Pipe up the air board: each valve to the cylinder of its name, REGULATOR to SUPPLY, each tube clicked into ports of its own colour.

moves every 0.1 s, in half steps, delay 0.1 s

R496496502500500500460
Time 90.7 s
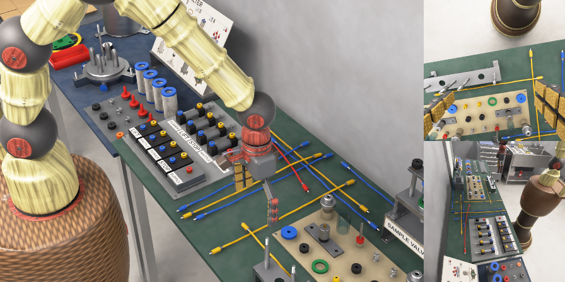C538 R517756515500600500459500591132e444611521

R494498510502498499460
R491500522501492497460
R482506544503484492500
R474510570504476489460
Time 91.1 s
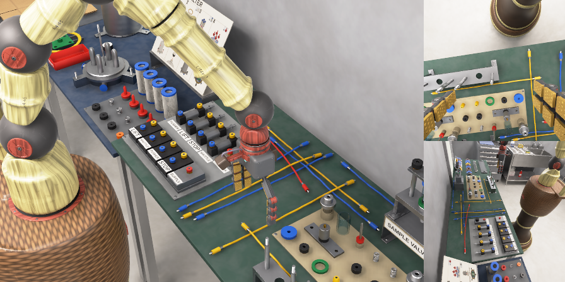C538 R516757520502600501454500589121e443610523

R464516595507468488460
R462518614511460486460
R457522623515456484460
R458520625517456485460
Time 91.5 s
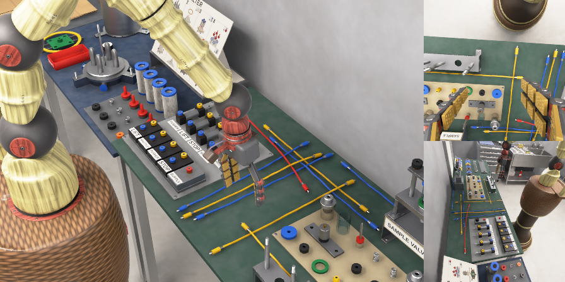C538 R509761541511599508433501574085e438609529

R456522626518456487460
R456522626519456489460
R456522626519456489460
R458520625520456490467
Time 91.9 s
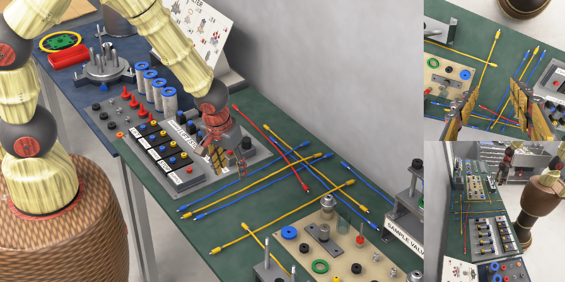C538 R500766566514596523414501551049e434612536

R459518618521458492500
R464514604519462493500
R472510580515470495500
R481506553513480498500
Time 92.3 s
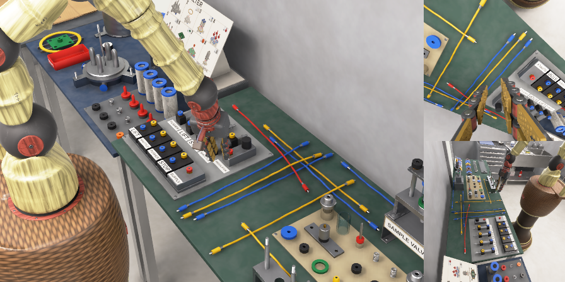C538 R493770587511593535404501528025e430619541

R489502528509488500500
hold
R500496500
hold
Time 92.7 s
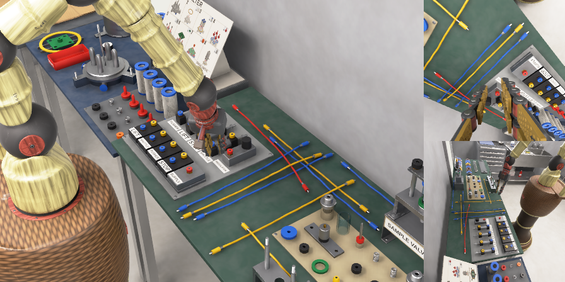C538 R491771591509592539403500523025e430621542

hold
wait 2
R498494496
R497494495
R497494495
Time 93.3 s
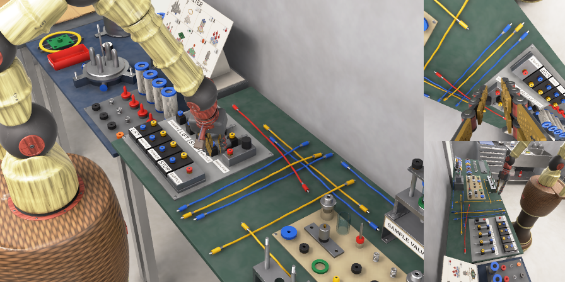C538 R492771591509591539403500523025e430621541

hold
hold
hold
B502504500
B507514500
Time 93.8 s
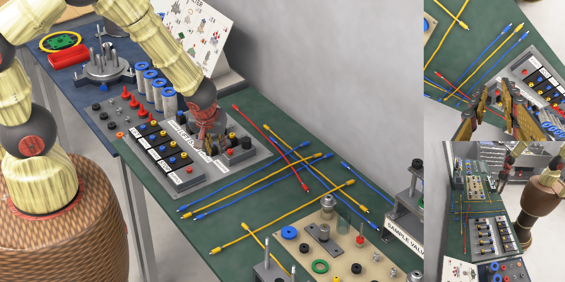C538 R491770591509591539403500523025e430621542

B514528500
B521541500
B525549500
R497500508499500498500 B526551500
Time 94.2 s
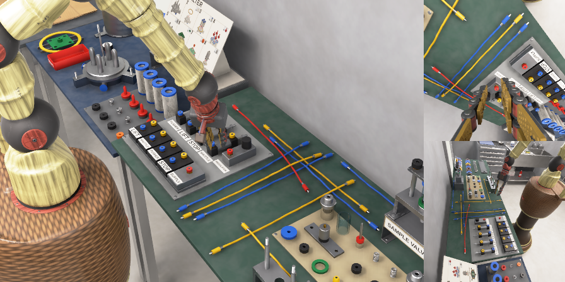C538 R492770604509591540403499523025e431621558

B524547500
B519538500
B512524500
hold
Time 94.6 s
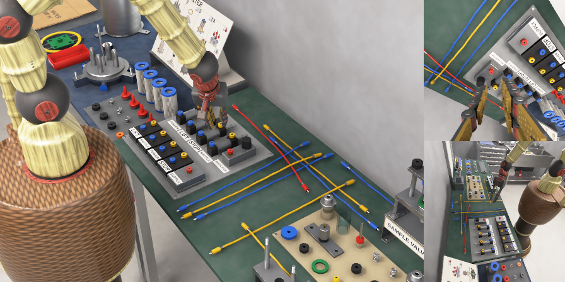C538 R493771625509592539403500523025e430621575

hold
hold
hold
hold
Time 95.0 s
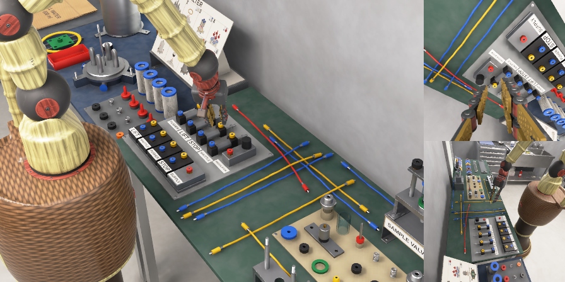C538 R493770624509591540403500523025e431621575

hold
hold
hold
hold
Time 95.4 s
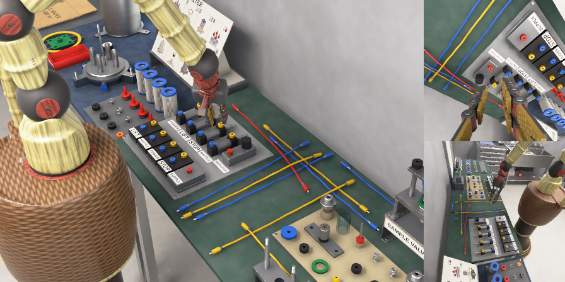C538 R493771626509591539403500523025e431621576

hold
R501504488501496502500
R507514477501490502500
R513530454503482505500
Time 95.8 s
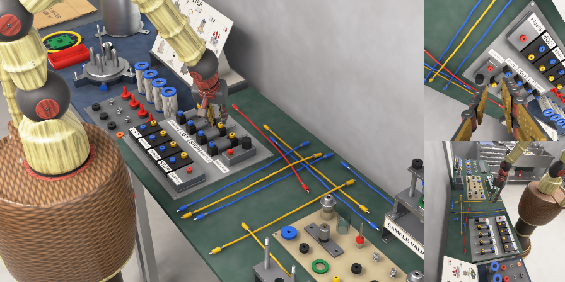C538 R493771624508591540402500521025e433622575

R518542436503474507500
R524554417503466510500
R529564404501460511500
R531568398502458513500
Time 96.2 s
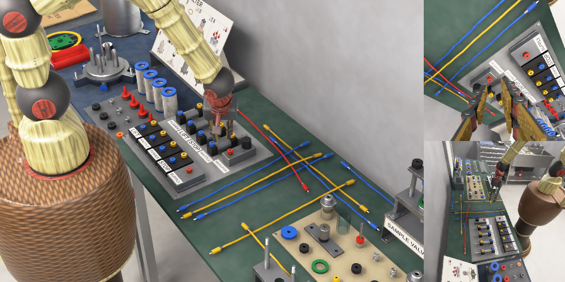C538 R498781611495591542400494501025e447632569

R528570397500458513500
R528570397499456512500
R528570397496456511500
R527570405495460509500
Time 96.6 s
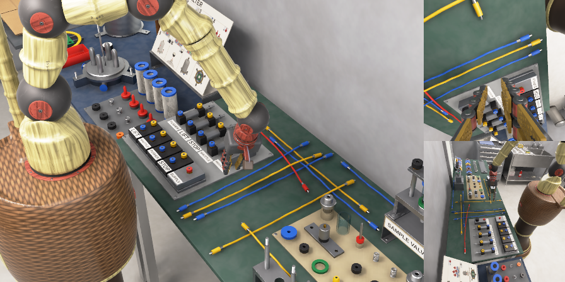C538 R504796590474589538405485471025e466648561

R525568414495466509500
R522562431496472506500
R518554449497480504500
R508538471496490500500
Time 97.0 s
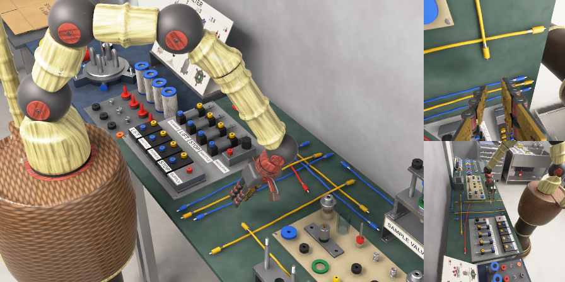C538 R509809574460587529416478451025e477664555

R504522489
R502508499
R498502501499500498500
hold
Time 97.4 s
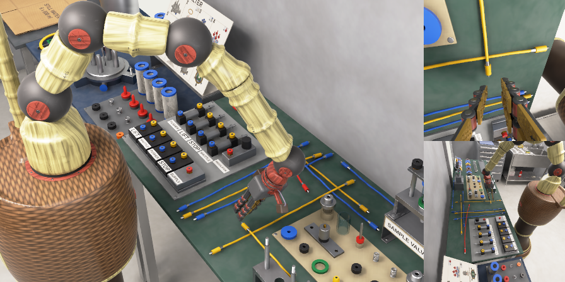C538 R511814571460587527417477449025e479667555

R498496501
hold
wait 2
R496496506
hold
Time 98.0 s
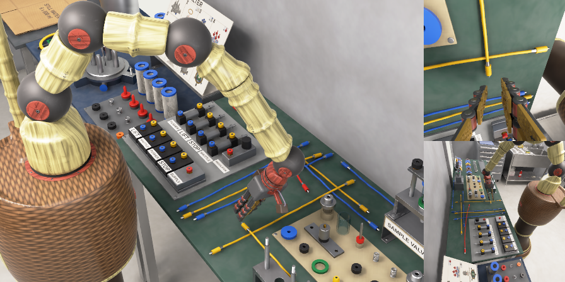C538 R511814571460588527417478449025e479666555

hold
hold
R497504499502500495500
R496512495503500488500
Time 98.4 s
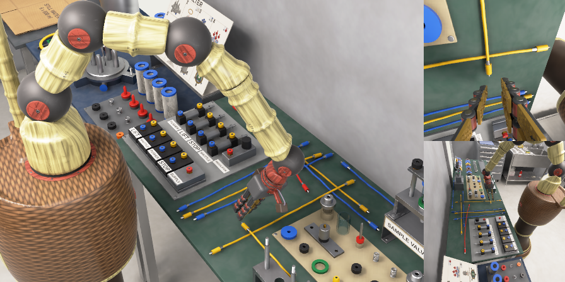C538 R511815571461588527417479449025e479666555

R497526493506502479500
R498536487507502474500
R497540486507502474500
R498536487505502478500
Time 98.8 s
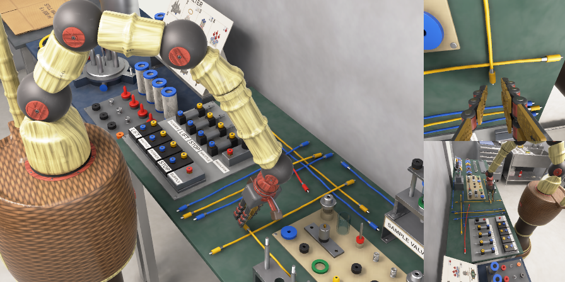C538 R510822569475591532414494449025e476667552

R500524491502502486500
R502514495501502493500
R500508500
R498506501
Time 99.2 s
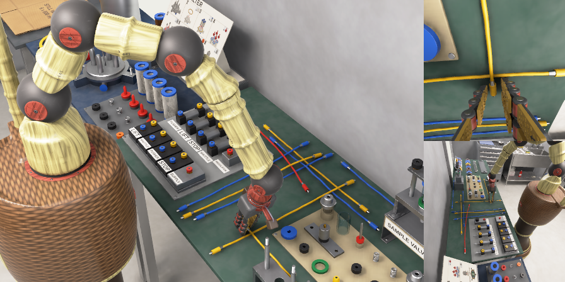C538 R511826568481592533413500450025e475669550

hold
hold
R500506500500500500475
hold
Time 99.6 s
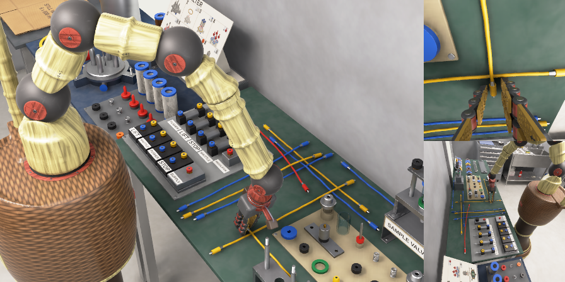C538 R511826568480592533413499450025e475669550

hold
hold
hold
hold
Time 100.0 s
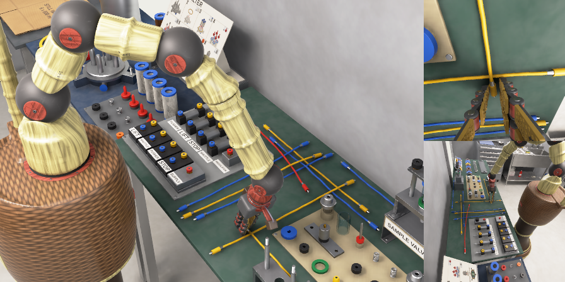C538 R510826567480592533413499451013e475670550

hold
hold
hold
hold
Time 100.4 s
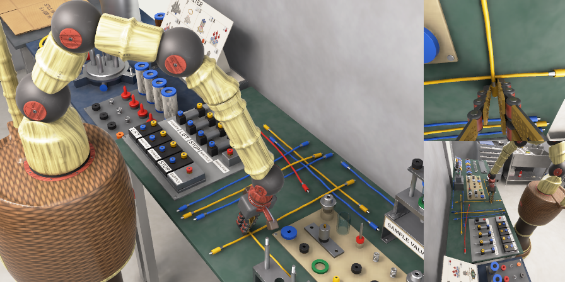C538 R511826567480592533413499451011e475670550

hold
R499496503
R499484503501500497500
R497460508496502495500
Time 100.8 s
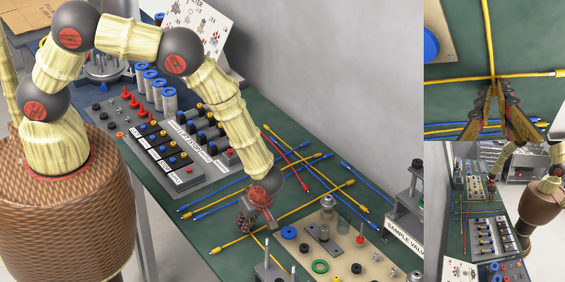C538 R511826568481592533413500450011e475669550

R493432512490504494500
R487406524482506491500
R484392532477510489500
R485382538472512487500
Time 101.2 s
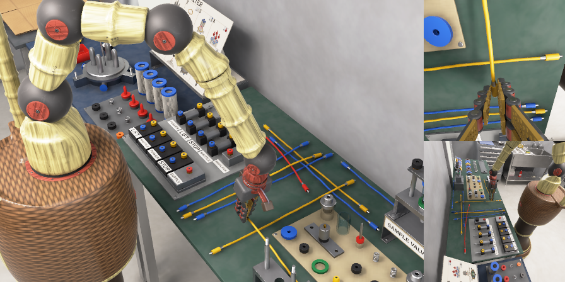C538 R510809572489597524411501455011e465651557

R484378541467512487500
R485376543465514488500
R487376542465514488500
R486376540465514488500
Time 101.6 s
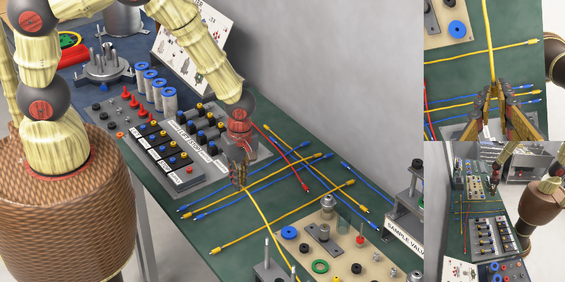C538 R507785580500600502407501463011e448629569

R486376540463514489500
R486374540463514491500
R486374540463516491500
R488374539463516491500
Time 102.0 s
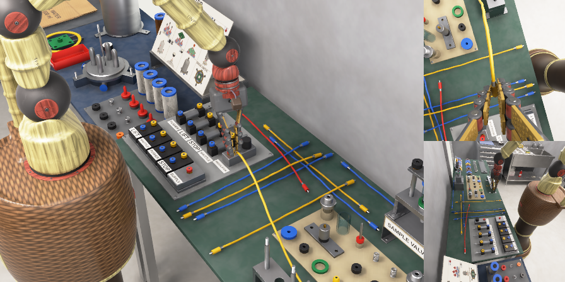C538 R504761589507597478404500472011e432617576

R489374541463514491500
R489378545465508492500
R490386554466500494500
R496400569472482493500
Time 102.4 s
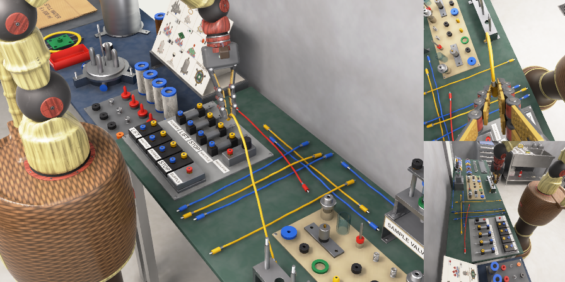C538 R501737598511589455403501477011e424612582

R501414584478466495500
R504430600485448496500
R505442611489434496500
R508452618493426495500
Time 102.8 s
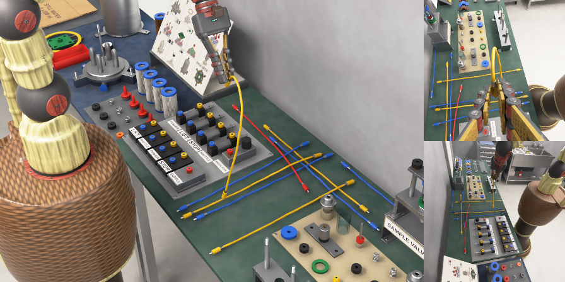C538 R501723618530582452415499447011e418610588

R508462618495422494500
R511480619496418491500
R512498621494414487500
R513518623495410485500
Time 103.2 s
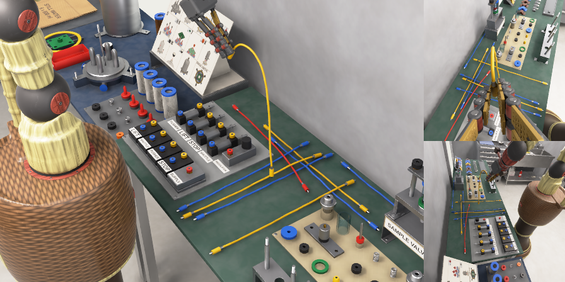C538 R503719643556578472456500410011e412609590

R512530625498406481500
R509538624500404482500
R500542620503410483500
R487548602506430484500
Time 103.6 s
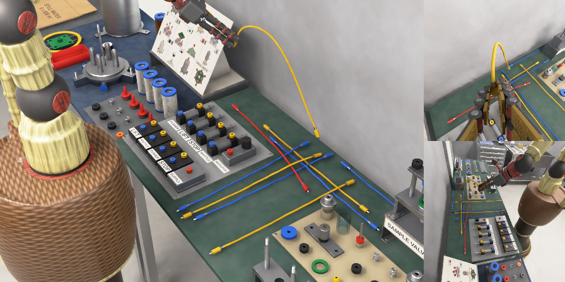C538 R505726668571570511516499401011e411613591

R471558578506458486500
R450572549505494487500
R433582526505524487500
R419590508503548488500
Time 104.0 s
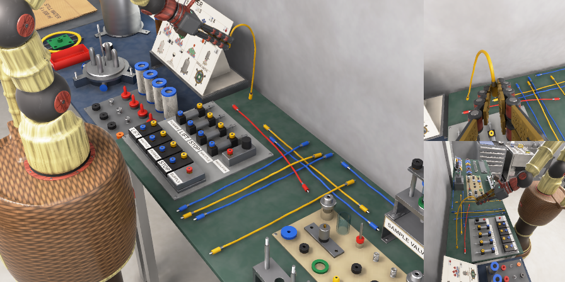C538 R496740680575562520526500403011e410624598

R417592498503560488500
R416592492502564490500
R417592489500562491500
R418586491498560492500
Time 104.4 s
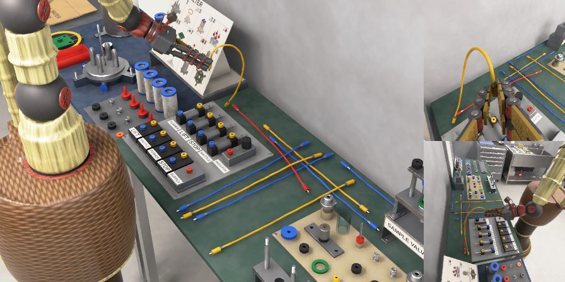C538 R479759680582556487485500401011e406640621

R420582490498558492500
R422580491498556492500
R424580490497556493500
R425582492495556494500
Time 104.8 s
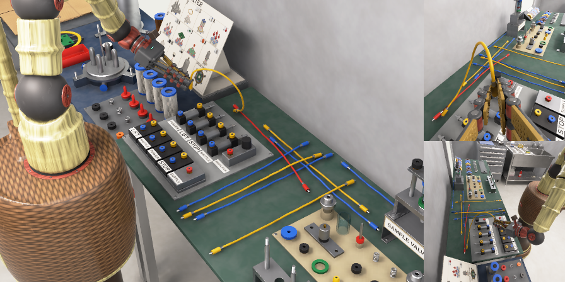C538 R463776679573551455448500415011e402661641

R424582495495556494500
R426582494496554495500
R435582494496548495500
R446580493496540497500
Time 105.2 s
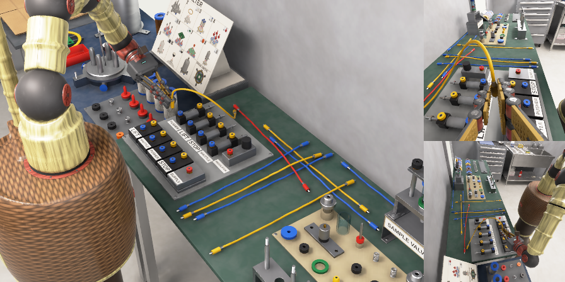C538 R448793678554545429421500439011e402684654

R463570493499528498500
R482554495502516499500
R494536496503508501500
R500522496
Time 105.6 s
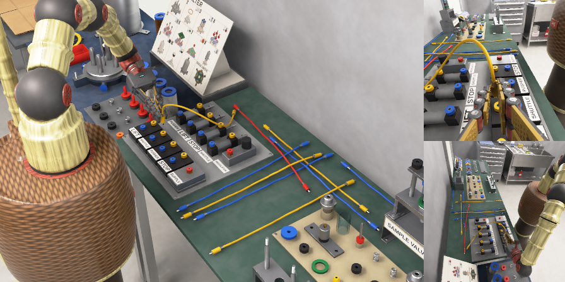C538 R443805678544544422413500451011e403699658

R501508497
Re499538489
Re498536487
Re499534489
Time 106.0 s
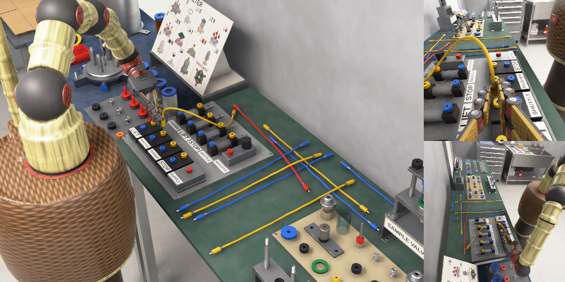C538 R443807678544545422413500451011e403700658

Re498532492
Re498532492
Re498532492
R501496493
Re498528492
R501496493
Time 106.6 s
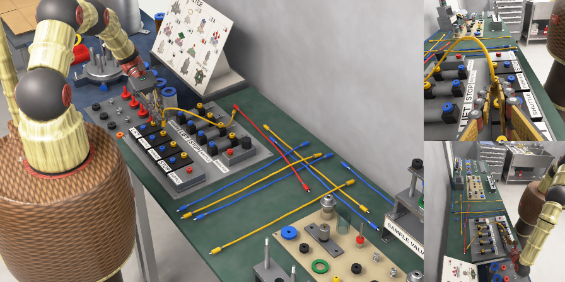C538 R443807677544545422413500451011e403700657

Re498526496
hold
hold
R492504497498500496500
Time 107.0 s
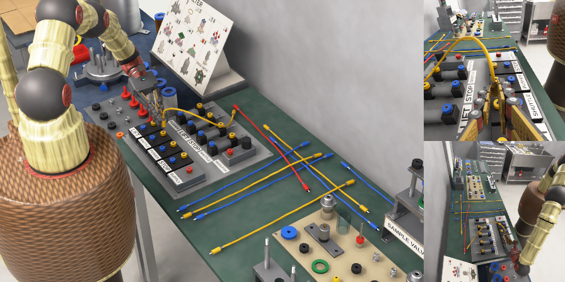C538 R443807677544545422413500451011e403701656

R488512497498500492500
R489516496
R495512498
R498508496
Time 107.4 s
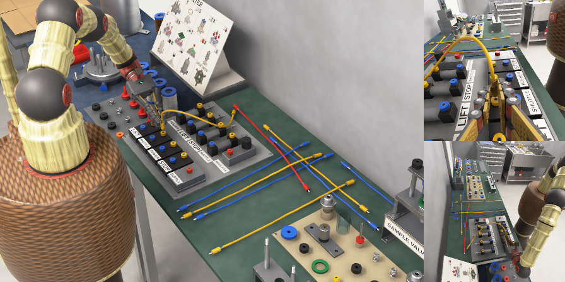C538 R442810677545542422413503451011e402705657

R500506496
R500504496
R500504496503500501500
hold
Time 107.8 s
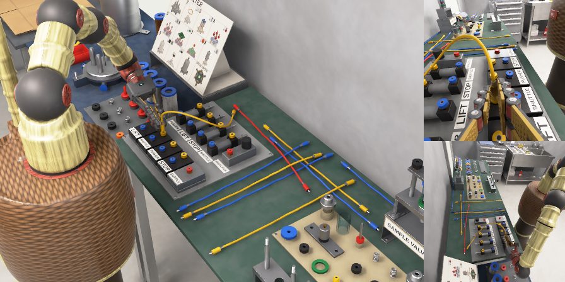C538 R442811677545543422413503451011e402707657

hold
hold
R500506496
R501512493503500501500
R501516493504500503500
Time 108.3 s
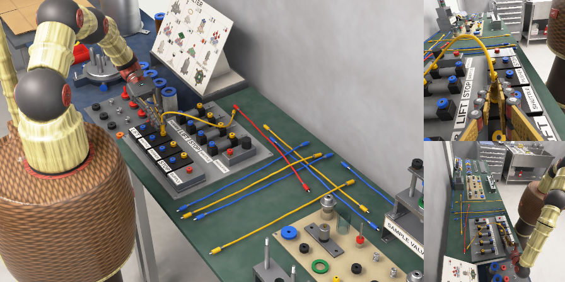C538 R442812677545543422413503451011e402707657

R502520490
R502520490
R502516490
hold
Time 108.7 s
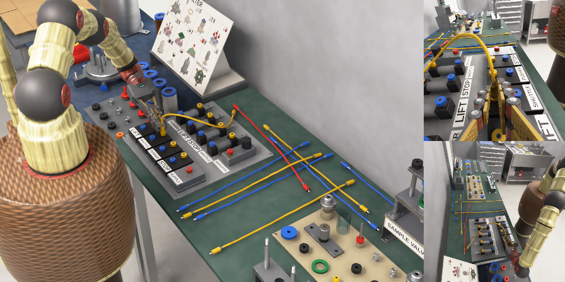C538 R442813677545543422413503451011e402708657

hold
R502516490506498504500
hold
R502518490
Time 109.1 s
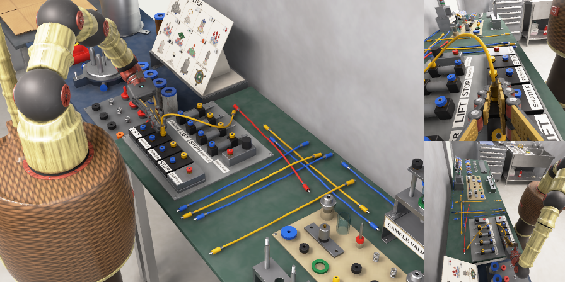C538 R442813677545543422413503451011e402708657

hold
hold
R501510493504500503500
R500504496501500502500
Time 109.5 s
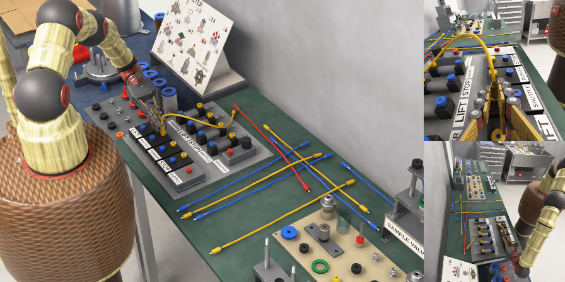C538 R442813677545543422413503451011e402709657

R501500497500500500500e498512496
R501494497e497514499
R500492500501498497500
hold
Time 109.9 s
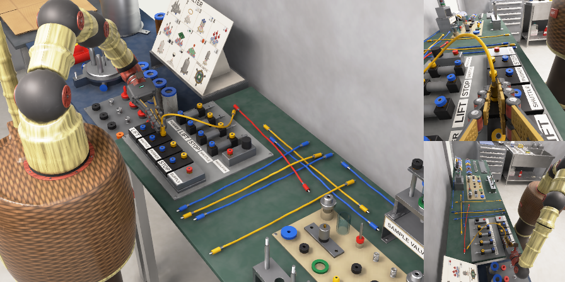C538 R442813677545542421413502451011e402709657

R500490500
hold
hold
R498496496500500500500
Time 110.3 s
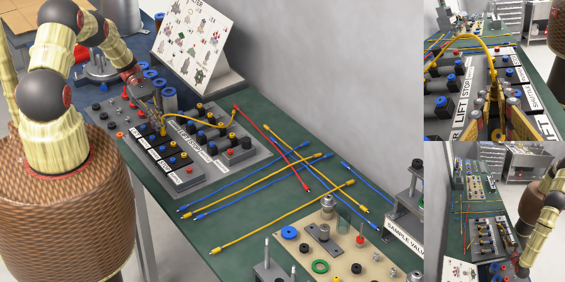C538 R442813677545543422413503451011e402709656

hold
hold
hold
R498496496500500500514
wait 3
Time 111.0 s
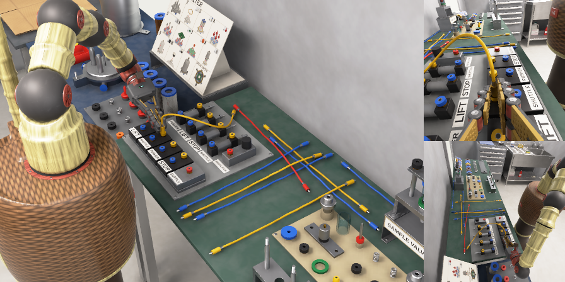C538 R442813677545543422413503451014e402709656

hold
hold
R500494500
R496488506
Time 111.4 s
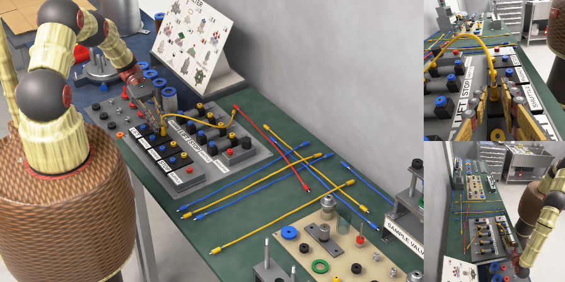C538 R442813677545542422413503451025e402709656

R493480517
R487472528502500499500
R492468539508504503500
R512466548520508510500
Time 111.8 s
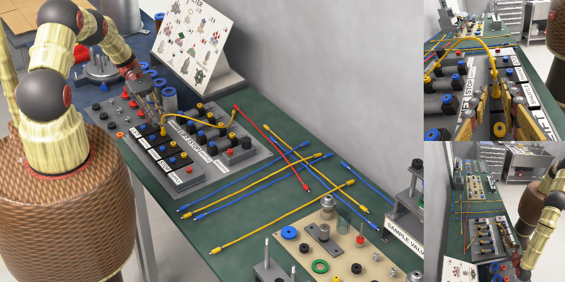C538 R440809683545544422413503452025e401707658

R540468552538514519500
R573472554555518527500
R596476556570524530500
R609480556579526531500e597414435
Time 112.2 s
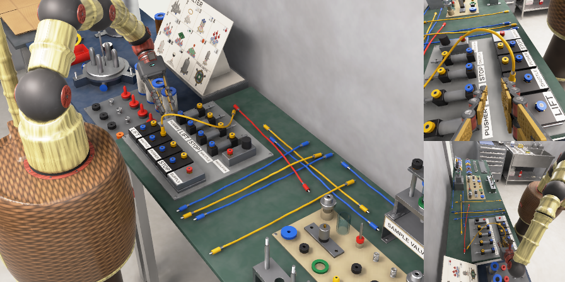C538 R452804694526574438407503463025e414690653

R612480557581530525500
R616482551578538518500
R619484544571550510500
R623488534562564503500
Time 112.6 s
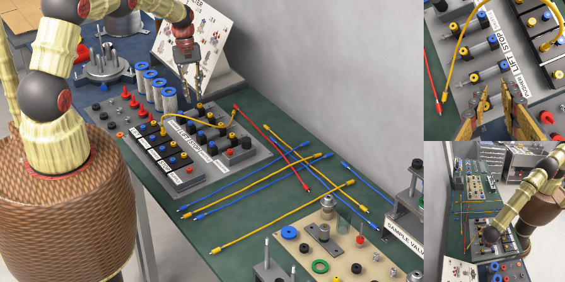C538 R476801705504598481400502491025e432677638

R627492523552576497500
R630494515543586492500
R627496510536588487500
R614498507531582485500
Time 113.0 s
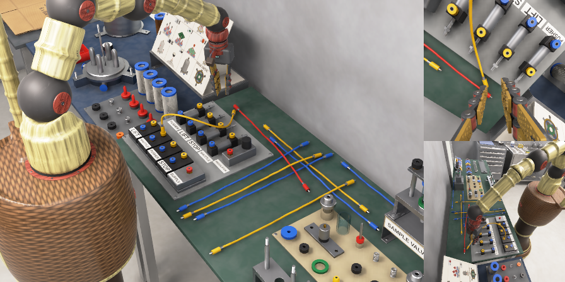C538 R503800710506599510411501546025e443676630

R591498505523568484500
R563498503515548486500
R534498501508528489500
R513500498
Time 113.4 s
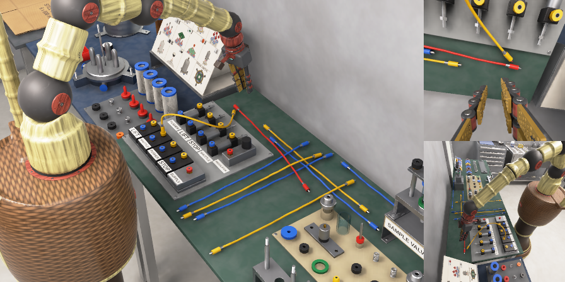C538 R518800711520596518433500575025e446678628

hold
R498498496500500500500
hold
hold
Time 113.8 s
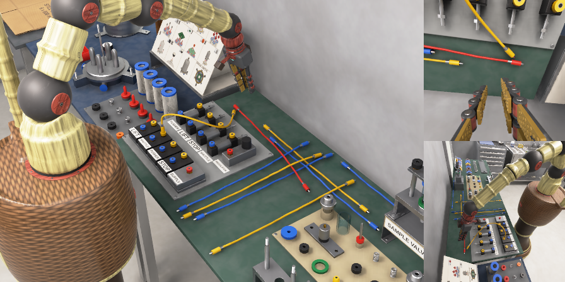C538 R518800711521596518434500575025e446679628

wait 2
R496496495
hold
R496496497
hold
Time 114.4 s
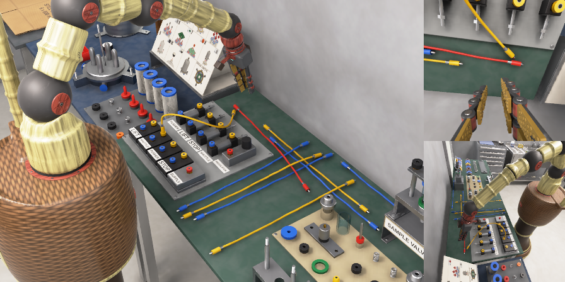C538 R518800711521596518434500575025e446679628

hold
hold
R493502499501492502500
R487510500504482503500
R477524502505466506500
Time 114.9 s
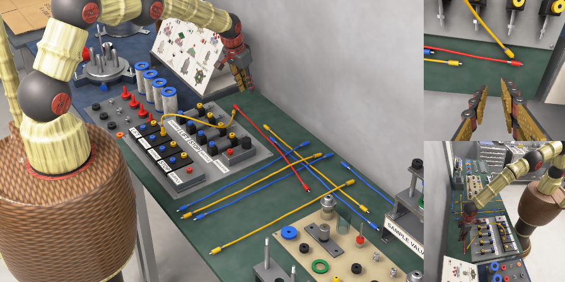C538 R517801712519596519432499573025e446679628

R468536507506450508500
R461548510506438513500
R457556512504434513500
R461558506503440512500
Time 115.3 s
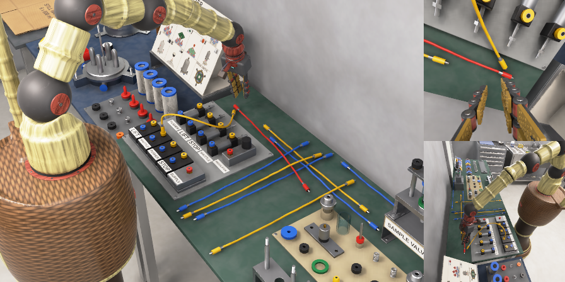C538 R511810713505596526411492545025e450686628

R469556500503454510500
R480548490503472505500
R489536487502488504500
R494524487503496501500
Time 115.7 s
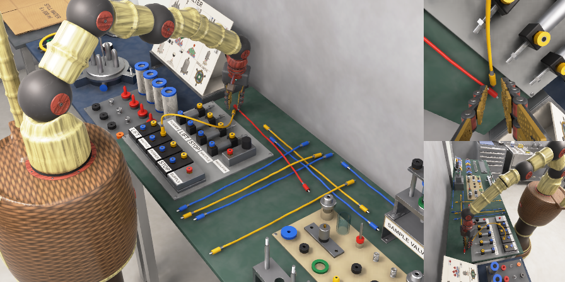C538 R505822714492596526403487518025e453695629

R497512490
R497506495
R498504496
hold
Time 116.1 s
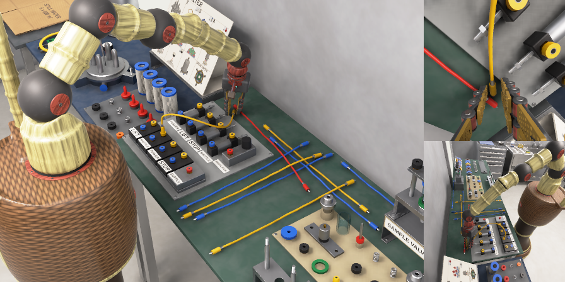C538 R505825712491596527402486517025e453697629

Re500534500
hold
Re500530500
hold
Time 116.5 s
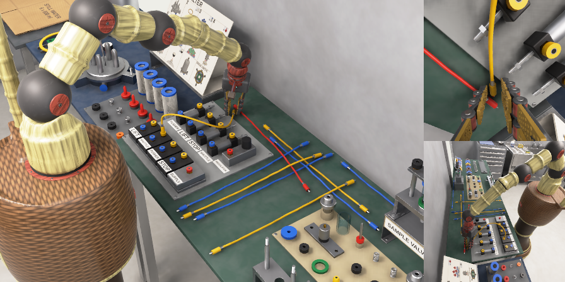C538 R505825712491596527403486517025e453698628

hold
hold
R500494500
R499486503
R501470506
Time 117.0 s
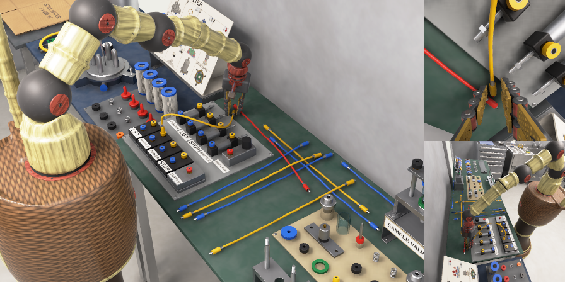C538 R505825713491596527403486517025e453698628

R500456509
R501448511
R500452509
R502460508
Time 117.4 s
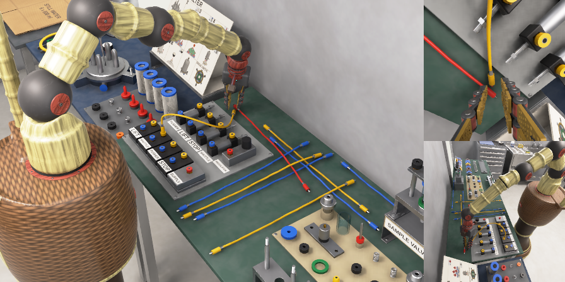C538 R505817715492596527402486518025e452693629

R500472504
hold
R499492498
hold
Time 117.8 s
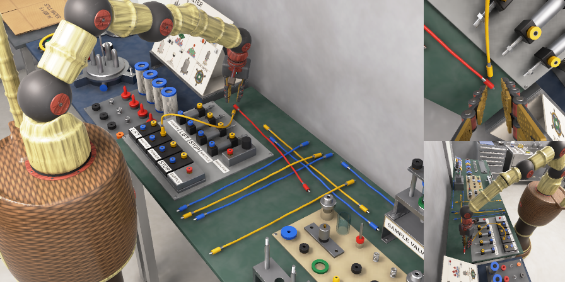C538 R506813716492596527402486518025e452691629

R498494496500500500500
hold
R498500496
R499506494
R497518488
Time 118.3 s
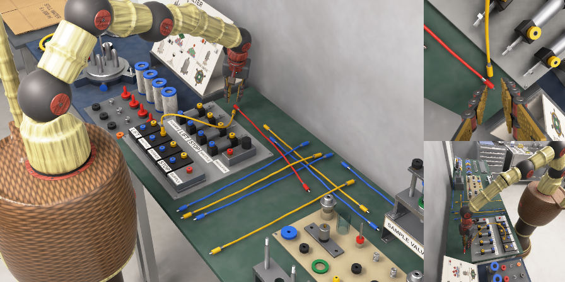C538 R506814716491596527402486518025e452692629

R497530484
R495540480
R497538479500502500500
R497528484
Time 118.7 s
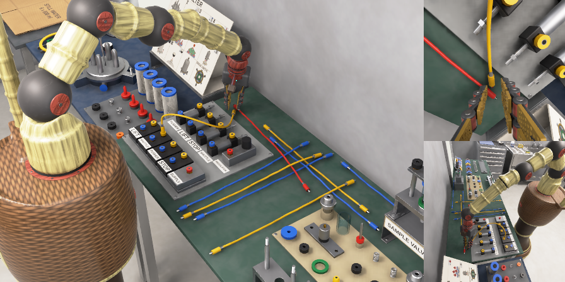C538 R505821713491596527403486518025e452696628

R497516488
R497508493
R497504495
R498504496
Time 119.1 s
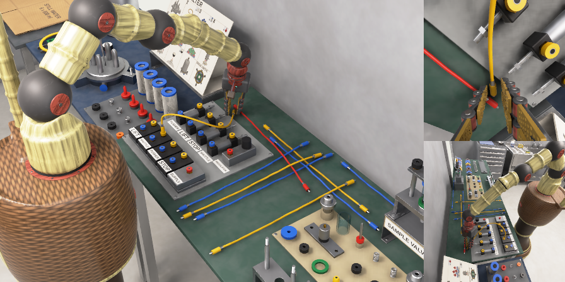C538 R505825712492596527403486518025e453697628

hold
hold
R499500498500500500475
hold
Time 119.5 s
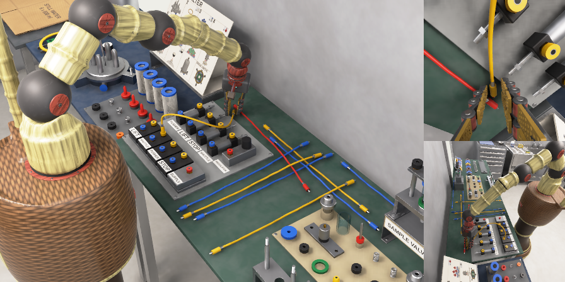C538 R505825712491596527403486518025e453698628

hold
hold
hold
hold
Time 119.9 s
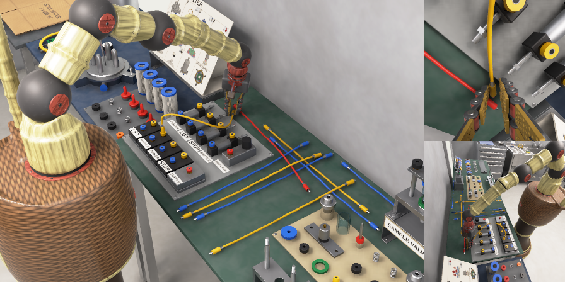C538 R505825712491596527403485518012e453698629

hold
R500500496
hold
Re496520500
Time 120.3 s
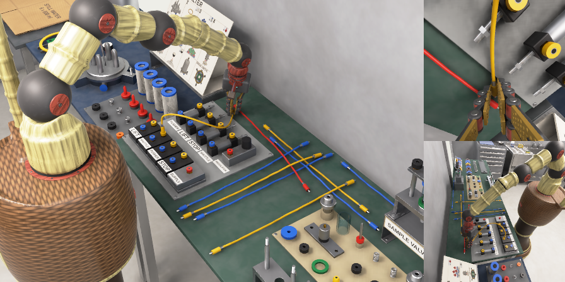C538 R505825712491596527403486519011e453698629

hold
hold
hold
R498496496
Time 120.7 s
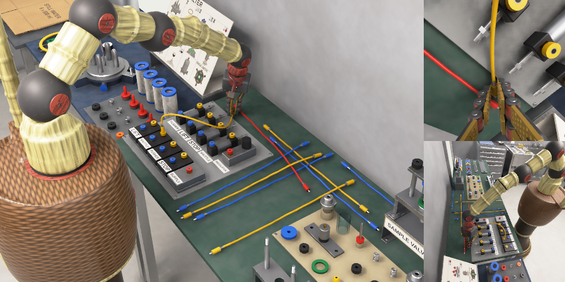C538 R505825712491596527403486519010e453699628

hold
hold
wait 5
R498496496500500500514
hold
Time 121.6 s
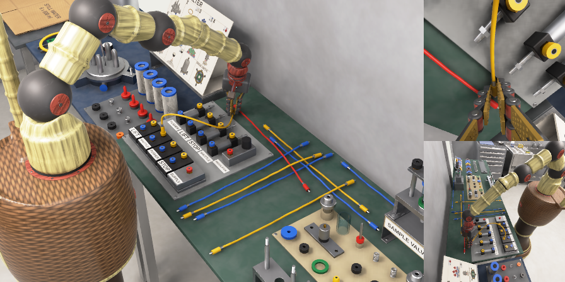C538 R505825712491596527403486518010e453698628

hold
hold
hold
hold
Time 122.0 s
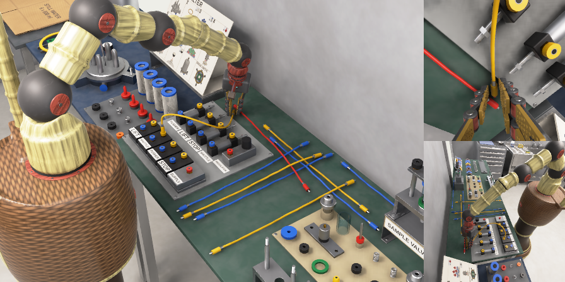C538 R505825712491596527403486518024e453698628

R497494499
R497490499
R499484503
R501470506
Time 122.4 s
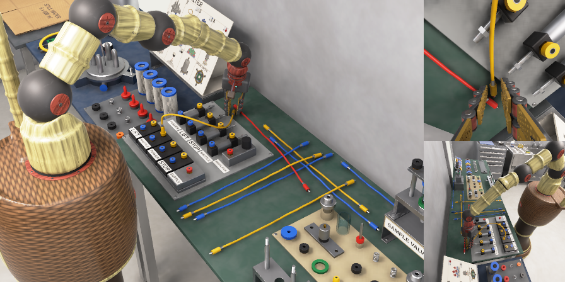C538 R505824712491596527403486518024e452698628

R502456508
R503448510
R503452510
R502462508
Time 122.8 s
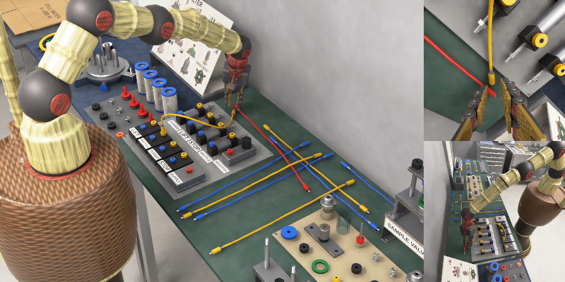C538 R506816715492596527403486518025e452692629

R500476504
R498486501
hold
hold
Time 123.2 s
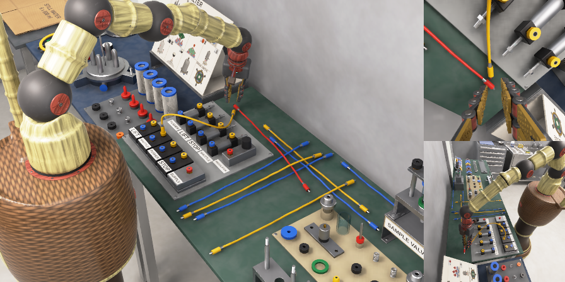C538 R506813716491596527403486518025e452691629

hold
R499502494
R498512492
R496526487502502499500
R495536485
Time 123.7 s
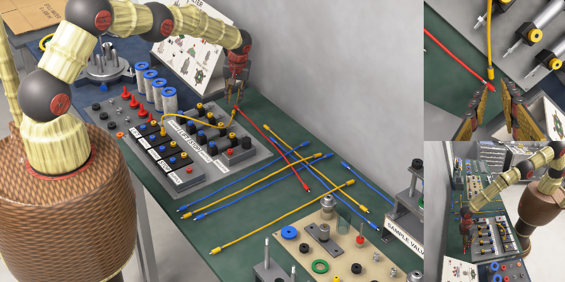C538 R506816715492596527403486519025e452692629

R495540480502502499500
R496534482502502499500
R496522487
R496512491
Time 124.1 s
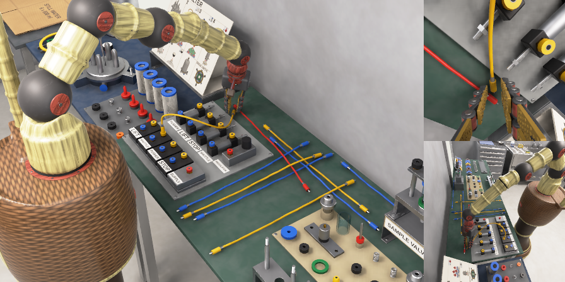C538 R505823712492596528403486520025e452696628

R497506495
R498504496
R498502496
hold
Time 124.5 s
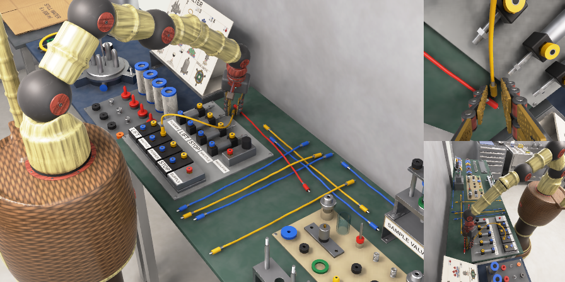C538 R505825712492596528403486520025e452697628

hold
R498502496500500500475
R498504496
hold
hold
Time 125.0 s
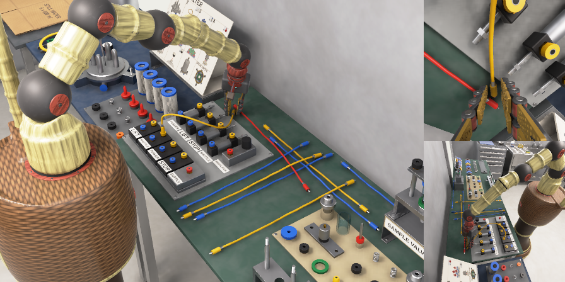C538 R505825712492596528403486520025e453697628

hold
R498504496501500497500
R503504496
hold
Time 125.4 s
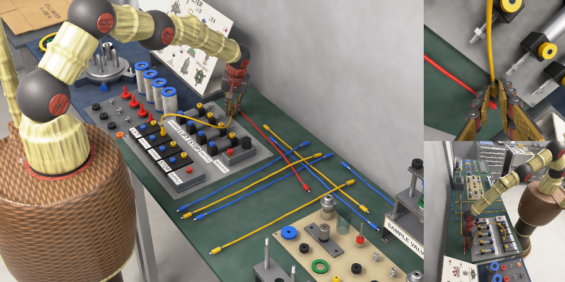C538 R504825712491596528403485520012e453698628

hold
hold
hold
R500498496
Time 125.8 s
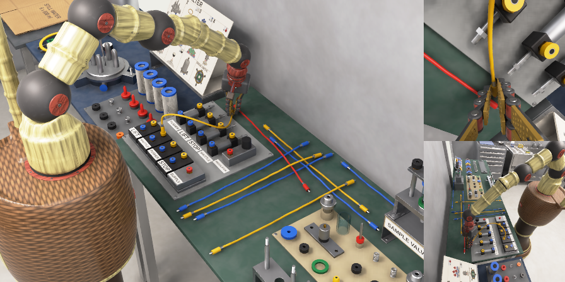C538 R505825712492596528403486520011e453698628

R500492496
R505480496501506497500
R507468497500512500500e497490499
R520462495501526497500e497490495
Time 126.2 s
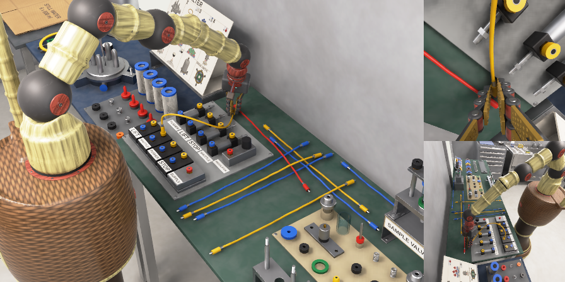C538 R506823712493596529404487523010e452695627

R534468492499542494500
R549480492497560490500
R560490491497570488500
R567494492496576487500
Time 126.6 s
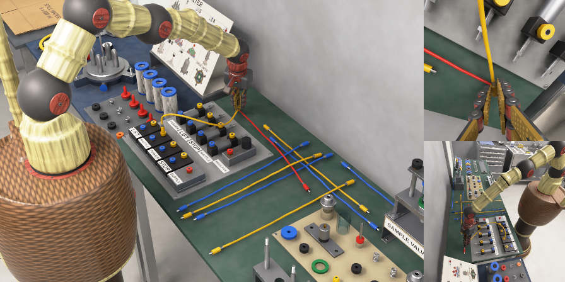C538 R513819711506596528415491552010e451691627

R568496489496574487500
R559502489495566489500
R546510489496554491500
R530516492497538493500
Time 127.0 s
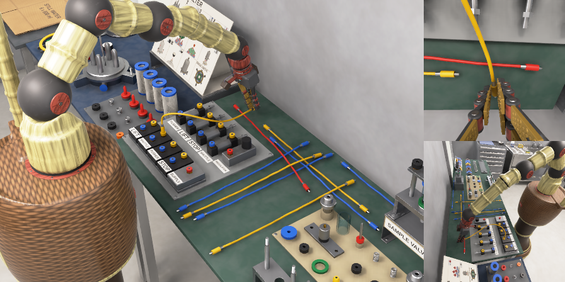C538 R526819709524596517448498585010e452694631

R517520494497522495500
R506516495
R500512496500502500514
hold
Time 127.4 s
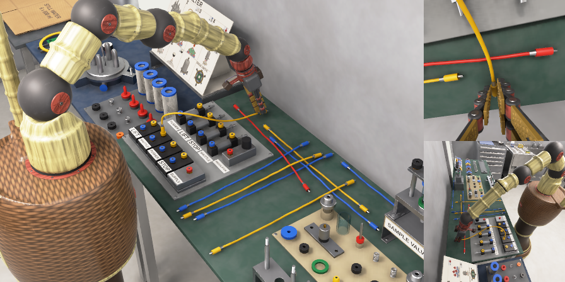C538 R529824709529595512460500592010e453699633

hold
hold
hold
hold
hold
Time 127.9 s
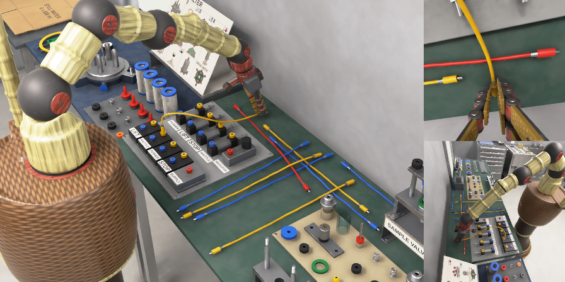C538 R529824709528595512460500592010e453699633

hold
hold
hold
hold
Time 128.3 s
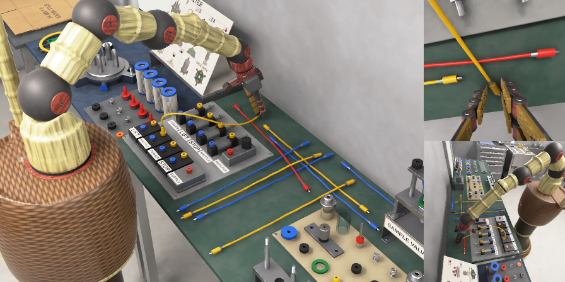C538 R529824709528595512460500592024e453699633

hold
R501492497505494497500
R501486497512488497500
R504478498521476498500
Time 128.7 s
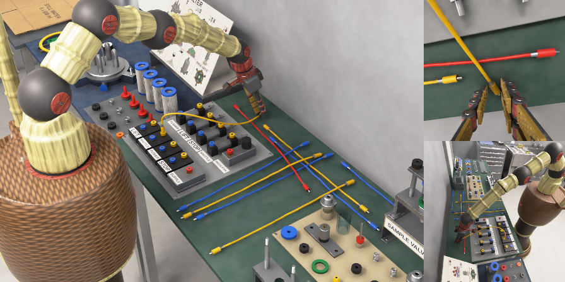C538 R530824709529595515458498591024e453698631

R504472498527468500500e513488458
R509474496531464500500
R506482495531466500500
R502496495525476501500
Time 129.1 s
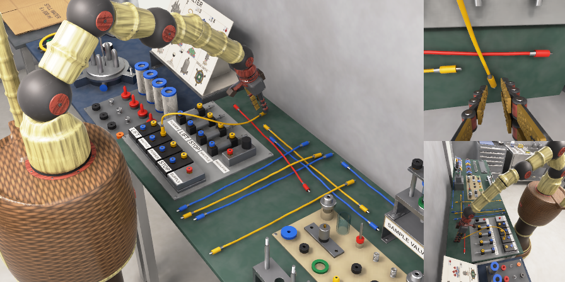C538 R531820709524590537440483578024e454695621

R497512493514486502500e508538480
R492522493507494501500e510530497
R492524493e512522506
R491518491
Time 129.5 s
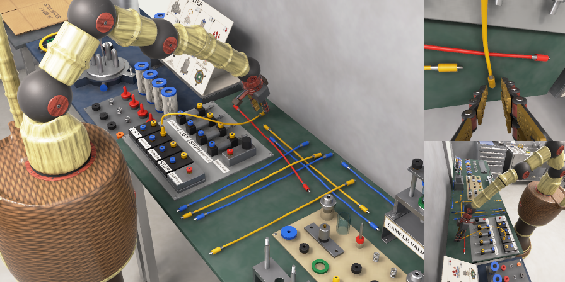C538 R531823708519586547433476571024e455699618

R494510492
R497504495
R496506497
hold
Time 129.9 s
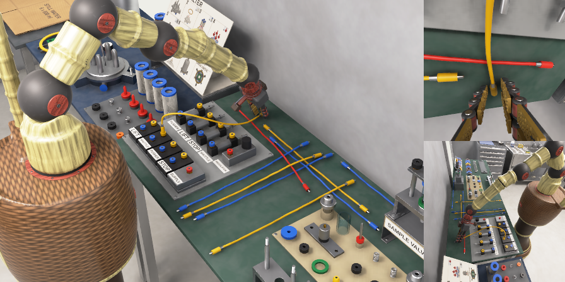C538 R530826707519586547433476571024e455701618

R496504497
hold
hold
R497504499499498503475
R498504501
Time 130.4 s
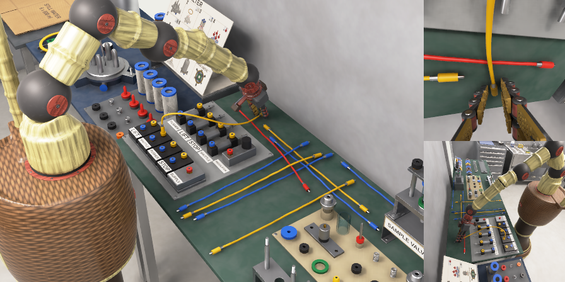C538 R530826707520586547434476571024e455701619

hold
R497504499502500499500
R497504499
hold
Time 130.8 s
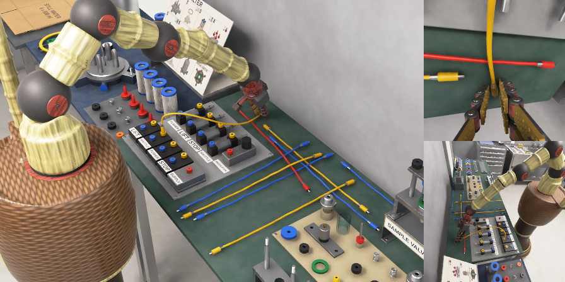C538 R530826708519586547433476571012e455701619

hold
hold
hold
R498492496
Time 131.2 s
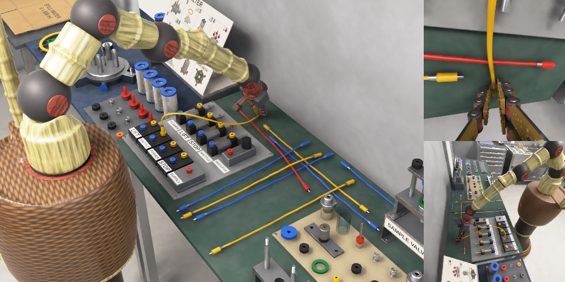C538 R530826708519586547433476570011e456701619

R501484497496502502500
R516468501489506510500
R532454502483514519500
R538450491472528534500
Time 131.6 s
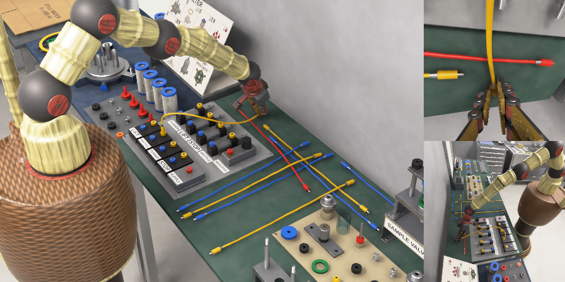C538 R532823708517589543436476573011e460697622

R532456474464540544500
R506456448463554551500
R475458425466564559500
R442454408475574563500
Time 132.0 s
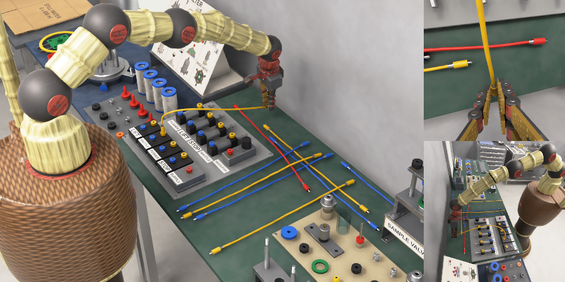C538 R536815702496598520468480593011e469695627

R424452399483578566500
R417450398493580568500
R416450401503582570500
R421450405514584566500
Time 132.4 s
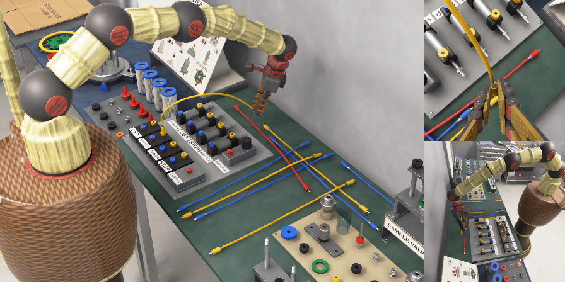C538 R522807683464591521528489595011e475684615

R425450410523584562500e508458392
R435462420527576551500
R445480433529562542500
R463504456522542527500
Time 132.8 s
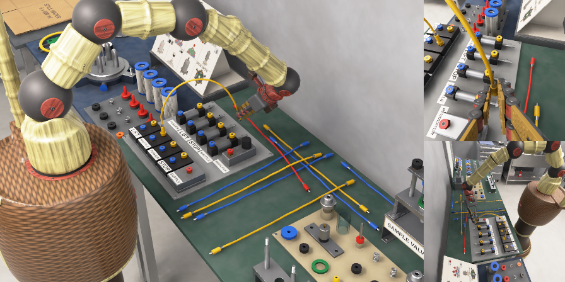C538 R509799666454568557576497565011e474674595

R479520475514526515500
R493524490505512506500
R496520497
R497510499
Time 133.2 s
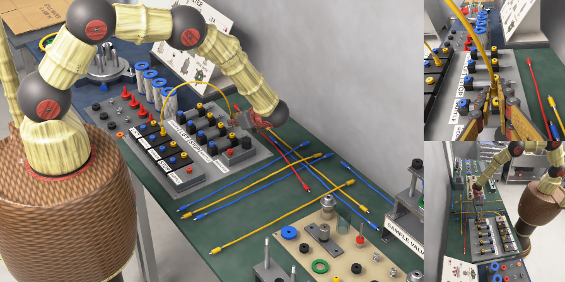C538 R505803662458558570586500551011e475678591

hold
hold
R498494496
hold
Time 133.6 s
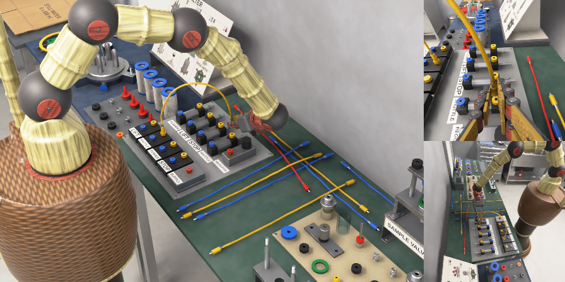C538 R505804662458558570586500551011e475678591

hold
hold
R499496498
R499496498
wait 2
R497514504501500502500
R497530508500500504500
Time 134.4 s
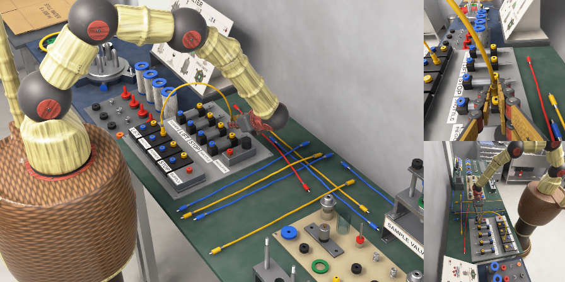C538 R505804662458558570586500551011e476679591

R497532508
R502518504
R498510496
R496506495
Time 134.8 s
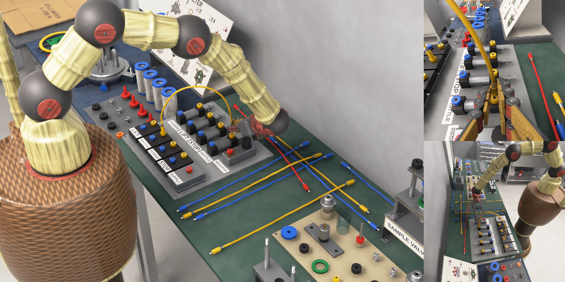C538 R505810664457557569586502552011e477685593

R496506497
R497504499
R497504499
hold
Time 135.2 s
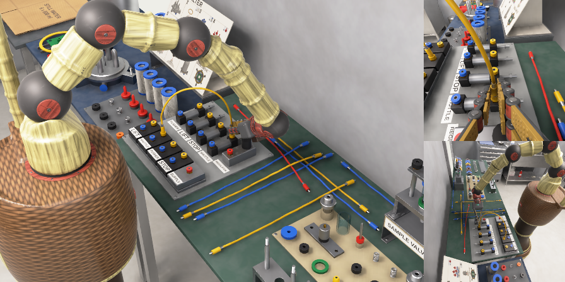C538 R505811663457557570586502552011e477686593

hold
R495510498496500500500
R493518499
R490524498495500498500
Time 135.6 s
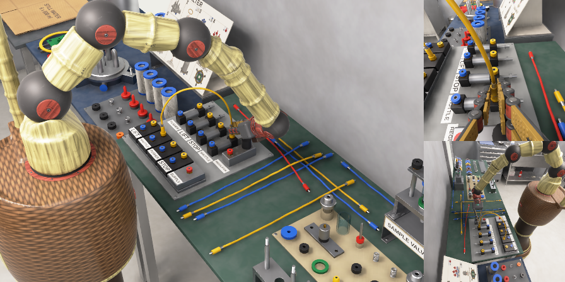C538 R505811663457557569586502552011e478686593

R488530499495500498500
R487532500493500499500
hold
R487528500
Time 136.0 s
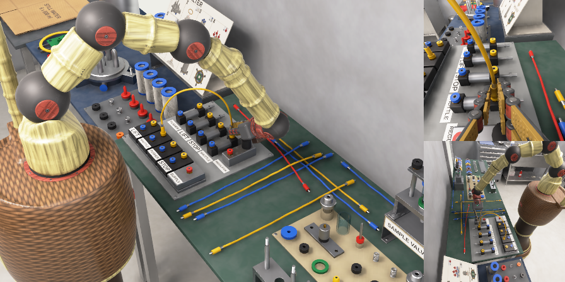C538 R505813663457558569586502551011e478688593

hold
hold
R490516498495500498500
R495508498497500499500
R496502497500500500500
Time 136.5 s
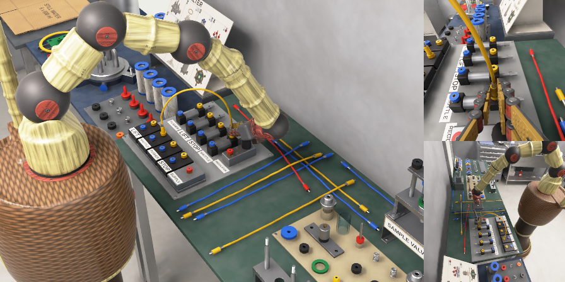C538 R505813663457558569586502552011e478688593

R499496498
R501494497502500499500
R501492497
hold
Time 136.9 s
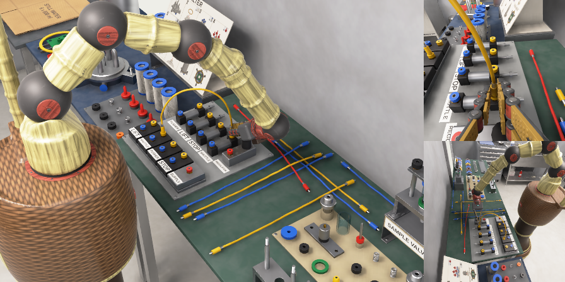C538 R505813663456557570585502552011e478688593

hold
R501492497502502499514
hold
hold
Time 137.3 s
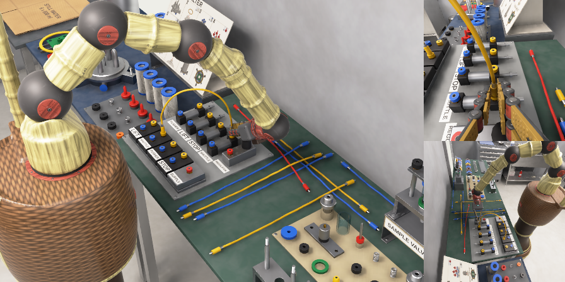C538 R505813663457557570586502551011e478687593

hold
hold
hold
hold
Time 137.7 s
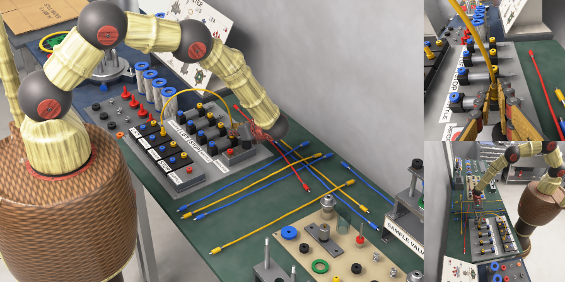C538 R505812663457557570586501551017e478687593

hold
R497498499
hold
R500494496
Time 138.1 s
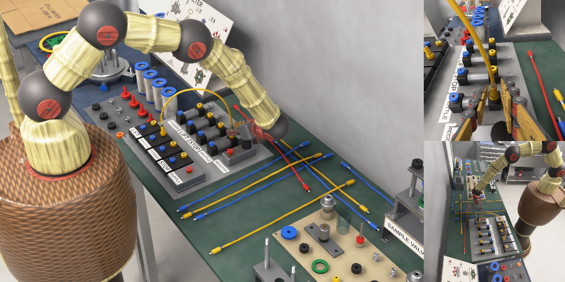C538 R505812663457557570586501551025e478687593

R503488488
R510478480500498500500
R518466469497496499500
R532458465492486493500
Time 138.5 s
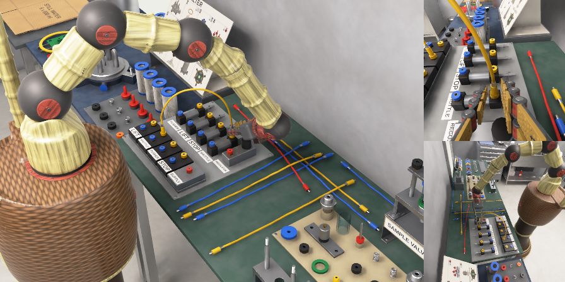C538 R507809660456557570585502552025e478685591

R547454464483472484500
R565462469474452470500
R585472474469436455500
R601488480469424444500
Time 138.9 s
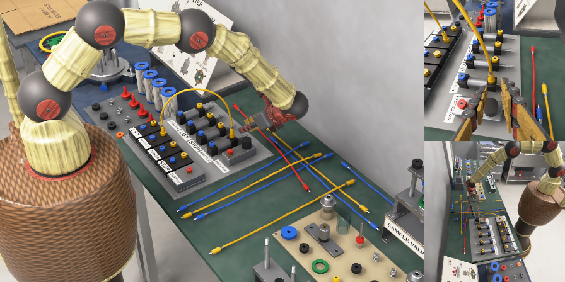C538 R520802654452574547567496574025e480679594

R614500483473418435500
R621508484481418429500
R625510484493420426500
R625510484505420427500
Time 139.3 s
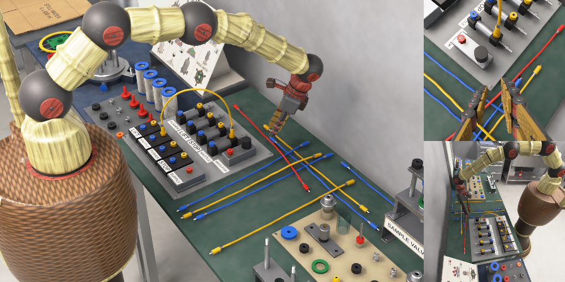C538 R544804651476596515514488598025e480679602

R627512483516422428500
R622514485525426432500
R612516488529434441500
R595520490530444452500
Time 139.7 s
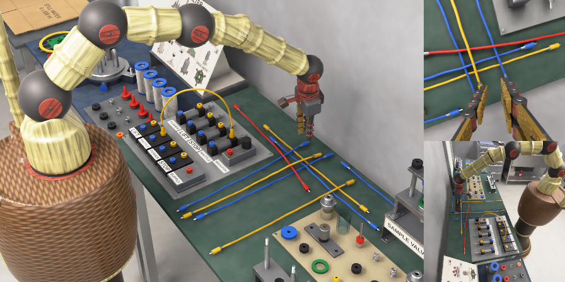C538 R568807649510596526458480588025e480681597

R573526489529456464500
R545530487524468475500
R520526490513482485500
R504516494505494493500
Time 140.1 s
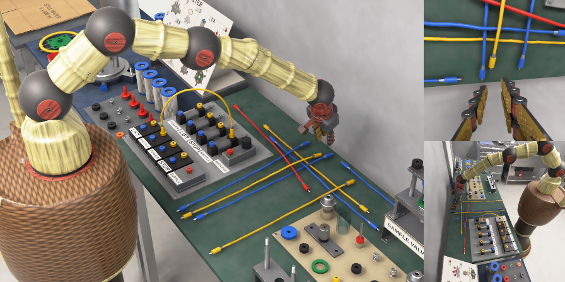C538 R579813647518588544435477572025e482693589

R495506498
hold
R497496499
hold
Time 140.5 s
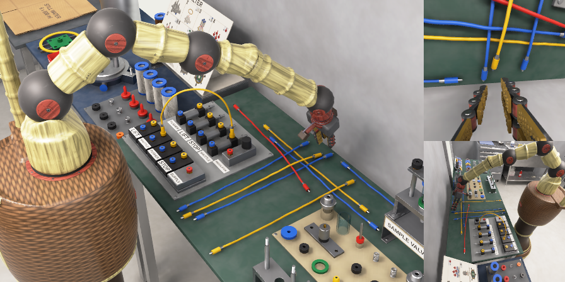C538 R579814647519588544435478572025e482694589

hold
R495500498499502498500
R490504498496506495500
R482512500489514492500
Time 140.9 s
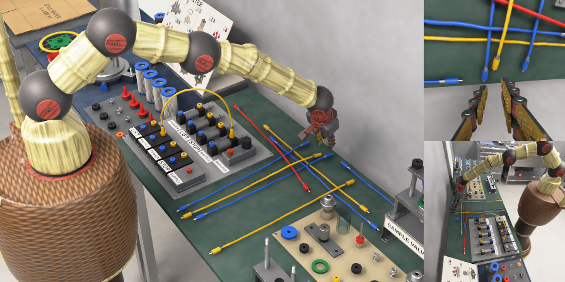C538 R579815647520588543436479574025e481693590

R475520499484520490500
R467528500481524489500
R466532499479526488500
R470530499481522489500
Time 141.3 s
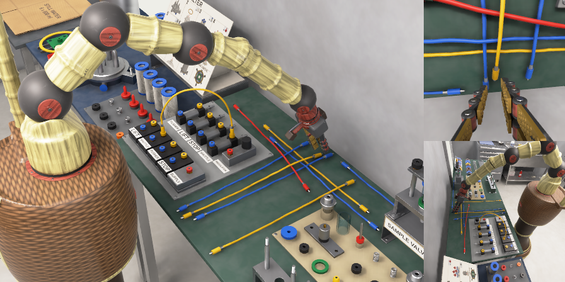C538 R573820647532590528447493584025e478688596

R477522498488516493500
R485514496494510496500
R491508495
R495506494
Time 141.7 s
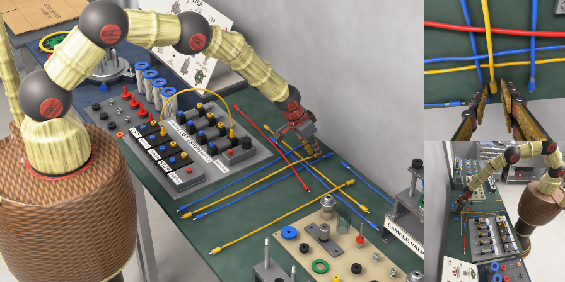C538 R570824647538590520454500589025e477686601

R496506495
R496504497
hold
hold
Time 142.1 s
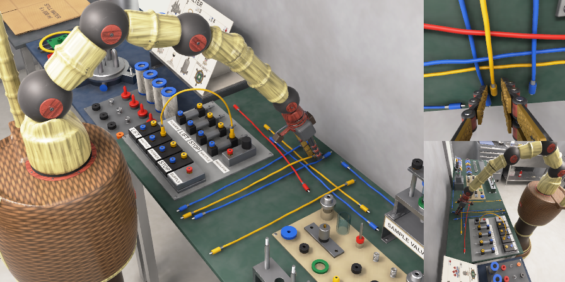C538 R570825647538590520454500589025e477687601

hold
R498502496500500500475
R498504496
hold
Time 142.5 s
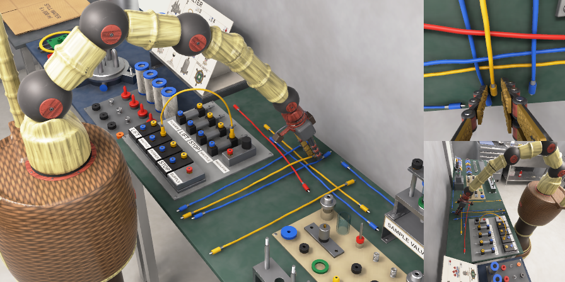C538 R570825647538590520454500589025e477687601

hold
hold
hold
hold
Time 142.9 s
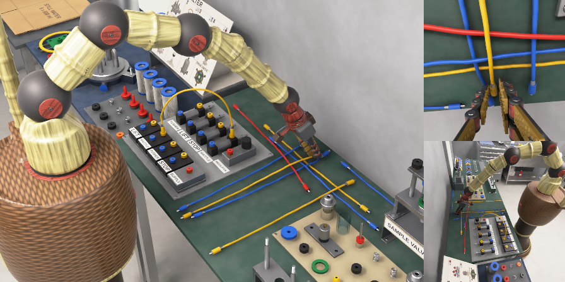C538 R570826647538590520454500589012e477687601

hold
hold
hold
hold
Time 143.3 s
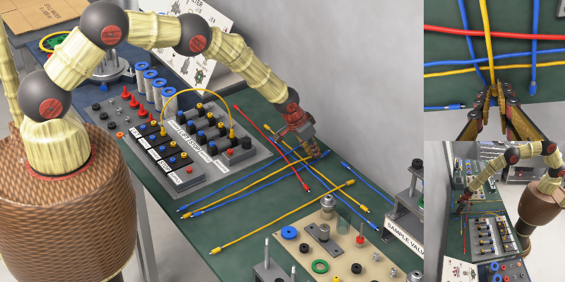C538 R570826647538590520454500589011e477687601

hold
hold
hold
hold
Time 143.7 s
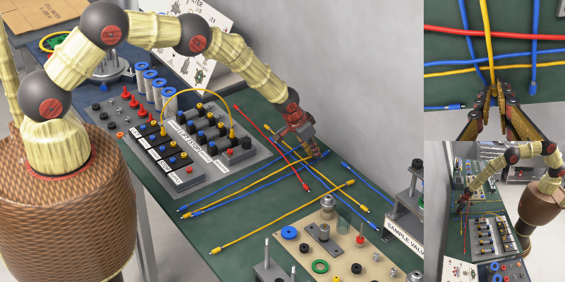C538 R570826647538590520454500589011e477687601

hold
hold
hold
hold
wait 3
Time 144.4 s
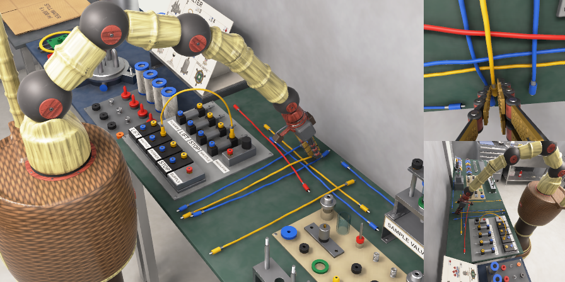C538 R570826647538590520454500589011e477687601

hold
hold
hold
hold
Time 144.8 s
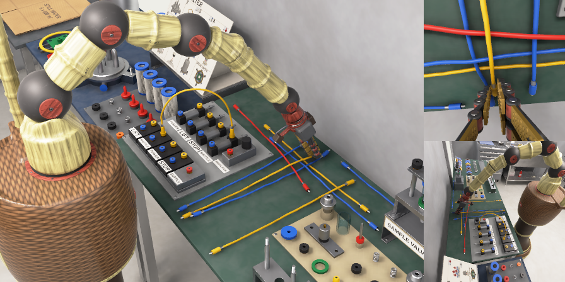C538 R570826647538590520454500589011e477687601

hold
hold
hold
hold
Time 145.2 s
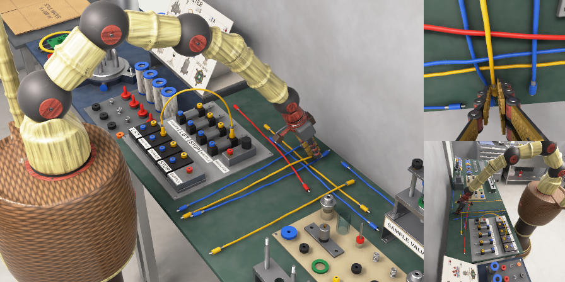C538 R570826647538590520454500589011e477687601

hold
hold
hold
hold
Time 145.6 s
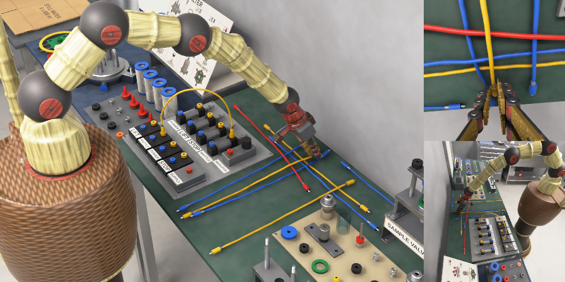C538 R570826647538590520454500589011e477687601

hold
hold
hold
hold
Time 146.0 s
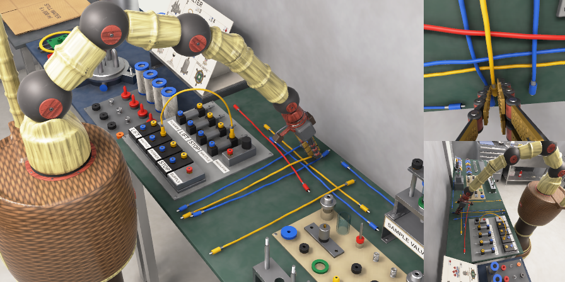C538 R570826647538590520454500589011e477687601

hold
hold
hold
hold
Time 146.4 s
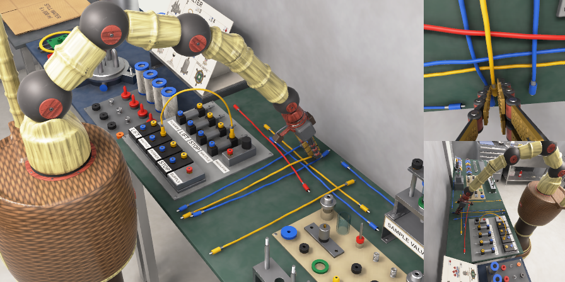C538 R570826647538590520454500589011e477687601

hold
hold
hold
hold
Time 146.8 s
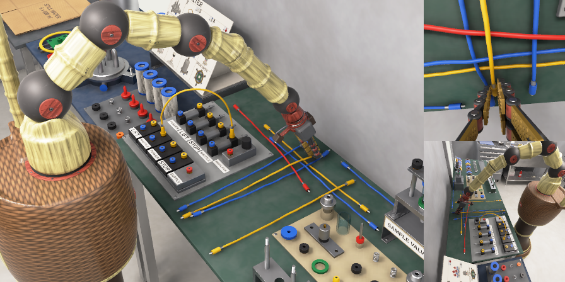C538 R570826647538590520454500589011e477687601

hold
hold
hold
hold
hold
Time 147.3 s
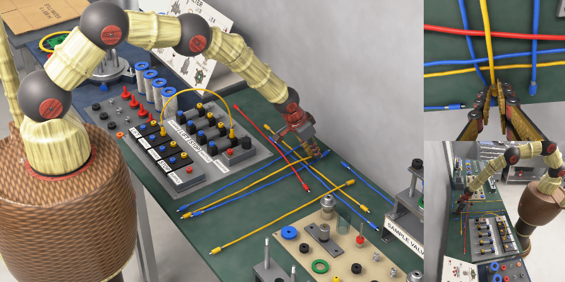C538 R570826647538590520454500589011e477687601

hold
hold
hold
R496494497
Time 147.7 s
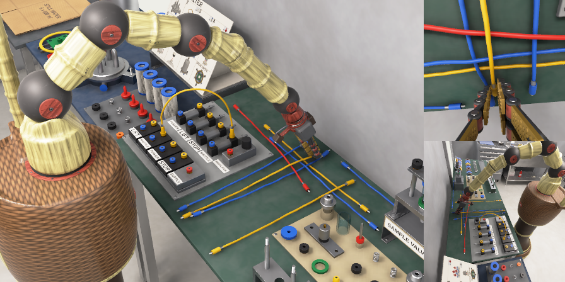C538 R570826647538590520454500589011e477687601

R496482497498498501500
R491458495498496505500
R485432492494494512500
R473406486491490518500
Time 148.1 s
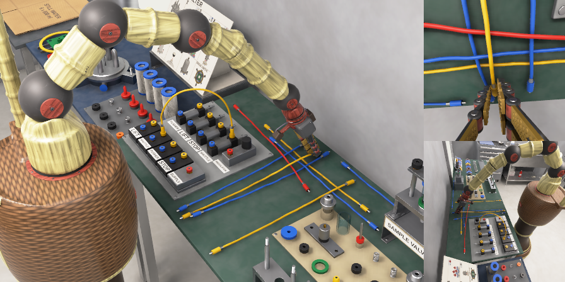C538 R569820646535592519452500587011e476681600

R464388482485486525500
R458376478482482531500
R456372477477480535500
R455372475475478535500
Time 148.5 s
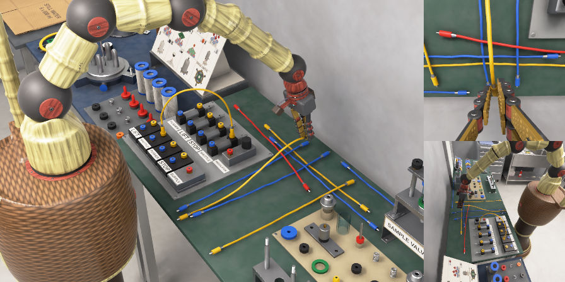C538 R561797643516598511442500581011e474664599

R454372478475478535500
R453370476474478533500
R451370477471480532500
R451370477470478530500
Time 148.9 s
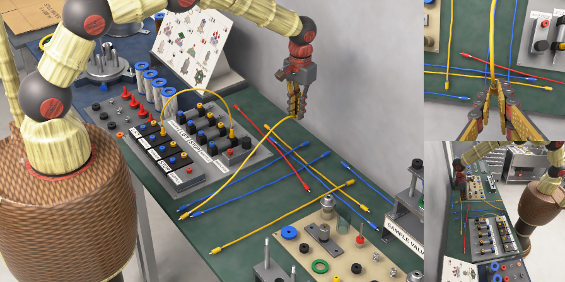C538 R552773638494600494430501572011e472653600

R450372480470476530500
R449380491470468526500
R447392510471454523500
R440410538474434515500
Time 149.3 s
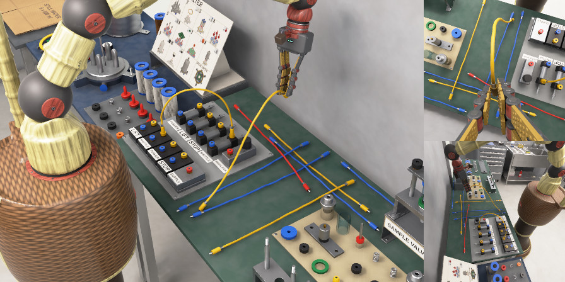C538 R542750637482594472416501554011e468647606

R436426564478418510500
R432438584482406504500
R430446594486398503500
R432450598487394500500
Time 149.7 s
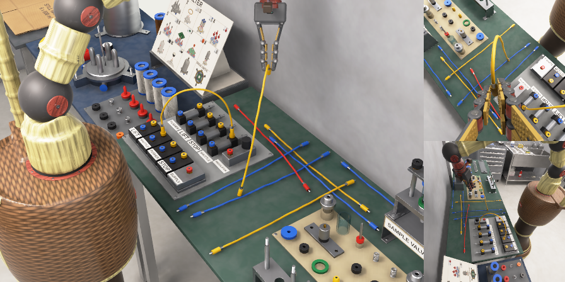C538 R529738653503589454400500495011e453639617

R434450598488394497500
R436450598488394494500
R436452598490394494500
R434456598494396492500
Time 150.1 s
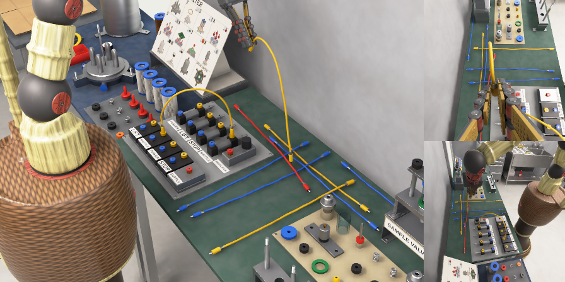C538 R516729674539584462430500428011e433628620

R434462598496398491500
R435482596497402488500
R436506589498410487500
R435542572501424488500
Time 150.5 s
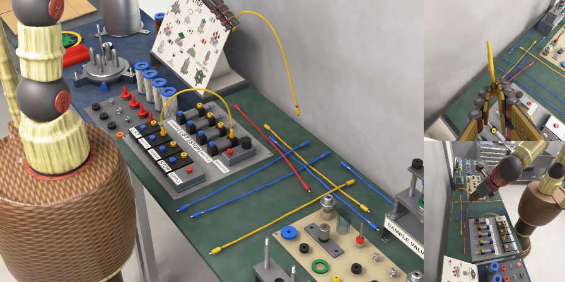C538 R502725693562579494491499400011e418620614

R431564551502438490500
R425582523502454490500
R417586503505468491500
R413588485505478491500
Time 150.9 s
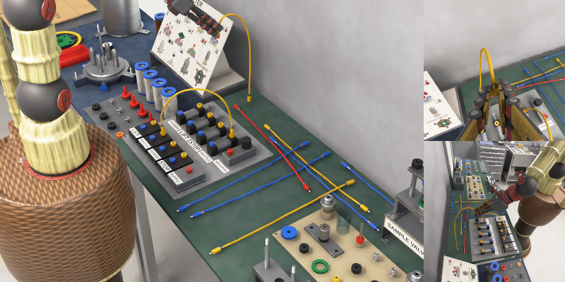C538 R488740701565574517526499403011e412622612

R408586476505482493500
R406586472505484493500
R407588474505484493500
R408588476505484493500
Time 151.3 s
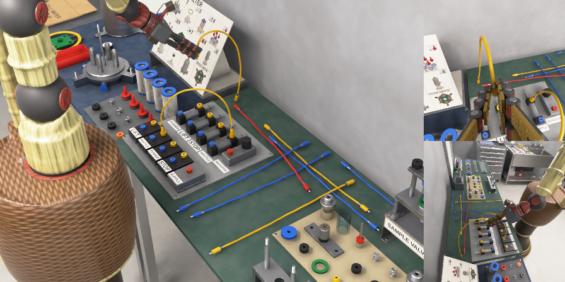C538 R469758696567569527537500407011e405630611

R408586476504484494500
R407586474504484494500
R407586474505484493500
R408586476505484493500
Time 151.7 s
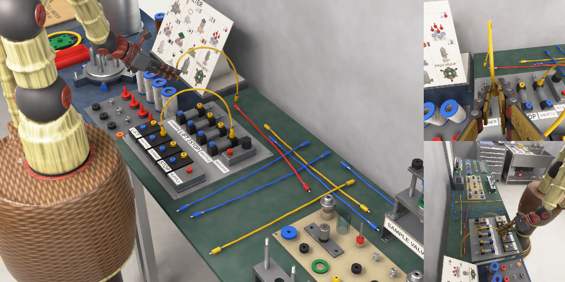C538 R450776692567565536547501412011e397642612

R411584477505484493500e460564533
R423580479504484494500e465558546
R438578483503488496500e470556552
R461566488504492498500e480550550
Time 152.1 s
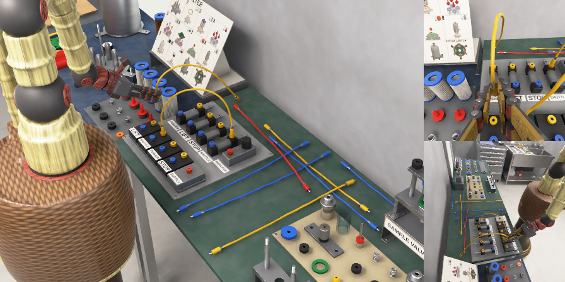C538 R435793688566560544555500417011e390654619

R479554493
R491534495
R496520495500498500500
R498506496
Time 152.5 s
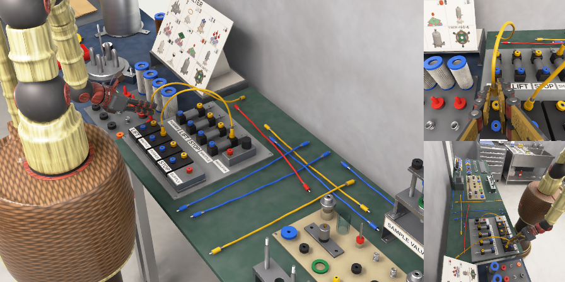C538 R432802687565560546557501418011e388661624

hold
hold
hold
R496514495503500501500
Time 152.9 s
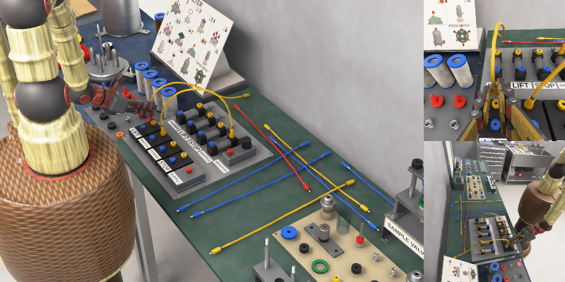C538 R432803687565560546557501418011e388661624

R494530492506500499500e495536522
R494532492506500499500e494536529
R496520495e498522523
R499508498e501510515
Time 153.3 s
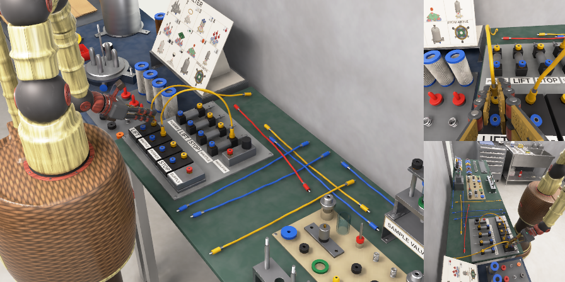C538 R431809687565558548557504418011e387666628

R500508496498500501500
R500510496
R500512496499500503500
R500518496497500504500
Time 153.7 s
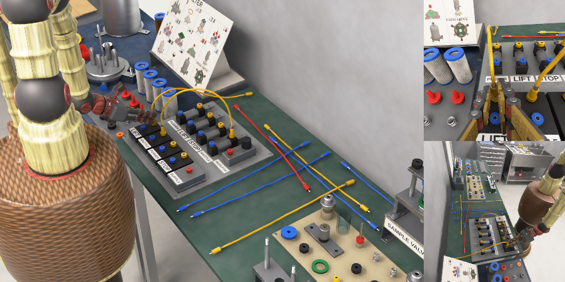C538 R431810686565559548557504418011e387668629

R501522493495500504500
R501526493494498505500
R503530492
R503526492
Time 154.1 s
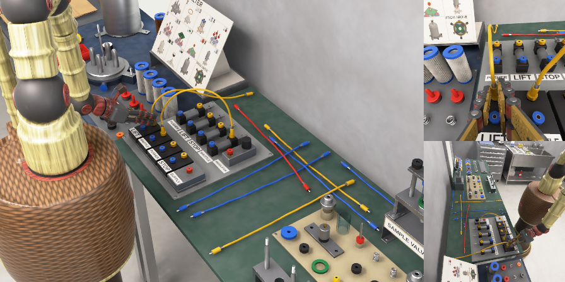C538 R431812686565559548557503418011e388669630

R501522493
R500514496495500504500
R498506496499500503500
R499500498501500502500
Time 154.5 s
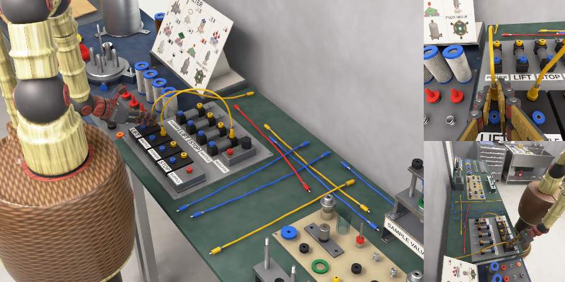C538 R431812686566558548557503418011e387670630

R498494501
R498492501502500499500
R498490501
hold
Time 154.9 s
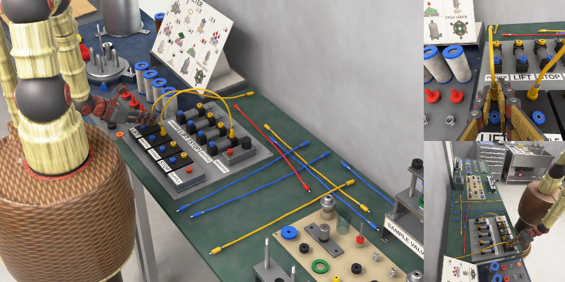C538 R431812686566558548557503418011e387669630

hold
R498496496500500500500
hold
hold
hold
R499496498
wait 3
R499496498500500500514
hold
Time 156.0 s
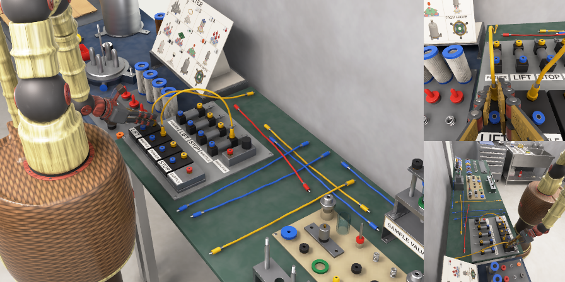C538 R431812686566559548557503418011e387669630

hold
hold
hold
hold
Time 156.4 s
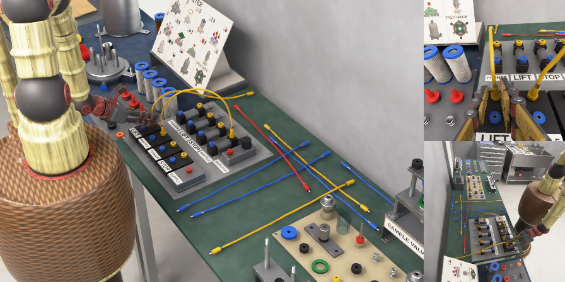C538 R431812686566559547557503418025e387669630

R498494496
R493488495502500499500
R488478493
R480468485503502501500
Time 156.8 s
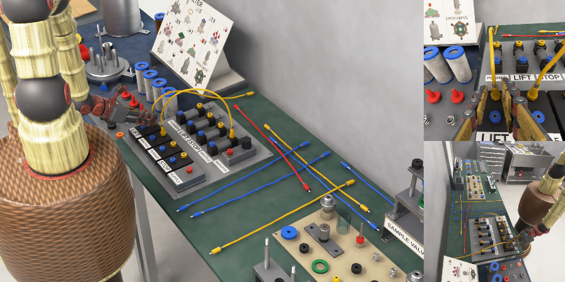C538 R430810686566558548557503418025e386668629

R477456485499506503500
R483444493495520507500
R497432508491538513500
R514428529487556520500
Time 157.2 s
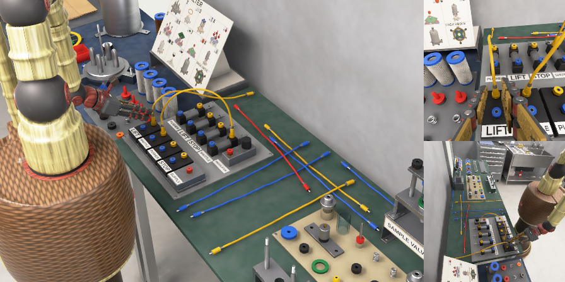C538 R427800685568562538546503411025e383657628

R527426542486568527500
R539430552489578532500
R547434555493582537500
R557446557497586539500
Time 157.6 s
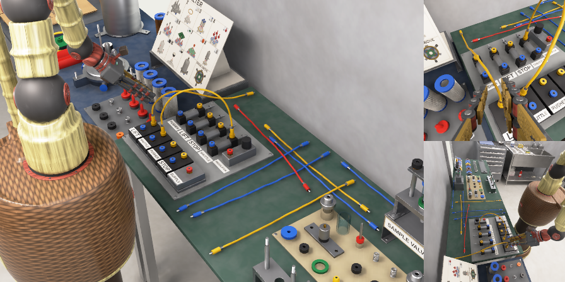C538 R434787695563578499497501400025e391645637

R569462555502590541500
R585488552508592540500
R600512550514590538500
R609528547519588535500
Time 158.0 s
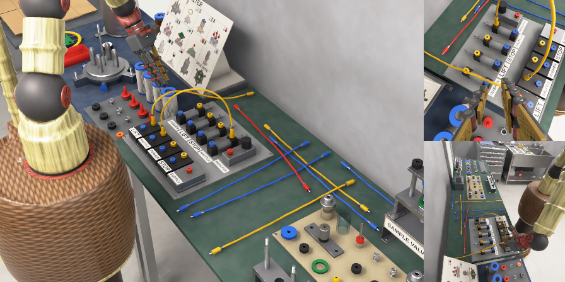C538 R450784706529592473440496420025e412650647

R613534545524588531500
R613534545528588526500
R613534545533588522500
R614534547537590517500
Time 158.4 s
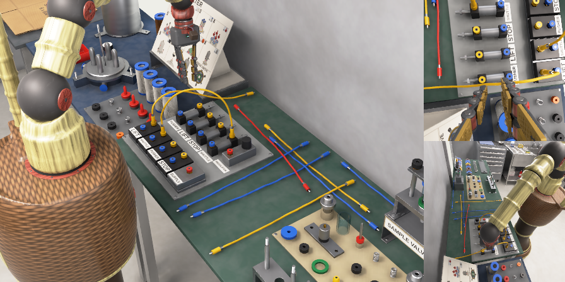C538 R473791717496598482406490468025e436665649

R617536548539592512500
R618536547540592505500
R618536547540592501500
R619534549541592493500
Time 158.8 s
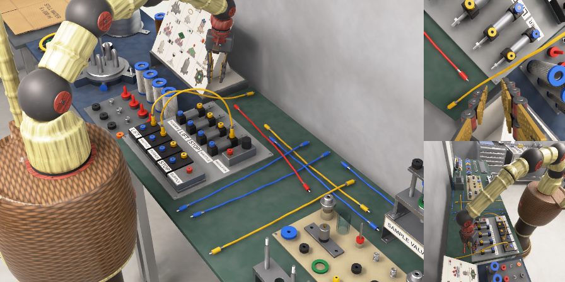C538 R496799727488598514405485526025e451675643

R619534549539592488500
R613532545536588483500
R603528539531580481500
R583522529524566482500
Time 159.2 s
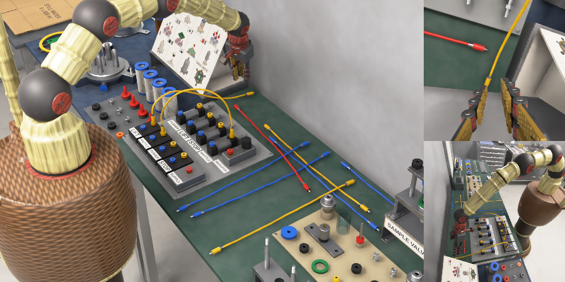C538 R519806737512592537433480572025e456682642

R556512519517546485500
R532504511511528490500
R514498502
R503498496
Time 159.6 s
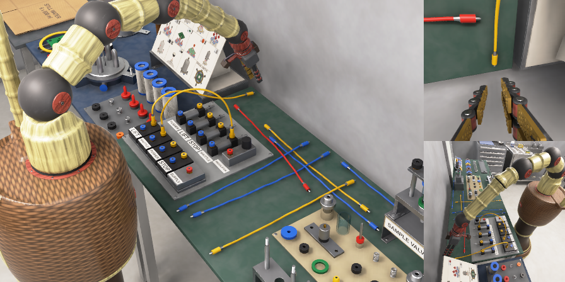C538 R527808740526588540450477584025e455686643

hold
hold
hold
hold
R493504499499502498500
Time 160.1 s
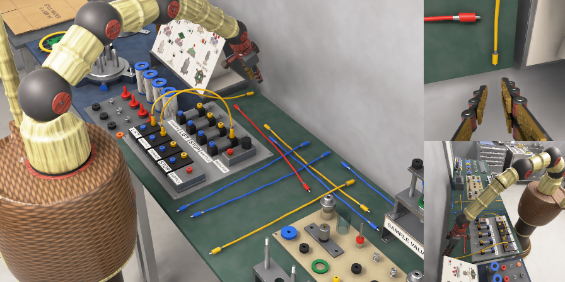C538 R527808740527588540450477583025e455686643

R487512502496506497500
R477528507493508495500
R471538509492510493500
R468552507492508493500
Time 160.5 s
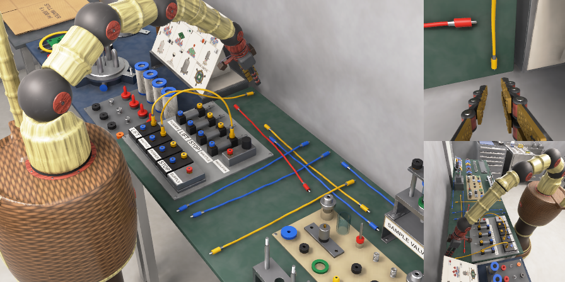C538 R524814742531588535453482587025e452691647

R470554501493508495500
R476546496
R483534493499502498500
R490518494
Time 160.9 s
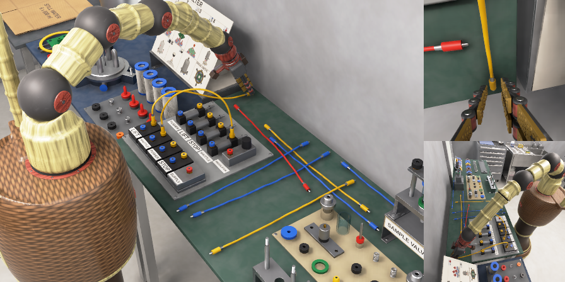C538 R519824742535589531456486589025e449698649

R493510495
R496502495
hold
hold
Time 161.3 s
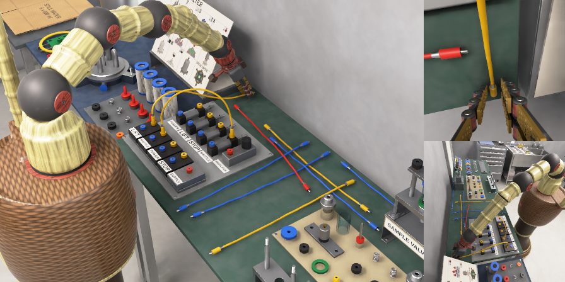C538 R518826742535589531456486589025e449700649

hold
hold
R498496496500500500475
hold
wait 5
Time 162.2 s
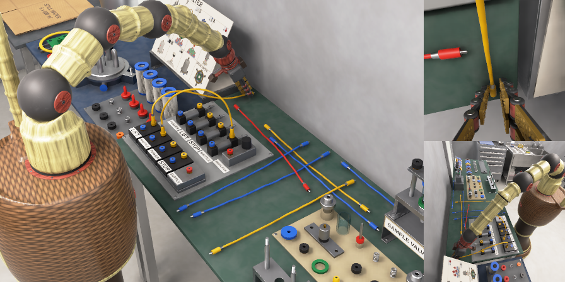C538 R518826742534589531456486589013e449700649

hold
hold
hold
hold
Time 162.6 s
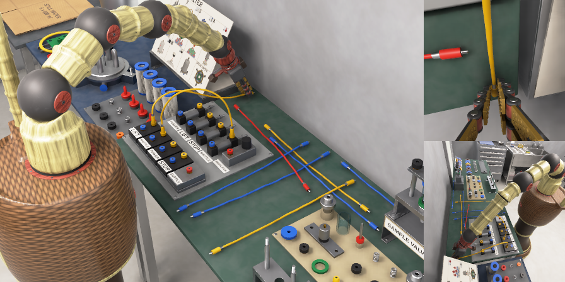C538 R518826742534589531456486589011e449700649

hold
hold
hold
R500488496
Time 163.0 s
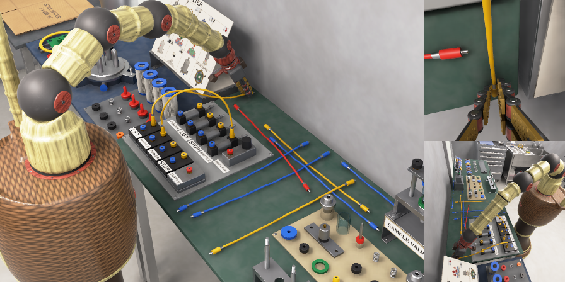C538 R518826742534589531456486589011e449700649

R501478493498502501500
R503458483495510509500
R505444469490520520500
R502430450484530536500
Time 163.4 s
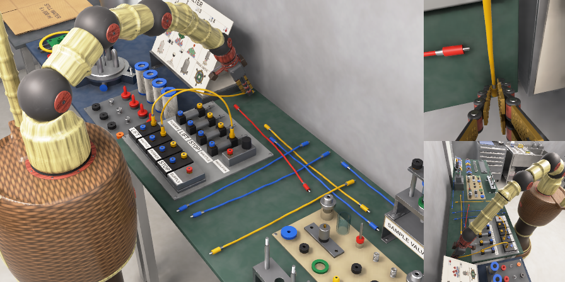C538 R519822740533590528460486591011e450694649

R491426431479536553500
R468432416478536569500
R444440407481534580500
R423448404486530587500
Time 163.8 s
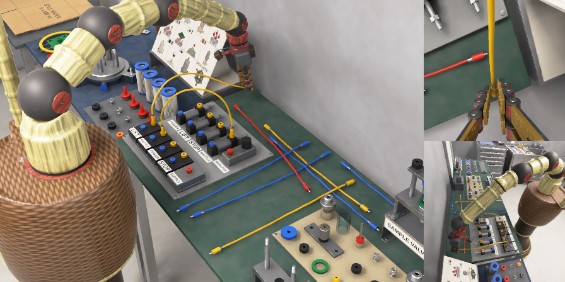C538 R516809726501599510487490599011e459689644

R409450404492526588500
R405452406496524589500
R407456409500524587500
R422470422504522576500
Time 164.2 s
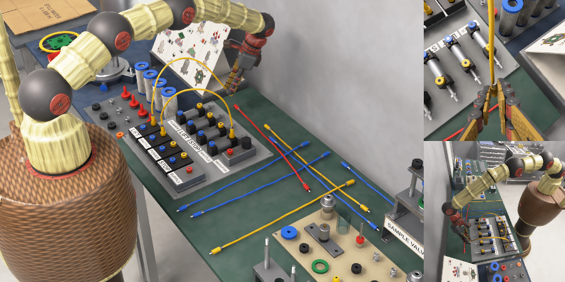C538 R499801708448585510511495599011e470689635

R438490437505520562500
R459510457505514542500
R474522475503508525500
R488522490
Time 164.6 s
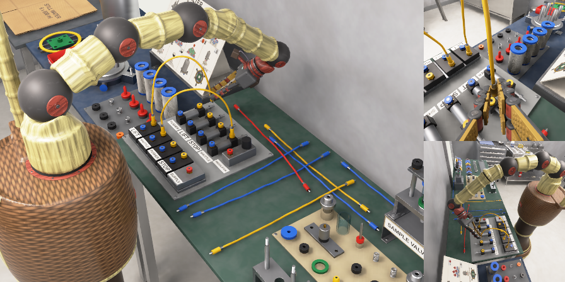C538 R489800697423560520524499597011e476697629

R493516495
R496506495
hold
hold
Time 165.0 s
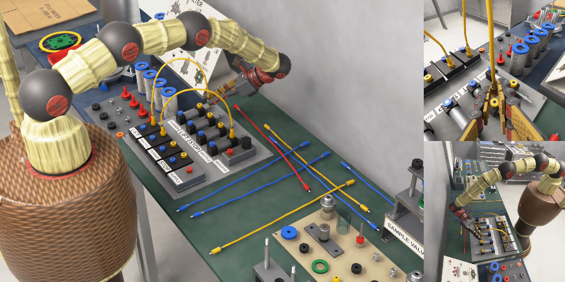C538 R488804697421558520524499597011e476699629

hold
hold
hold
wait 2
R496514495501500502500
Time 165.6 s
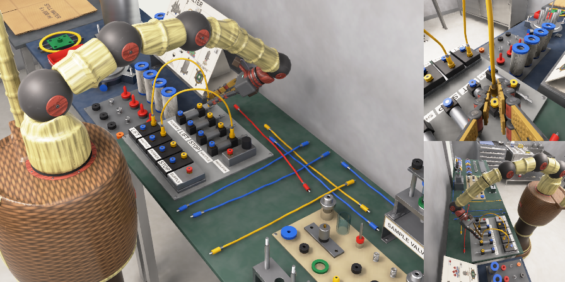C538 R488804696421558520524499597011e476699629

R496530495500500504500
R496532495
R499518498
R498508496
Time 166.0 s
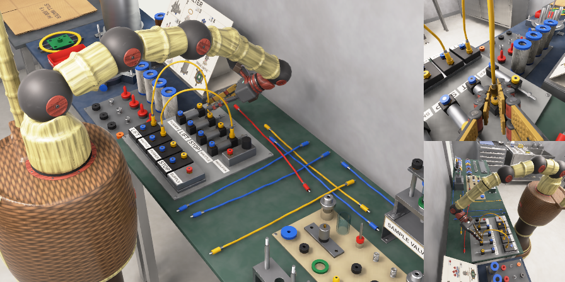C538 R488809697420556520524500597011e477707629

R495508494
R493510495499500498500
R491514495
R490520494496500497500
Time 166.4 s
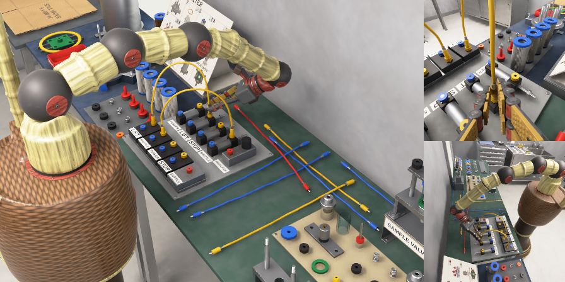C538 R488811696420557520525500597011e476708629

R488526493496500497500
R488530493
R485534492496498495500
R487528491
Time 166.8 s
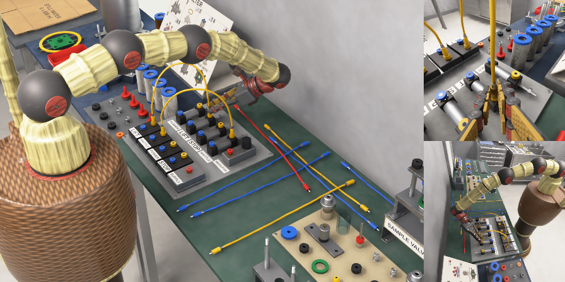C538 R488812696421557520525500597011e476710629

R487526491496500497500
R490518494
R493508495497500499500
R494502496500500500500
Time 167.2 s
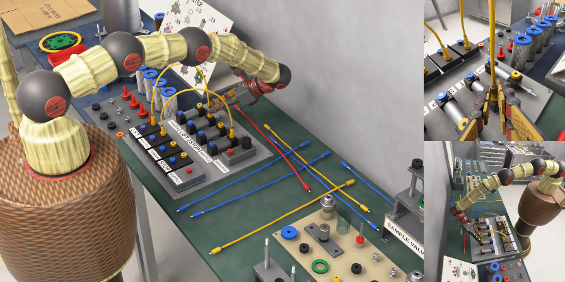C538 R488813696420557520525501597011e476711629

R496496495
R496494497502500499500
R496492497
R496490497
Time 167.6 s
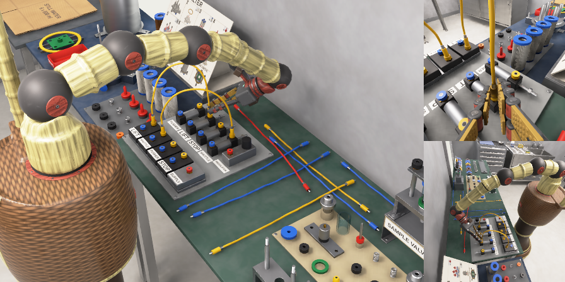C538 R488813696420556520525500597011e476710629

hold
hold
R497494495500500500500
hold
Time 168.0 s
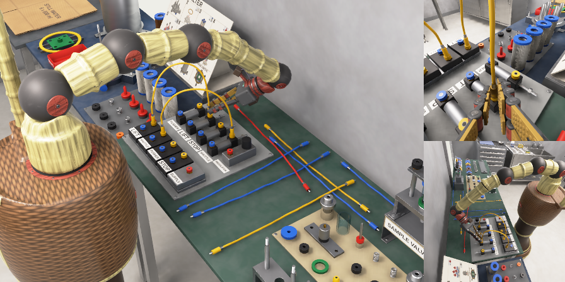C538 R488812696420557520525500597011e476709629

hold
hold
R497494495500500500514
hold
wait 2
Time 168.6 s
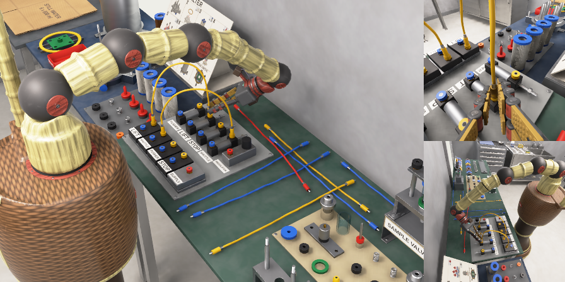C538 R488812696421557520525500597011e476708629

hold
hold
hold
hold
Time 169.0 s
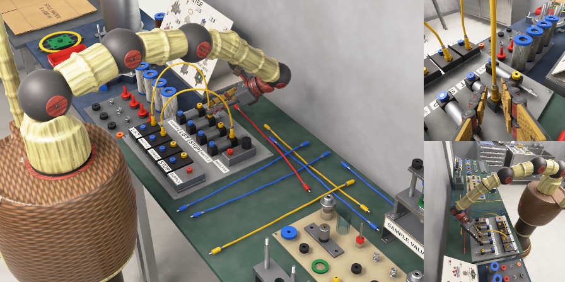C538 R487812696420557520525500597025e476709629

R499494498
R505488496501500502500
R514478493
R530470488502500499500
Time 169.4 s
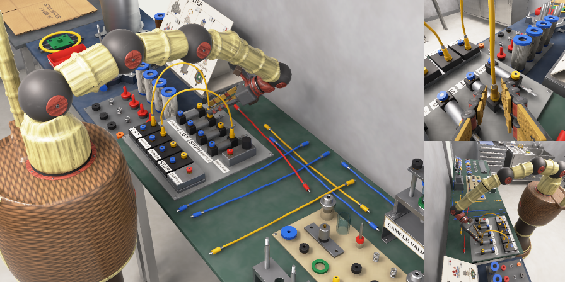C538 R488811696420557520525500597025e477709628

R544464481502498495500
R562464468500496487500
R580472455498494479500
R594484441498492468500
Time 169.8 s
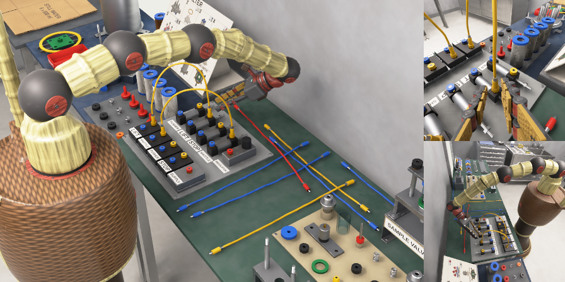C538 R499805692423561519523499597025e480706625

R602496431498490459500
R609500427499488452500
R612502424501488451500
R611502422501486451500
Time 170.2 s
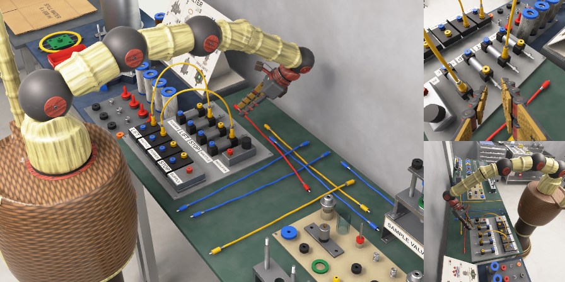C538 R520805679442580514515494599025e484695618

R609502418501484453500
R606502415502480454500
R603502410504476458500
R600500409505472460500
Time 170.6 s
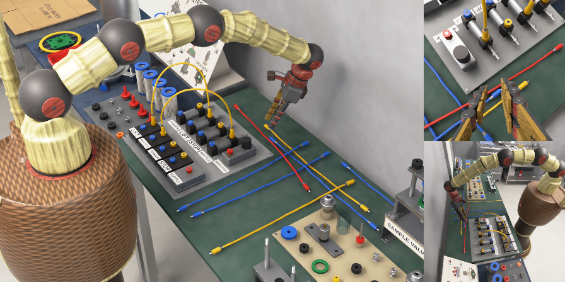C538 R543806663467594511501489599025e486685611

R601500406508472461500
R600498407509472463500
R599498406511472463500
R597498406514472464500
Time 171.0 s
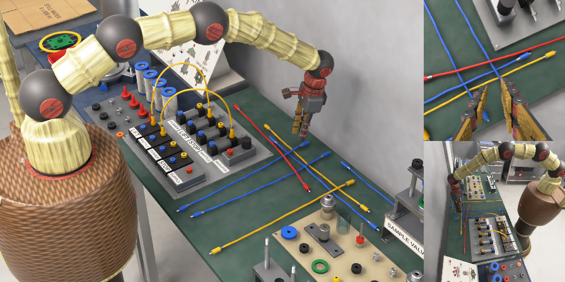C538 R563807646490599512479486597025e489680600

R600498407514472464500
R598500408517472465500
R597500411517474467500
R589506413519476471500
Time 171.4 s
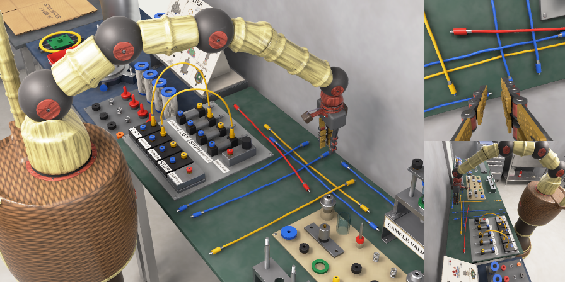C538 R584807628509597523457483589025e493681586

R576510423518480473500
R554520438515484480500
R531524458511490486500
R510522480505494493500
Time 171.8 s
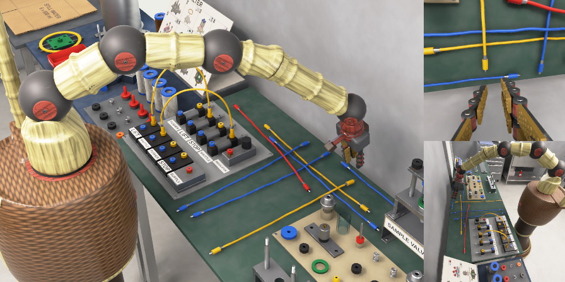C538 R598810613519591535443481580025e496690575

R499514494
R496506500
hold
R496496500
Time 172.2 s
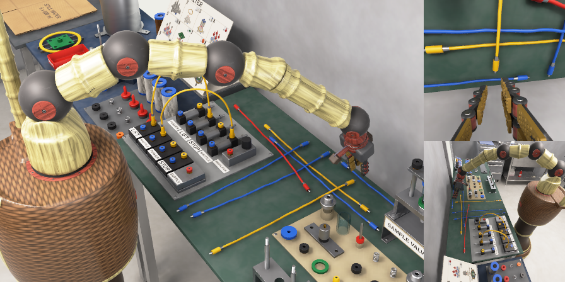C538 R599814612521591537442481579025e497692574

hold
hold
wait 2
R494496505
hold
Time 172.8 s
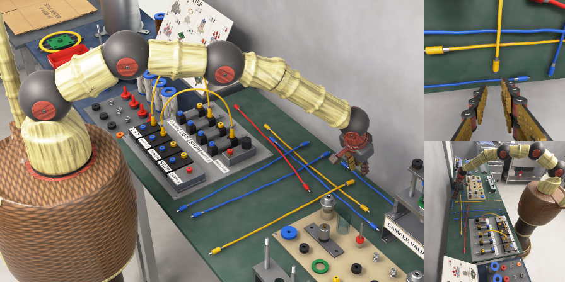C538 R599814612521591537442481579025e496692574

hold
hold
R494500501499502498500
R489506501496504495500
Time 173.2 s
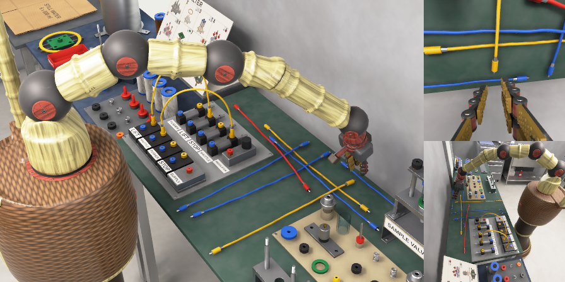C538 R599814612521591537442481579025e496692574

R479518503489508492500
R475524503484510490500
R469534504481512489500
R472536502482512491500
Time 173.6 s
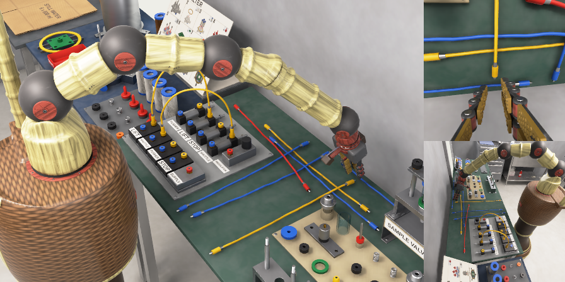C538 R595818612527592529446490583025e494688579

R474534501488510493500
R481524498491506495500
R488514497
R494506496
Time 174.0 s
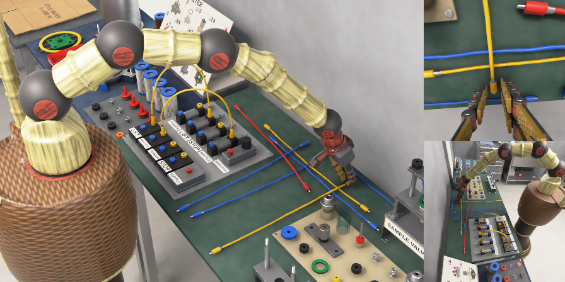C538 R591825613533592519450499587025e493688582

hold
hold
R497502499500500500475
R497504499
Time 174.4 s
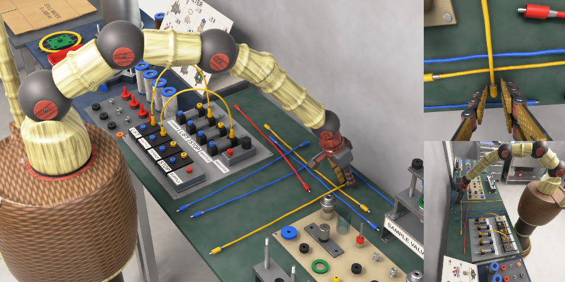C538 R591826612533592519450500587025e493689582

hold
hold
R497504499499500498500
hold
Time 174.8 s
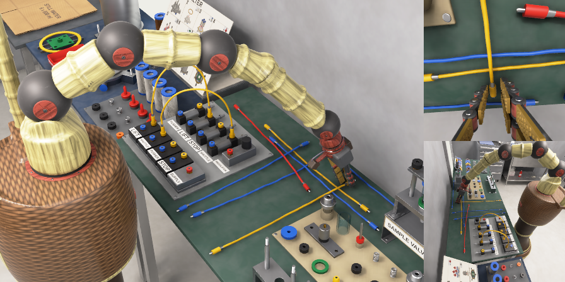C538 R591826613533592520450499587015e493689582

hold
hold
hold
hold
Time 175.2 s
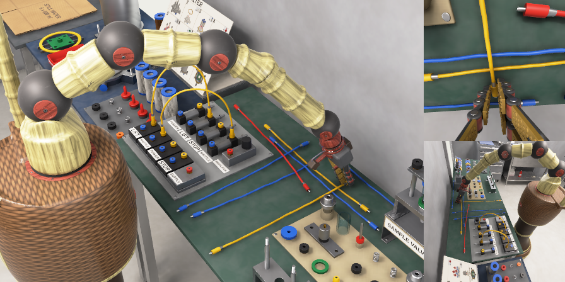C538 R591826613533592519450500587012e493689582

R494494496
R492484497498498501500
R481462498495492507500
R469440500490484516500
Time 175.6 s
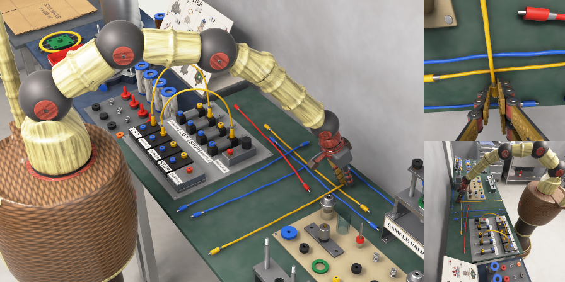C538 R590824612532593519449500586011e492686582

R446422499480470527500
R426414498472458538500
R411406496461450543500
R403404493453446545500
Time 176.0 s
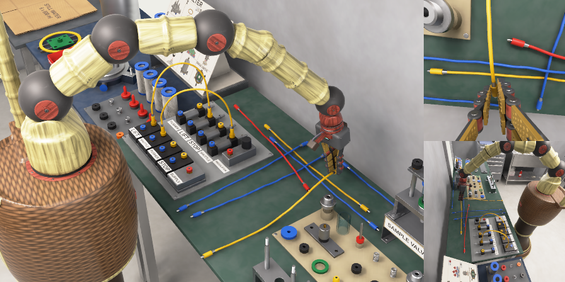C538 R577808612507599507428501570011e491674586

R398404492447444541500
R399402493442444537500
R401400492439444530500
R401400492436444524500
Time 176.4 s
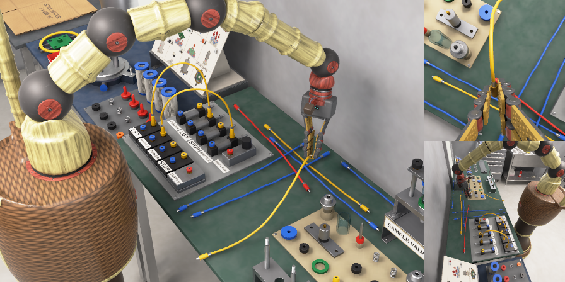C538 R558790610488594468407501537011e484664598

R403400492438444519500
R402402494440446514500
R400406495447448506500
R399408498456450501500
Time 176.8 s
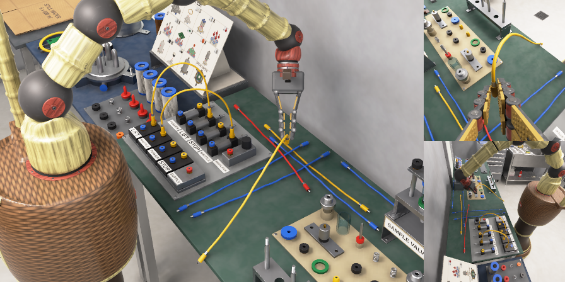C538 R538772610501574433400501500011e470652611

R396412497466454499500
R394414498472456498500
R395416500476456496500
R396418501477456493500
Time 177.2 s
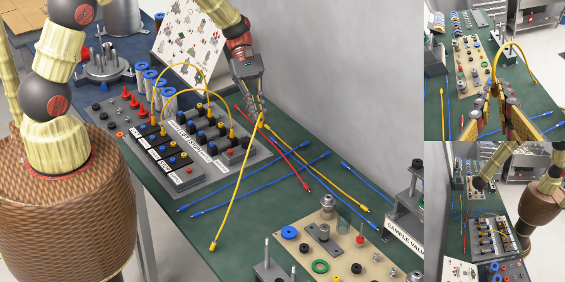C538 R518755610527559424405501468011e449634614

R396418501479458493500
R397422503480458490500
R402438509482460491500
R407462518487464491500
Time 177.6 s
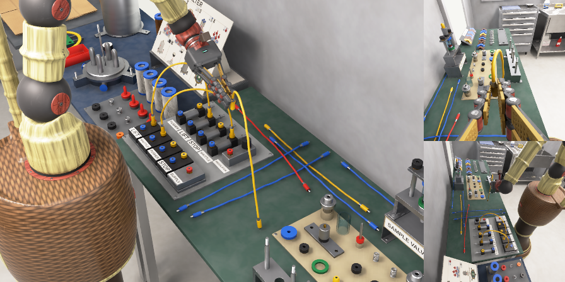C538 R497741611553546429420501441011e427621612

R418498533490468494500
R428532548496470497500
R436564560500474500500
R439582567503476501500
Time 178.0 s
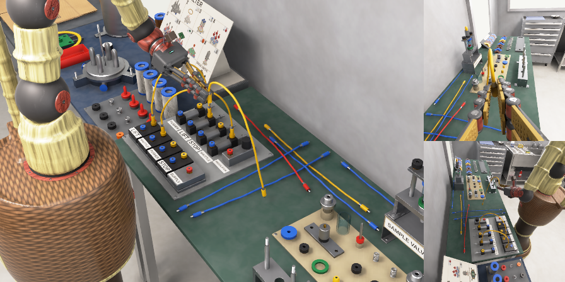C538 R482746620568542440434501425011e416623618

R438592570504476503500
R438592570504476505500
R438590570504476505500
R438590570504474505500
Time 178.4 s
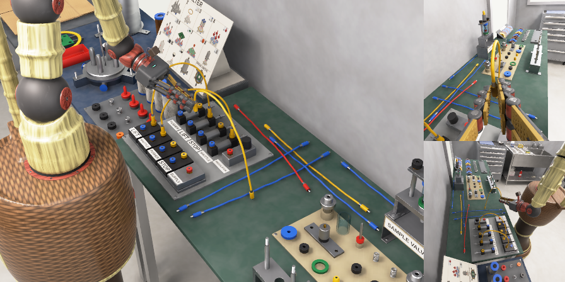C538 R470764635576544452447501415011e408635631

R438592570504474505500
R438592570504474505500
R441592571504476505500
R444590567503476505500
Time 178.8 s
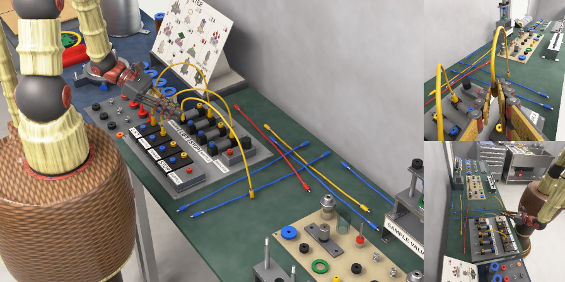C538 R458783649582546467462501408011e398650643

R450586558503480505500
R460582546503482505500
R474570528504488503500
R485556514
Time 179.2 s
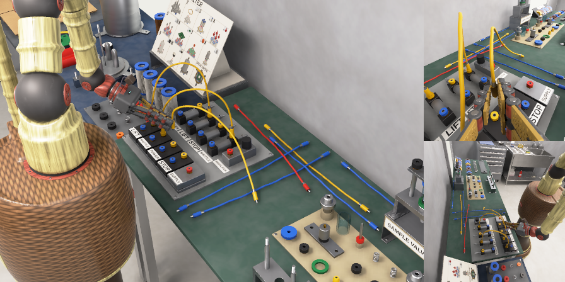C538 R450799659585548476472501404011e391664650

R494538505
R498522501501498502500
R499508498
R499500498
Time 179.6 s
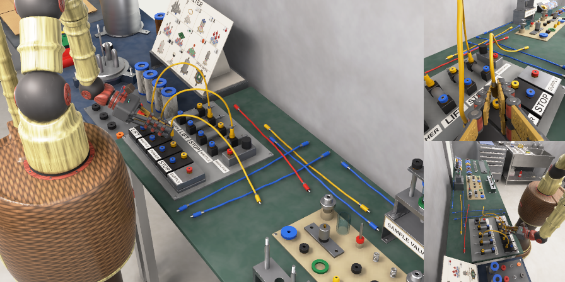C538 R449805660585549478474502403011e390669651

hold
hold
hold
hold
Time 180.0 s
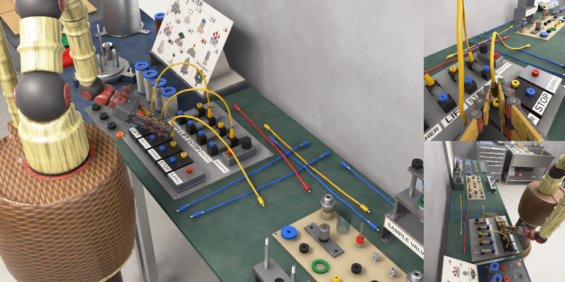C538 R449805660585549478474502403011e390669651

R502496495
hold
R501498493
hold
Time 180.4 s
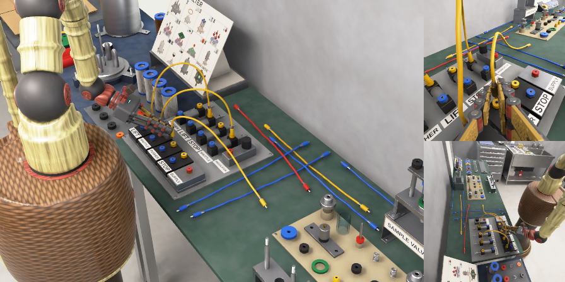C538 R449805659585549478474502403011e391669651

hold
R499496498
hold
R499504498
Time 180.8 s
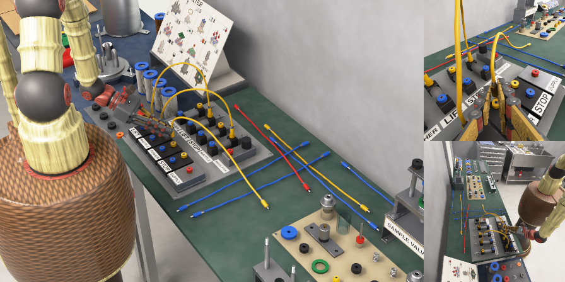C538 R449805659585549478474502403011e391669651

R500516496501500497500
R500522496
R498518496
R499510498
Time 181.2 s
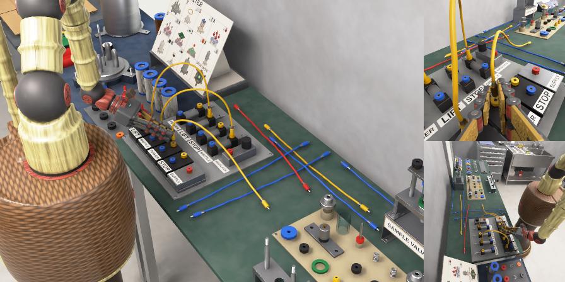C538 R449809659585548478474502404011e390674653

R498508496
R500508496501500502500
R501510497502500504500
R501514497
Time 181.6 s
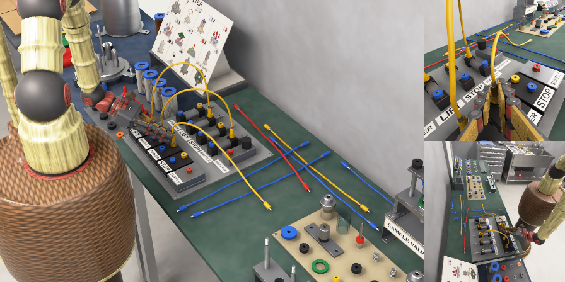C538 R449811659585548478474502404011e391675653

R503518496503498505500
R503522496
R505524496502500508500
R504520498
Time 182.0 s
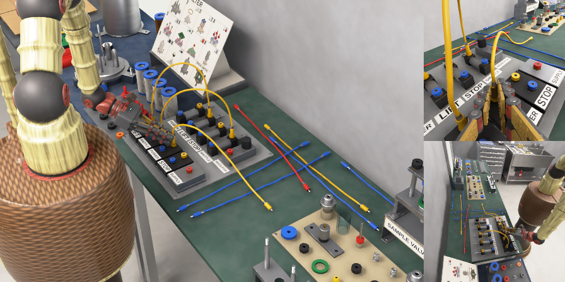C538 R449813659585548478474502403011e391677653

hold
R504516498503498505500
R502508499502498504500
R502504499
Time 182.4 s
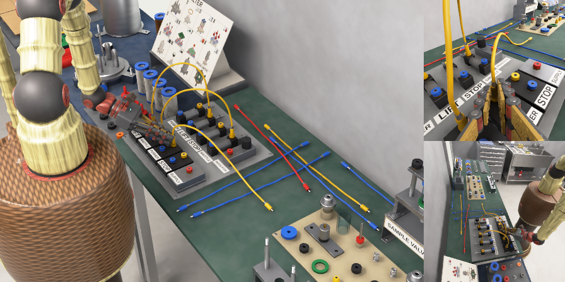C538 R449813659585547478474502403011e391677654

R500500500501500502500
R500496500
R500494500502500499500
hold
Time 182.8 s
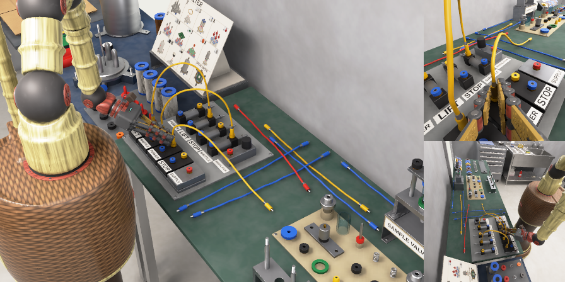C538 R449813659585548477473502404011e391677654

hold
R498496496500500500500
hold
hold
hold
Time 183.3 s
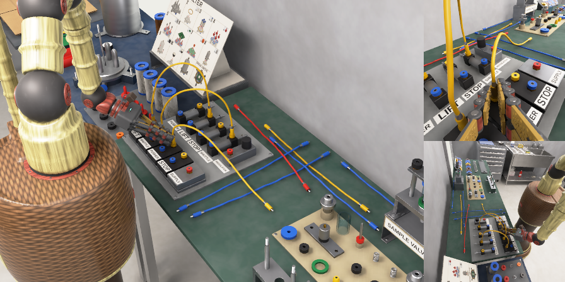C538 R449813659585548477473502404011e390677654

R498496496500500500514
hold
hold
hold
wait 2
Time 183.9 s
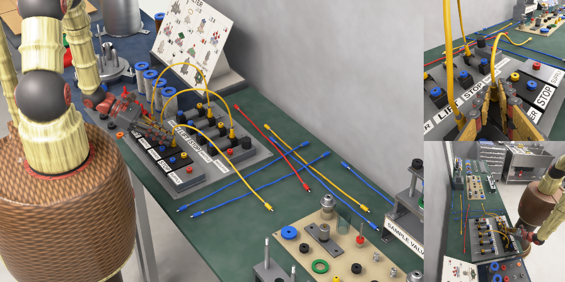C538 R449812659585548477473502404021e390676653

hold
hold
R499496498
R494492501502500499500
R488486503
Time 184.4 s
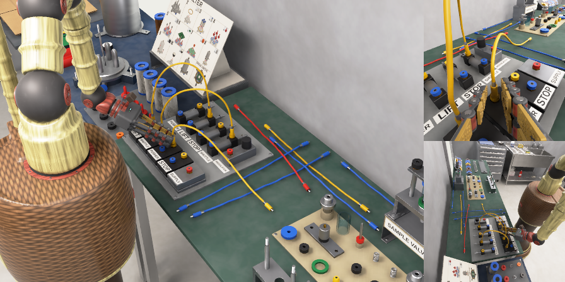C538 R449812659585548477473502404025e390676653

R476476505502500499500
R465468501503504501500
R459456489503518505500
R463448469503534512500
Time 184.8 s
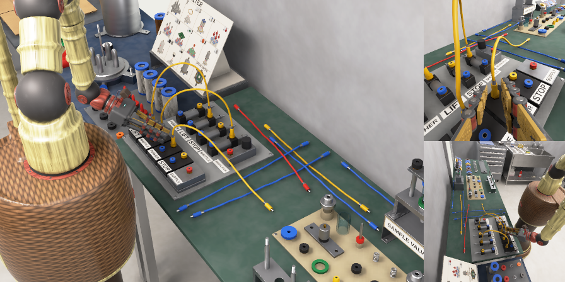C538 R443807659584549475469503405025e386671652

R471440445509556518500
R481436420513576523500
R489434408520590524500
R494436401525598524500
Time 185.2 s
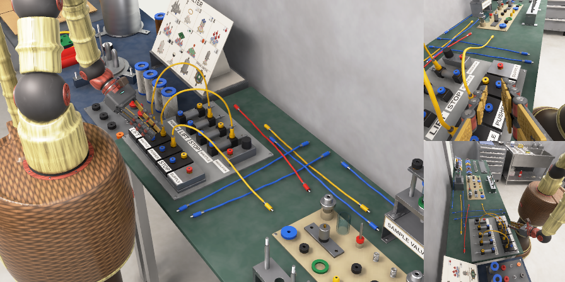C538 R439795646557563447430504429025e397653646

R509450404530600521500
R528466415535600517500
R555488429538600510500
R576504441539600503500
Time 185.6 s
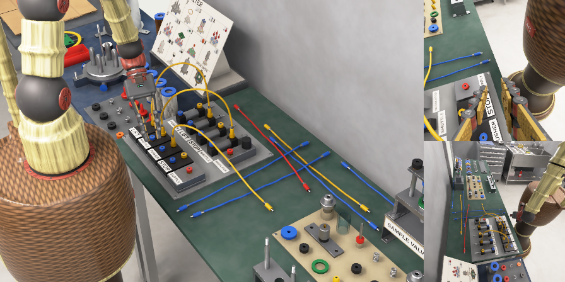C538 R444788630509581442401503489025e421636629

R591516449540598496500
R595520454541596489500
R598520455540594481500
R599522452536594474500
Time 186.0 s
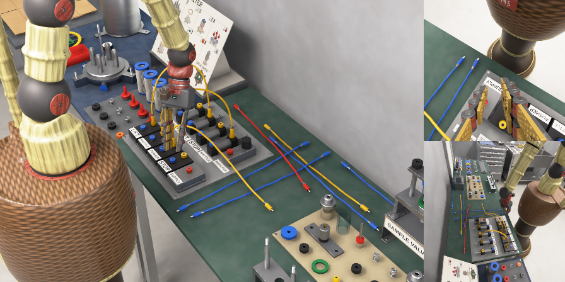C538 R464793620483594472417501555025e442632608

R600522454530594465500
R601522456524594462500
R595520458517586463500
R587518460511578463500
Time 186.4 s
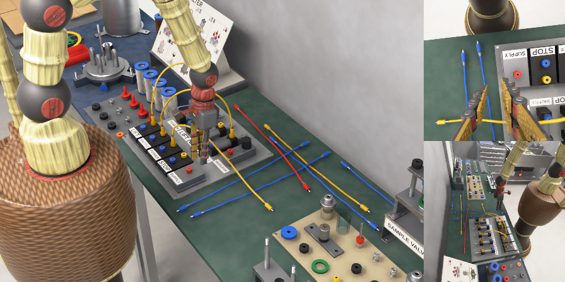C538 R484798611496600497467501594025e450632593

R578516464506570466500
R566512470501560470500
R558510474498552472500
R552508475494550474500
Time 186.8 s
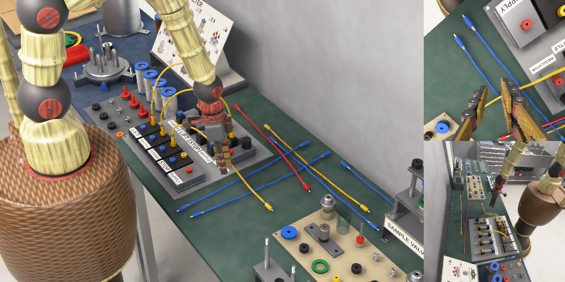C538 R499801605515599498511501599025e449637587

R558510472491554473500
R569512469488562470500
R578514464485568469500
R577514463483570468500
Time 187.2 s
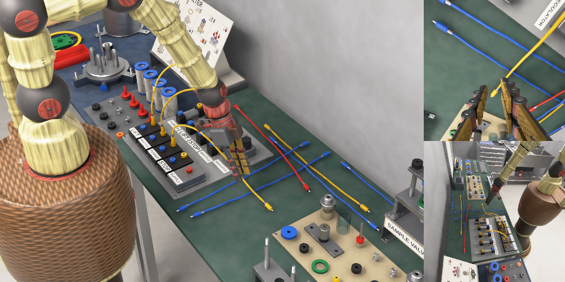C538 R512804599528594482552501586025e441651585

R574512464480568472500e537574535
R556510473481552478500
R539504483487534486500
R515500490492516493500
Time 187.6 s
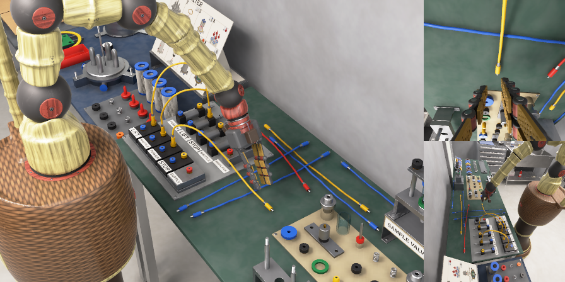C538 R524807593529587460580501560025e448662590

hold
hold
hold
R500498500
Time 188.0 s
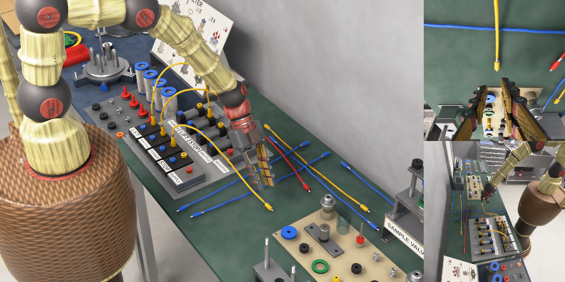C538 R525807593530586458581500558025e448663591

hold
hold
R499498498
hold
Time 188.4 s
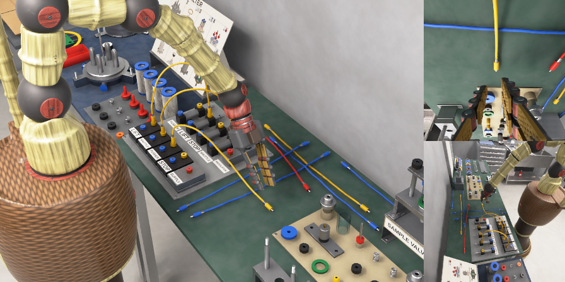C538 R525807593530586458581500558025e448664591

hold
R501504497501502497500
R501516497505502496500
R502532495505504493500e517524503
R505544493509506491500e524530504
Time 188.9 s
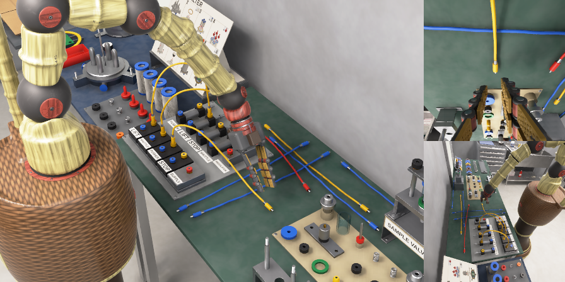C538 R525810593531586459582497557025e449666591

R506556495510508488500
R505562496510508488500e521546506
R500552500508506489500e522538509
R501538502
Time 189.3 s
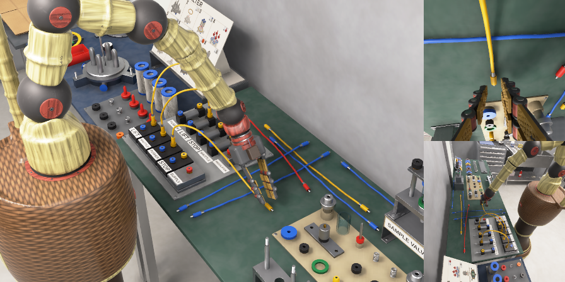C538 R527822592535586463585488552025e453673592

R496526502503502496500
R496512502
R496504500502500499500
hold
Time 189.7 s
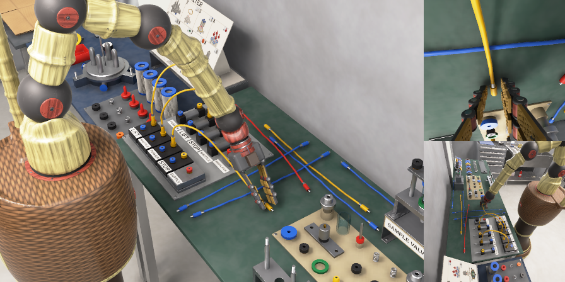C538 R526826593536586463585486551025e454676593

hold
R497502499501498502475
hold
R496502500
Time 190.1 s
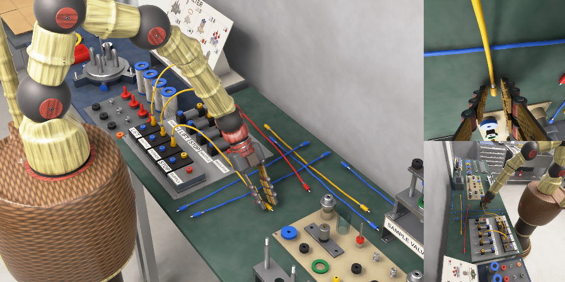C538 R527826593536586464585486551025e454676593

R496502500500500500500
hold
hold
hold
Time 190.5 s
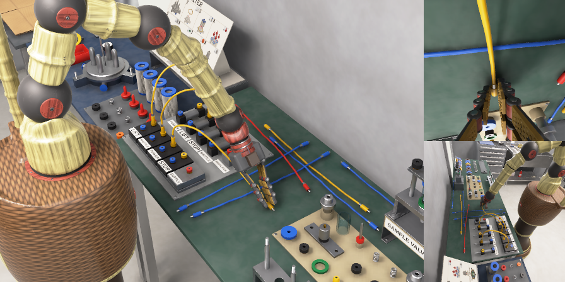C538 R527826594537586464585485551012e453676593

hold
hold
hold
hold
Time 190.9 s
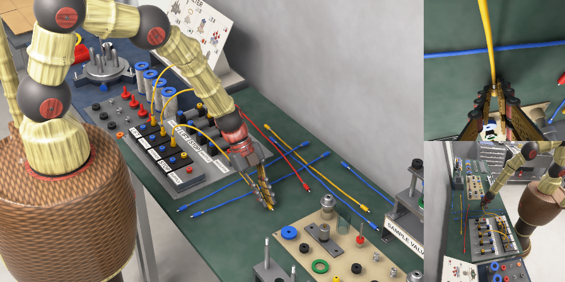C538 R527826594537586464585485551011e453676593

R496494495
R496484497502498504500
R506466508511492508500
R516452519520484515500
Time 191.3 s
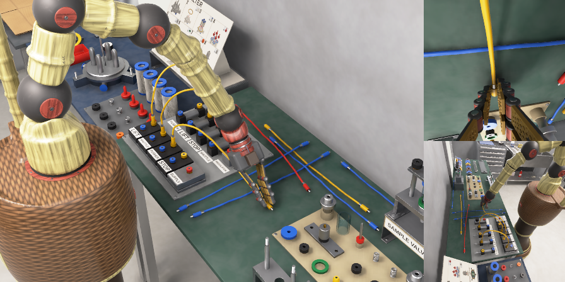C538 R527824594535588467584486553011e453673592

R521450525525480519500
R521456530526478521500
R521462534525476524500
R518464538525476524500
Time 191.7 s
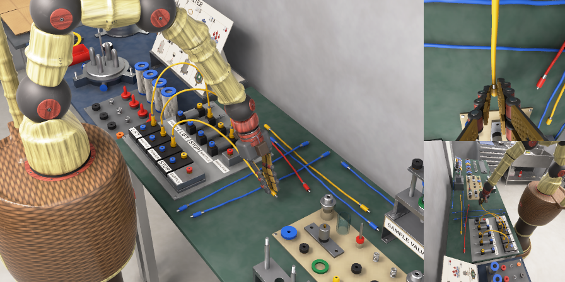C538 R531815600526596487577487563011e462659589

R514464542521474521500
R507466548520474519500
R502468555518472518500
R498468565518468518500
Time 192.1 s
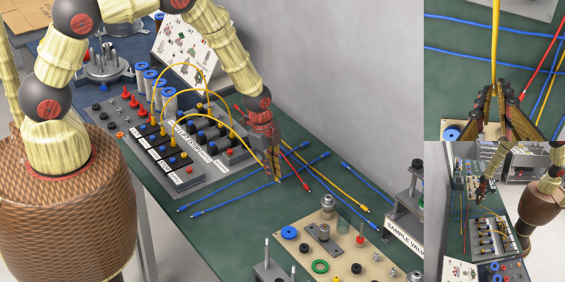C538 R533809610514599503566488574011e472650589

R488466590514460520500
R479462612511452519500
R472460625509450518500
R472460625508450516500
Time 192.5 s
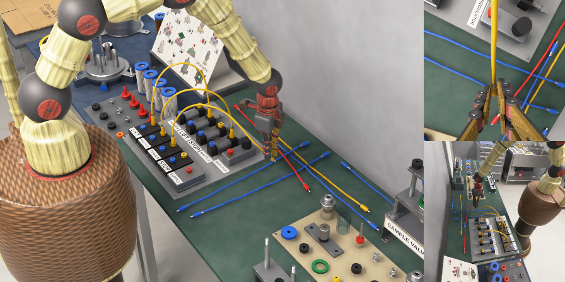C538 R530803630499599512543490590011e472650596

R471460623506450517500
R470462621506450517500
R470462621504450518500
R471462619502450517500
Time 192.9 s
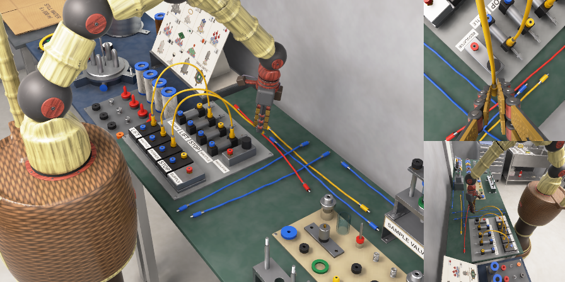C538 R525796655484598511511491599011e471654608

R472460620499450516500
R468462618497452517500
R465466615498458519500
R456474606495470522500
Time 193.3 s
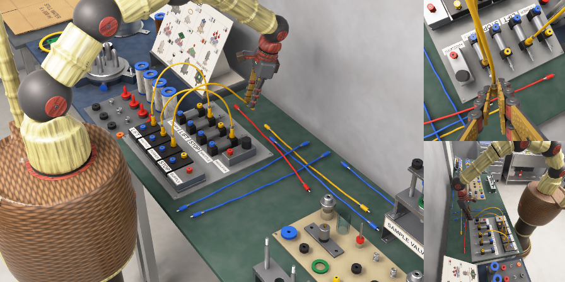C538 R518789679470595501479492598011e470664623

R440484596493488528500
R420498583490508534500
R403510571491528540500
R393518563491542546500
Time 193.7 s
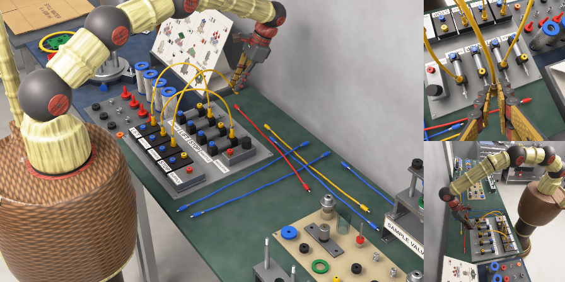C538 R504788697450587496482495598011e469681634

R390522558495550549500
R395526553499548547500
R411534545501542539500
R432538535501534530500
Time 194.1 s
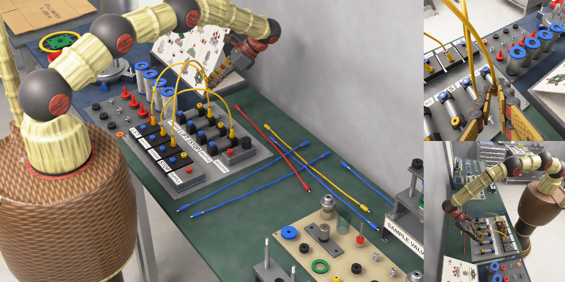C538 R484794709428568512514497599011e469692636

R459540520502522519500
R479536508503512510500
R491528500
R496516497501504502500
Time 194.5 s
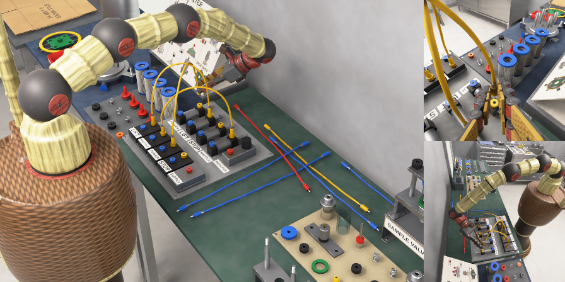C538 R478802712423561520524498597011e469699637

hold
hold
hold
R498496496
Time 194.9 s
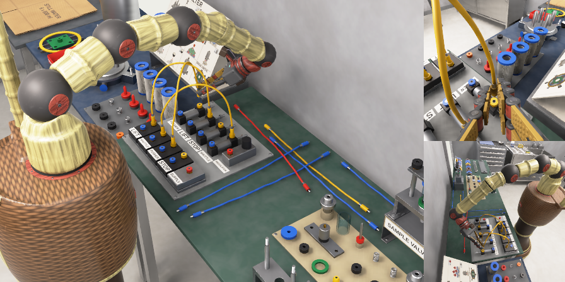C538 R478803712423561521525498597011e469699636

hold
R498504496498500501500
R497514495497500504500
R495524494497500504500
R496524497499500503500
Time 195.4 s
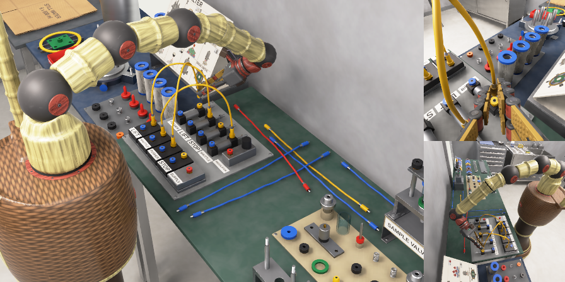C538 R478805712422560520524500597011e470704637

R496518497
R498512496
R497508495
R497506495
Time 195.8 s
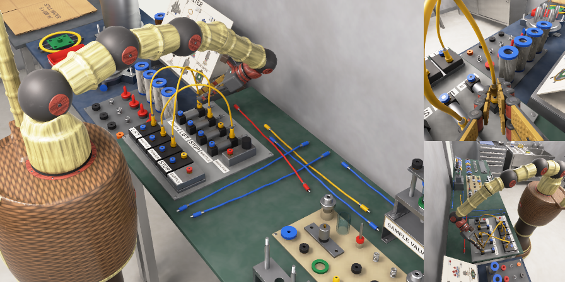C538 R478810712422559519524500597011e470709637

R496510495499500498500
R493516495
R492522493496500497500
R489528492
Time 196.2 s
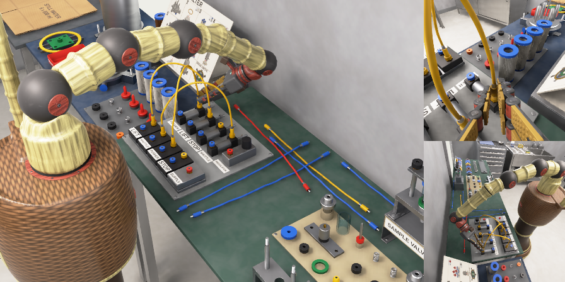C538 R478811712422559520524500597011e470711637

R488534490496500495500
R487536491
R487534491
hold
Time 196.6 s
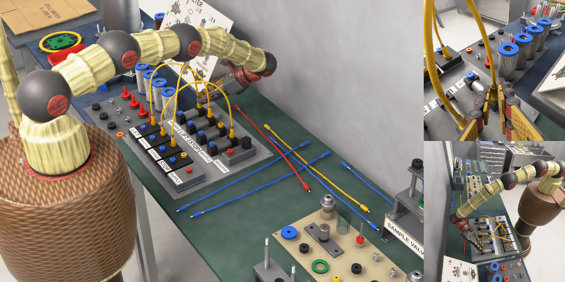C538 R478812712422559520524500597011e470714637

R489526492
R492516493496500497500
R495508494499500498500
R497502495
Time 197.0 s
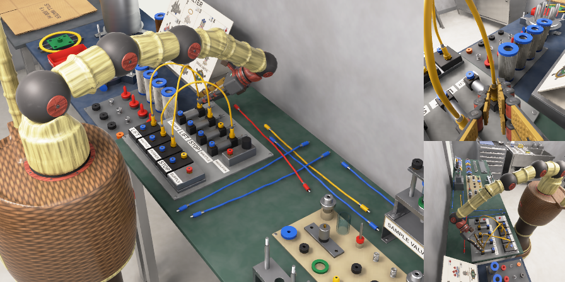C538 R478812712421558520525500597011e470714636

R498498496501500497500
R498496496
R498494496
hold
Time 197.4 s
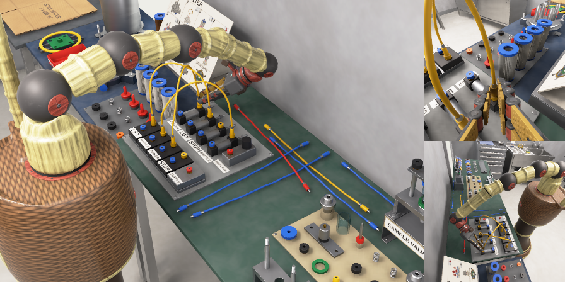C538 R478812712421558520524500597011e470713636

hold
R498492496502500499500
R501488497
hold
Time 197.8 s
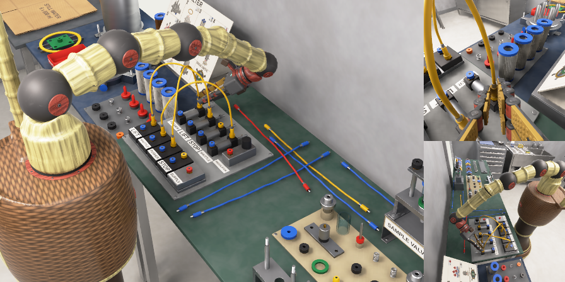C538 R478812712421559520524500597011e470711636

hold
hold
R497494495500500500500
hold
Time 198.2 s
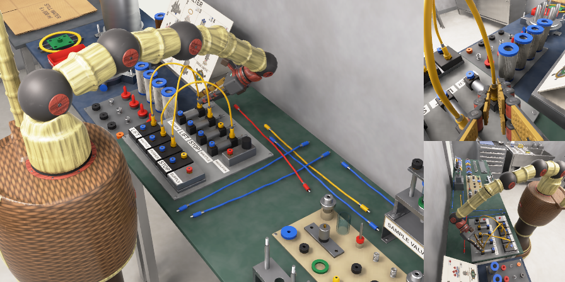C538 R478812712422559520524500597011e470711636

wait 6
R496494495500500500514
hold
hold
hold
hold
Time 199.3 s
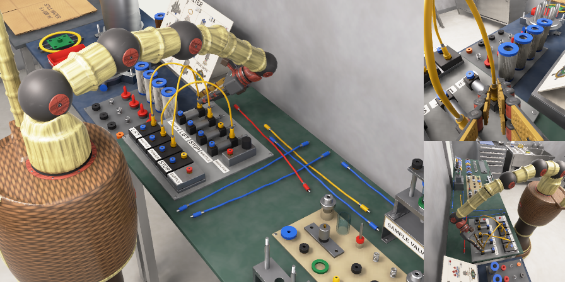C538 R478812712422559520524500597012e470711637

hold
R498496496
hold
R500494496
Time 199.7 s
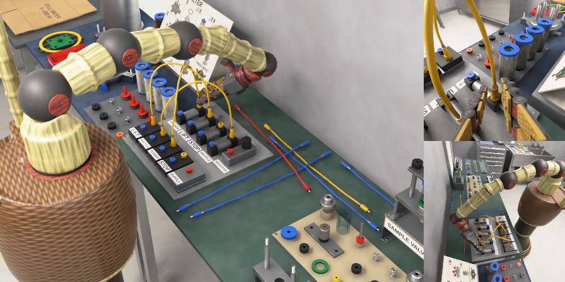C538 R478812712422559519524500597025e470711637

R507486497
R515476495503500501500
R527462491
R533450486500502500500
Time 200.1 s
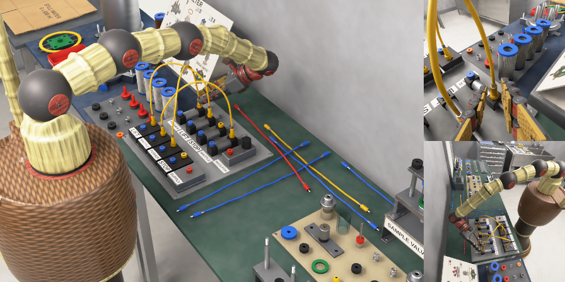C538 R481809712421558520524499597025e471711636

R540430487499504498500
R543410488500504496500
R543390492499506494500
R537380493498506492500
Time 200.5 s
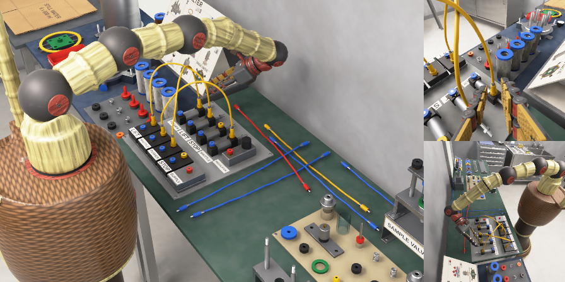C538 R489795710423560522527499596025e474698633

R527380482497500488500
R516386468495486485500
R497400444495462476500
R480418423496440469500
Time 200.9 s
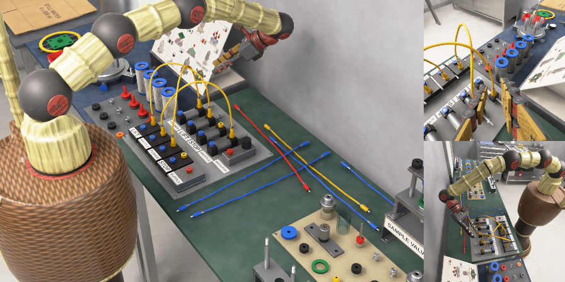C538 R495773706428567518523499597025e471676631

R468436407500424462500
R463448400501418462500
R462454398506418462500
R465458404512420465500
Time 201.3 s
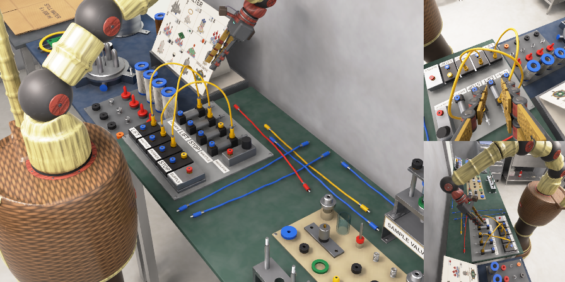C538 R489761688447584487474498596025e457650629

R466460407516422468500
R467464409519424471500
R466466412523424473500
R462480412526426476500
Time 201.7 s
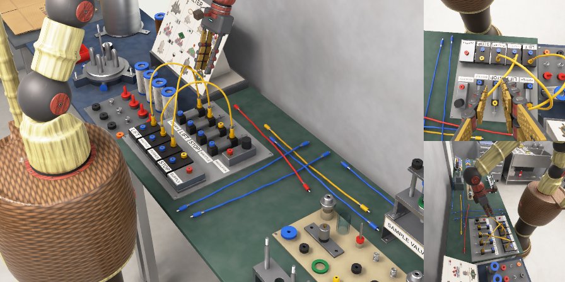C538 R482754670477595479429498570025e439625616

R455504413532430478500
R450536415533438482500
R449566422536450487500
R452582437533460491500
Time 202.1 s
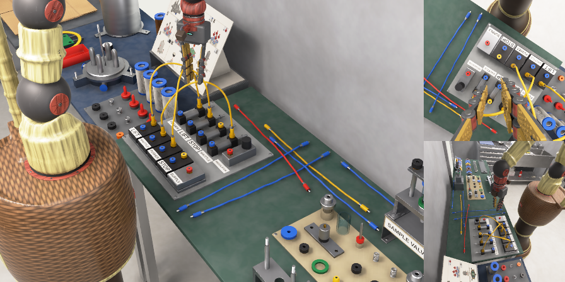C538 R474757654498600495405500531025e426613599

R460578450529470495500
R465566459525476497500
R468560462523480498500e515520486
R467558460523480498500
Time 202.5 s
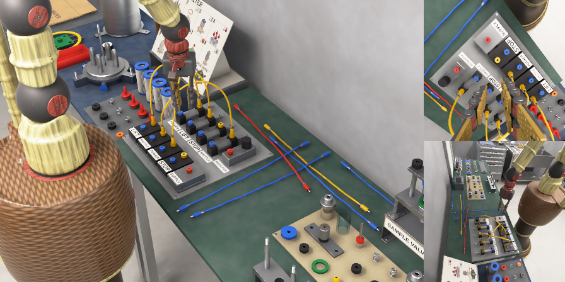C538 R466773644501599515401499510025e426616594

R469556459521480498500
R467556460523478498500
R465560459524478499500
R462566458527476500500
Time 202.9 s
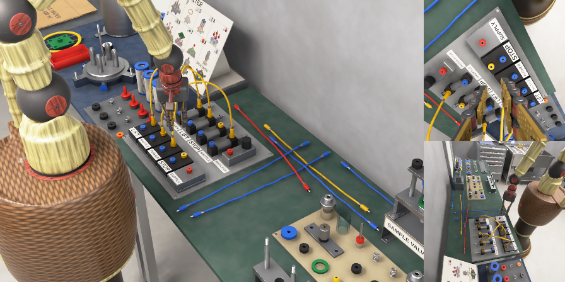C538 R460785636499596529400500496025e421629583

R466560463525478501500
R475544472519484502500
R488522484509490500500
hold
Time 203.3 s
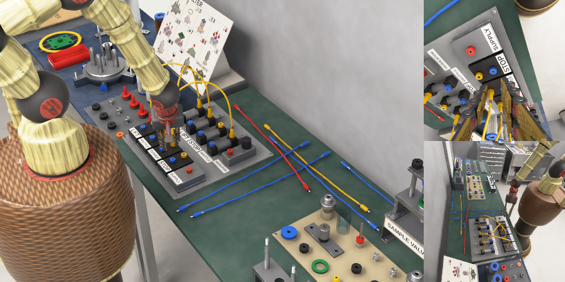C538 R454796630493590543401500484025e417642575

Re555476531
R496496497500500500500
hold
Re511500504 B500499500
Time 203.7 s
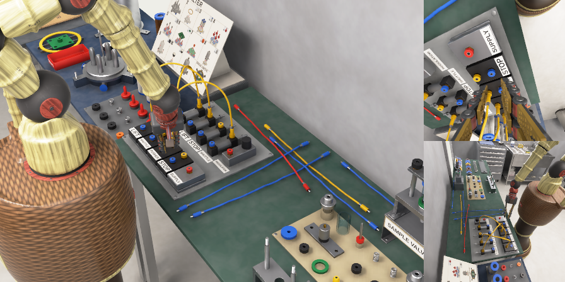C538 R454797630492590543402500482025e417642575

B498492500
B496480500
B494467500
B492457500
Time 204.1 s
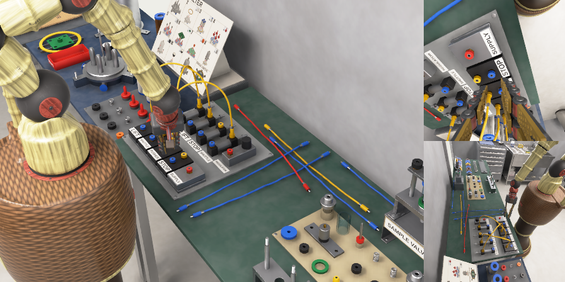C538 R455797626492590542402500482025e419641568

B490450500
B490448500
R499498503 B491451500
R498498505500500500500 B492459500
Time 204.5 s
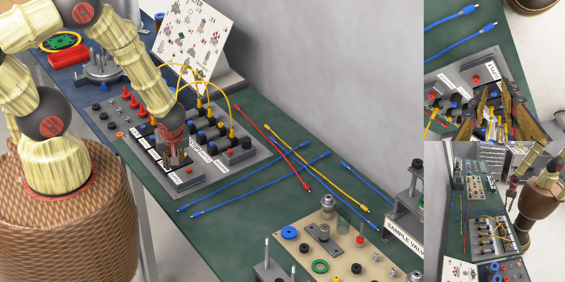C538 R460797604492590543402500482025e424641549

B494470500
B497483500
hold
hold
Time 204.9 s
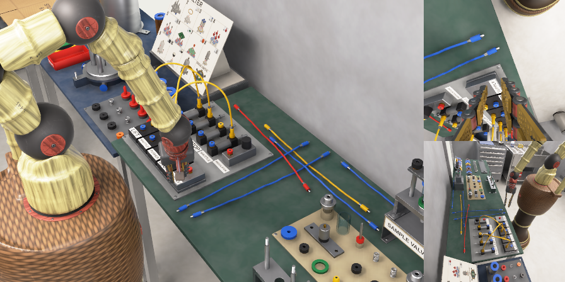C538 R462797594492590543402500482025e426642541

hold
hold
hold
hold
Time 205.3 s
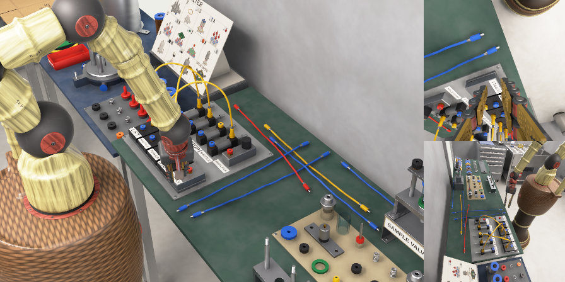C538 R462797595492590543402500482025e426641541

hold
hold
R499498498500498500500
R498498496501490502500
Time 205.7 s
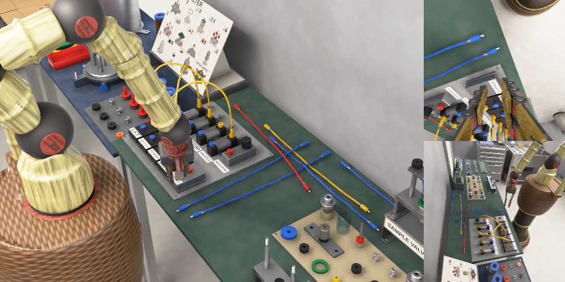C538 R462797595492590543402500482025e426642541

R497502495499476503500
R496506495498452505500
R495510498497430508500
R494514496495412509500
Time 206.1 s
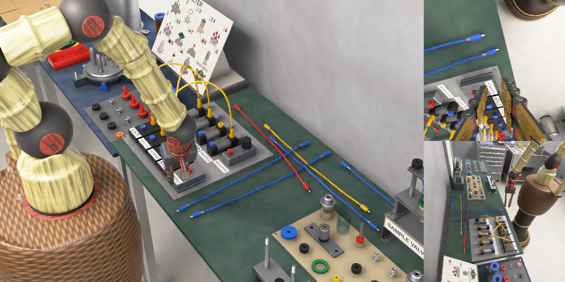C538 R461798594480590539408497460025e435644545

R492516493493400508500
R491516491490392507500
R493516490489390505500
R493516490488390503500
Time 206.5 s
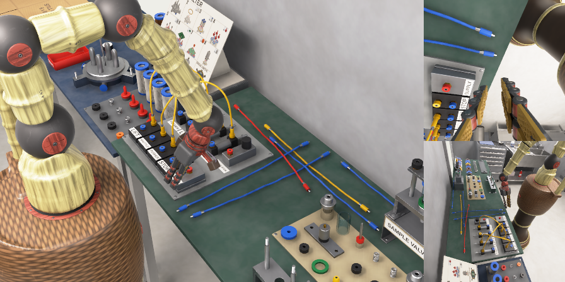C538 R460802594457589510456489411025e446651558

R495518489487392502500
R497520493488398499500
R499524494490408498500
R503528496494428496500
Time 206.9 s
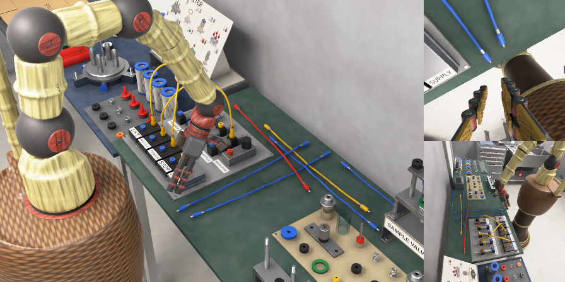C538 R460806593462588471527481406025e445657573

R505532497496448497500
R507528501499472498500
R504520500499488498500
R504510500
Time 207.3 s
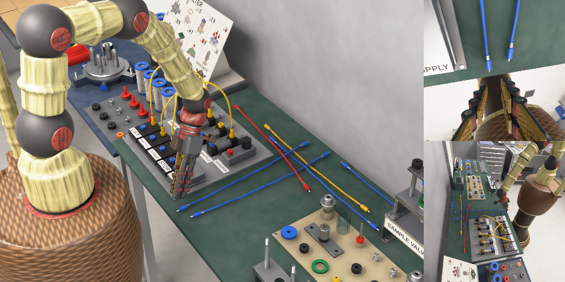C538 R461813593475587458555478419025e444663579

hold
hold
R496496497
hold
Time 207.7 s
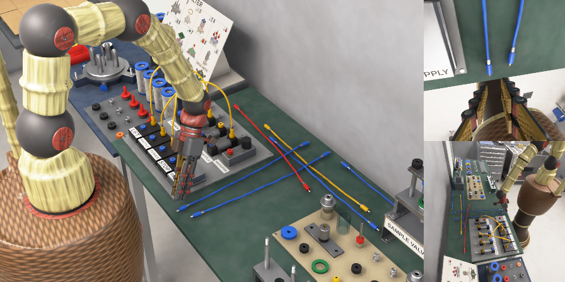C538 R461814593476588458555477420025e444663580

hold
hold
R498496496
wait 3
R502504499
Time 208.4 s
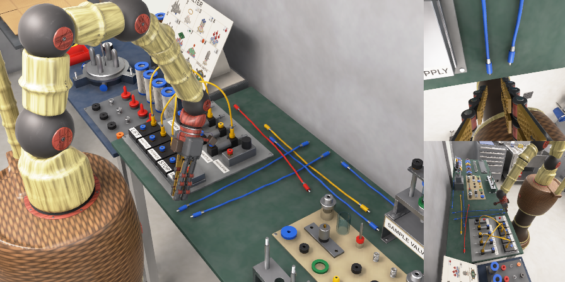C538 R461814593476588458555477420025e444663580

R504514500502500499500
R509530500504500498500
R514542502e525532519
R515546504504502498500e528536522
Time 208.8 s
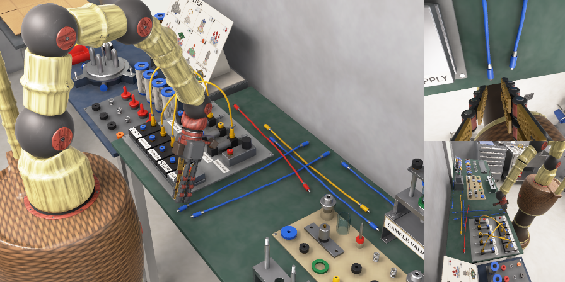C538 R463820594476588460555478419025e446667581

R513540505504502498500
R507528501504500498500
R502512499
R500504500
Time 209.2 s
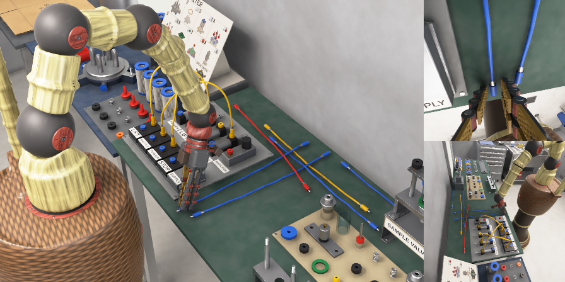C538 R465826595476589461554479419025e449672583

hold
hold
R501500497
hold
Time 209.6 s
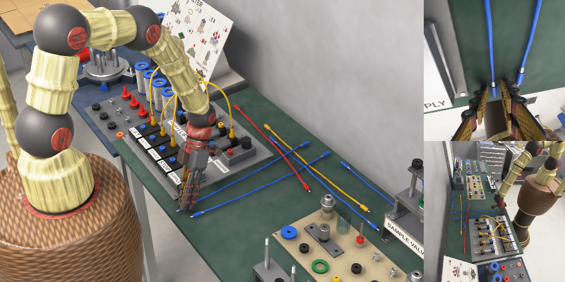C538 R465826595476589461555479419025e449672584

R501500497500500500475
R501502497
hold
R499502498501500497500
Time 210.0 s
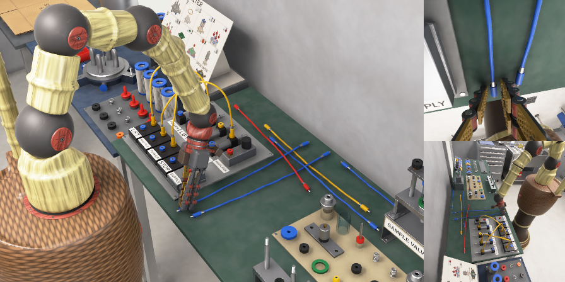C538 R465826595475589461555480419019e450672584

hold
hold
hold
hold
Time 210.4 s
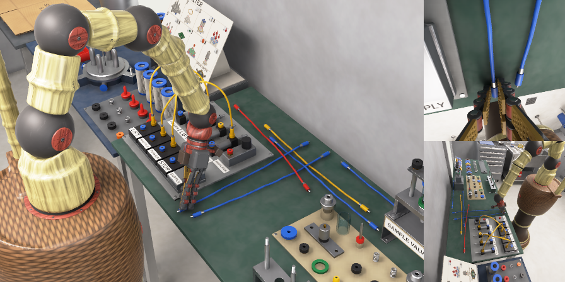C538 R465826595476589461554479419012e449672584

hold
hold
hold
hold
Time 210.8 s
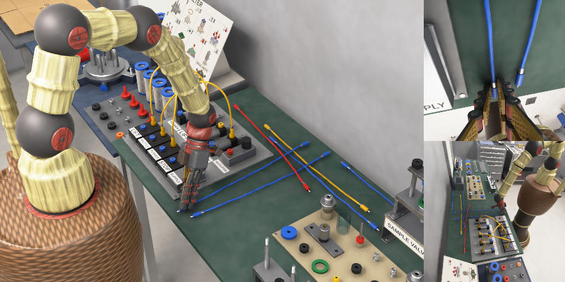C538 R465827595476589461554479419011e449672584

hold
hold
R498490496
R498478496502500499500
R498454496505502496500
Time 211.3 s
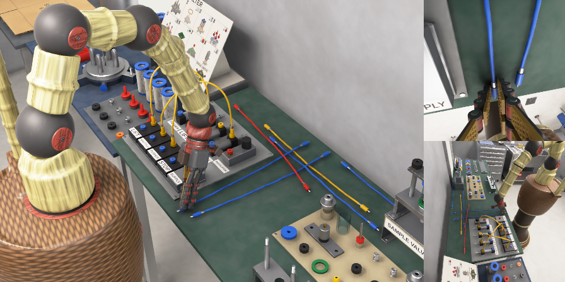C538 R465825595477589461554479419011e449671583

R500430496507504492500
R501402493514506487500
R503384492518506482500
R505370491522508476500
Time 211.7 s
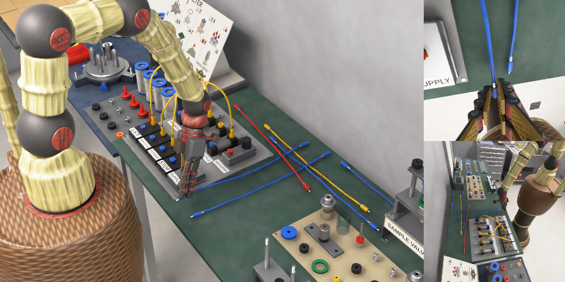C538 R466808594484594471550482415011e441652573

R505368491521510474500
R505366493523512473500
R505366493523512473500
R507364492522512472500
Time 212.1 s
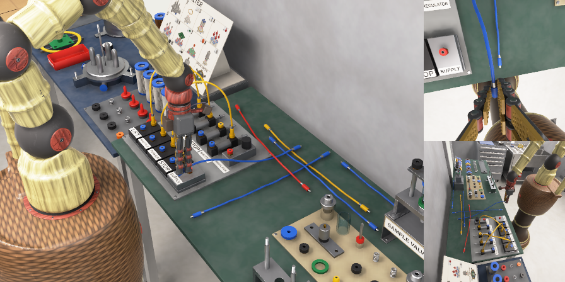C538 R467782593501599488540489409011e424629553

R507364492519514471500
R505364493518514469500
R506366495516514470500
R506366495516516468500
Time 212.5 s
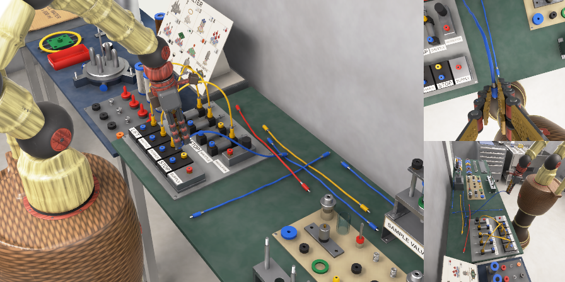C538 R468755591522598501530495405011e403617530

R506370499516518468500
R496384515513524467500
R484404536508532471500
R471432568505540473500
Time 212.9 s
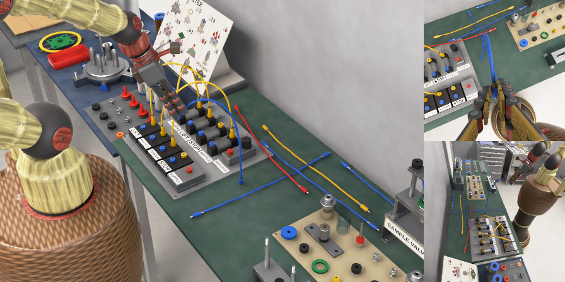C538 R466732594543590505513499401011e392616513

R461458590502544477500
R454494602498542479500
R452522603499536480500
R452552599498528481500
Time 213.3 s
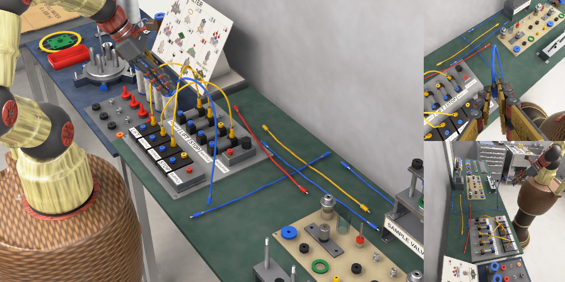C538 R458729613555583490484499401011e400618532

R453570592498520481500
R453580587498516481500
R454584584498514483500
R458582583497512484500
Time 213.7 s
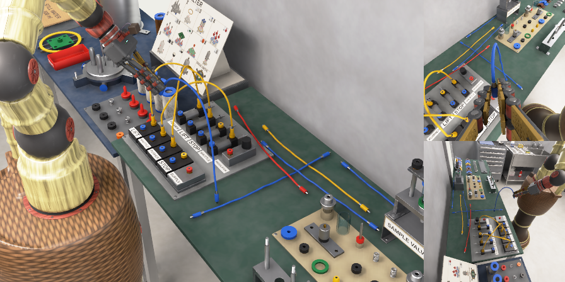C538 R449744632564575480471499404011e401629562

R461580581497512486500
R462576578497512486500
R462574574496512487500
R463570571496510487500
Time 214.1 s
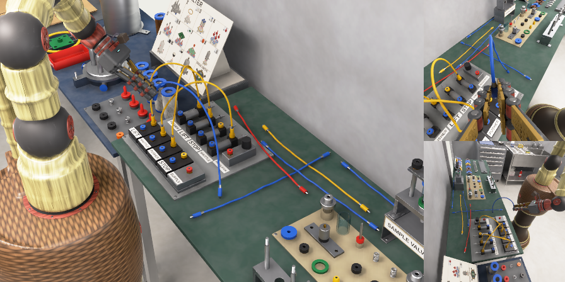C538 R441760648569567471462499408011e397646587

R464568568496510487500
R466566568497510488500
R467566565495510489500
R468562562495510489500
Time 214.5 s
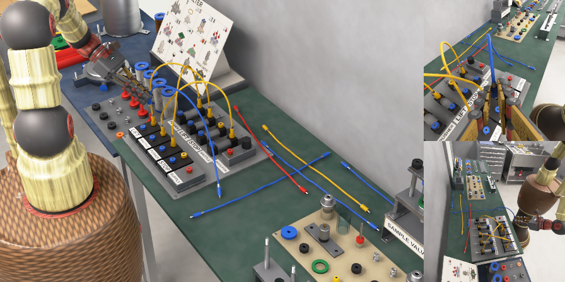C538 R434773662572559463454500411011e392665606

R469562560495510489500
R473556555496508491500
R475552550494508492500
R477548549496508491500e483604570
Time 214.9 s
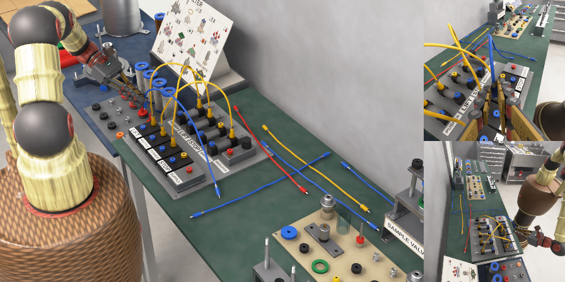C538 R428785674573552456448500415011e388686619

R477550544497506493500
R481550538497504493500
R484550530496504495500
R487550524496504495500
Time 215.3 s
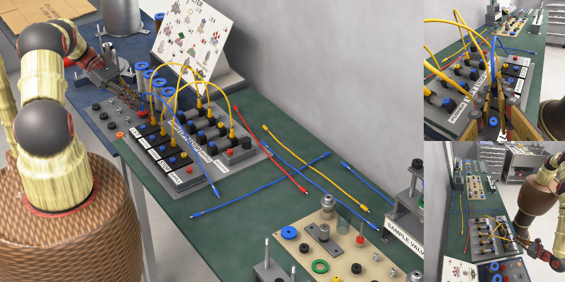C538 R424795683573547450444500417011e385705628

R490550516498504496500
R495546507
R497532499
R500516496
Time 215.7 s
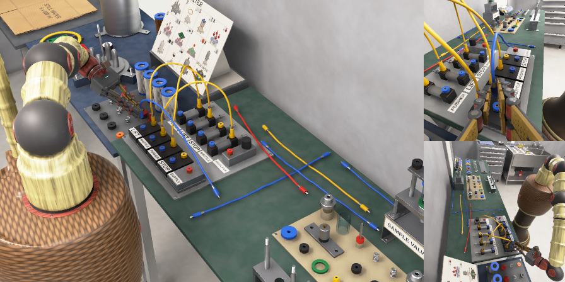C538 R422804686573545448442500418011e385721630

R499504494e499520507
Re498516510
hold
hold
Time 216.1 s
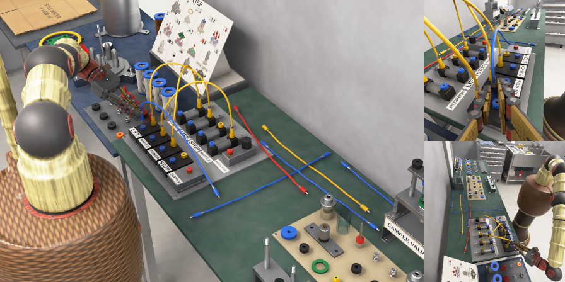C538 R422806686573545449442500418011e384721630

hold
hold
R501494493
R500494491
hold
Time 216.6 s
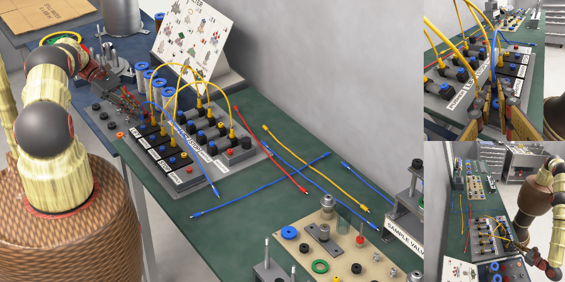C538 R422805686573546449442500418011e384720630

R499494494
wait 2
R500506491501500497500
R500516491
R500520491501500497500
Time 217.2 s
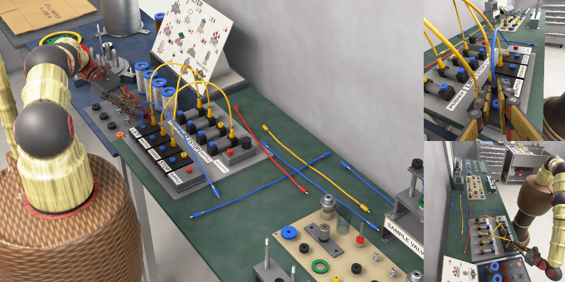C538 R422807685573545449442501418011e384722630

R500512496
R499508494
R501506493
R501508493503498501500
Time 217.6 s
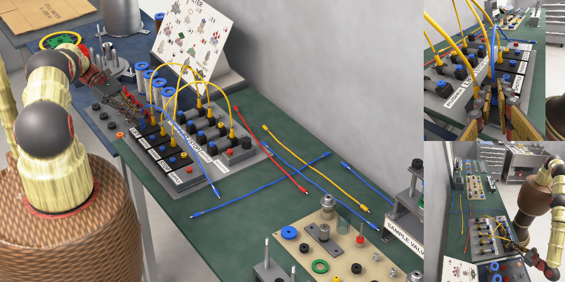C538 R422810685573545449442501418011e384725630

R503512492
R502518490502500504500
R504526489
R506530488501500506500
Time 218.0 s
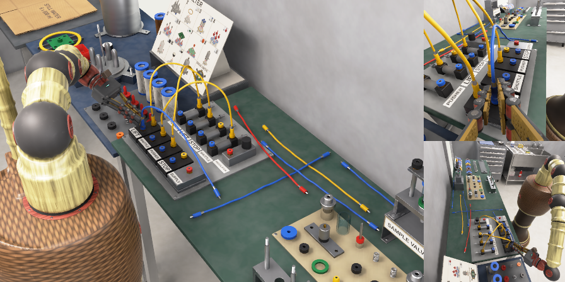C538 R422811685573545449442502418011e384727630

R505534487
hold
hold
R503524492503500505500
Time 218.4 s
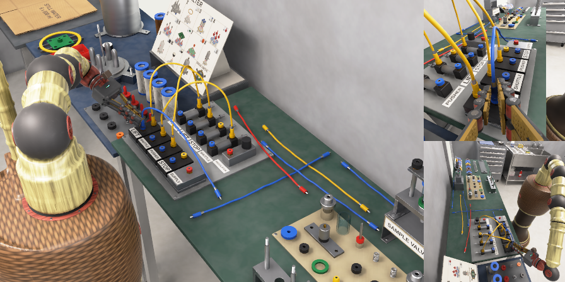C538 R422811685574545449442502418011e384729630

R502512495502500504500
R502504495501500502500
R501498497
R501496497503498501500
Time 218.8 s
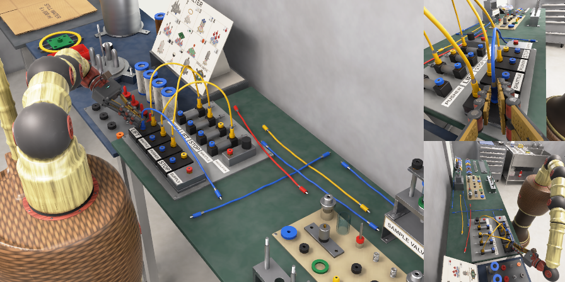C538 R422812685574544448442502419011e384729630

R499494498
R499494498502498499500
hold
hold
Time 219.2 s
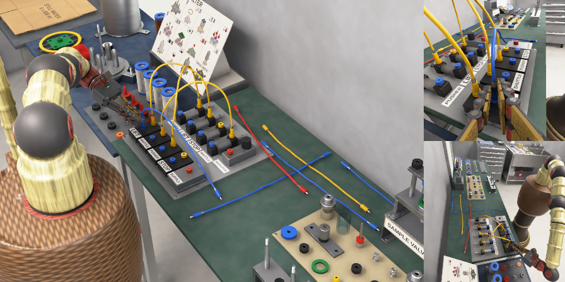C538 R422812685574544449442501418011e384729630

hold
R502504495500500500500
R503514492496500500500
R506524488
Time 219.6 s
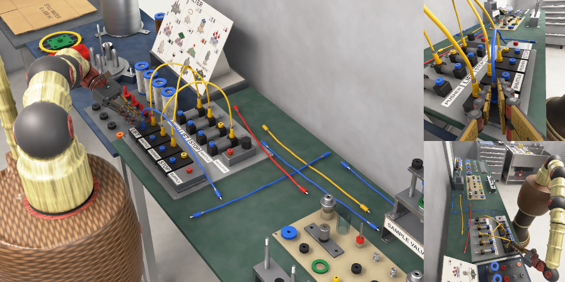C538 R422812685574542447442500419011e384732630

R506532486500498504500
R506534484
R506534486
hold
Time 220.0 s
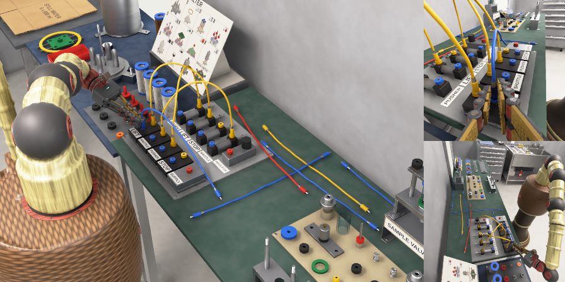C538 R422813685575541448443501418011e384735630

hold
R506534486
R508536485
hold
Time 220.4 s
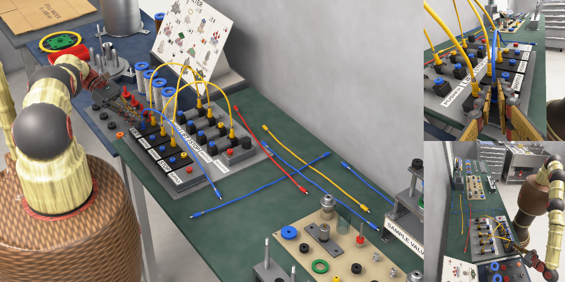C538 R422813685575541448443501418011e384736629

R508536485
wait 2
R506522488501500506500
R504510494499500503500
R502500495500500500500
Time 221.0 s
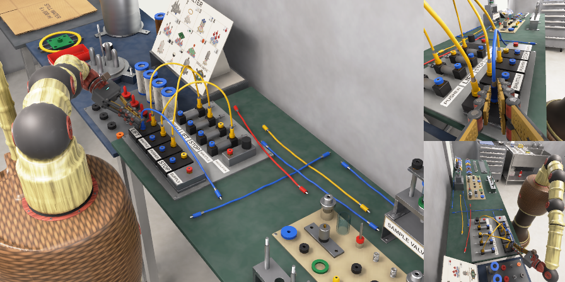C538 R422813685575540448443500418011e384737629

R501492497500500500500
R501490497502500499500
R501488497
hold
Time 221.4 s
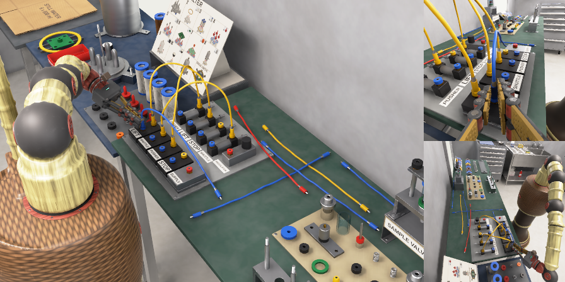C538 R422813685575539446442499419011e384737629

hold
R500492491500500500500
hold
hold
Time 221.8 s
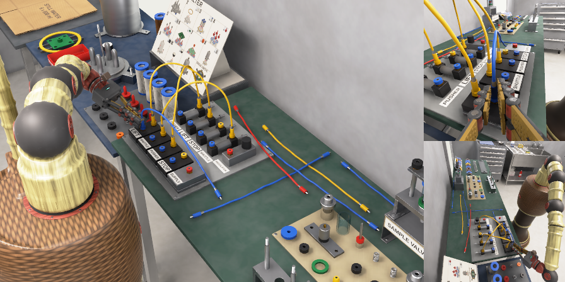C538 R422813685574539446441499419011e384737629

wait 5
R499492489500500500514
hold
hold
hold
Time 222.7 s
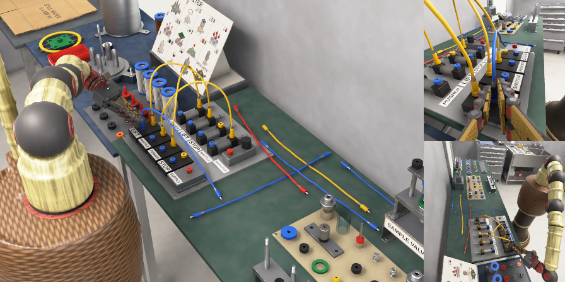C538 R422813685574539446441499419011e384736630

hold
hold
hold
R498490496503500501500
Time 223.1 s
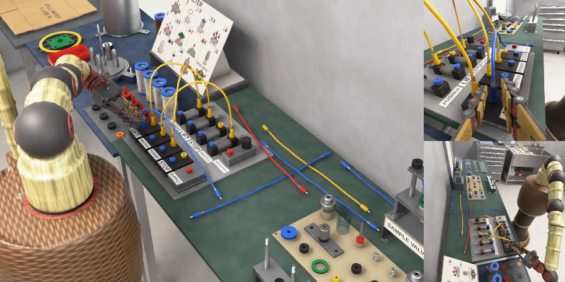C538 R422813685574539446441499419025e384736630

R494484501506498504500
R487476504512500510500e494438519
R477468502516504519500
R470464492521518525500
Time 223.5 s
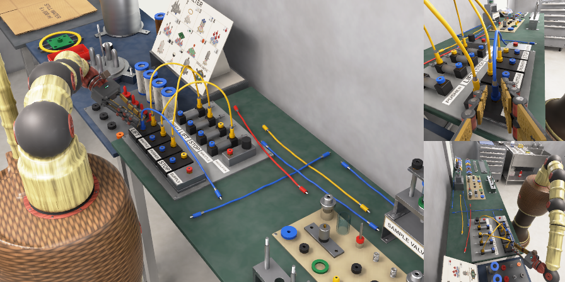C538 R420811687573545448442500419025e383722633

R466466472526536530500
R471468450529556528500
R478470431532570525500
R482474417532578520500
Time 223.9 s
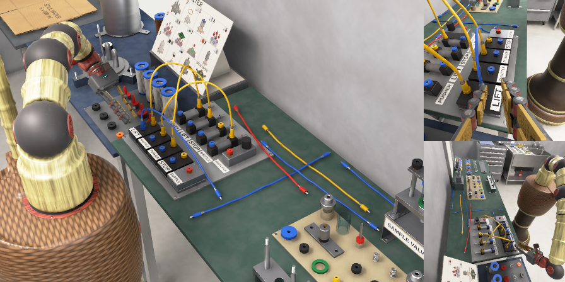C538 R414805681548566442422502438025e391696632

R483476415532580516500
R483476415530582512500
R491480418532584507500
R505484420532588502500
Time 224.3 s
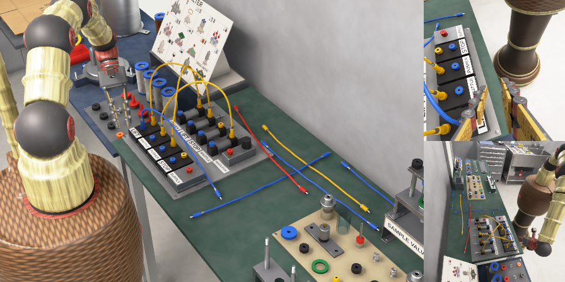C538 R411801664509582443401502487025e404670623

R524488422534592497500
R548494425533598491500
R570500428531602485500
R589506432526604481500
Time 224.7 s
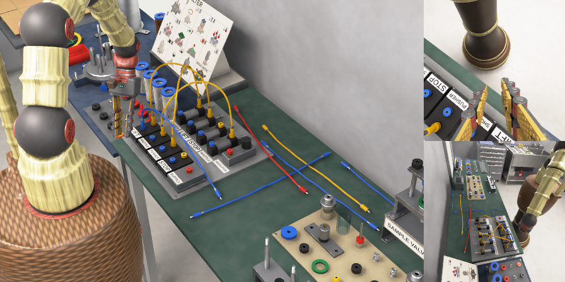C538 R418800650483593469413501550025e418650605

R597508435521604474500
R601508438515602471500
R597508438509598469500
R588506444506590471500
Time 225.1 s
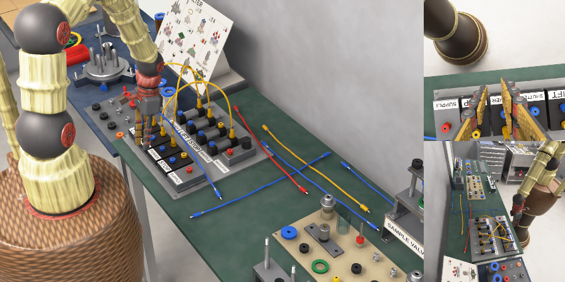C538 R438802637486599495469501595025e428641591

R579506448502580472500
R573504454496574473500
R571504454492572475500
R571504454490572476500
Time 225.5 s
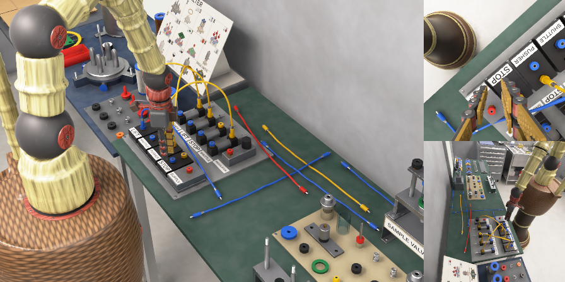C538 R454804627502600499525500597025e432640586

R581506447485580474500
R593506439480592472500
R604506434474600475500
R603506432470602479500
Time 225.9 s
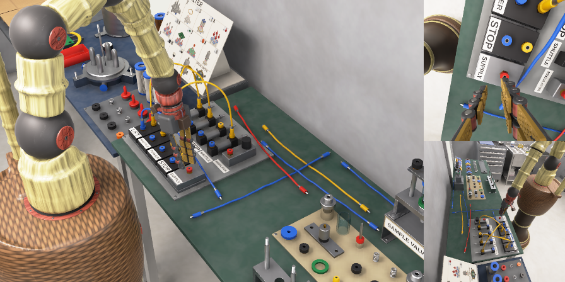C538 R471805616513598484575501566025e437646585

R597506438468596484500
R584504444470584488500
R561500457477564493500
R541498469485542496500
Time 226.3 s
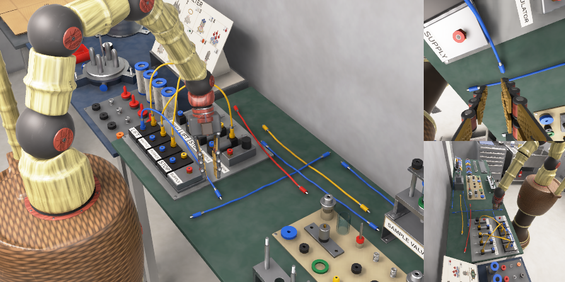C538 R489807604502591459600501508025e452657587

R521496483490522498500
Re495536489
hold
hold
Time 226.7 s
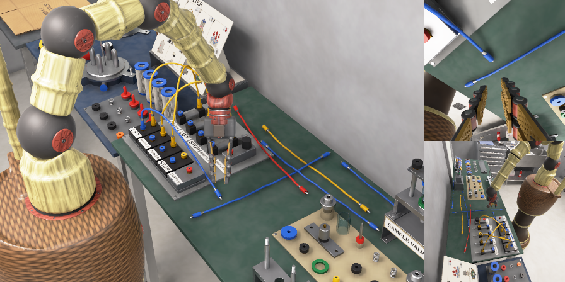C538 R493807602496589454600500493025e454661586

hold
Re495516494
hold
hold
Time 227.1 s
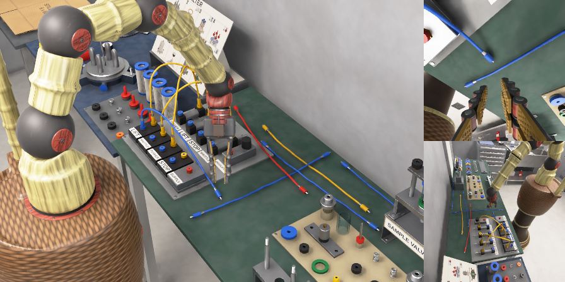C538 R493808602497589454600500494025e453662586

R497500499502494499500
R496506502506484499500
R495514504509468500500
R493520508513456500500
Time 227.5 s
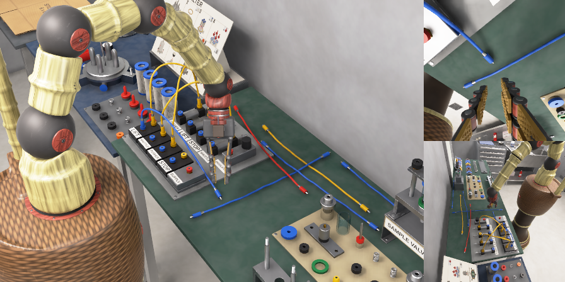C538 R493809602500590456600500501025e451661586

R490532512515448504500
R490538516515448504500
R491544513512456503500
R492544515510470502500
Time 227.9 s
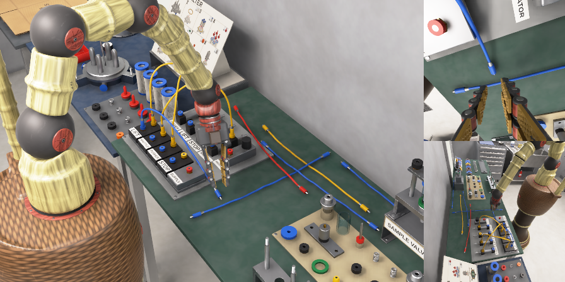C538 R491816605512593466594500535025e448662586

R493540512505484502500
R495532509
R495520504
R496510502
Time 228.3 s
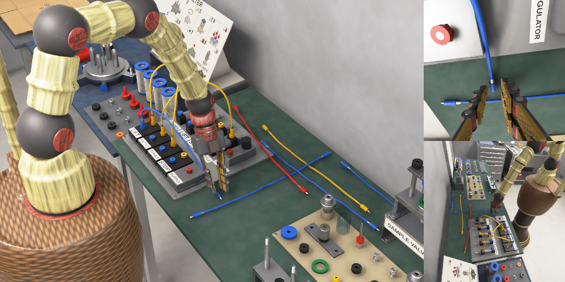C538 R490824608514594470590500544025e448667588

Re498512496
R498498496
hold
hold
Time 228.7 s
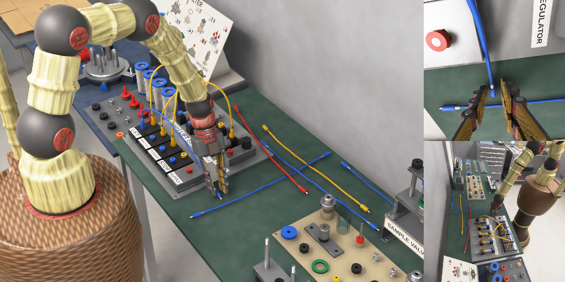C538 R490825608514595471590500544025e448668588

hold
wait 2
R497496499
R498498501
hold
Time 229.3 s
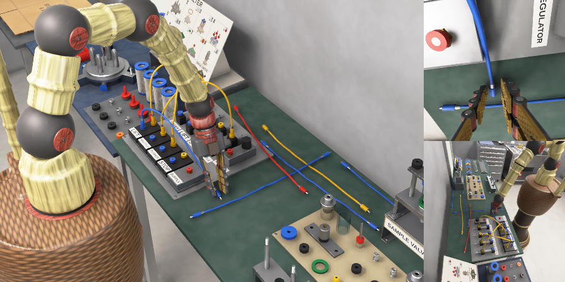C538 R490825609514595471590500544025e448668588

hold
hold
R499496494
R501496493502500499475
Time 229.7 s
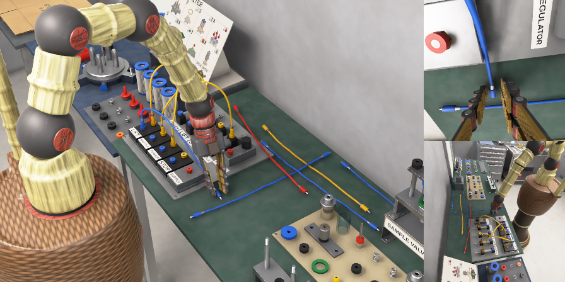C538 R490825609514595471590500544025e448668588

R501498493
hold
hold
hold
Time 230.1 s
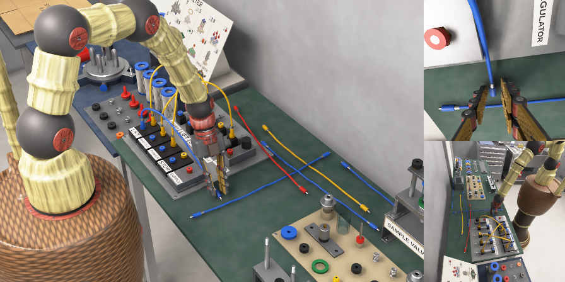C538 R490826608515595471590500544021e448668587

R499496498
hold
hold
hold
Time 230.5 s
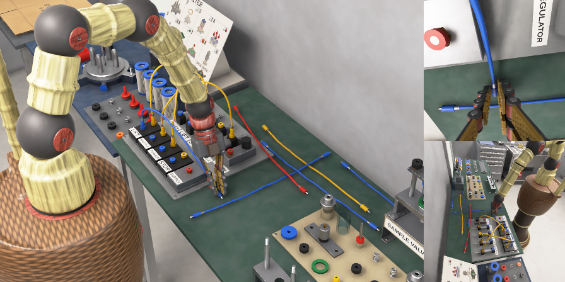C538 R490826608515595471590499544011e448668587

hold
hold
hold
hold
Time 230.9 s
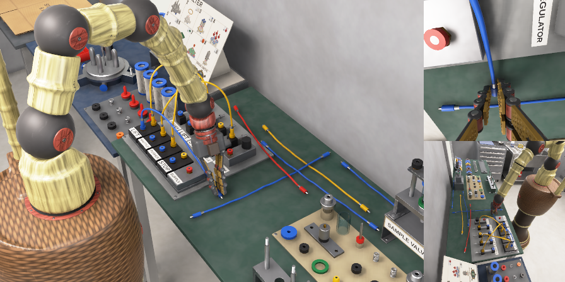C538 R490826608515595471590499544011e448668587

hold
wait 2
R499488498
R499476498501496502500
R504452500504484503500
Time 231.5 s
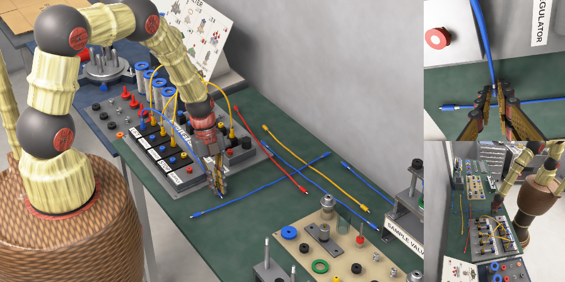C538 R490824608515595472589500545011e448666587

R509432500504468505500
R518404505507442505500
R522390509509424509500
R528384522508416512500
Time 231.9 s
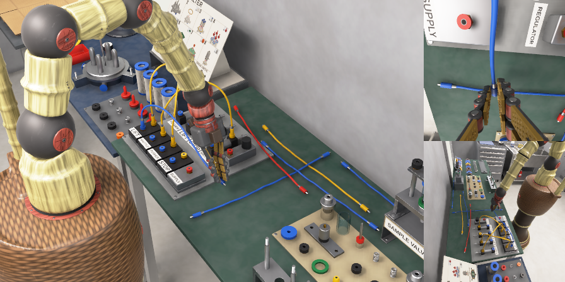C538 R493807610520597483568499574011e444650579

R530390534505420511500
R533406559502438508500
R531420583499458503500
R527436602499476498500
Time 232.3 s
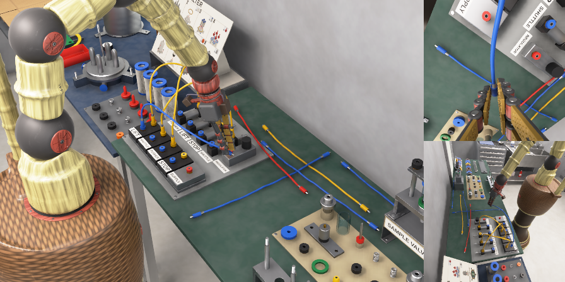C538 R500788621520598494530500596011e443637576

R526442614499488494500
R525446617498494492500
R526444618500496491500
R527444616501496493500
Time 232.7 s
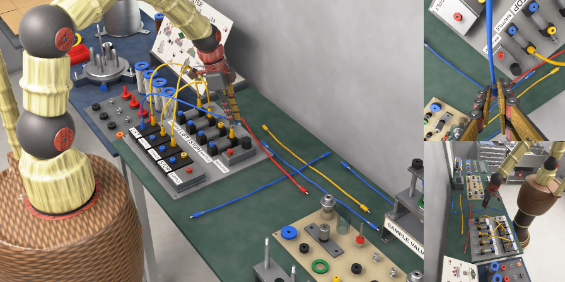C538 R505777645524597493523501597011e442639585

R527444616501496493500
R524448615499496494500
R518454611501496497500
R502474597504496513500
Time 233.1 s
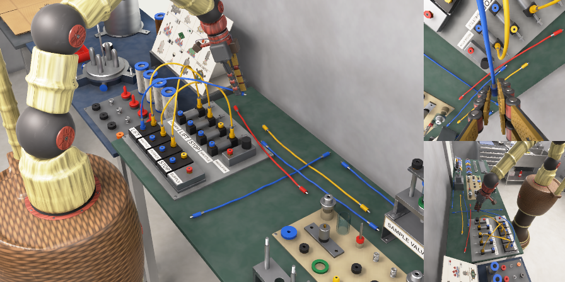C538 R510768668528596493521501598011e443645596

R480498578509496533500
R449532551514496560500
R424556532520498582500
R413568518522498592500
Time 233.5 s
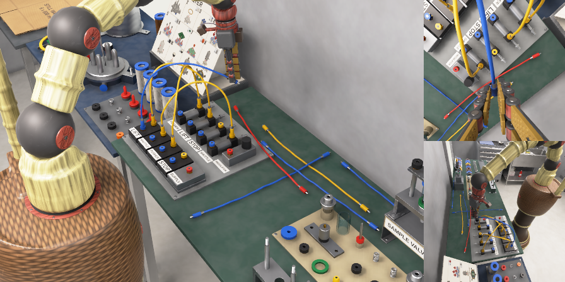C538 R501773681493600500518502598011e453656603

R413568513522498592500
R418564509519498584500
R423562506514500575500
R429558505513500565500
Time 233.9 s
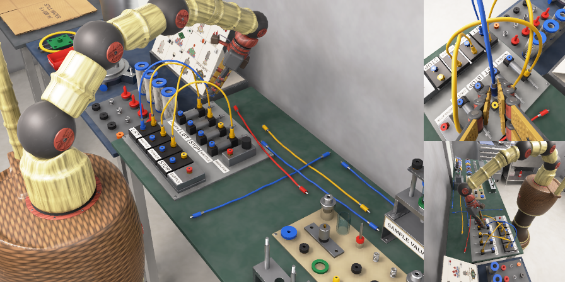C538 R485786685440580509516501599011e466681606

R435558503511500550500
R441558502509500538500
R451552499504500522500
R462544499e491576504
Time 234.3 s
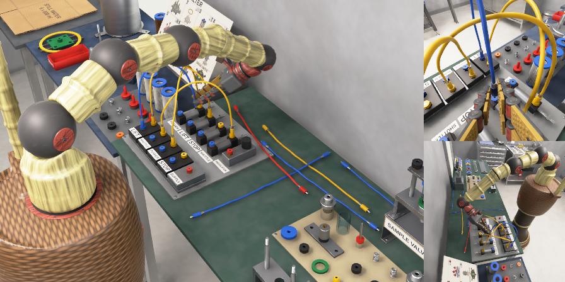C538 R474798686421559512515500599011e470702607

R473528500e489548501
R481518498e492536502
R492506497e498526501
Re501524502
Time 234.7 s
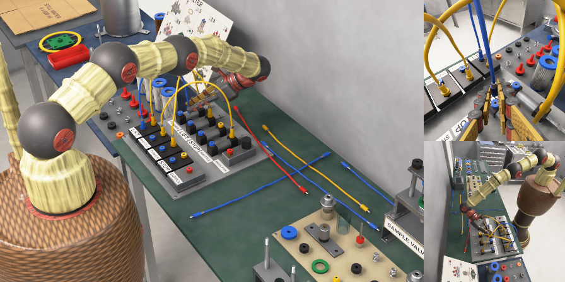C538 R470803686420559513515500599011e468706608

hold
hold
hold
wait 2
R496494495
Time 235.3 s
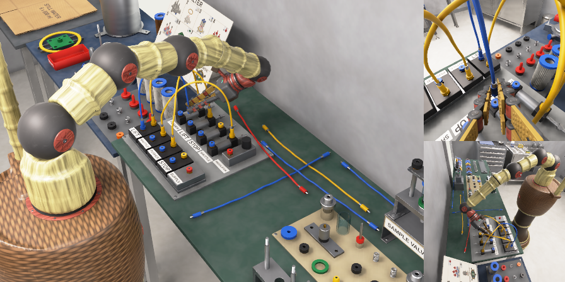C538 R470803686420559513516500599011e468706608

hold
hold
hold
R502514495
R504530494501502502500
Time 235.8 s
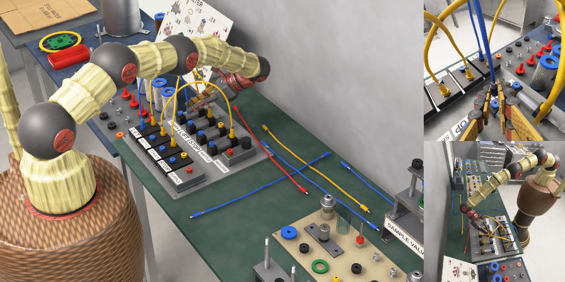C538 R470803686420559513515500599011e468707608

R502534495
R501518497
R496508497500500500500
R496506495
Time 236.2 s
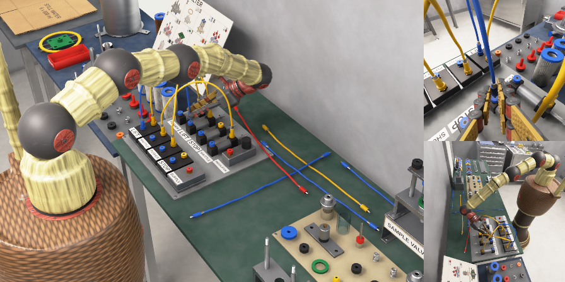C538 R471810686420558513516500599011e469713608

R493510495499500498500
R492518493498500496500
R491526491497500495500
R488534490496500495500
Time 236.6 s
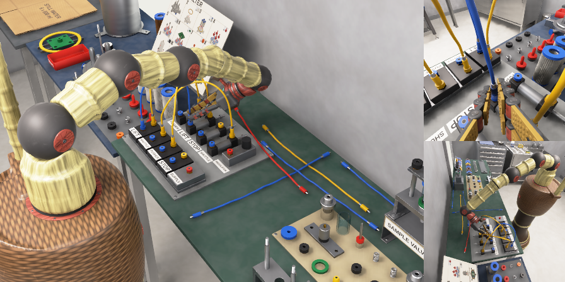C538 R471811686420559513516500599011e468715608

R486540489495500494500
R485546487
hold
R487534486
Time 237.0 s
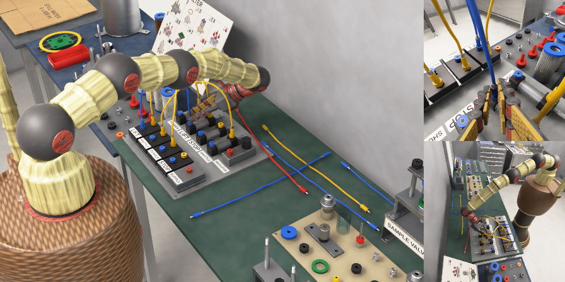C538 R470813686421560513516500599011e468717608

R492520488496498497500
R496506491498498501500
R498496492501498502500
R502486495501500502500
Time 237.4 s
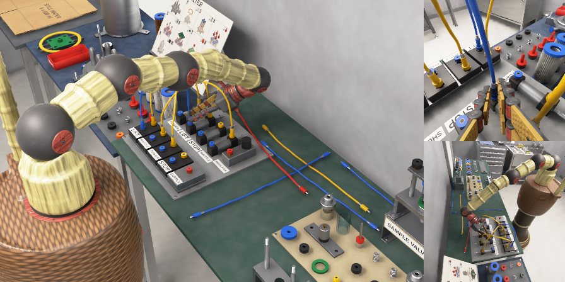C538 R470813686420558513516501599011e468718608

R502482495503500501500
hold
R503480496
hold
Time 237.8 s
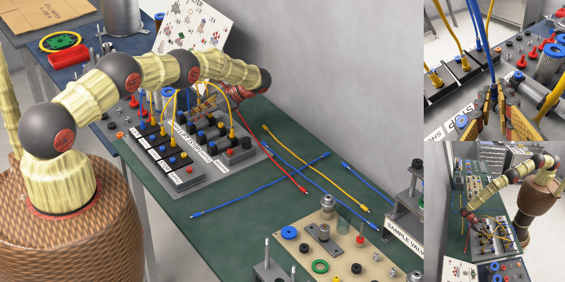C538 R470813686419558513516500599011e468716608

hold
R497494493500500500500
hold
hold
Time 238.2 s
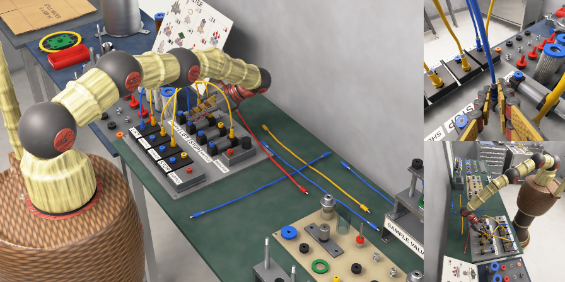C538 R470813686420558513516500599011e468716608

hold
R497496495500500500500
hold
hold
hold
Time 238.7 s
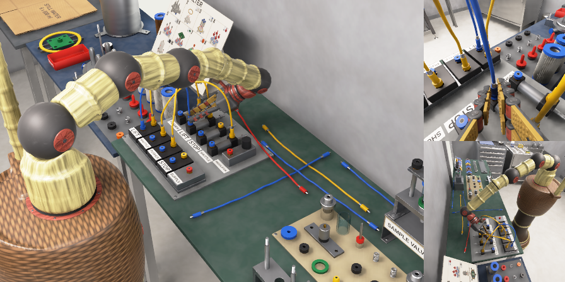C538 R470813686420558513516500599011e468716608

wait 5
R497496495500500500514
hold
hold
hold
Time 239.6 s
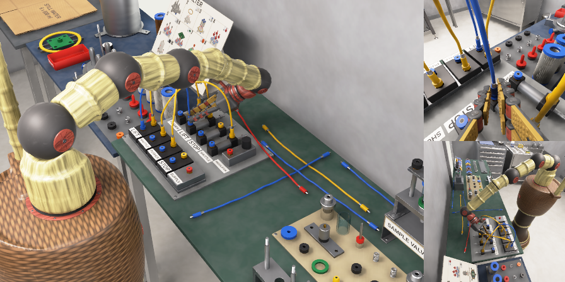C538 R470813686420558513516500599014e468716608

R496494497
hold
R501488497
R511476495
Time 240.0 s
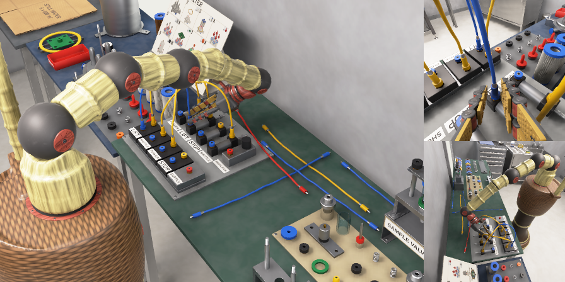C538 R470813686420558513516500599025e468716608

R523464493
R533454491
R541444489499496494500
R550428489498492483500
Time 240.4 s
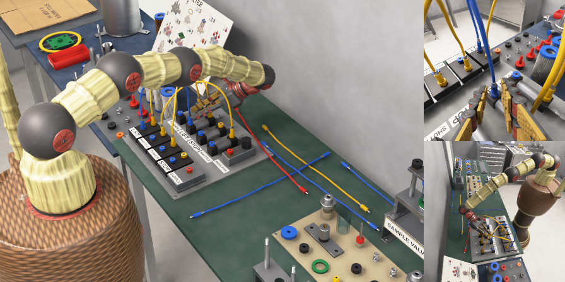C538 R476807685420558513516500599025e471712607

R557410488496490469500
R562394486496486455500
R564384485495482444500
R565380487495478440500
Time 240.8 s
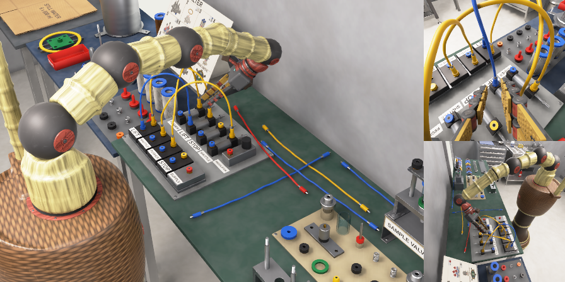C538 R488790684435575506509499600025e469687606

R563382483497474439500
R559392476502468444500
R550410456507456450500
R538436431512436461500
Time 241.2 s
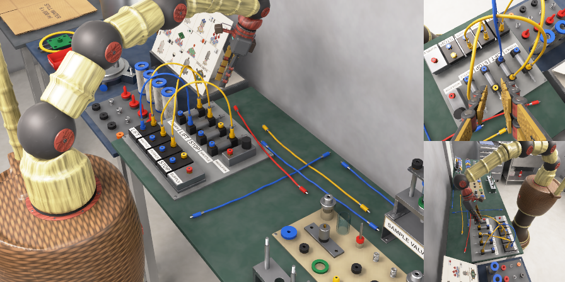C538 R501768680468595498490498599025e460661602

R525460406515418475500
R515484384514402487500
R509496376513394494500
R503504372513390498500
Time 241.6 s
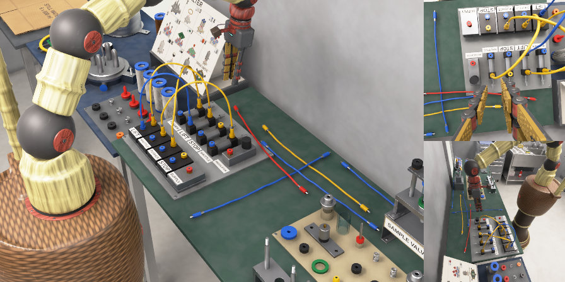C538 R506762661486599496436494577025e454644589

R495510376514390502500
R484522379515392504500
R468536389518392505500
R455552397521394507500
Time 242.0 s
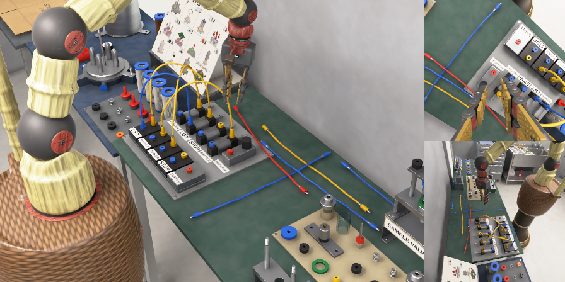C538 R505765637488599498401488511025e451635576

R442564404521394512500
R437572406520396515500
R435576407518396518500
R435576407513396523500
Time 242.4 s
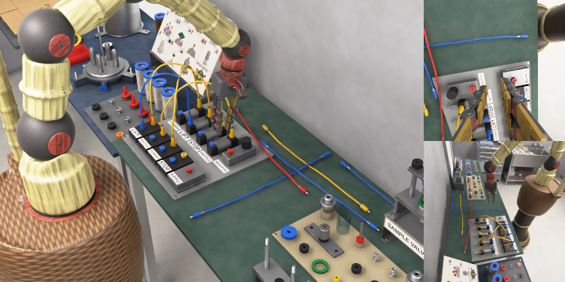C538 R493779618480598501421485441025e452636569

R434574405510396526500
R435574407506396526500
R438574408501400526500
R439574412496406524500
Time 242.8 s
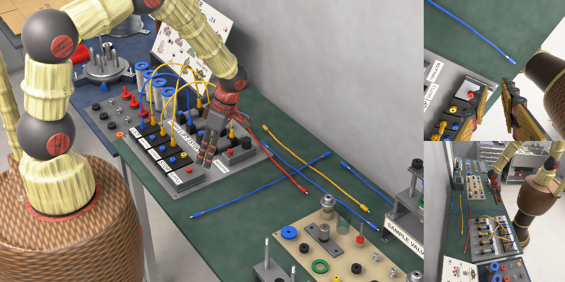C538 R481795600467593487482481403025e457645571

R452570423494418519500
R468564442494436514500
R483552464495458509500
R497536484497480504500
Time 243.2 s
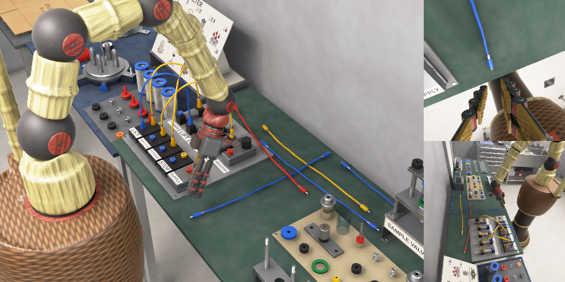C538 R472809586467588466535478409025e459656578

R502520495
Re516508519
R499500498
hold
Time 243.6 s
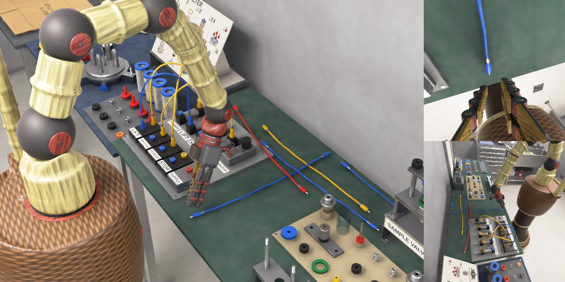C538 R472814585468587463540478411025e460658580

hold
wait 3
R501498497
Re510506511
hold
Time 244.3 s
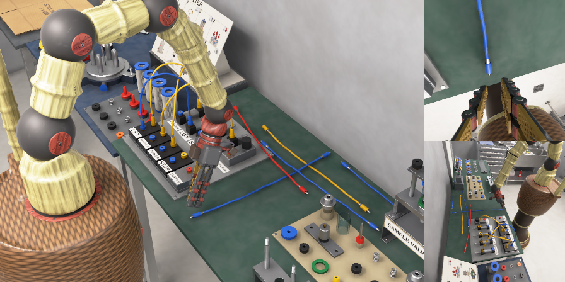C538 R473814585468588464540477411025e461658580

R499496498
hold
R499498498
R501506497500498500500
R504514498
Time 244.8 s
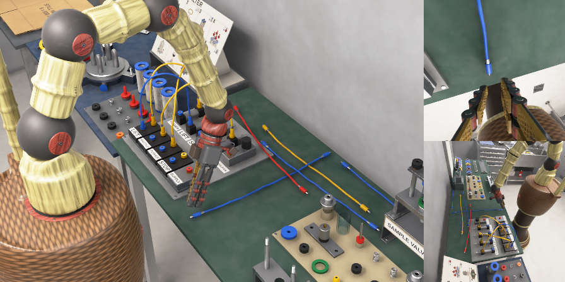C538 R473814585468588464540477411025e461658580

R507528501
R512540503
R512546503
R512542501
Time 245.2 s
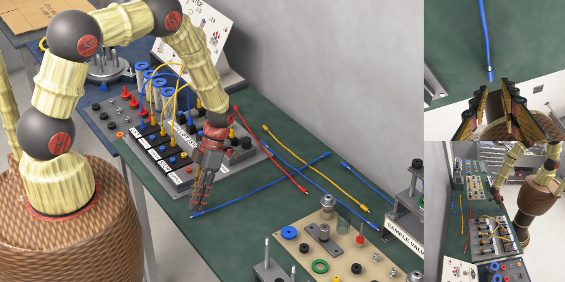C538 R475821586468587463541477412025e464666582

R507530501501498497500
R504516500
R502504499
hold
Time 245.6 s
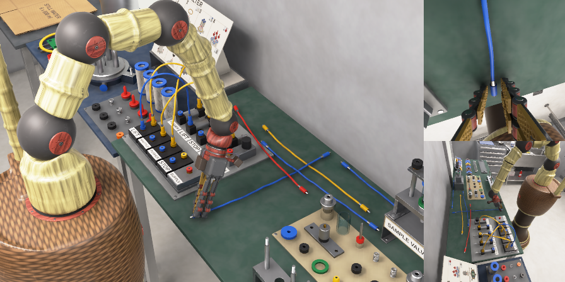C538 R476826587469587463541477412024e465670584

hold
R501502497500500500475
hold
R501504497
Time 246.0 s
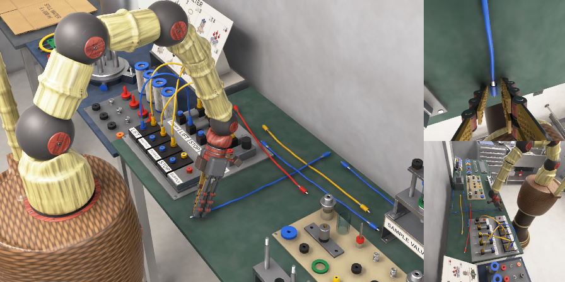C538 R476826587468587463542478412024e466670584

hold
hold
hold
R498500496501500497500
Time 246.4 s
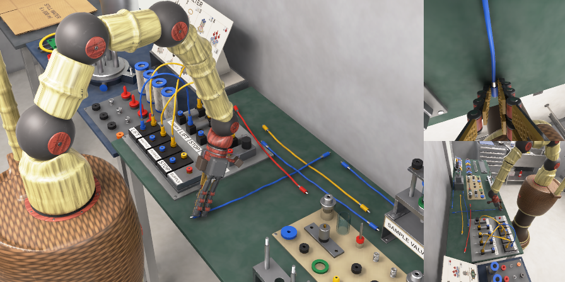C538 R476827587468587463542477412012e466670584

hold
hold
hold
hold
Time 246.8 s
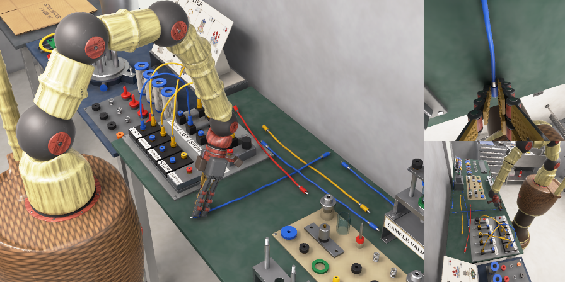C538 R476827587469588463541477412011e465670584

hold
hold
R499500498
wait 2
R499492498
R499480498502500499500
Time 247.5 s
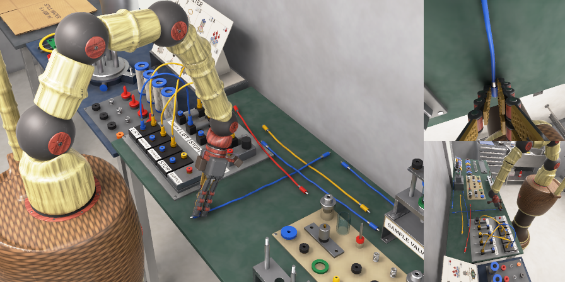C538 R476827587469588463541477412011e465670584

R498454496505502496500
R495426494507502492500
R494398492512502488500
R491382491515502484500
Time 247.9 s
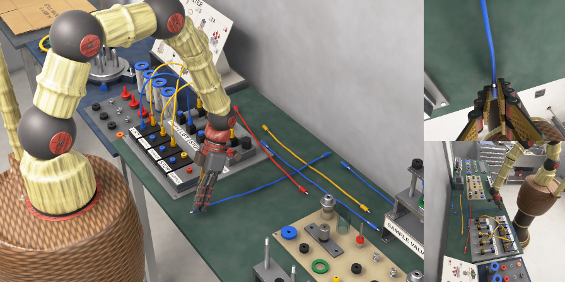C538 R476817587473590467540479411011e460655578

R492372493517502481500
R492370493518504478500
R492368493517504476500
R492366493519506475500
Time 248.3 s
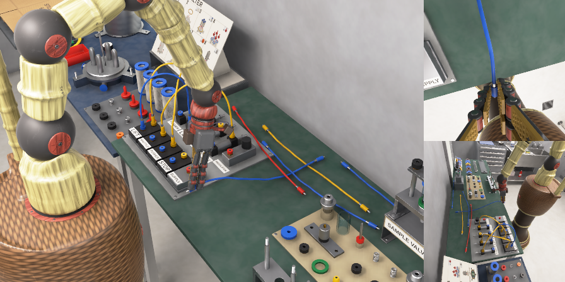C538 R475791585487597479535485407011e443630563

R493364495519506475500
R494364492519506475500
R494364492516506474500
R492366493516508474500
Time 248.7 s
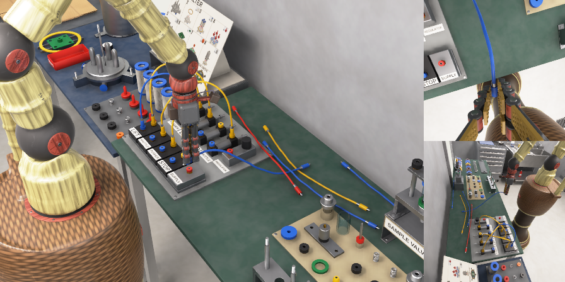C538 R473765584504600493529493405011e419611543

R487372500516506474500
R480382510515502475500
R467406527512494474500
R452434548512488474500
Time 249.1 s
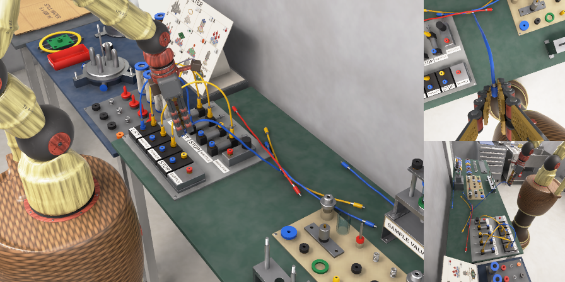C538 R470740585523597504526498403011e397605522

R440476569510482475500e480504459
R438512583510478475500
R445546593511478477500
R455568595513478476500
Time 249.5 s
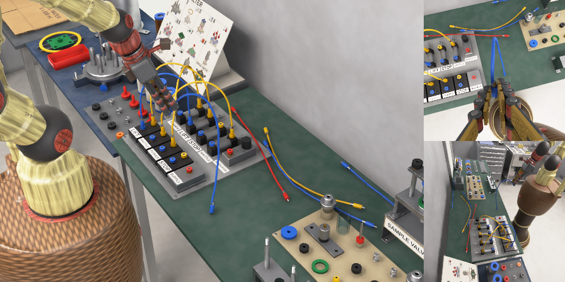C538 R458737599539591514537498407011e396608518

R460582593513478476500
R460586593515478475500
R460586593517478476500
R462586592518478478500
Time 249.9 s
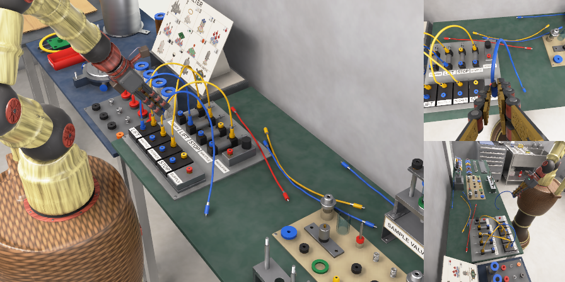C538 R450753619551582527549498413011e400625529

R465580584516480479500e505578580
R469572577515482481500e501554599
R471570574515482481500e499544614
R471572574516482483500e495552614
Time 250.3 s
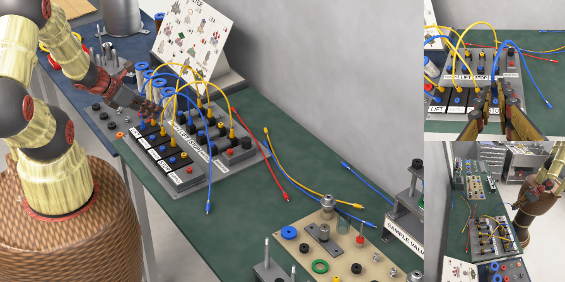C538 R443769636558571541559499420011e400638548

R469568573516482483500
R468568571516482483500e487570611
R469568568516482483500
R471572568516484483500
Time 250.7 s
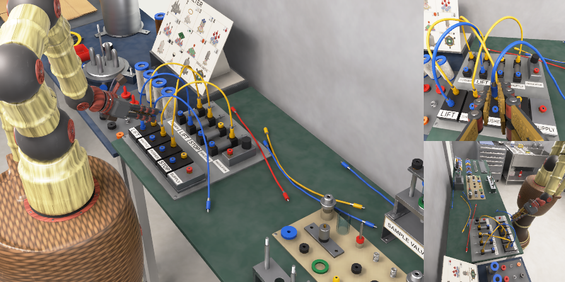C538 R437783651560559554568499427011e397650569

R473578564515484486500
R480576550513486489500
R486568531508490494500e492576571
R494554512505496496500e495554563
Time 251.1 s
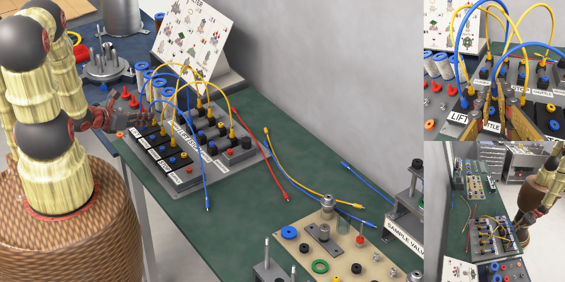C538 R432798664559548565574499433011e394668584

R499536503501498497500e499534547
R501520497e500520527
hold
hold
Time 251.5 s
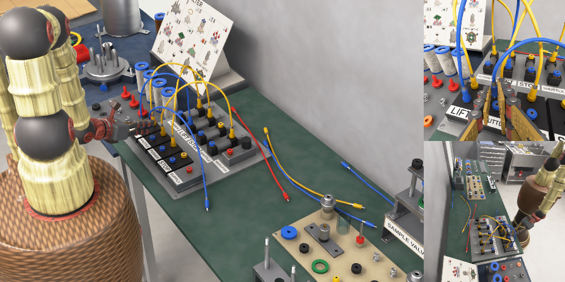C538 R432805665559546567575499434011e393672590

hold
hold
hold
R500512496504500500500e499518525
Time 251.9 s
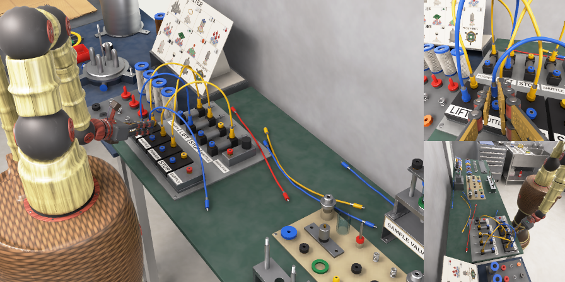C538 R432805665559546566575499434011e393672590

R501522493509500500500
R501524493e498532532
R498514496e497520526
R498508496e500510522
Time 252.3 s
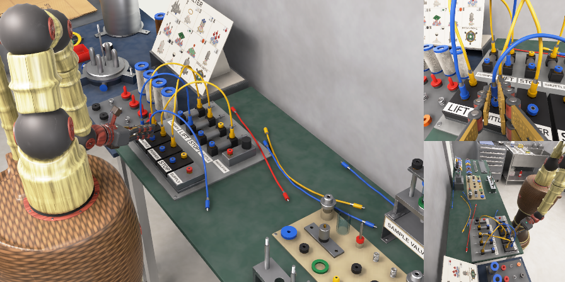C538 R432809664559544568575501434011e393677595

R500510496498500501500e502510517
R500512496496498502500e503510514
R501520493495498504500e503512512
R502528490494500505500
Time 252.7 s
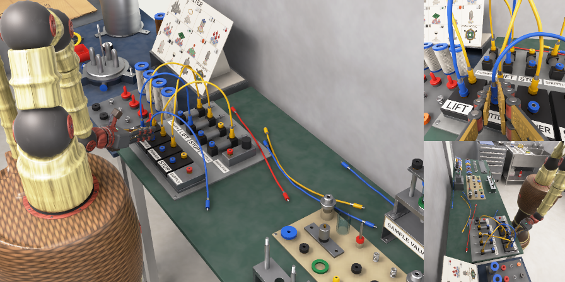C538 R432811664558544568575501434011e393678597

R503534488491500504500
R503538488487500506500
R502540486
R502542486486500509500
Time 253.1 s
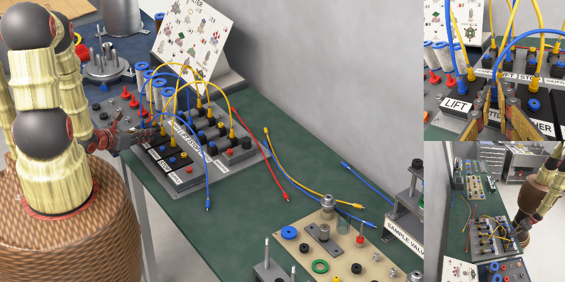C538 R432813664558544568575501434011e393680598

R503540488488500508500
R503522492491500504500
R503508496496500502500
R500498500500500500500
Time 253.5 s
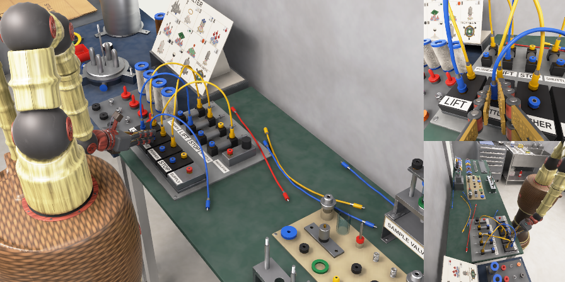C538 R432814664559545567575501434011e393680598

R498490501504500498500
R499486503
R499484503504498498500
hold
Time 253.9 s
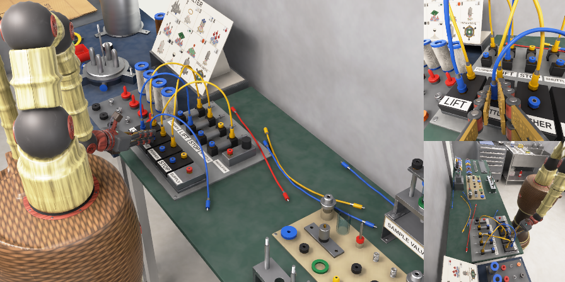C538 R432814664559545567575501434011e393679598

hold
R498494496500500500500
hold
hold
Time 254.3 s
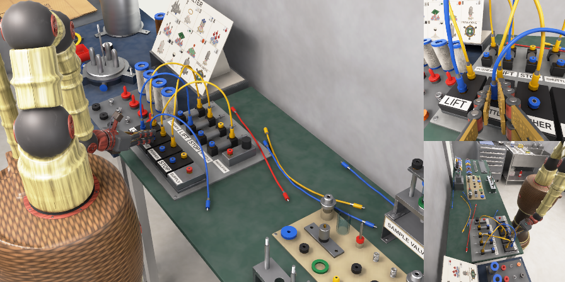C538 R432814664558545568575501434011e393679598

hold
R499496498
hold
hold
hold
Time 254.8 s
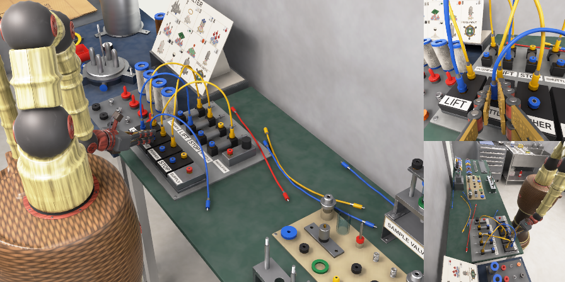C538 R432814664558545568575501434011e393679598

hold
hold
hold
hold
hold
R499496498500500500514
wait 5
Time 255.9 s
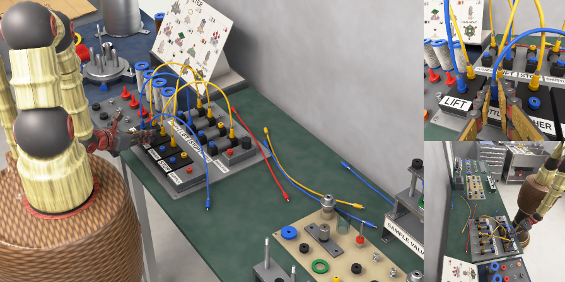C538 R432814664558545568575501434019e393679598

hold
hold
R497492495502500499500
R492482493504500498500
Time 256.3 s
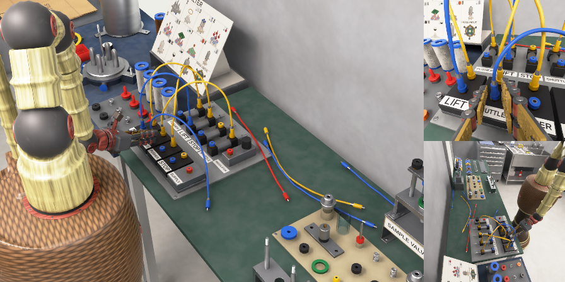C538 R432813664558545568575501434025e393679598

R487474486504502498500
R481468474502504499500
R484468454497512504500
R495466436489526510500
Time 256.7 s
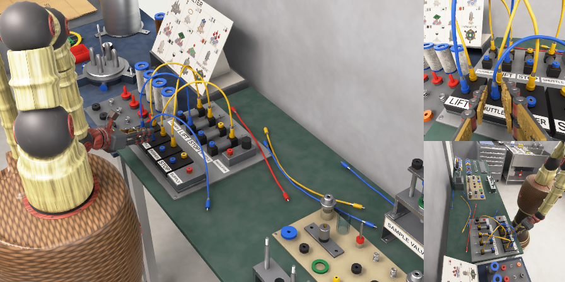C538 R429808659560545566573502432025e389674595

R519468420483546519500
R542472404479568530500
R561478393478584542500
R568482387481592549500
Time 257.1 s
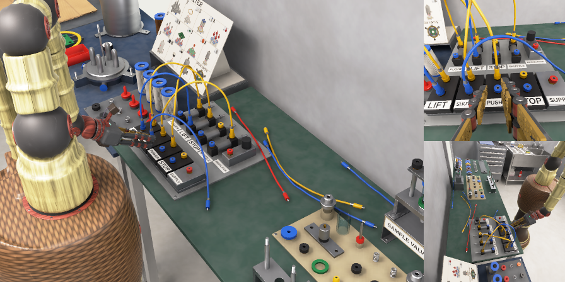C538 R436803641570564532540502408025e391657593

R569482385489594554500
R568482383496596555500
R566480388504596554500
R562482394513598549500
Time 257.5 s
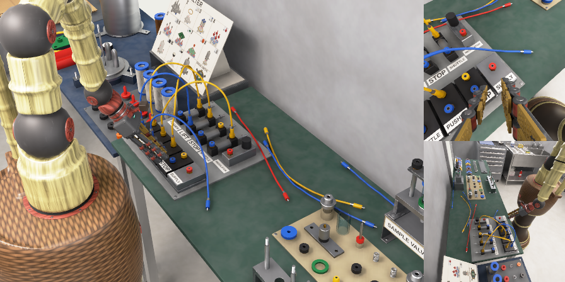C538 R450800619547588490476502403025e411640592

R554484409520600541500
R544488425522602532500
R533492449522604523500
R522496467518606514500
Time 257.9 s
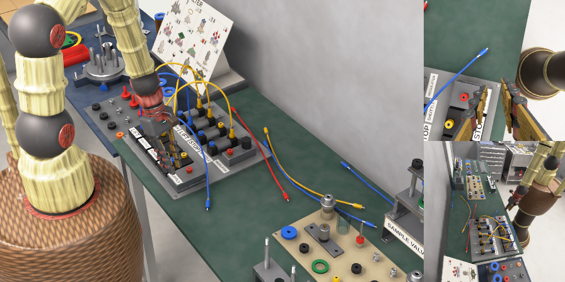C538 R459798605513598483419501442025e432632585

R515498480517608507500
R510500484515608504500
R510500484515608499500
R513500485516606497500
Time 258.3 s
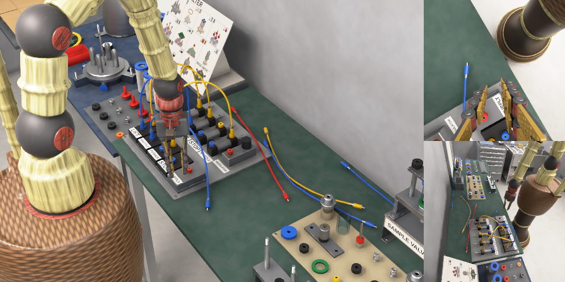C538 R462799602499600490401501513025e441631579

R514500487516606492500
R514498487514606491500
R511498486511602490500
R512498488510592488500
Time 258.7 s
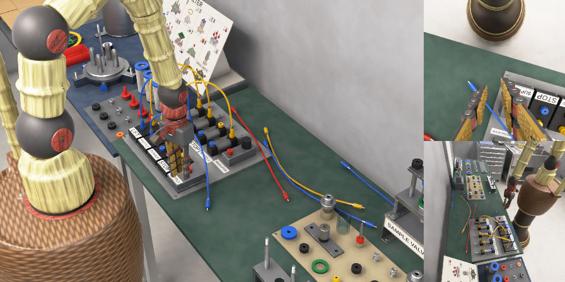C538 R465799599502600501435501576025e443630574

R512500488507584488500
R510500488505578487500
R510498488501576488500
R509496487501576488500
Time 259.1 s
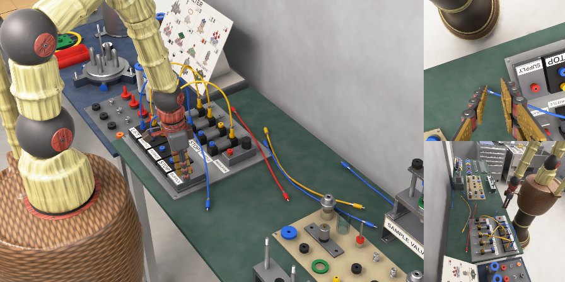C538 R467800597510599501486501599025e436633568

R511498486500584487500
R513500485497592486500
R513500485495600485500
R513498485492604484500
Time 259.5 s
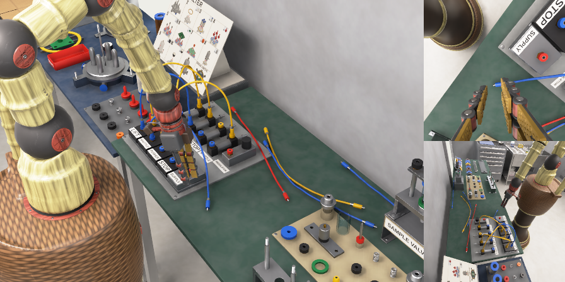C538 R470800595517598491546501589025e428639563

R512498483489606486500
R512498483488608488500
R510498484487602491500
R508498485488590494500
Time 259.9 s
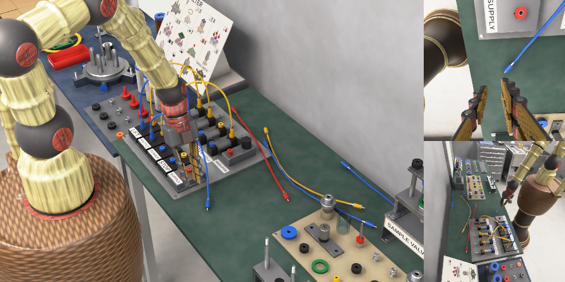C538 R473800592510595471594500535025e431646567

R506498488489568496500
R504498489493546499500
R501498493497526499500
hold
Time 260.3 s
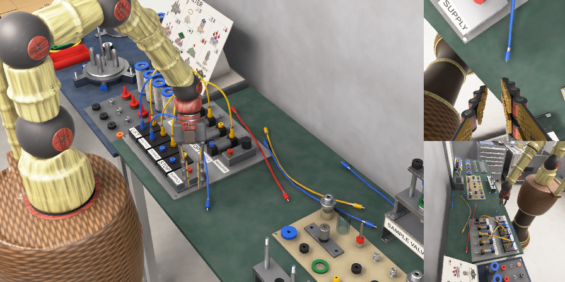C538 R474800591500593464600500499025e436649569

R498496496500502500500
hold
hold
R503506501500500500500
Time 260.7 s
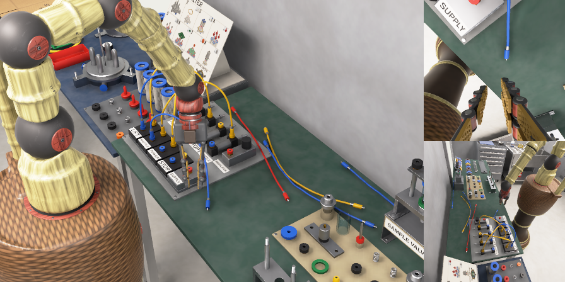C538 R474800590499593464600500498025e436649569

R508516503497502499500
R518532505497504499500
R527544509496506500500
R531560514496508500500
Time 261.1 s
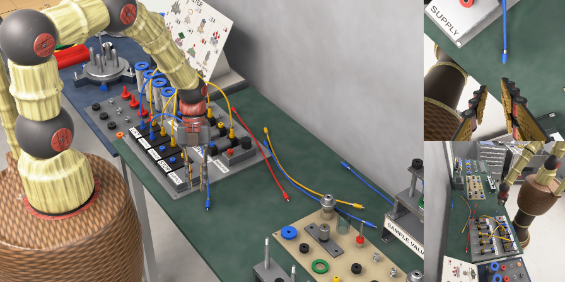C538 R477806592498592462600500495025e440655573

R531568518496508500500
R524566517497506499500
R516558515
R508544512499500498500
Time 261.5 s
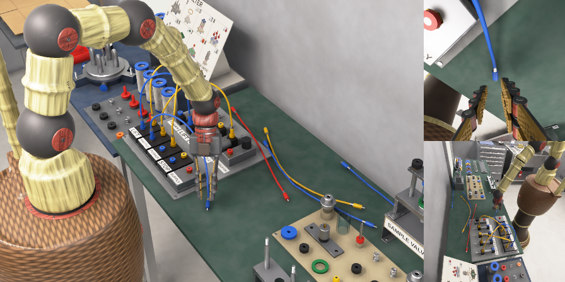C538 R483820596496591459600501491025e447669581

R502534508
R500520504502500499500
R499510503
R500502500
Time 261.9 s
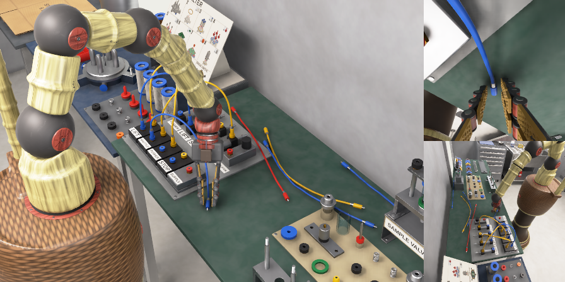C538 R483826597496591459600500491025e449674583

R499500498
hold
hold
R498500501500500500475
R499500503
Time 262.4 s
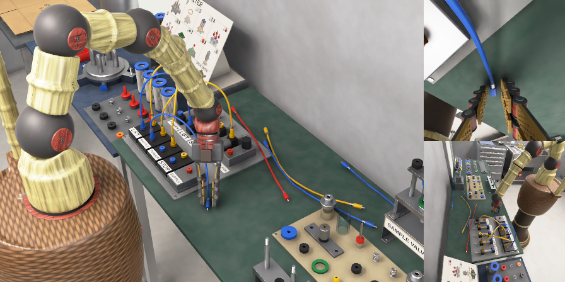C538 R483826597496591459600500490025e449674583

hold
hold
hold
hold
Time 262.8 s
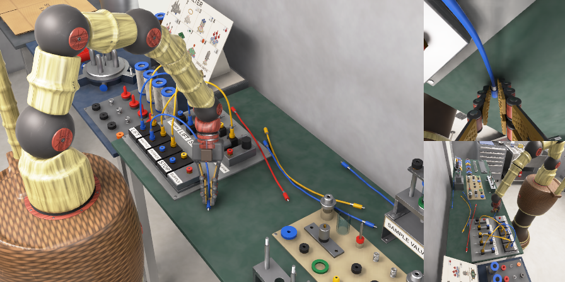C538 R483826598496591459600500490012e449674583

hold
hold
hold
R498490496
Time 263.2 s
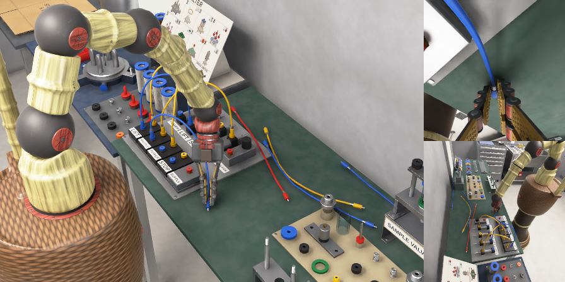C538 R483826598496591459600500491011e449674583

R499478494504498500500
R505458487517494498500
R507440479530490499500
R509430478547486500500
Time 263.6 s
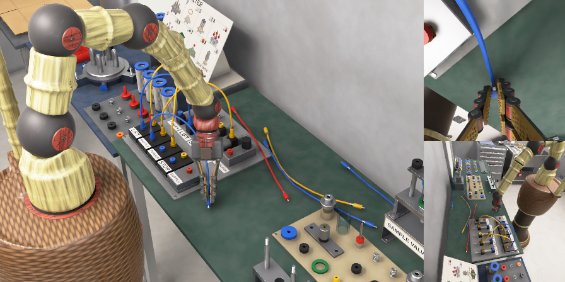C538 R484819596498595469600500495011e447664576

R508430485556482502500
R510440506556484502500
R509452533550488502500
R507462556546490502500
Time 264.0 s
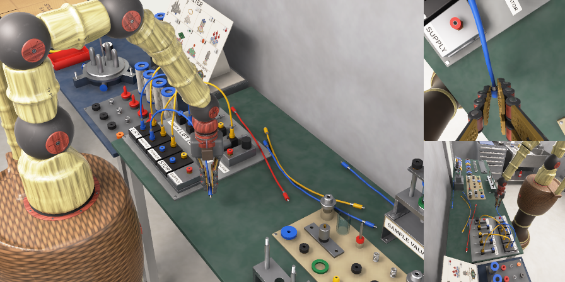C538 R486807597499600505600500505011e443649559

R504466582548490503500e498498477
R500466606551492504500e505506493
R499464627552492506500
R496464635554492507500
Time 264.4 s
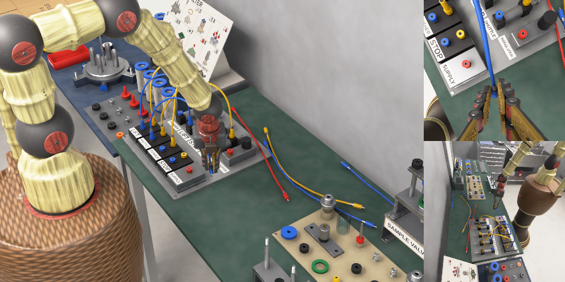C538 R486801616496593536599500511011e442650557

R497462637557492508500
R496464633557492508500
R498474619550492507500
R498488601543494506500
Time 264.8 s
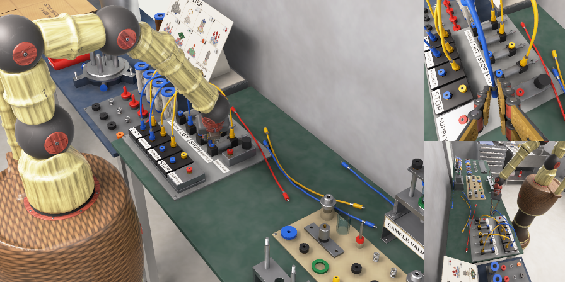C538 R486796642489575565599500517011e442661558

R496506571531496505500
R496520542520498504500
R495524518510500502500
R494520505505500502500
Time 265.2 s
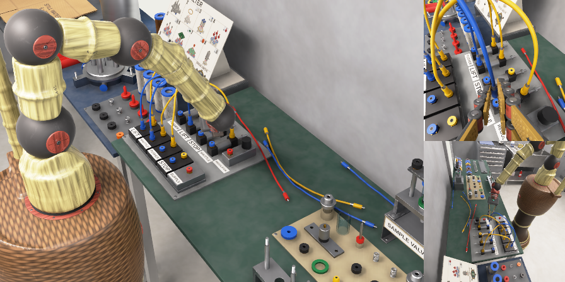C538 R486799653486565575598500519011e446670561

R496510500
R497502499
hold
hold
R501510497501500502500
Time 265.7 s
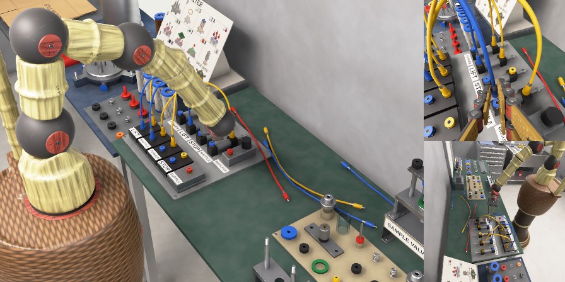C538 R486801653485564575598500519011e446672562

R505524497502500504500
R505530497504500503500
R504526498
R496518497
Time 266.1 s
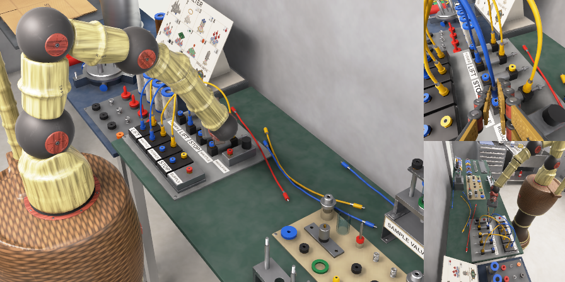C538 R487806653484563576598502519011e449677563

R494512496
R496506497
R499506498
R496508497498500501500
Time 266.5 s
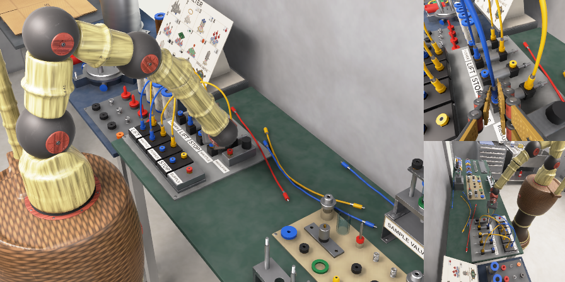C538 R486809653484563576598501519011e450679564

R496508497
hold
hold
hold
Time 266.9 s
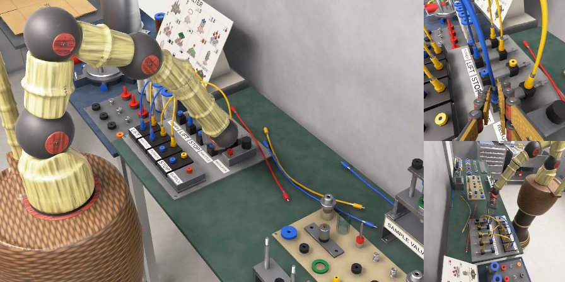C538 R486810653484563576598502519011e450680564

R492518497496500500500e509506514
R488530494494500501500
R484540494492500502500
R481550494489500501500
R481546494
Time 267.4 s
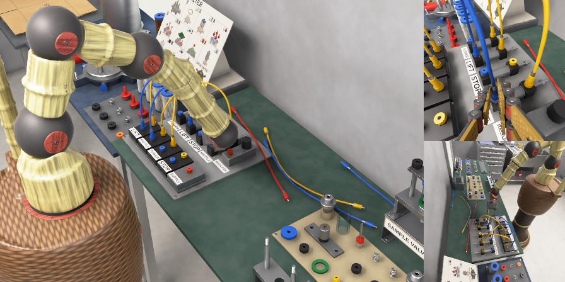C538 R486811653484563576598502519011e451680566

R481546494487500502500
R479544494
Re533494535
Re530496534
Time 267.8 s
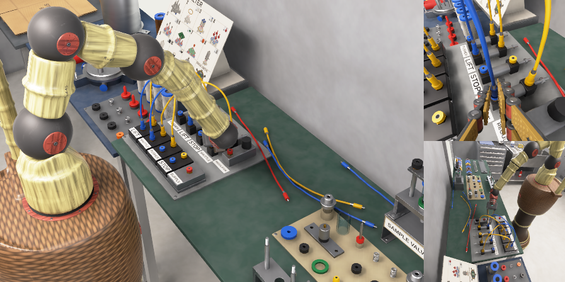C538 R486812653485564575598502519011e452681566

Re532496534
Re528498531
Re525500528
Re525500528
Re525500528
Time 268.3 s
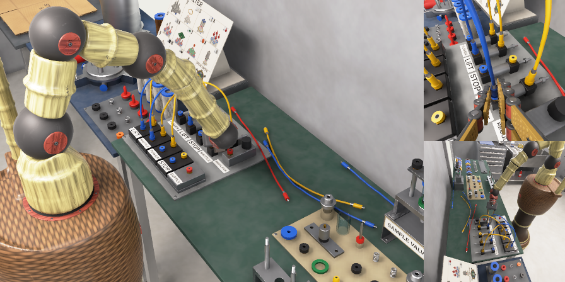C538 R487813653485564575598502519011e453680567

R482530495494500501500
R488520497498500501500
R492508497500500500500
R496498500503500501500
R497492499
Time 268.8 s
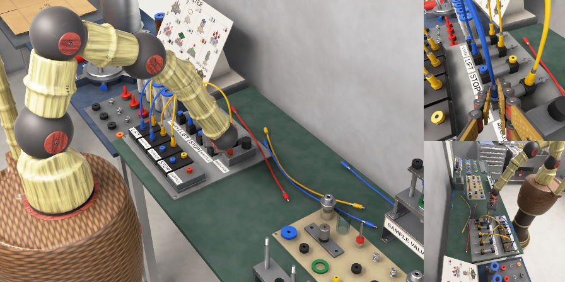C538 R487813653485563576598502518011e452680566

R498490501
R498488501504500498500
Re543480528
Re543480530
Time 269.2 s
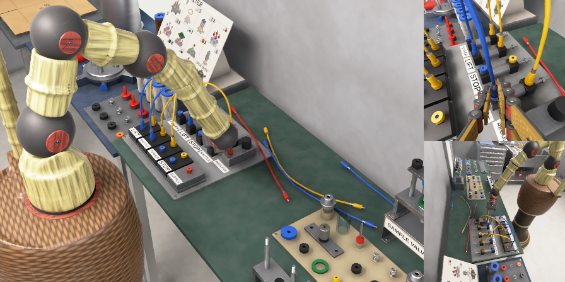C538 R486813653485563576598501518011e452680565

R500488500503498501500
hold
hold
R498496496500500500500
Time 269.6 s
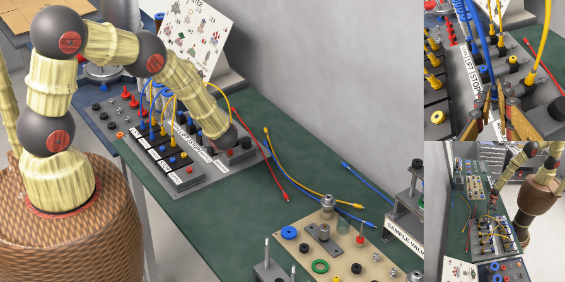C538 R487813653485563576598501519011e452680566

hold
hold
hold
R499496498
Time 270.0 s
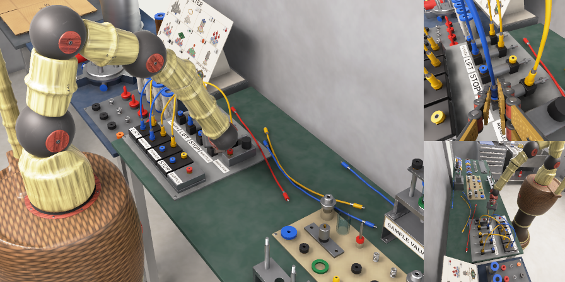C538 R487813653485563576598501519011e452680566

hold
hold
hold
R499496498500500500514
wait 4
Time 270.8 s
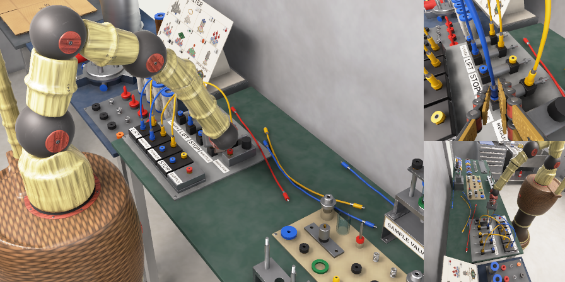C538 R487813653485564576598501519020e452680566

hold
hold
R499490494502500499500
R501482488503500501500
R506470479503498501500
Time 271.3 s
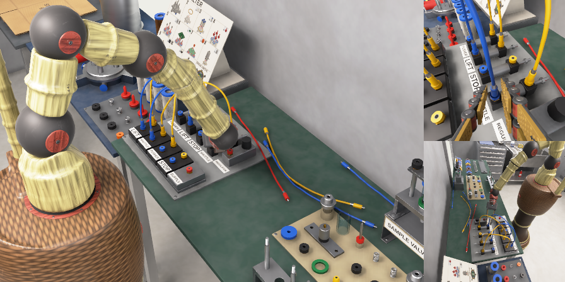C538 R487812653485563576598501519025e452679565

R510460471500496500500
R525454465492484497500
R547454468482468495500
R572460479473450491500
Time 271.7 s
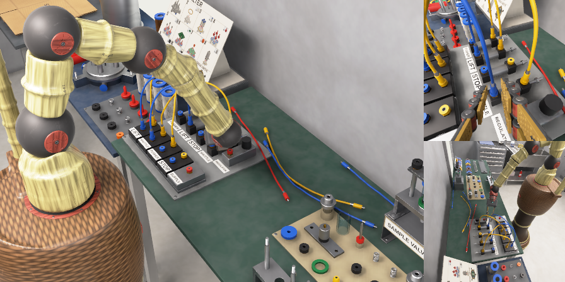C538 R490805647480565573597501525025e456672563

R589472490467436483500
R599480499463426478500
R609488505460418468500
R617496508462412458500
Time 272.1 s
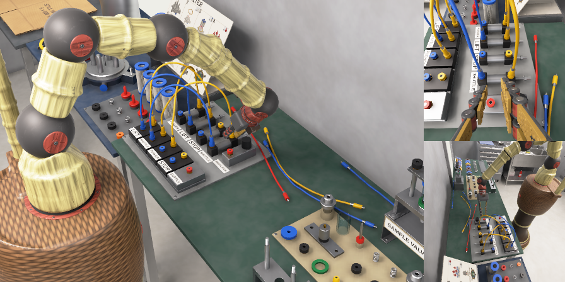C538 R508800646463582544577500564025e470673574

R622508519469406450500
R621518526476406445500
R611524531485412445500
R597524531492422451500
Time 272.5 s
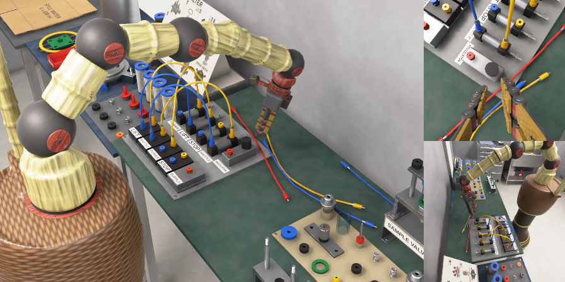C538 R532803651478597506523500597025e475686588

R570518521498442463500
R545510514501462475500
R521502506502482486500
hold
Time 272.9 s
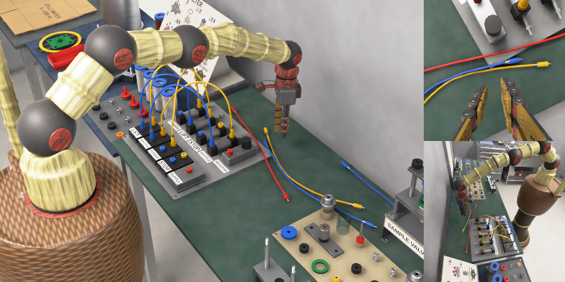C538 R545806655498600500487500599025e475691592

R499498498
hold
hold
B500504500
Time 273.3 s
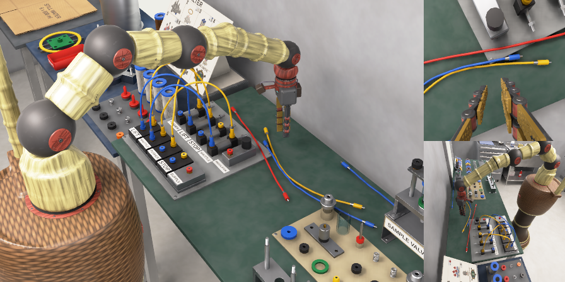C538 R546807656500600500487500599025e474691592

B501514500
B501528500
B502541500
B502550500
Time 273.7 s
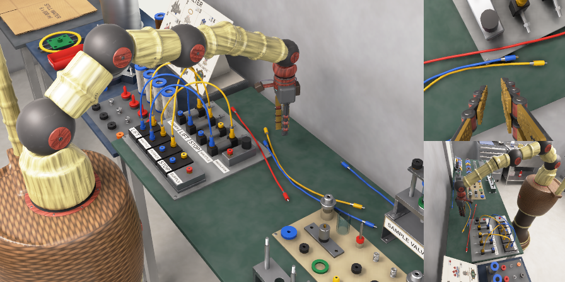C538 R544806661500600500487500599025e471691601

B502554501
B501551501
B501542501
B501528500
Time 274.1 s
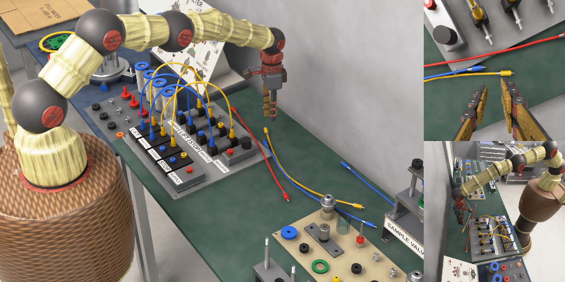C538 R535807683500600499486501599025e463691619

B501513500
hold
hold
hold
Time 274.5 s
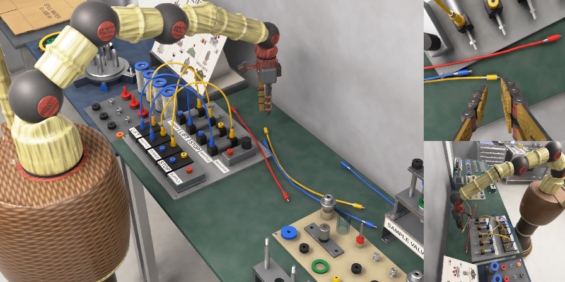C538 R534807686500600500486500599025e462690622

hold
hold
hold
hold
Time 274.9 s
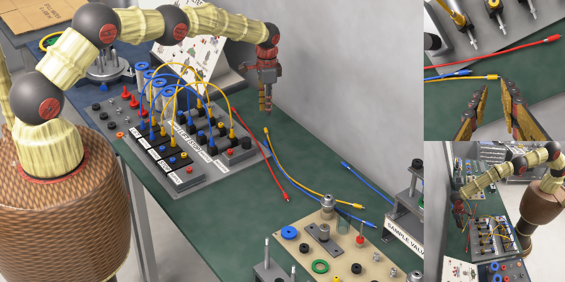C538 R533807687500600500486500599025e462691623

hold
hold
hold
R496496497503490496500
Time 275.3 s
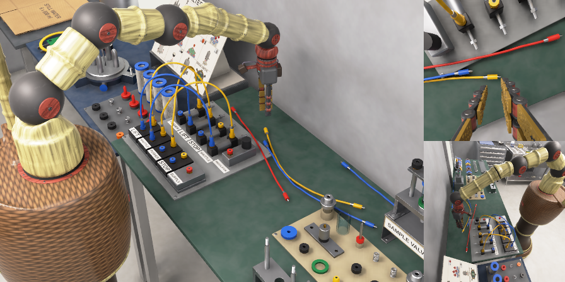C538 R533807686500600500486500599025e462691622

R497496499505476493500
R499496498510454488500
R499498498515438486500
R500498500522424485500
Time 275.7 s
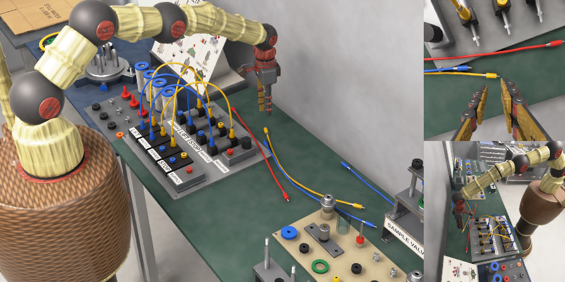C538 R533807687505600505465497594025e460686620

R500498500527416487500
R501498502529414491500
R499498503529418495500
R499500503529420499500
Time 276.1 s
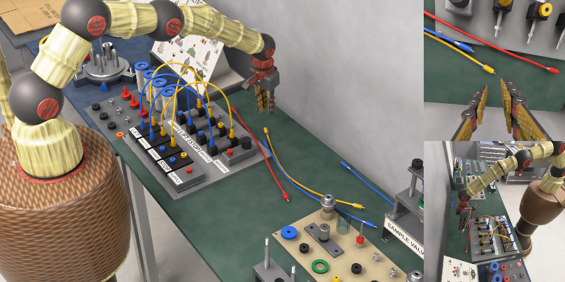C538 R533807687504597526420488559025e461685613

R498504501530420503500
R496510497529422506500
R497516493523438507500
R496520491516458506500
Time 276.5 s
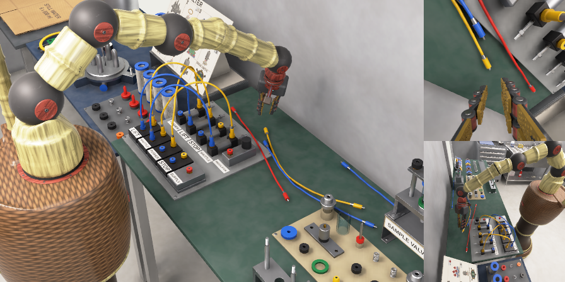C538 R533809688484590541402480507025e468696608

R496520491508478503500
R496514491503490501500
R497504495
hold
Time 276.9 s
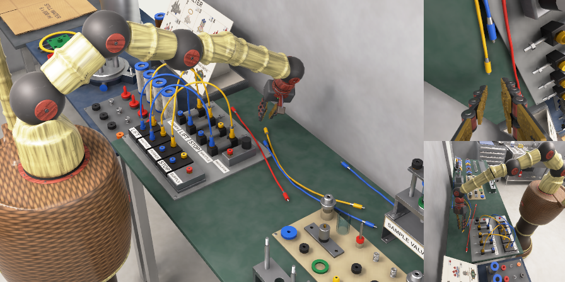C538 R533814686476588542403477491025e471702608

hold
R499506494
R499516489
R498530483499498498500
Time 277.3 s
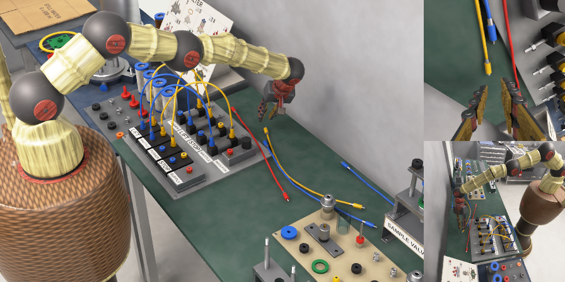C538 R533815686476588542403477492025e471704608

R499538480498498496500
R497542479
R498540481499498498500e520524508
R498526487
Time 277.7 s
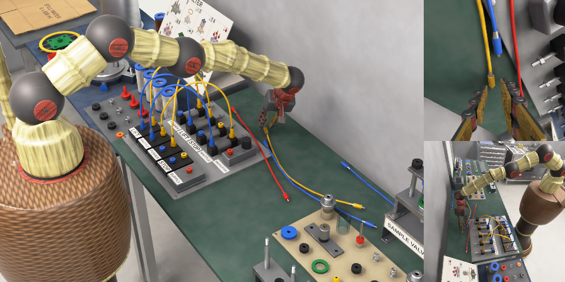C538 R534823683477588540403479491025e472708607

R498512492499500498500
R497504495
hold
hold
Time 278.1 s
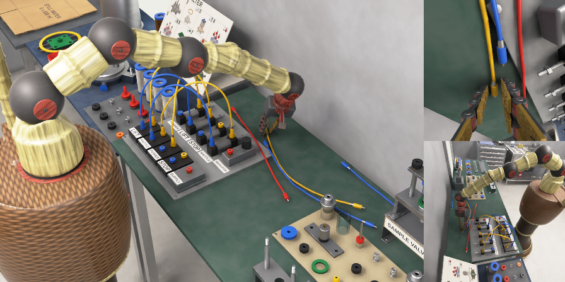C538 R534826682478589540403480490025e473707608

R495502494499500503475
hold
hold
hold
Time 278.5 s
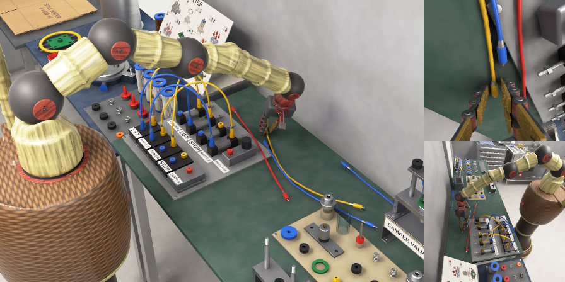C538 R534826682477589540403479490022e473708608

R493502495
hold
hold
hold
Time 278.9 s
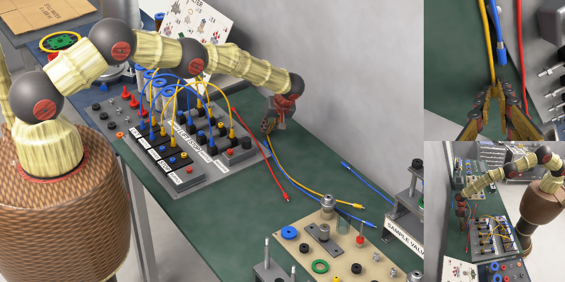C538 R534826682477589540403479490012e474708608

hold
hold
hold
hold
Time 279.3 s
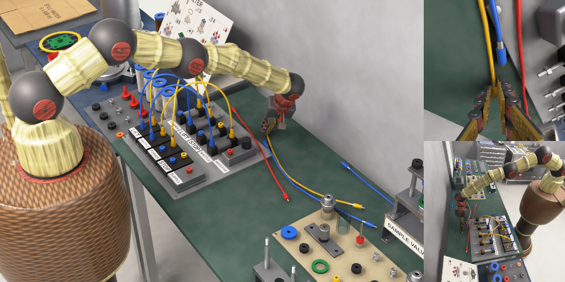C538 R534826682476589540403479490011e474708608

hold
hold
R496492495
R496480495499498498500
R497454493494494496500
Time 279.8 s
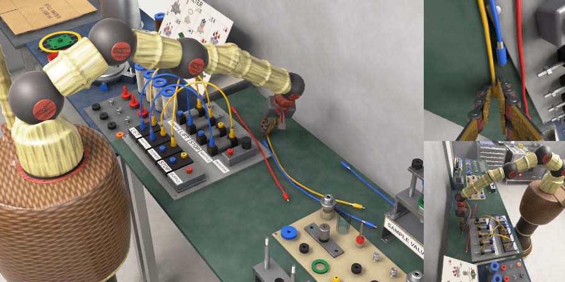C538 R533826682476589540403478490011e473707608

R499426489486488494500
R497400484473480491500
R496384478465474488500
R499370474456468483500
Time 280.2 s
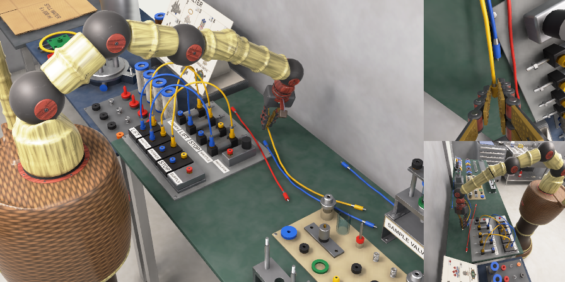C538 R533812680478594527403482483011e471691611

R497366470453464481500
R499362471451464477500e464442544
R499362470452466474500
R498362468453466472500
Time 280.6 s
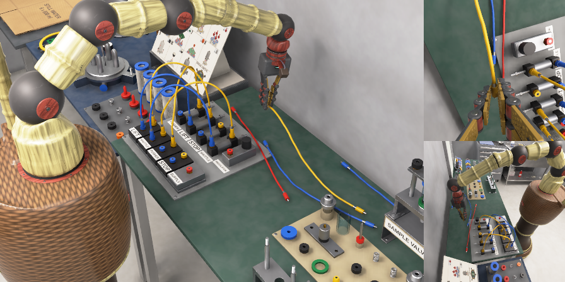C538 R533787675490599494407489465011e462674618

R500360469456468468500
R501360470457468465500
R498364468458468465500
R495376458463460465500
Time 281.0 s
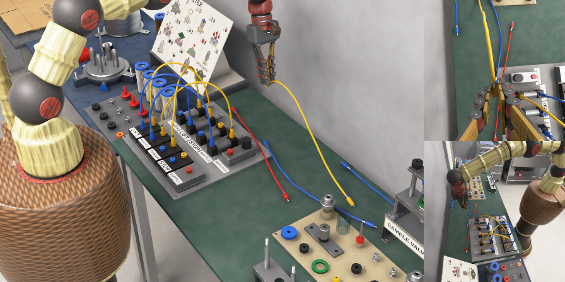C538 R534760669516593466415496447011e450658621

R490390443468452466500
R485416427477444471500
R481438420482438476500
R477456416486436480500
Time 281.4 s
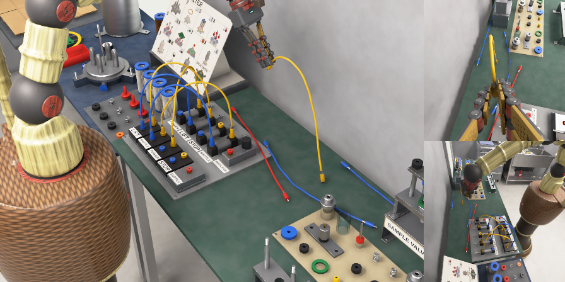C538 R532741658549579462438500422011e433638609

R475464416490432480500
R472470416493430481500
R463484418493434481500
R449498427496442482500
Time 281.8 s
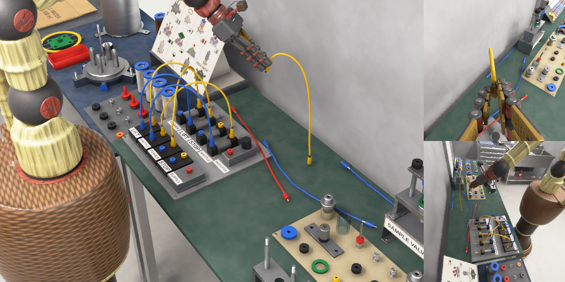C538 R527735642572568486480501402011e416626586

R433524448497458484500
R423548475498478487500
R418570500499494489500
R414582511499504489500
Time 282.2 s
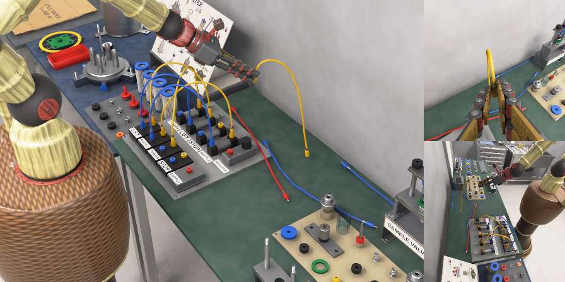C538 R513741633580560504505500400011e404631575

R409588515499510489500
R407588514500510491500
R406588512500510491500
R408584511502510490500
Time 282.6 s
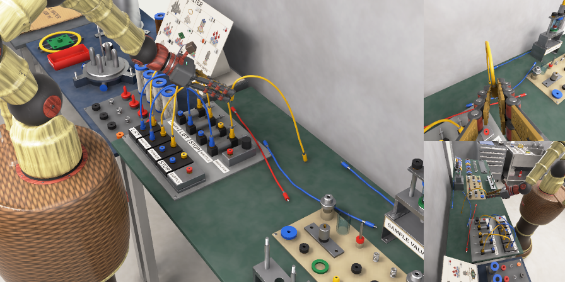C538 R495760637584555498499499400011e403642583

R407588514500510491500
R407588514500510491500
R409588513500510491500
R410588512500510491500
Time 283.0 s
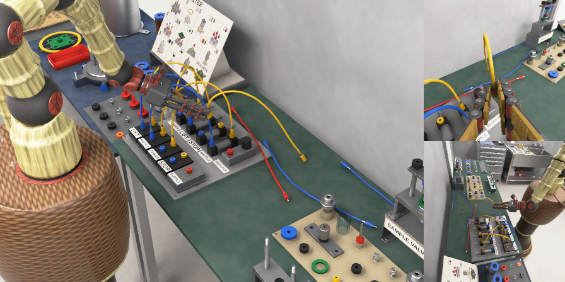C538 R476778640587548492491499400011e400654601

R418586511499508494500
R429582510500508496500
R450574507501506497500
R470562503
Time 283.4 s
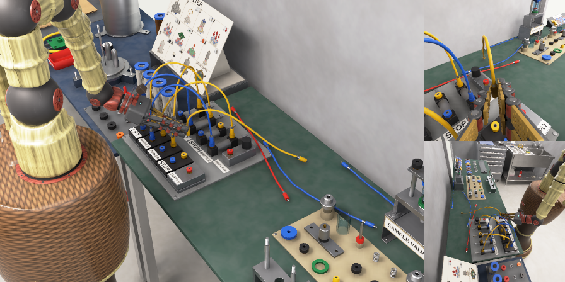C538 R461796643589543486485499401011e394670615

R488546497
R496528497
R498514496
R499504498500500500500
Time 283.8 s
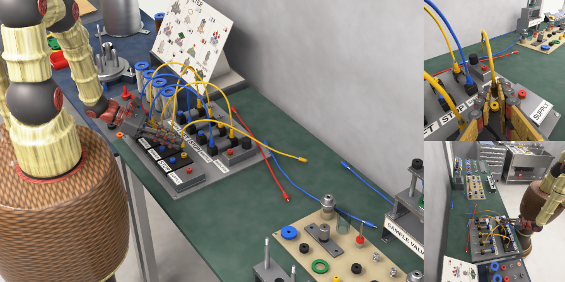C538 R458805643589543485484499401011e393676618

hold
hold
hold
hold
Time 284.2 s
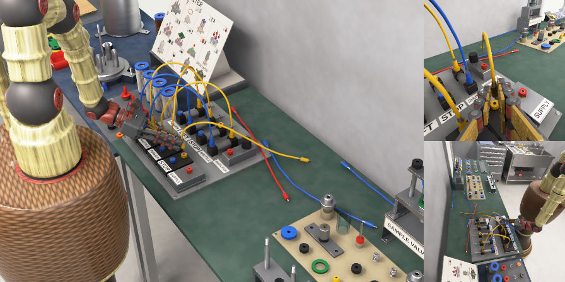C538 R458805643589543485484499401011e393676618

hold
hold
R499506498504500498500e500510513
R499518498507500497500e502516521
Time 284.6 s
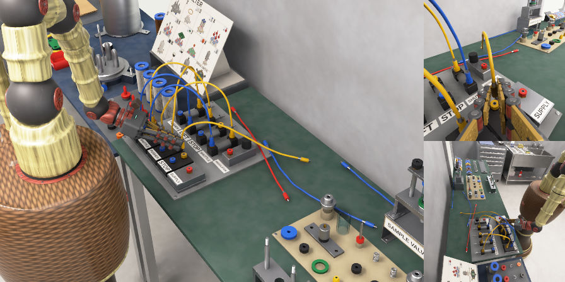C538 R458805643589543485484499401011e393677619

R499520498e503518525
R500514500e503512521
R500508500e503508516
R500508496501500502500e503508514
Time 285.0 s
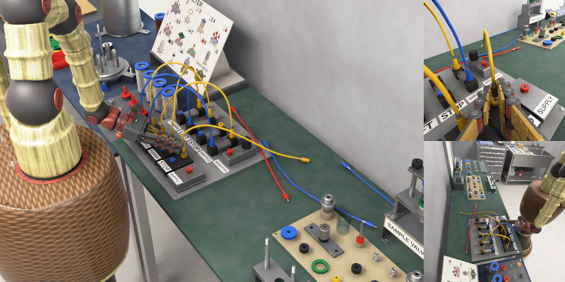C538 R458809643589543487484502401011e393680623

R499510494502500504500e505506515
R500514496503498505500
R502520495501498506500
R504524494500500509500
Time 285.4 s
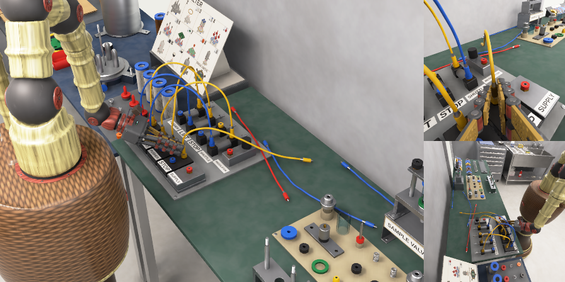C538 R458811643589544487484503401011e394680624

R503528492
R505528491500500509500
hold
hold
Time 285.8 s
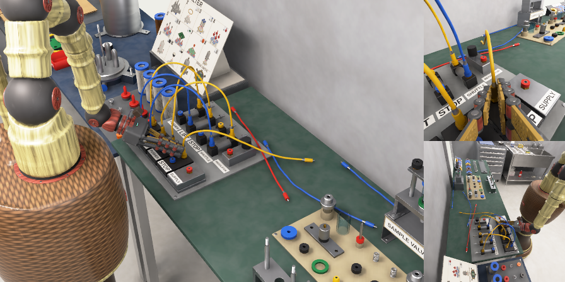C538 R458813643589544487484503401011e394682625

R502514495501500506500
R501506497499500503500
R500498500500500500500
R500492500501500497500
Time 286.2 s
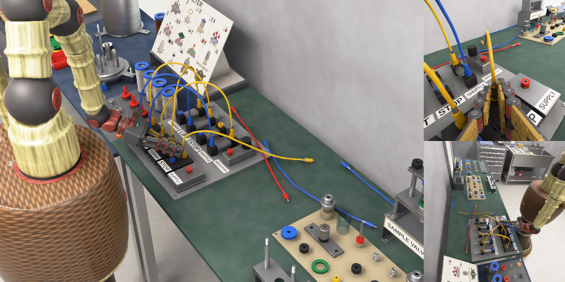C538 R458813643589543486484502401011e394682625

R500490500
R498488501
Re500496531
hold
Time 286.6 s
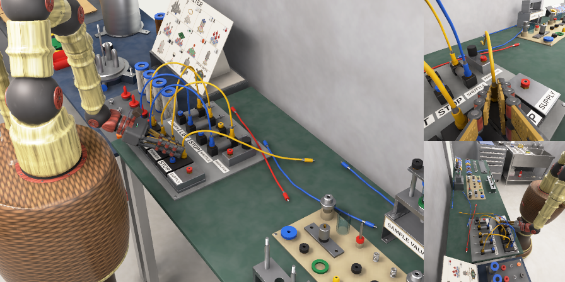C538 R458813643589544486484502401011e394681626

hold
hold
R498496496500500500500
hold
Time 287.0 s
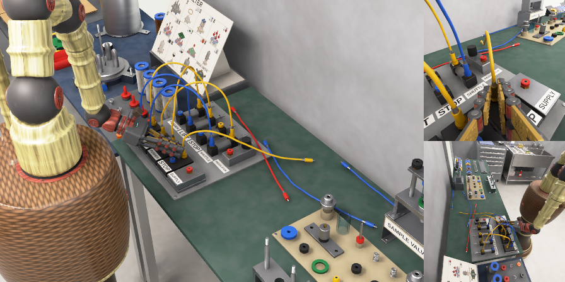C538 R458813643589544486484502401011e394681627

hold
hold
R499496498500500500500
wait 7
R499496498500500500514
hold
hold
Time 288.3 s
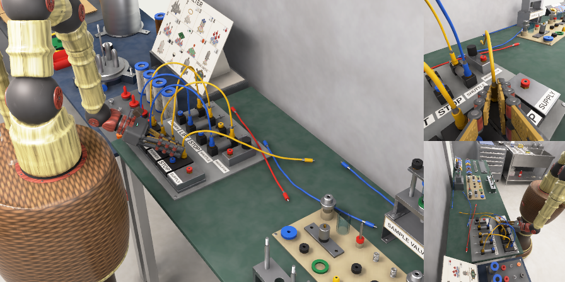C538 R458813643589544486483502401011e394680627

hold
hold
hold
hold
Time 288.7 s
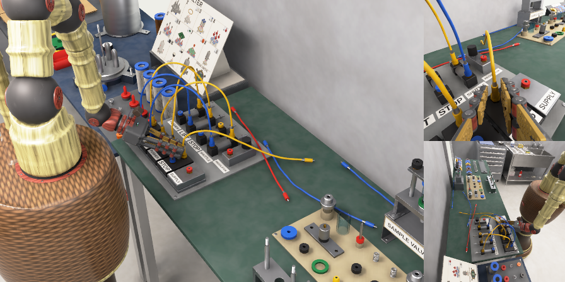C538 R458813643589544486484502401025e394680627

R493490499501500497500
R485482501502498495500
R472470502502498499500
R467464500501500506500
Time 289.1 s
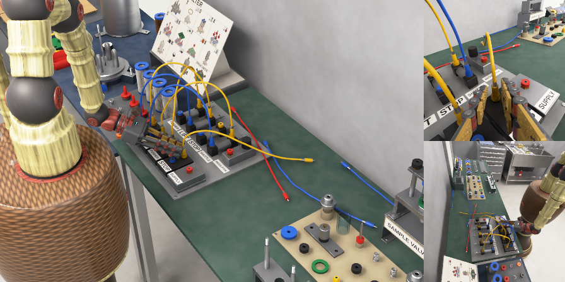C538 R457811644590542487484503401025e392679626

R477452498503502521500
R494446487505502533500
R514438482508502545500
R528440475508502554500
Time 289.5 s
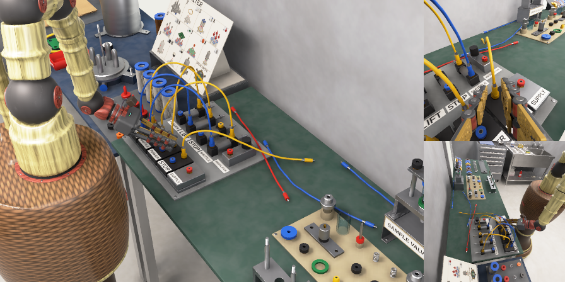C538 R453802643582557488484503401025e395659617

R537442475510502557500
R537446475509504556500
R534452479508504549500
R534458483508506545500
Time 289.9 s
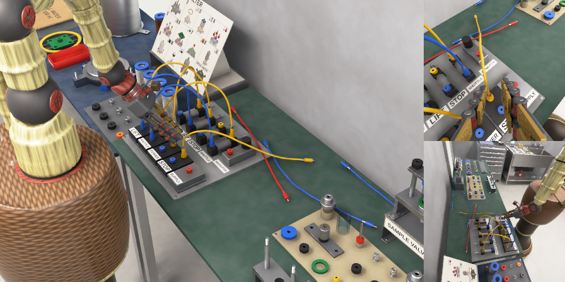C538 R460791638554584492481503402025e408635603

R534462483508508540500
R534462483508508540500
R539468483509514538500
R548478488509522533500
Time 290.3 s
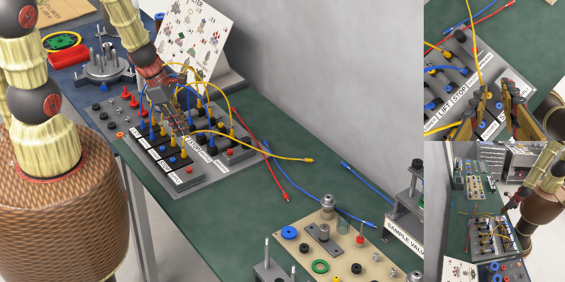C538 R467783636528596496476503403025e423621602

R553488490509530529500
R554490492509534527500
R572500496511554523500
R597514504515582522500
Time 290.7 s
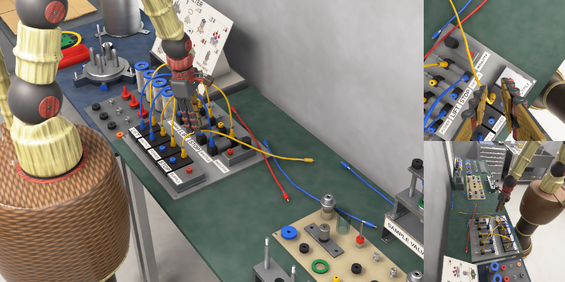C538 R478781634507600499455502411025e440619602

R620530509518600518500
R630534511518606514500
R630536511518608509500
R625534511520610504500
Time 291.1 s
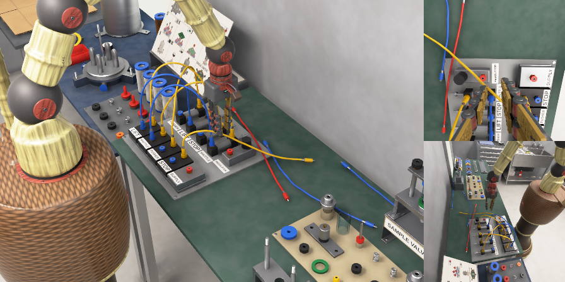C538 R503788636497600509409501459025e458632599

R625532511521610498500
R626532508522610496500
R629534509521608492500
R628534507519608489500
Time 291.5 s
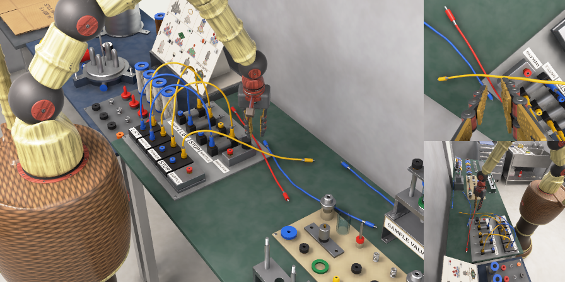C538 R529795638508597522406500534025e470643596

R602526508514586487500
R567516505508560489500
R545508505506540490500
R538506501505536491500
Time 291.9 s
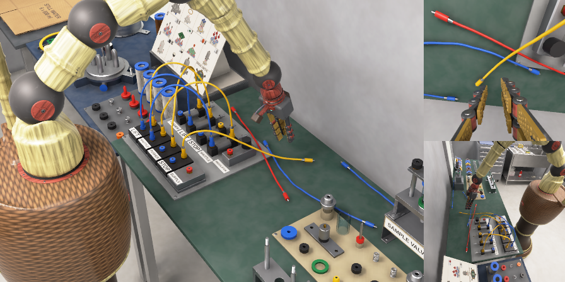C538 R548801640525595521437500578025e474650598

R538508500503536492500
R540508501504536494500
R543510501504534494500
R543508501503534492500
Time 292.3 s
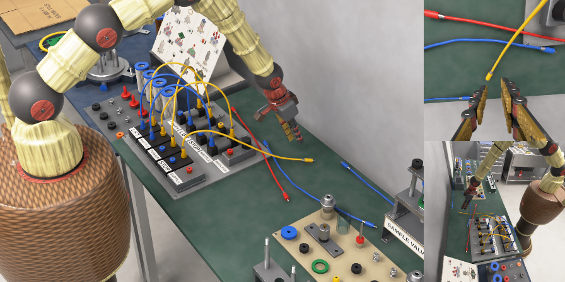C538 R556803641534593516457500591025e477654601

R539508499503536492500
R539506499503536492500
R539506499502536490500
R538506500500532491500
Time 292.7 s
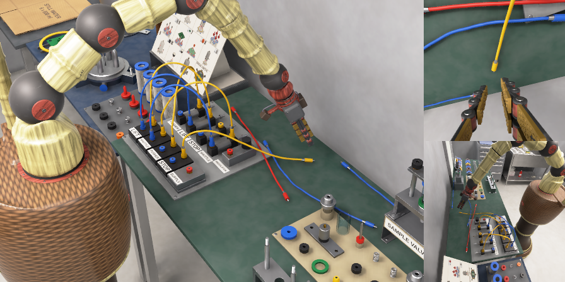C538 R565806641541591508480500598025e476662604

R531504500501528493500
R519500498500518496500
R505498497501508497500
hold
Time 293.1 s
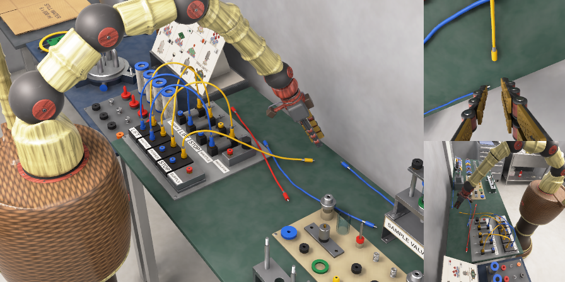C538 R570807642545589501497500600025e476667605

hold
hold
hold
R495504498
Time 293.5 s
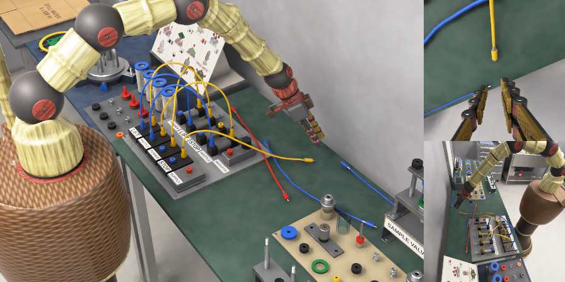C538 R570807642546589502497500600025e476667605

R490514498499500503500
R481530498500500504500
R476542501501500506500
R470554501501500506500
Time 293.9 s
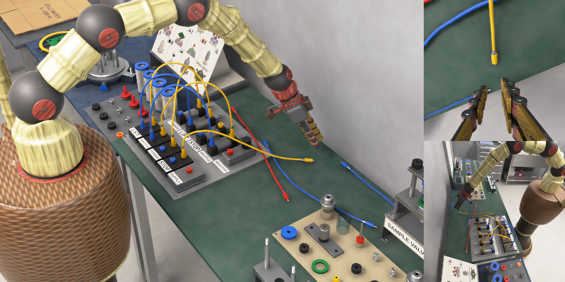C538 R568812642544590501497500600025e477671606

R470554501501502506500
R470550499500502504500
R479538499499500503500
R488524497
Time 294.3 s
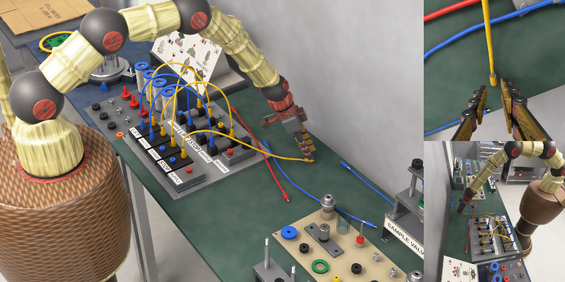C538 R563823643540592501498500600025e477677608

R492510497
R494504496
Re497522495
hold
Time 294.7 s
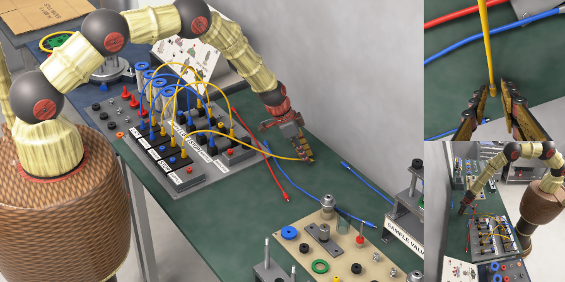C538 R562826643540592501497500600025e477679608

Re500518496
hold
hold
hold
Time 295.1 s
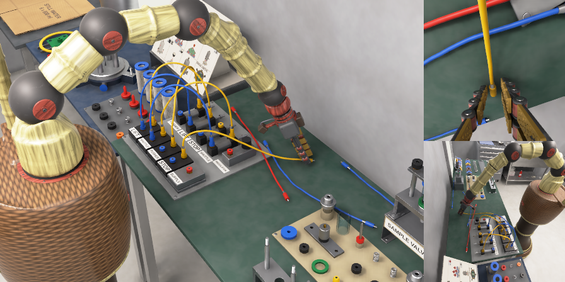C538 R562826643540592501497500600025e477680608

R498498496500500500475
hold
hold
hold
hold
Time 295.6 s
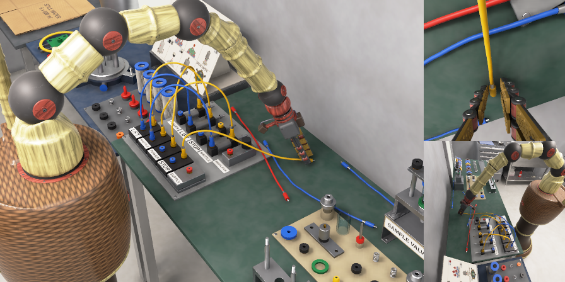C538 R562826643539592501497500600015e477680608

R498496496
hold
hold
hold
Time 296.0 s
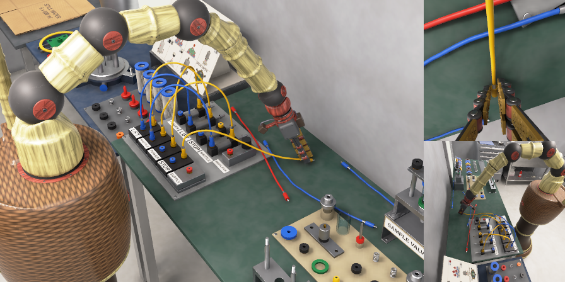C538 R562826643539592501497500600011e477680608

hold
hold
hold
R496488497
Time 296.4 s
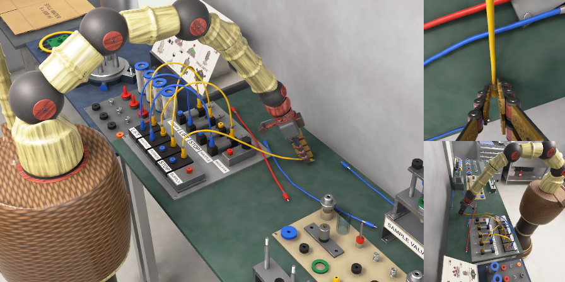C538 R562826643539592501497500600011e477680608

R496478500501502502500
R487458506501504511500
R478444515501506520500
R466428530500508533500
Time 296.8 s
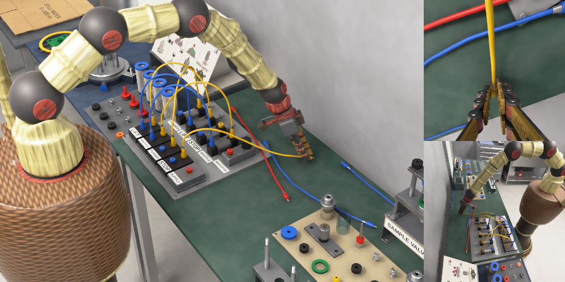C538 R560821644536593500499500600011e477673608

R449420542500512547500
R437412557504514558500
R427410564505516566500
R417416567509516569500
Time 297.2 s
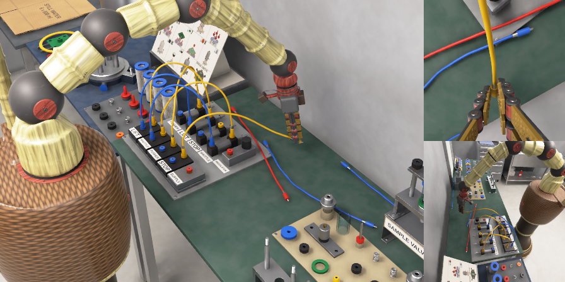C538 R551806653505600499507501600011e477669611

R410424566511516568500
R399438562513516565500
R389448560512516561500
R384460558513516558500
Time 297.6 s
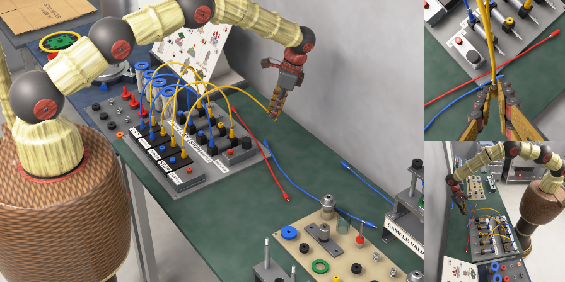C538 R533792666463592507518500598011e480676613

R383470557514516557500
R386490549516514552500
R389512538516512548500
R406536526515510540500
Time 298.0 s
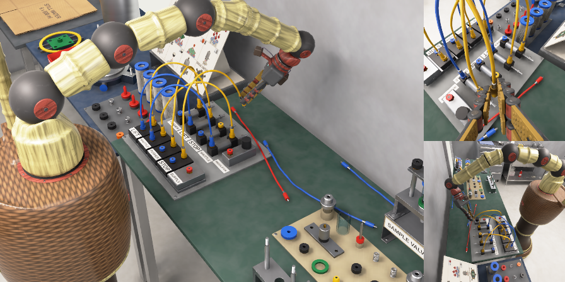C538 R510789677434573519528500596011e480683615

R427554515512508530500
R452558507507506519500
R470552501505504511500
R486534498
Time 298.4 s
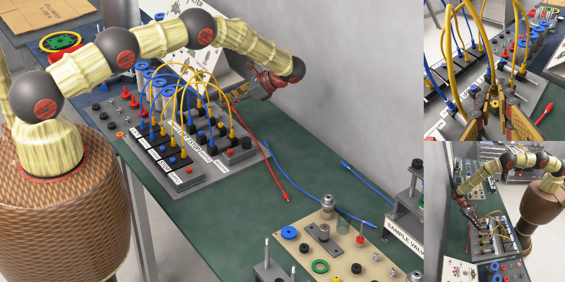C538 R498799680423558527532499595011e480695616

R494522496
hold
hold
hold
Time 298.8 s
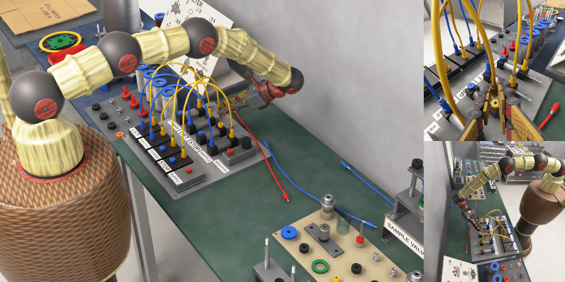C538 R497804680423557528533499594011e480698616

hold
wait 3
R496496495
hold
hold
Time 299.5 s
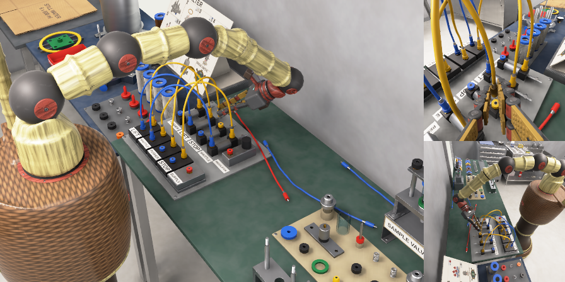C538 R496804680423557528533499594011e480697616

hold
R501514497499500503500
R502530499497500504500
R501534497
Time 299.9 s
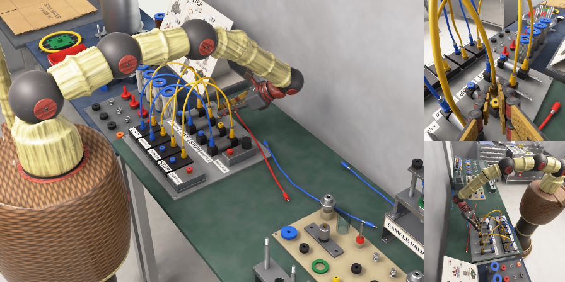C538 R497807680422556527533500594011e480703616

R499518498
R497508495500500500500
R496506495
R493512495497500499500
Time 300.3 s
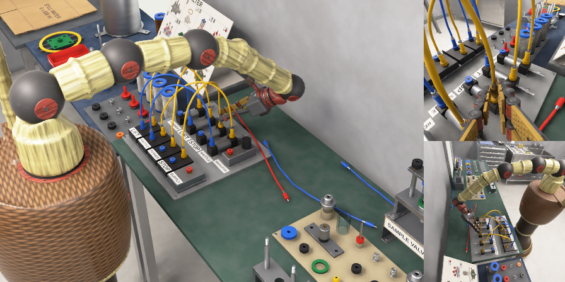C538 R497810681421556527533500594011e480707616

R490520494496500497500
R488526493
R485534492496498495500
R484538490494498496500
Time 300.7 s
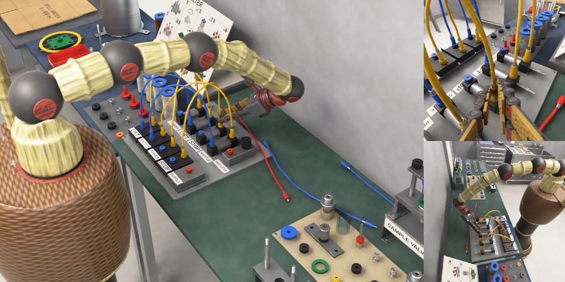C538 R497813681422557527533500594011e480709616

R482540491
R481542489494500496500
R482538491
R487524491496498497500
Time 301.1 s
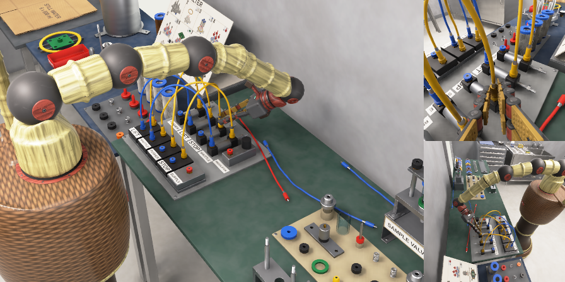C538 R497813681422557527533501594011e480712616

R492508493499498498500
R495498494500498500500
R497490495501500502500
R497488495
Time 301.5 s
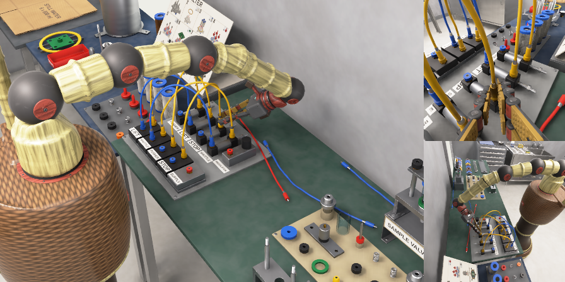C538 R497813681421556527533501594011e480711616

R497486495
hold
hold
R495494494500500500500
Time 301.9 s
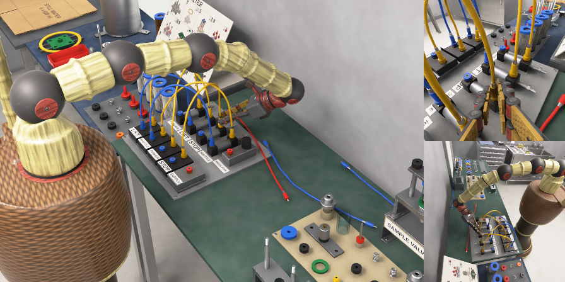C538 R497813681422556527533501594011e480709616

hold
hold
hold
R496494495499500503514
hold
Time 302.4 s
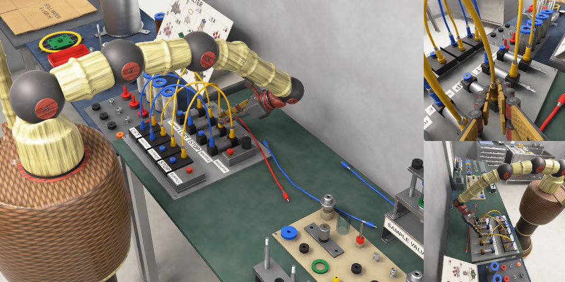C538 R497813681422557527534501594011e480708616

hold
R496494495501498502500
hold
hold
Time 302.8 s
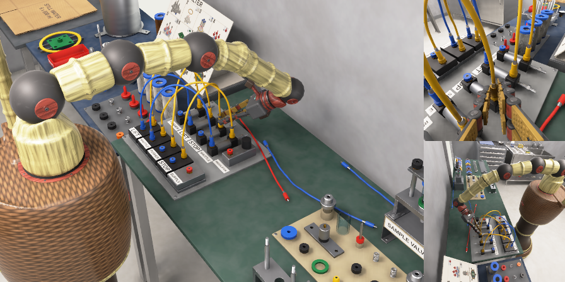C538 R497813681422556527533501594017e480709616

R498496496
hold
R500494496
R506486495
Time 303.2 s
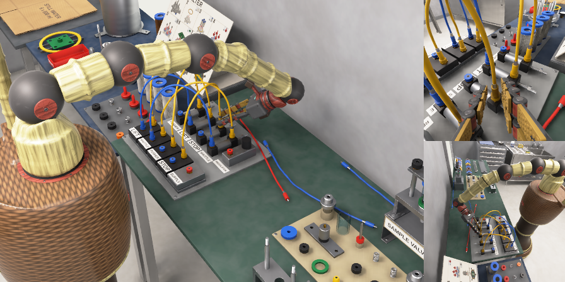C538 R497813680421556527533501594025e480710616

R516474492
R527466487502498499500
R531464485502492495500
R531468485501478484500
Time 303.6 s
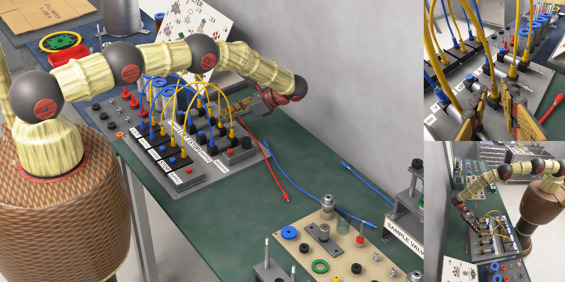C538 R501809679421556526532500595025e482709614

R525472492504464471500
R514482497510446457500
R507492501517434447500
R505496502526426443500
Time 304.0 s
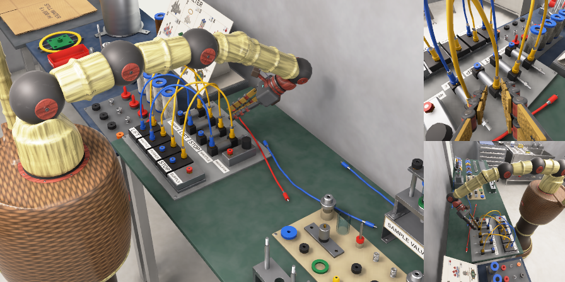C538 R506805678431571509503491600025e478699621

R513498498533422444500
R524498490538420450500
R540500485543420459500
R552502479545422469500
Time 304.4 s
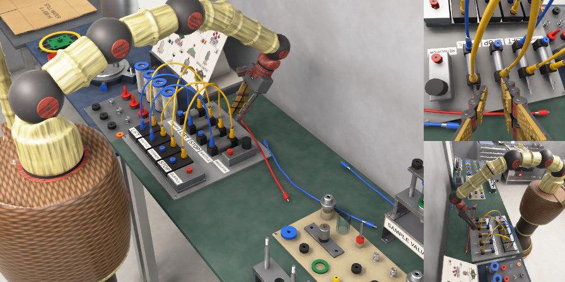C538 R510806678459591499448478582025e471679624

R559500476549422476500
R559500476550422485500
R557500475551424491500
R551506473548430499500
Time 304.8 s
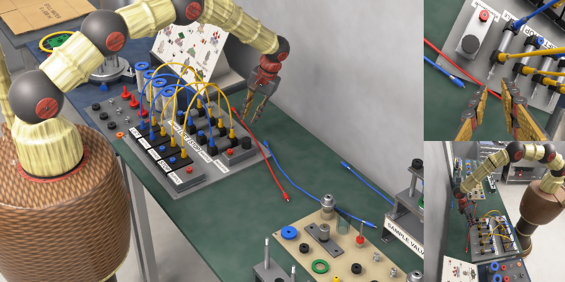C538 R522806674470595512411468533025e475676616

R545512474542440504500
R535518476530456508500
R522524481521470507500
R509520487
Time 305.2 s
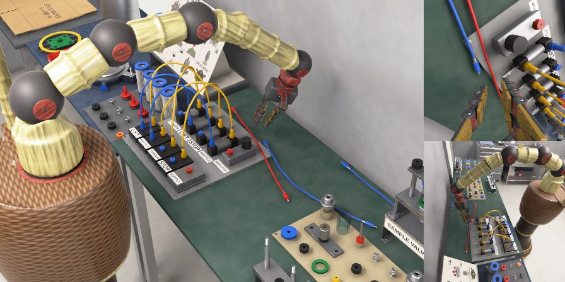C538 R531810670460589522408462490025e483690610

R500514491504494500500
hold
hold
hold
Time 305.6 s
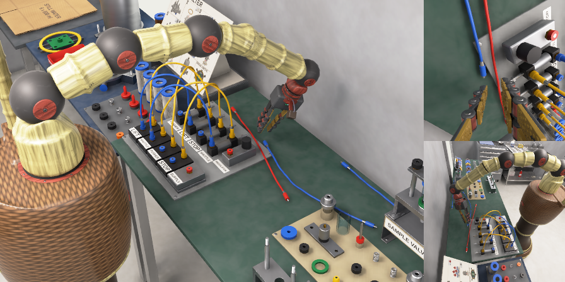C538 R531813669458588523409461484025e483693609

hold
R499506494500500500495
R500514491
R502528486498500501500
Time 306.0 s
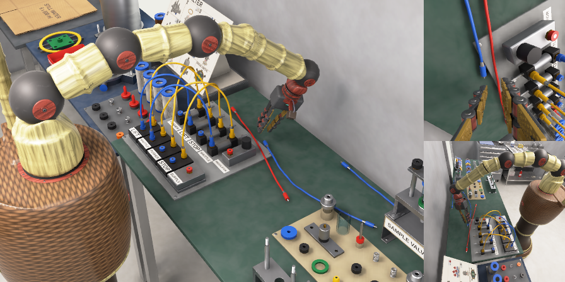C538 R532814668458588523409461484025e483695609

R505536482497500499500
R504544480
R503540483
R502526486
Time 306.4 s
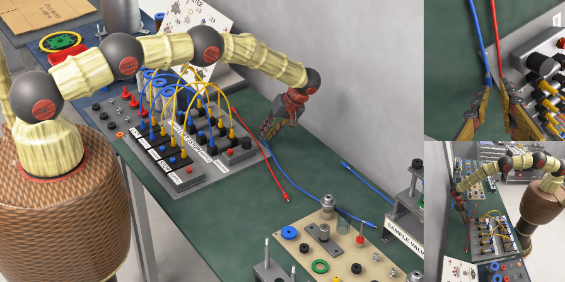C538 R533822665458588522409461484020e484703608

R497512490
R497504495
R496502497
hold
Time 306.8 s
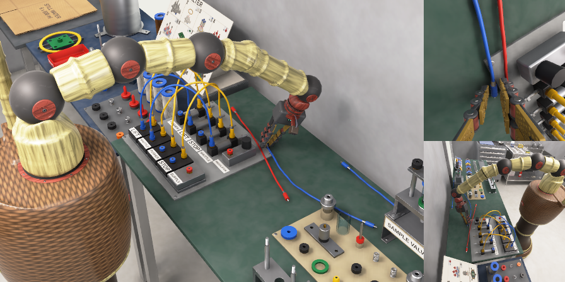C538 R533826664459588522409461484020e485705607

R496500497
hold
hold
R496500495500500500480
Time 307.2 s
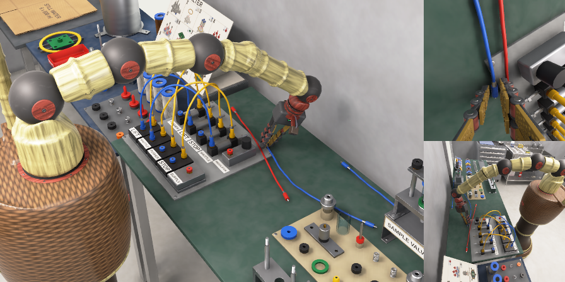C538 R534826664459588522409461485020e485705607

hold
R496502495
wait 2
R500502496
hold
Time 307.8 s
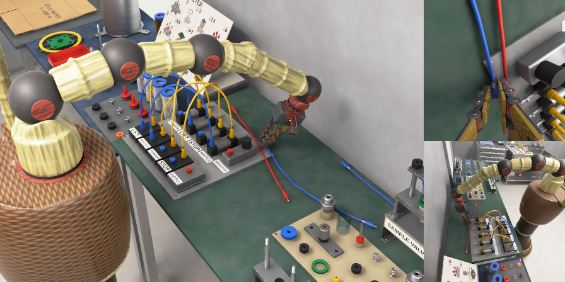C538 R533826664458588522409460485012e485706607

hold
hold
hold
R498494496
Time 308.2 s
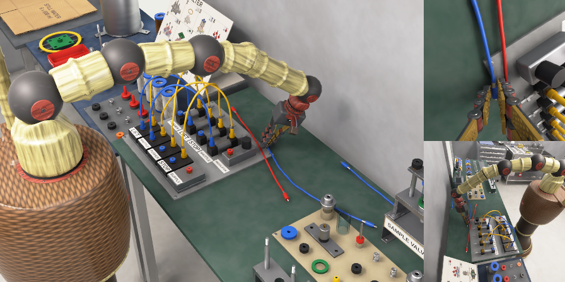C538 R533826664458588522409460485011e485706607

R498482496
R498456496497498493500
R498426496495496489500
R499396498490494480500
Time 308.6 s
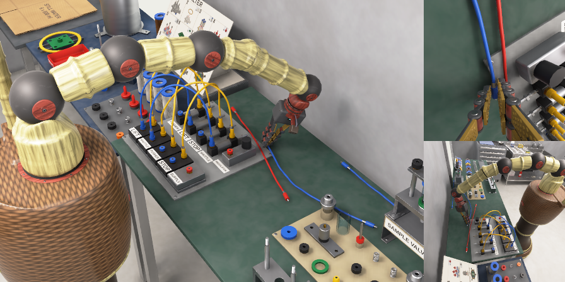C538 R534822664461589521408463485011e484695608

R498380496486492476500
R501368497481492469500
R501366497480492468500
R504364498480492468500
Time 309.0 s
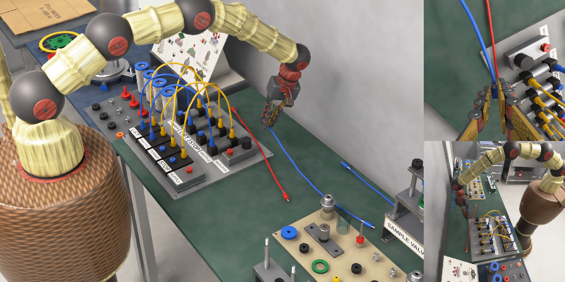C538 R534798664477597511404479483011e474665611

R503362496478494468500
R501362493476494474500
R500362487476492478500
R498364479475490485500
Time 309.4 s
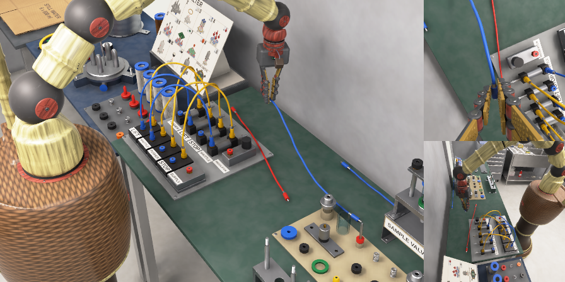C538 R534772663497600496402497480011e462644612

R496364473473490491500
R495364471472490493500
R495364471472488493500
R492366470472488493500
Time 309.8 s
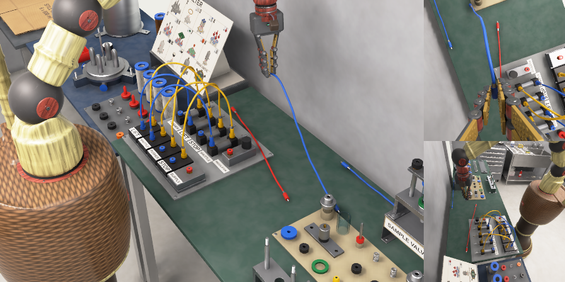C538 R533745659506598480404500473011e453632611

R489370468471488492500
R477390458473486491500
R460414446473484491500
R439446429473484491500
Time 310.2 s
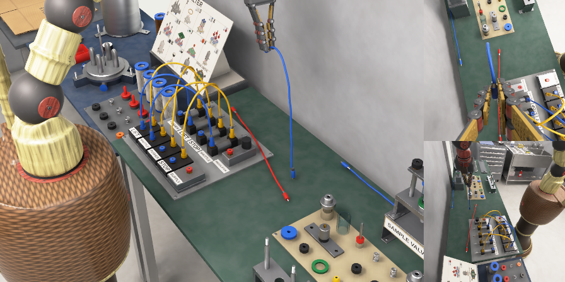C538 R530722652514592465407501464011e444622608

R421470418475482490500
R410492410475480490500
R406502408475478490500
R406514408474478488500
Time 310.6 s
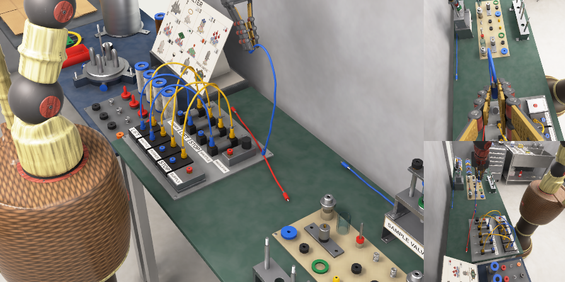C538 R515718636527584453413501451011e428610600

R408524411475476485500
R413540416477476485500
R415552421476474483500
R419564433478474482500
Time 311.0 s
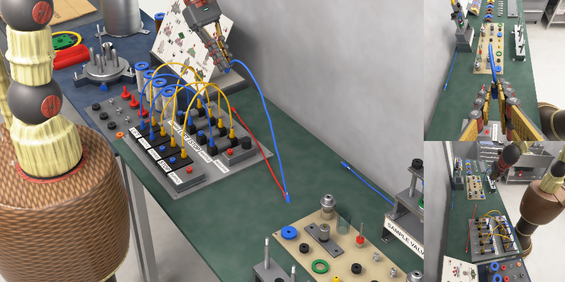C538 R497724619544572447422501437011e416605593

R422572449481472483500
R425576478484474485500e485534552
R426580507487476486500e487546575
R427582538490480489500e485558594
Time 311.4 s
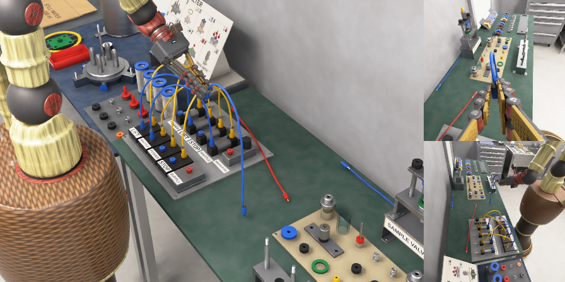C538 R481739612562558448436500423011e411611602

R428586553494482492500
R428586562495482494500
R428586562497480493500
R430586563497480493500
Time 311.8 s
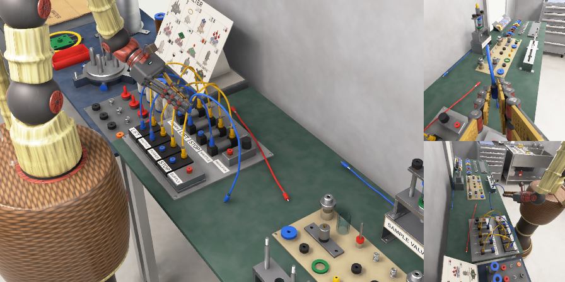C538 R467757623573551454447499415011e404626622

R434586565497480493500
R437590568497482495500
R439592572497482495500
R444590572499484494500
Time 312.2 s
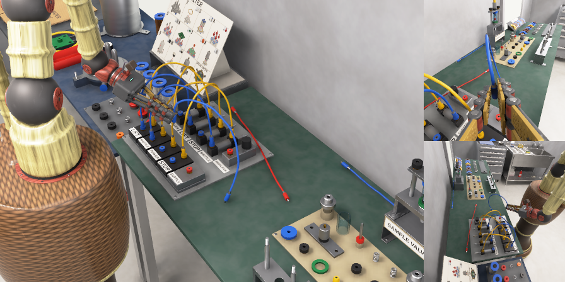C538 R453775636581545462458500409011e393645638

R445590571499484494500
R454586560499486494500
R464582549498488496500
R477570531499492498500
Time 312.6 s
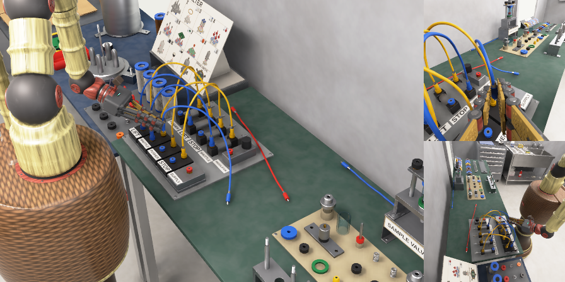C538 R443793650587539470468500405011e383666649

R486556518
R495538507503498501500
R498522501
R499508498
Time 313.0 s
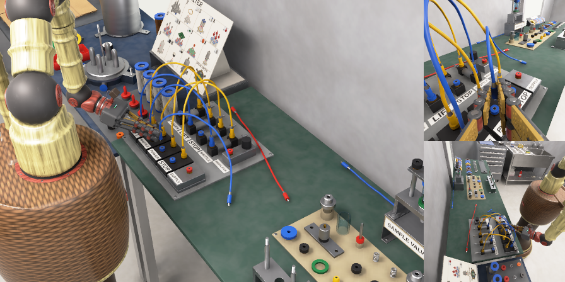C538 R440804653588539472470500405011e381675652

hold
hold
hold
hold
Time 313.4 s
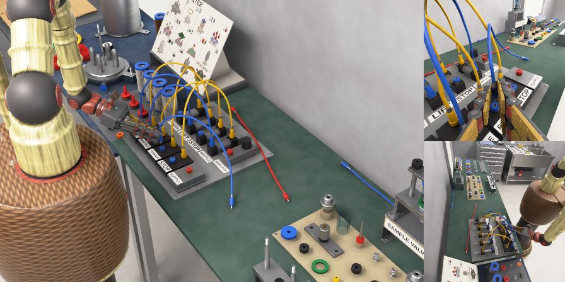C538 R440805653588539473470500405011e381675652

hold
R501496497
hold
hold
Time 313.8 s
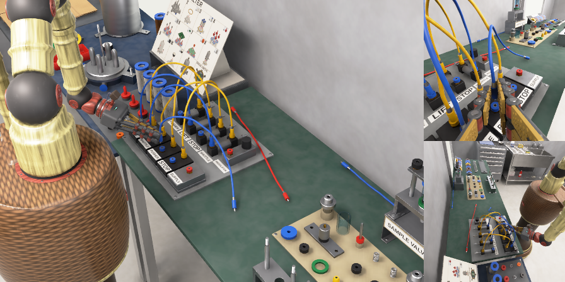C538 R440805653588539473470500405011e381675652

R499498498
hold
hold
R499508498501500497500
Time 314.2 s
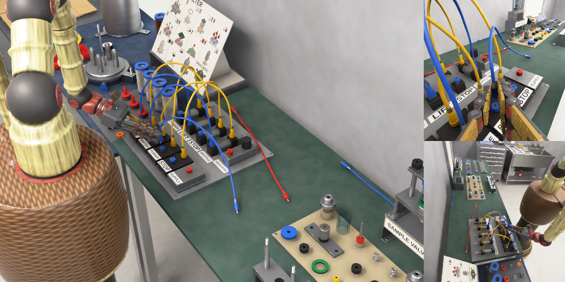C538 R440805654588539473470500405011e381675652

R499520498502500495500
R500522496502500495500
R499514498
R499508498
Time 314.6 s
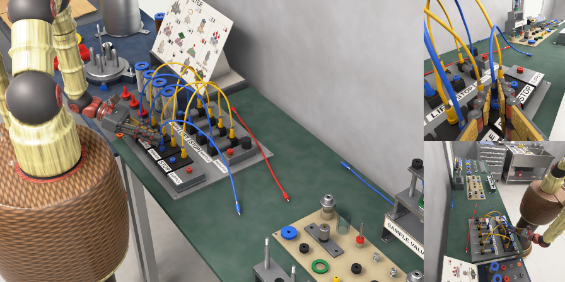C538 R441809653589537473470501405011e380681653

R499506498
R500506496501498502500
R501504497
hold
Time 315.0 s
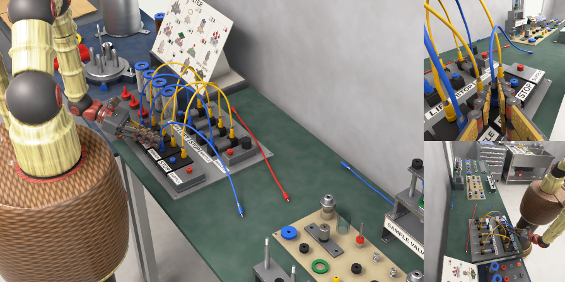C538 R440811653589537473471502404011e380682653

hold
R501510497502500504500
R503518496503500505500
R505524496503500507500
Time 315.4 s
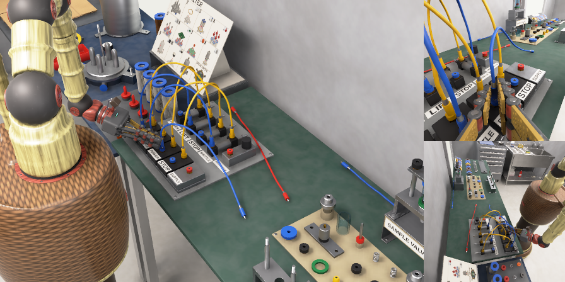C538 R440812653589538473471501404011e380682653

R505528496503500510500
R507528497
R507524497
R507526497
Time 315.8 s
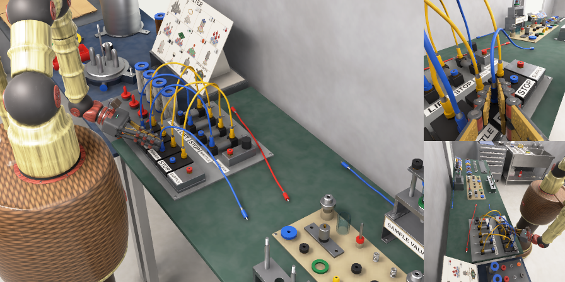C538 R440813653588538473470501405011e381683654

hold
hold
R505516497503498505500
R504508498503498501500
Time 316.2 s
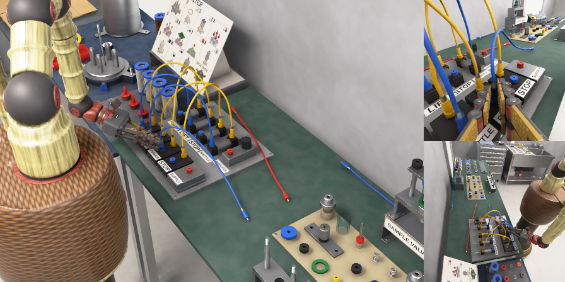C538 R440813653588538473470501405011e381684654

R502502499502500499500
R502496499501500497500
R502494499
R502492499
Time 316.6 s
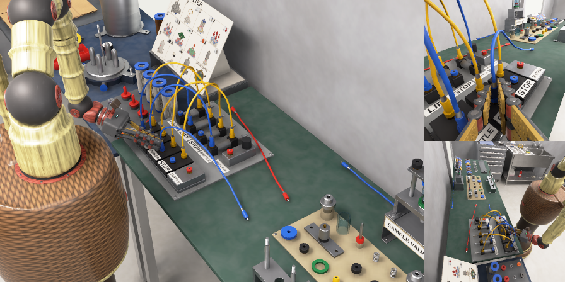C538 R440813653589537473470501405011e380684654

hold
hold
R498496496500500500500
hold
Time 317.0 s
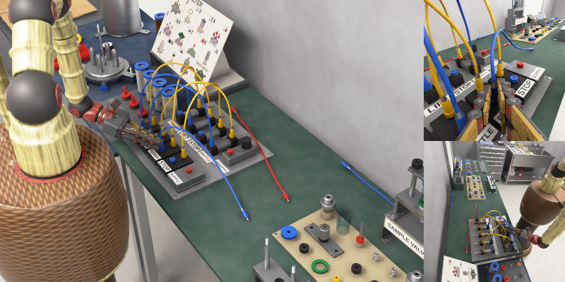C538 R440813653589538473470501405011e380683654

hold
hold
R498496496500500500514
hold
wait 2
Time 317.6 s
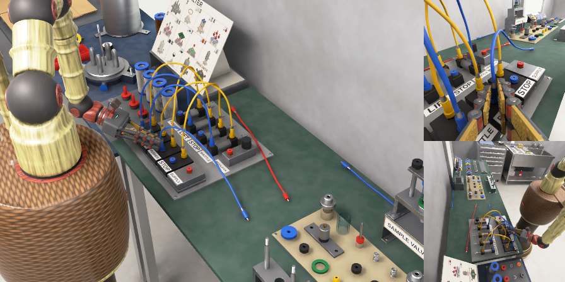C538 R440813653589538473470501405011e380683653

hold
hold
hold
hold
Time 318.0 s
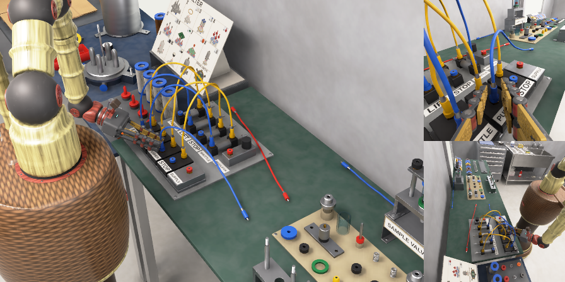C538 R440813653589538473470501405025e380683654

R497494499
R492490502501500497500
R482482504
R467476505502502499500
R455466499503510505500
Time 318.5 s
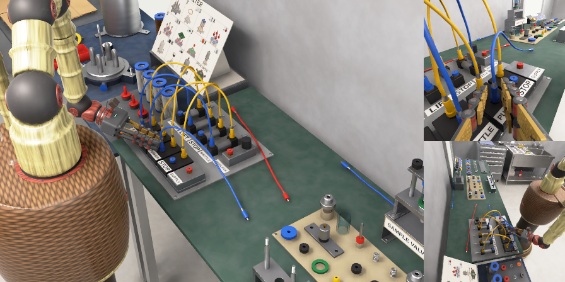C538 R438811654589537473470502405025e377681653

R447460483507524514500
R445454464512544525500
R445452438522564536500
R448452421532580542500
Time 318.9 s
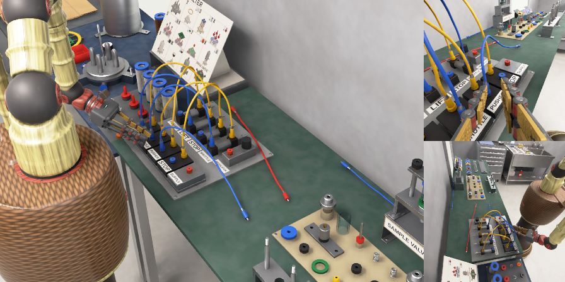C538 R427803650577549459451503413025e379665649

R451452413541588543500
R463456414546594535500
R487466418546598527500
R519480424544600517500
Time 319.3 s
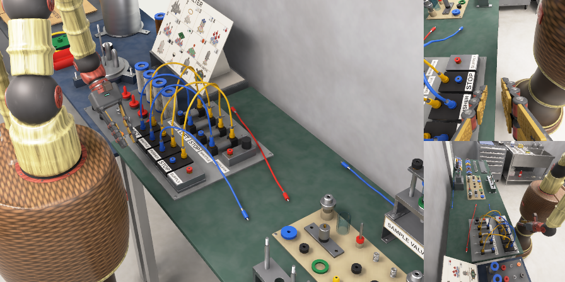C538 R419795634530578445410503456025e398639634

R554494432539600508500
R579506439534602501500
R596512442530604494500
R605514441528604489500
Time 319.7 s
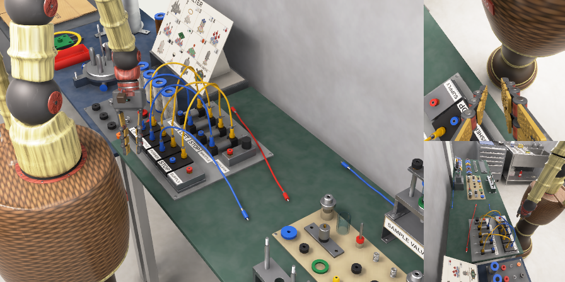C538 R431795621491592462403501525025e425631616

R606514440524604482500
R607514441521604479500
R609514441516604474500
R610514442512602470500
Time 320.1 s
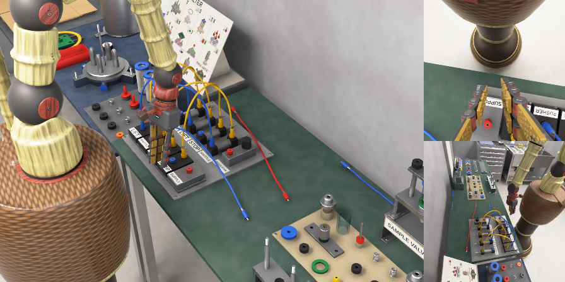C538 R453798610483598489445500584025e442630596

R604512445507598468500
R597512448501592470500
R587510455499582474500
R578510460496572478500
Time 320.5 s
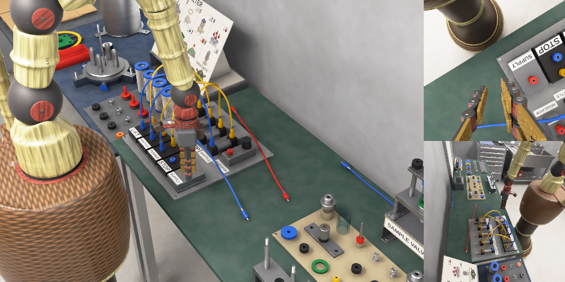C538 R474801599499600500510501600025e449632585

R573508462492566479500
R574508460488568479500
R580508455485574478500
R584508453483578479500
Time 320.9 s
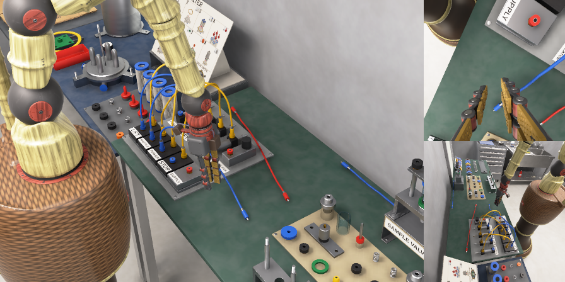C538 R490804591510599492555501583025e445640580

R586508454481578480500
R580508459481572485500
R560504469483556488500
R539500479488536493500
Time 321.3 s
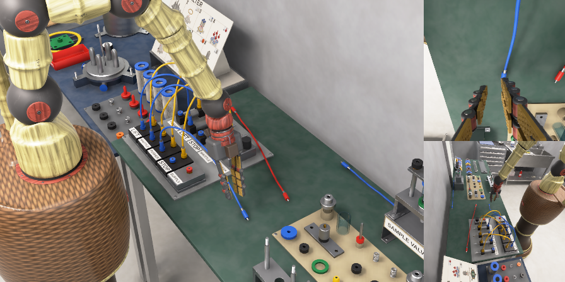C538 R506806582512596475590501544025e448651579

R515498490493516495500
hold
R496496500499500498500
hold
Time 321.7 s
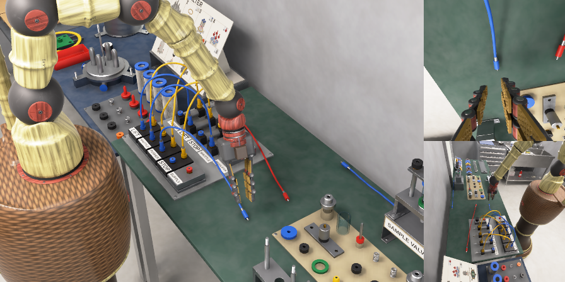C538 R509807580511595470594500534025e449653580

R500498500
R503502501
R501508502500498500500
R500524504500496500500
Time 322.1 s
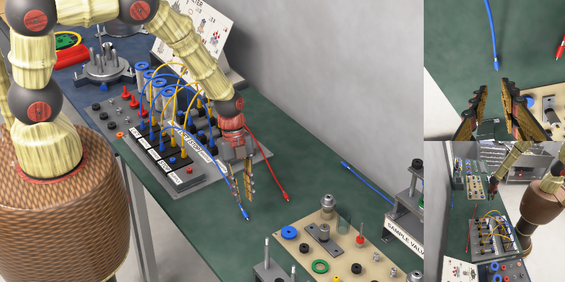C538 R510807580511595469594500534025e449653580

R500540509499496498500
R501552511497494499500
R501556515497494499500
R500554513
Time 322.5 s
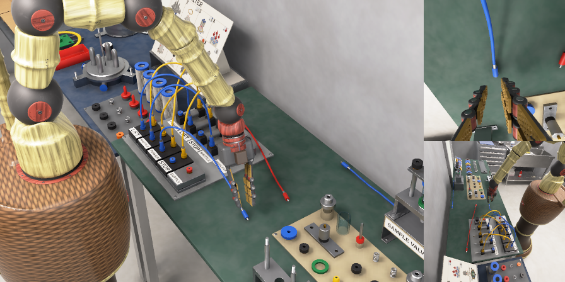C538 R510816582512594468593501537025e452662584

R499546512499496498500
R498530505
R497516504
R496506502502500499500
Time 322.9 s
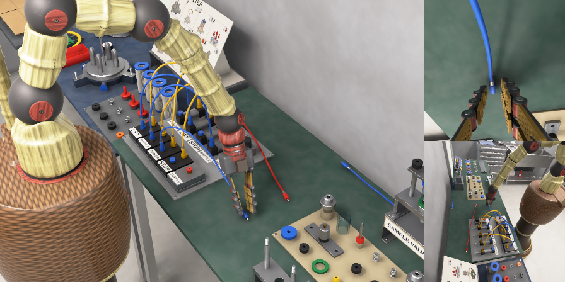C538 R510825585513594468592501539025e454668586

hold
hold
hold
R499494498
R499492498500500500475
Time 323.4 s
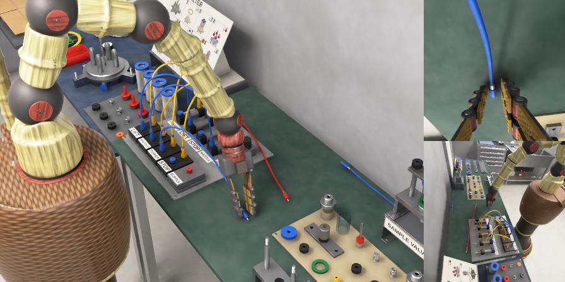C538 R510825585513594468592500539025e454669586

R499492498
hold
Re494508496
hold
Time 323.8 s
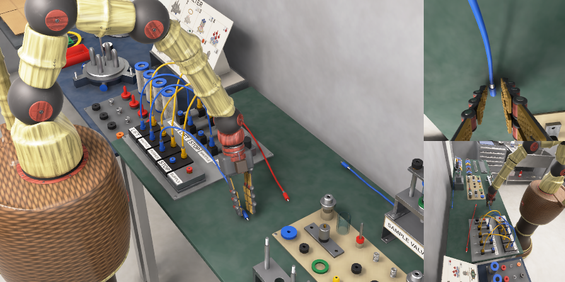C538 R510825585513594468592500539022e454668586

hold
hold
hold
hold
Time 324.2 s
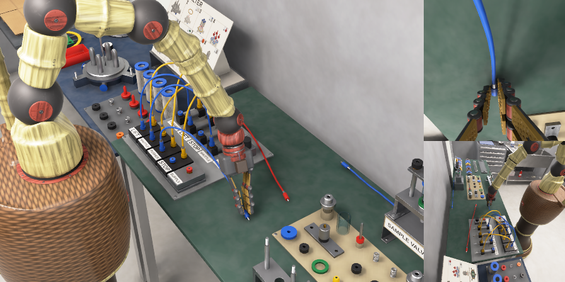C538 R510825585513594468592500539012e453668585

hold
hold
hold
hold
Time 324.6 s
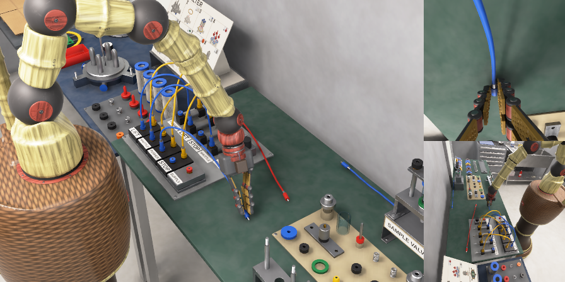C538 R510825585513594468592500539011e453668585

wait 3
R496498497500500500510
R496498497500500500508
hold
hold
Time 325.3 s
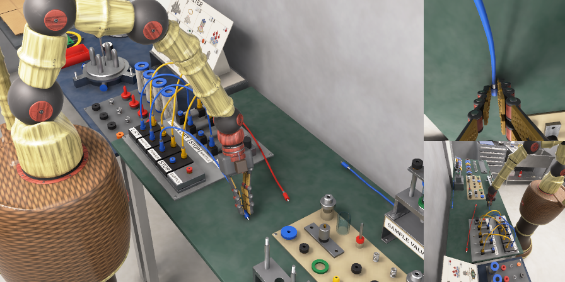C538 R510825585513594468592500539014e453668586

hold
hold
hold
R499500498
R500500500502500499481
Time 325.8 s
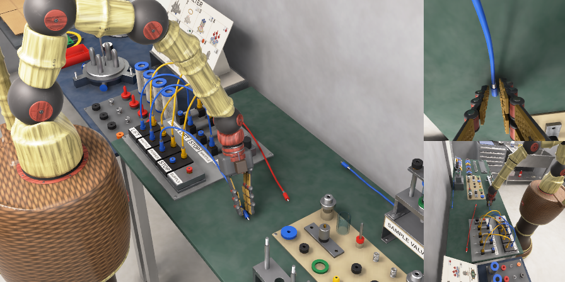C538 R510825585513594468592500539019e453669586

hold
R499496498
hold
hold
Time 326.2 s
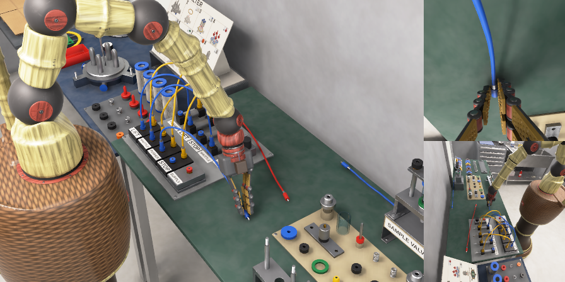C538 R510825585513594469592500539012e453669585

hold
hold
hold
hold
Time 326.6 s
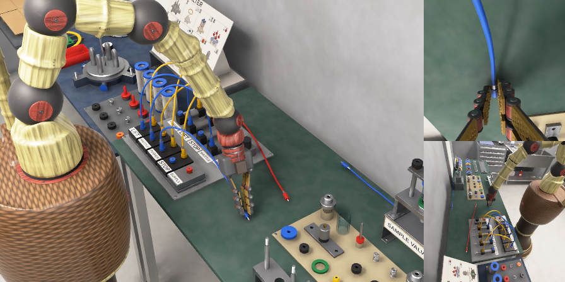C538 R510825585513594469592500539011e453669585

hold
hold
hold
R499498498500500500514
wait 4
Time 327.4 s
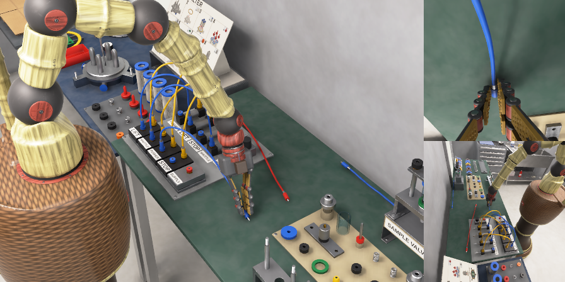C538 R510825585513594468592500539014e453669585

hold
hold
hold
R498492496
R500486496
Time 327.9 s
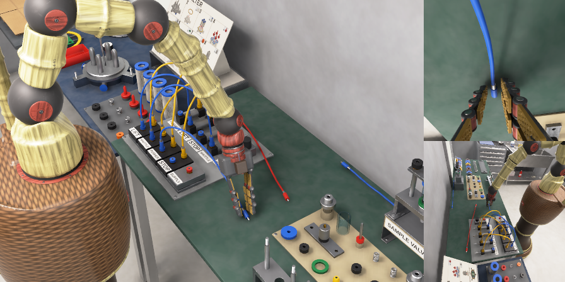C538 R510825585513594468592500539025e453669585

R501476493
R501464488
R504454485
R506450484
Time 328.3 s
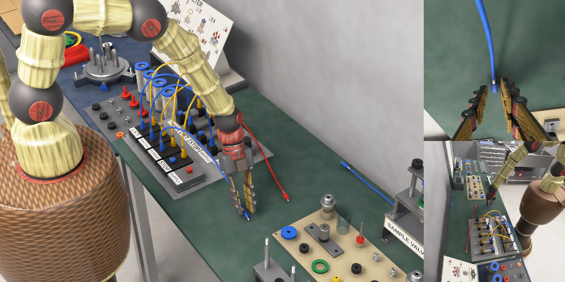C538 R511820584514594469592500539025e452664584

R504458485
R502468490
R501482493
hold
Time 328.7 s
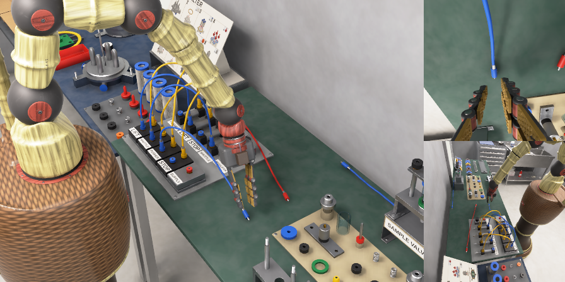C538 R511813582514594469592500539025e450659582

hold
hold
hold
hold
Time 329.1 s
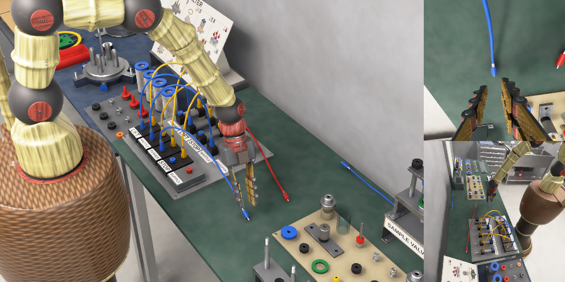C538 R511813582513594468592500539025e450659582

R497496499
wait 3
R497506499
R496516502
R495532507
R496540511
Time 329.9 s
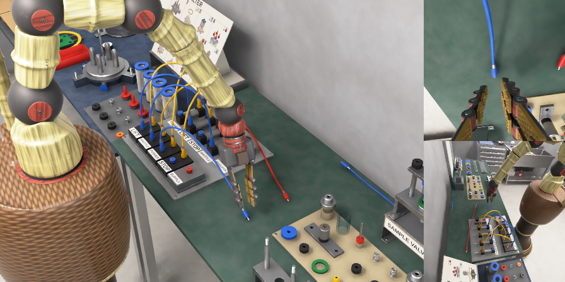C538 R511815582513594468592500539025e451661583

R494544512
R495538509
R496526506
R496514502
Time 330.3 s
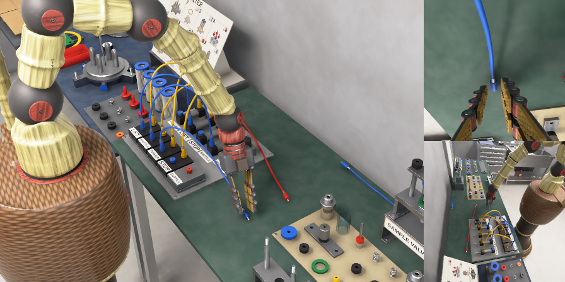C538 R510824584513594468592500539025e453668585

R496504500
R497500499
hold
hold
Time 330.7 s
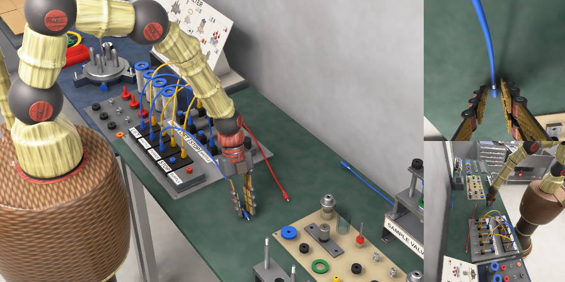C538 R510826585513594468592500539025e453669585

hold
R499496498500500500475
R498494496
hold
hold
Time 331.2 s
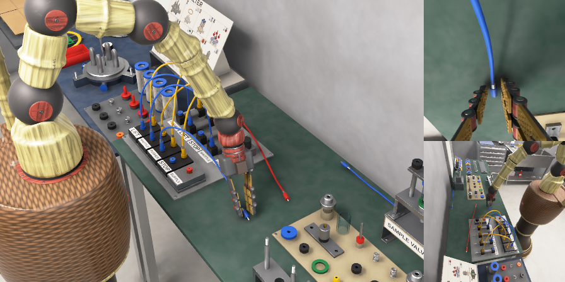C538 R510825585513594468592500539025e453669585

hold
hold
hold
hold
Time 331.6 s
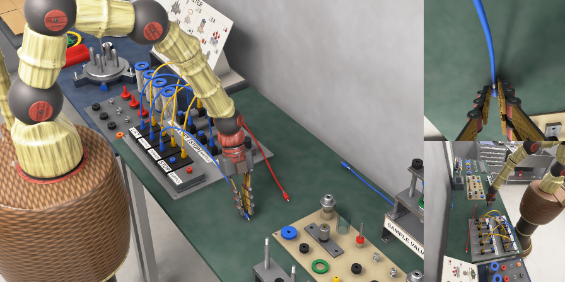C538 R510825585513594468592500539012e453669585

hold
hold
R499488498500498500500
R498476501503496501500
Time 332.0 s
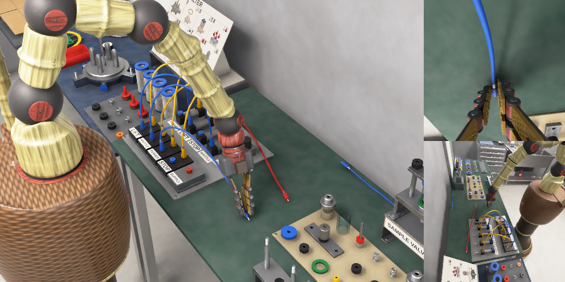C538 R510825585513594468592500539011e453668585

R494456510508486503500
R488440517514474506500
R484428526520462513500
R482428531522454518500
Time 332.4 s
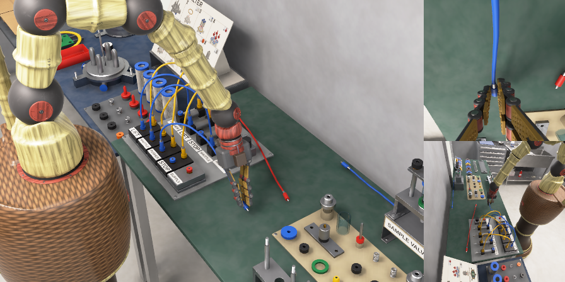C538 R508815588514597479584500554011e450656582

R483430535524450522500
R483434533523452524500
R482438531521452525500
R480442532518452524500
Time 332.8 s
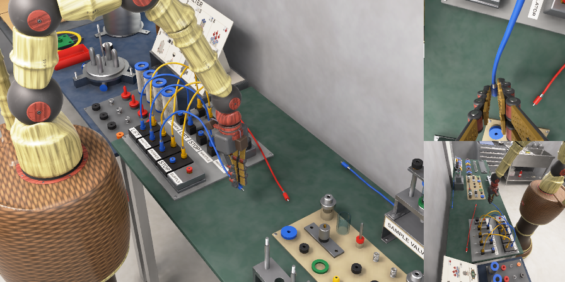C538 R505802595504600496562501579011e452642579

R479440535518450527500
R474422544517438536500
R469400555517420549500
R463386562513410558500
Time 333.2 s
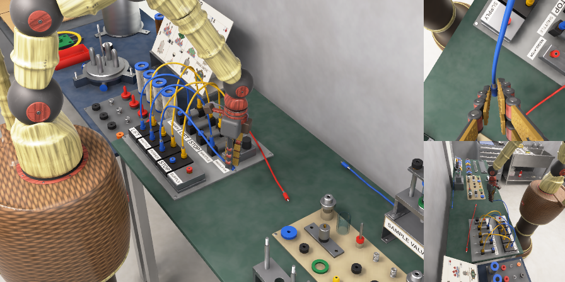C538 R500787603480598503523501597011e453636579

R463382562505406560500
R463382560494406561500
R463382560484406559500
R462384559473406555500
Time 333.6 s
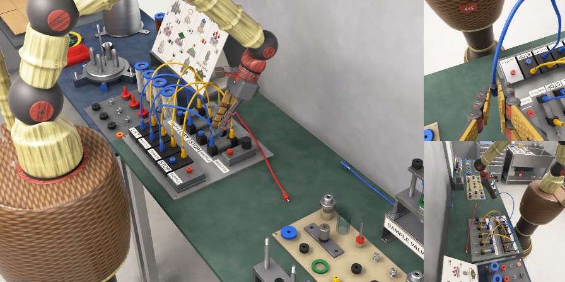C538 R493764616449583477459500591011e457638593

R463388560465406548500
R460404568463410538500
R459426580463414529500
R457456594465418519500
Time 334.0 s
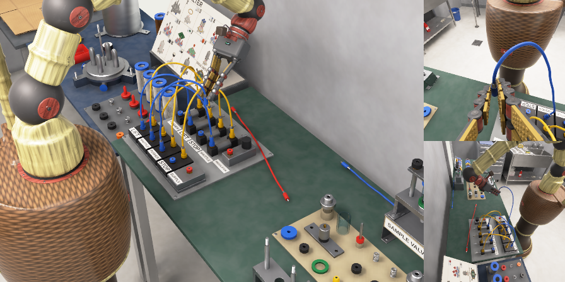C538 R486746630459559430413500550011e450645617

R456480606469420513500
R456496615472422507500
R455502617477424502500
R454506620478426500500
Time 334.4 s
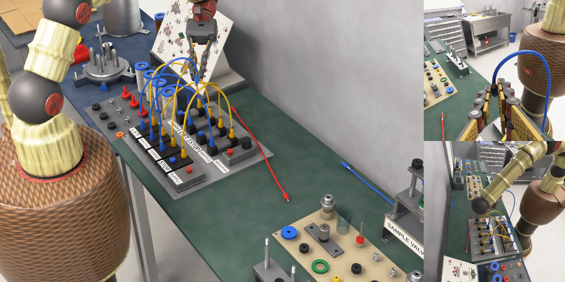C538 R477744653501541409400500499011e433655639

R454504620479426497500
R452506621479424493500
R453506623480424490500
R453506623480424487500
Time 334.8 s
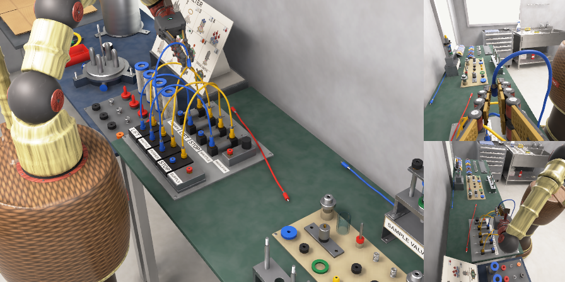C538 R468745677548526416413500450011e412664652

R454506625482424486500
R456512619487426486500
R457520608492430488500
R466544581499440498500
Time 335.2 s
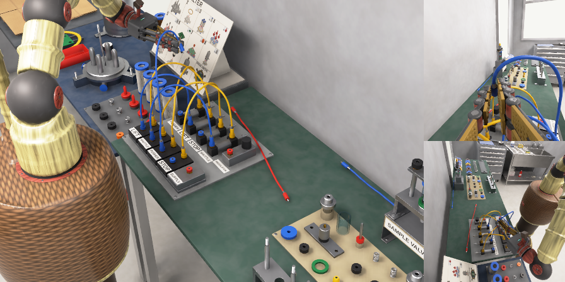C538 R459748701584513447447499415011e395669657

R472568553505450511500
R485596519510464526500
R490616494514474538500
R496628478514480547500
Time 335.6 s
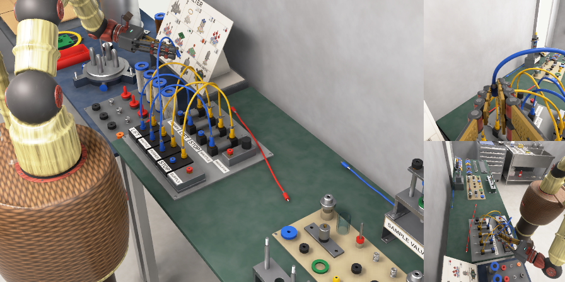C538 R455766708592528473472499404011e389668655

R494630474512482548500
R493624477510486544500
R493612481508490536500
R496590487505492524500
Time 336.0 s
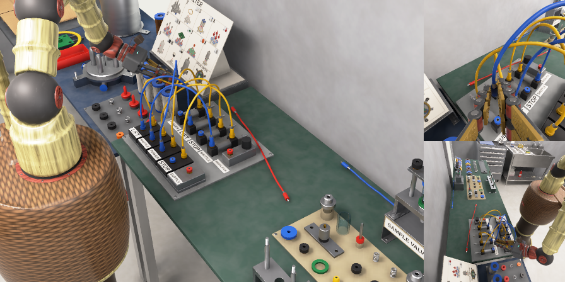C538 R454791704582554484482499402011e393668653

R497568490503494514500
R499542494
R498524496
R498510496
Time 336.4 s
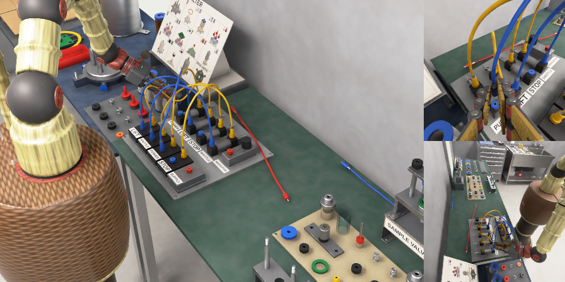C538 R454802703579560487484499401011e395672654

hold
Re504496522
Re503496521
Re502498519
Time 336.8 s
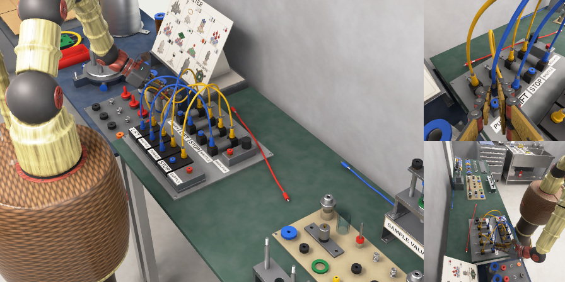C538 R454803703579560487484499401011e395672655

Re503502514
hold
hold
hold
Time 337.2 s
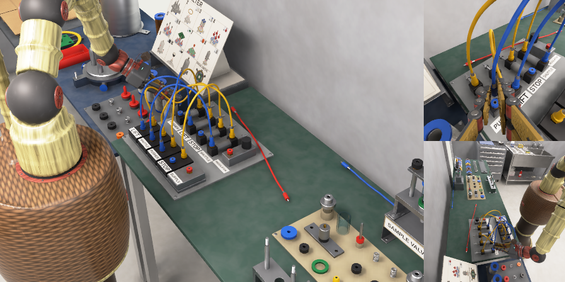C538 R454803703579560487484499401011e395672656

hold
hold
R499496494
hold
R500494496
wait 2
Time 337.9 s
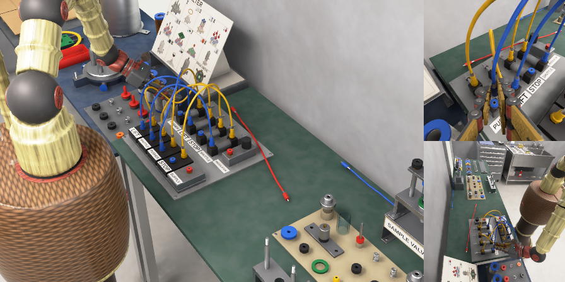C538 R454803703579560487484499401011e395672656

hold
R499510498
R498522501503500501500
R499528498
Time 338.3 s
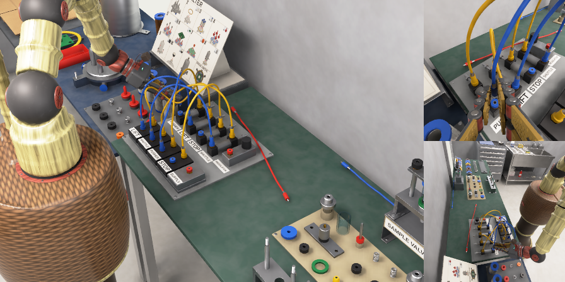C538 R454805703579560487484499401011e395674656

R499524498
R498518496500500500500
R498512496
R498508496
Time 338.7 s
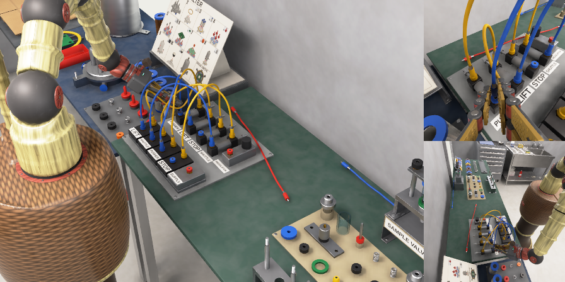C538 R454810703579560486484499401011e395678657

R500508496
R502516495501500502500
R503524492500500504500
R504532489499500507500
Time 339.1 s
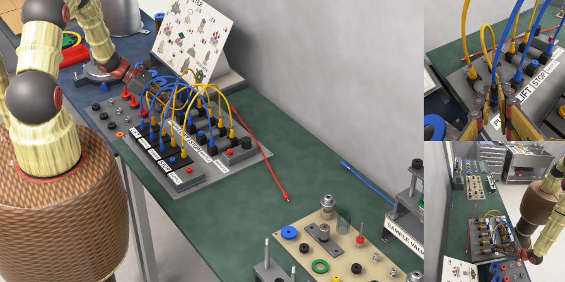C538 R454811703579560486483499401011e395680658

R503540488500498509500
R504548485501498511500
R504552485
R504546485499500512500
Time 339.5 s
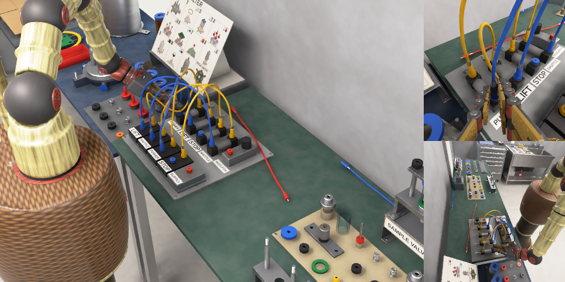C538 R454813703578561487484499401012e396682658

R504538485498500510500
R502522490501500506500
R499510494501498502500
R499500498502498499500
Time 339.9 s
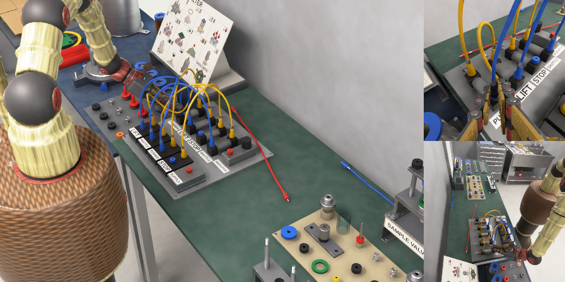C538 R454814703578561486484498401011e395682658

R497492499502500499500
R498490501504500498500
R498488501
hold
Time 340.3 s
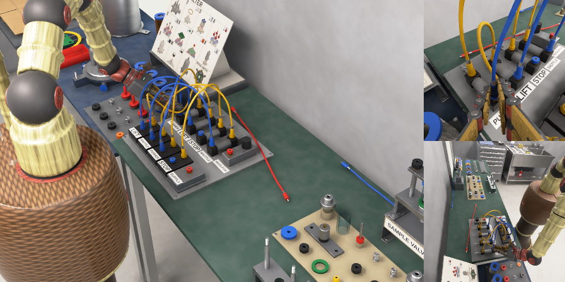C538 R454814703579560486483498401011e395681658

hold
R498500496501498497500
R501512493500498496500
R501524488499500498500
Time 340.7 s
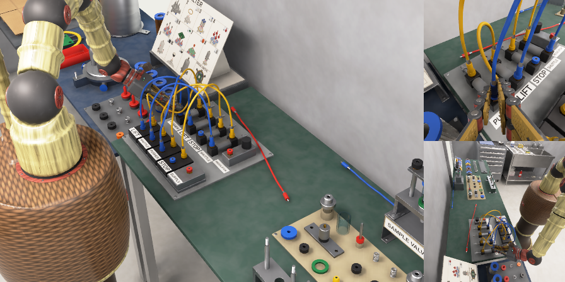C538 R454814703580559486484499401011e394682658

R504534485498500505500
R504538485
R506540484
hold
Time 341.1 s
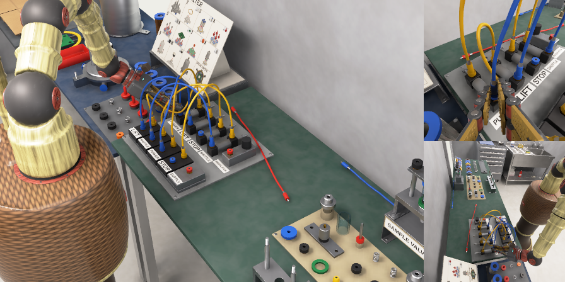C538 R454814703581557486484499401011e395684659

hold
R501518488500500504514
R497498493501500502500
R497486495503500507500
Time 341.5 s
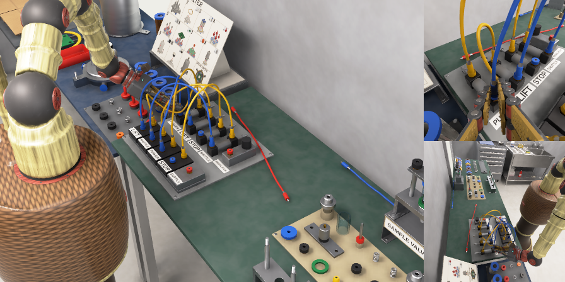C538 R454814703581557486484498401011e394684659

R499478494506500513500
R499476494505500511500
hold
hold
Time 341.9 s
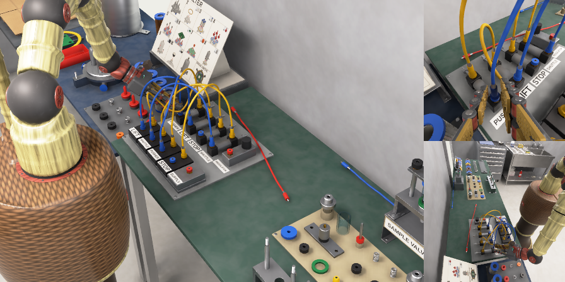C538 R454811703578561487484500401025e395678657

hold
hold
hold
hold
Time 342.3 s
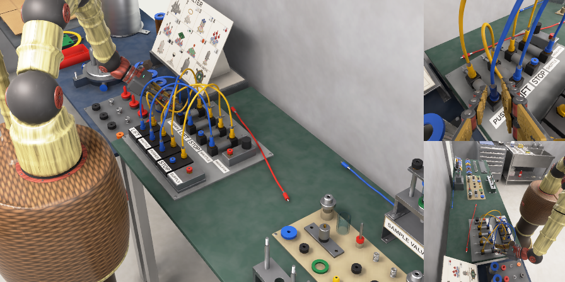C538 R454811703578562487484500401025e395678657

R500496496502500499475
hold
hold
hold
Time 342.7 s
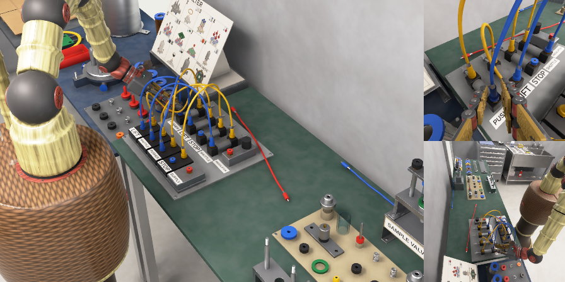C538 R454811703578562487484500401018e395678657

hold
hold
hold
hold
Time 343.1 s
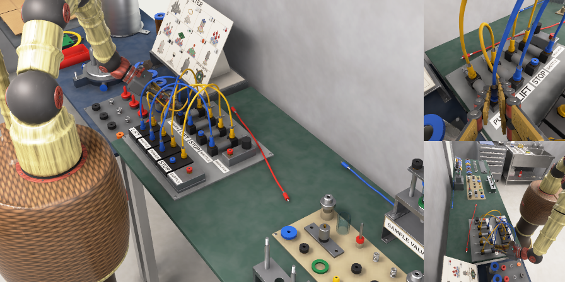C538 R454811703578561487484500401012e395678657

hold
hold
hold
hold
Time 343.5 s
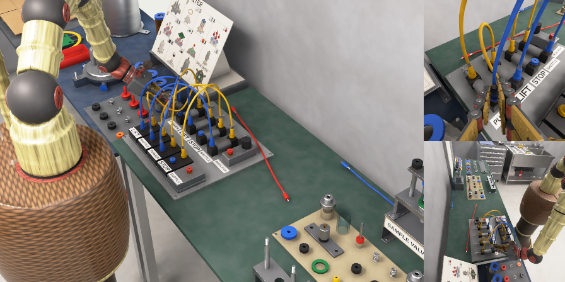C538 R454811703578561487484500401011e395678657

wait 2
R501510493499500503500
R501524488499500507500
R504538485498500510500
R505550482497500512500
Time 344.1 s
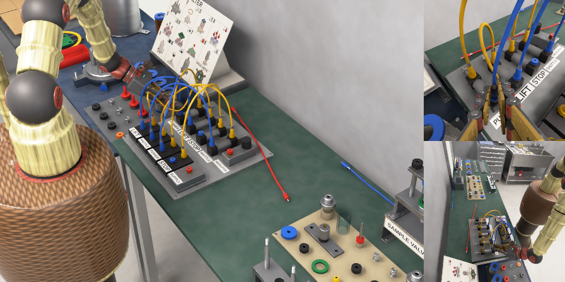C538 R454811703577562487484500401011e396678657

R504552480
R504544480
hold
hold
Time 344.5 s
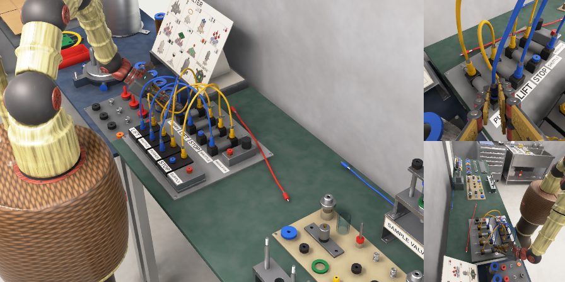C538 R454814703577563487484500401011e396680658

hold
R505542478
R505548478
R505550478
R506544479
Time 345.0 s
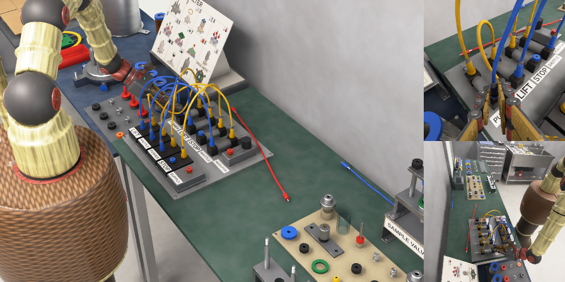C538 R454814703577562487484500401011e396681658

R504530485498500505500
R501514488499500503500
R501504493498500501500
R500496496499500498500
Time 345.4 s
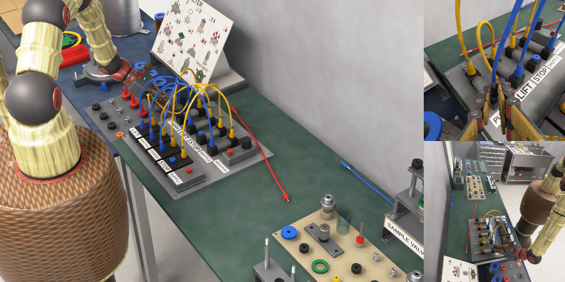C538 R454814703577562487483500401011e396681658

R498492496
R499488498501500497500
hold
hold
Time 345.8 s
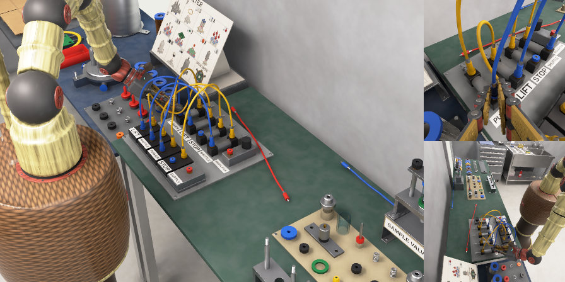C538 R454814703577562487483499401011e395680658

hold
R499486498501498497514
hold
R499486498501500497500
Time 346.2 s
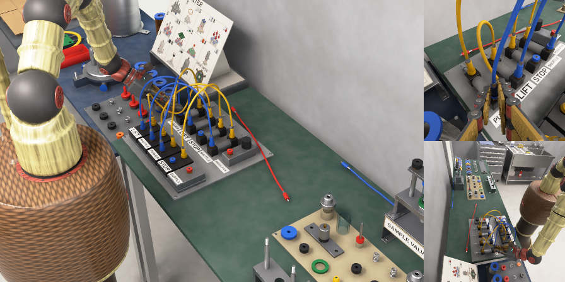C538 R454814703577562487484499401011e395679657

hold
hold
hold
R495498498
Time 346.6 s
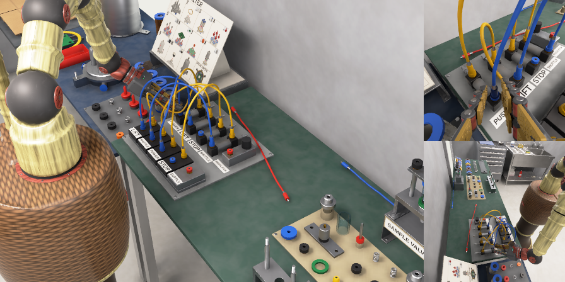C538 R454812703578561487484500401025e395679658

R490492498
R479480499
R467466500
R455452504
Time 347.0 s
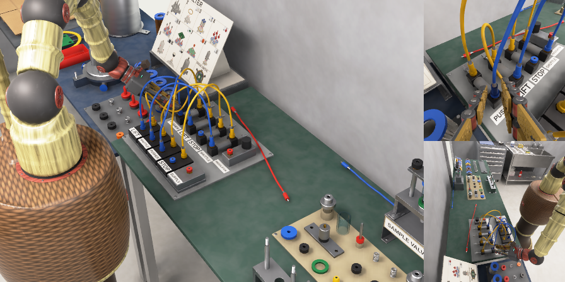C538 R450809704578561487484500401025e393676657

R449442505
R451430504501502502500
R458416505501504506500
R468402502501508511500
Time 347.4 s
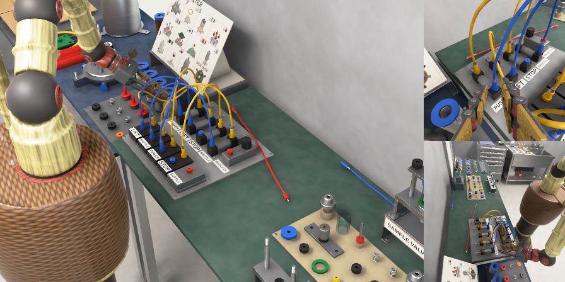C538 R440796705577562487483500401025e387665654

R479388499502510513500
R488386499503512514500
R493394499503510514500
R495416498501510511500
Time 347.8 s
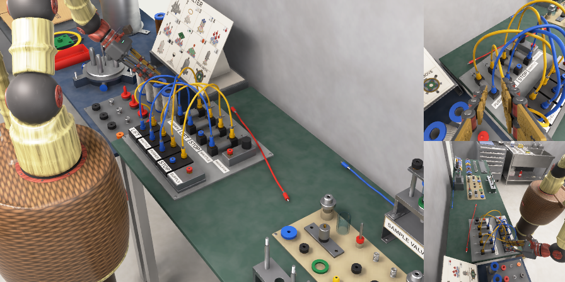C538 R437775706570570484477500403025e388647647

R495442498501506506500
R496468497500504504500
hold
R501492497500502500500
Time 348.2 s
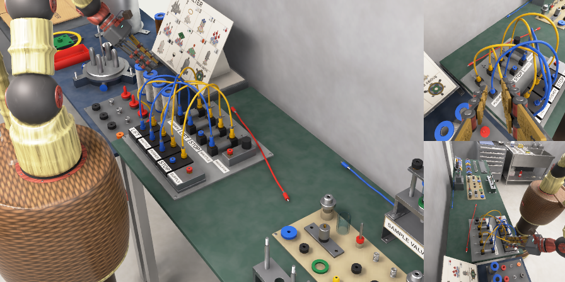C538 R437768706567572482474500403025e389641644

R500496496
hold
R500496496
R509488500501502502500
R520476504503506505500
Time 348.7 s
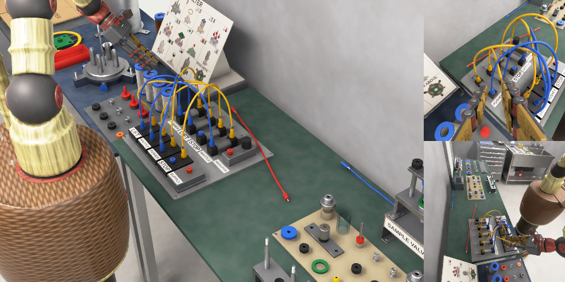C538 R437767706567572482474500404025e389641644

R540454509504512513500
R558442510508518521500
R579436511510522524500
R592444502511524523500
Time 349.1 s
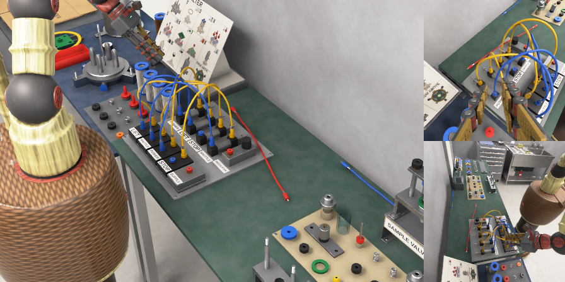C538 R446759708557579479465500406025e399636641

R605464491512522521500
R611488477512520516500
R617508466512520512500
R620518459513520509500
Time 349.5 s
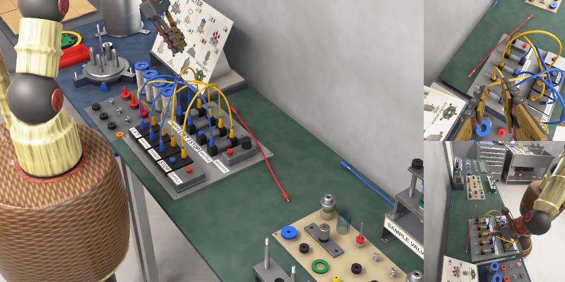C538 R468754706542588478451501413025e414634637

R621522457513520509500
R621524457513518509500
R621524457513518509500
R620524459515518508500
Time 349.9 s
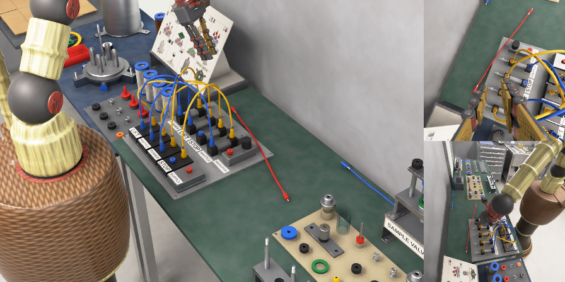C538 R493759699532593480439504421025e430638633

R618526454514518506500
R613530450513516505500
R607538441513514505500
R603542437514512502500
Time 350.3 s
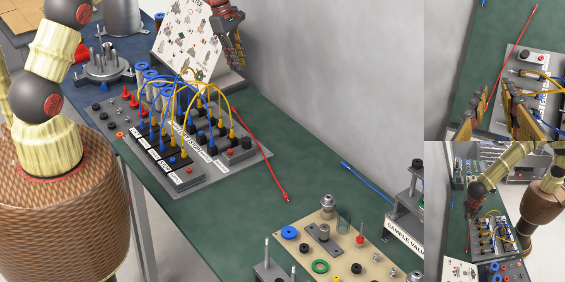C538 R517766690525596486430508429025e446644628

R597550431514510502500
R594552428514510502500
R593554426512510501500
R592556424512510501500
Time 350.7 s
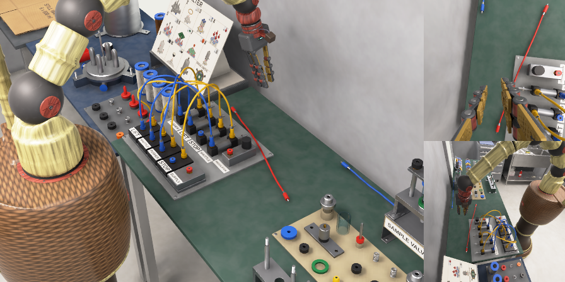C538 R537776677521597493424512436025e459651620

R593556426512510501500
R593556426513510500500
R593554426513510500500
R593552426513510498500
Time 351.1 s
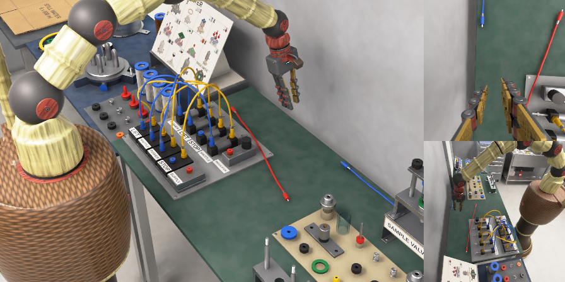C538 R557789662520598499420516443025e472662612

R593554426511510499500
R592556429511508499500
R589556430513508498500
R581556434513508498500
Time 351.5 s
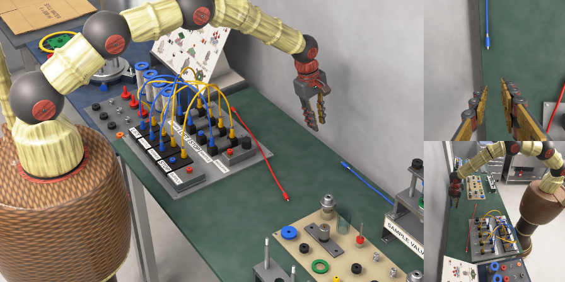C538 R576800648519598505416519449025e484678602

R564554444508506498500
R545550456506504499500
R525536474
R509522487
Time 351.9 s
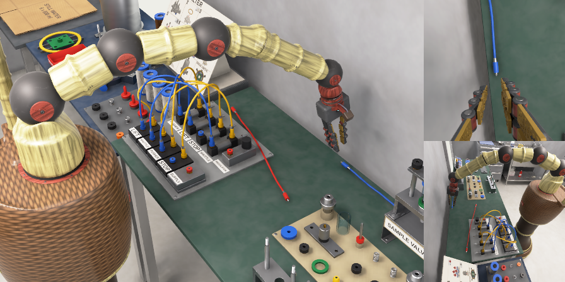C538 R589812638519598510414521454025e489693596

R500508496
hold
hold
hold
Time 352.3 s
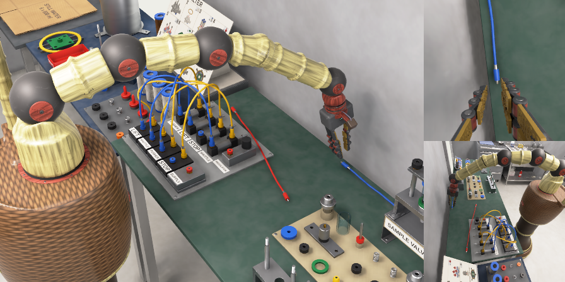C538 R590814637519598510414522454025e490694596

hold
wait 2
R494496501
hold
hold
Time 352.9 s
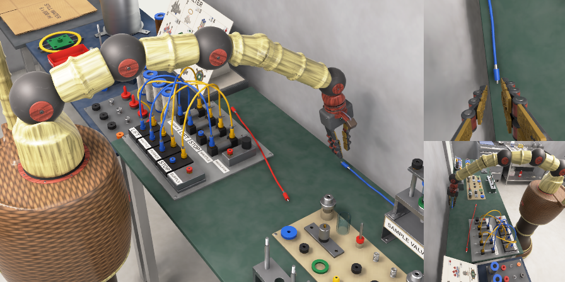C538 R589814638519598510414522454025e489694596

hold
R499502494500500500497
R502510490500498500500
R506526486
R510538484502496499500
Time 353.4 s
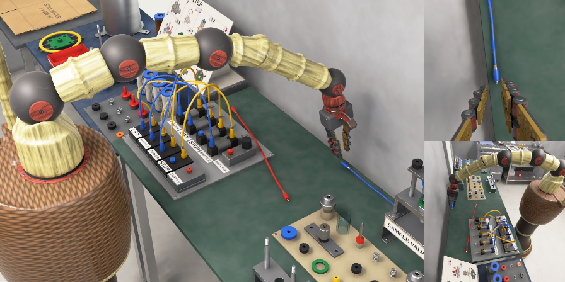C538 R590816637519598510414522453022e490698595

R509542482502496499500
R508536485501496497500
R504522489
R499512494
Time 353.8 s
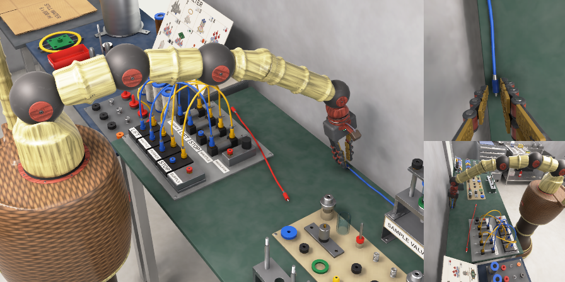C538 R592825634519597511415522451022e491707593

R498502496500500500500
R496502495
R496500497
hold
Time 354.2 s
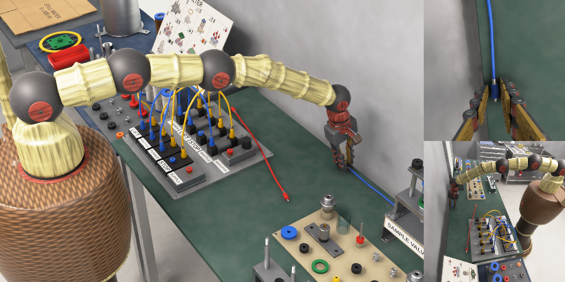C538 R593826634519598511416522451022e491710593

hold
R494498496500500500478
R494500496
hold
hold
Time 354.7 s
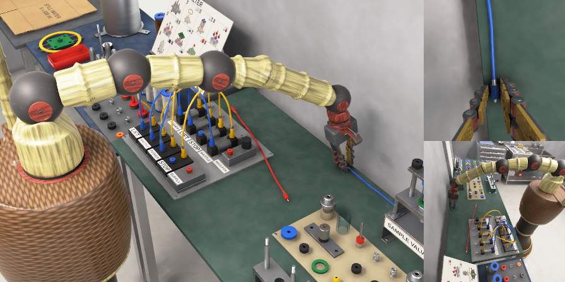C538 R593827633519598511415522451021e491711593

hold
hold
hold
hold
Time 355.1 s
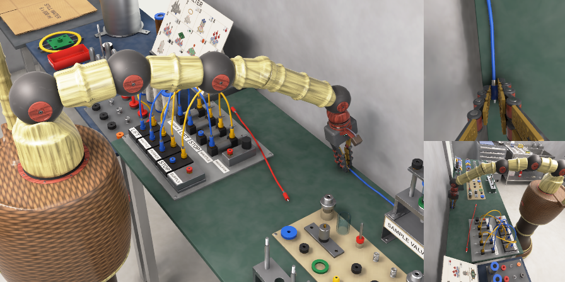C538 R593827633519598511415522451012e491711593

hold
R490494503
R485488510
R476480523
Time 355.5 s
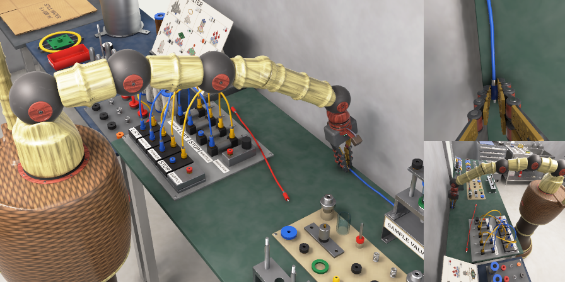C538 R592827634519598511415522451011e491709594

R468474535
R457472554
R448476567
R442480582498498501500
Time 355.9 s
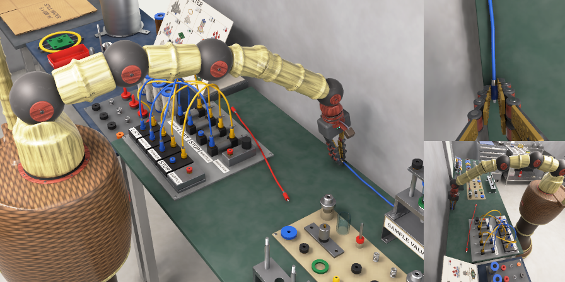C538 R586823642519597511416522451011e488700600

R438486588499498503500
R437488590
R436488589
R434490583499498503500
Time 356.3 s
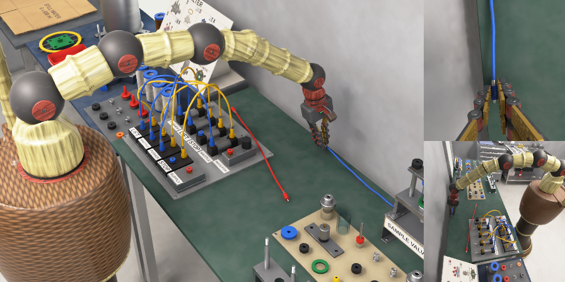C538 R574821661518598510416521450011e482696610

R429488574498498505500
R420490554494496512500
R411494532491494518500
R402498509487494524500
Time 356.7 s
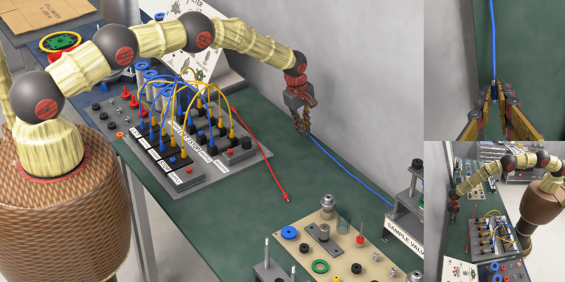C538 R559820675513599508416515448011e477692619

R397498494484494528500
R404506484484494526500
R420512486486494522500
R446522489490496516500
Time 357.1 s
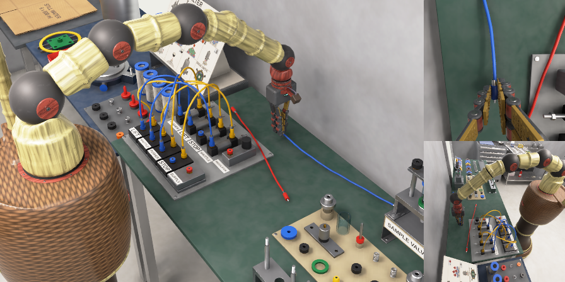C538 R540821674497600497417496444011e473691623

R469524491495498509500
R486520494498498505500
R494512496
R498504496500500500500
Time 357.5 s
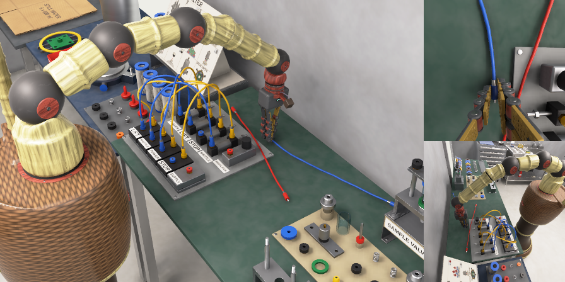C538 R535826673491599494419489443011e473695624

hold
hold
hold
hold
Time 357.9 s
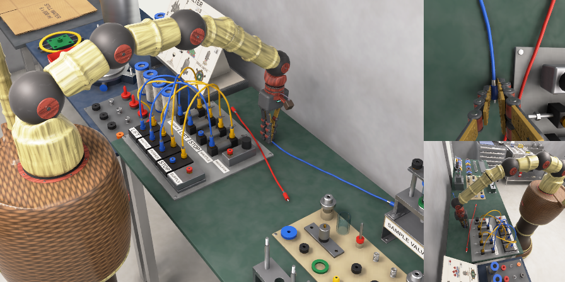C538 R535827673491599494419489443011e473696624

hold
hold
hold
hold
R498496496500500500513
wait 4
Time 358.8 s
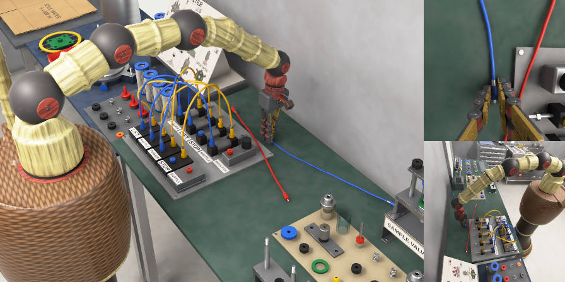C538 R535827673491599494419489443017e473696624

hold
R498494496503500501500
R498490496504500503500
R499484494509502509500
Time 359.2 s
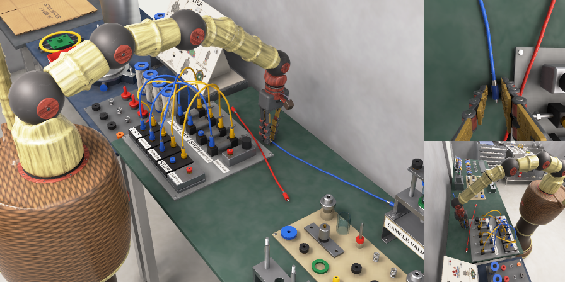C538 R535827673491599494419489443024e474695623

R499478494520504519500
R500478491530508530500
R502480490535510536500
R501484493534508534500
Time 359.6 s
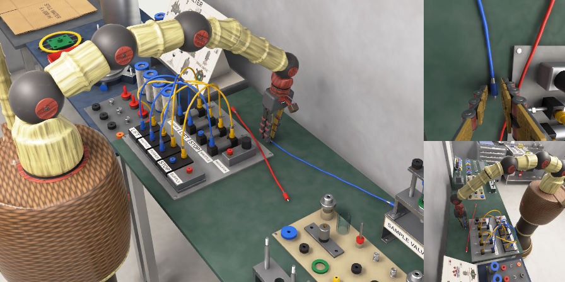C538 R535823672476597509418485444024e480698616

R500488496528506526500
R496490497517504516500
hold
hold
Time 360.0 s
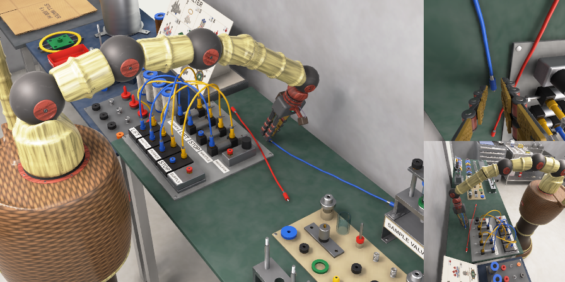C538 R536822672462589524419481445024e483704610

hold
hold
hold
hold
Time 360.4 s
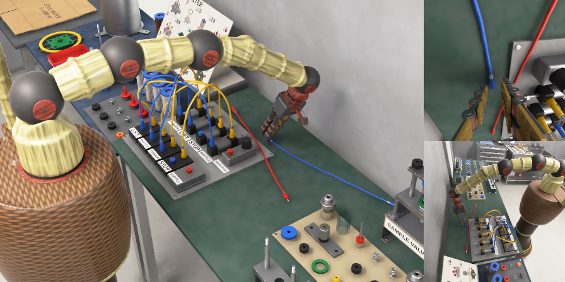C538 R535822672462589525419481445024e483704610

R496496495
hold
R496496495
hold
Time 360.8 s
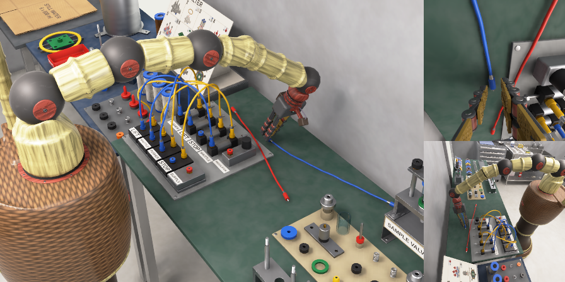C538 R535822672462589525419481445024e483704610

hold
R498498496500500500497
R498502496
R498508496501498502500
R497510495501496502500
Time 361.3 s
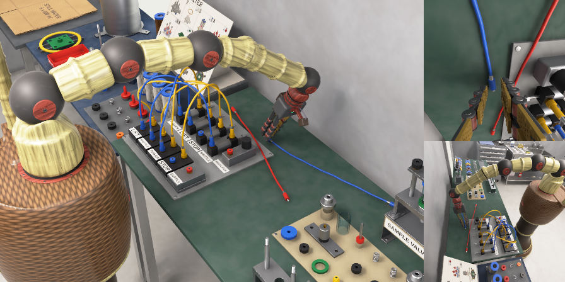C538 R535823672462589524419480445024e483706610

R497512495500494500500
R498510496500494500500
R496508497
R496504495
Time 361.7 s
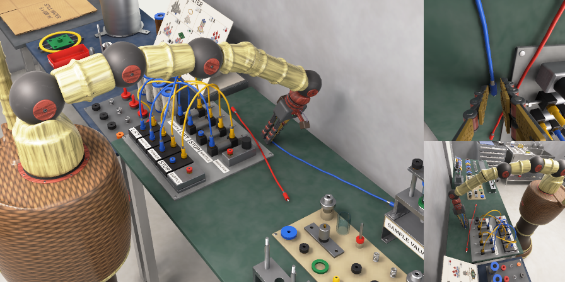C538 R536826672460589523422479442021e483712610

hold
hold
R496502495498500501478
hold
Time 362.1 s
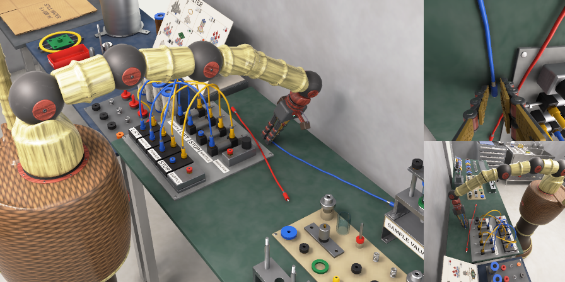C538 R536826672460589523422480441021e483713610

hold
hold
R492502493
hold
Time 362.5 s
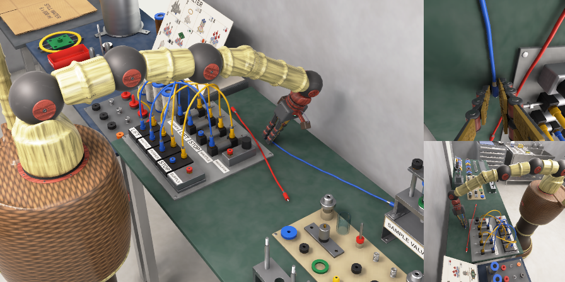C538 R536826672460589522422479441012e483714610

hold
hold
hold
R495492494
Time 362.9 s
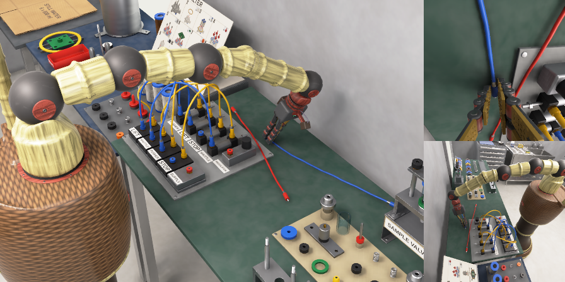C538 R536827672460589522422479442011e483714610

R493480495499498498500
R492454497497496493500
R488426499490492485500
R485402501483488475500
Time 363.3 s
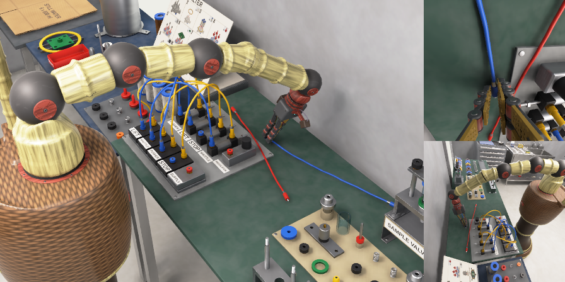C538 R535822672462590520422480441011e482700612

R480392501478484468500
R478380504474482464500
R477374502471480458500
R477368502469480455500
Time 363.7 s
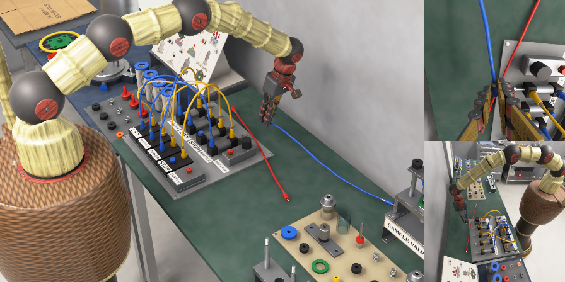C538 R531801672482598504425489435011e471669619

R476366501470482452500
R473364495471482454500
R471364490471480458500
R469364482473480462500
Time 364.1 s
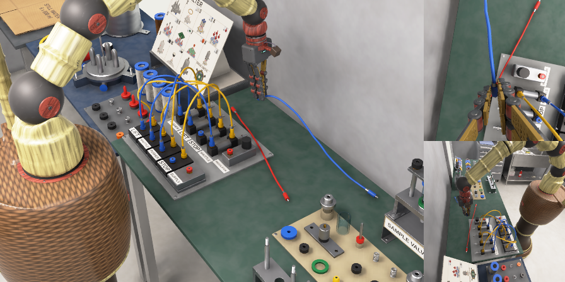C538 R526775672515598485432499426011e452644621

R467364474474478466500
R465366470475478467500
R465368468475478467500
R458390465479482470500
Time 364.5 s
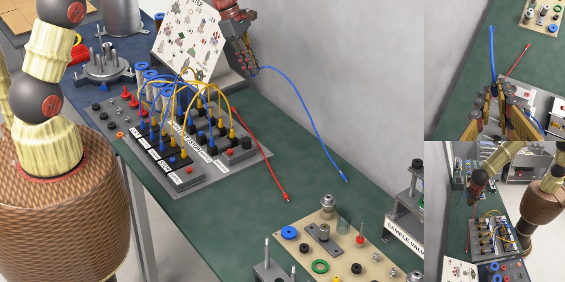C538 R520749668540588474445501417011e435626617

R450418457482484473500
R440462445484488477500
R430502434487492482500
R421538425490496485500
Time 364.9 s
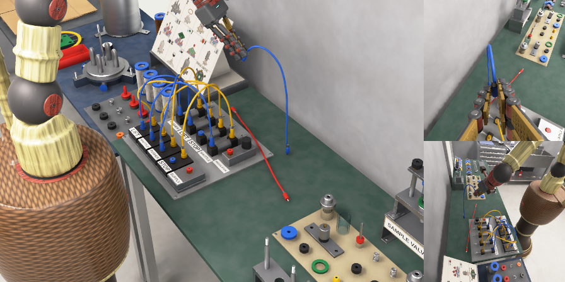C538 R509736659558576471454500411011e422617610

R418554422494498487500
R414562419495498489500
R412564420493500490500
R412566420493500490500
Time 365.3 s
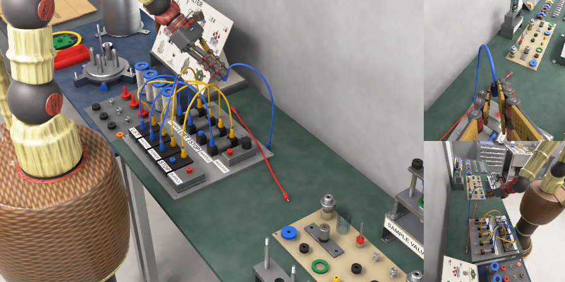C538 R493748644565569469457500410011e415617608

R413566422495498489500
R415568435495496489500
R417574453495494489500
R420584481494492487500
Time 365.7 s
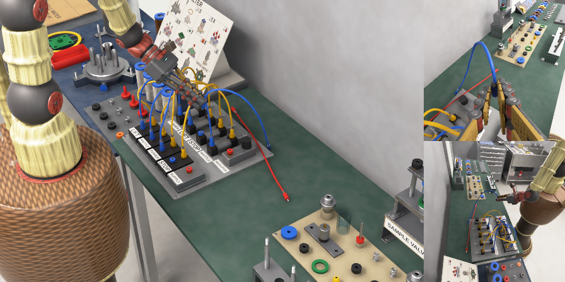C538 R475762630571562468459500409011e409625614

R423592506493488486500
R423598524493484486500
R425598534493482486500
R433596530496484487500
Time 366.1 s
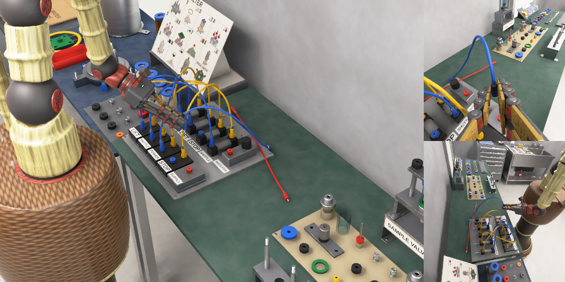C538 R460781632580552471467499406011e398646631

R443592525497486490500
R460580517499490494500
R476566510501492497500
R488548503
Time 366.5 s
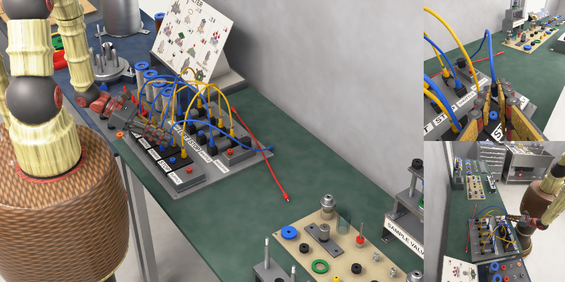C538 R449799637586545477474499403011e389665641

R497530499501498502500
R499514498
hold
hold
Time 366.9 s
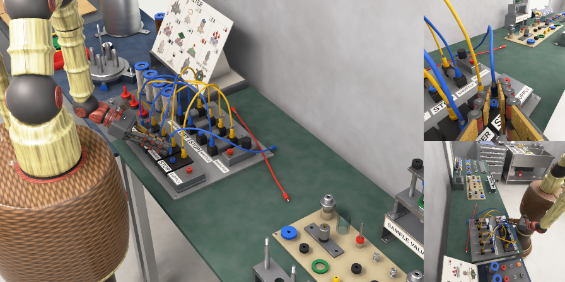C538 R449805638586546478476499403011e388669642

hold
R499496498
hold
R502496499
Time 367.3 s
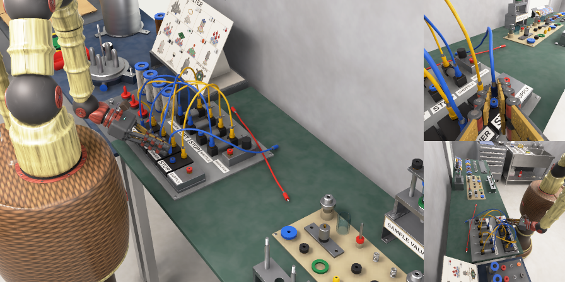C538 R448805638586546478476499403011e388669642

Re502504555
Re502504555
R499498498
hold
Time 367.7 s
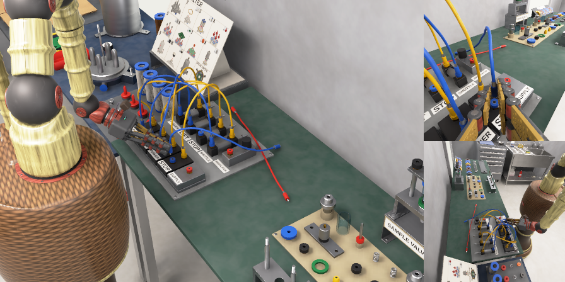C538 R449805638586546478476499403011e389669642

hold
R499496498
R501502497
R504514498499500498500
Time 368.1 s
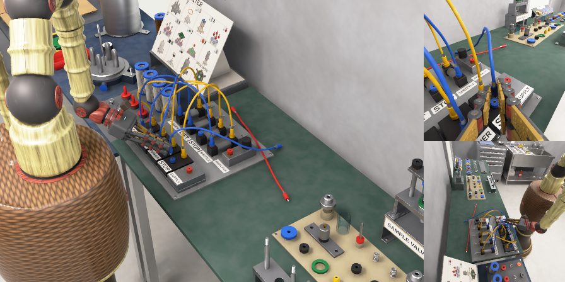C538 R449805638586546478476499403011e389670642

R506520499497500499500
R502518499
R499512498
R498508496
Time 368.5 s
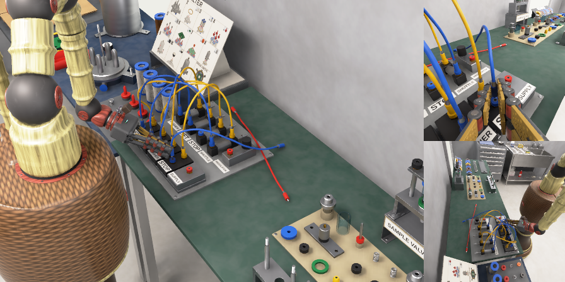C538 R450809638586545477476498403011e389674644

R500508496501500502500
R502512495502500504500
R503516496501500506500
R504520494502500508500
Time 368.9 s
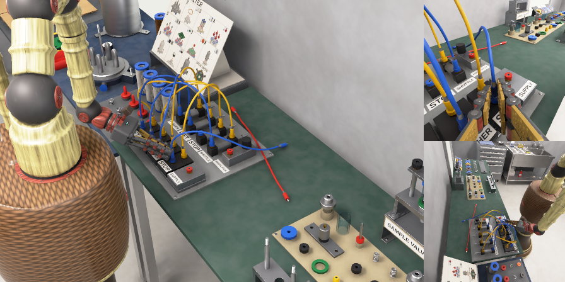C538 R450811638586546478476498403011e390675644

R504526494502500508500
R504530494503500510500
R504532494
R505526496
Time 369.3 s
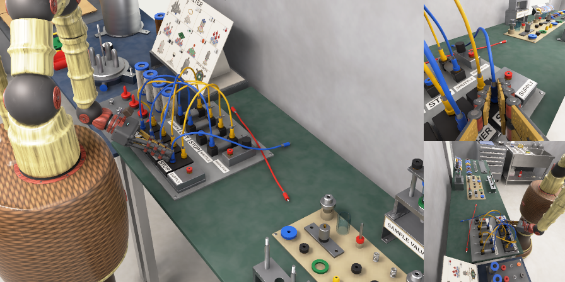C538 R450813638586546478475498403011e391677645

R503520496
R501510497500500504500
R499502498500500500500
R499496498499498498500
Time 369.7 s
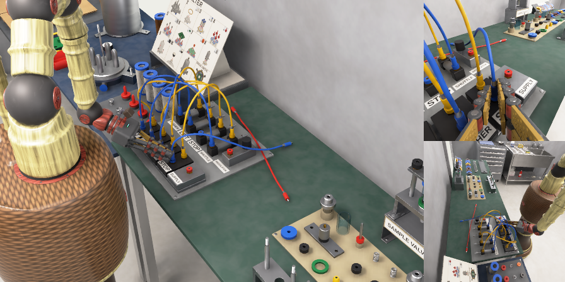C538 R450813638586546477475498403011e390677645

R497492499
R497490499501500497500
R497490499501500497500
hold
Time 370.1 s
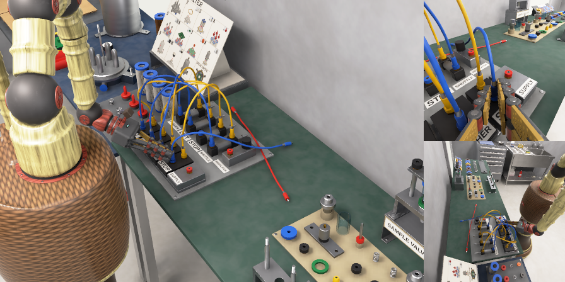C538 R450813638586545477475498403011e389677645

hold
R498496496500500500500
hold
hold
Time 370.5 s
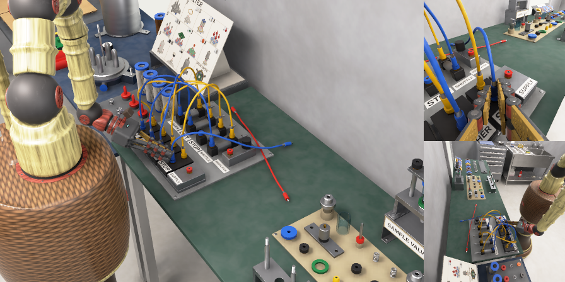C538 R450813638586546477475498403011e390677645

hold
R499496498
hold
hold
hold
R499496498500500500514
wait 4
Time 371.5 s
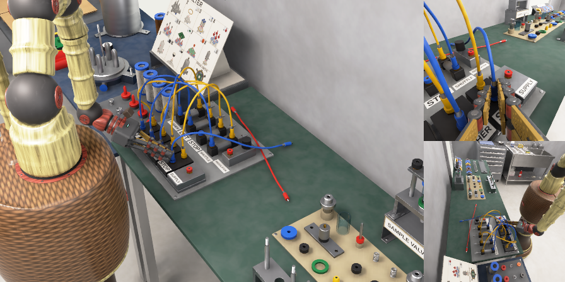C538 R450813638586546477475498403013e390677645

hold
hold
hold
R498496496
R493490499501500497500
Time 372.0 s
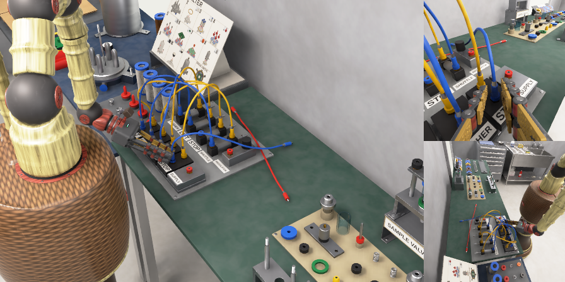C538 R450813638586546477475498403025e390677645

R485482501
R473474504
R468468502503500505500
R474466488505502520500
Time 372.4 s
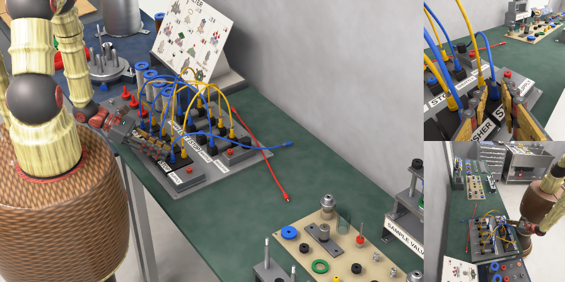C538 R445809639586546478476498403025e386673644

R489466468508504536500
R510472446514506551500
R526478430517508563500
R535482425518510565500
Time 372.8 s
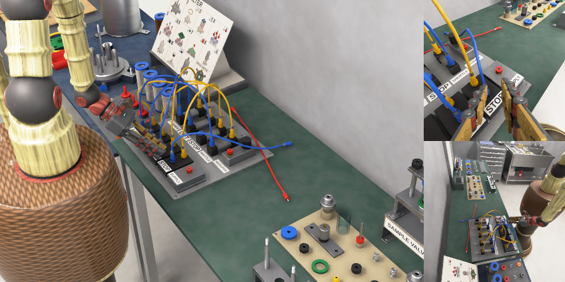C538 R446804630566572480473498404025e398650631

R537482433518512560500
R537486440515514555500
R540486450515516548500
R546490458513520540500
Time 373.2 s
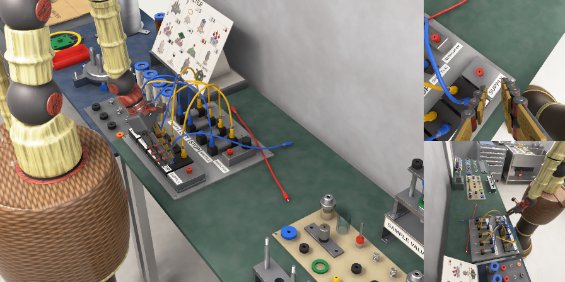C538 R454801618531594486466497406025e422633612

R553492468510526531500
R557496470510528526500
R558496477510528520500
R558496483506528513500
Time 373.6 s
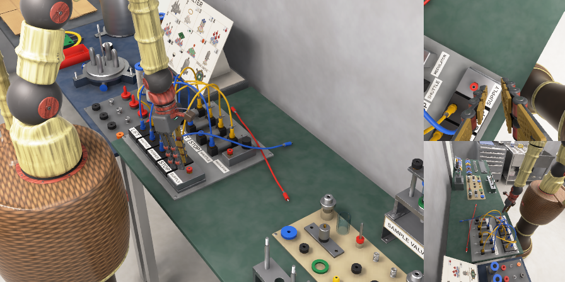C538 R466800613510599490450496414025e445629607

R557496490503530507500
R556498493503530507500
R562498495505532506500
R570498493508536507500
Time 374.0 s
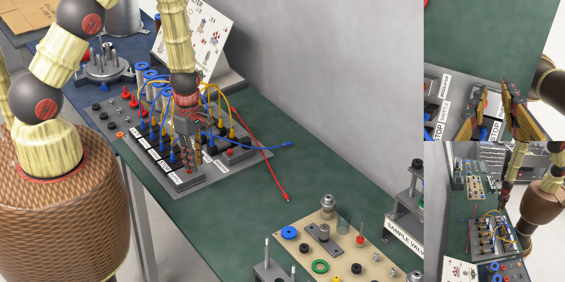C538 R477801611502600491433494426025e459629605

R574496493508538507500
R579496493509540509500
R596498491512548510500
R613500490514560511500
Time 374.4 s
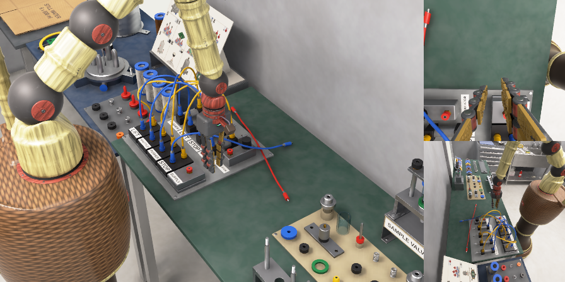C538 R494801610493600498415493448025e467632595

R625498488518566509500
R627498487519566506500
R626498486520566504500
R625498486519566502500
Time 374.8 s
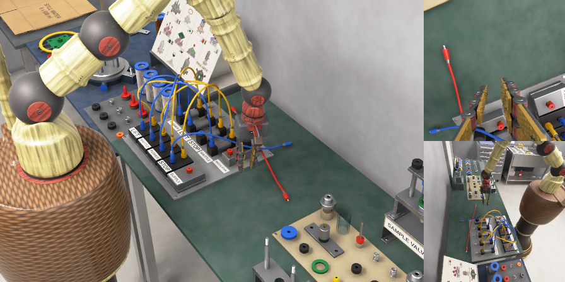C538 R520802608489598514401491490025e478640583

R627498487520566499500
R627498487520566499500
R627498487521566497500
R627498487519566493500
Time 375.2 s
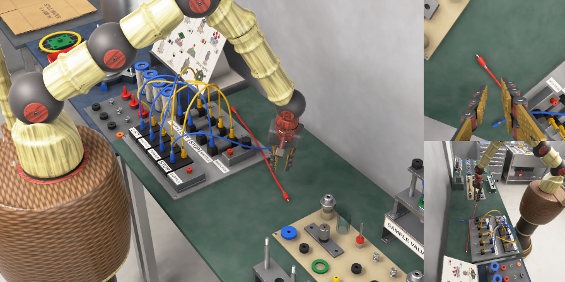C538 R546802605499595530407488534025e486649573

R627500487518566491500
R624498489517566489500
R610498489514560489500
R591498491510550488500
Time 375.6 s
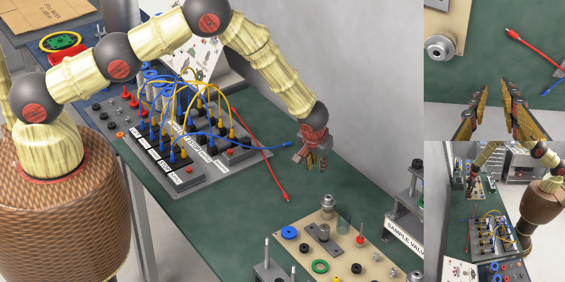C538 R571802603519591537429486569025e490657568

R562498495507536492500
R537496498504522494500
R513496500502510495500
R501498502501504497500
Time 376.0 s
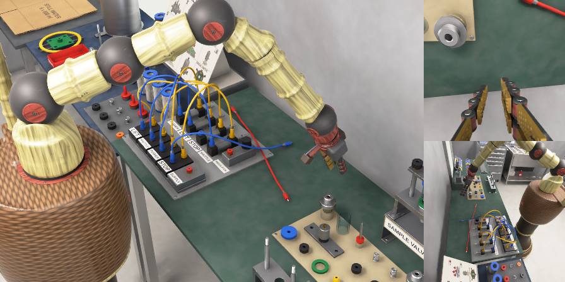C538 R581802602529588537442486580025e492661568

hold
hold
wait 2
R495496503
R493496503
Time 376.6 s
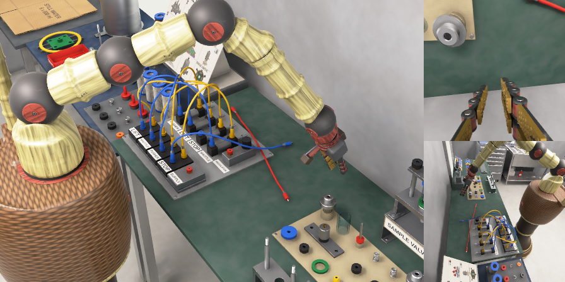C538 R581802602529588537442486580025e492661568

hold
hold
hold
B500502500
B500509500
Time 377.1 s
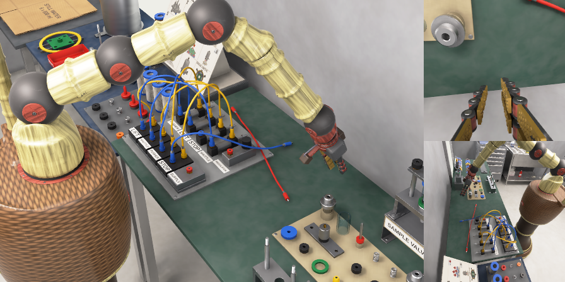C538 R581802602529588537442486580025e491660568

B499522500
B498535500
B498547501
B498557501
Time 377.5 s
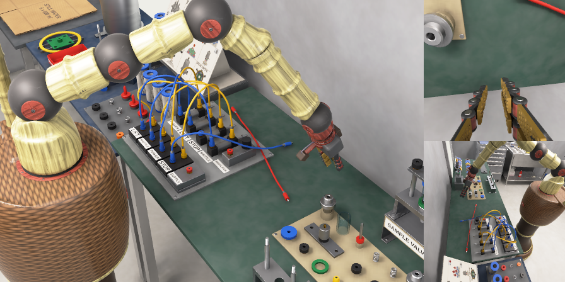C538 R576802611529588537442485580025e485660580

B497564501
B497568500
B497569501
B497568501
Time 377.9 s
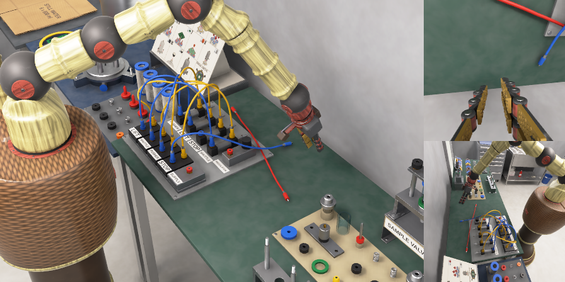C538 R564802635529588537442486580025e474660603

B497563501
B497556501
B498546501
B498535501
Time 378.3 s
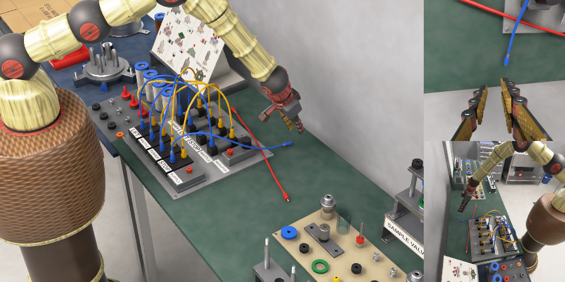C538 R553802657529588536442486580025e463660624

B499522500
hold
hold
hold
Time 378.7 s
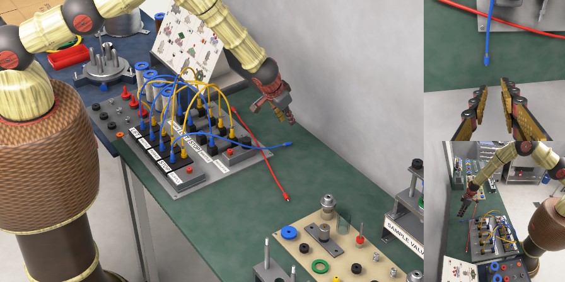C538 R549802664529588536442486580025e461661629

hold
hold
hold
hold
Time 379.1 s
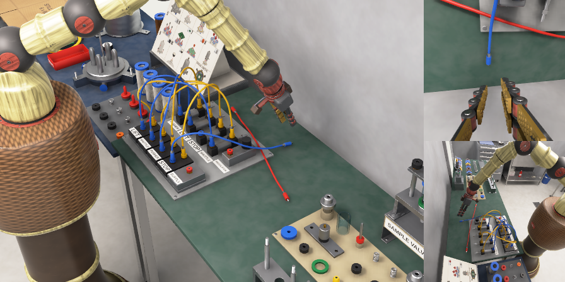C538 R550802663529588537442486580025e461660629

hold
hold
R496504500
R496512500496502500500
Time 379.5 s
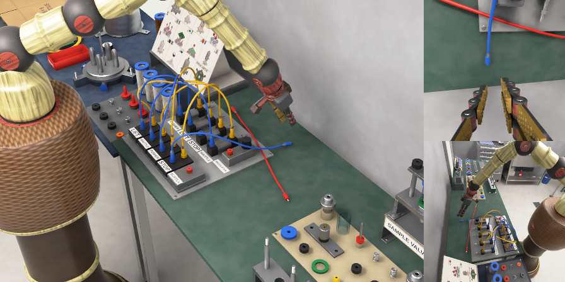C538 R549802663529588537442486580025e461661629

R494526501493504499500
R494536501490506498500
R491552500486508498500
R491558500484510499500
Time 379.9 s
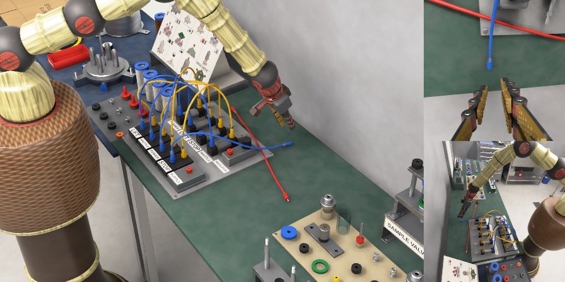C538 R549809663530590531444490582025e462665632

R489560501486510498500
R489554496488510499500
R489544496491506500500
R489532496493504499500
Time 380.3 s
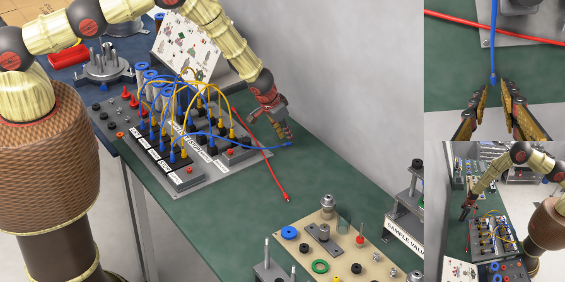C538 R548821663532592521450498586025e463673637

R491520495
R492510497
hold
hold
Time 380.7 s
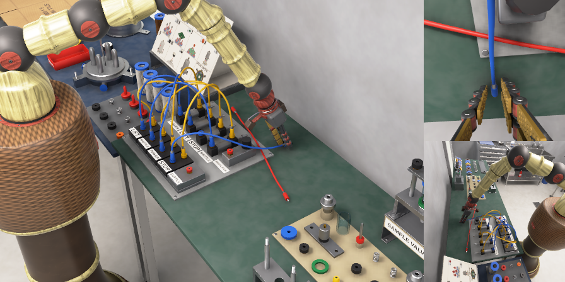C538 R547826663533593518451500587025e464675637

hold
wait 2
R496496497
hold
hold
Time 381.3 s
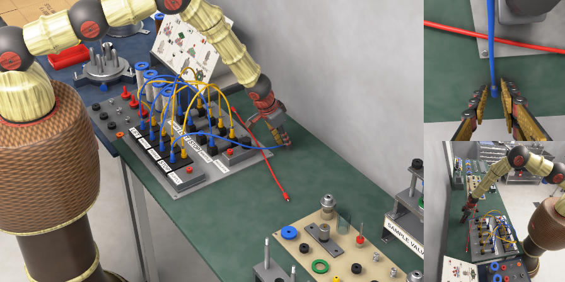C538 R547826662533593518451500587025e464675637

R495496498
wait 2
R495494498
R492492497500500500475
hold
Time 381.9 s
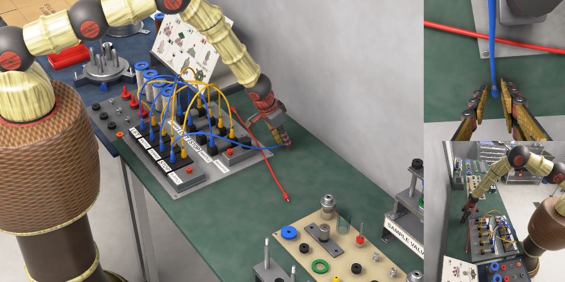C538 R547825662533593518451500587025e463674637

hold
hold
hold
hold
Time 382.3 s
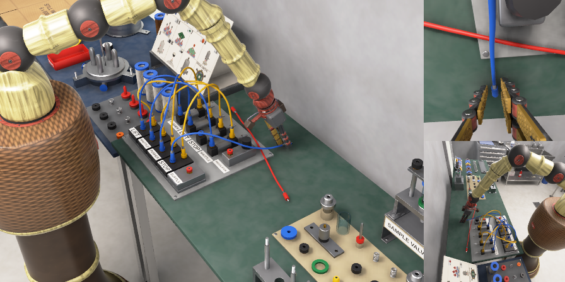C538 R547825662533593518451500587018e463674637

hold
hold
hold
hold
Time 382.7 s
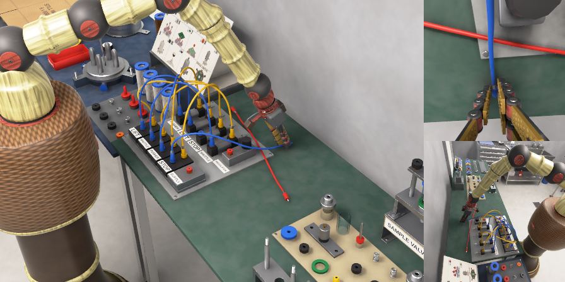C538 R547825662533593518451500587011e463674637

hold
hold
hold
hold
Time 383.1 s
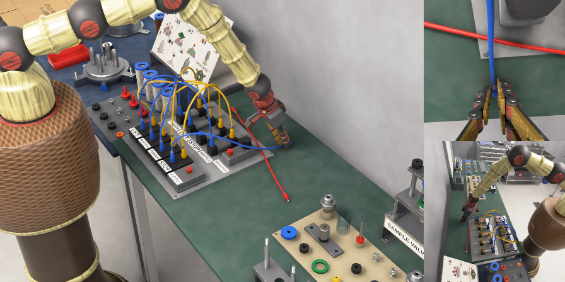C538 R547825662533593518451500587011e463674637

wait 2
R496488500
R493476499
R487452502498500505500
R477430502494500512500
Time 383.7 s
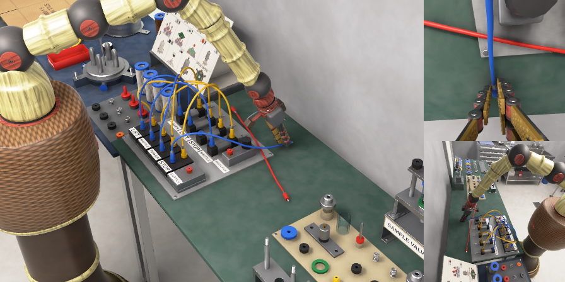C538 R546822662532593518451500587011e462671637

R470402506491500518500
R455388508487500524500
R445380515484500528500
R437380522483498528500
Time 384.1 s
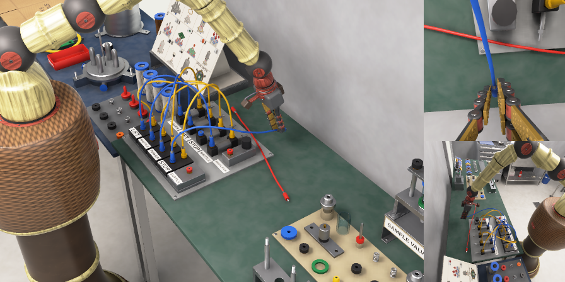C538 R540804664521597512451499587011e456654640

R431384531485494525500
R423390539486490522500
R418402546486488522500
R414414553485486523500
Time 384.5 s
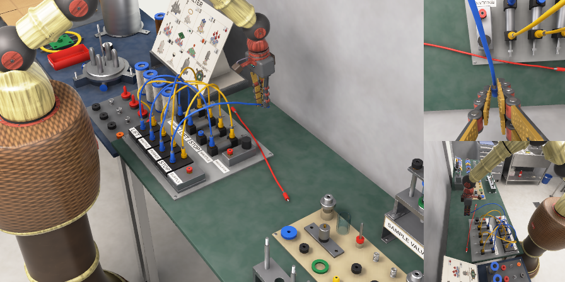C538 R526782670505600503447500585011e446640645

R410440561482484527500
R407468569476480534500
R408500571470476539500
R408522567465476543500
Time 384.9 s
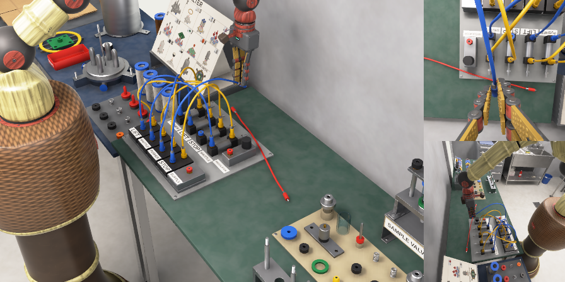C538 R508772683487598488437501578011e442640657

R414538544461478543500
R422546513460482542500
R431552478461488539500
R441556451462492536500
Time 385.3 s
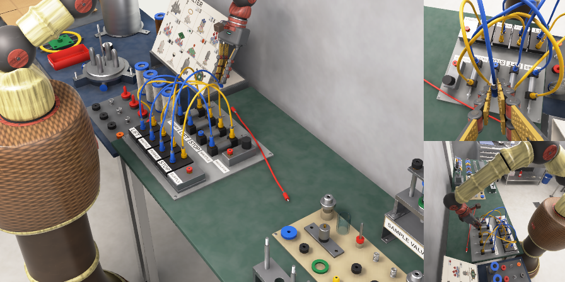C538 R493780690464584460427500568011e445661672

R449558440465494533500
R455558444470496526500
R463556456479496517500
R469550464486498509500
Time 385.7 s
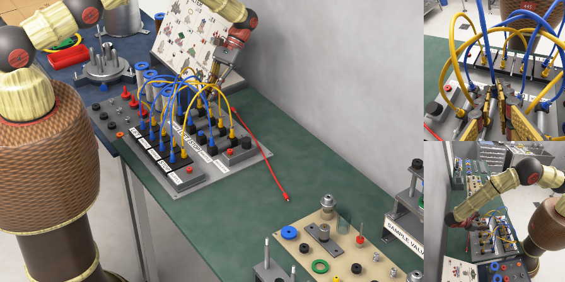C538 R483792680450565442424500565011e449680676

R475544472
R482536476
R488526484
R492518488
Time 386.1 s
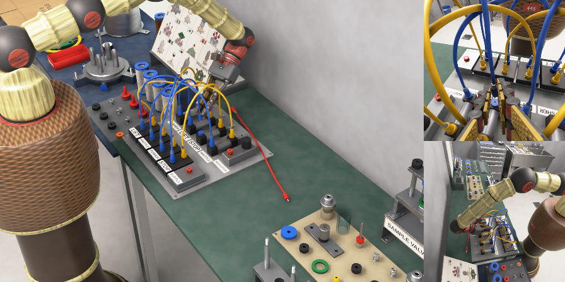C538 R479801675449561439424501565011e450685676

hold
R497500495
hold
hold
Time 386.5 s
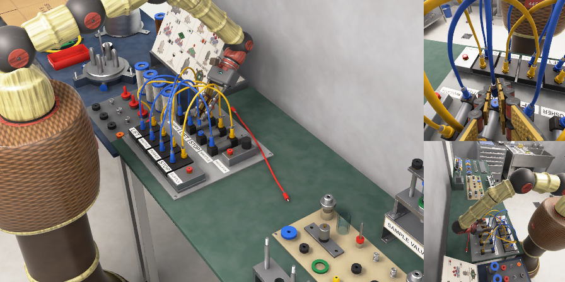C538 R479803674449561439424501565011e450685676

hold
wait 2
R500498496
hold
hold
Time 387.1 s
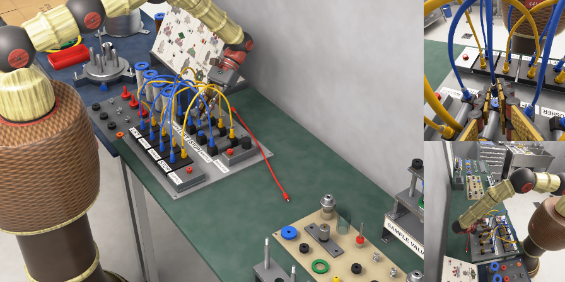C538 R479803674449561439424501565011e450685675

hold
R502514499503500501500
R503530501
R501532497
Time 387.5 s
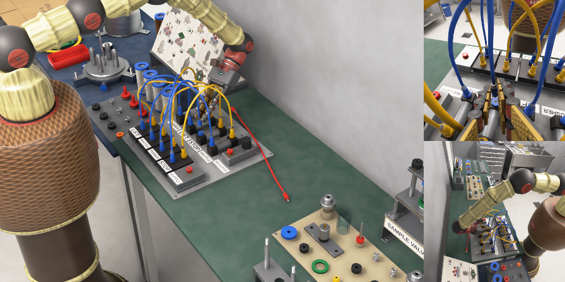C538 R479806674449561440424500565011e451689675

R499518498
R498508496
R496508497502500499500
R495512494504500498500
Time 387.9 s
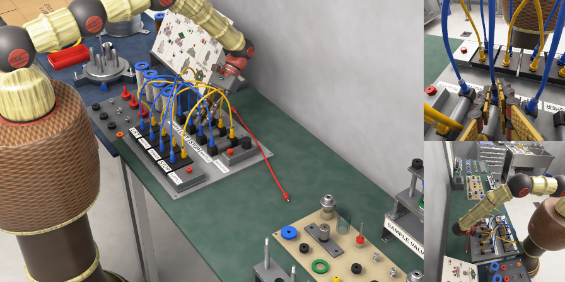C538 R479809674449561440424500565011e451692676

R495518494504500498500
R494524492504500498500
R491530491504500498500
R490536489505500496500
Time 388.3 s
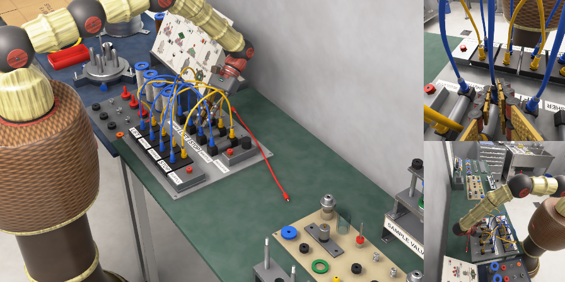C538 R479811674450562440424500564011e451693675

R490538489
R490536489505500497500
R490534489
R493524490504500498500
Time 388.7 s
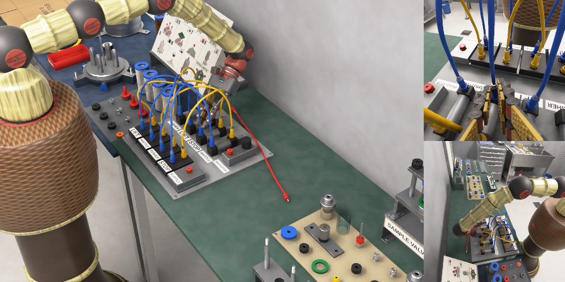C538 R479812675449562440424500565011e451695675

R496510491502500499500
R497500493500500500500
R499494494
R500492496
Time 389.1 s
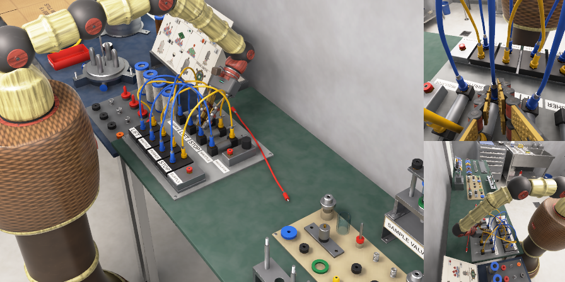C538 R479812675449561440424500565011e451695675

R500490496499500498500
hold
hold
hold
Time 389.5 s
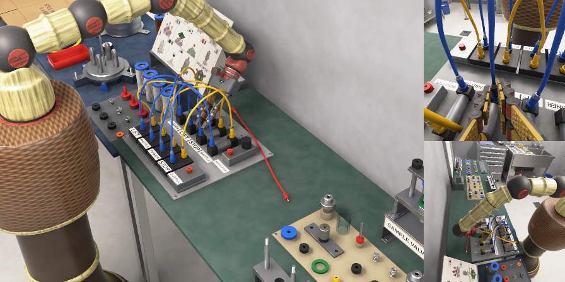C538 R479812675449562440424500565011e451694675

R496496497500500500500
hold
hold
hold
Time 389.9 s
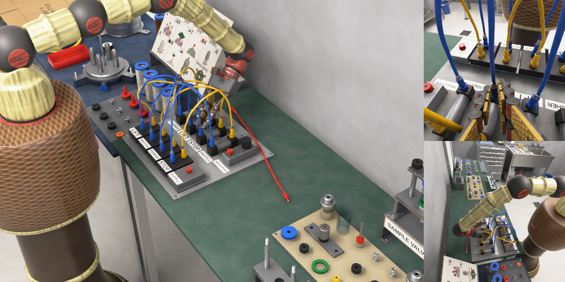C538 R479812675449562440424500565011e451693676

R496496497500500500500
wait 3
R498496496500500500514
hold
hold
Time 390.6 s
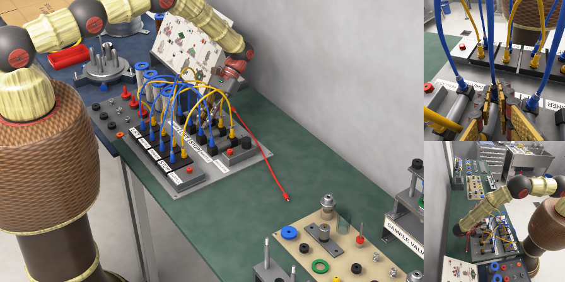C538 R479812675450562440424501565011e451693676

hold
hold
hold
hold
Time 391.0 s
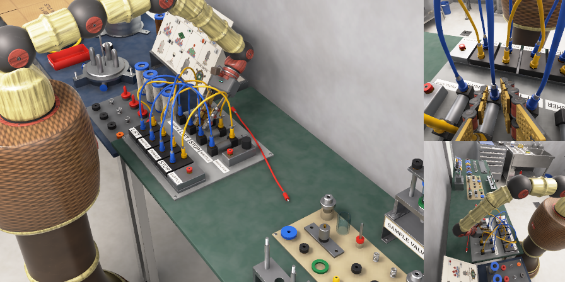C538 R479812675449562440424500565025e451694676

hold
R499496498
R503488501
R509478505
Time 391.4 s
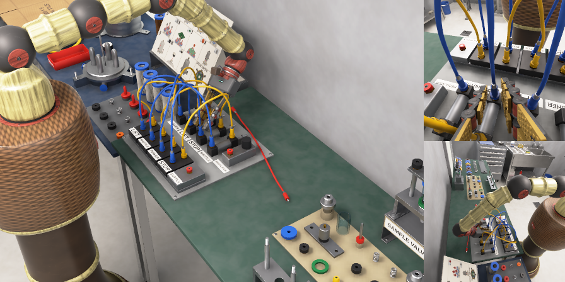C538 R479811675449562440424500565025e451694676

R518464514500500500500
R523456524
R531446536506502495500
R540440541513502489500
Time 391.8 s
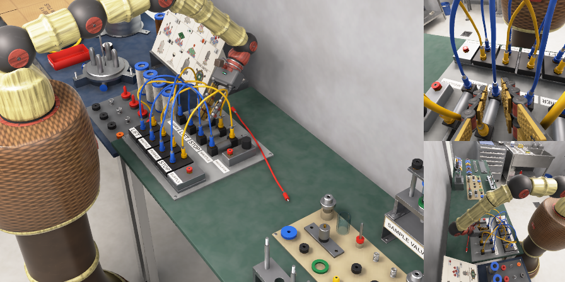C538 R484804680450563441424500565025e450692677

R549434547524506480500
R555436549532508474500
R569442542540516463500
R577456527544524459500
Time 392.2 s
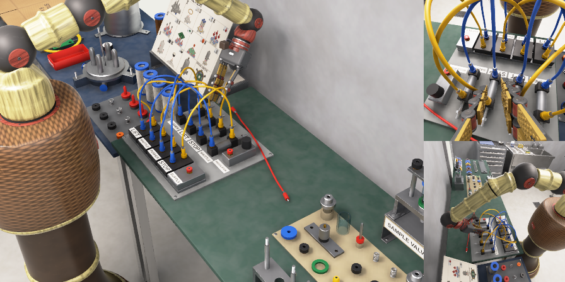C538 R496792690460581458428500569025e449674673

R584476495544538454500
R585494464540550454500
R576508428531564458500
R564516402524572466500
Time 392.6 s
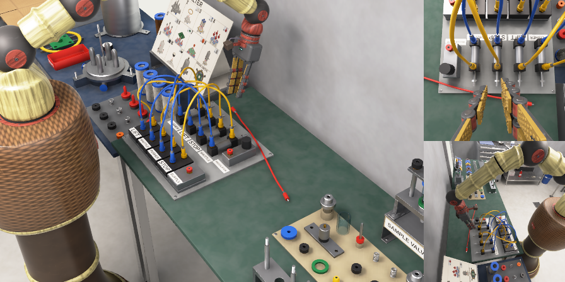C538 R512790685480597491453498588025e451656657

R550520383516578472500
R541522374509580478500
R537522371506582479500
R537522371503582479500
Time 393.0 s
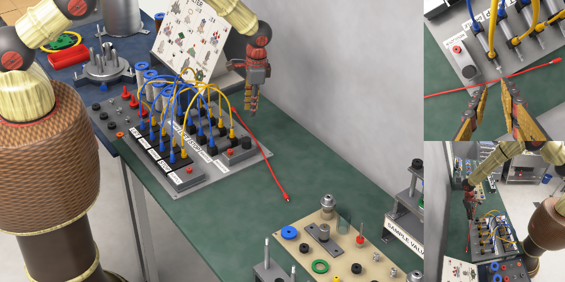C538 R523794661496600507506494600025e453649639

R537522371498582479500
R538522373497582479500
R537524371492580479500
R538524373490578478500
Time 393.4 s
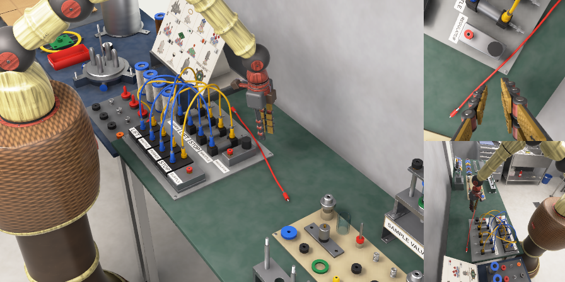C538 R531799635513599503557490581025e455648626

R533520389487568477500
R525518406485556478500
R523516415483550479500
R523520418481548480500
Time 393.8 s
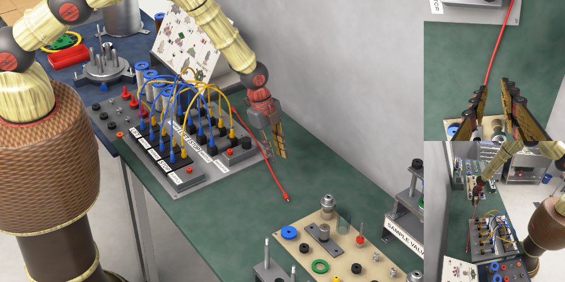C538 R538803615525596487584485552025e456652620

R523522420480546481500
R522528425478542482500
R517532438481536483500
R511534459485528487500
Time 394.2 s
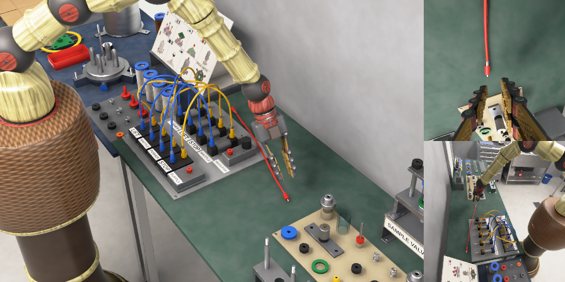C538 R543809600529590468594479528025e459661620

R502528481490516494500
R498518496
R495508503
R496500502497500499500
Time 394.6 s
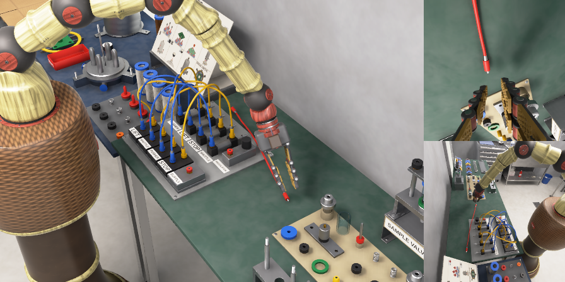C538 R543814598529588462595478522025e460667621

hold
hold
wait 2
R496496502
R495494504
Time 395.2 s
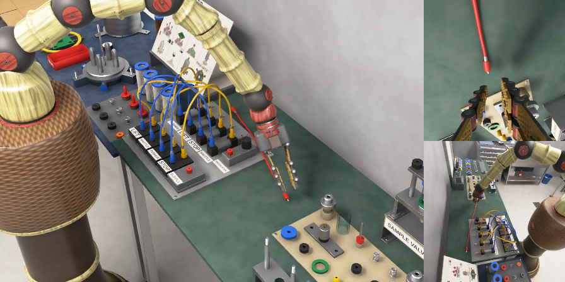C538 R543814598529588462595478522025e460668621

hold
hold
hold
R495506504501500502500
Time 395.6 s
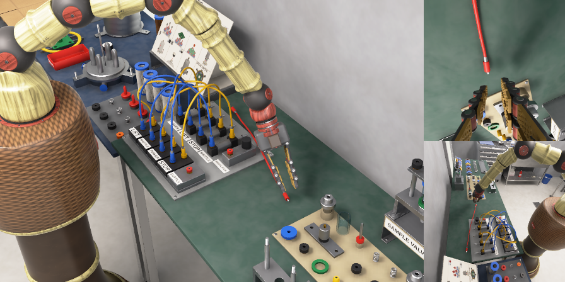C538 R543814598529588461595478522025e460667621

R495514509501498506500
R493530517501498511500
R493538521500498513500
R491544522501498511500
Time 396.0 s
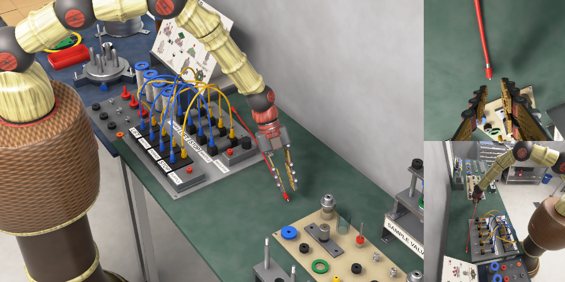C538 R542820601524589462596484523025e462673623

R493538517500498509500
R492526511
R495514507
hold
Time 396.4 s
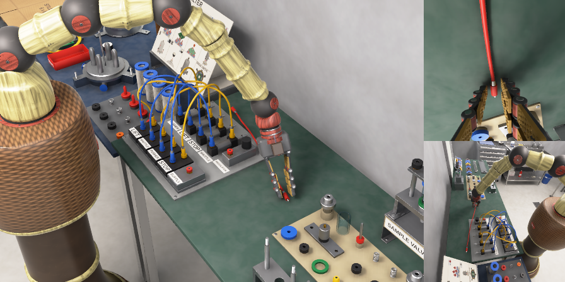C538 R542826603520590462597488523025e464679624

hold
hold
hold
R495496504
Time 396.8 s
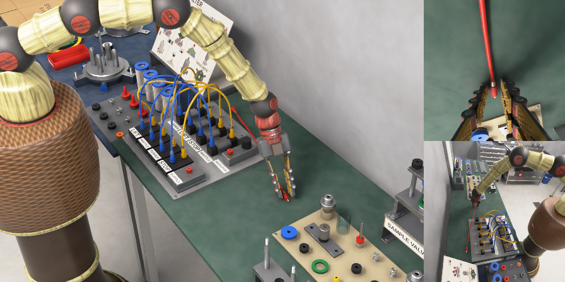C538 R542826603520590462596488523025e464679624

R495494507500500500475
hold
hold
hold
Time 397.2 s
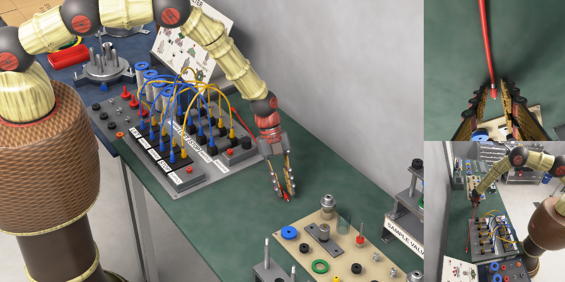C538 R541826604520590462597488523024e464679625

R497494499
hold
hold
hold
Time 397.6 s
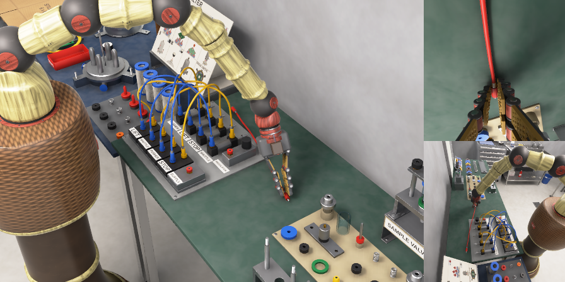C538 R542826604520590462597488523011e464678625

hold
hold
hold
hold
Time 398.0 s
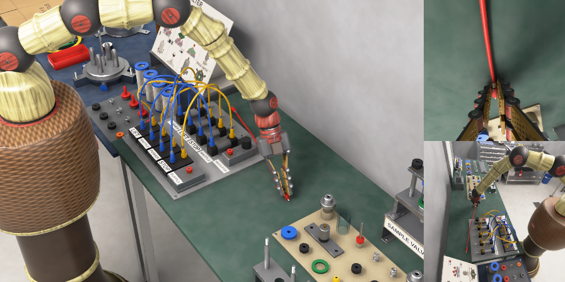C538 R542826604520590462597488523010e464678625

hold
R496506497
hold
hold
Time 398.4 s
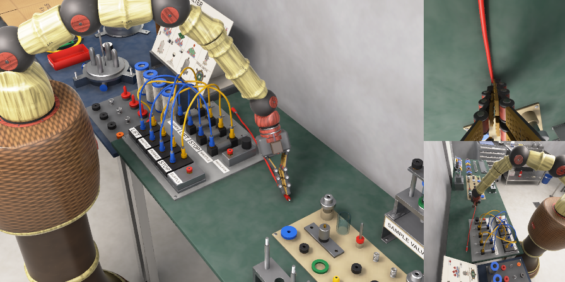C538 R542825604520590462596488523000e464678625

hold
hold
R496494500499500498525
R497490499
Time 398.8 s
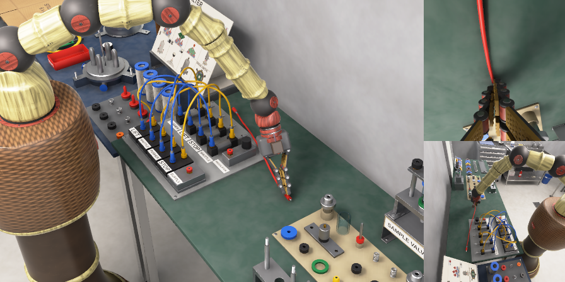C538 R542825604520590462596488523000e464678625

R496482497498500496500
R497476495498500492500
R497472490498500487500
R496476491500500487500
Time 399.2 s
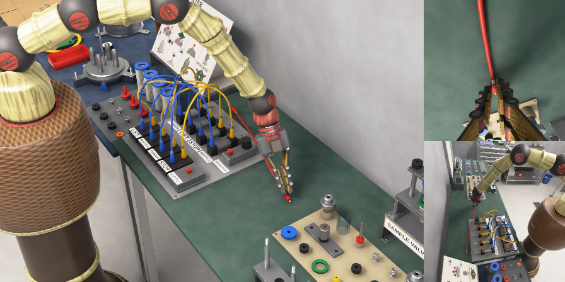C538 R542822603525589462596484523016e462674624

R498480492501500488500
R497486495500500491500
hold
hold
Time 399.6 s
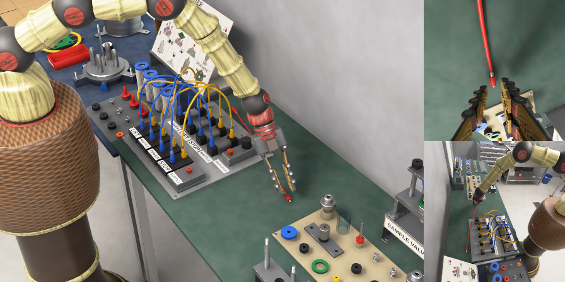C538 R542819602530587462595477523025e461672623

hold
hold
hold
R496498500500500500497
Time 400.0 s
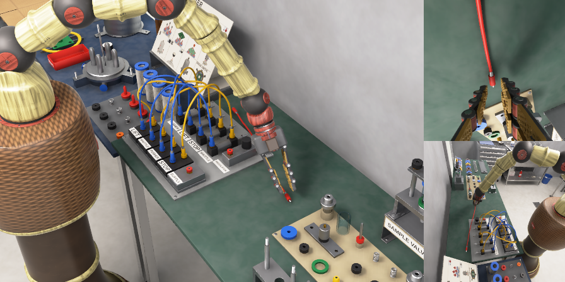C538 R542820602530587462595478523025e461672623

R496504500
R496510502500498500500
R499516503499496498500
R499518503499496498500
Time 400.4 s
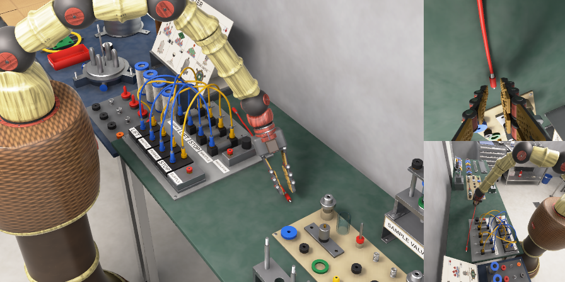C538 R542822602531587462594478525022e461674623

R499518503500496500500
R499512503500496500500
R496508502
R496504502
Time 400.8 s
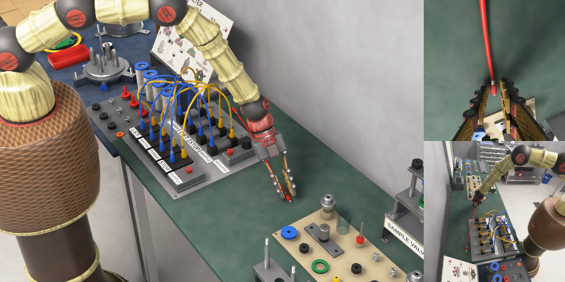C538 R542826602531587463594478527022e462677623

R496502502
hold
hold
R496500500502500499478
R497502499
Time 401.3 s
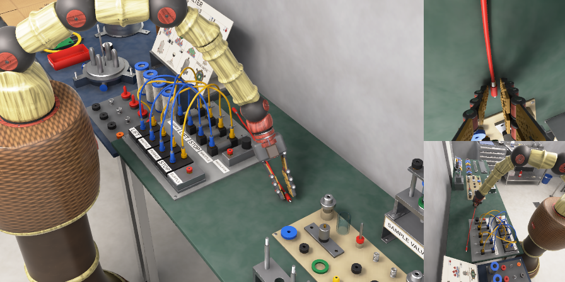C538 R542826602532587463594478527022e462677623

hold
hold
hold
hold
hold
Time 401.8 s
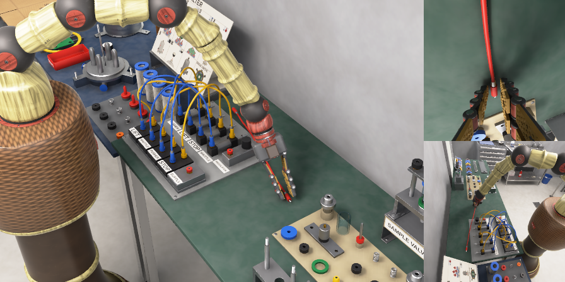C538 R542826602531588463594478527022e462678623

hold
hold
R497500499499500498500
hold
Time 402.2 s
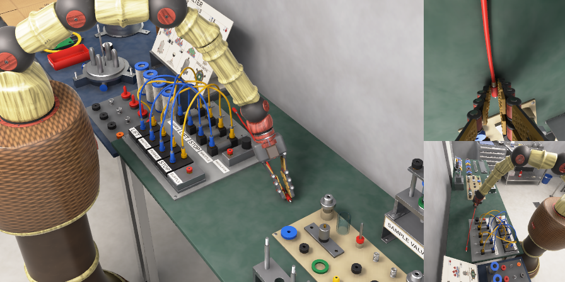C538 R542826602532588463594477527012e462678623

hold
R496492500
R496480500
R494456505501502502500
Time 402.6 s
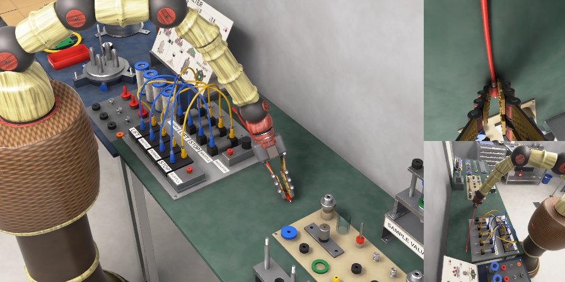C538 R542826602532587463594477527011e462677623

R491432513504504505500
R490406525508506507500
R487392533512508510500
R486380540515512513500
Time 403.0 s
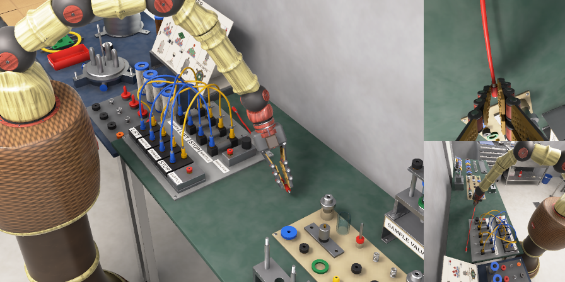C538 R541813605528589465595479524011e458662624

R483376544518514514500
R484372545520514515500
R482372546520514515500
R483372548520514513500
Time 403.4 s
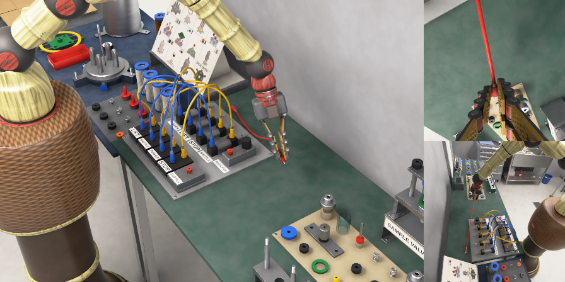C538 R539789613518595474598485513011e451644624

R483372548520514513500
R485370547520514513500
R485372547521516512500
R485372547522516509500
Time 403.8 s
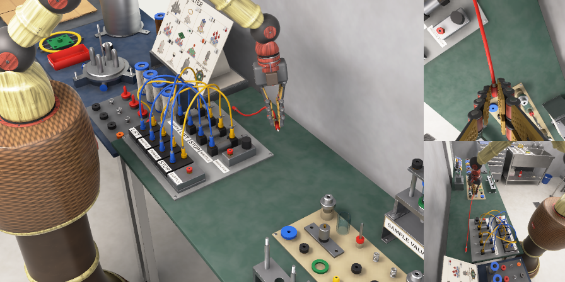C538 R536764622508599485600492502011e443631624

R484374545522516509500
R480384545529522506500
R475404545539530503500
R468428544551542495500
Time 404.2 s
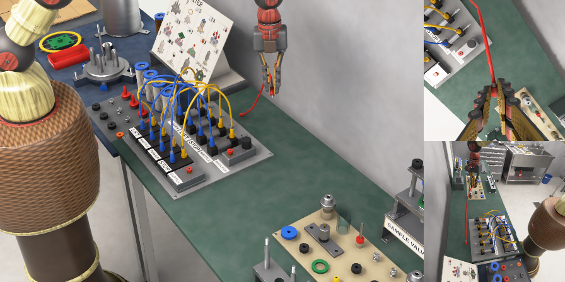C538 R533741631503600502599497487011e435621621

R465448542560552486500
R466466534559552480500
R469478528553548477500
R473486526548544475500
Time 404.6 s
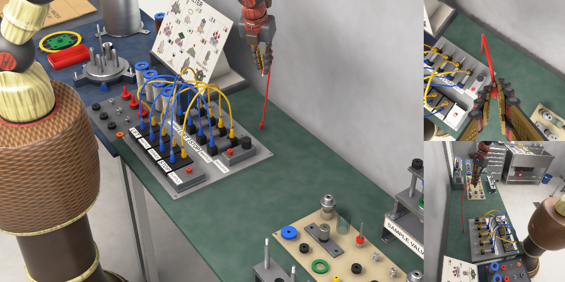C538 R526733639519592535590499456011e423611614

R470496521541540474500
R466504512536534474500
R459514507532528474500
R447534492526516476500
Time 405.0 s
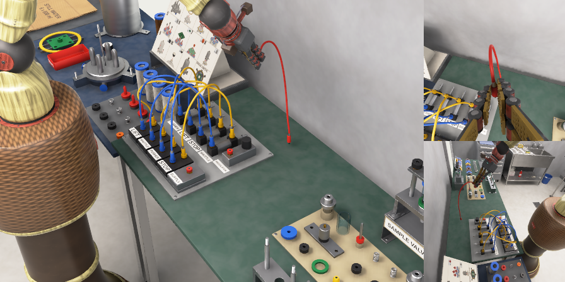C538 R521733643544574550575500434011e413608612

R433558481520502481500
R424580472515488486500
R424588468511478490500
R421594465508472494500
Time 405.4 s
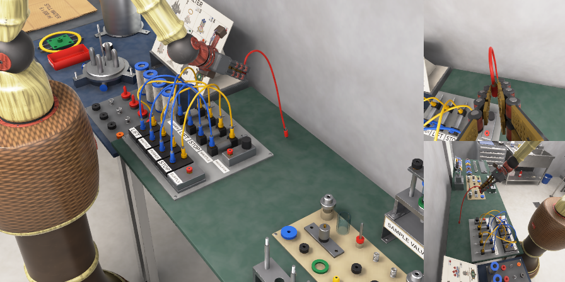C538 R507745639552561560576500434011e417616604

R419594466507472497500
R416594465507472497500
R416592465507472497500
R417592467507472497500
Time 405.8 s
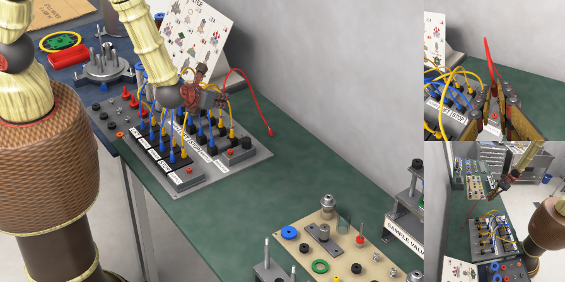C538 R492765631541556572587500450011e427631591

R417594467507474497500
R420594468507474497500
R423592469507474497500
R433588472505478497500
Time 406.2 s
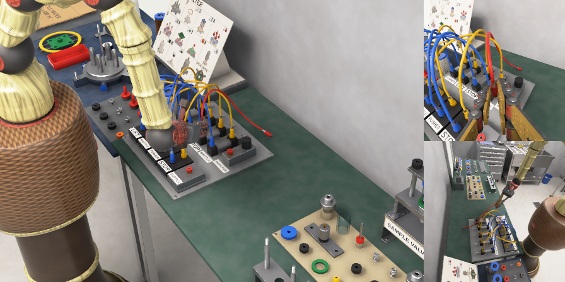C538 R476785624528550582595500467011e435650576

R445582478504482498500
R463568487502488499500
R479554494
R491536500500498500500
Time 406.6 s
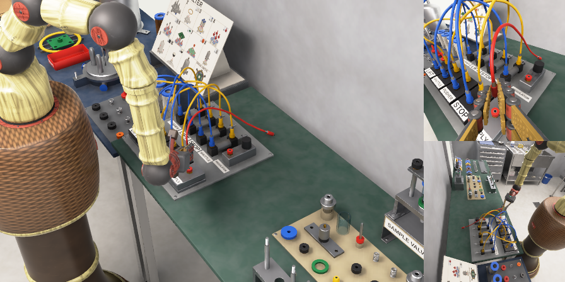C538 R467801620519547586598500478011e438666569

R496522500
hold
hold
R498496501
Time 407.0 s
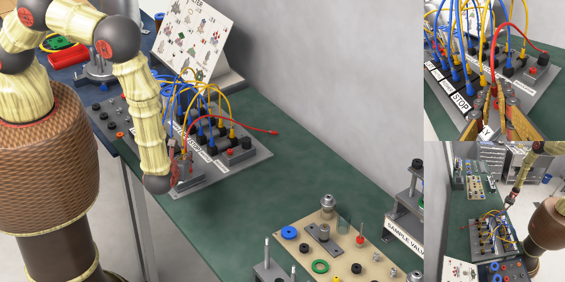C538 R466805620519547586598500479011e439669568

hold
hold
hold
R498508501502500499500
R497518499504500498500
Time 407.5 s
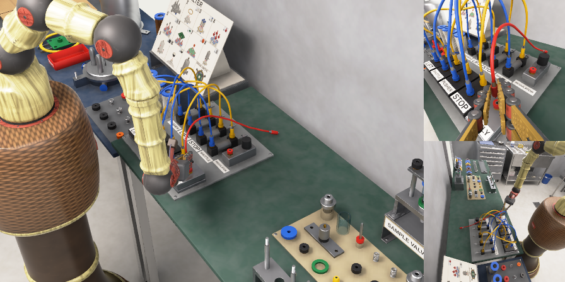C538 R466806620519547586598500479011e439670568

R497522499
R497514499
R498510501
R497508504498500501500
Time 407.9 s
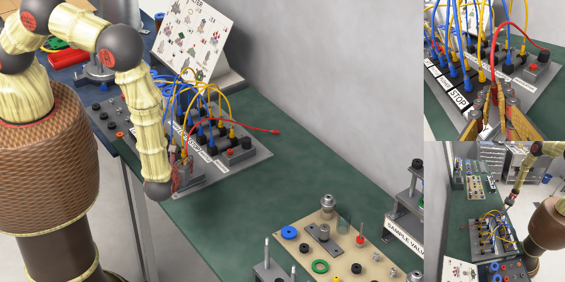C538 R466810619519546587598500479011e440674567

R497510504
R497514504496500502500
R497522504493500503500
R496528506490500503500
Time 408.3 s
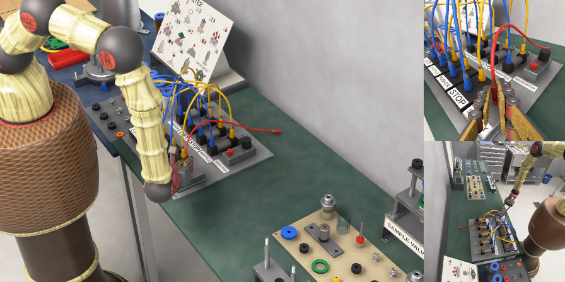C538 R466810619519545587598500479011e440676567

R495536507488500503500
R495538509487500504500
R495534507
Re493508517
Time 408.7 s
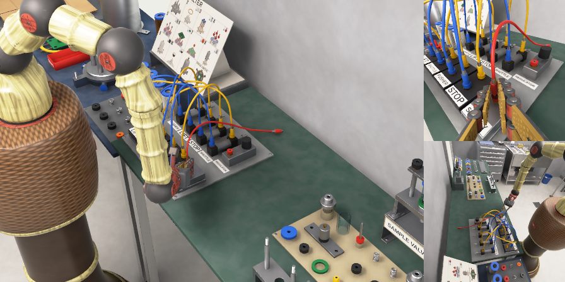C538 R467813620519547586598500479011e441677567

R495516503495500503500
R494506501498500501500
R492492502503498501500
R492486502504500498500
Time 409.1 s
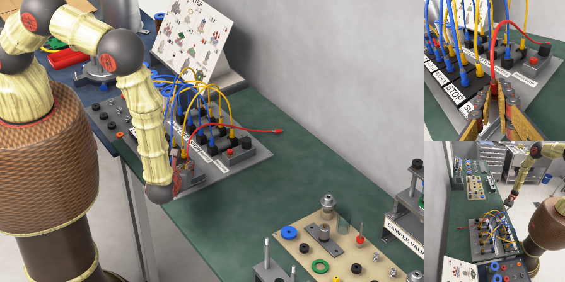C538 R467814619519547586598501478011e440677567

R492482502505500497500
hold
hold
hold
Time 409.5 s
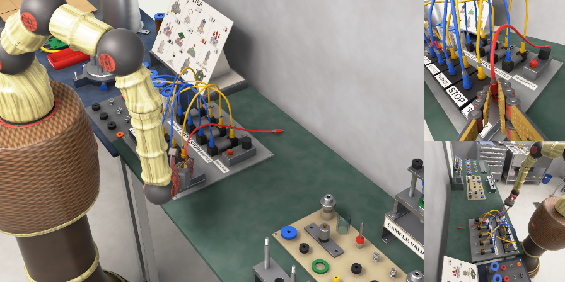C538 R466812619519545587598500478011e439677567

R500498500
hold
hold
R496504502499500498500
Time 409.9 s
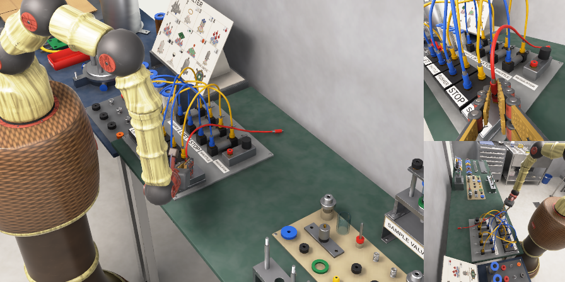C538 R466812619519545587598500478011e439677566

R496512506
R497516508497500499500
R497518508494500501500
R495520509
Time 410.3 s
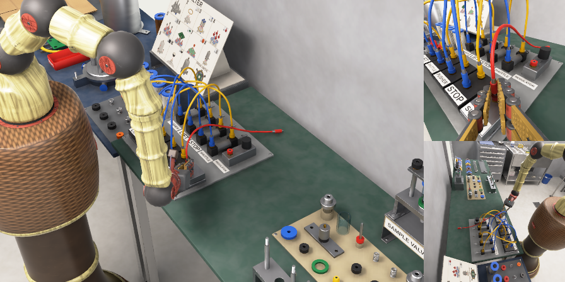C538 R467814619520545587598499478011e440679567

R493516508
hold
hold
R494506505496500502514
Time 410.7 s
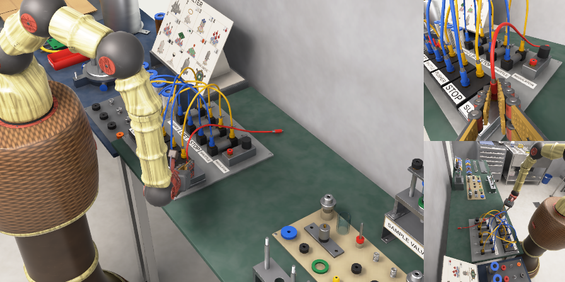C538 R467814619520545587598498478011e440679567

R496498502
R495490503488500503500
R495484504478500506500
R494478505473500509500
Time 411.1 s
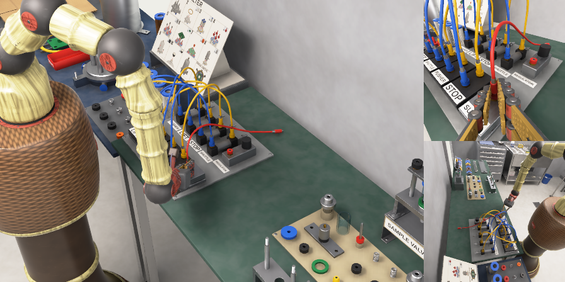C538 R467813620520552583598499478013e439674569

R494478505475500508500
R495486503485500505500
hold
hold
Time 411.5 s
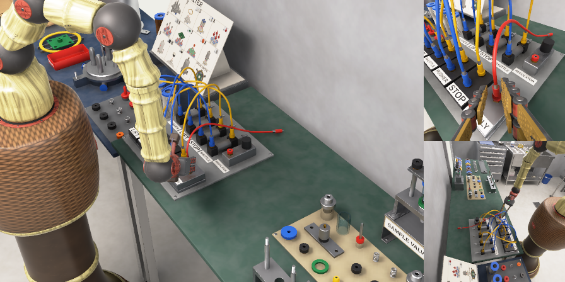C538 R466811620518562577598500478025e439664574

R500498500500500500500
hold
R497496504500500500475
R496496502
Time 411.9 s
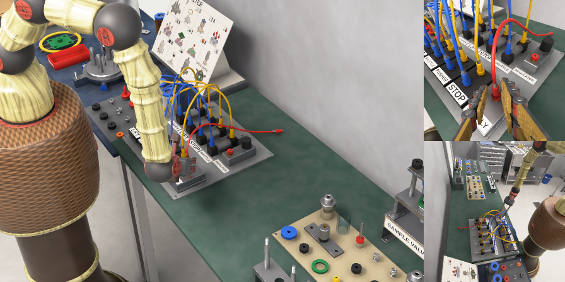C538 R466811620517562577598500478025e439664575

hold
hold
hold
hold
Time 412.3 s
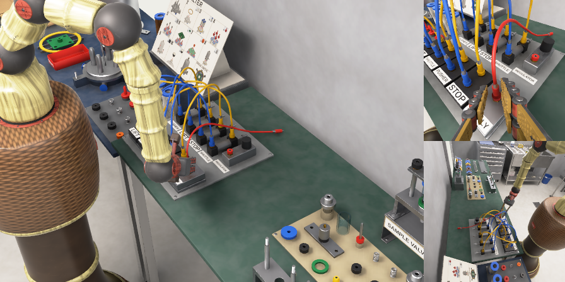C538 R466811620517562577598500478019e439664574

hold
hold
hold
hold
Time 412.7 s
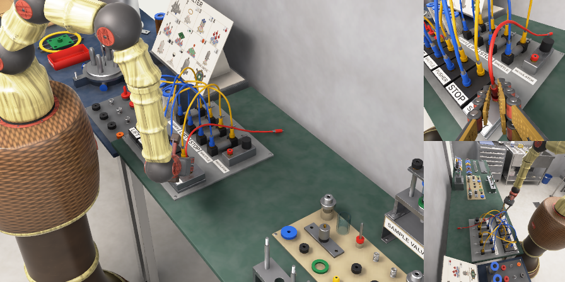C538 R467811620518562577598500478012e439664574

hold
hold
hold
hold
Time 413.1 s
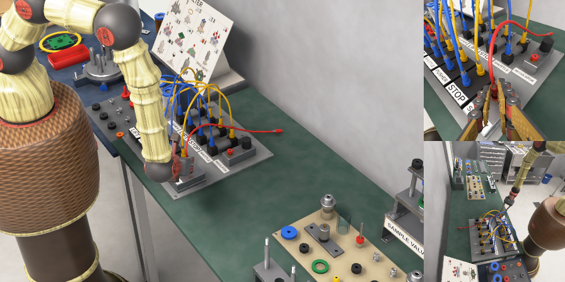C538 R467811620518562577597500478011e439664574

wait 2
R495506504496500502500
R496516506493500503500
R495528509491500504500
R494536510491500504500
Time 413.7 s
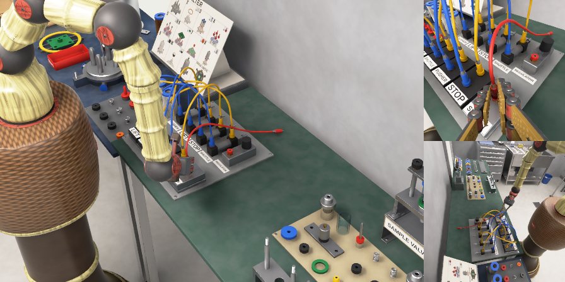C538 R467811620518563576597500477011e439664575

R492532511
R489530510
R490528512492498506500
hold
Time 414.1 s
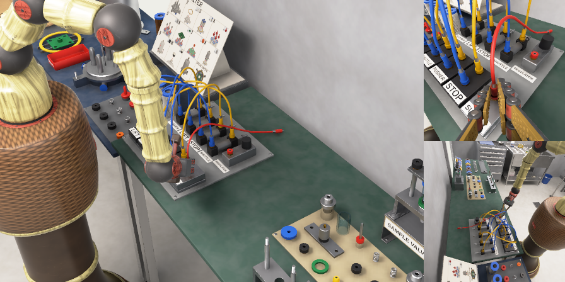C538 R467813620518563575597499477011e440666576

hold
hold
R490530512
R490536512
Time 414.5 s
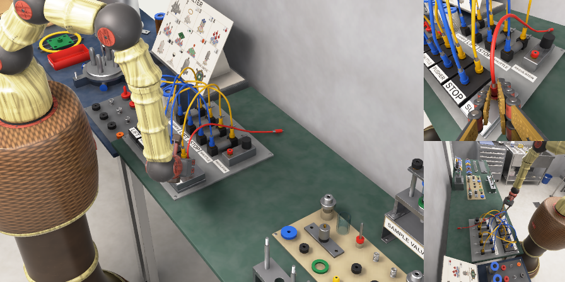C538 R467813620517564575597500477011e440666576

hold
R489528510
R490516507496500502500
R491504504501500502500
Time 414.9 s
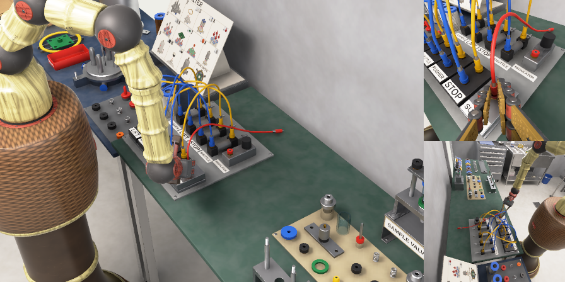C538 R467814620518563575597500477011e440667575

R493496503501500502500
R492490502503498501500
R492486502
R494484501504498498500
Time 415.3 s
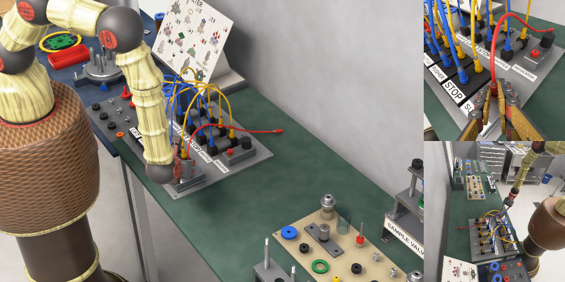C538 R467814620518563576597500477011e439666575

hold
hold
hold
R496496500500500500500
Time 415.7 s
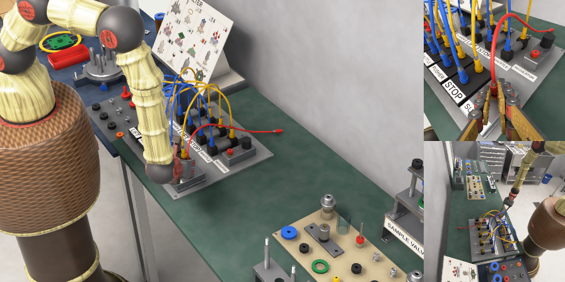C538 R467813620518563576597500478011e439666575

hold
hold
hold
R498498501500500500500
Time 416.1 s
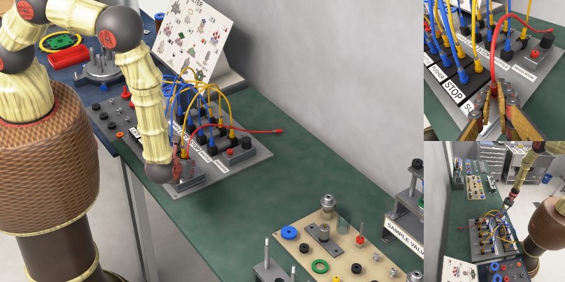C538 R467813620518563576597499477011e439666575

hold
hold
hold
hold
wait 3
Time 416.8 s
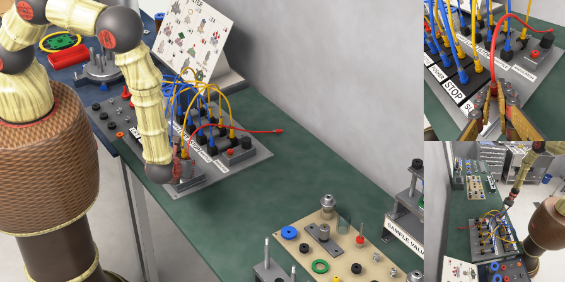C538 R467813620518563576597499477011e439667575

R498498501500500500514
hold
hold
hold
hold
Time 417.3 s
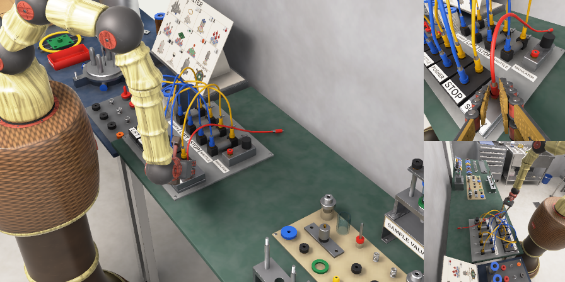C538 R467814620518563576597500477025e439667575

hold
R498494501
R494484496502500499500
R490474489504498500500
R491464478
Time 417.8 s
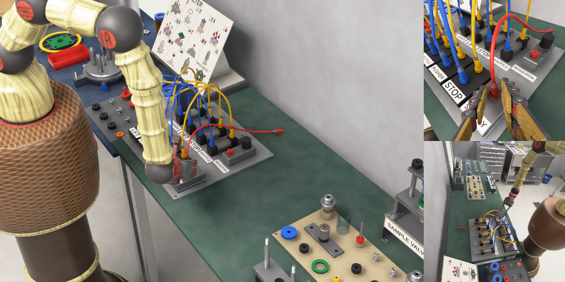C538 R467812620518562576597499477025e438665574

R497460470498494501500
R515460475491484500500
R538464486482470500500
R571472505471452496500
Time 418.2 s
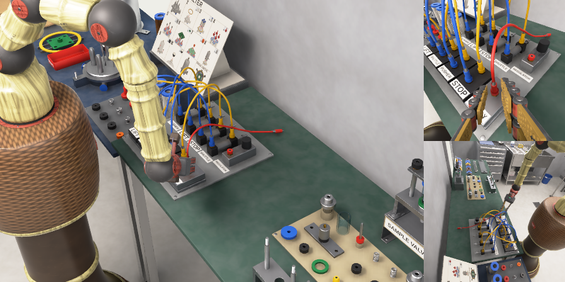C538 R468805614513564576599499484025e438657575

R597480522465438492500
R615486535461430488500
R621488539460428482500
R621486539461426474500
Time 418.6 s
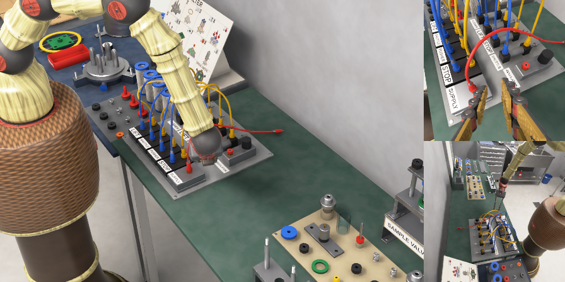C538 R488802619488581558596495527025e448654594

R619486540465426468500
R615490549469426464500
R607496561474424459500
R592504580478422455500
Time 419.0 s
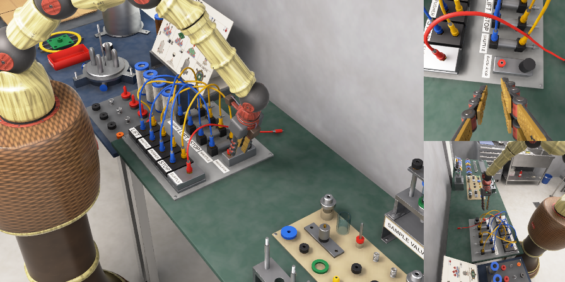C538 R513800628484594529567488573025e454656613

R581510594485420450500
R570516608492418446500
R564518614500418445500
R561520613510420446500
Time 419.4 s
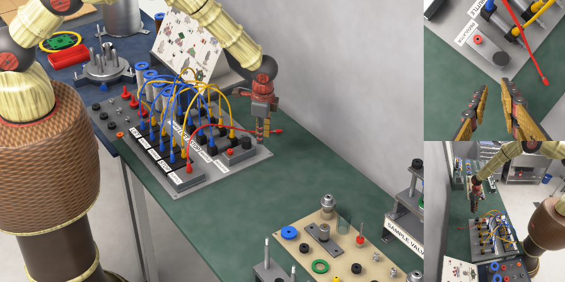C538 R530803648505598517512483598025e453659629

R559520607516422450500
R555518600521428456500
R549514592526436461500
R537510571524450471500
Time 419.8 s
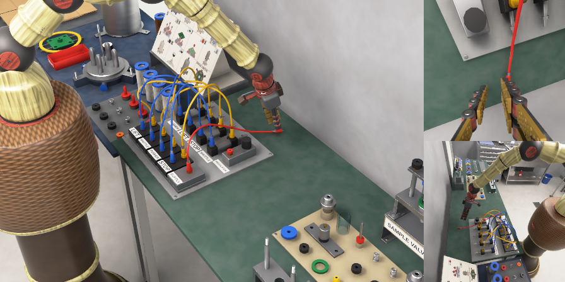C538 R542807670522591534456478587025e453670633

R523506547519466480500
R511500523513482489500
hold
R496498497504498498500
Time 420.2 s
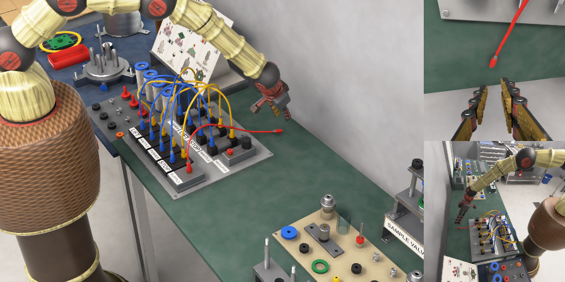C538 R547808679523584548436476573025e454677632

hold
hold
R494504501496506500500
R493508503490512498500
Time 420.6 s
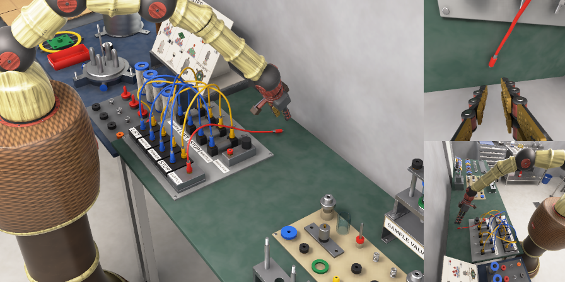C538 R547808679524584549436476573025e454678632

R489516510481520498500
R486520511475528499500
R484526512473530500500
R485528510476526501500
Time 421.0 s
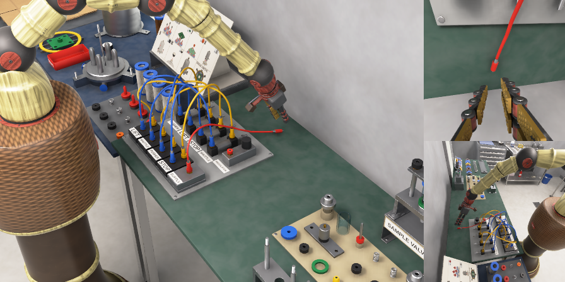C538 R545813680530589534448486584025e453674641

R484530508479524502500
R484534503483520502500
R482538500487516502500
R482536495492510502500
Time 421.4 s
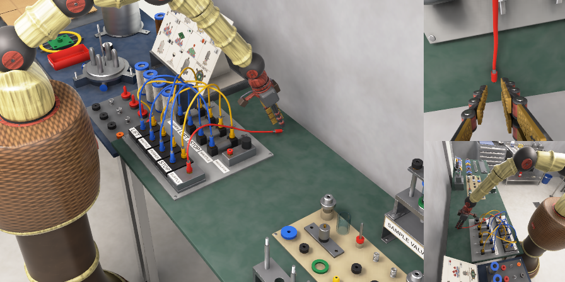C538 R543820682533593517461498592025e455674649

R487526495
R491516495
R496508495
hold
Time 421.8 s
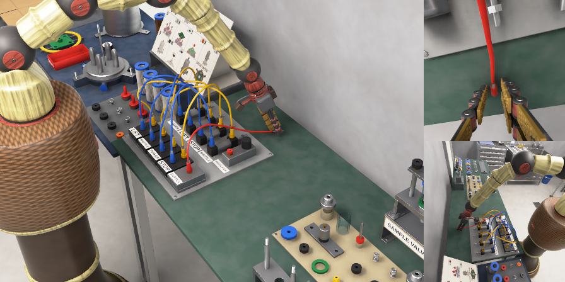C538 R541825682533593513464500593025e456677651

R499498498
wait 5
R498498496
hold
hold
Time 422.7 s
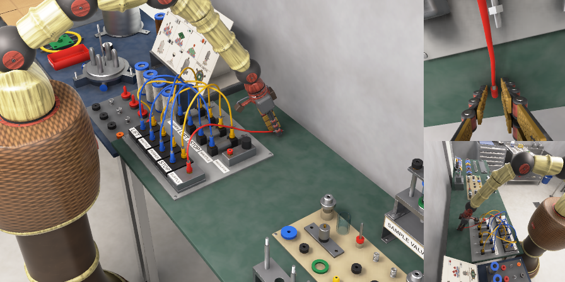C538 R541826682533593513464500593025e456677650

hold
R499498498500500500475
R498496501
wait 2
R499496498
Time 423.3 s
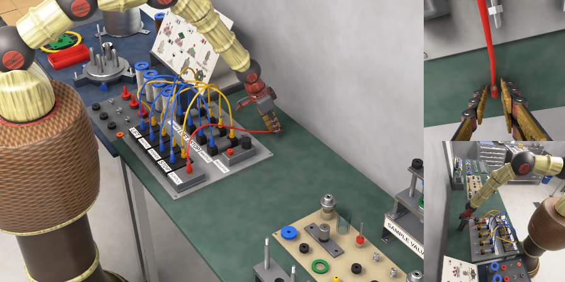C538 R541826682533593513464500593022e456677651

hold
hold
hold
hold
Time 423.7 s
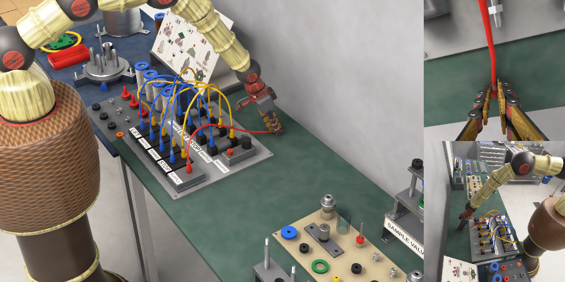C538 R541826682533593513464500593011e456677651

hold
R499488498
R498476496499500503500
R497454490494500514500
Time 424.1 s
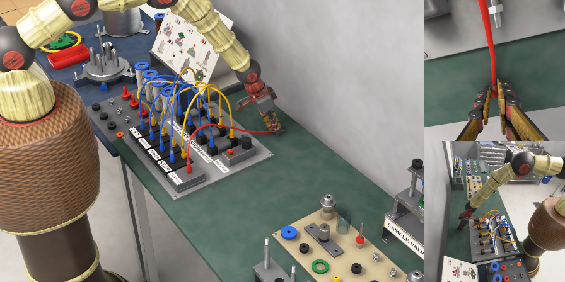C538 R541825682533593513464500593011e456676650

R496434482490500529500
R491422469485506547500
R482420458480512559500
R463426442479524568500
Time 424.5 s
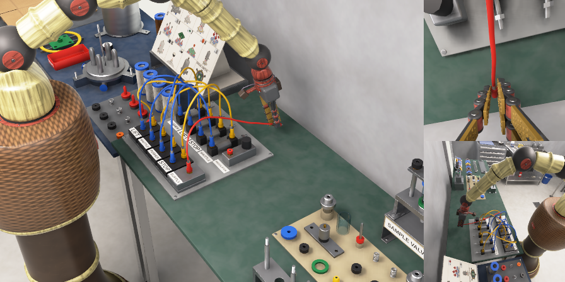C538 R539813678511599505466499594011e458673649

R441434429482540573500
R417448416489554574500
R403456409497566572500
R396464408504572569500
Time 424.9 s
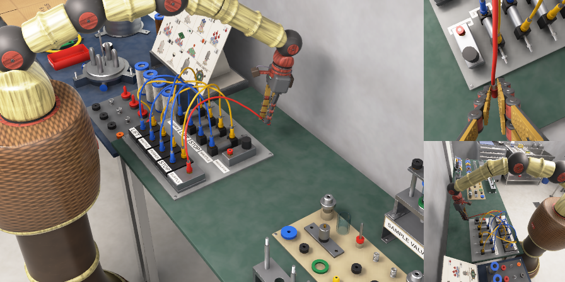C538 R528801664465593499495499600011e464683640

R396466410513574567500
R407476418518566560500
R422490431522556549500
R442510455517540534500
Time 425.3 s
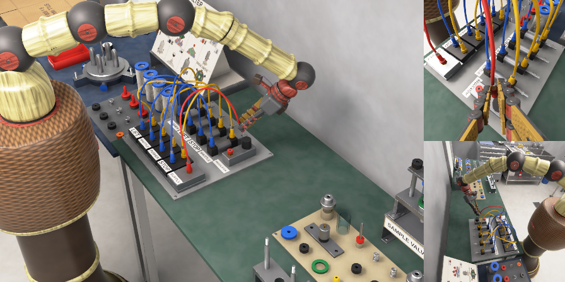C538 R509796647436570531542498591011e467687618

R464524475510526522500
R480526492505512511500
R490522498
R496512500
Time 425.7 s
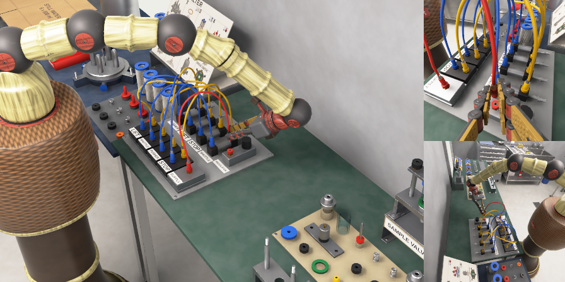C538 R503801642433558546556499583011e467694612

hold
hold
hold
hold
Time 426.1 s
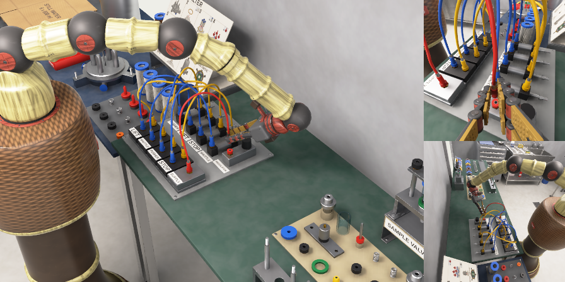C538 R503802641433559546556499583011e467695612

hold
hold
R495496503
hold
hold
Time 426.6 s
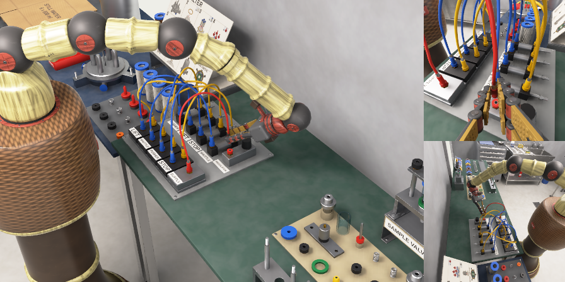C538 R503802642433559546556499583011e467694612

R496496502
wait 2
R498514501
R498528501502500499500
R496530502
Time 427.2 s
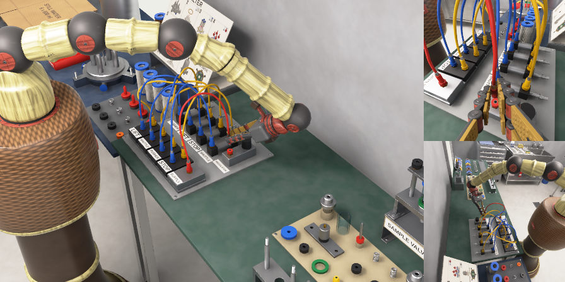C538 R503806642433558546556499583011e467698612

R498516501
R496508502
R495508503499500498500
R493512503
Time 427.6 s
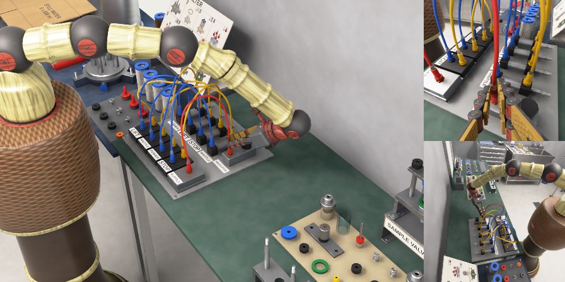C538 R503809642433558546556498583011e467701612

R490518503496500497500
R488524503
R487532504496500495500
R487538504
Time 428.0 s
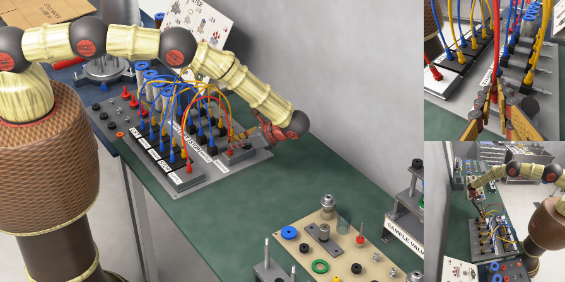C538 R503810642434559546556498583011e467702612

R485542505494500496500
R485542505
R485532505
R488520503499500498500
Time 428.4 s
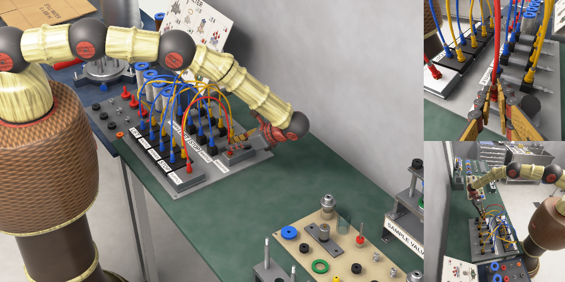C538 R503812642434560546556499583011e467704613

R492506502500500500500
R494498501503500501500
R496490500
R498488501502500499500
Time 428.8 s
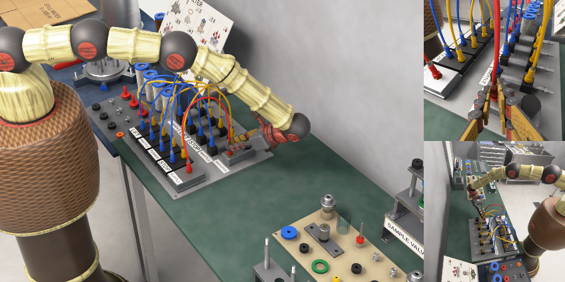C538 R503812642433558546556499583011e467704612

R498486501
hold
hold
R494494501500500500500
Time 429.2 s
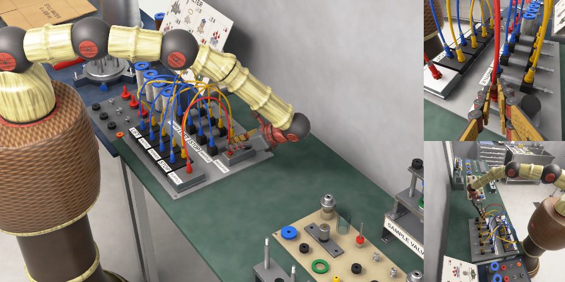C538 R503812642434559546556499583011e467703612

hold
hold
hold
R496494500501500502514
hold
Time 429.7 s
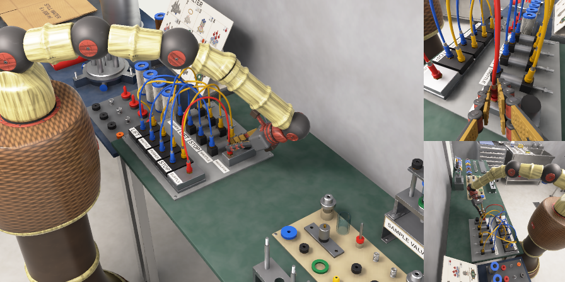C538 R503812642434559546556499583011e467702612

hold
hold
hold
hold
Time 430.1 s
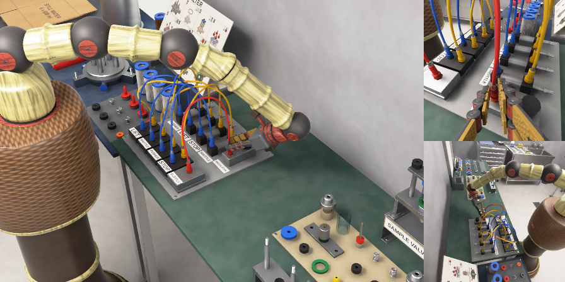C538 R503811642434559546556499583020e467703612

hold
hold
R498494501
R503486496
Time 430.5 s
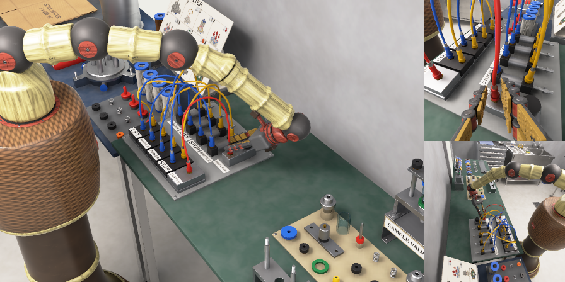C538 R503811642433558546556499583025e467704612

R512476492502500499500
R519466484
R529458477498500496540
R541446469492500488540
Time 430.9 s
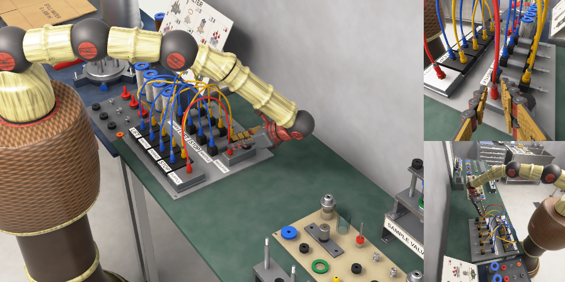C538 R508806639434559546556498583025e467703610

R551432464482500477540
R560422458474502466540
R561418457469502459540
R558424459469500459540
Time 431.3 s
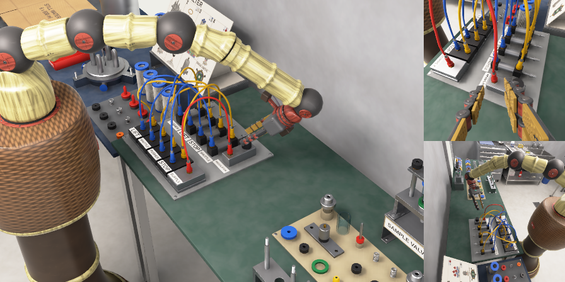C538 R520792631448577537557499582045e466681610

R548438466474498464540
R534458474481498474540
R520472486488500484540
R506486495494500492540
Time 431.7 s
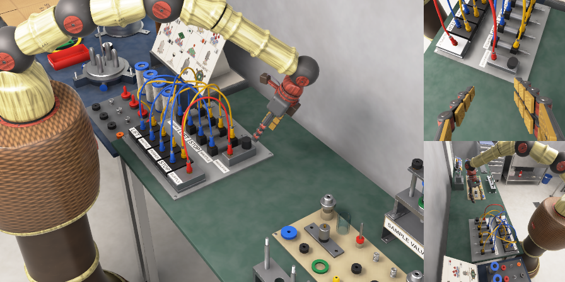C538 R528783625465590525556499583081e462666611

R500494500496500497540
R496496502500500500540
R496496502500500500534
hold
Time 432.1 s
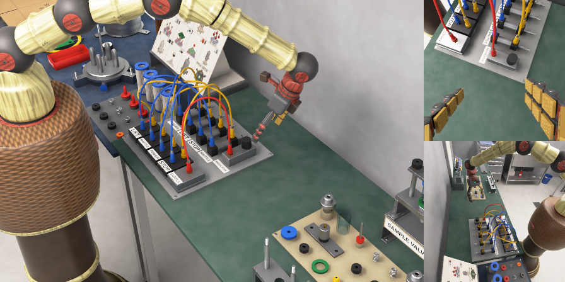C538 R529783625466591524557500582116e461665611

hold
hold
hold
hold
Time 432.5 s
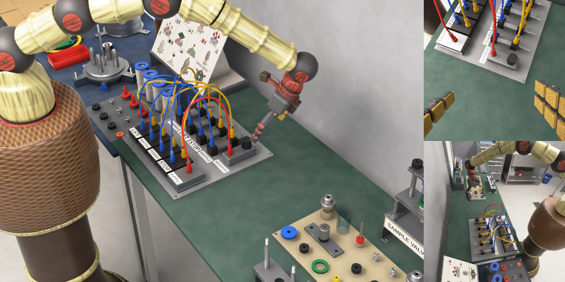C538 R528783625466591524556500583132e461665611

hold
hold
hold
hold
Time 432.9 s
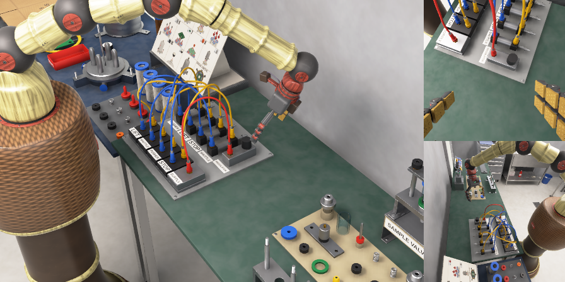C538 R529783625466591524556500583132e461665611

hold
hold
hold
hold
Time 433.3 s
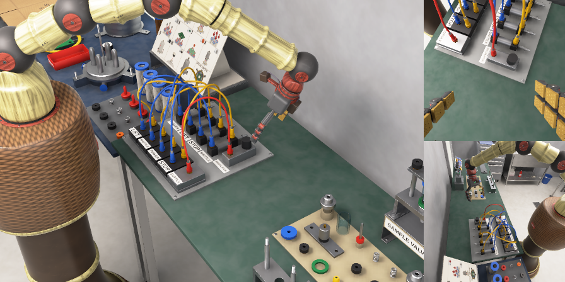C538 R529783625466591524556500583132e461665611

done
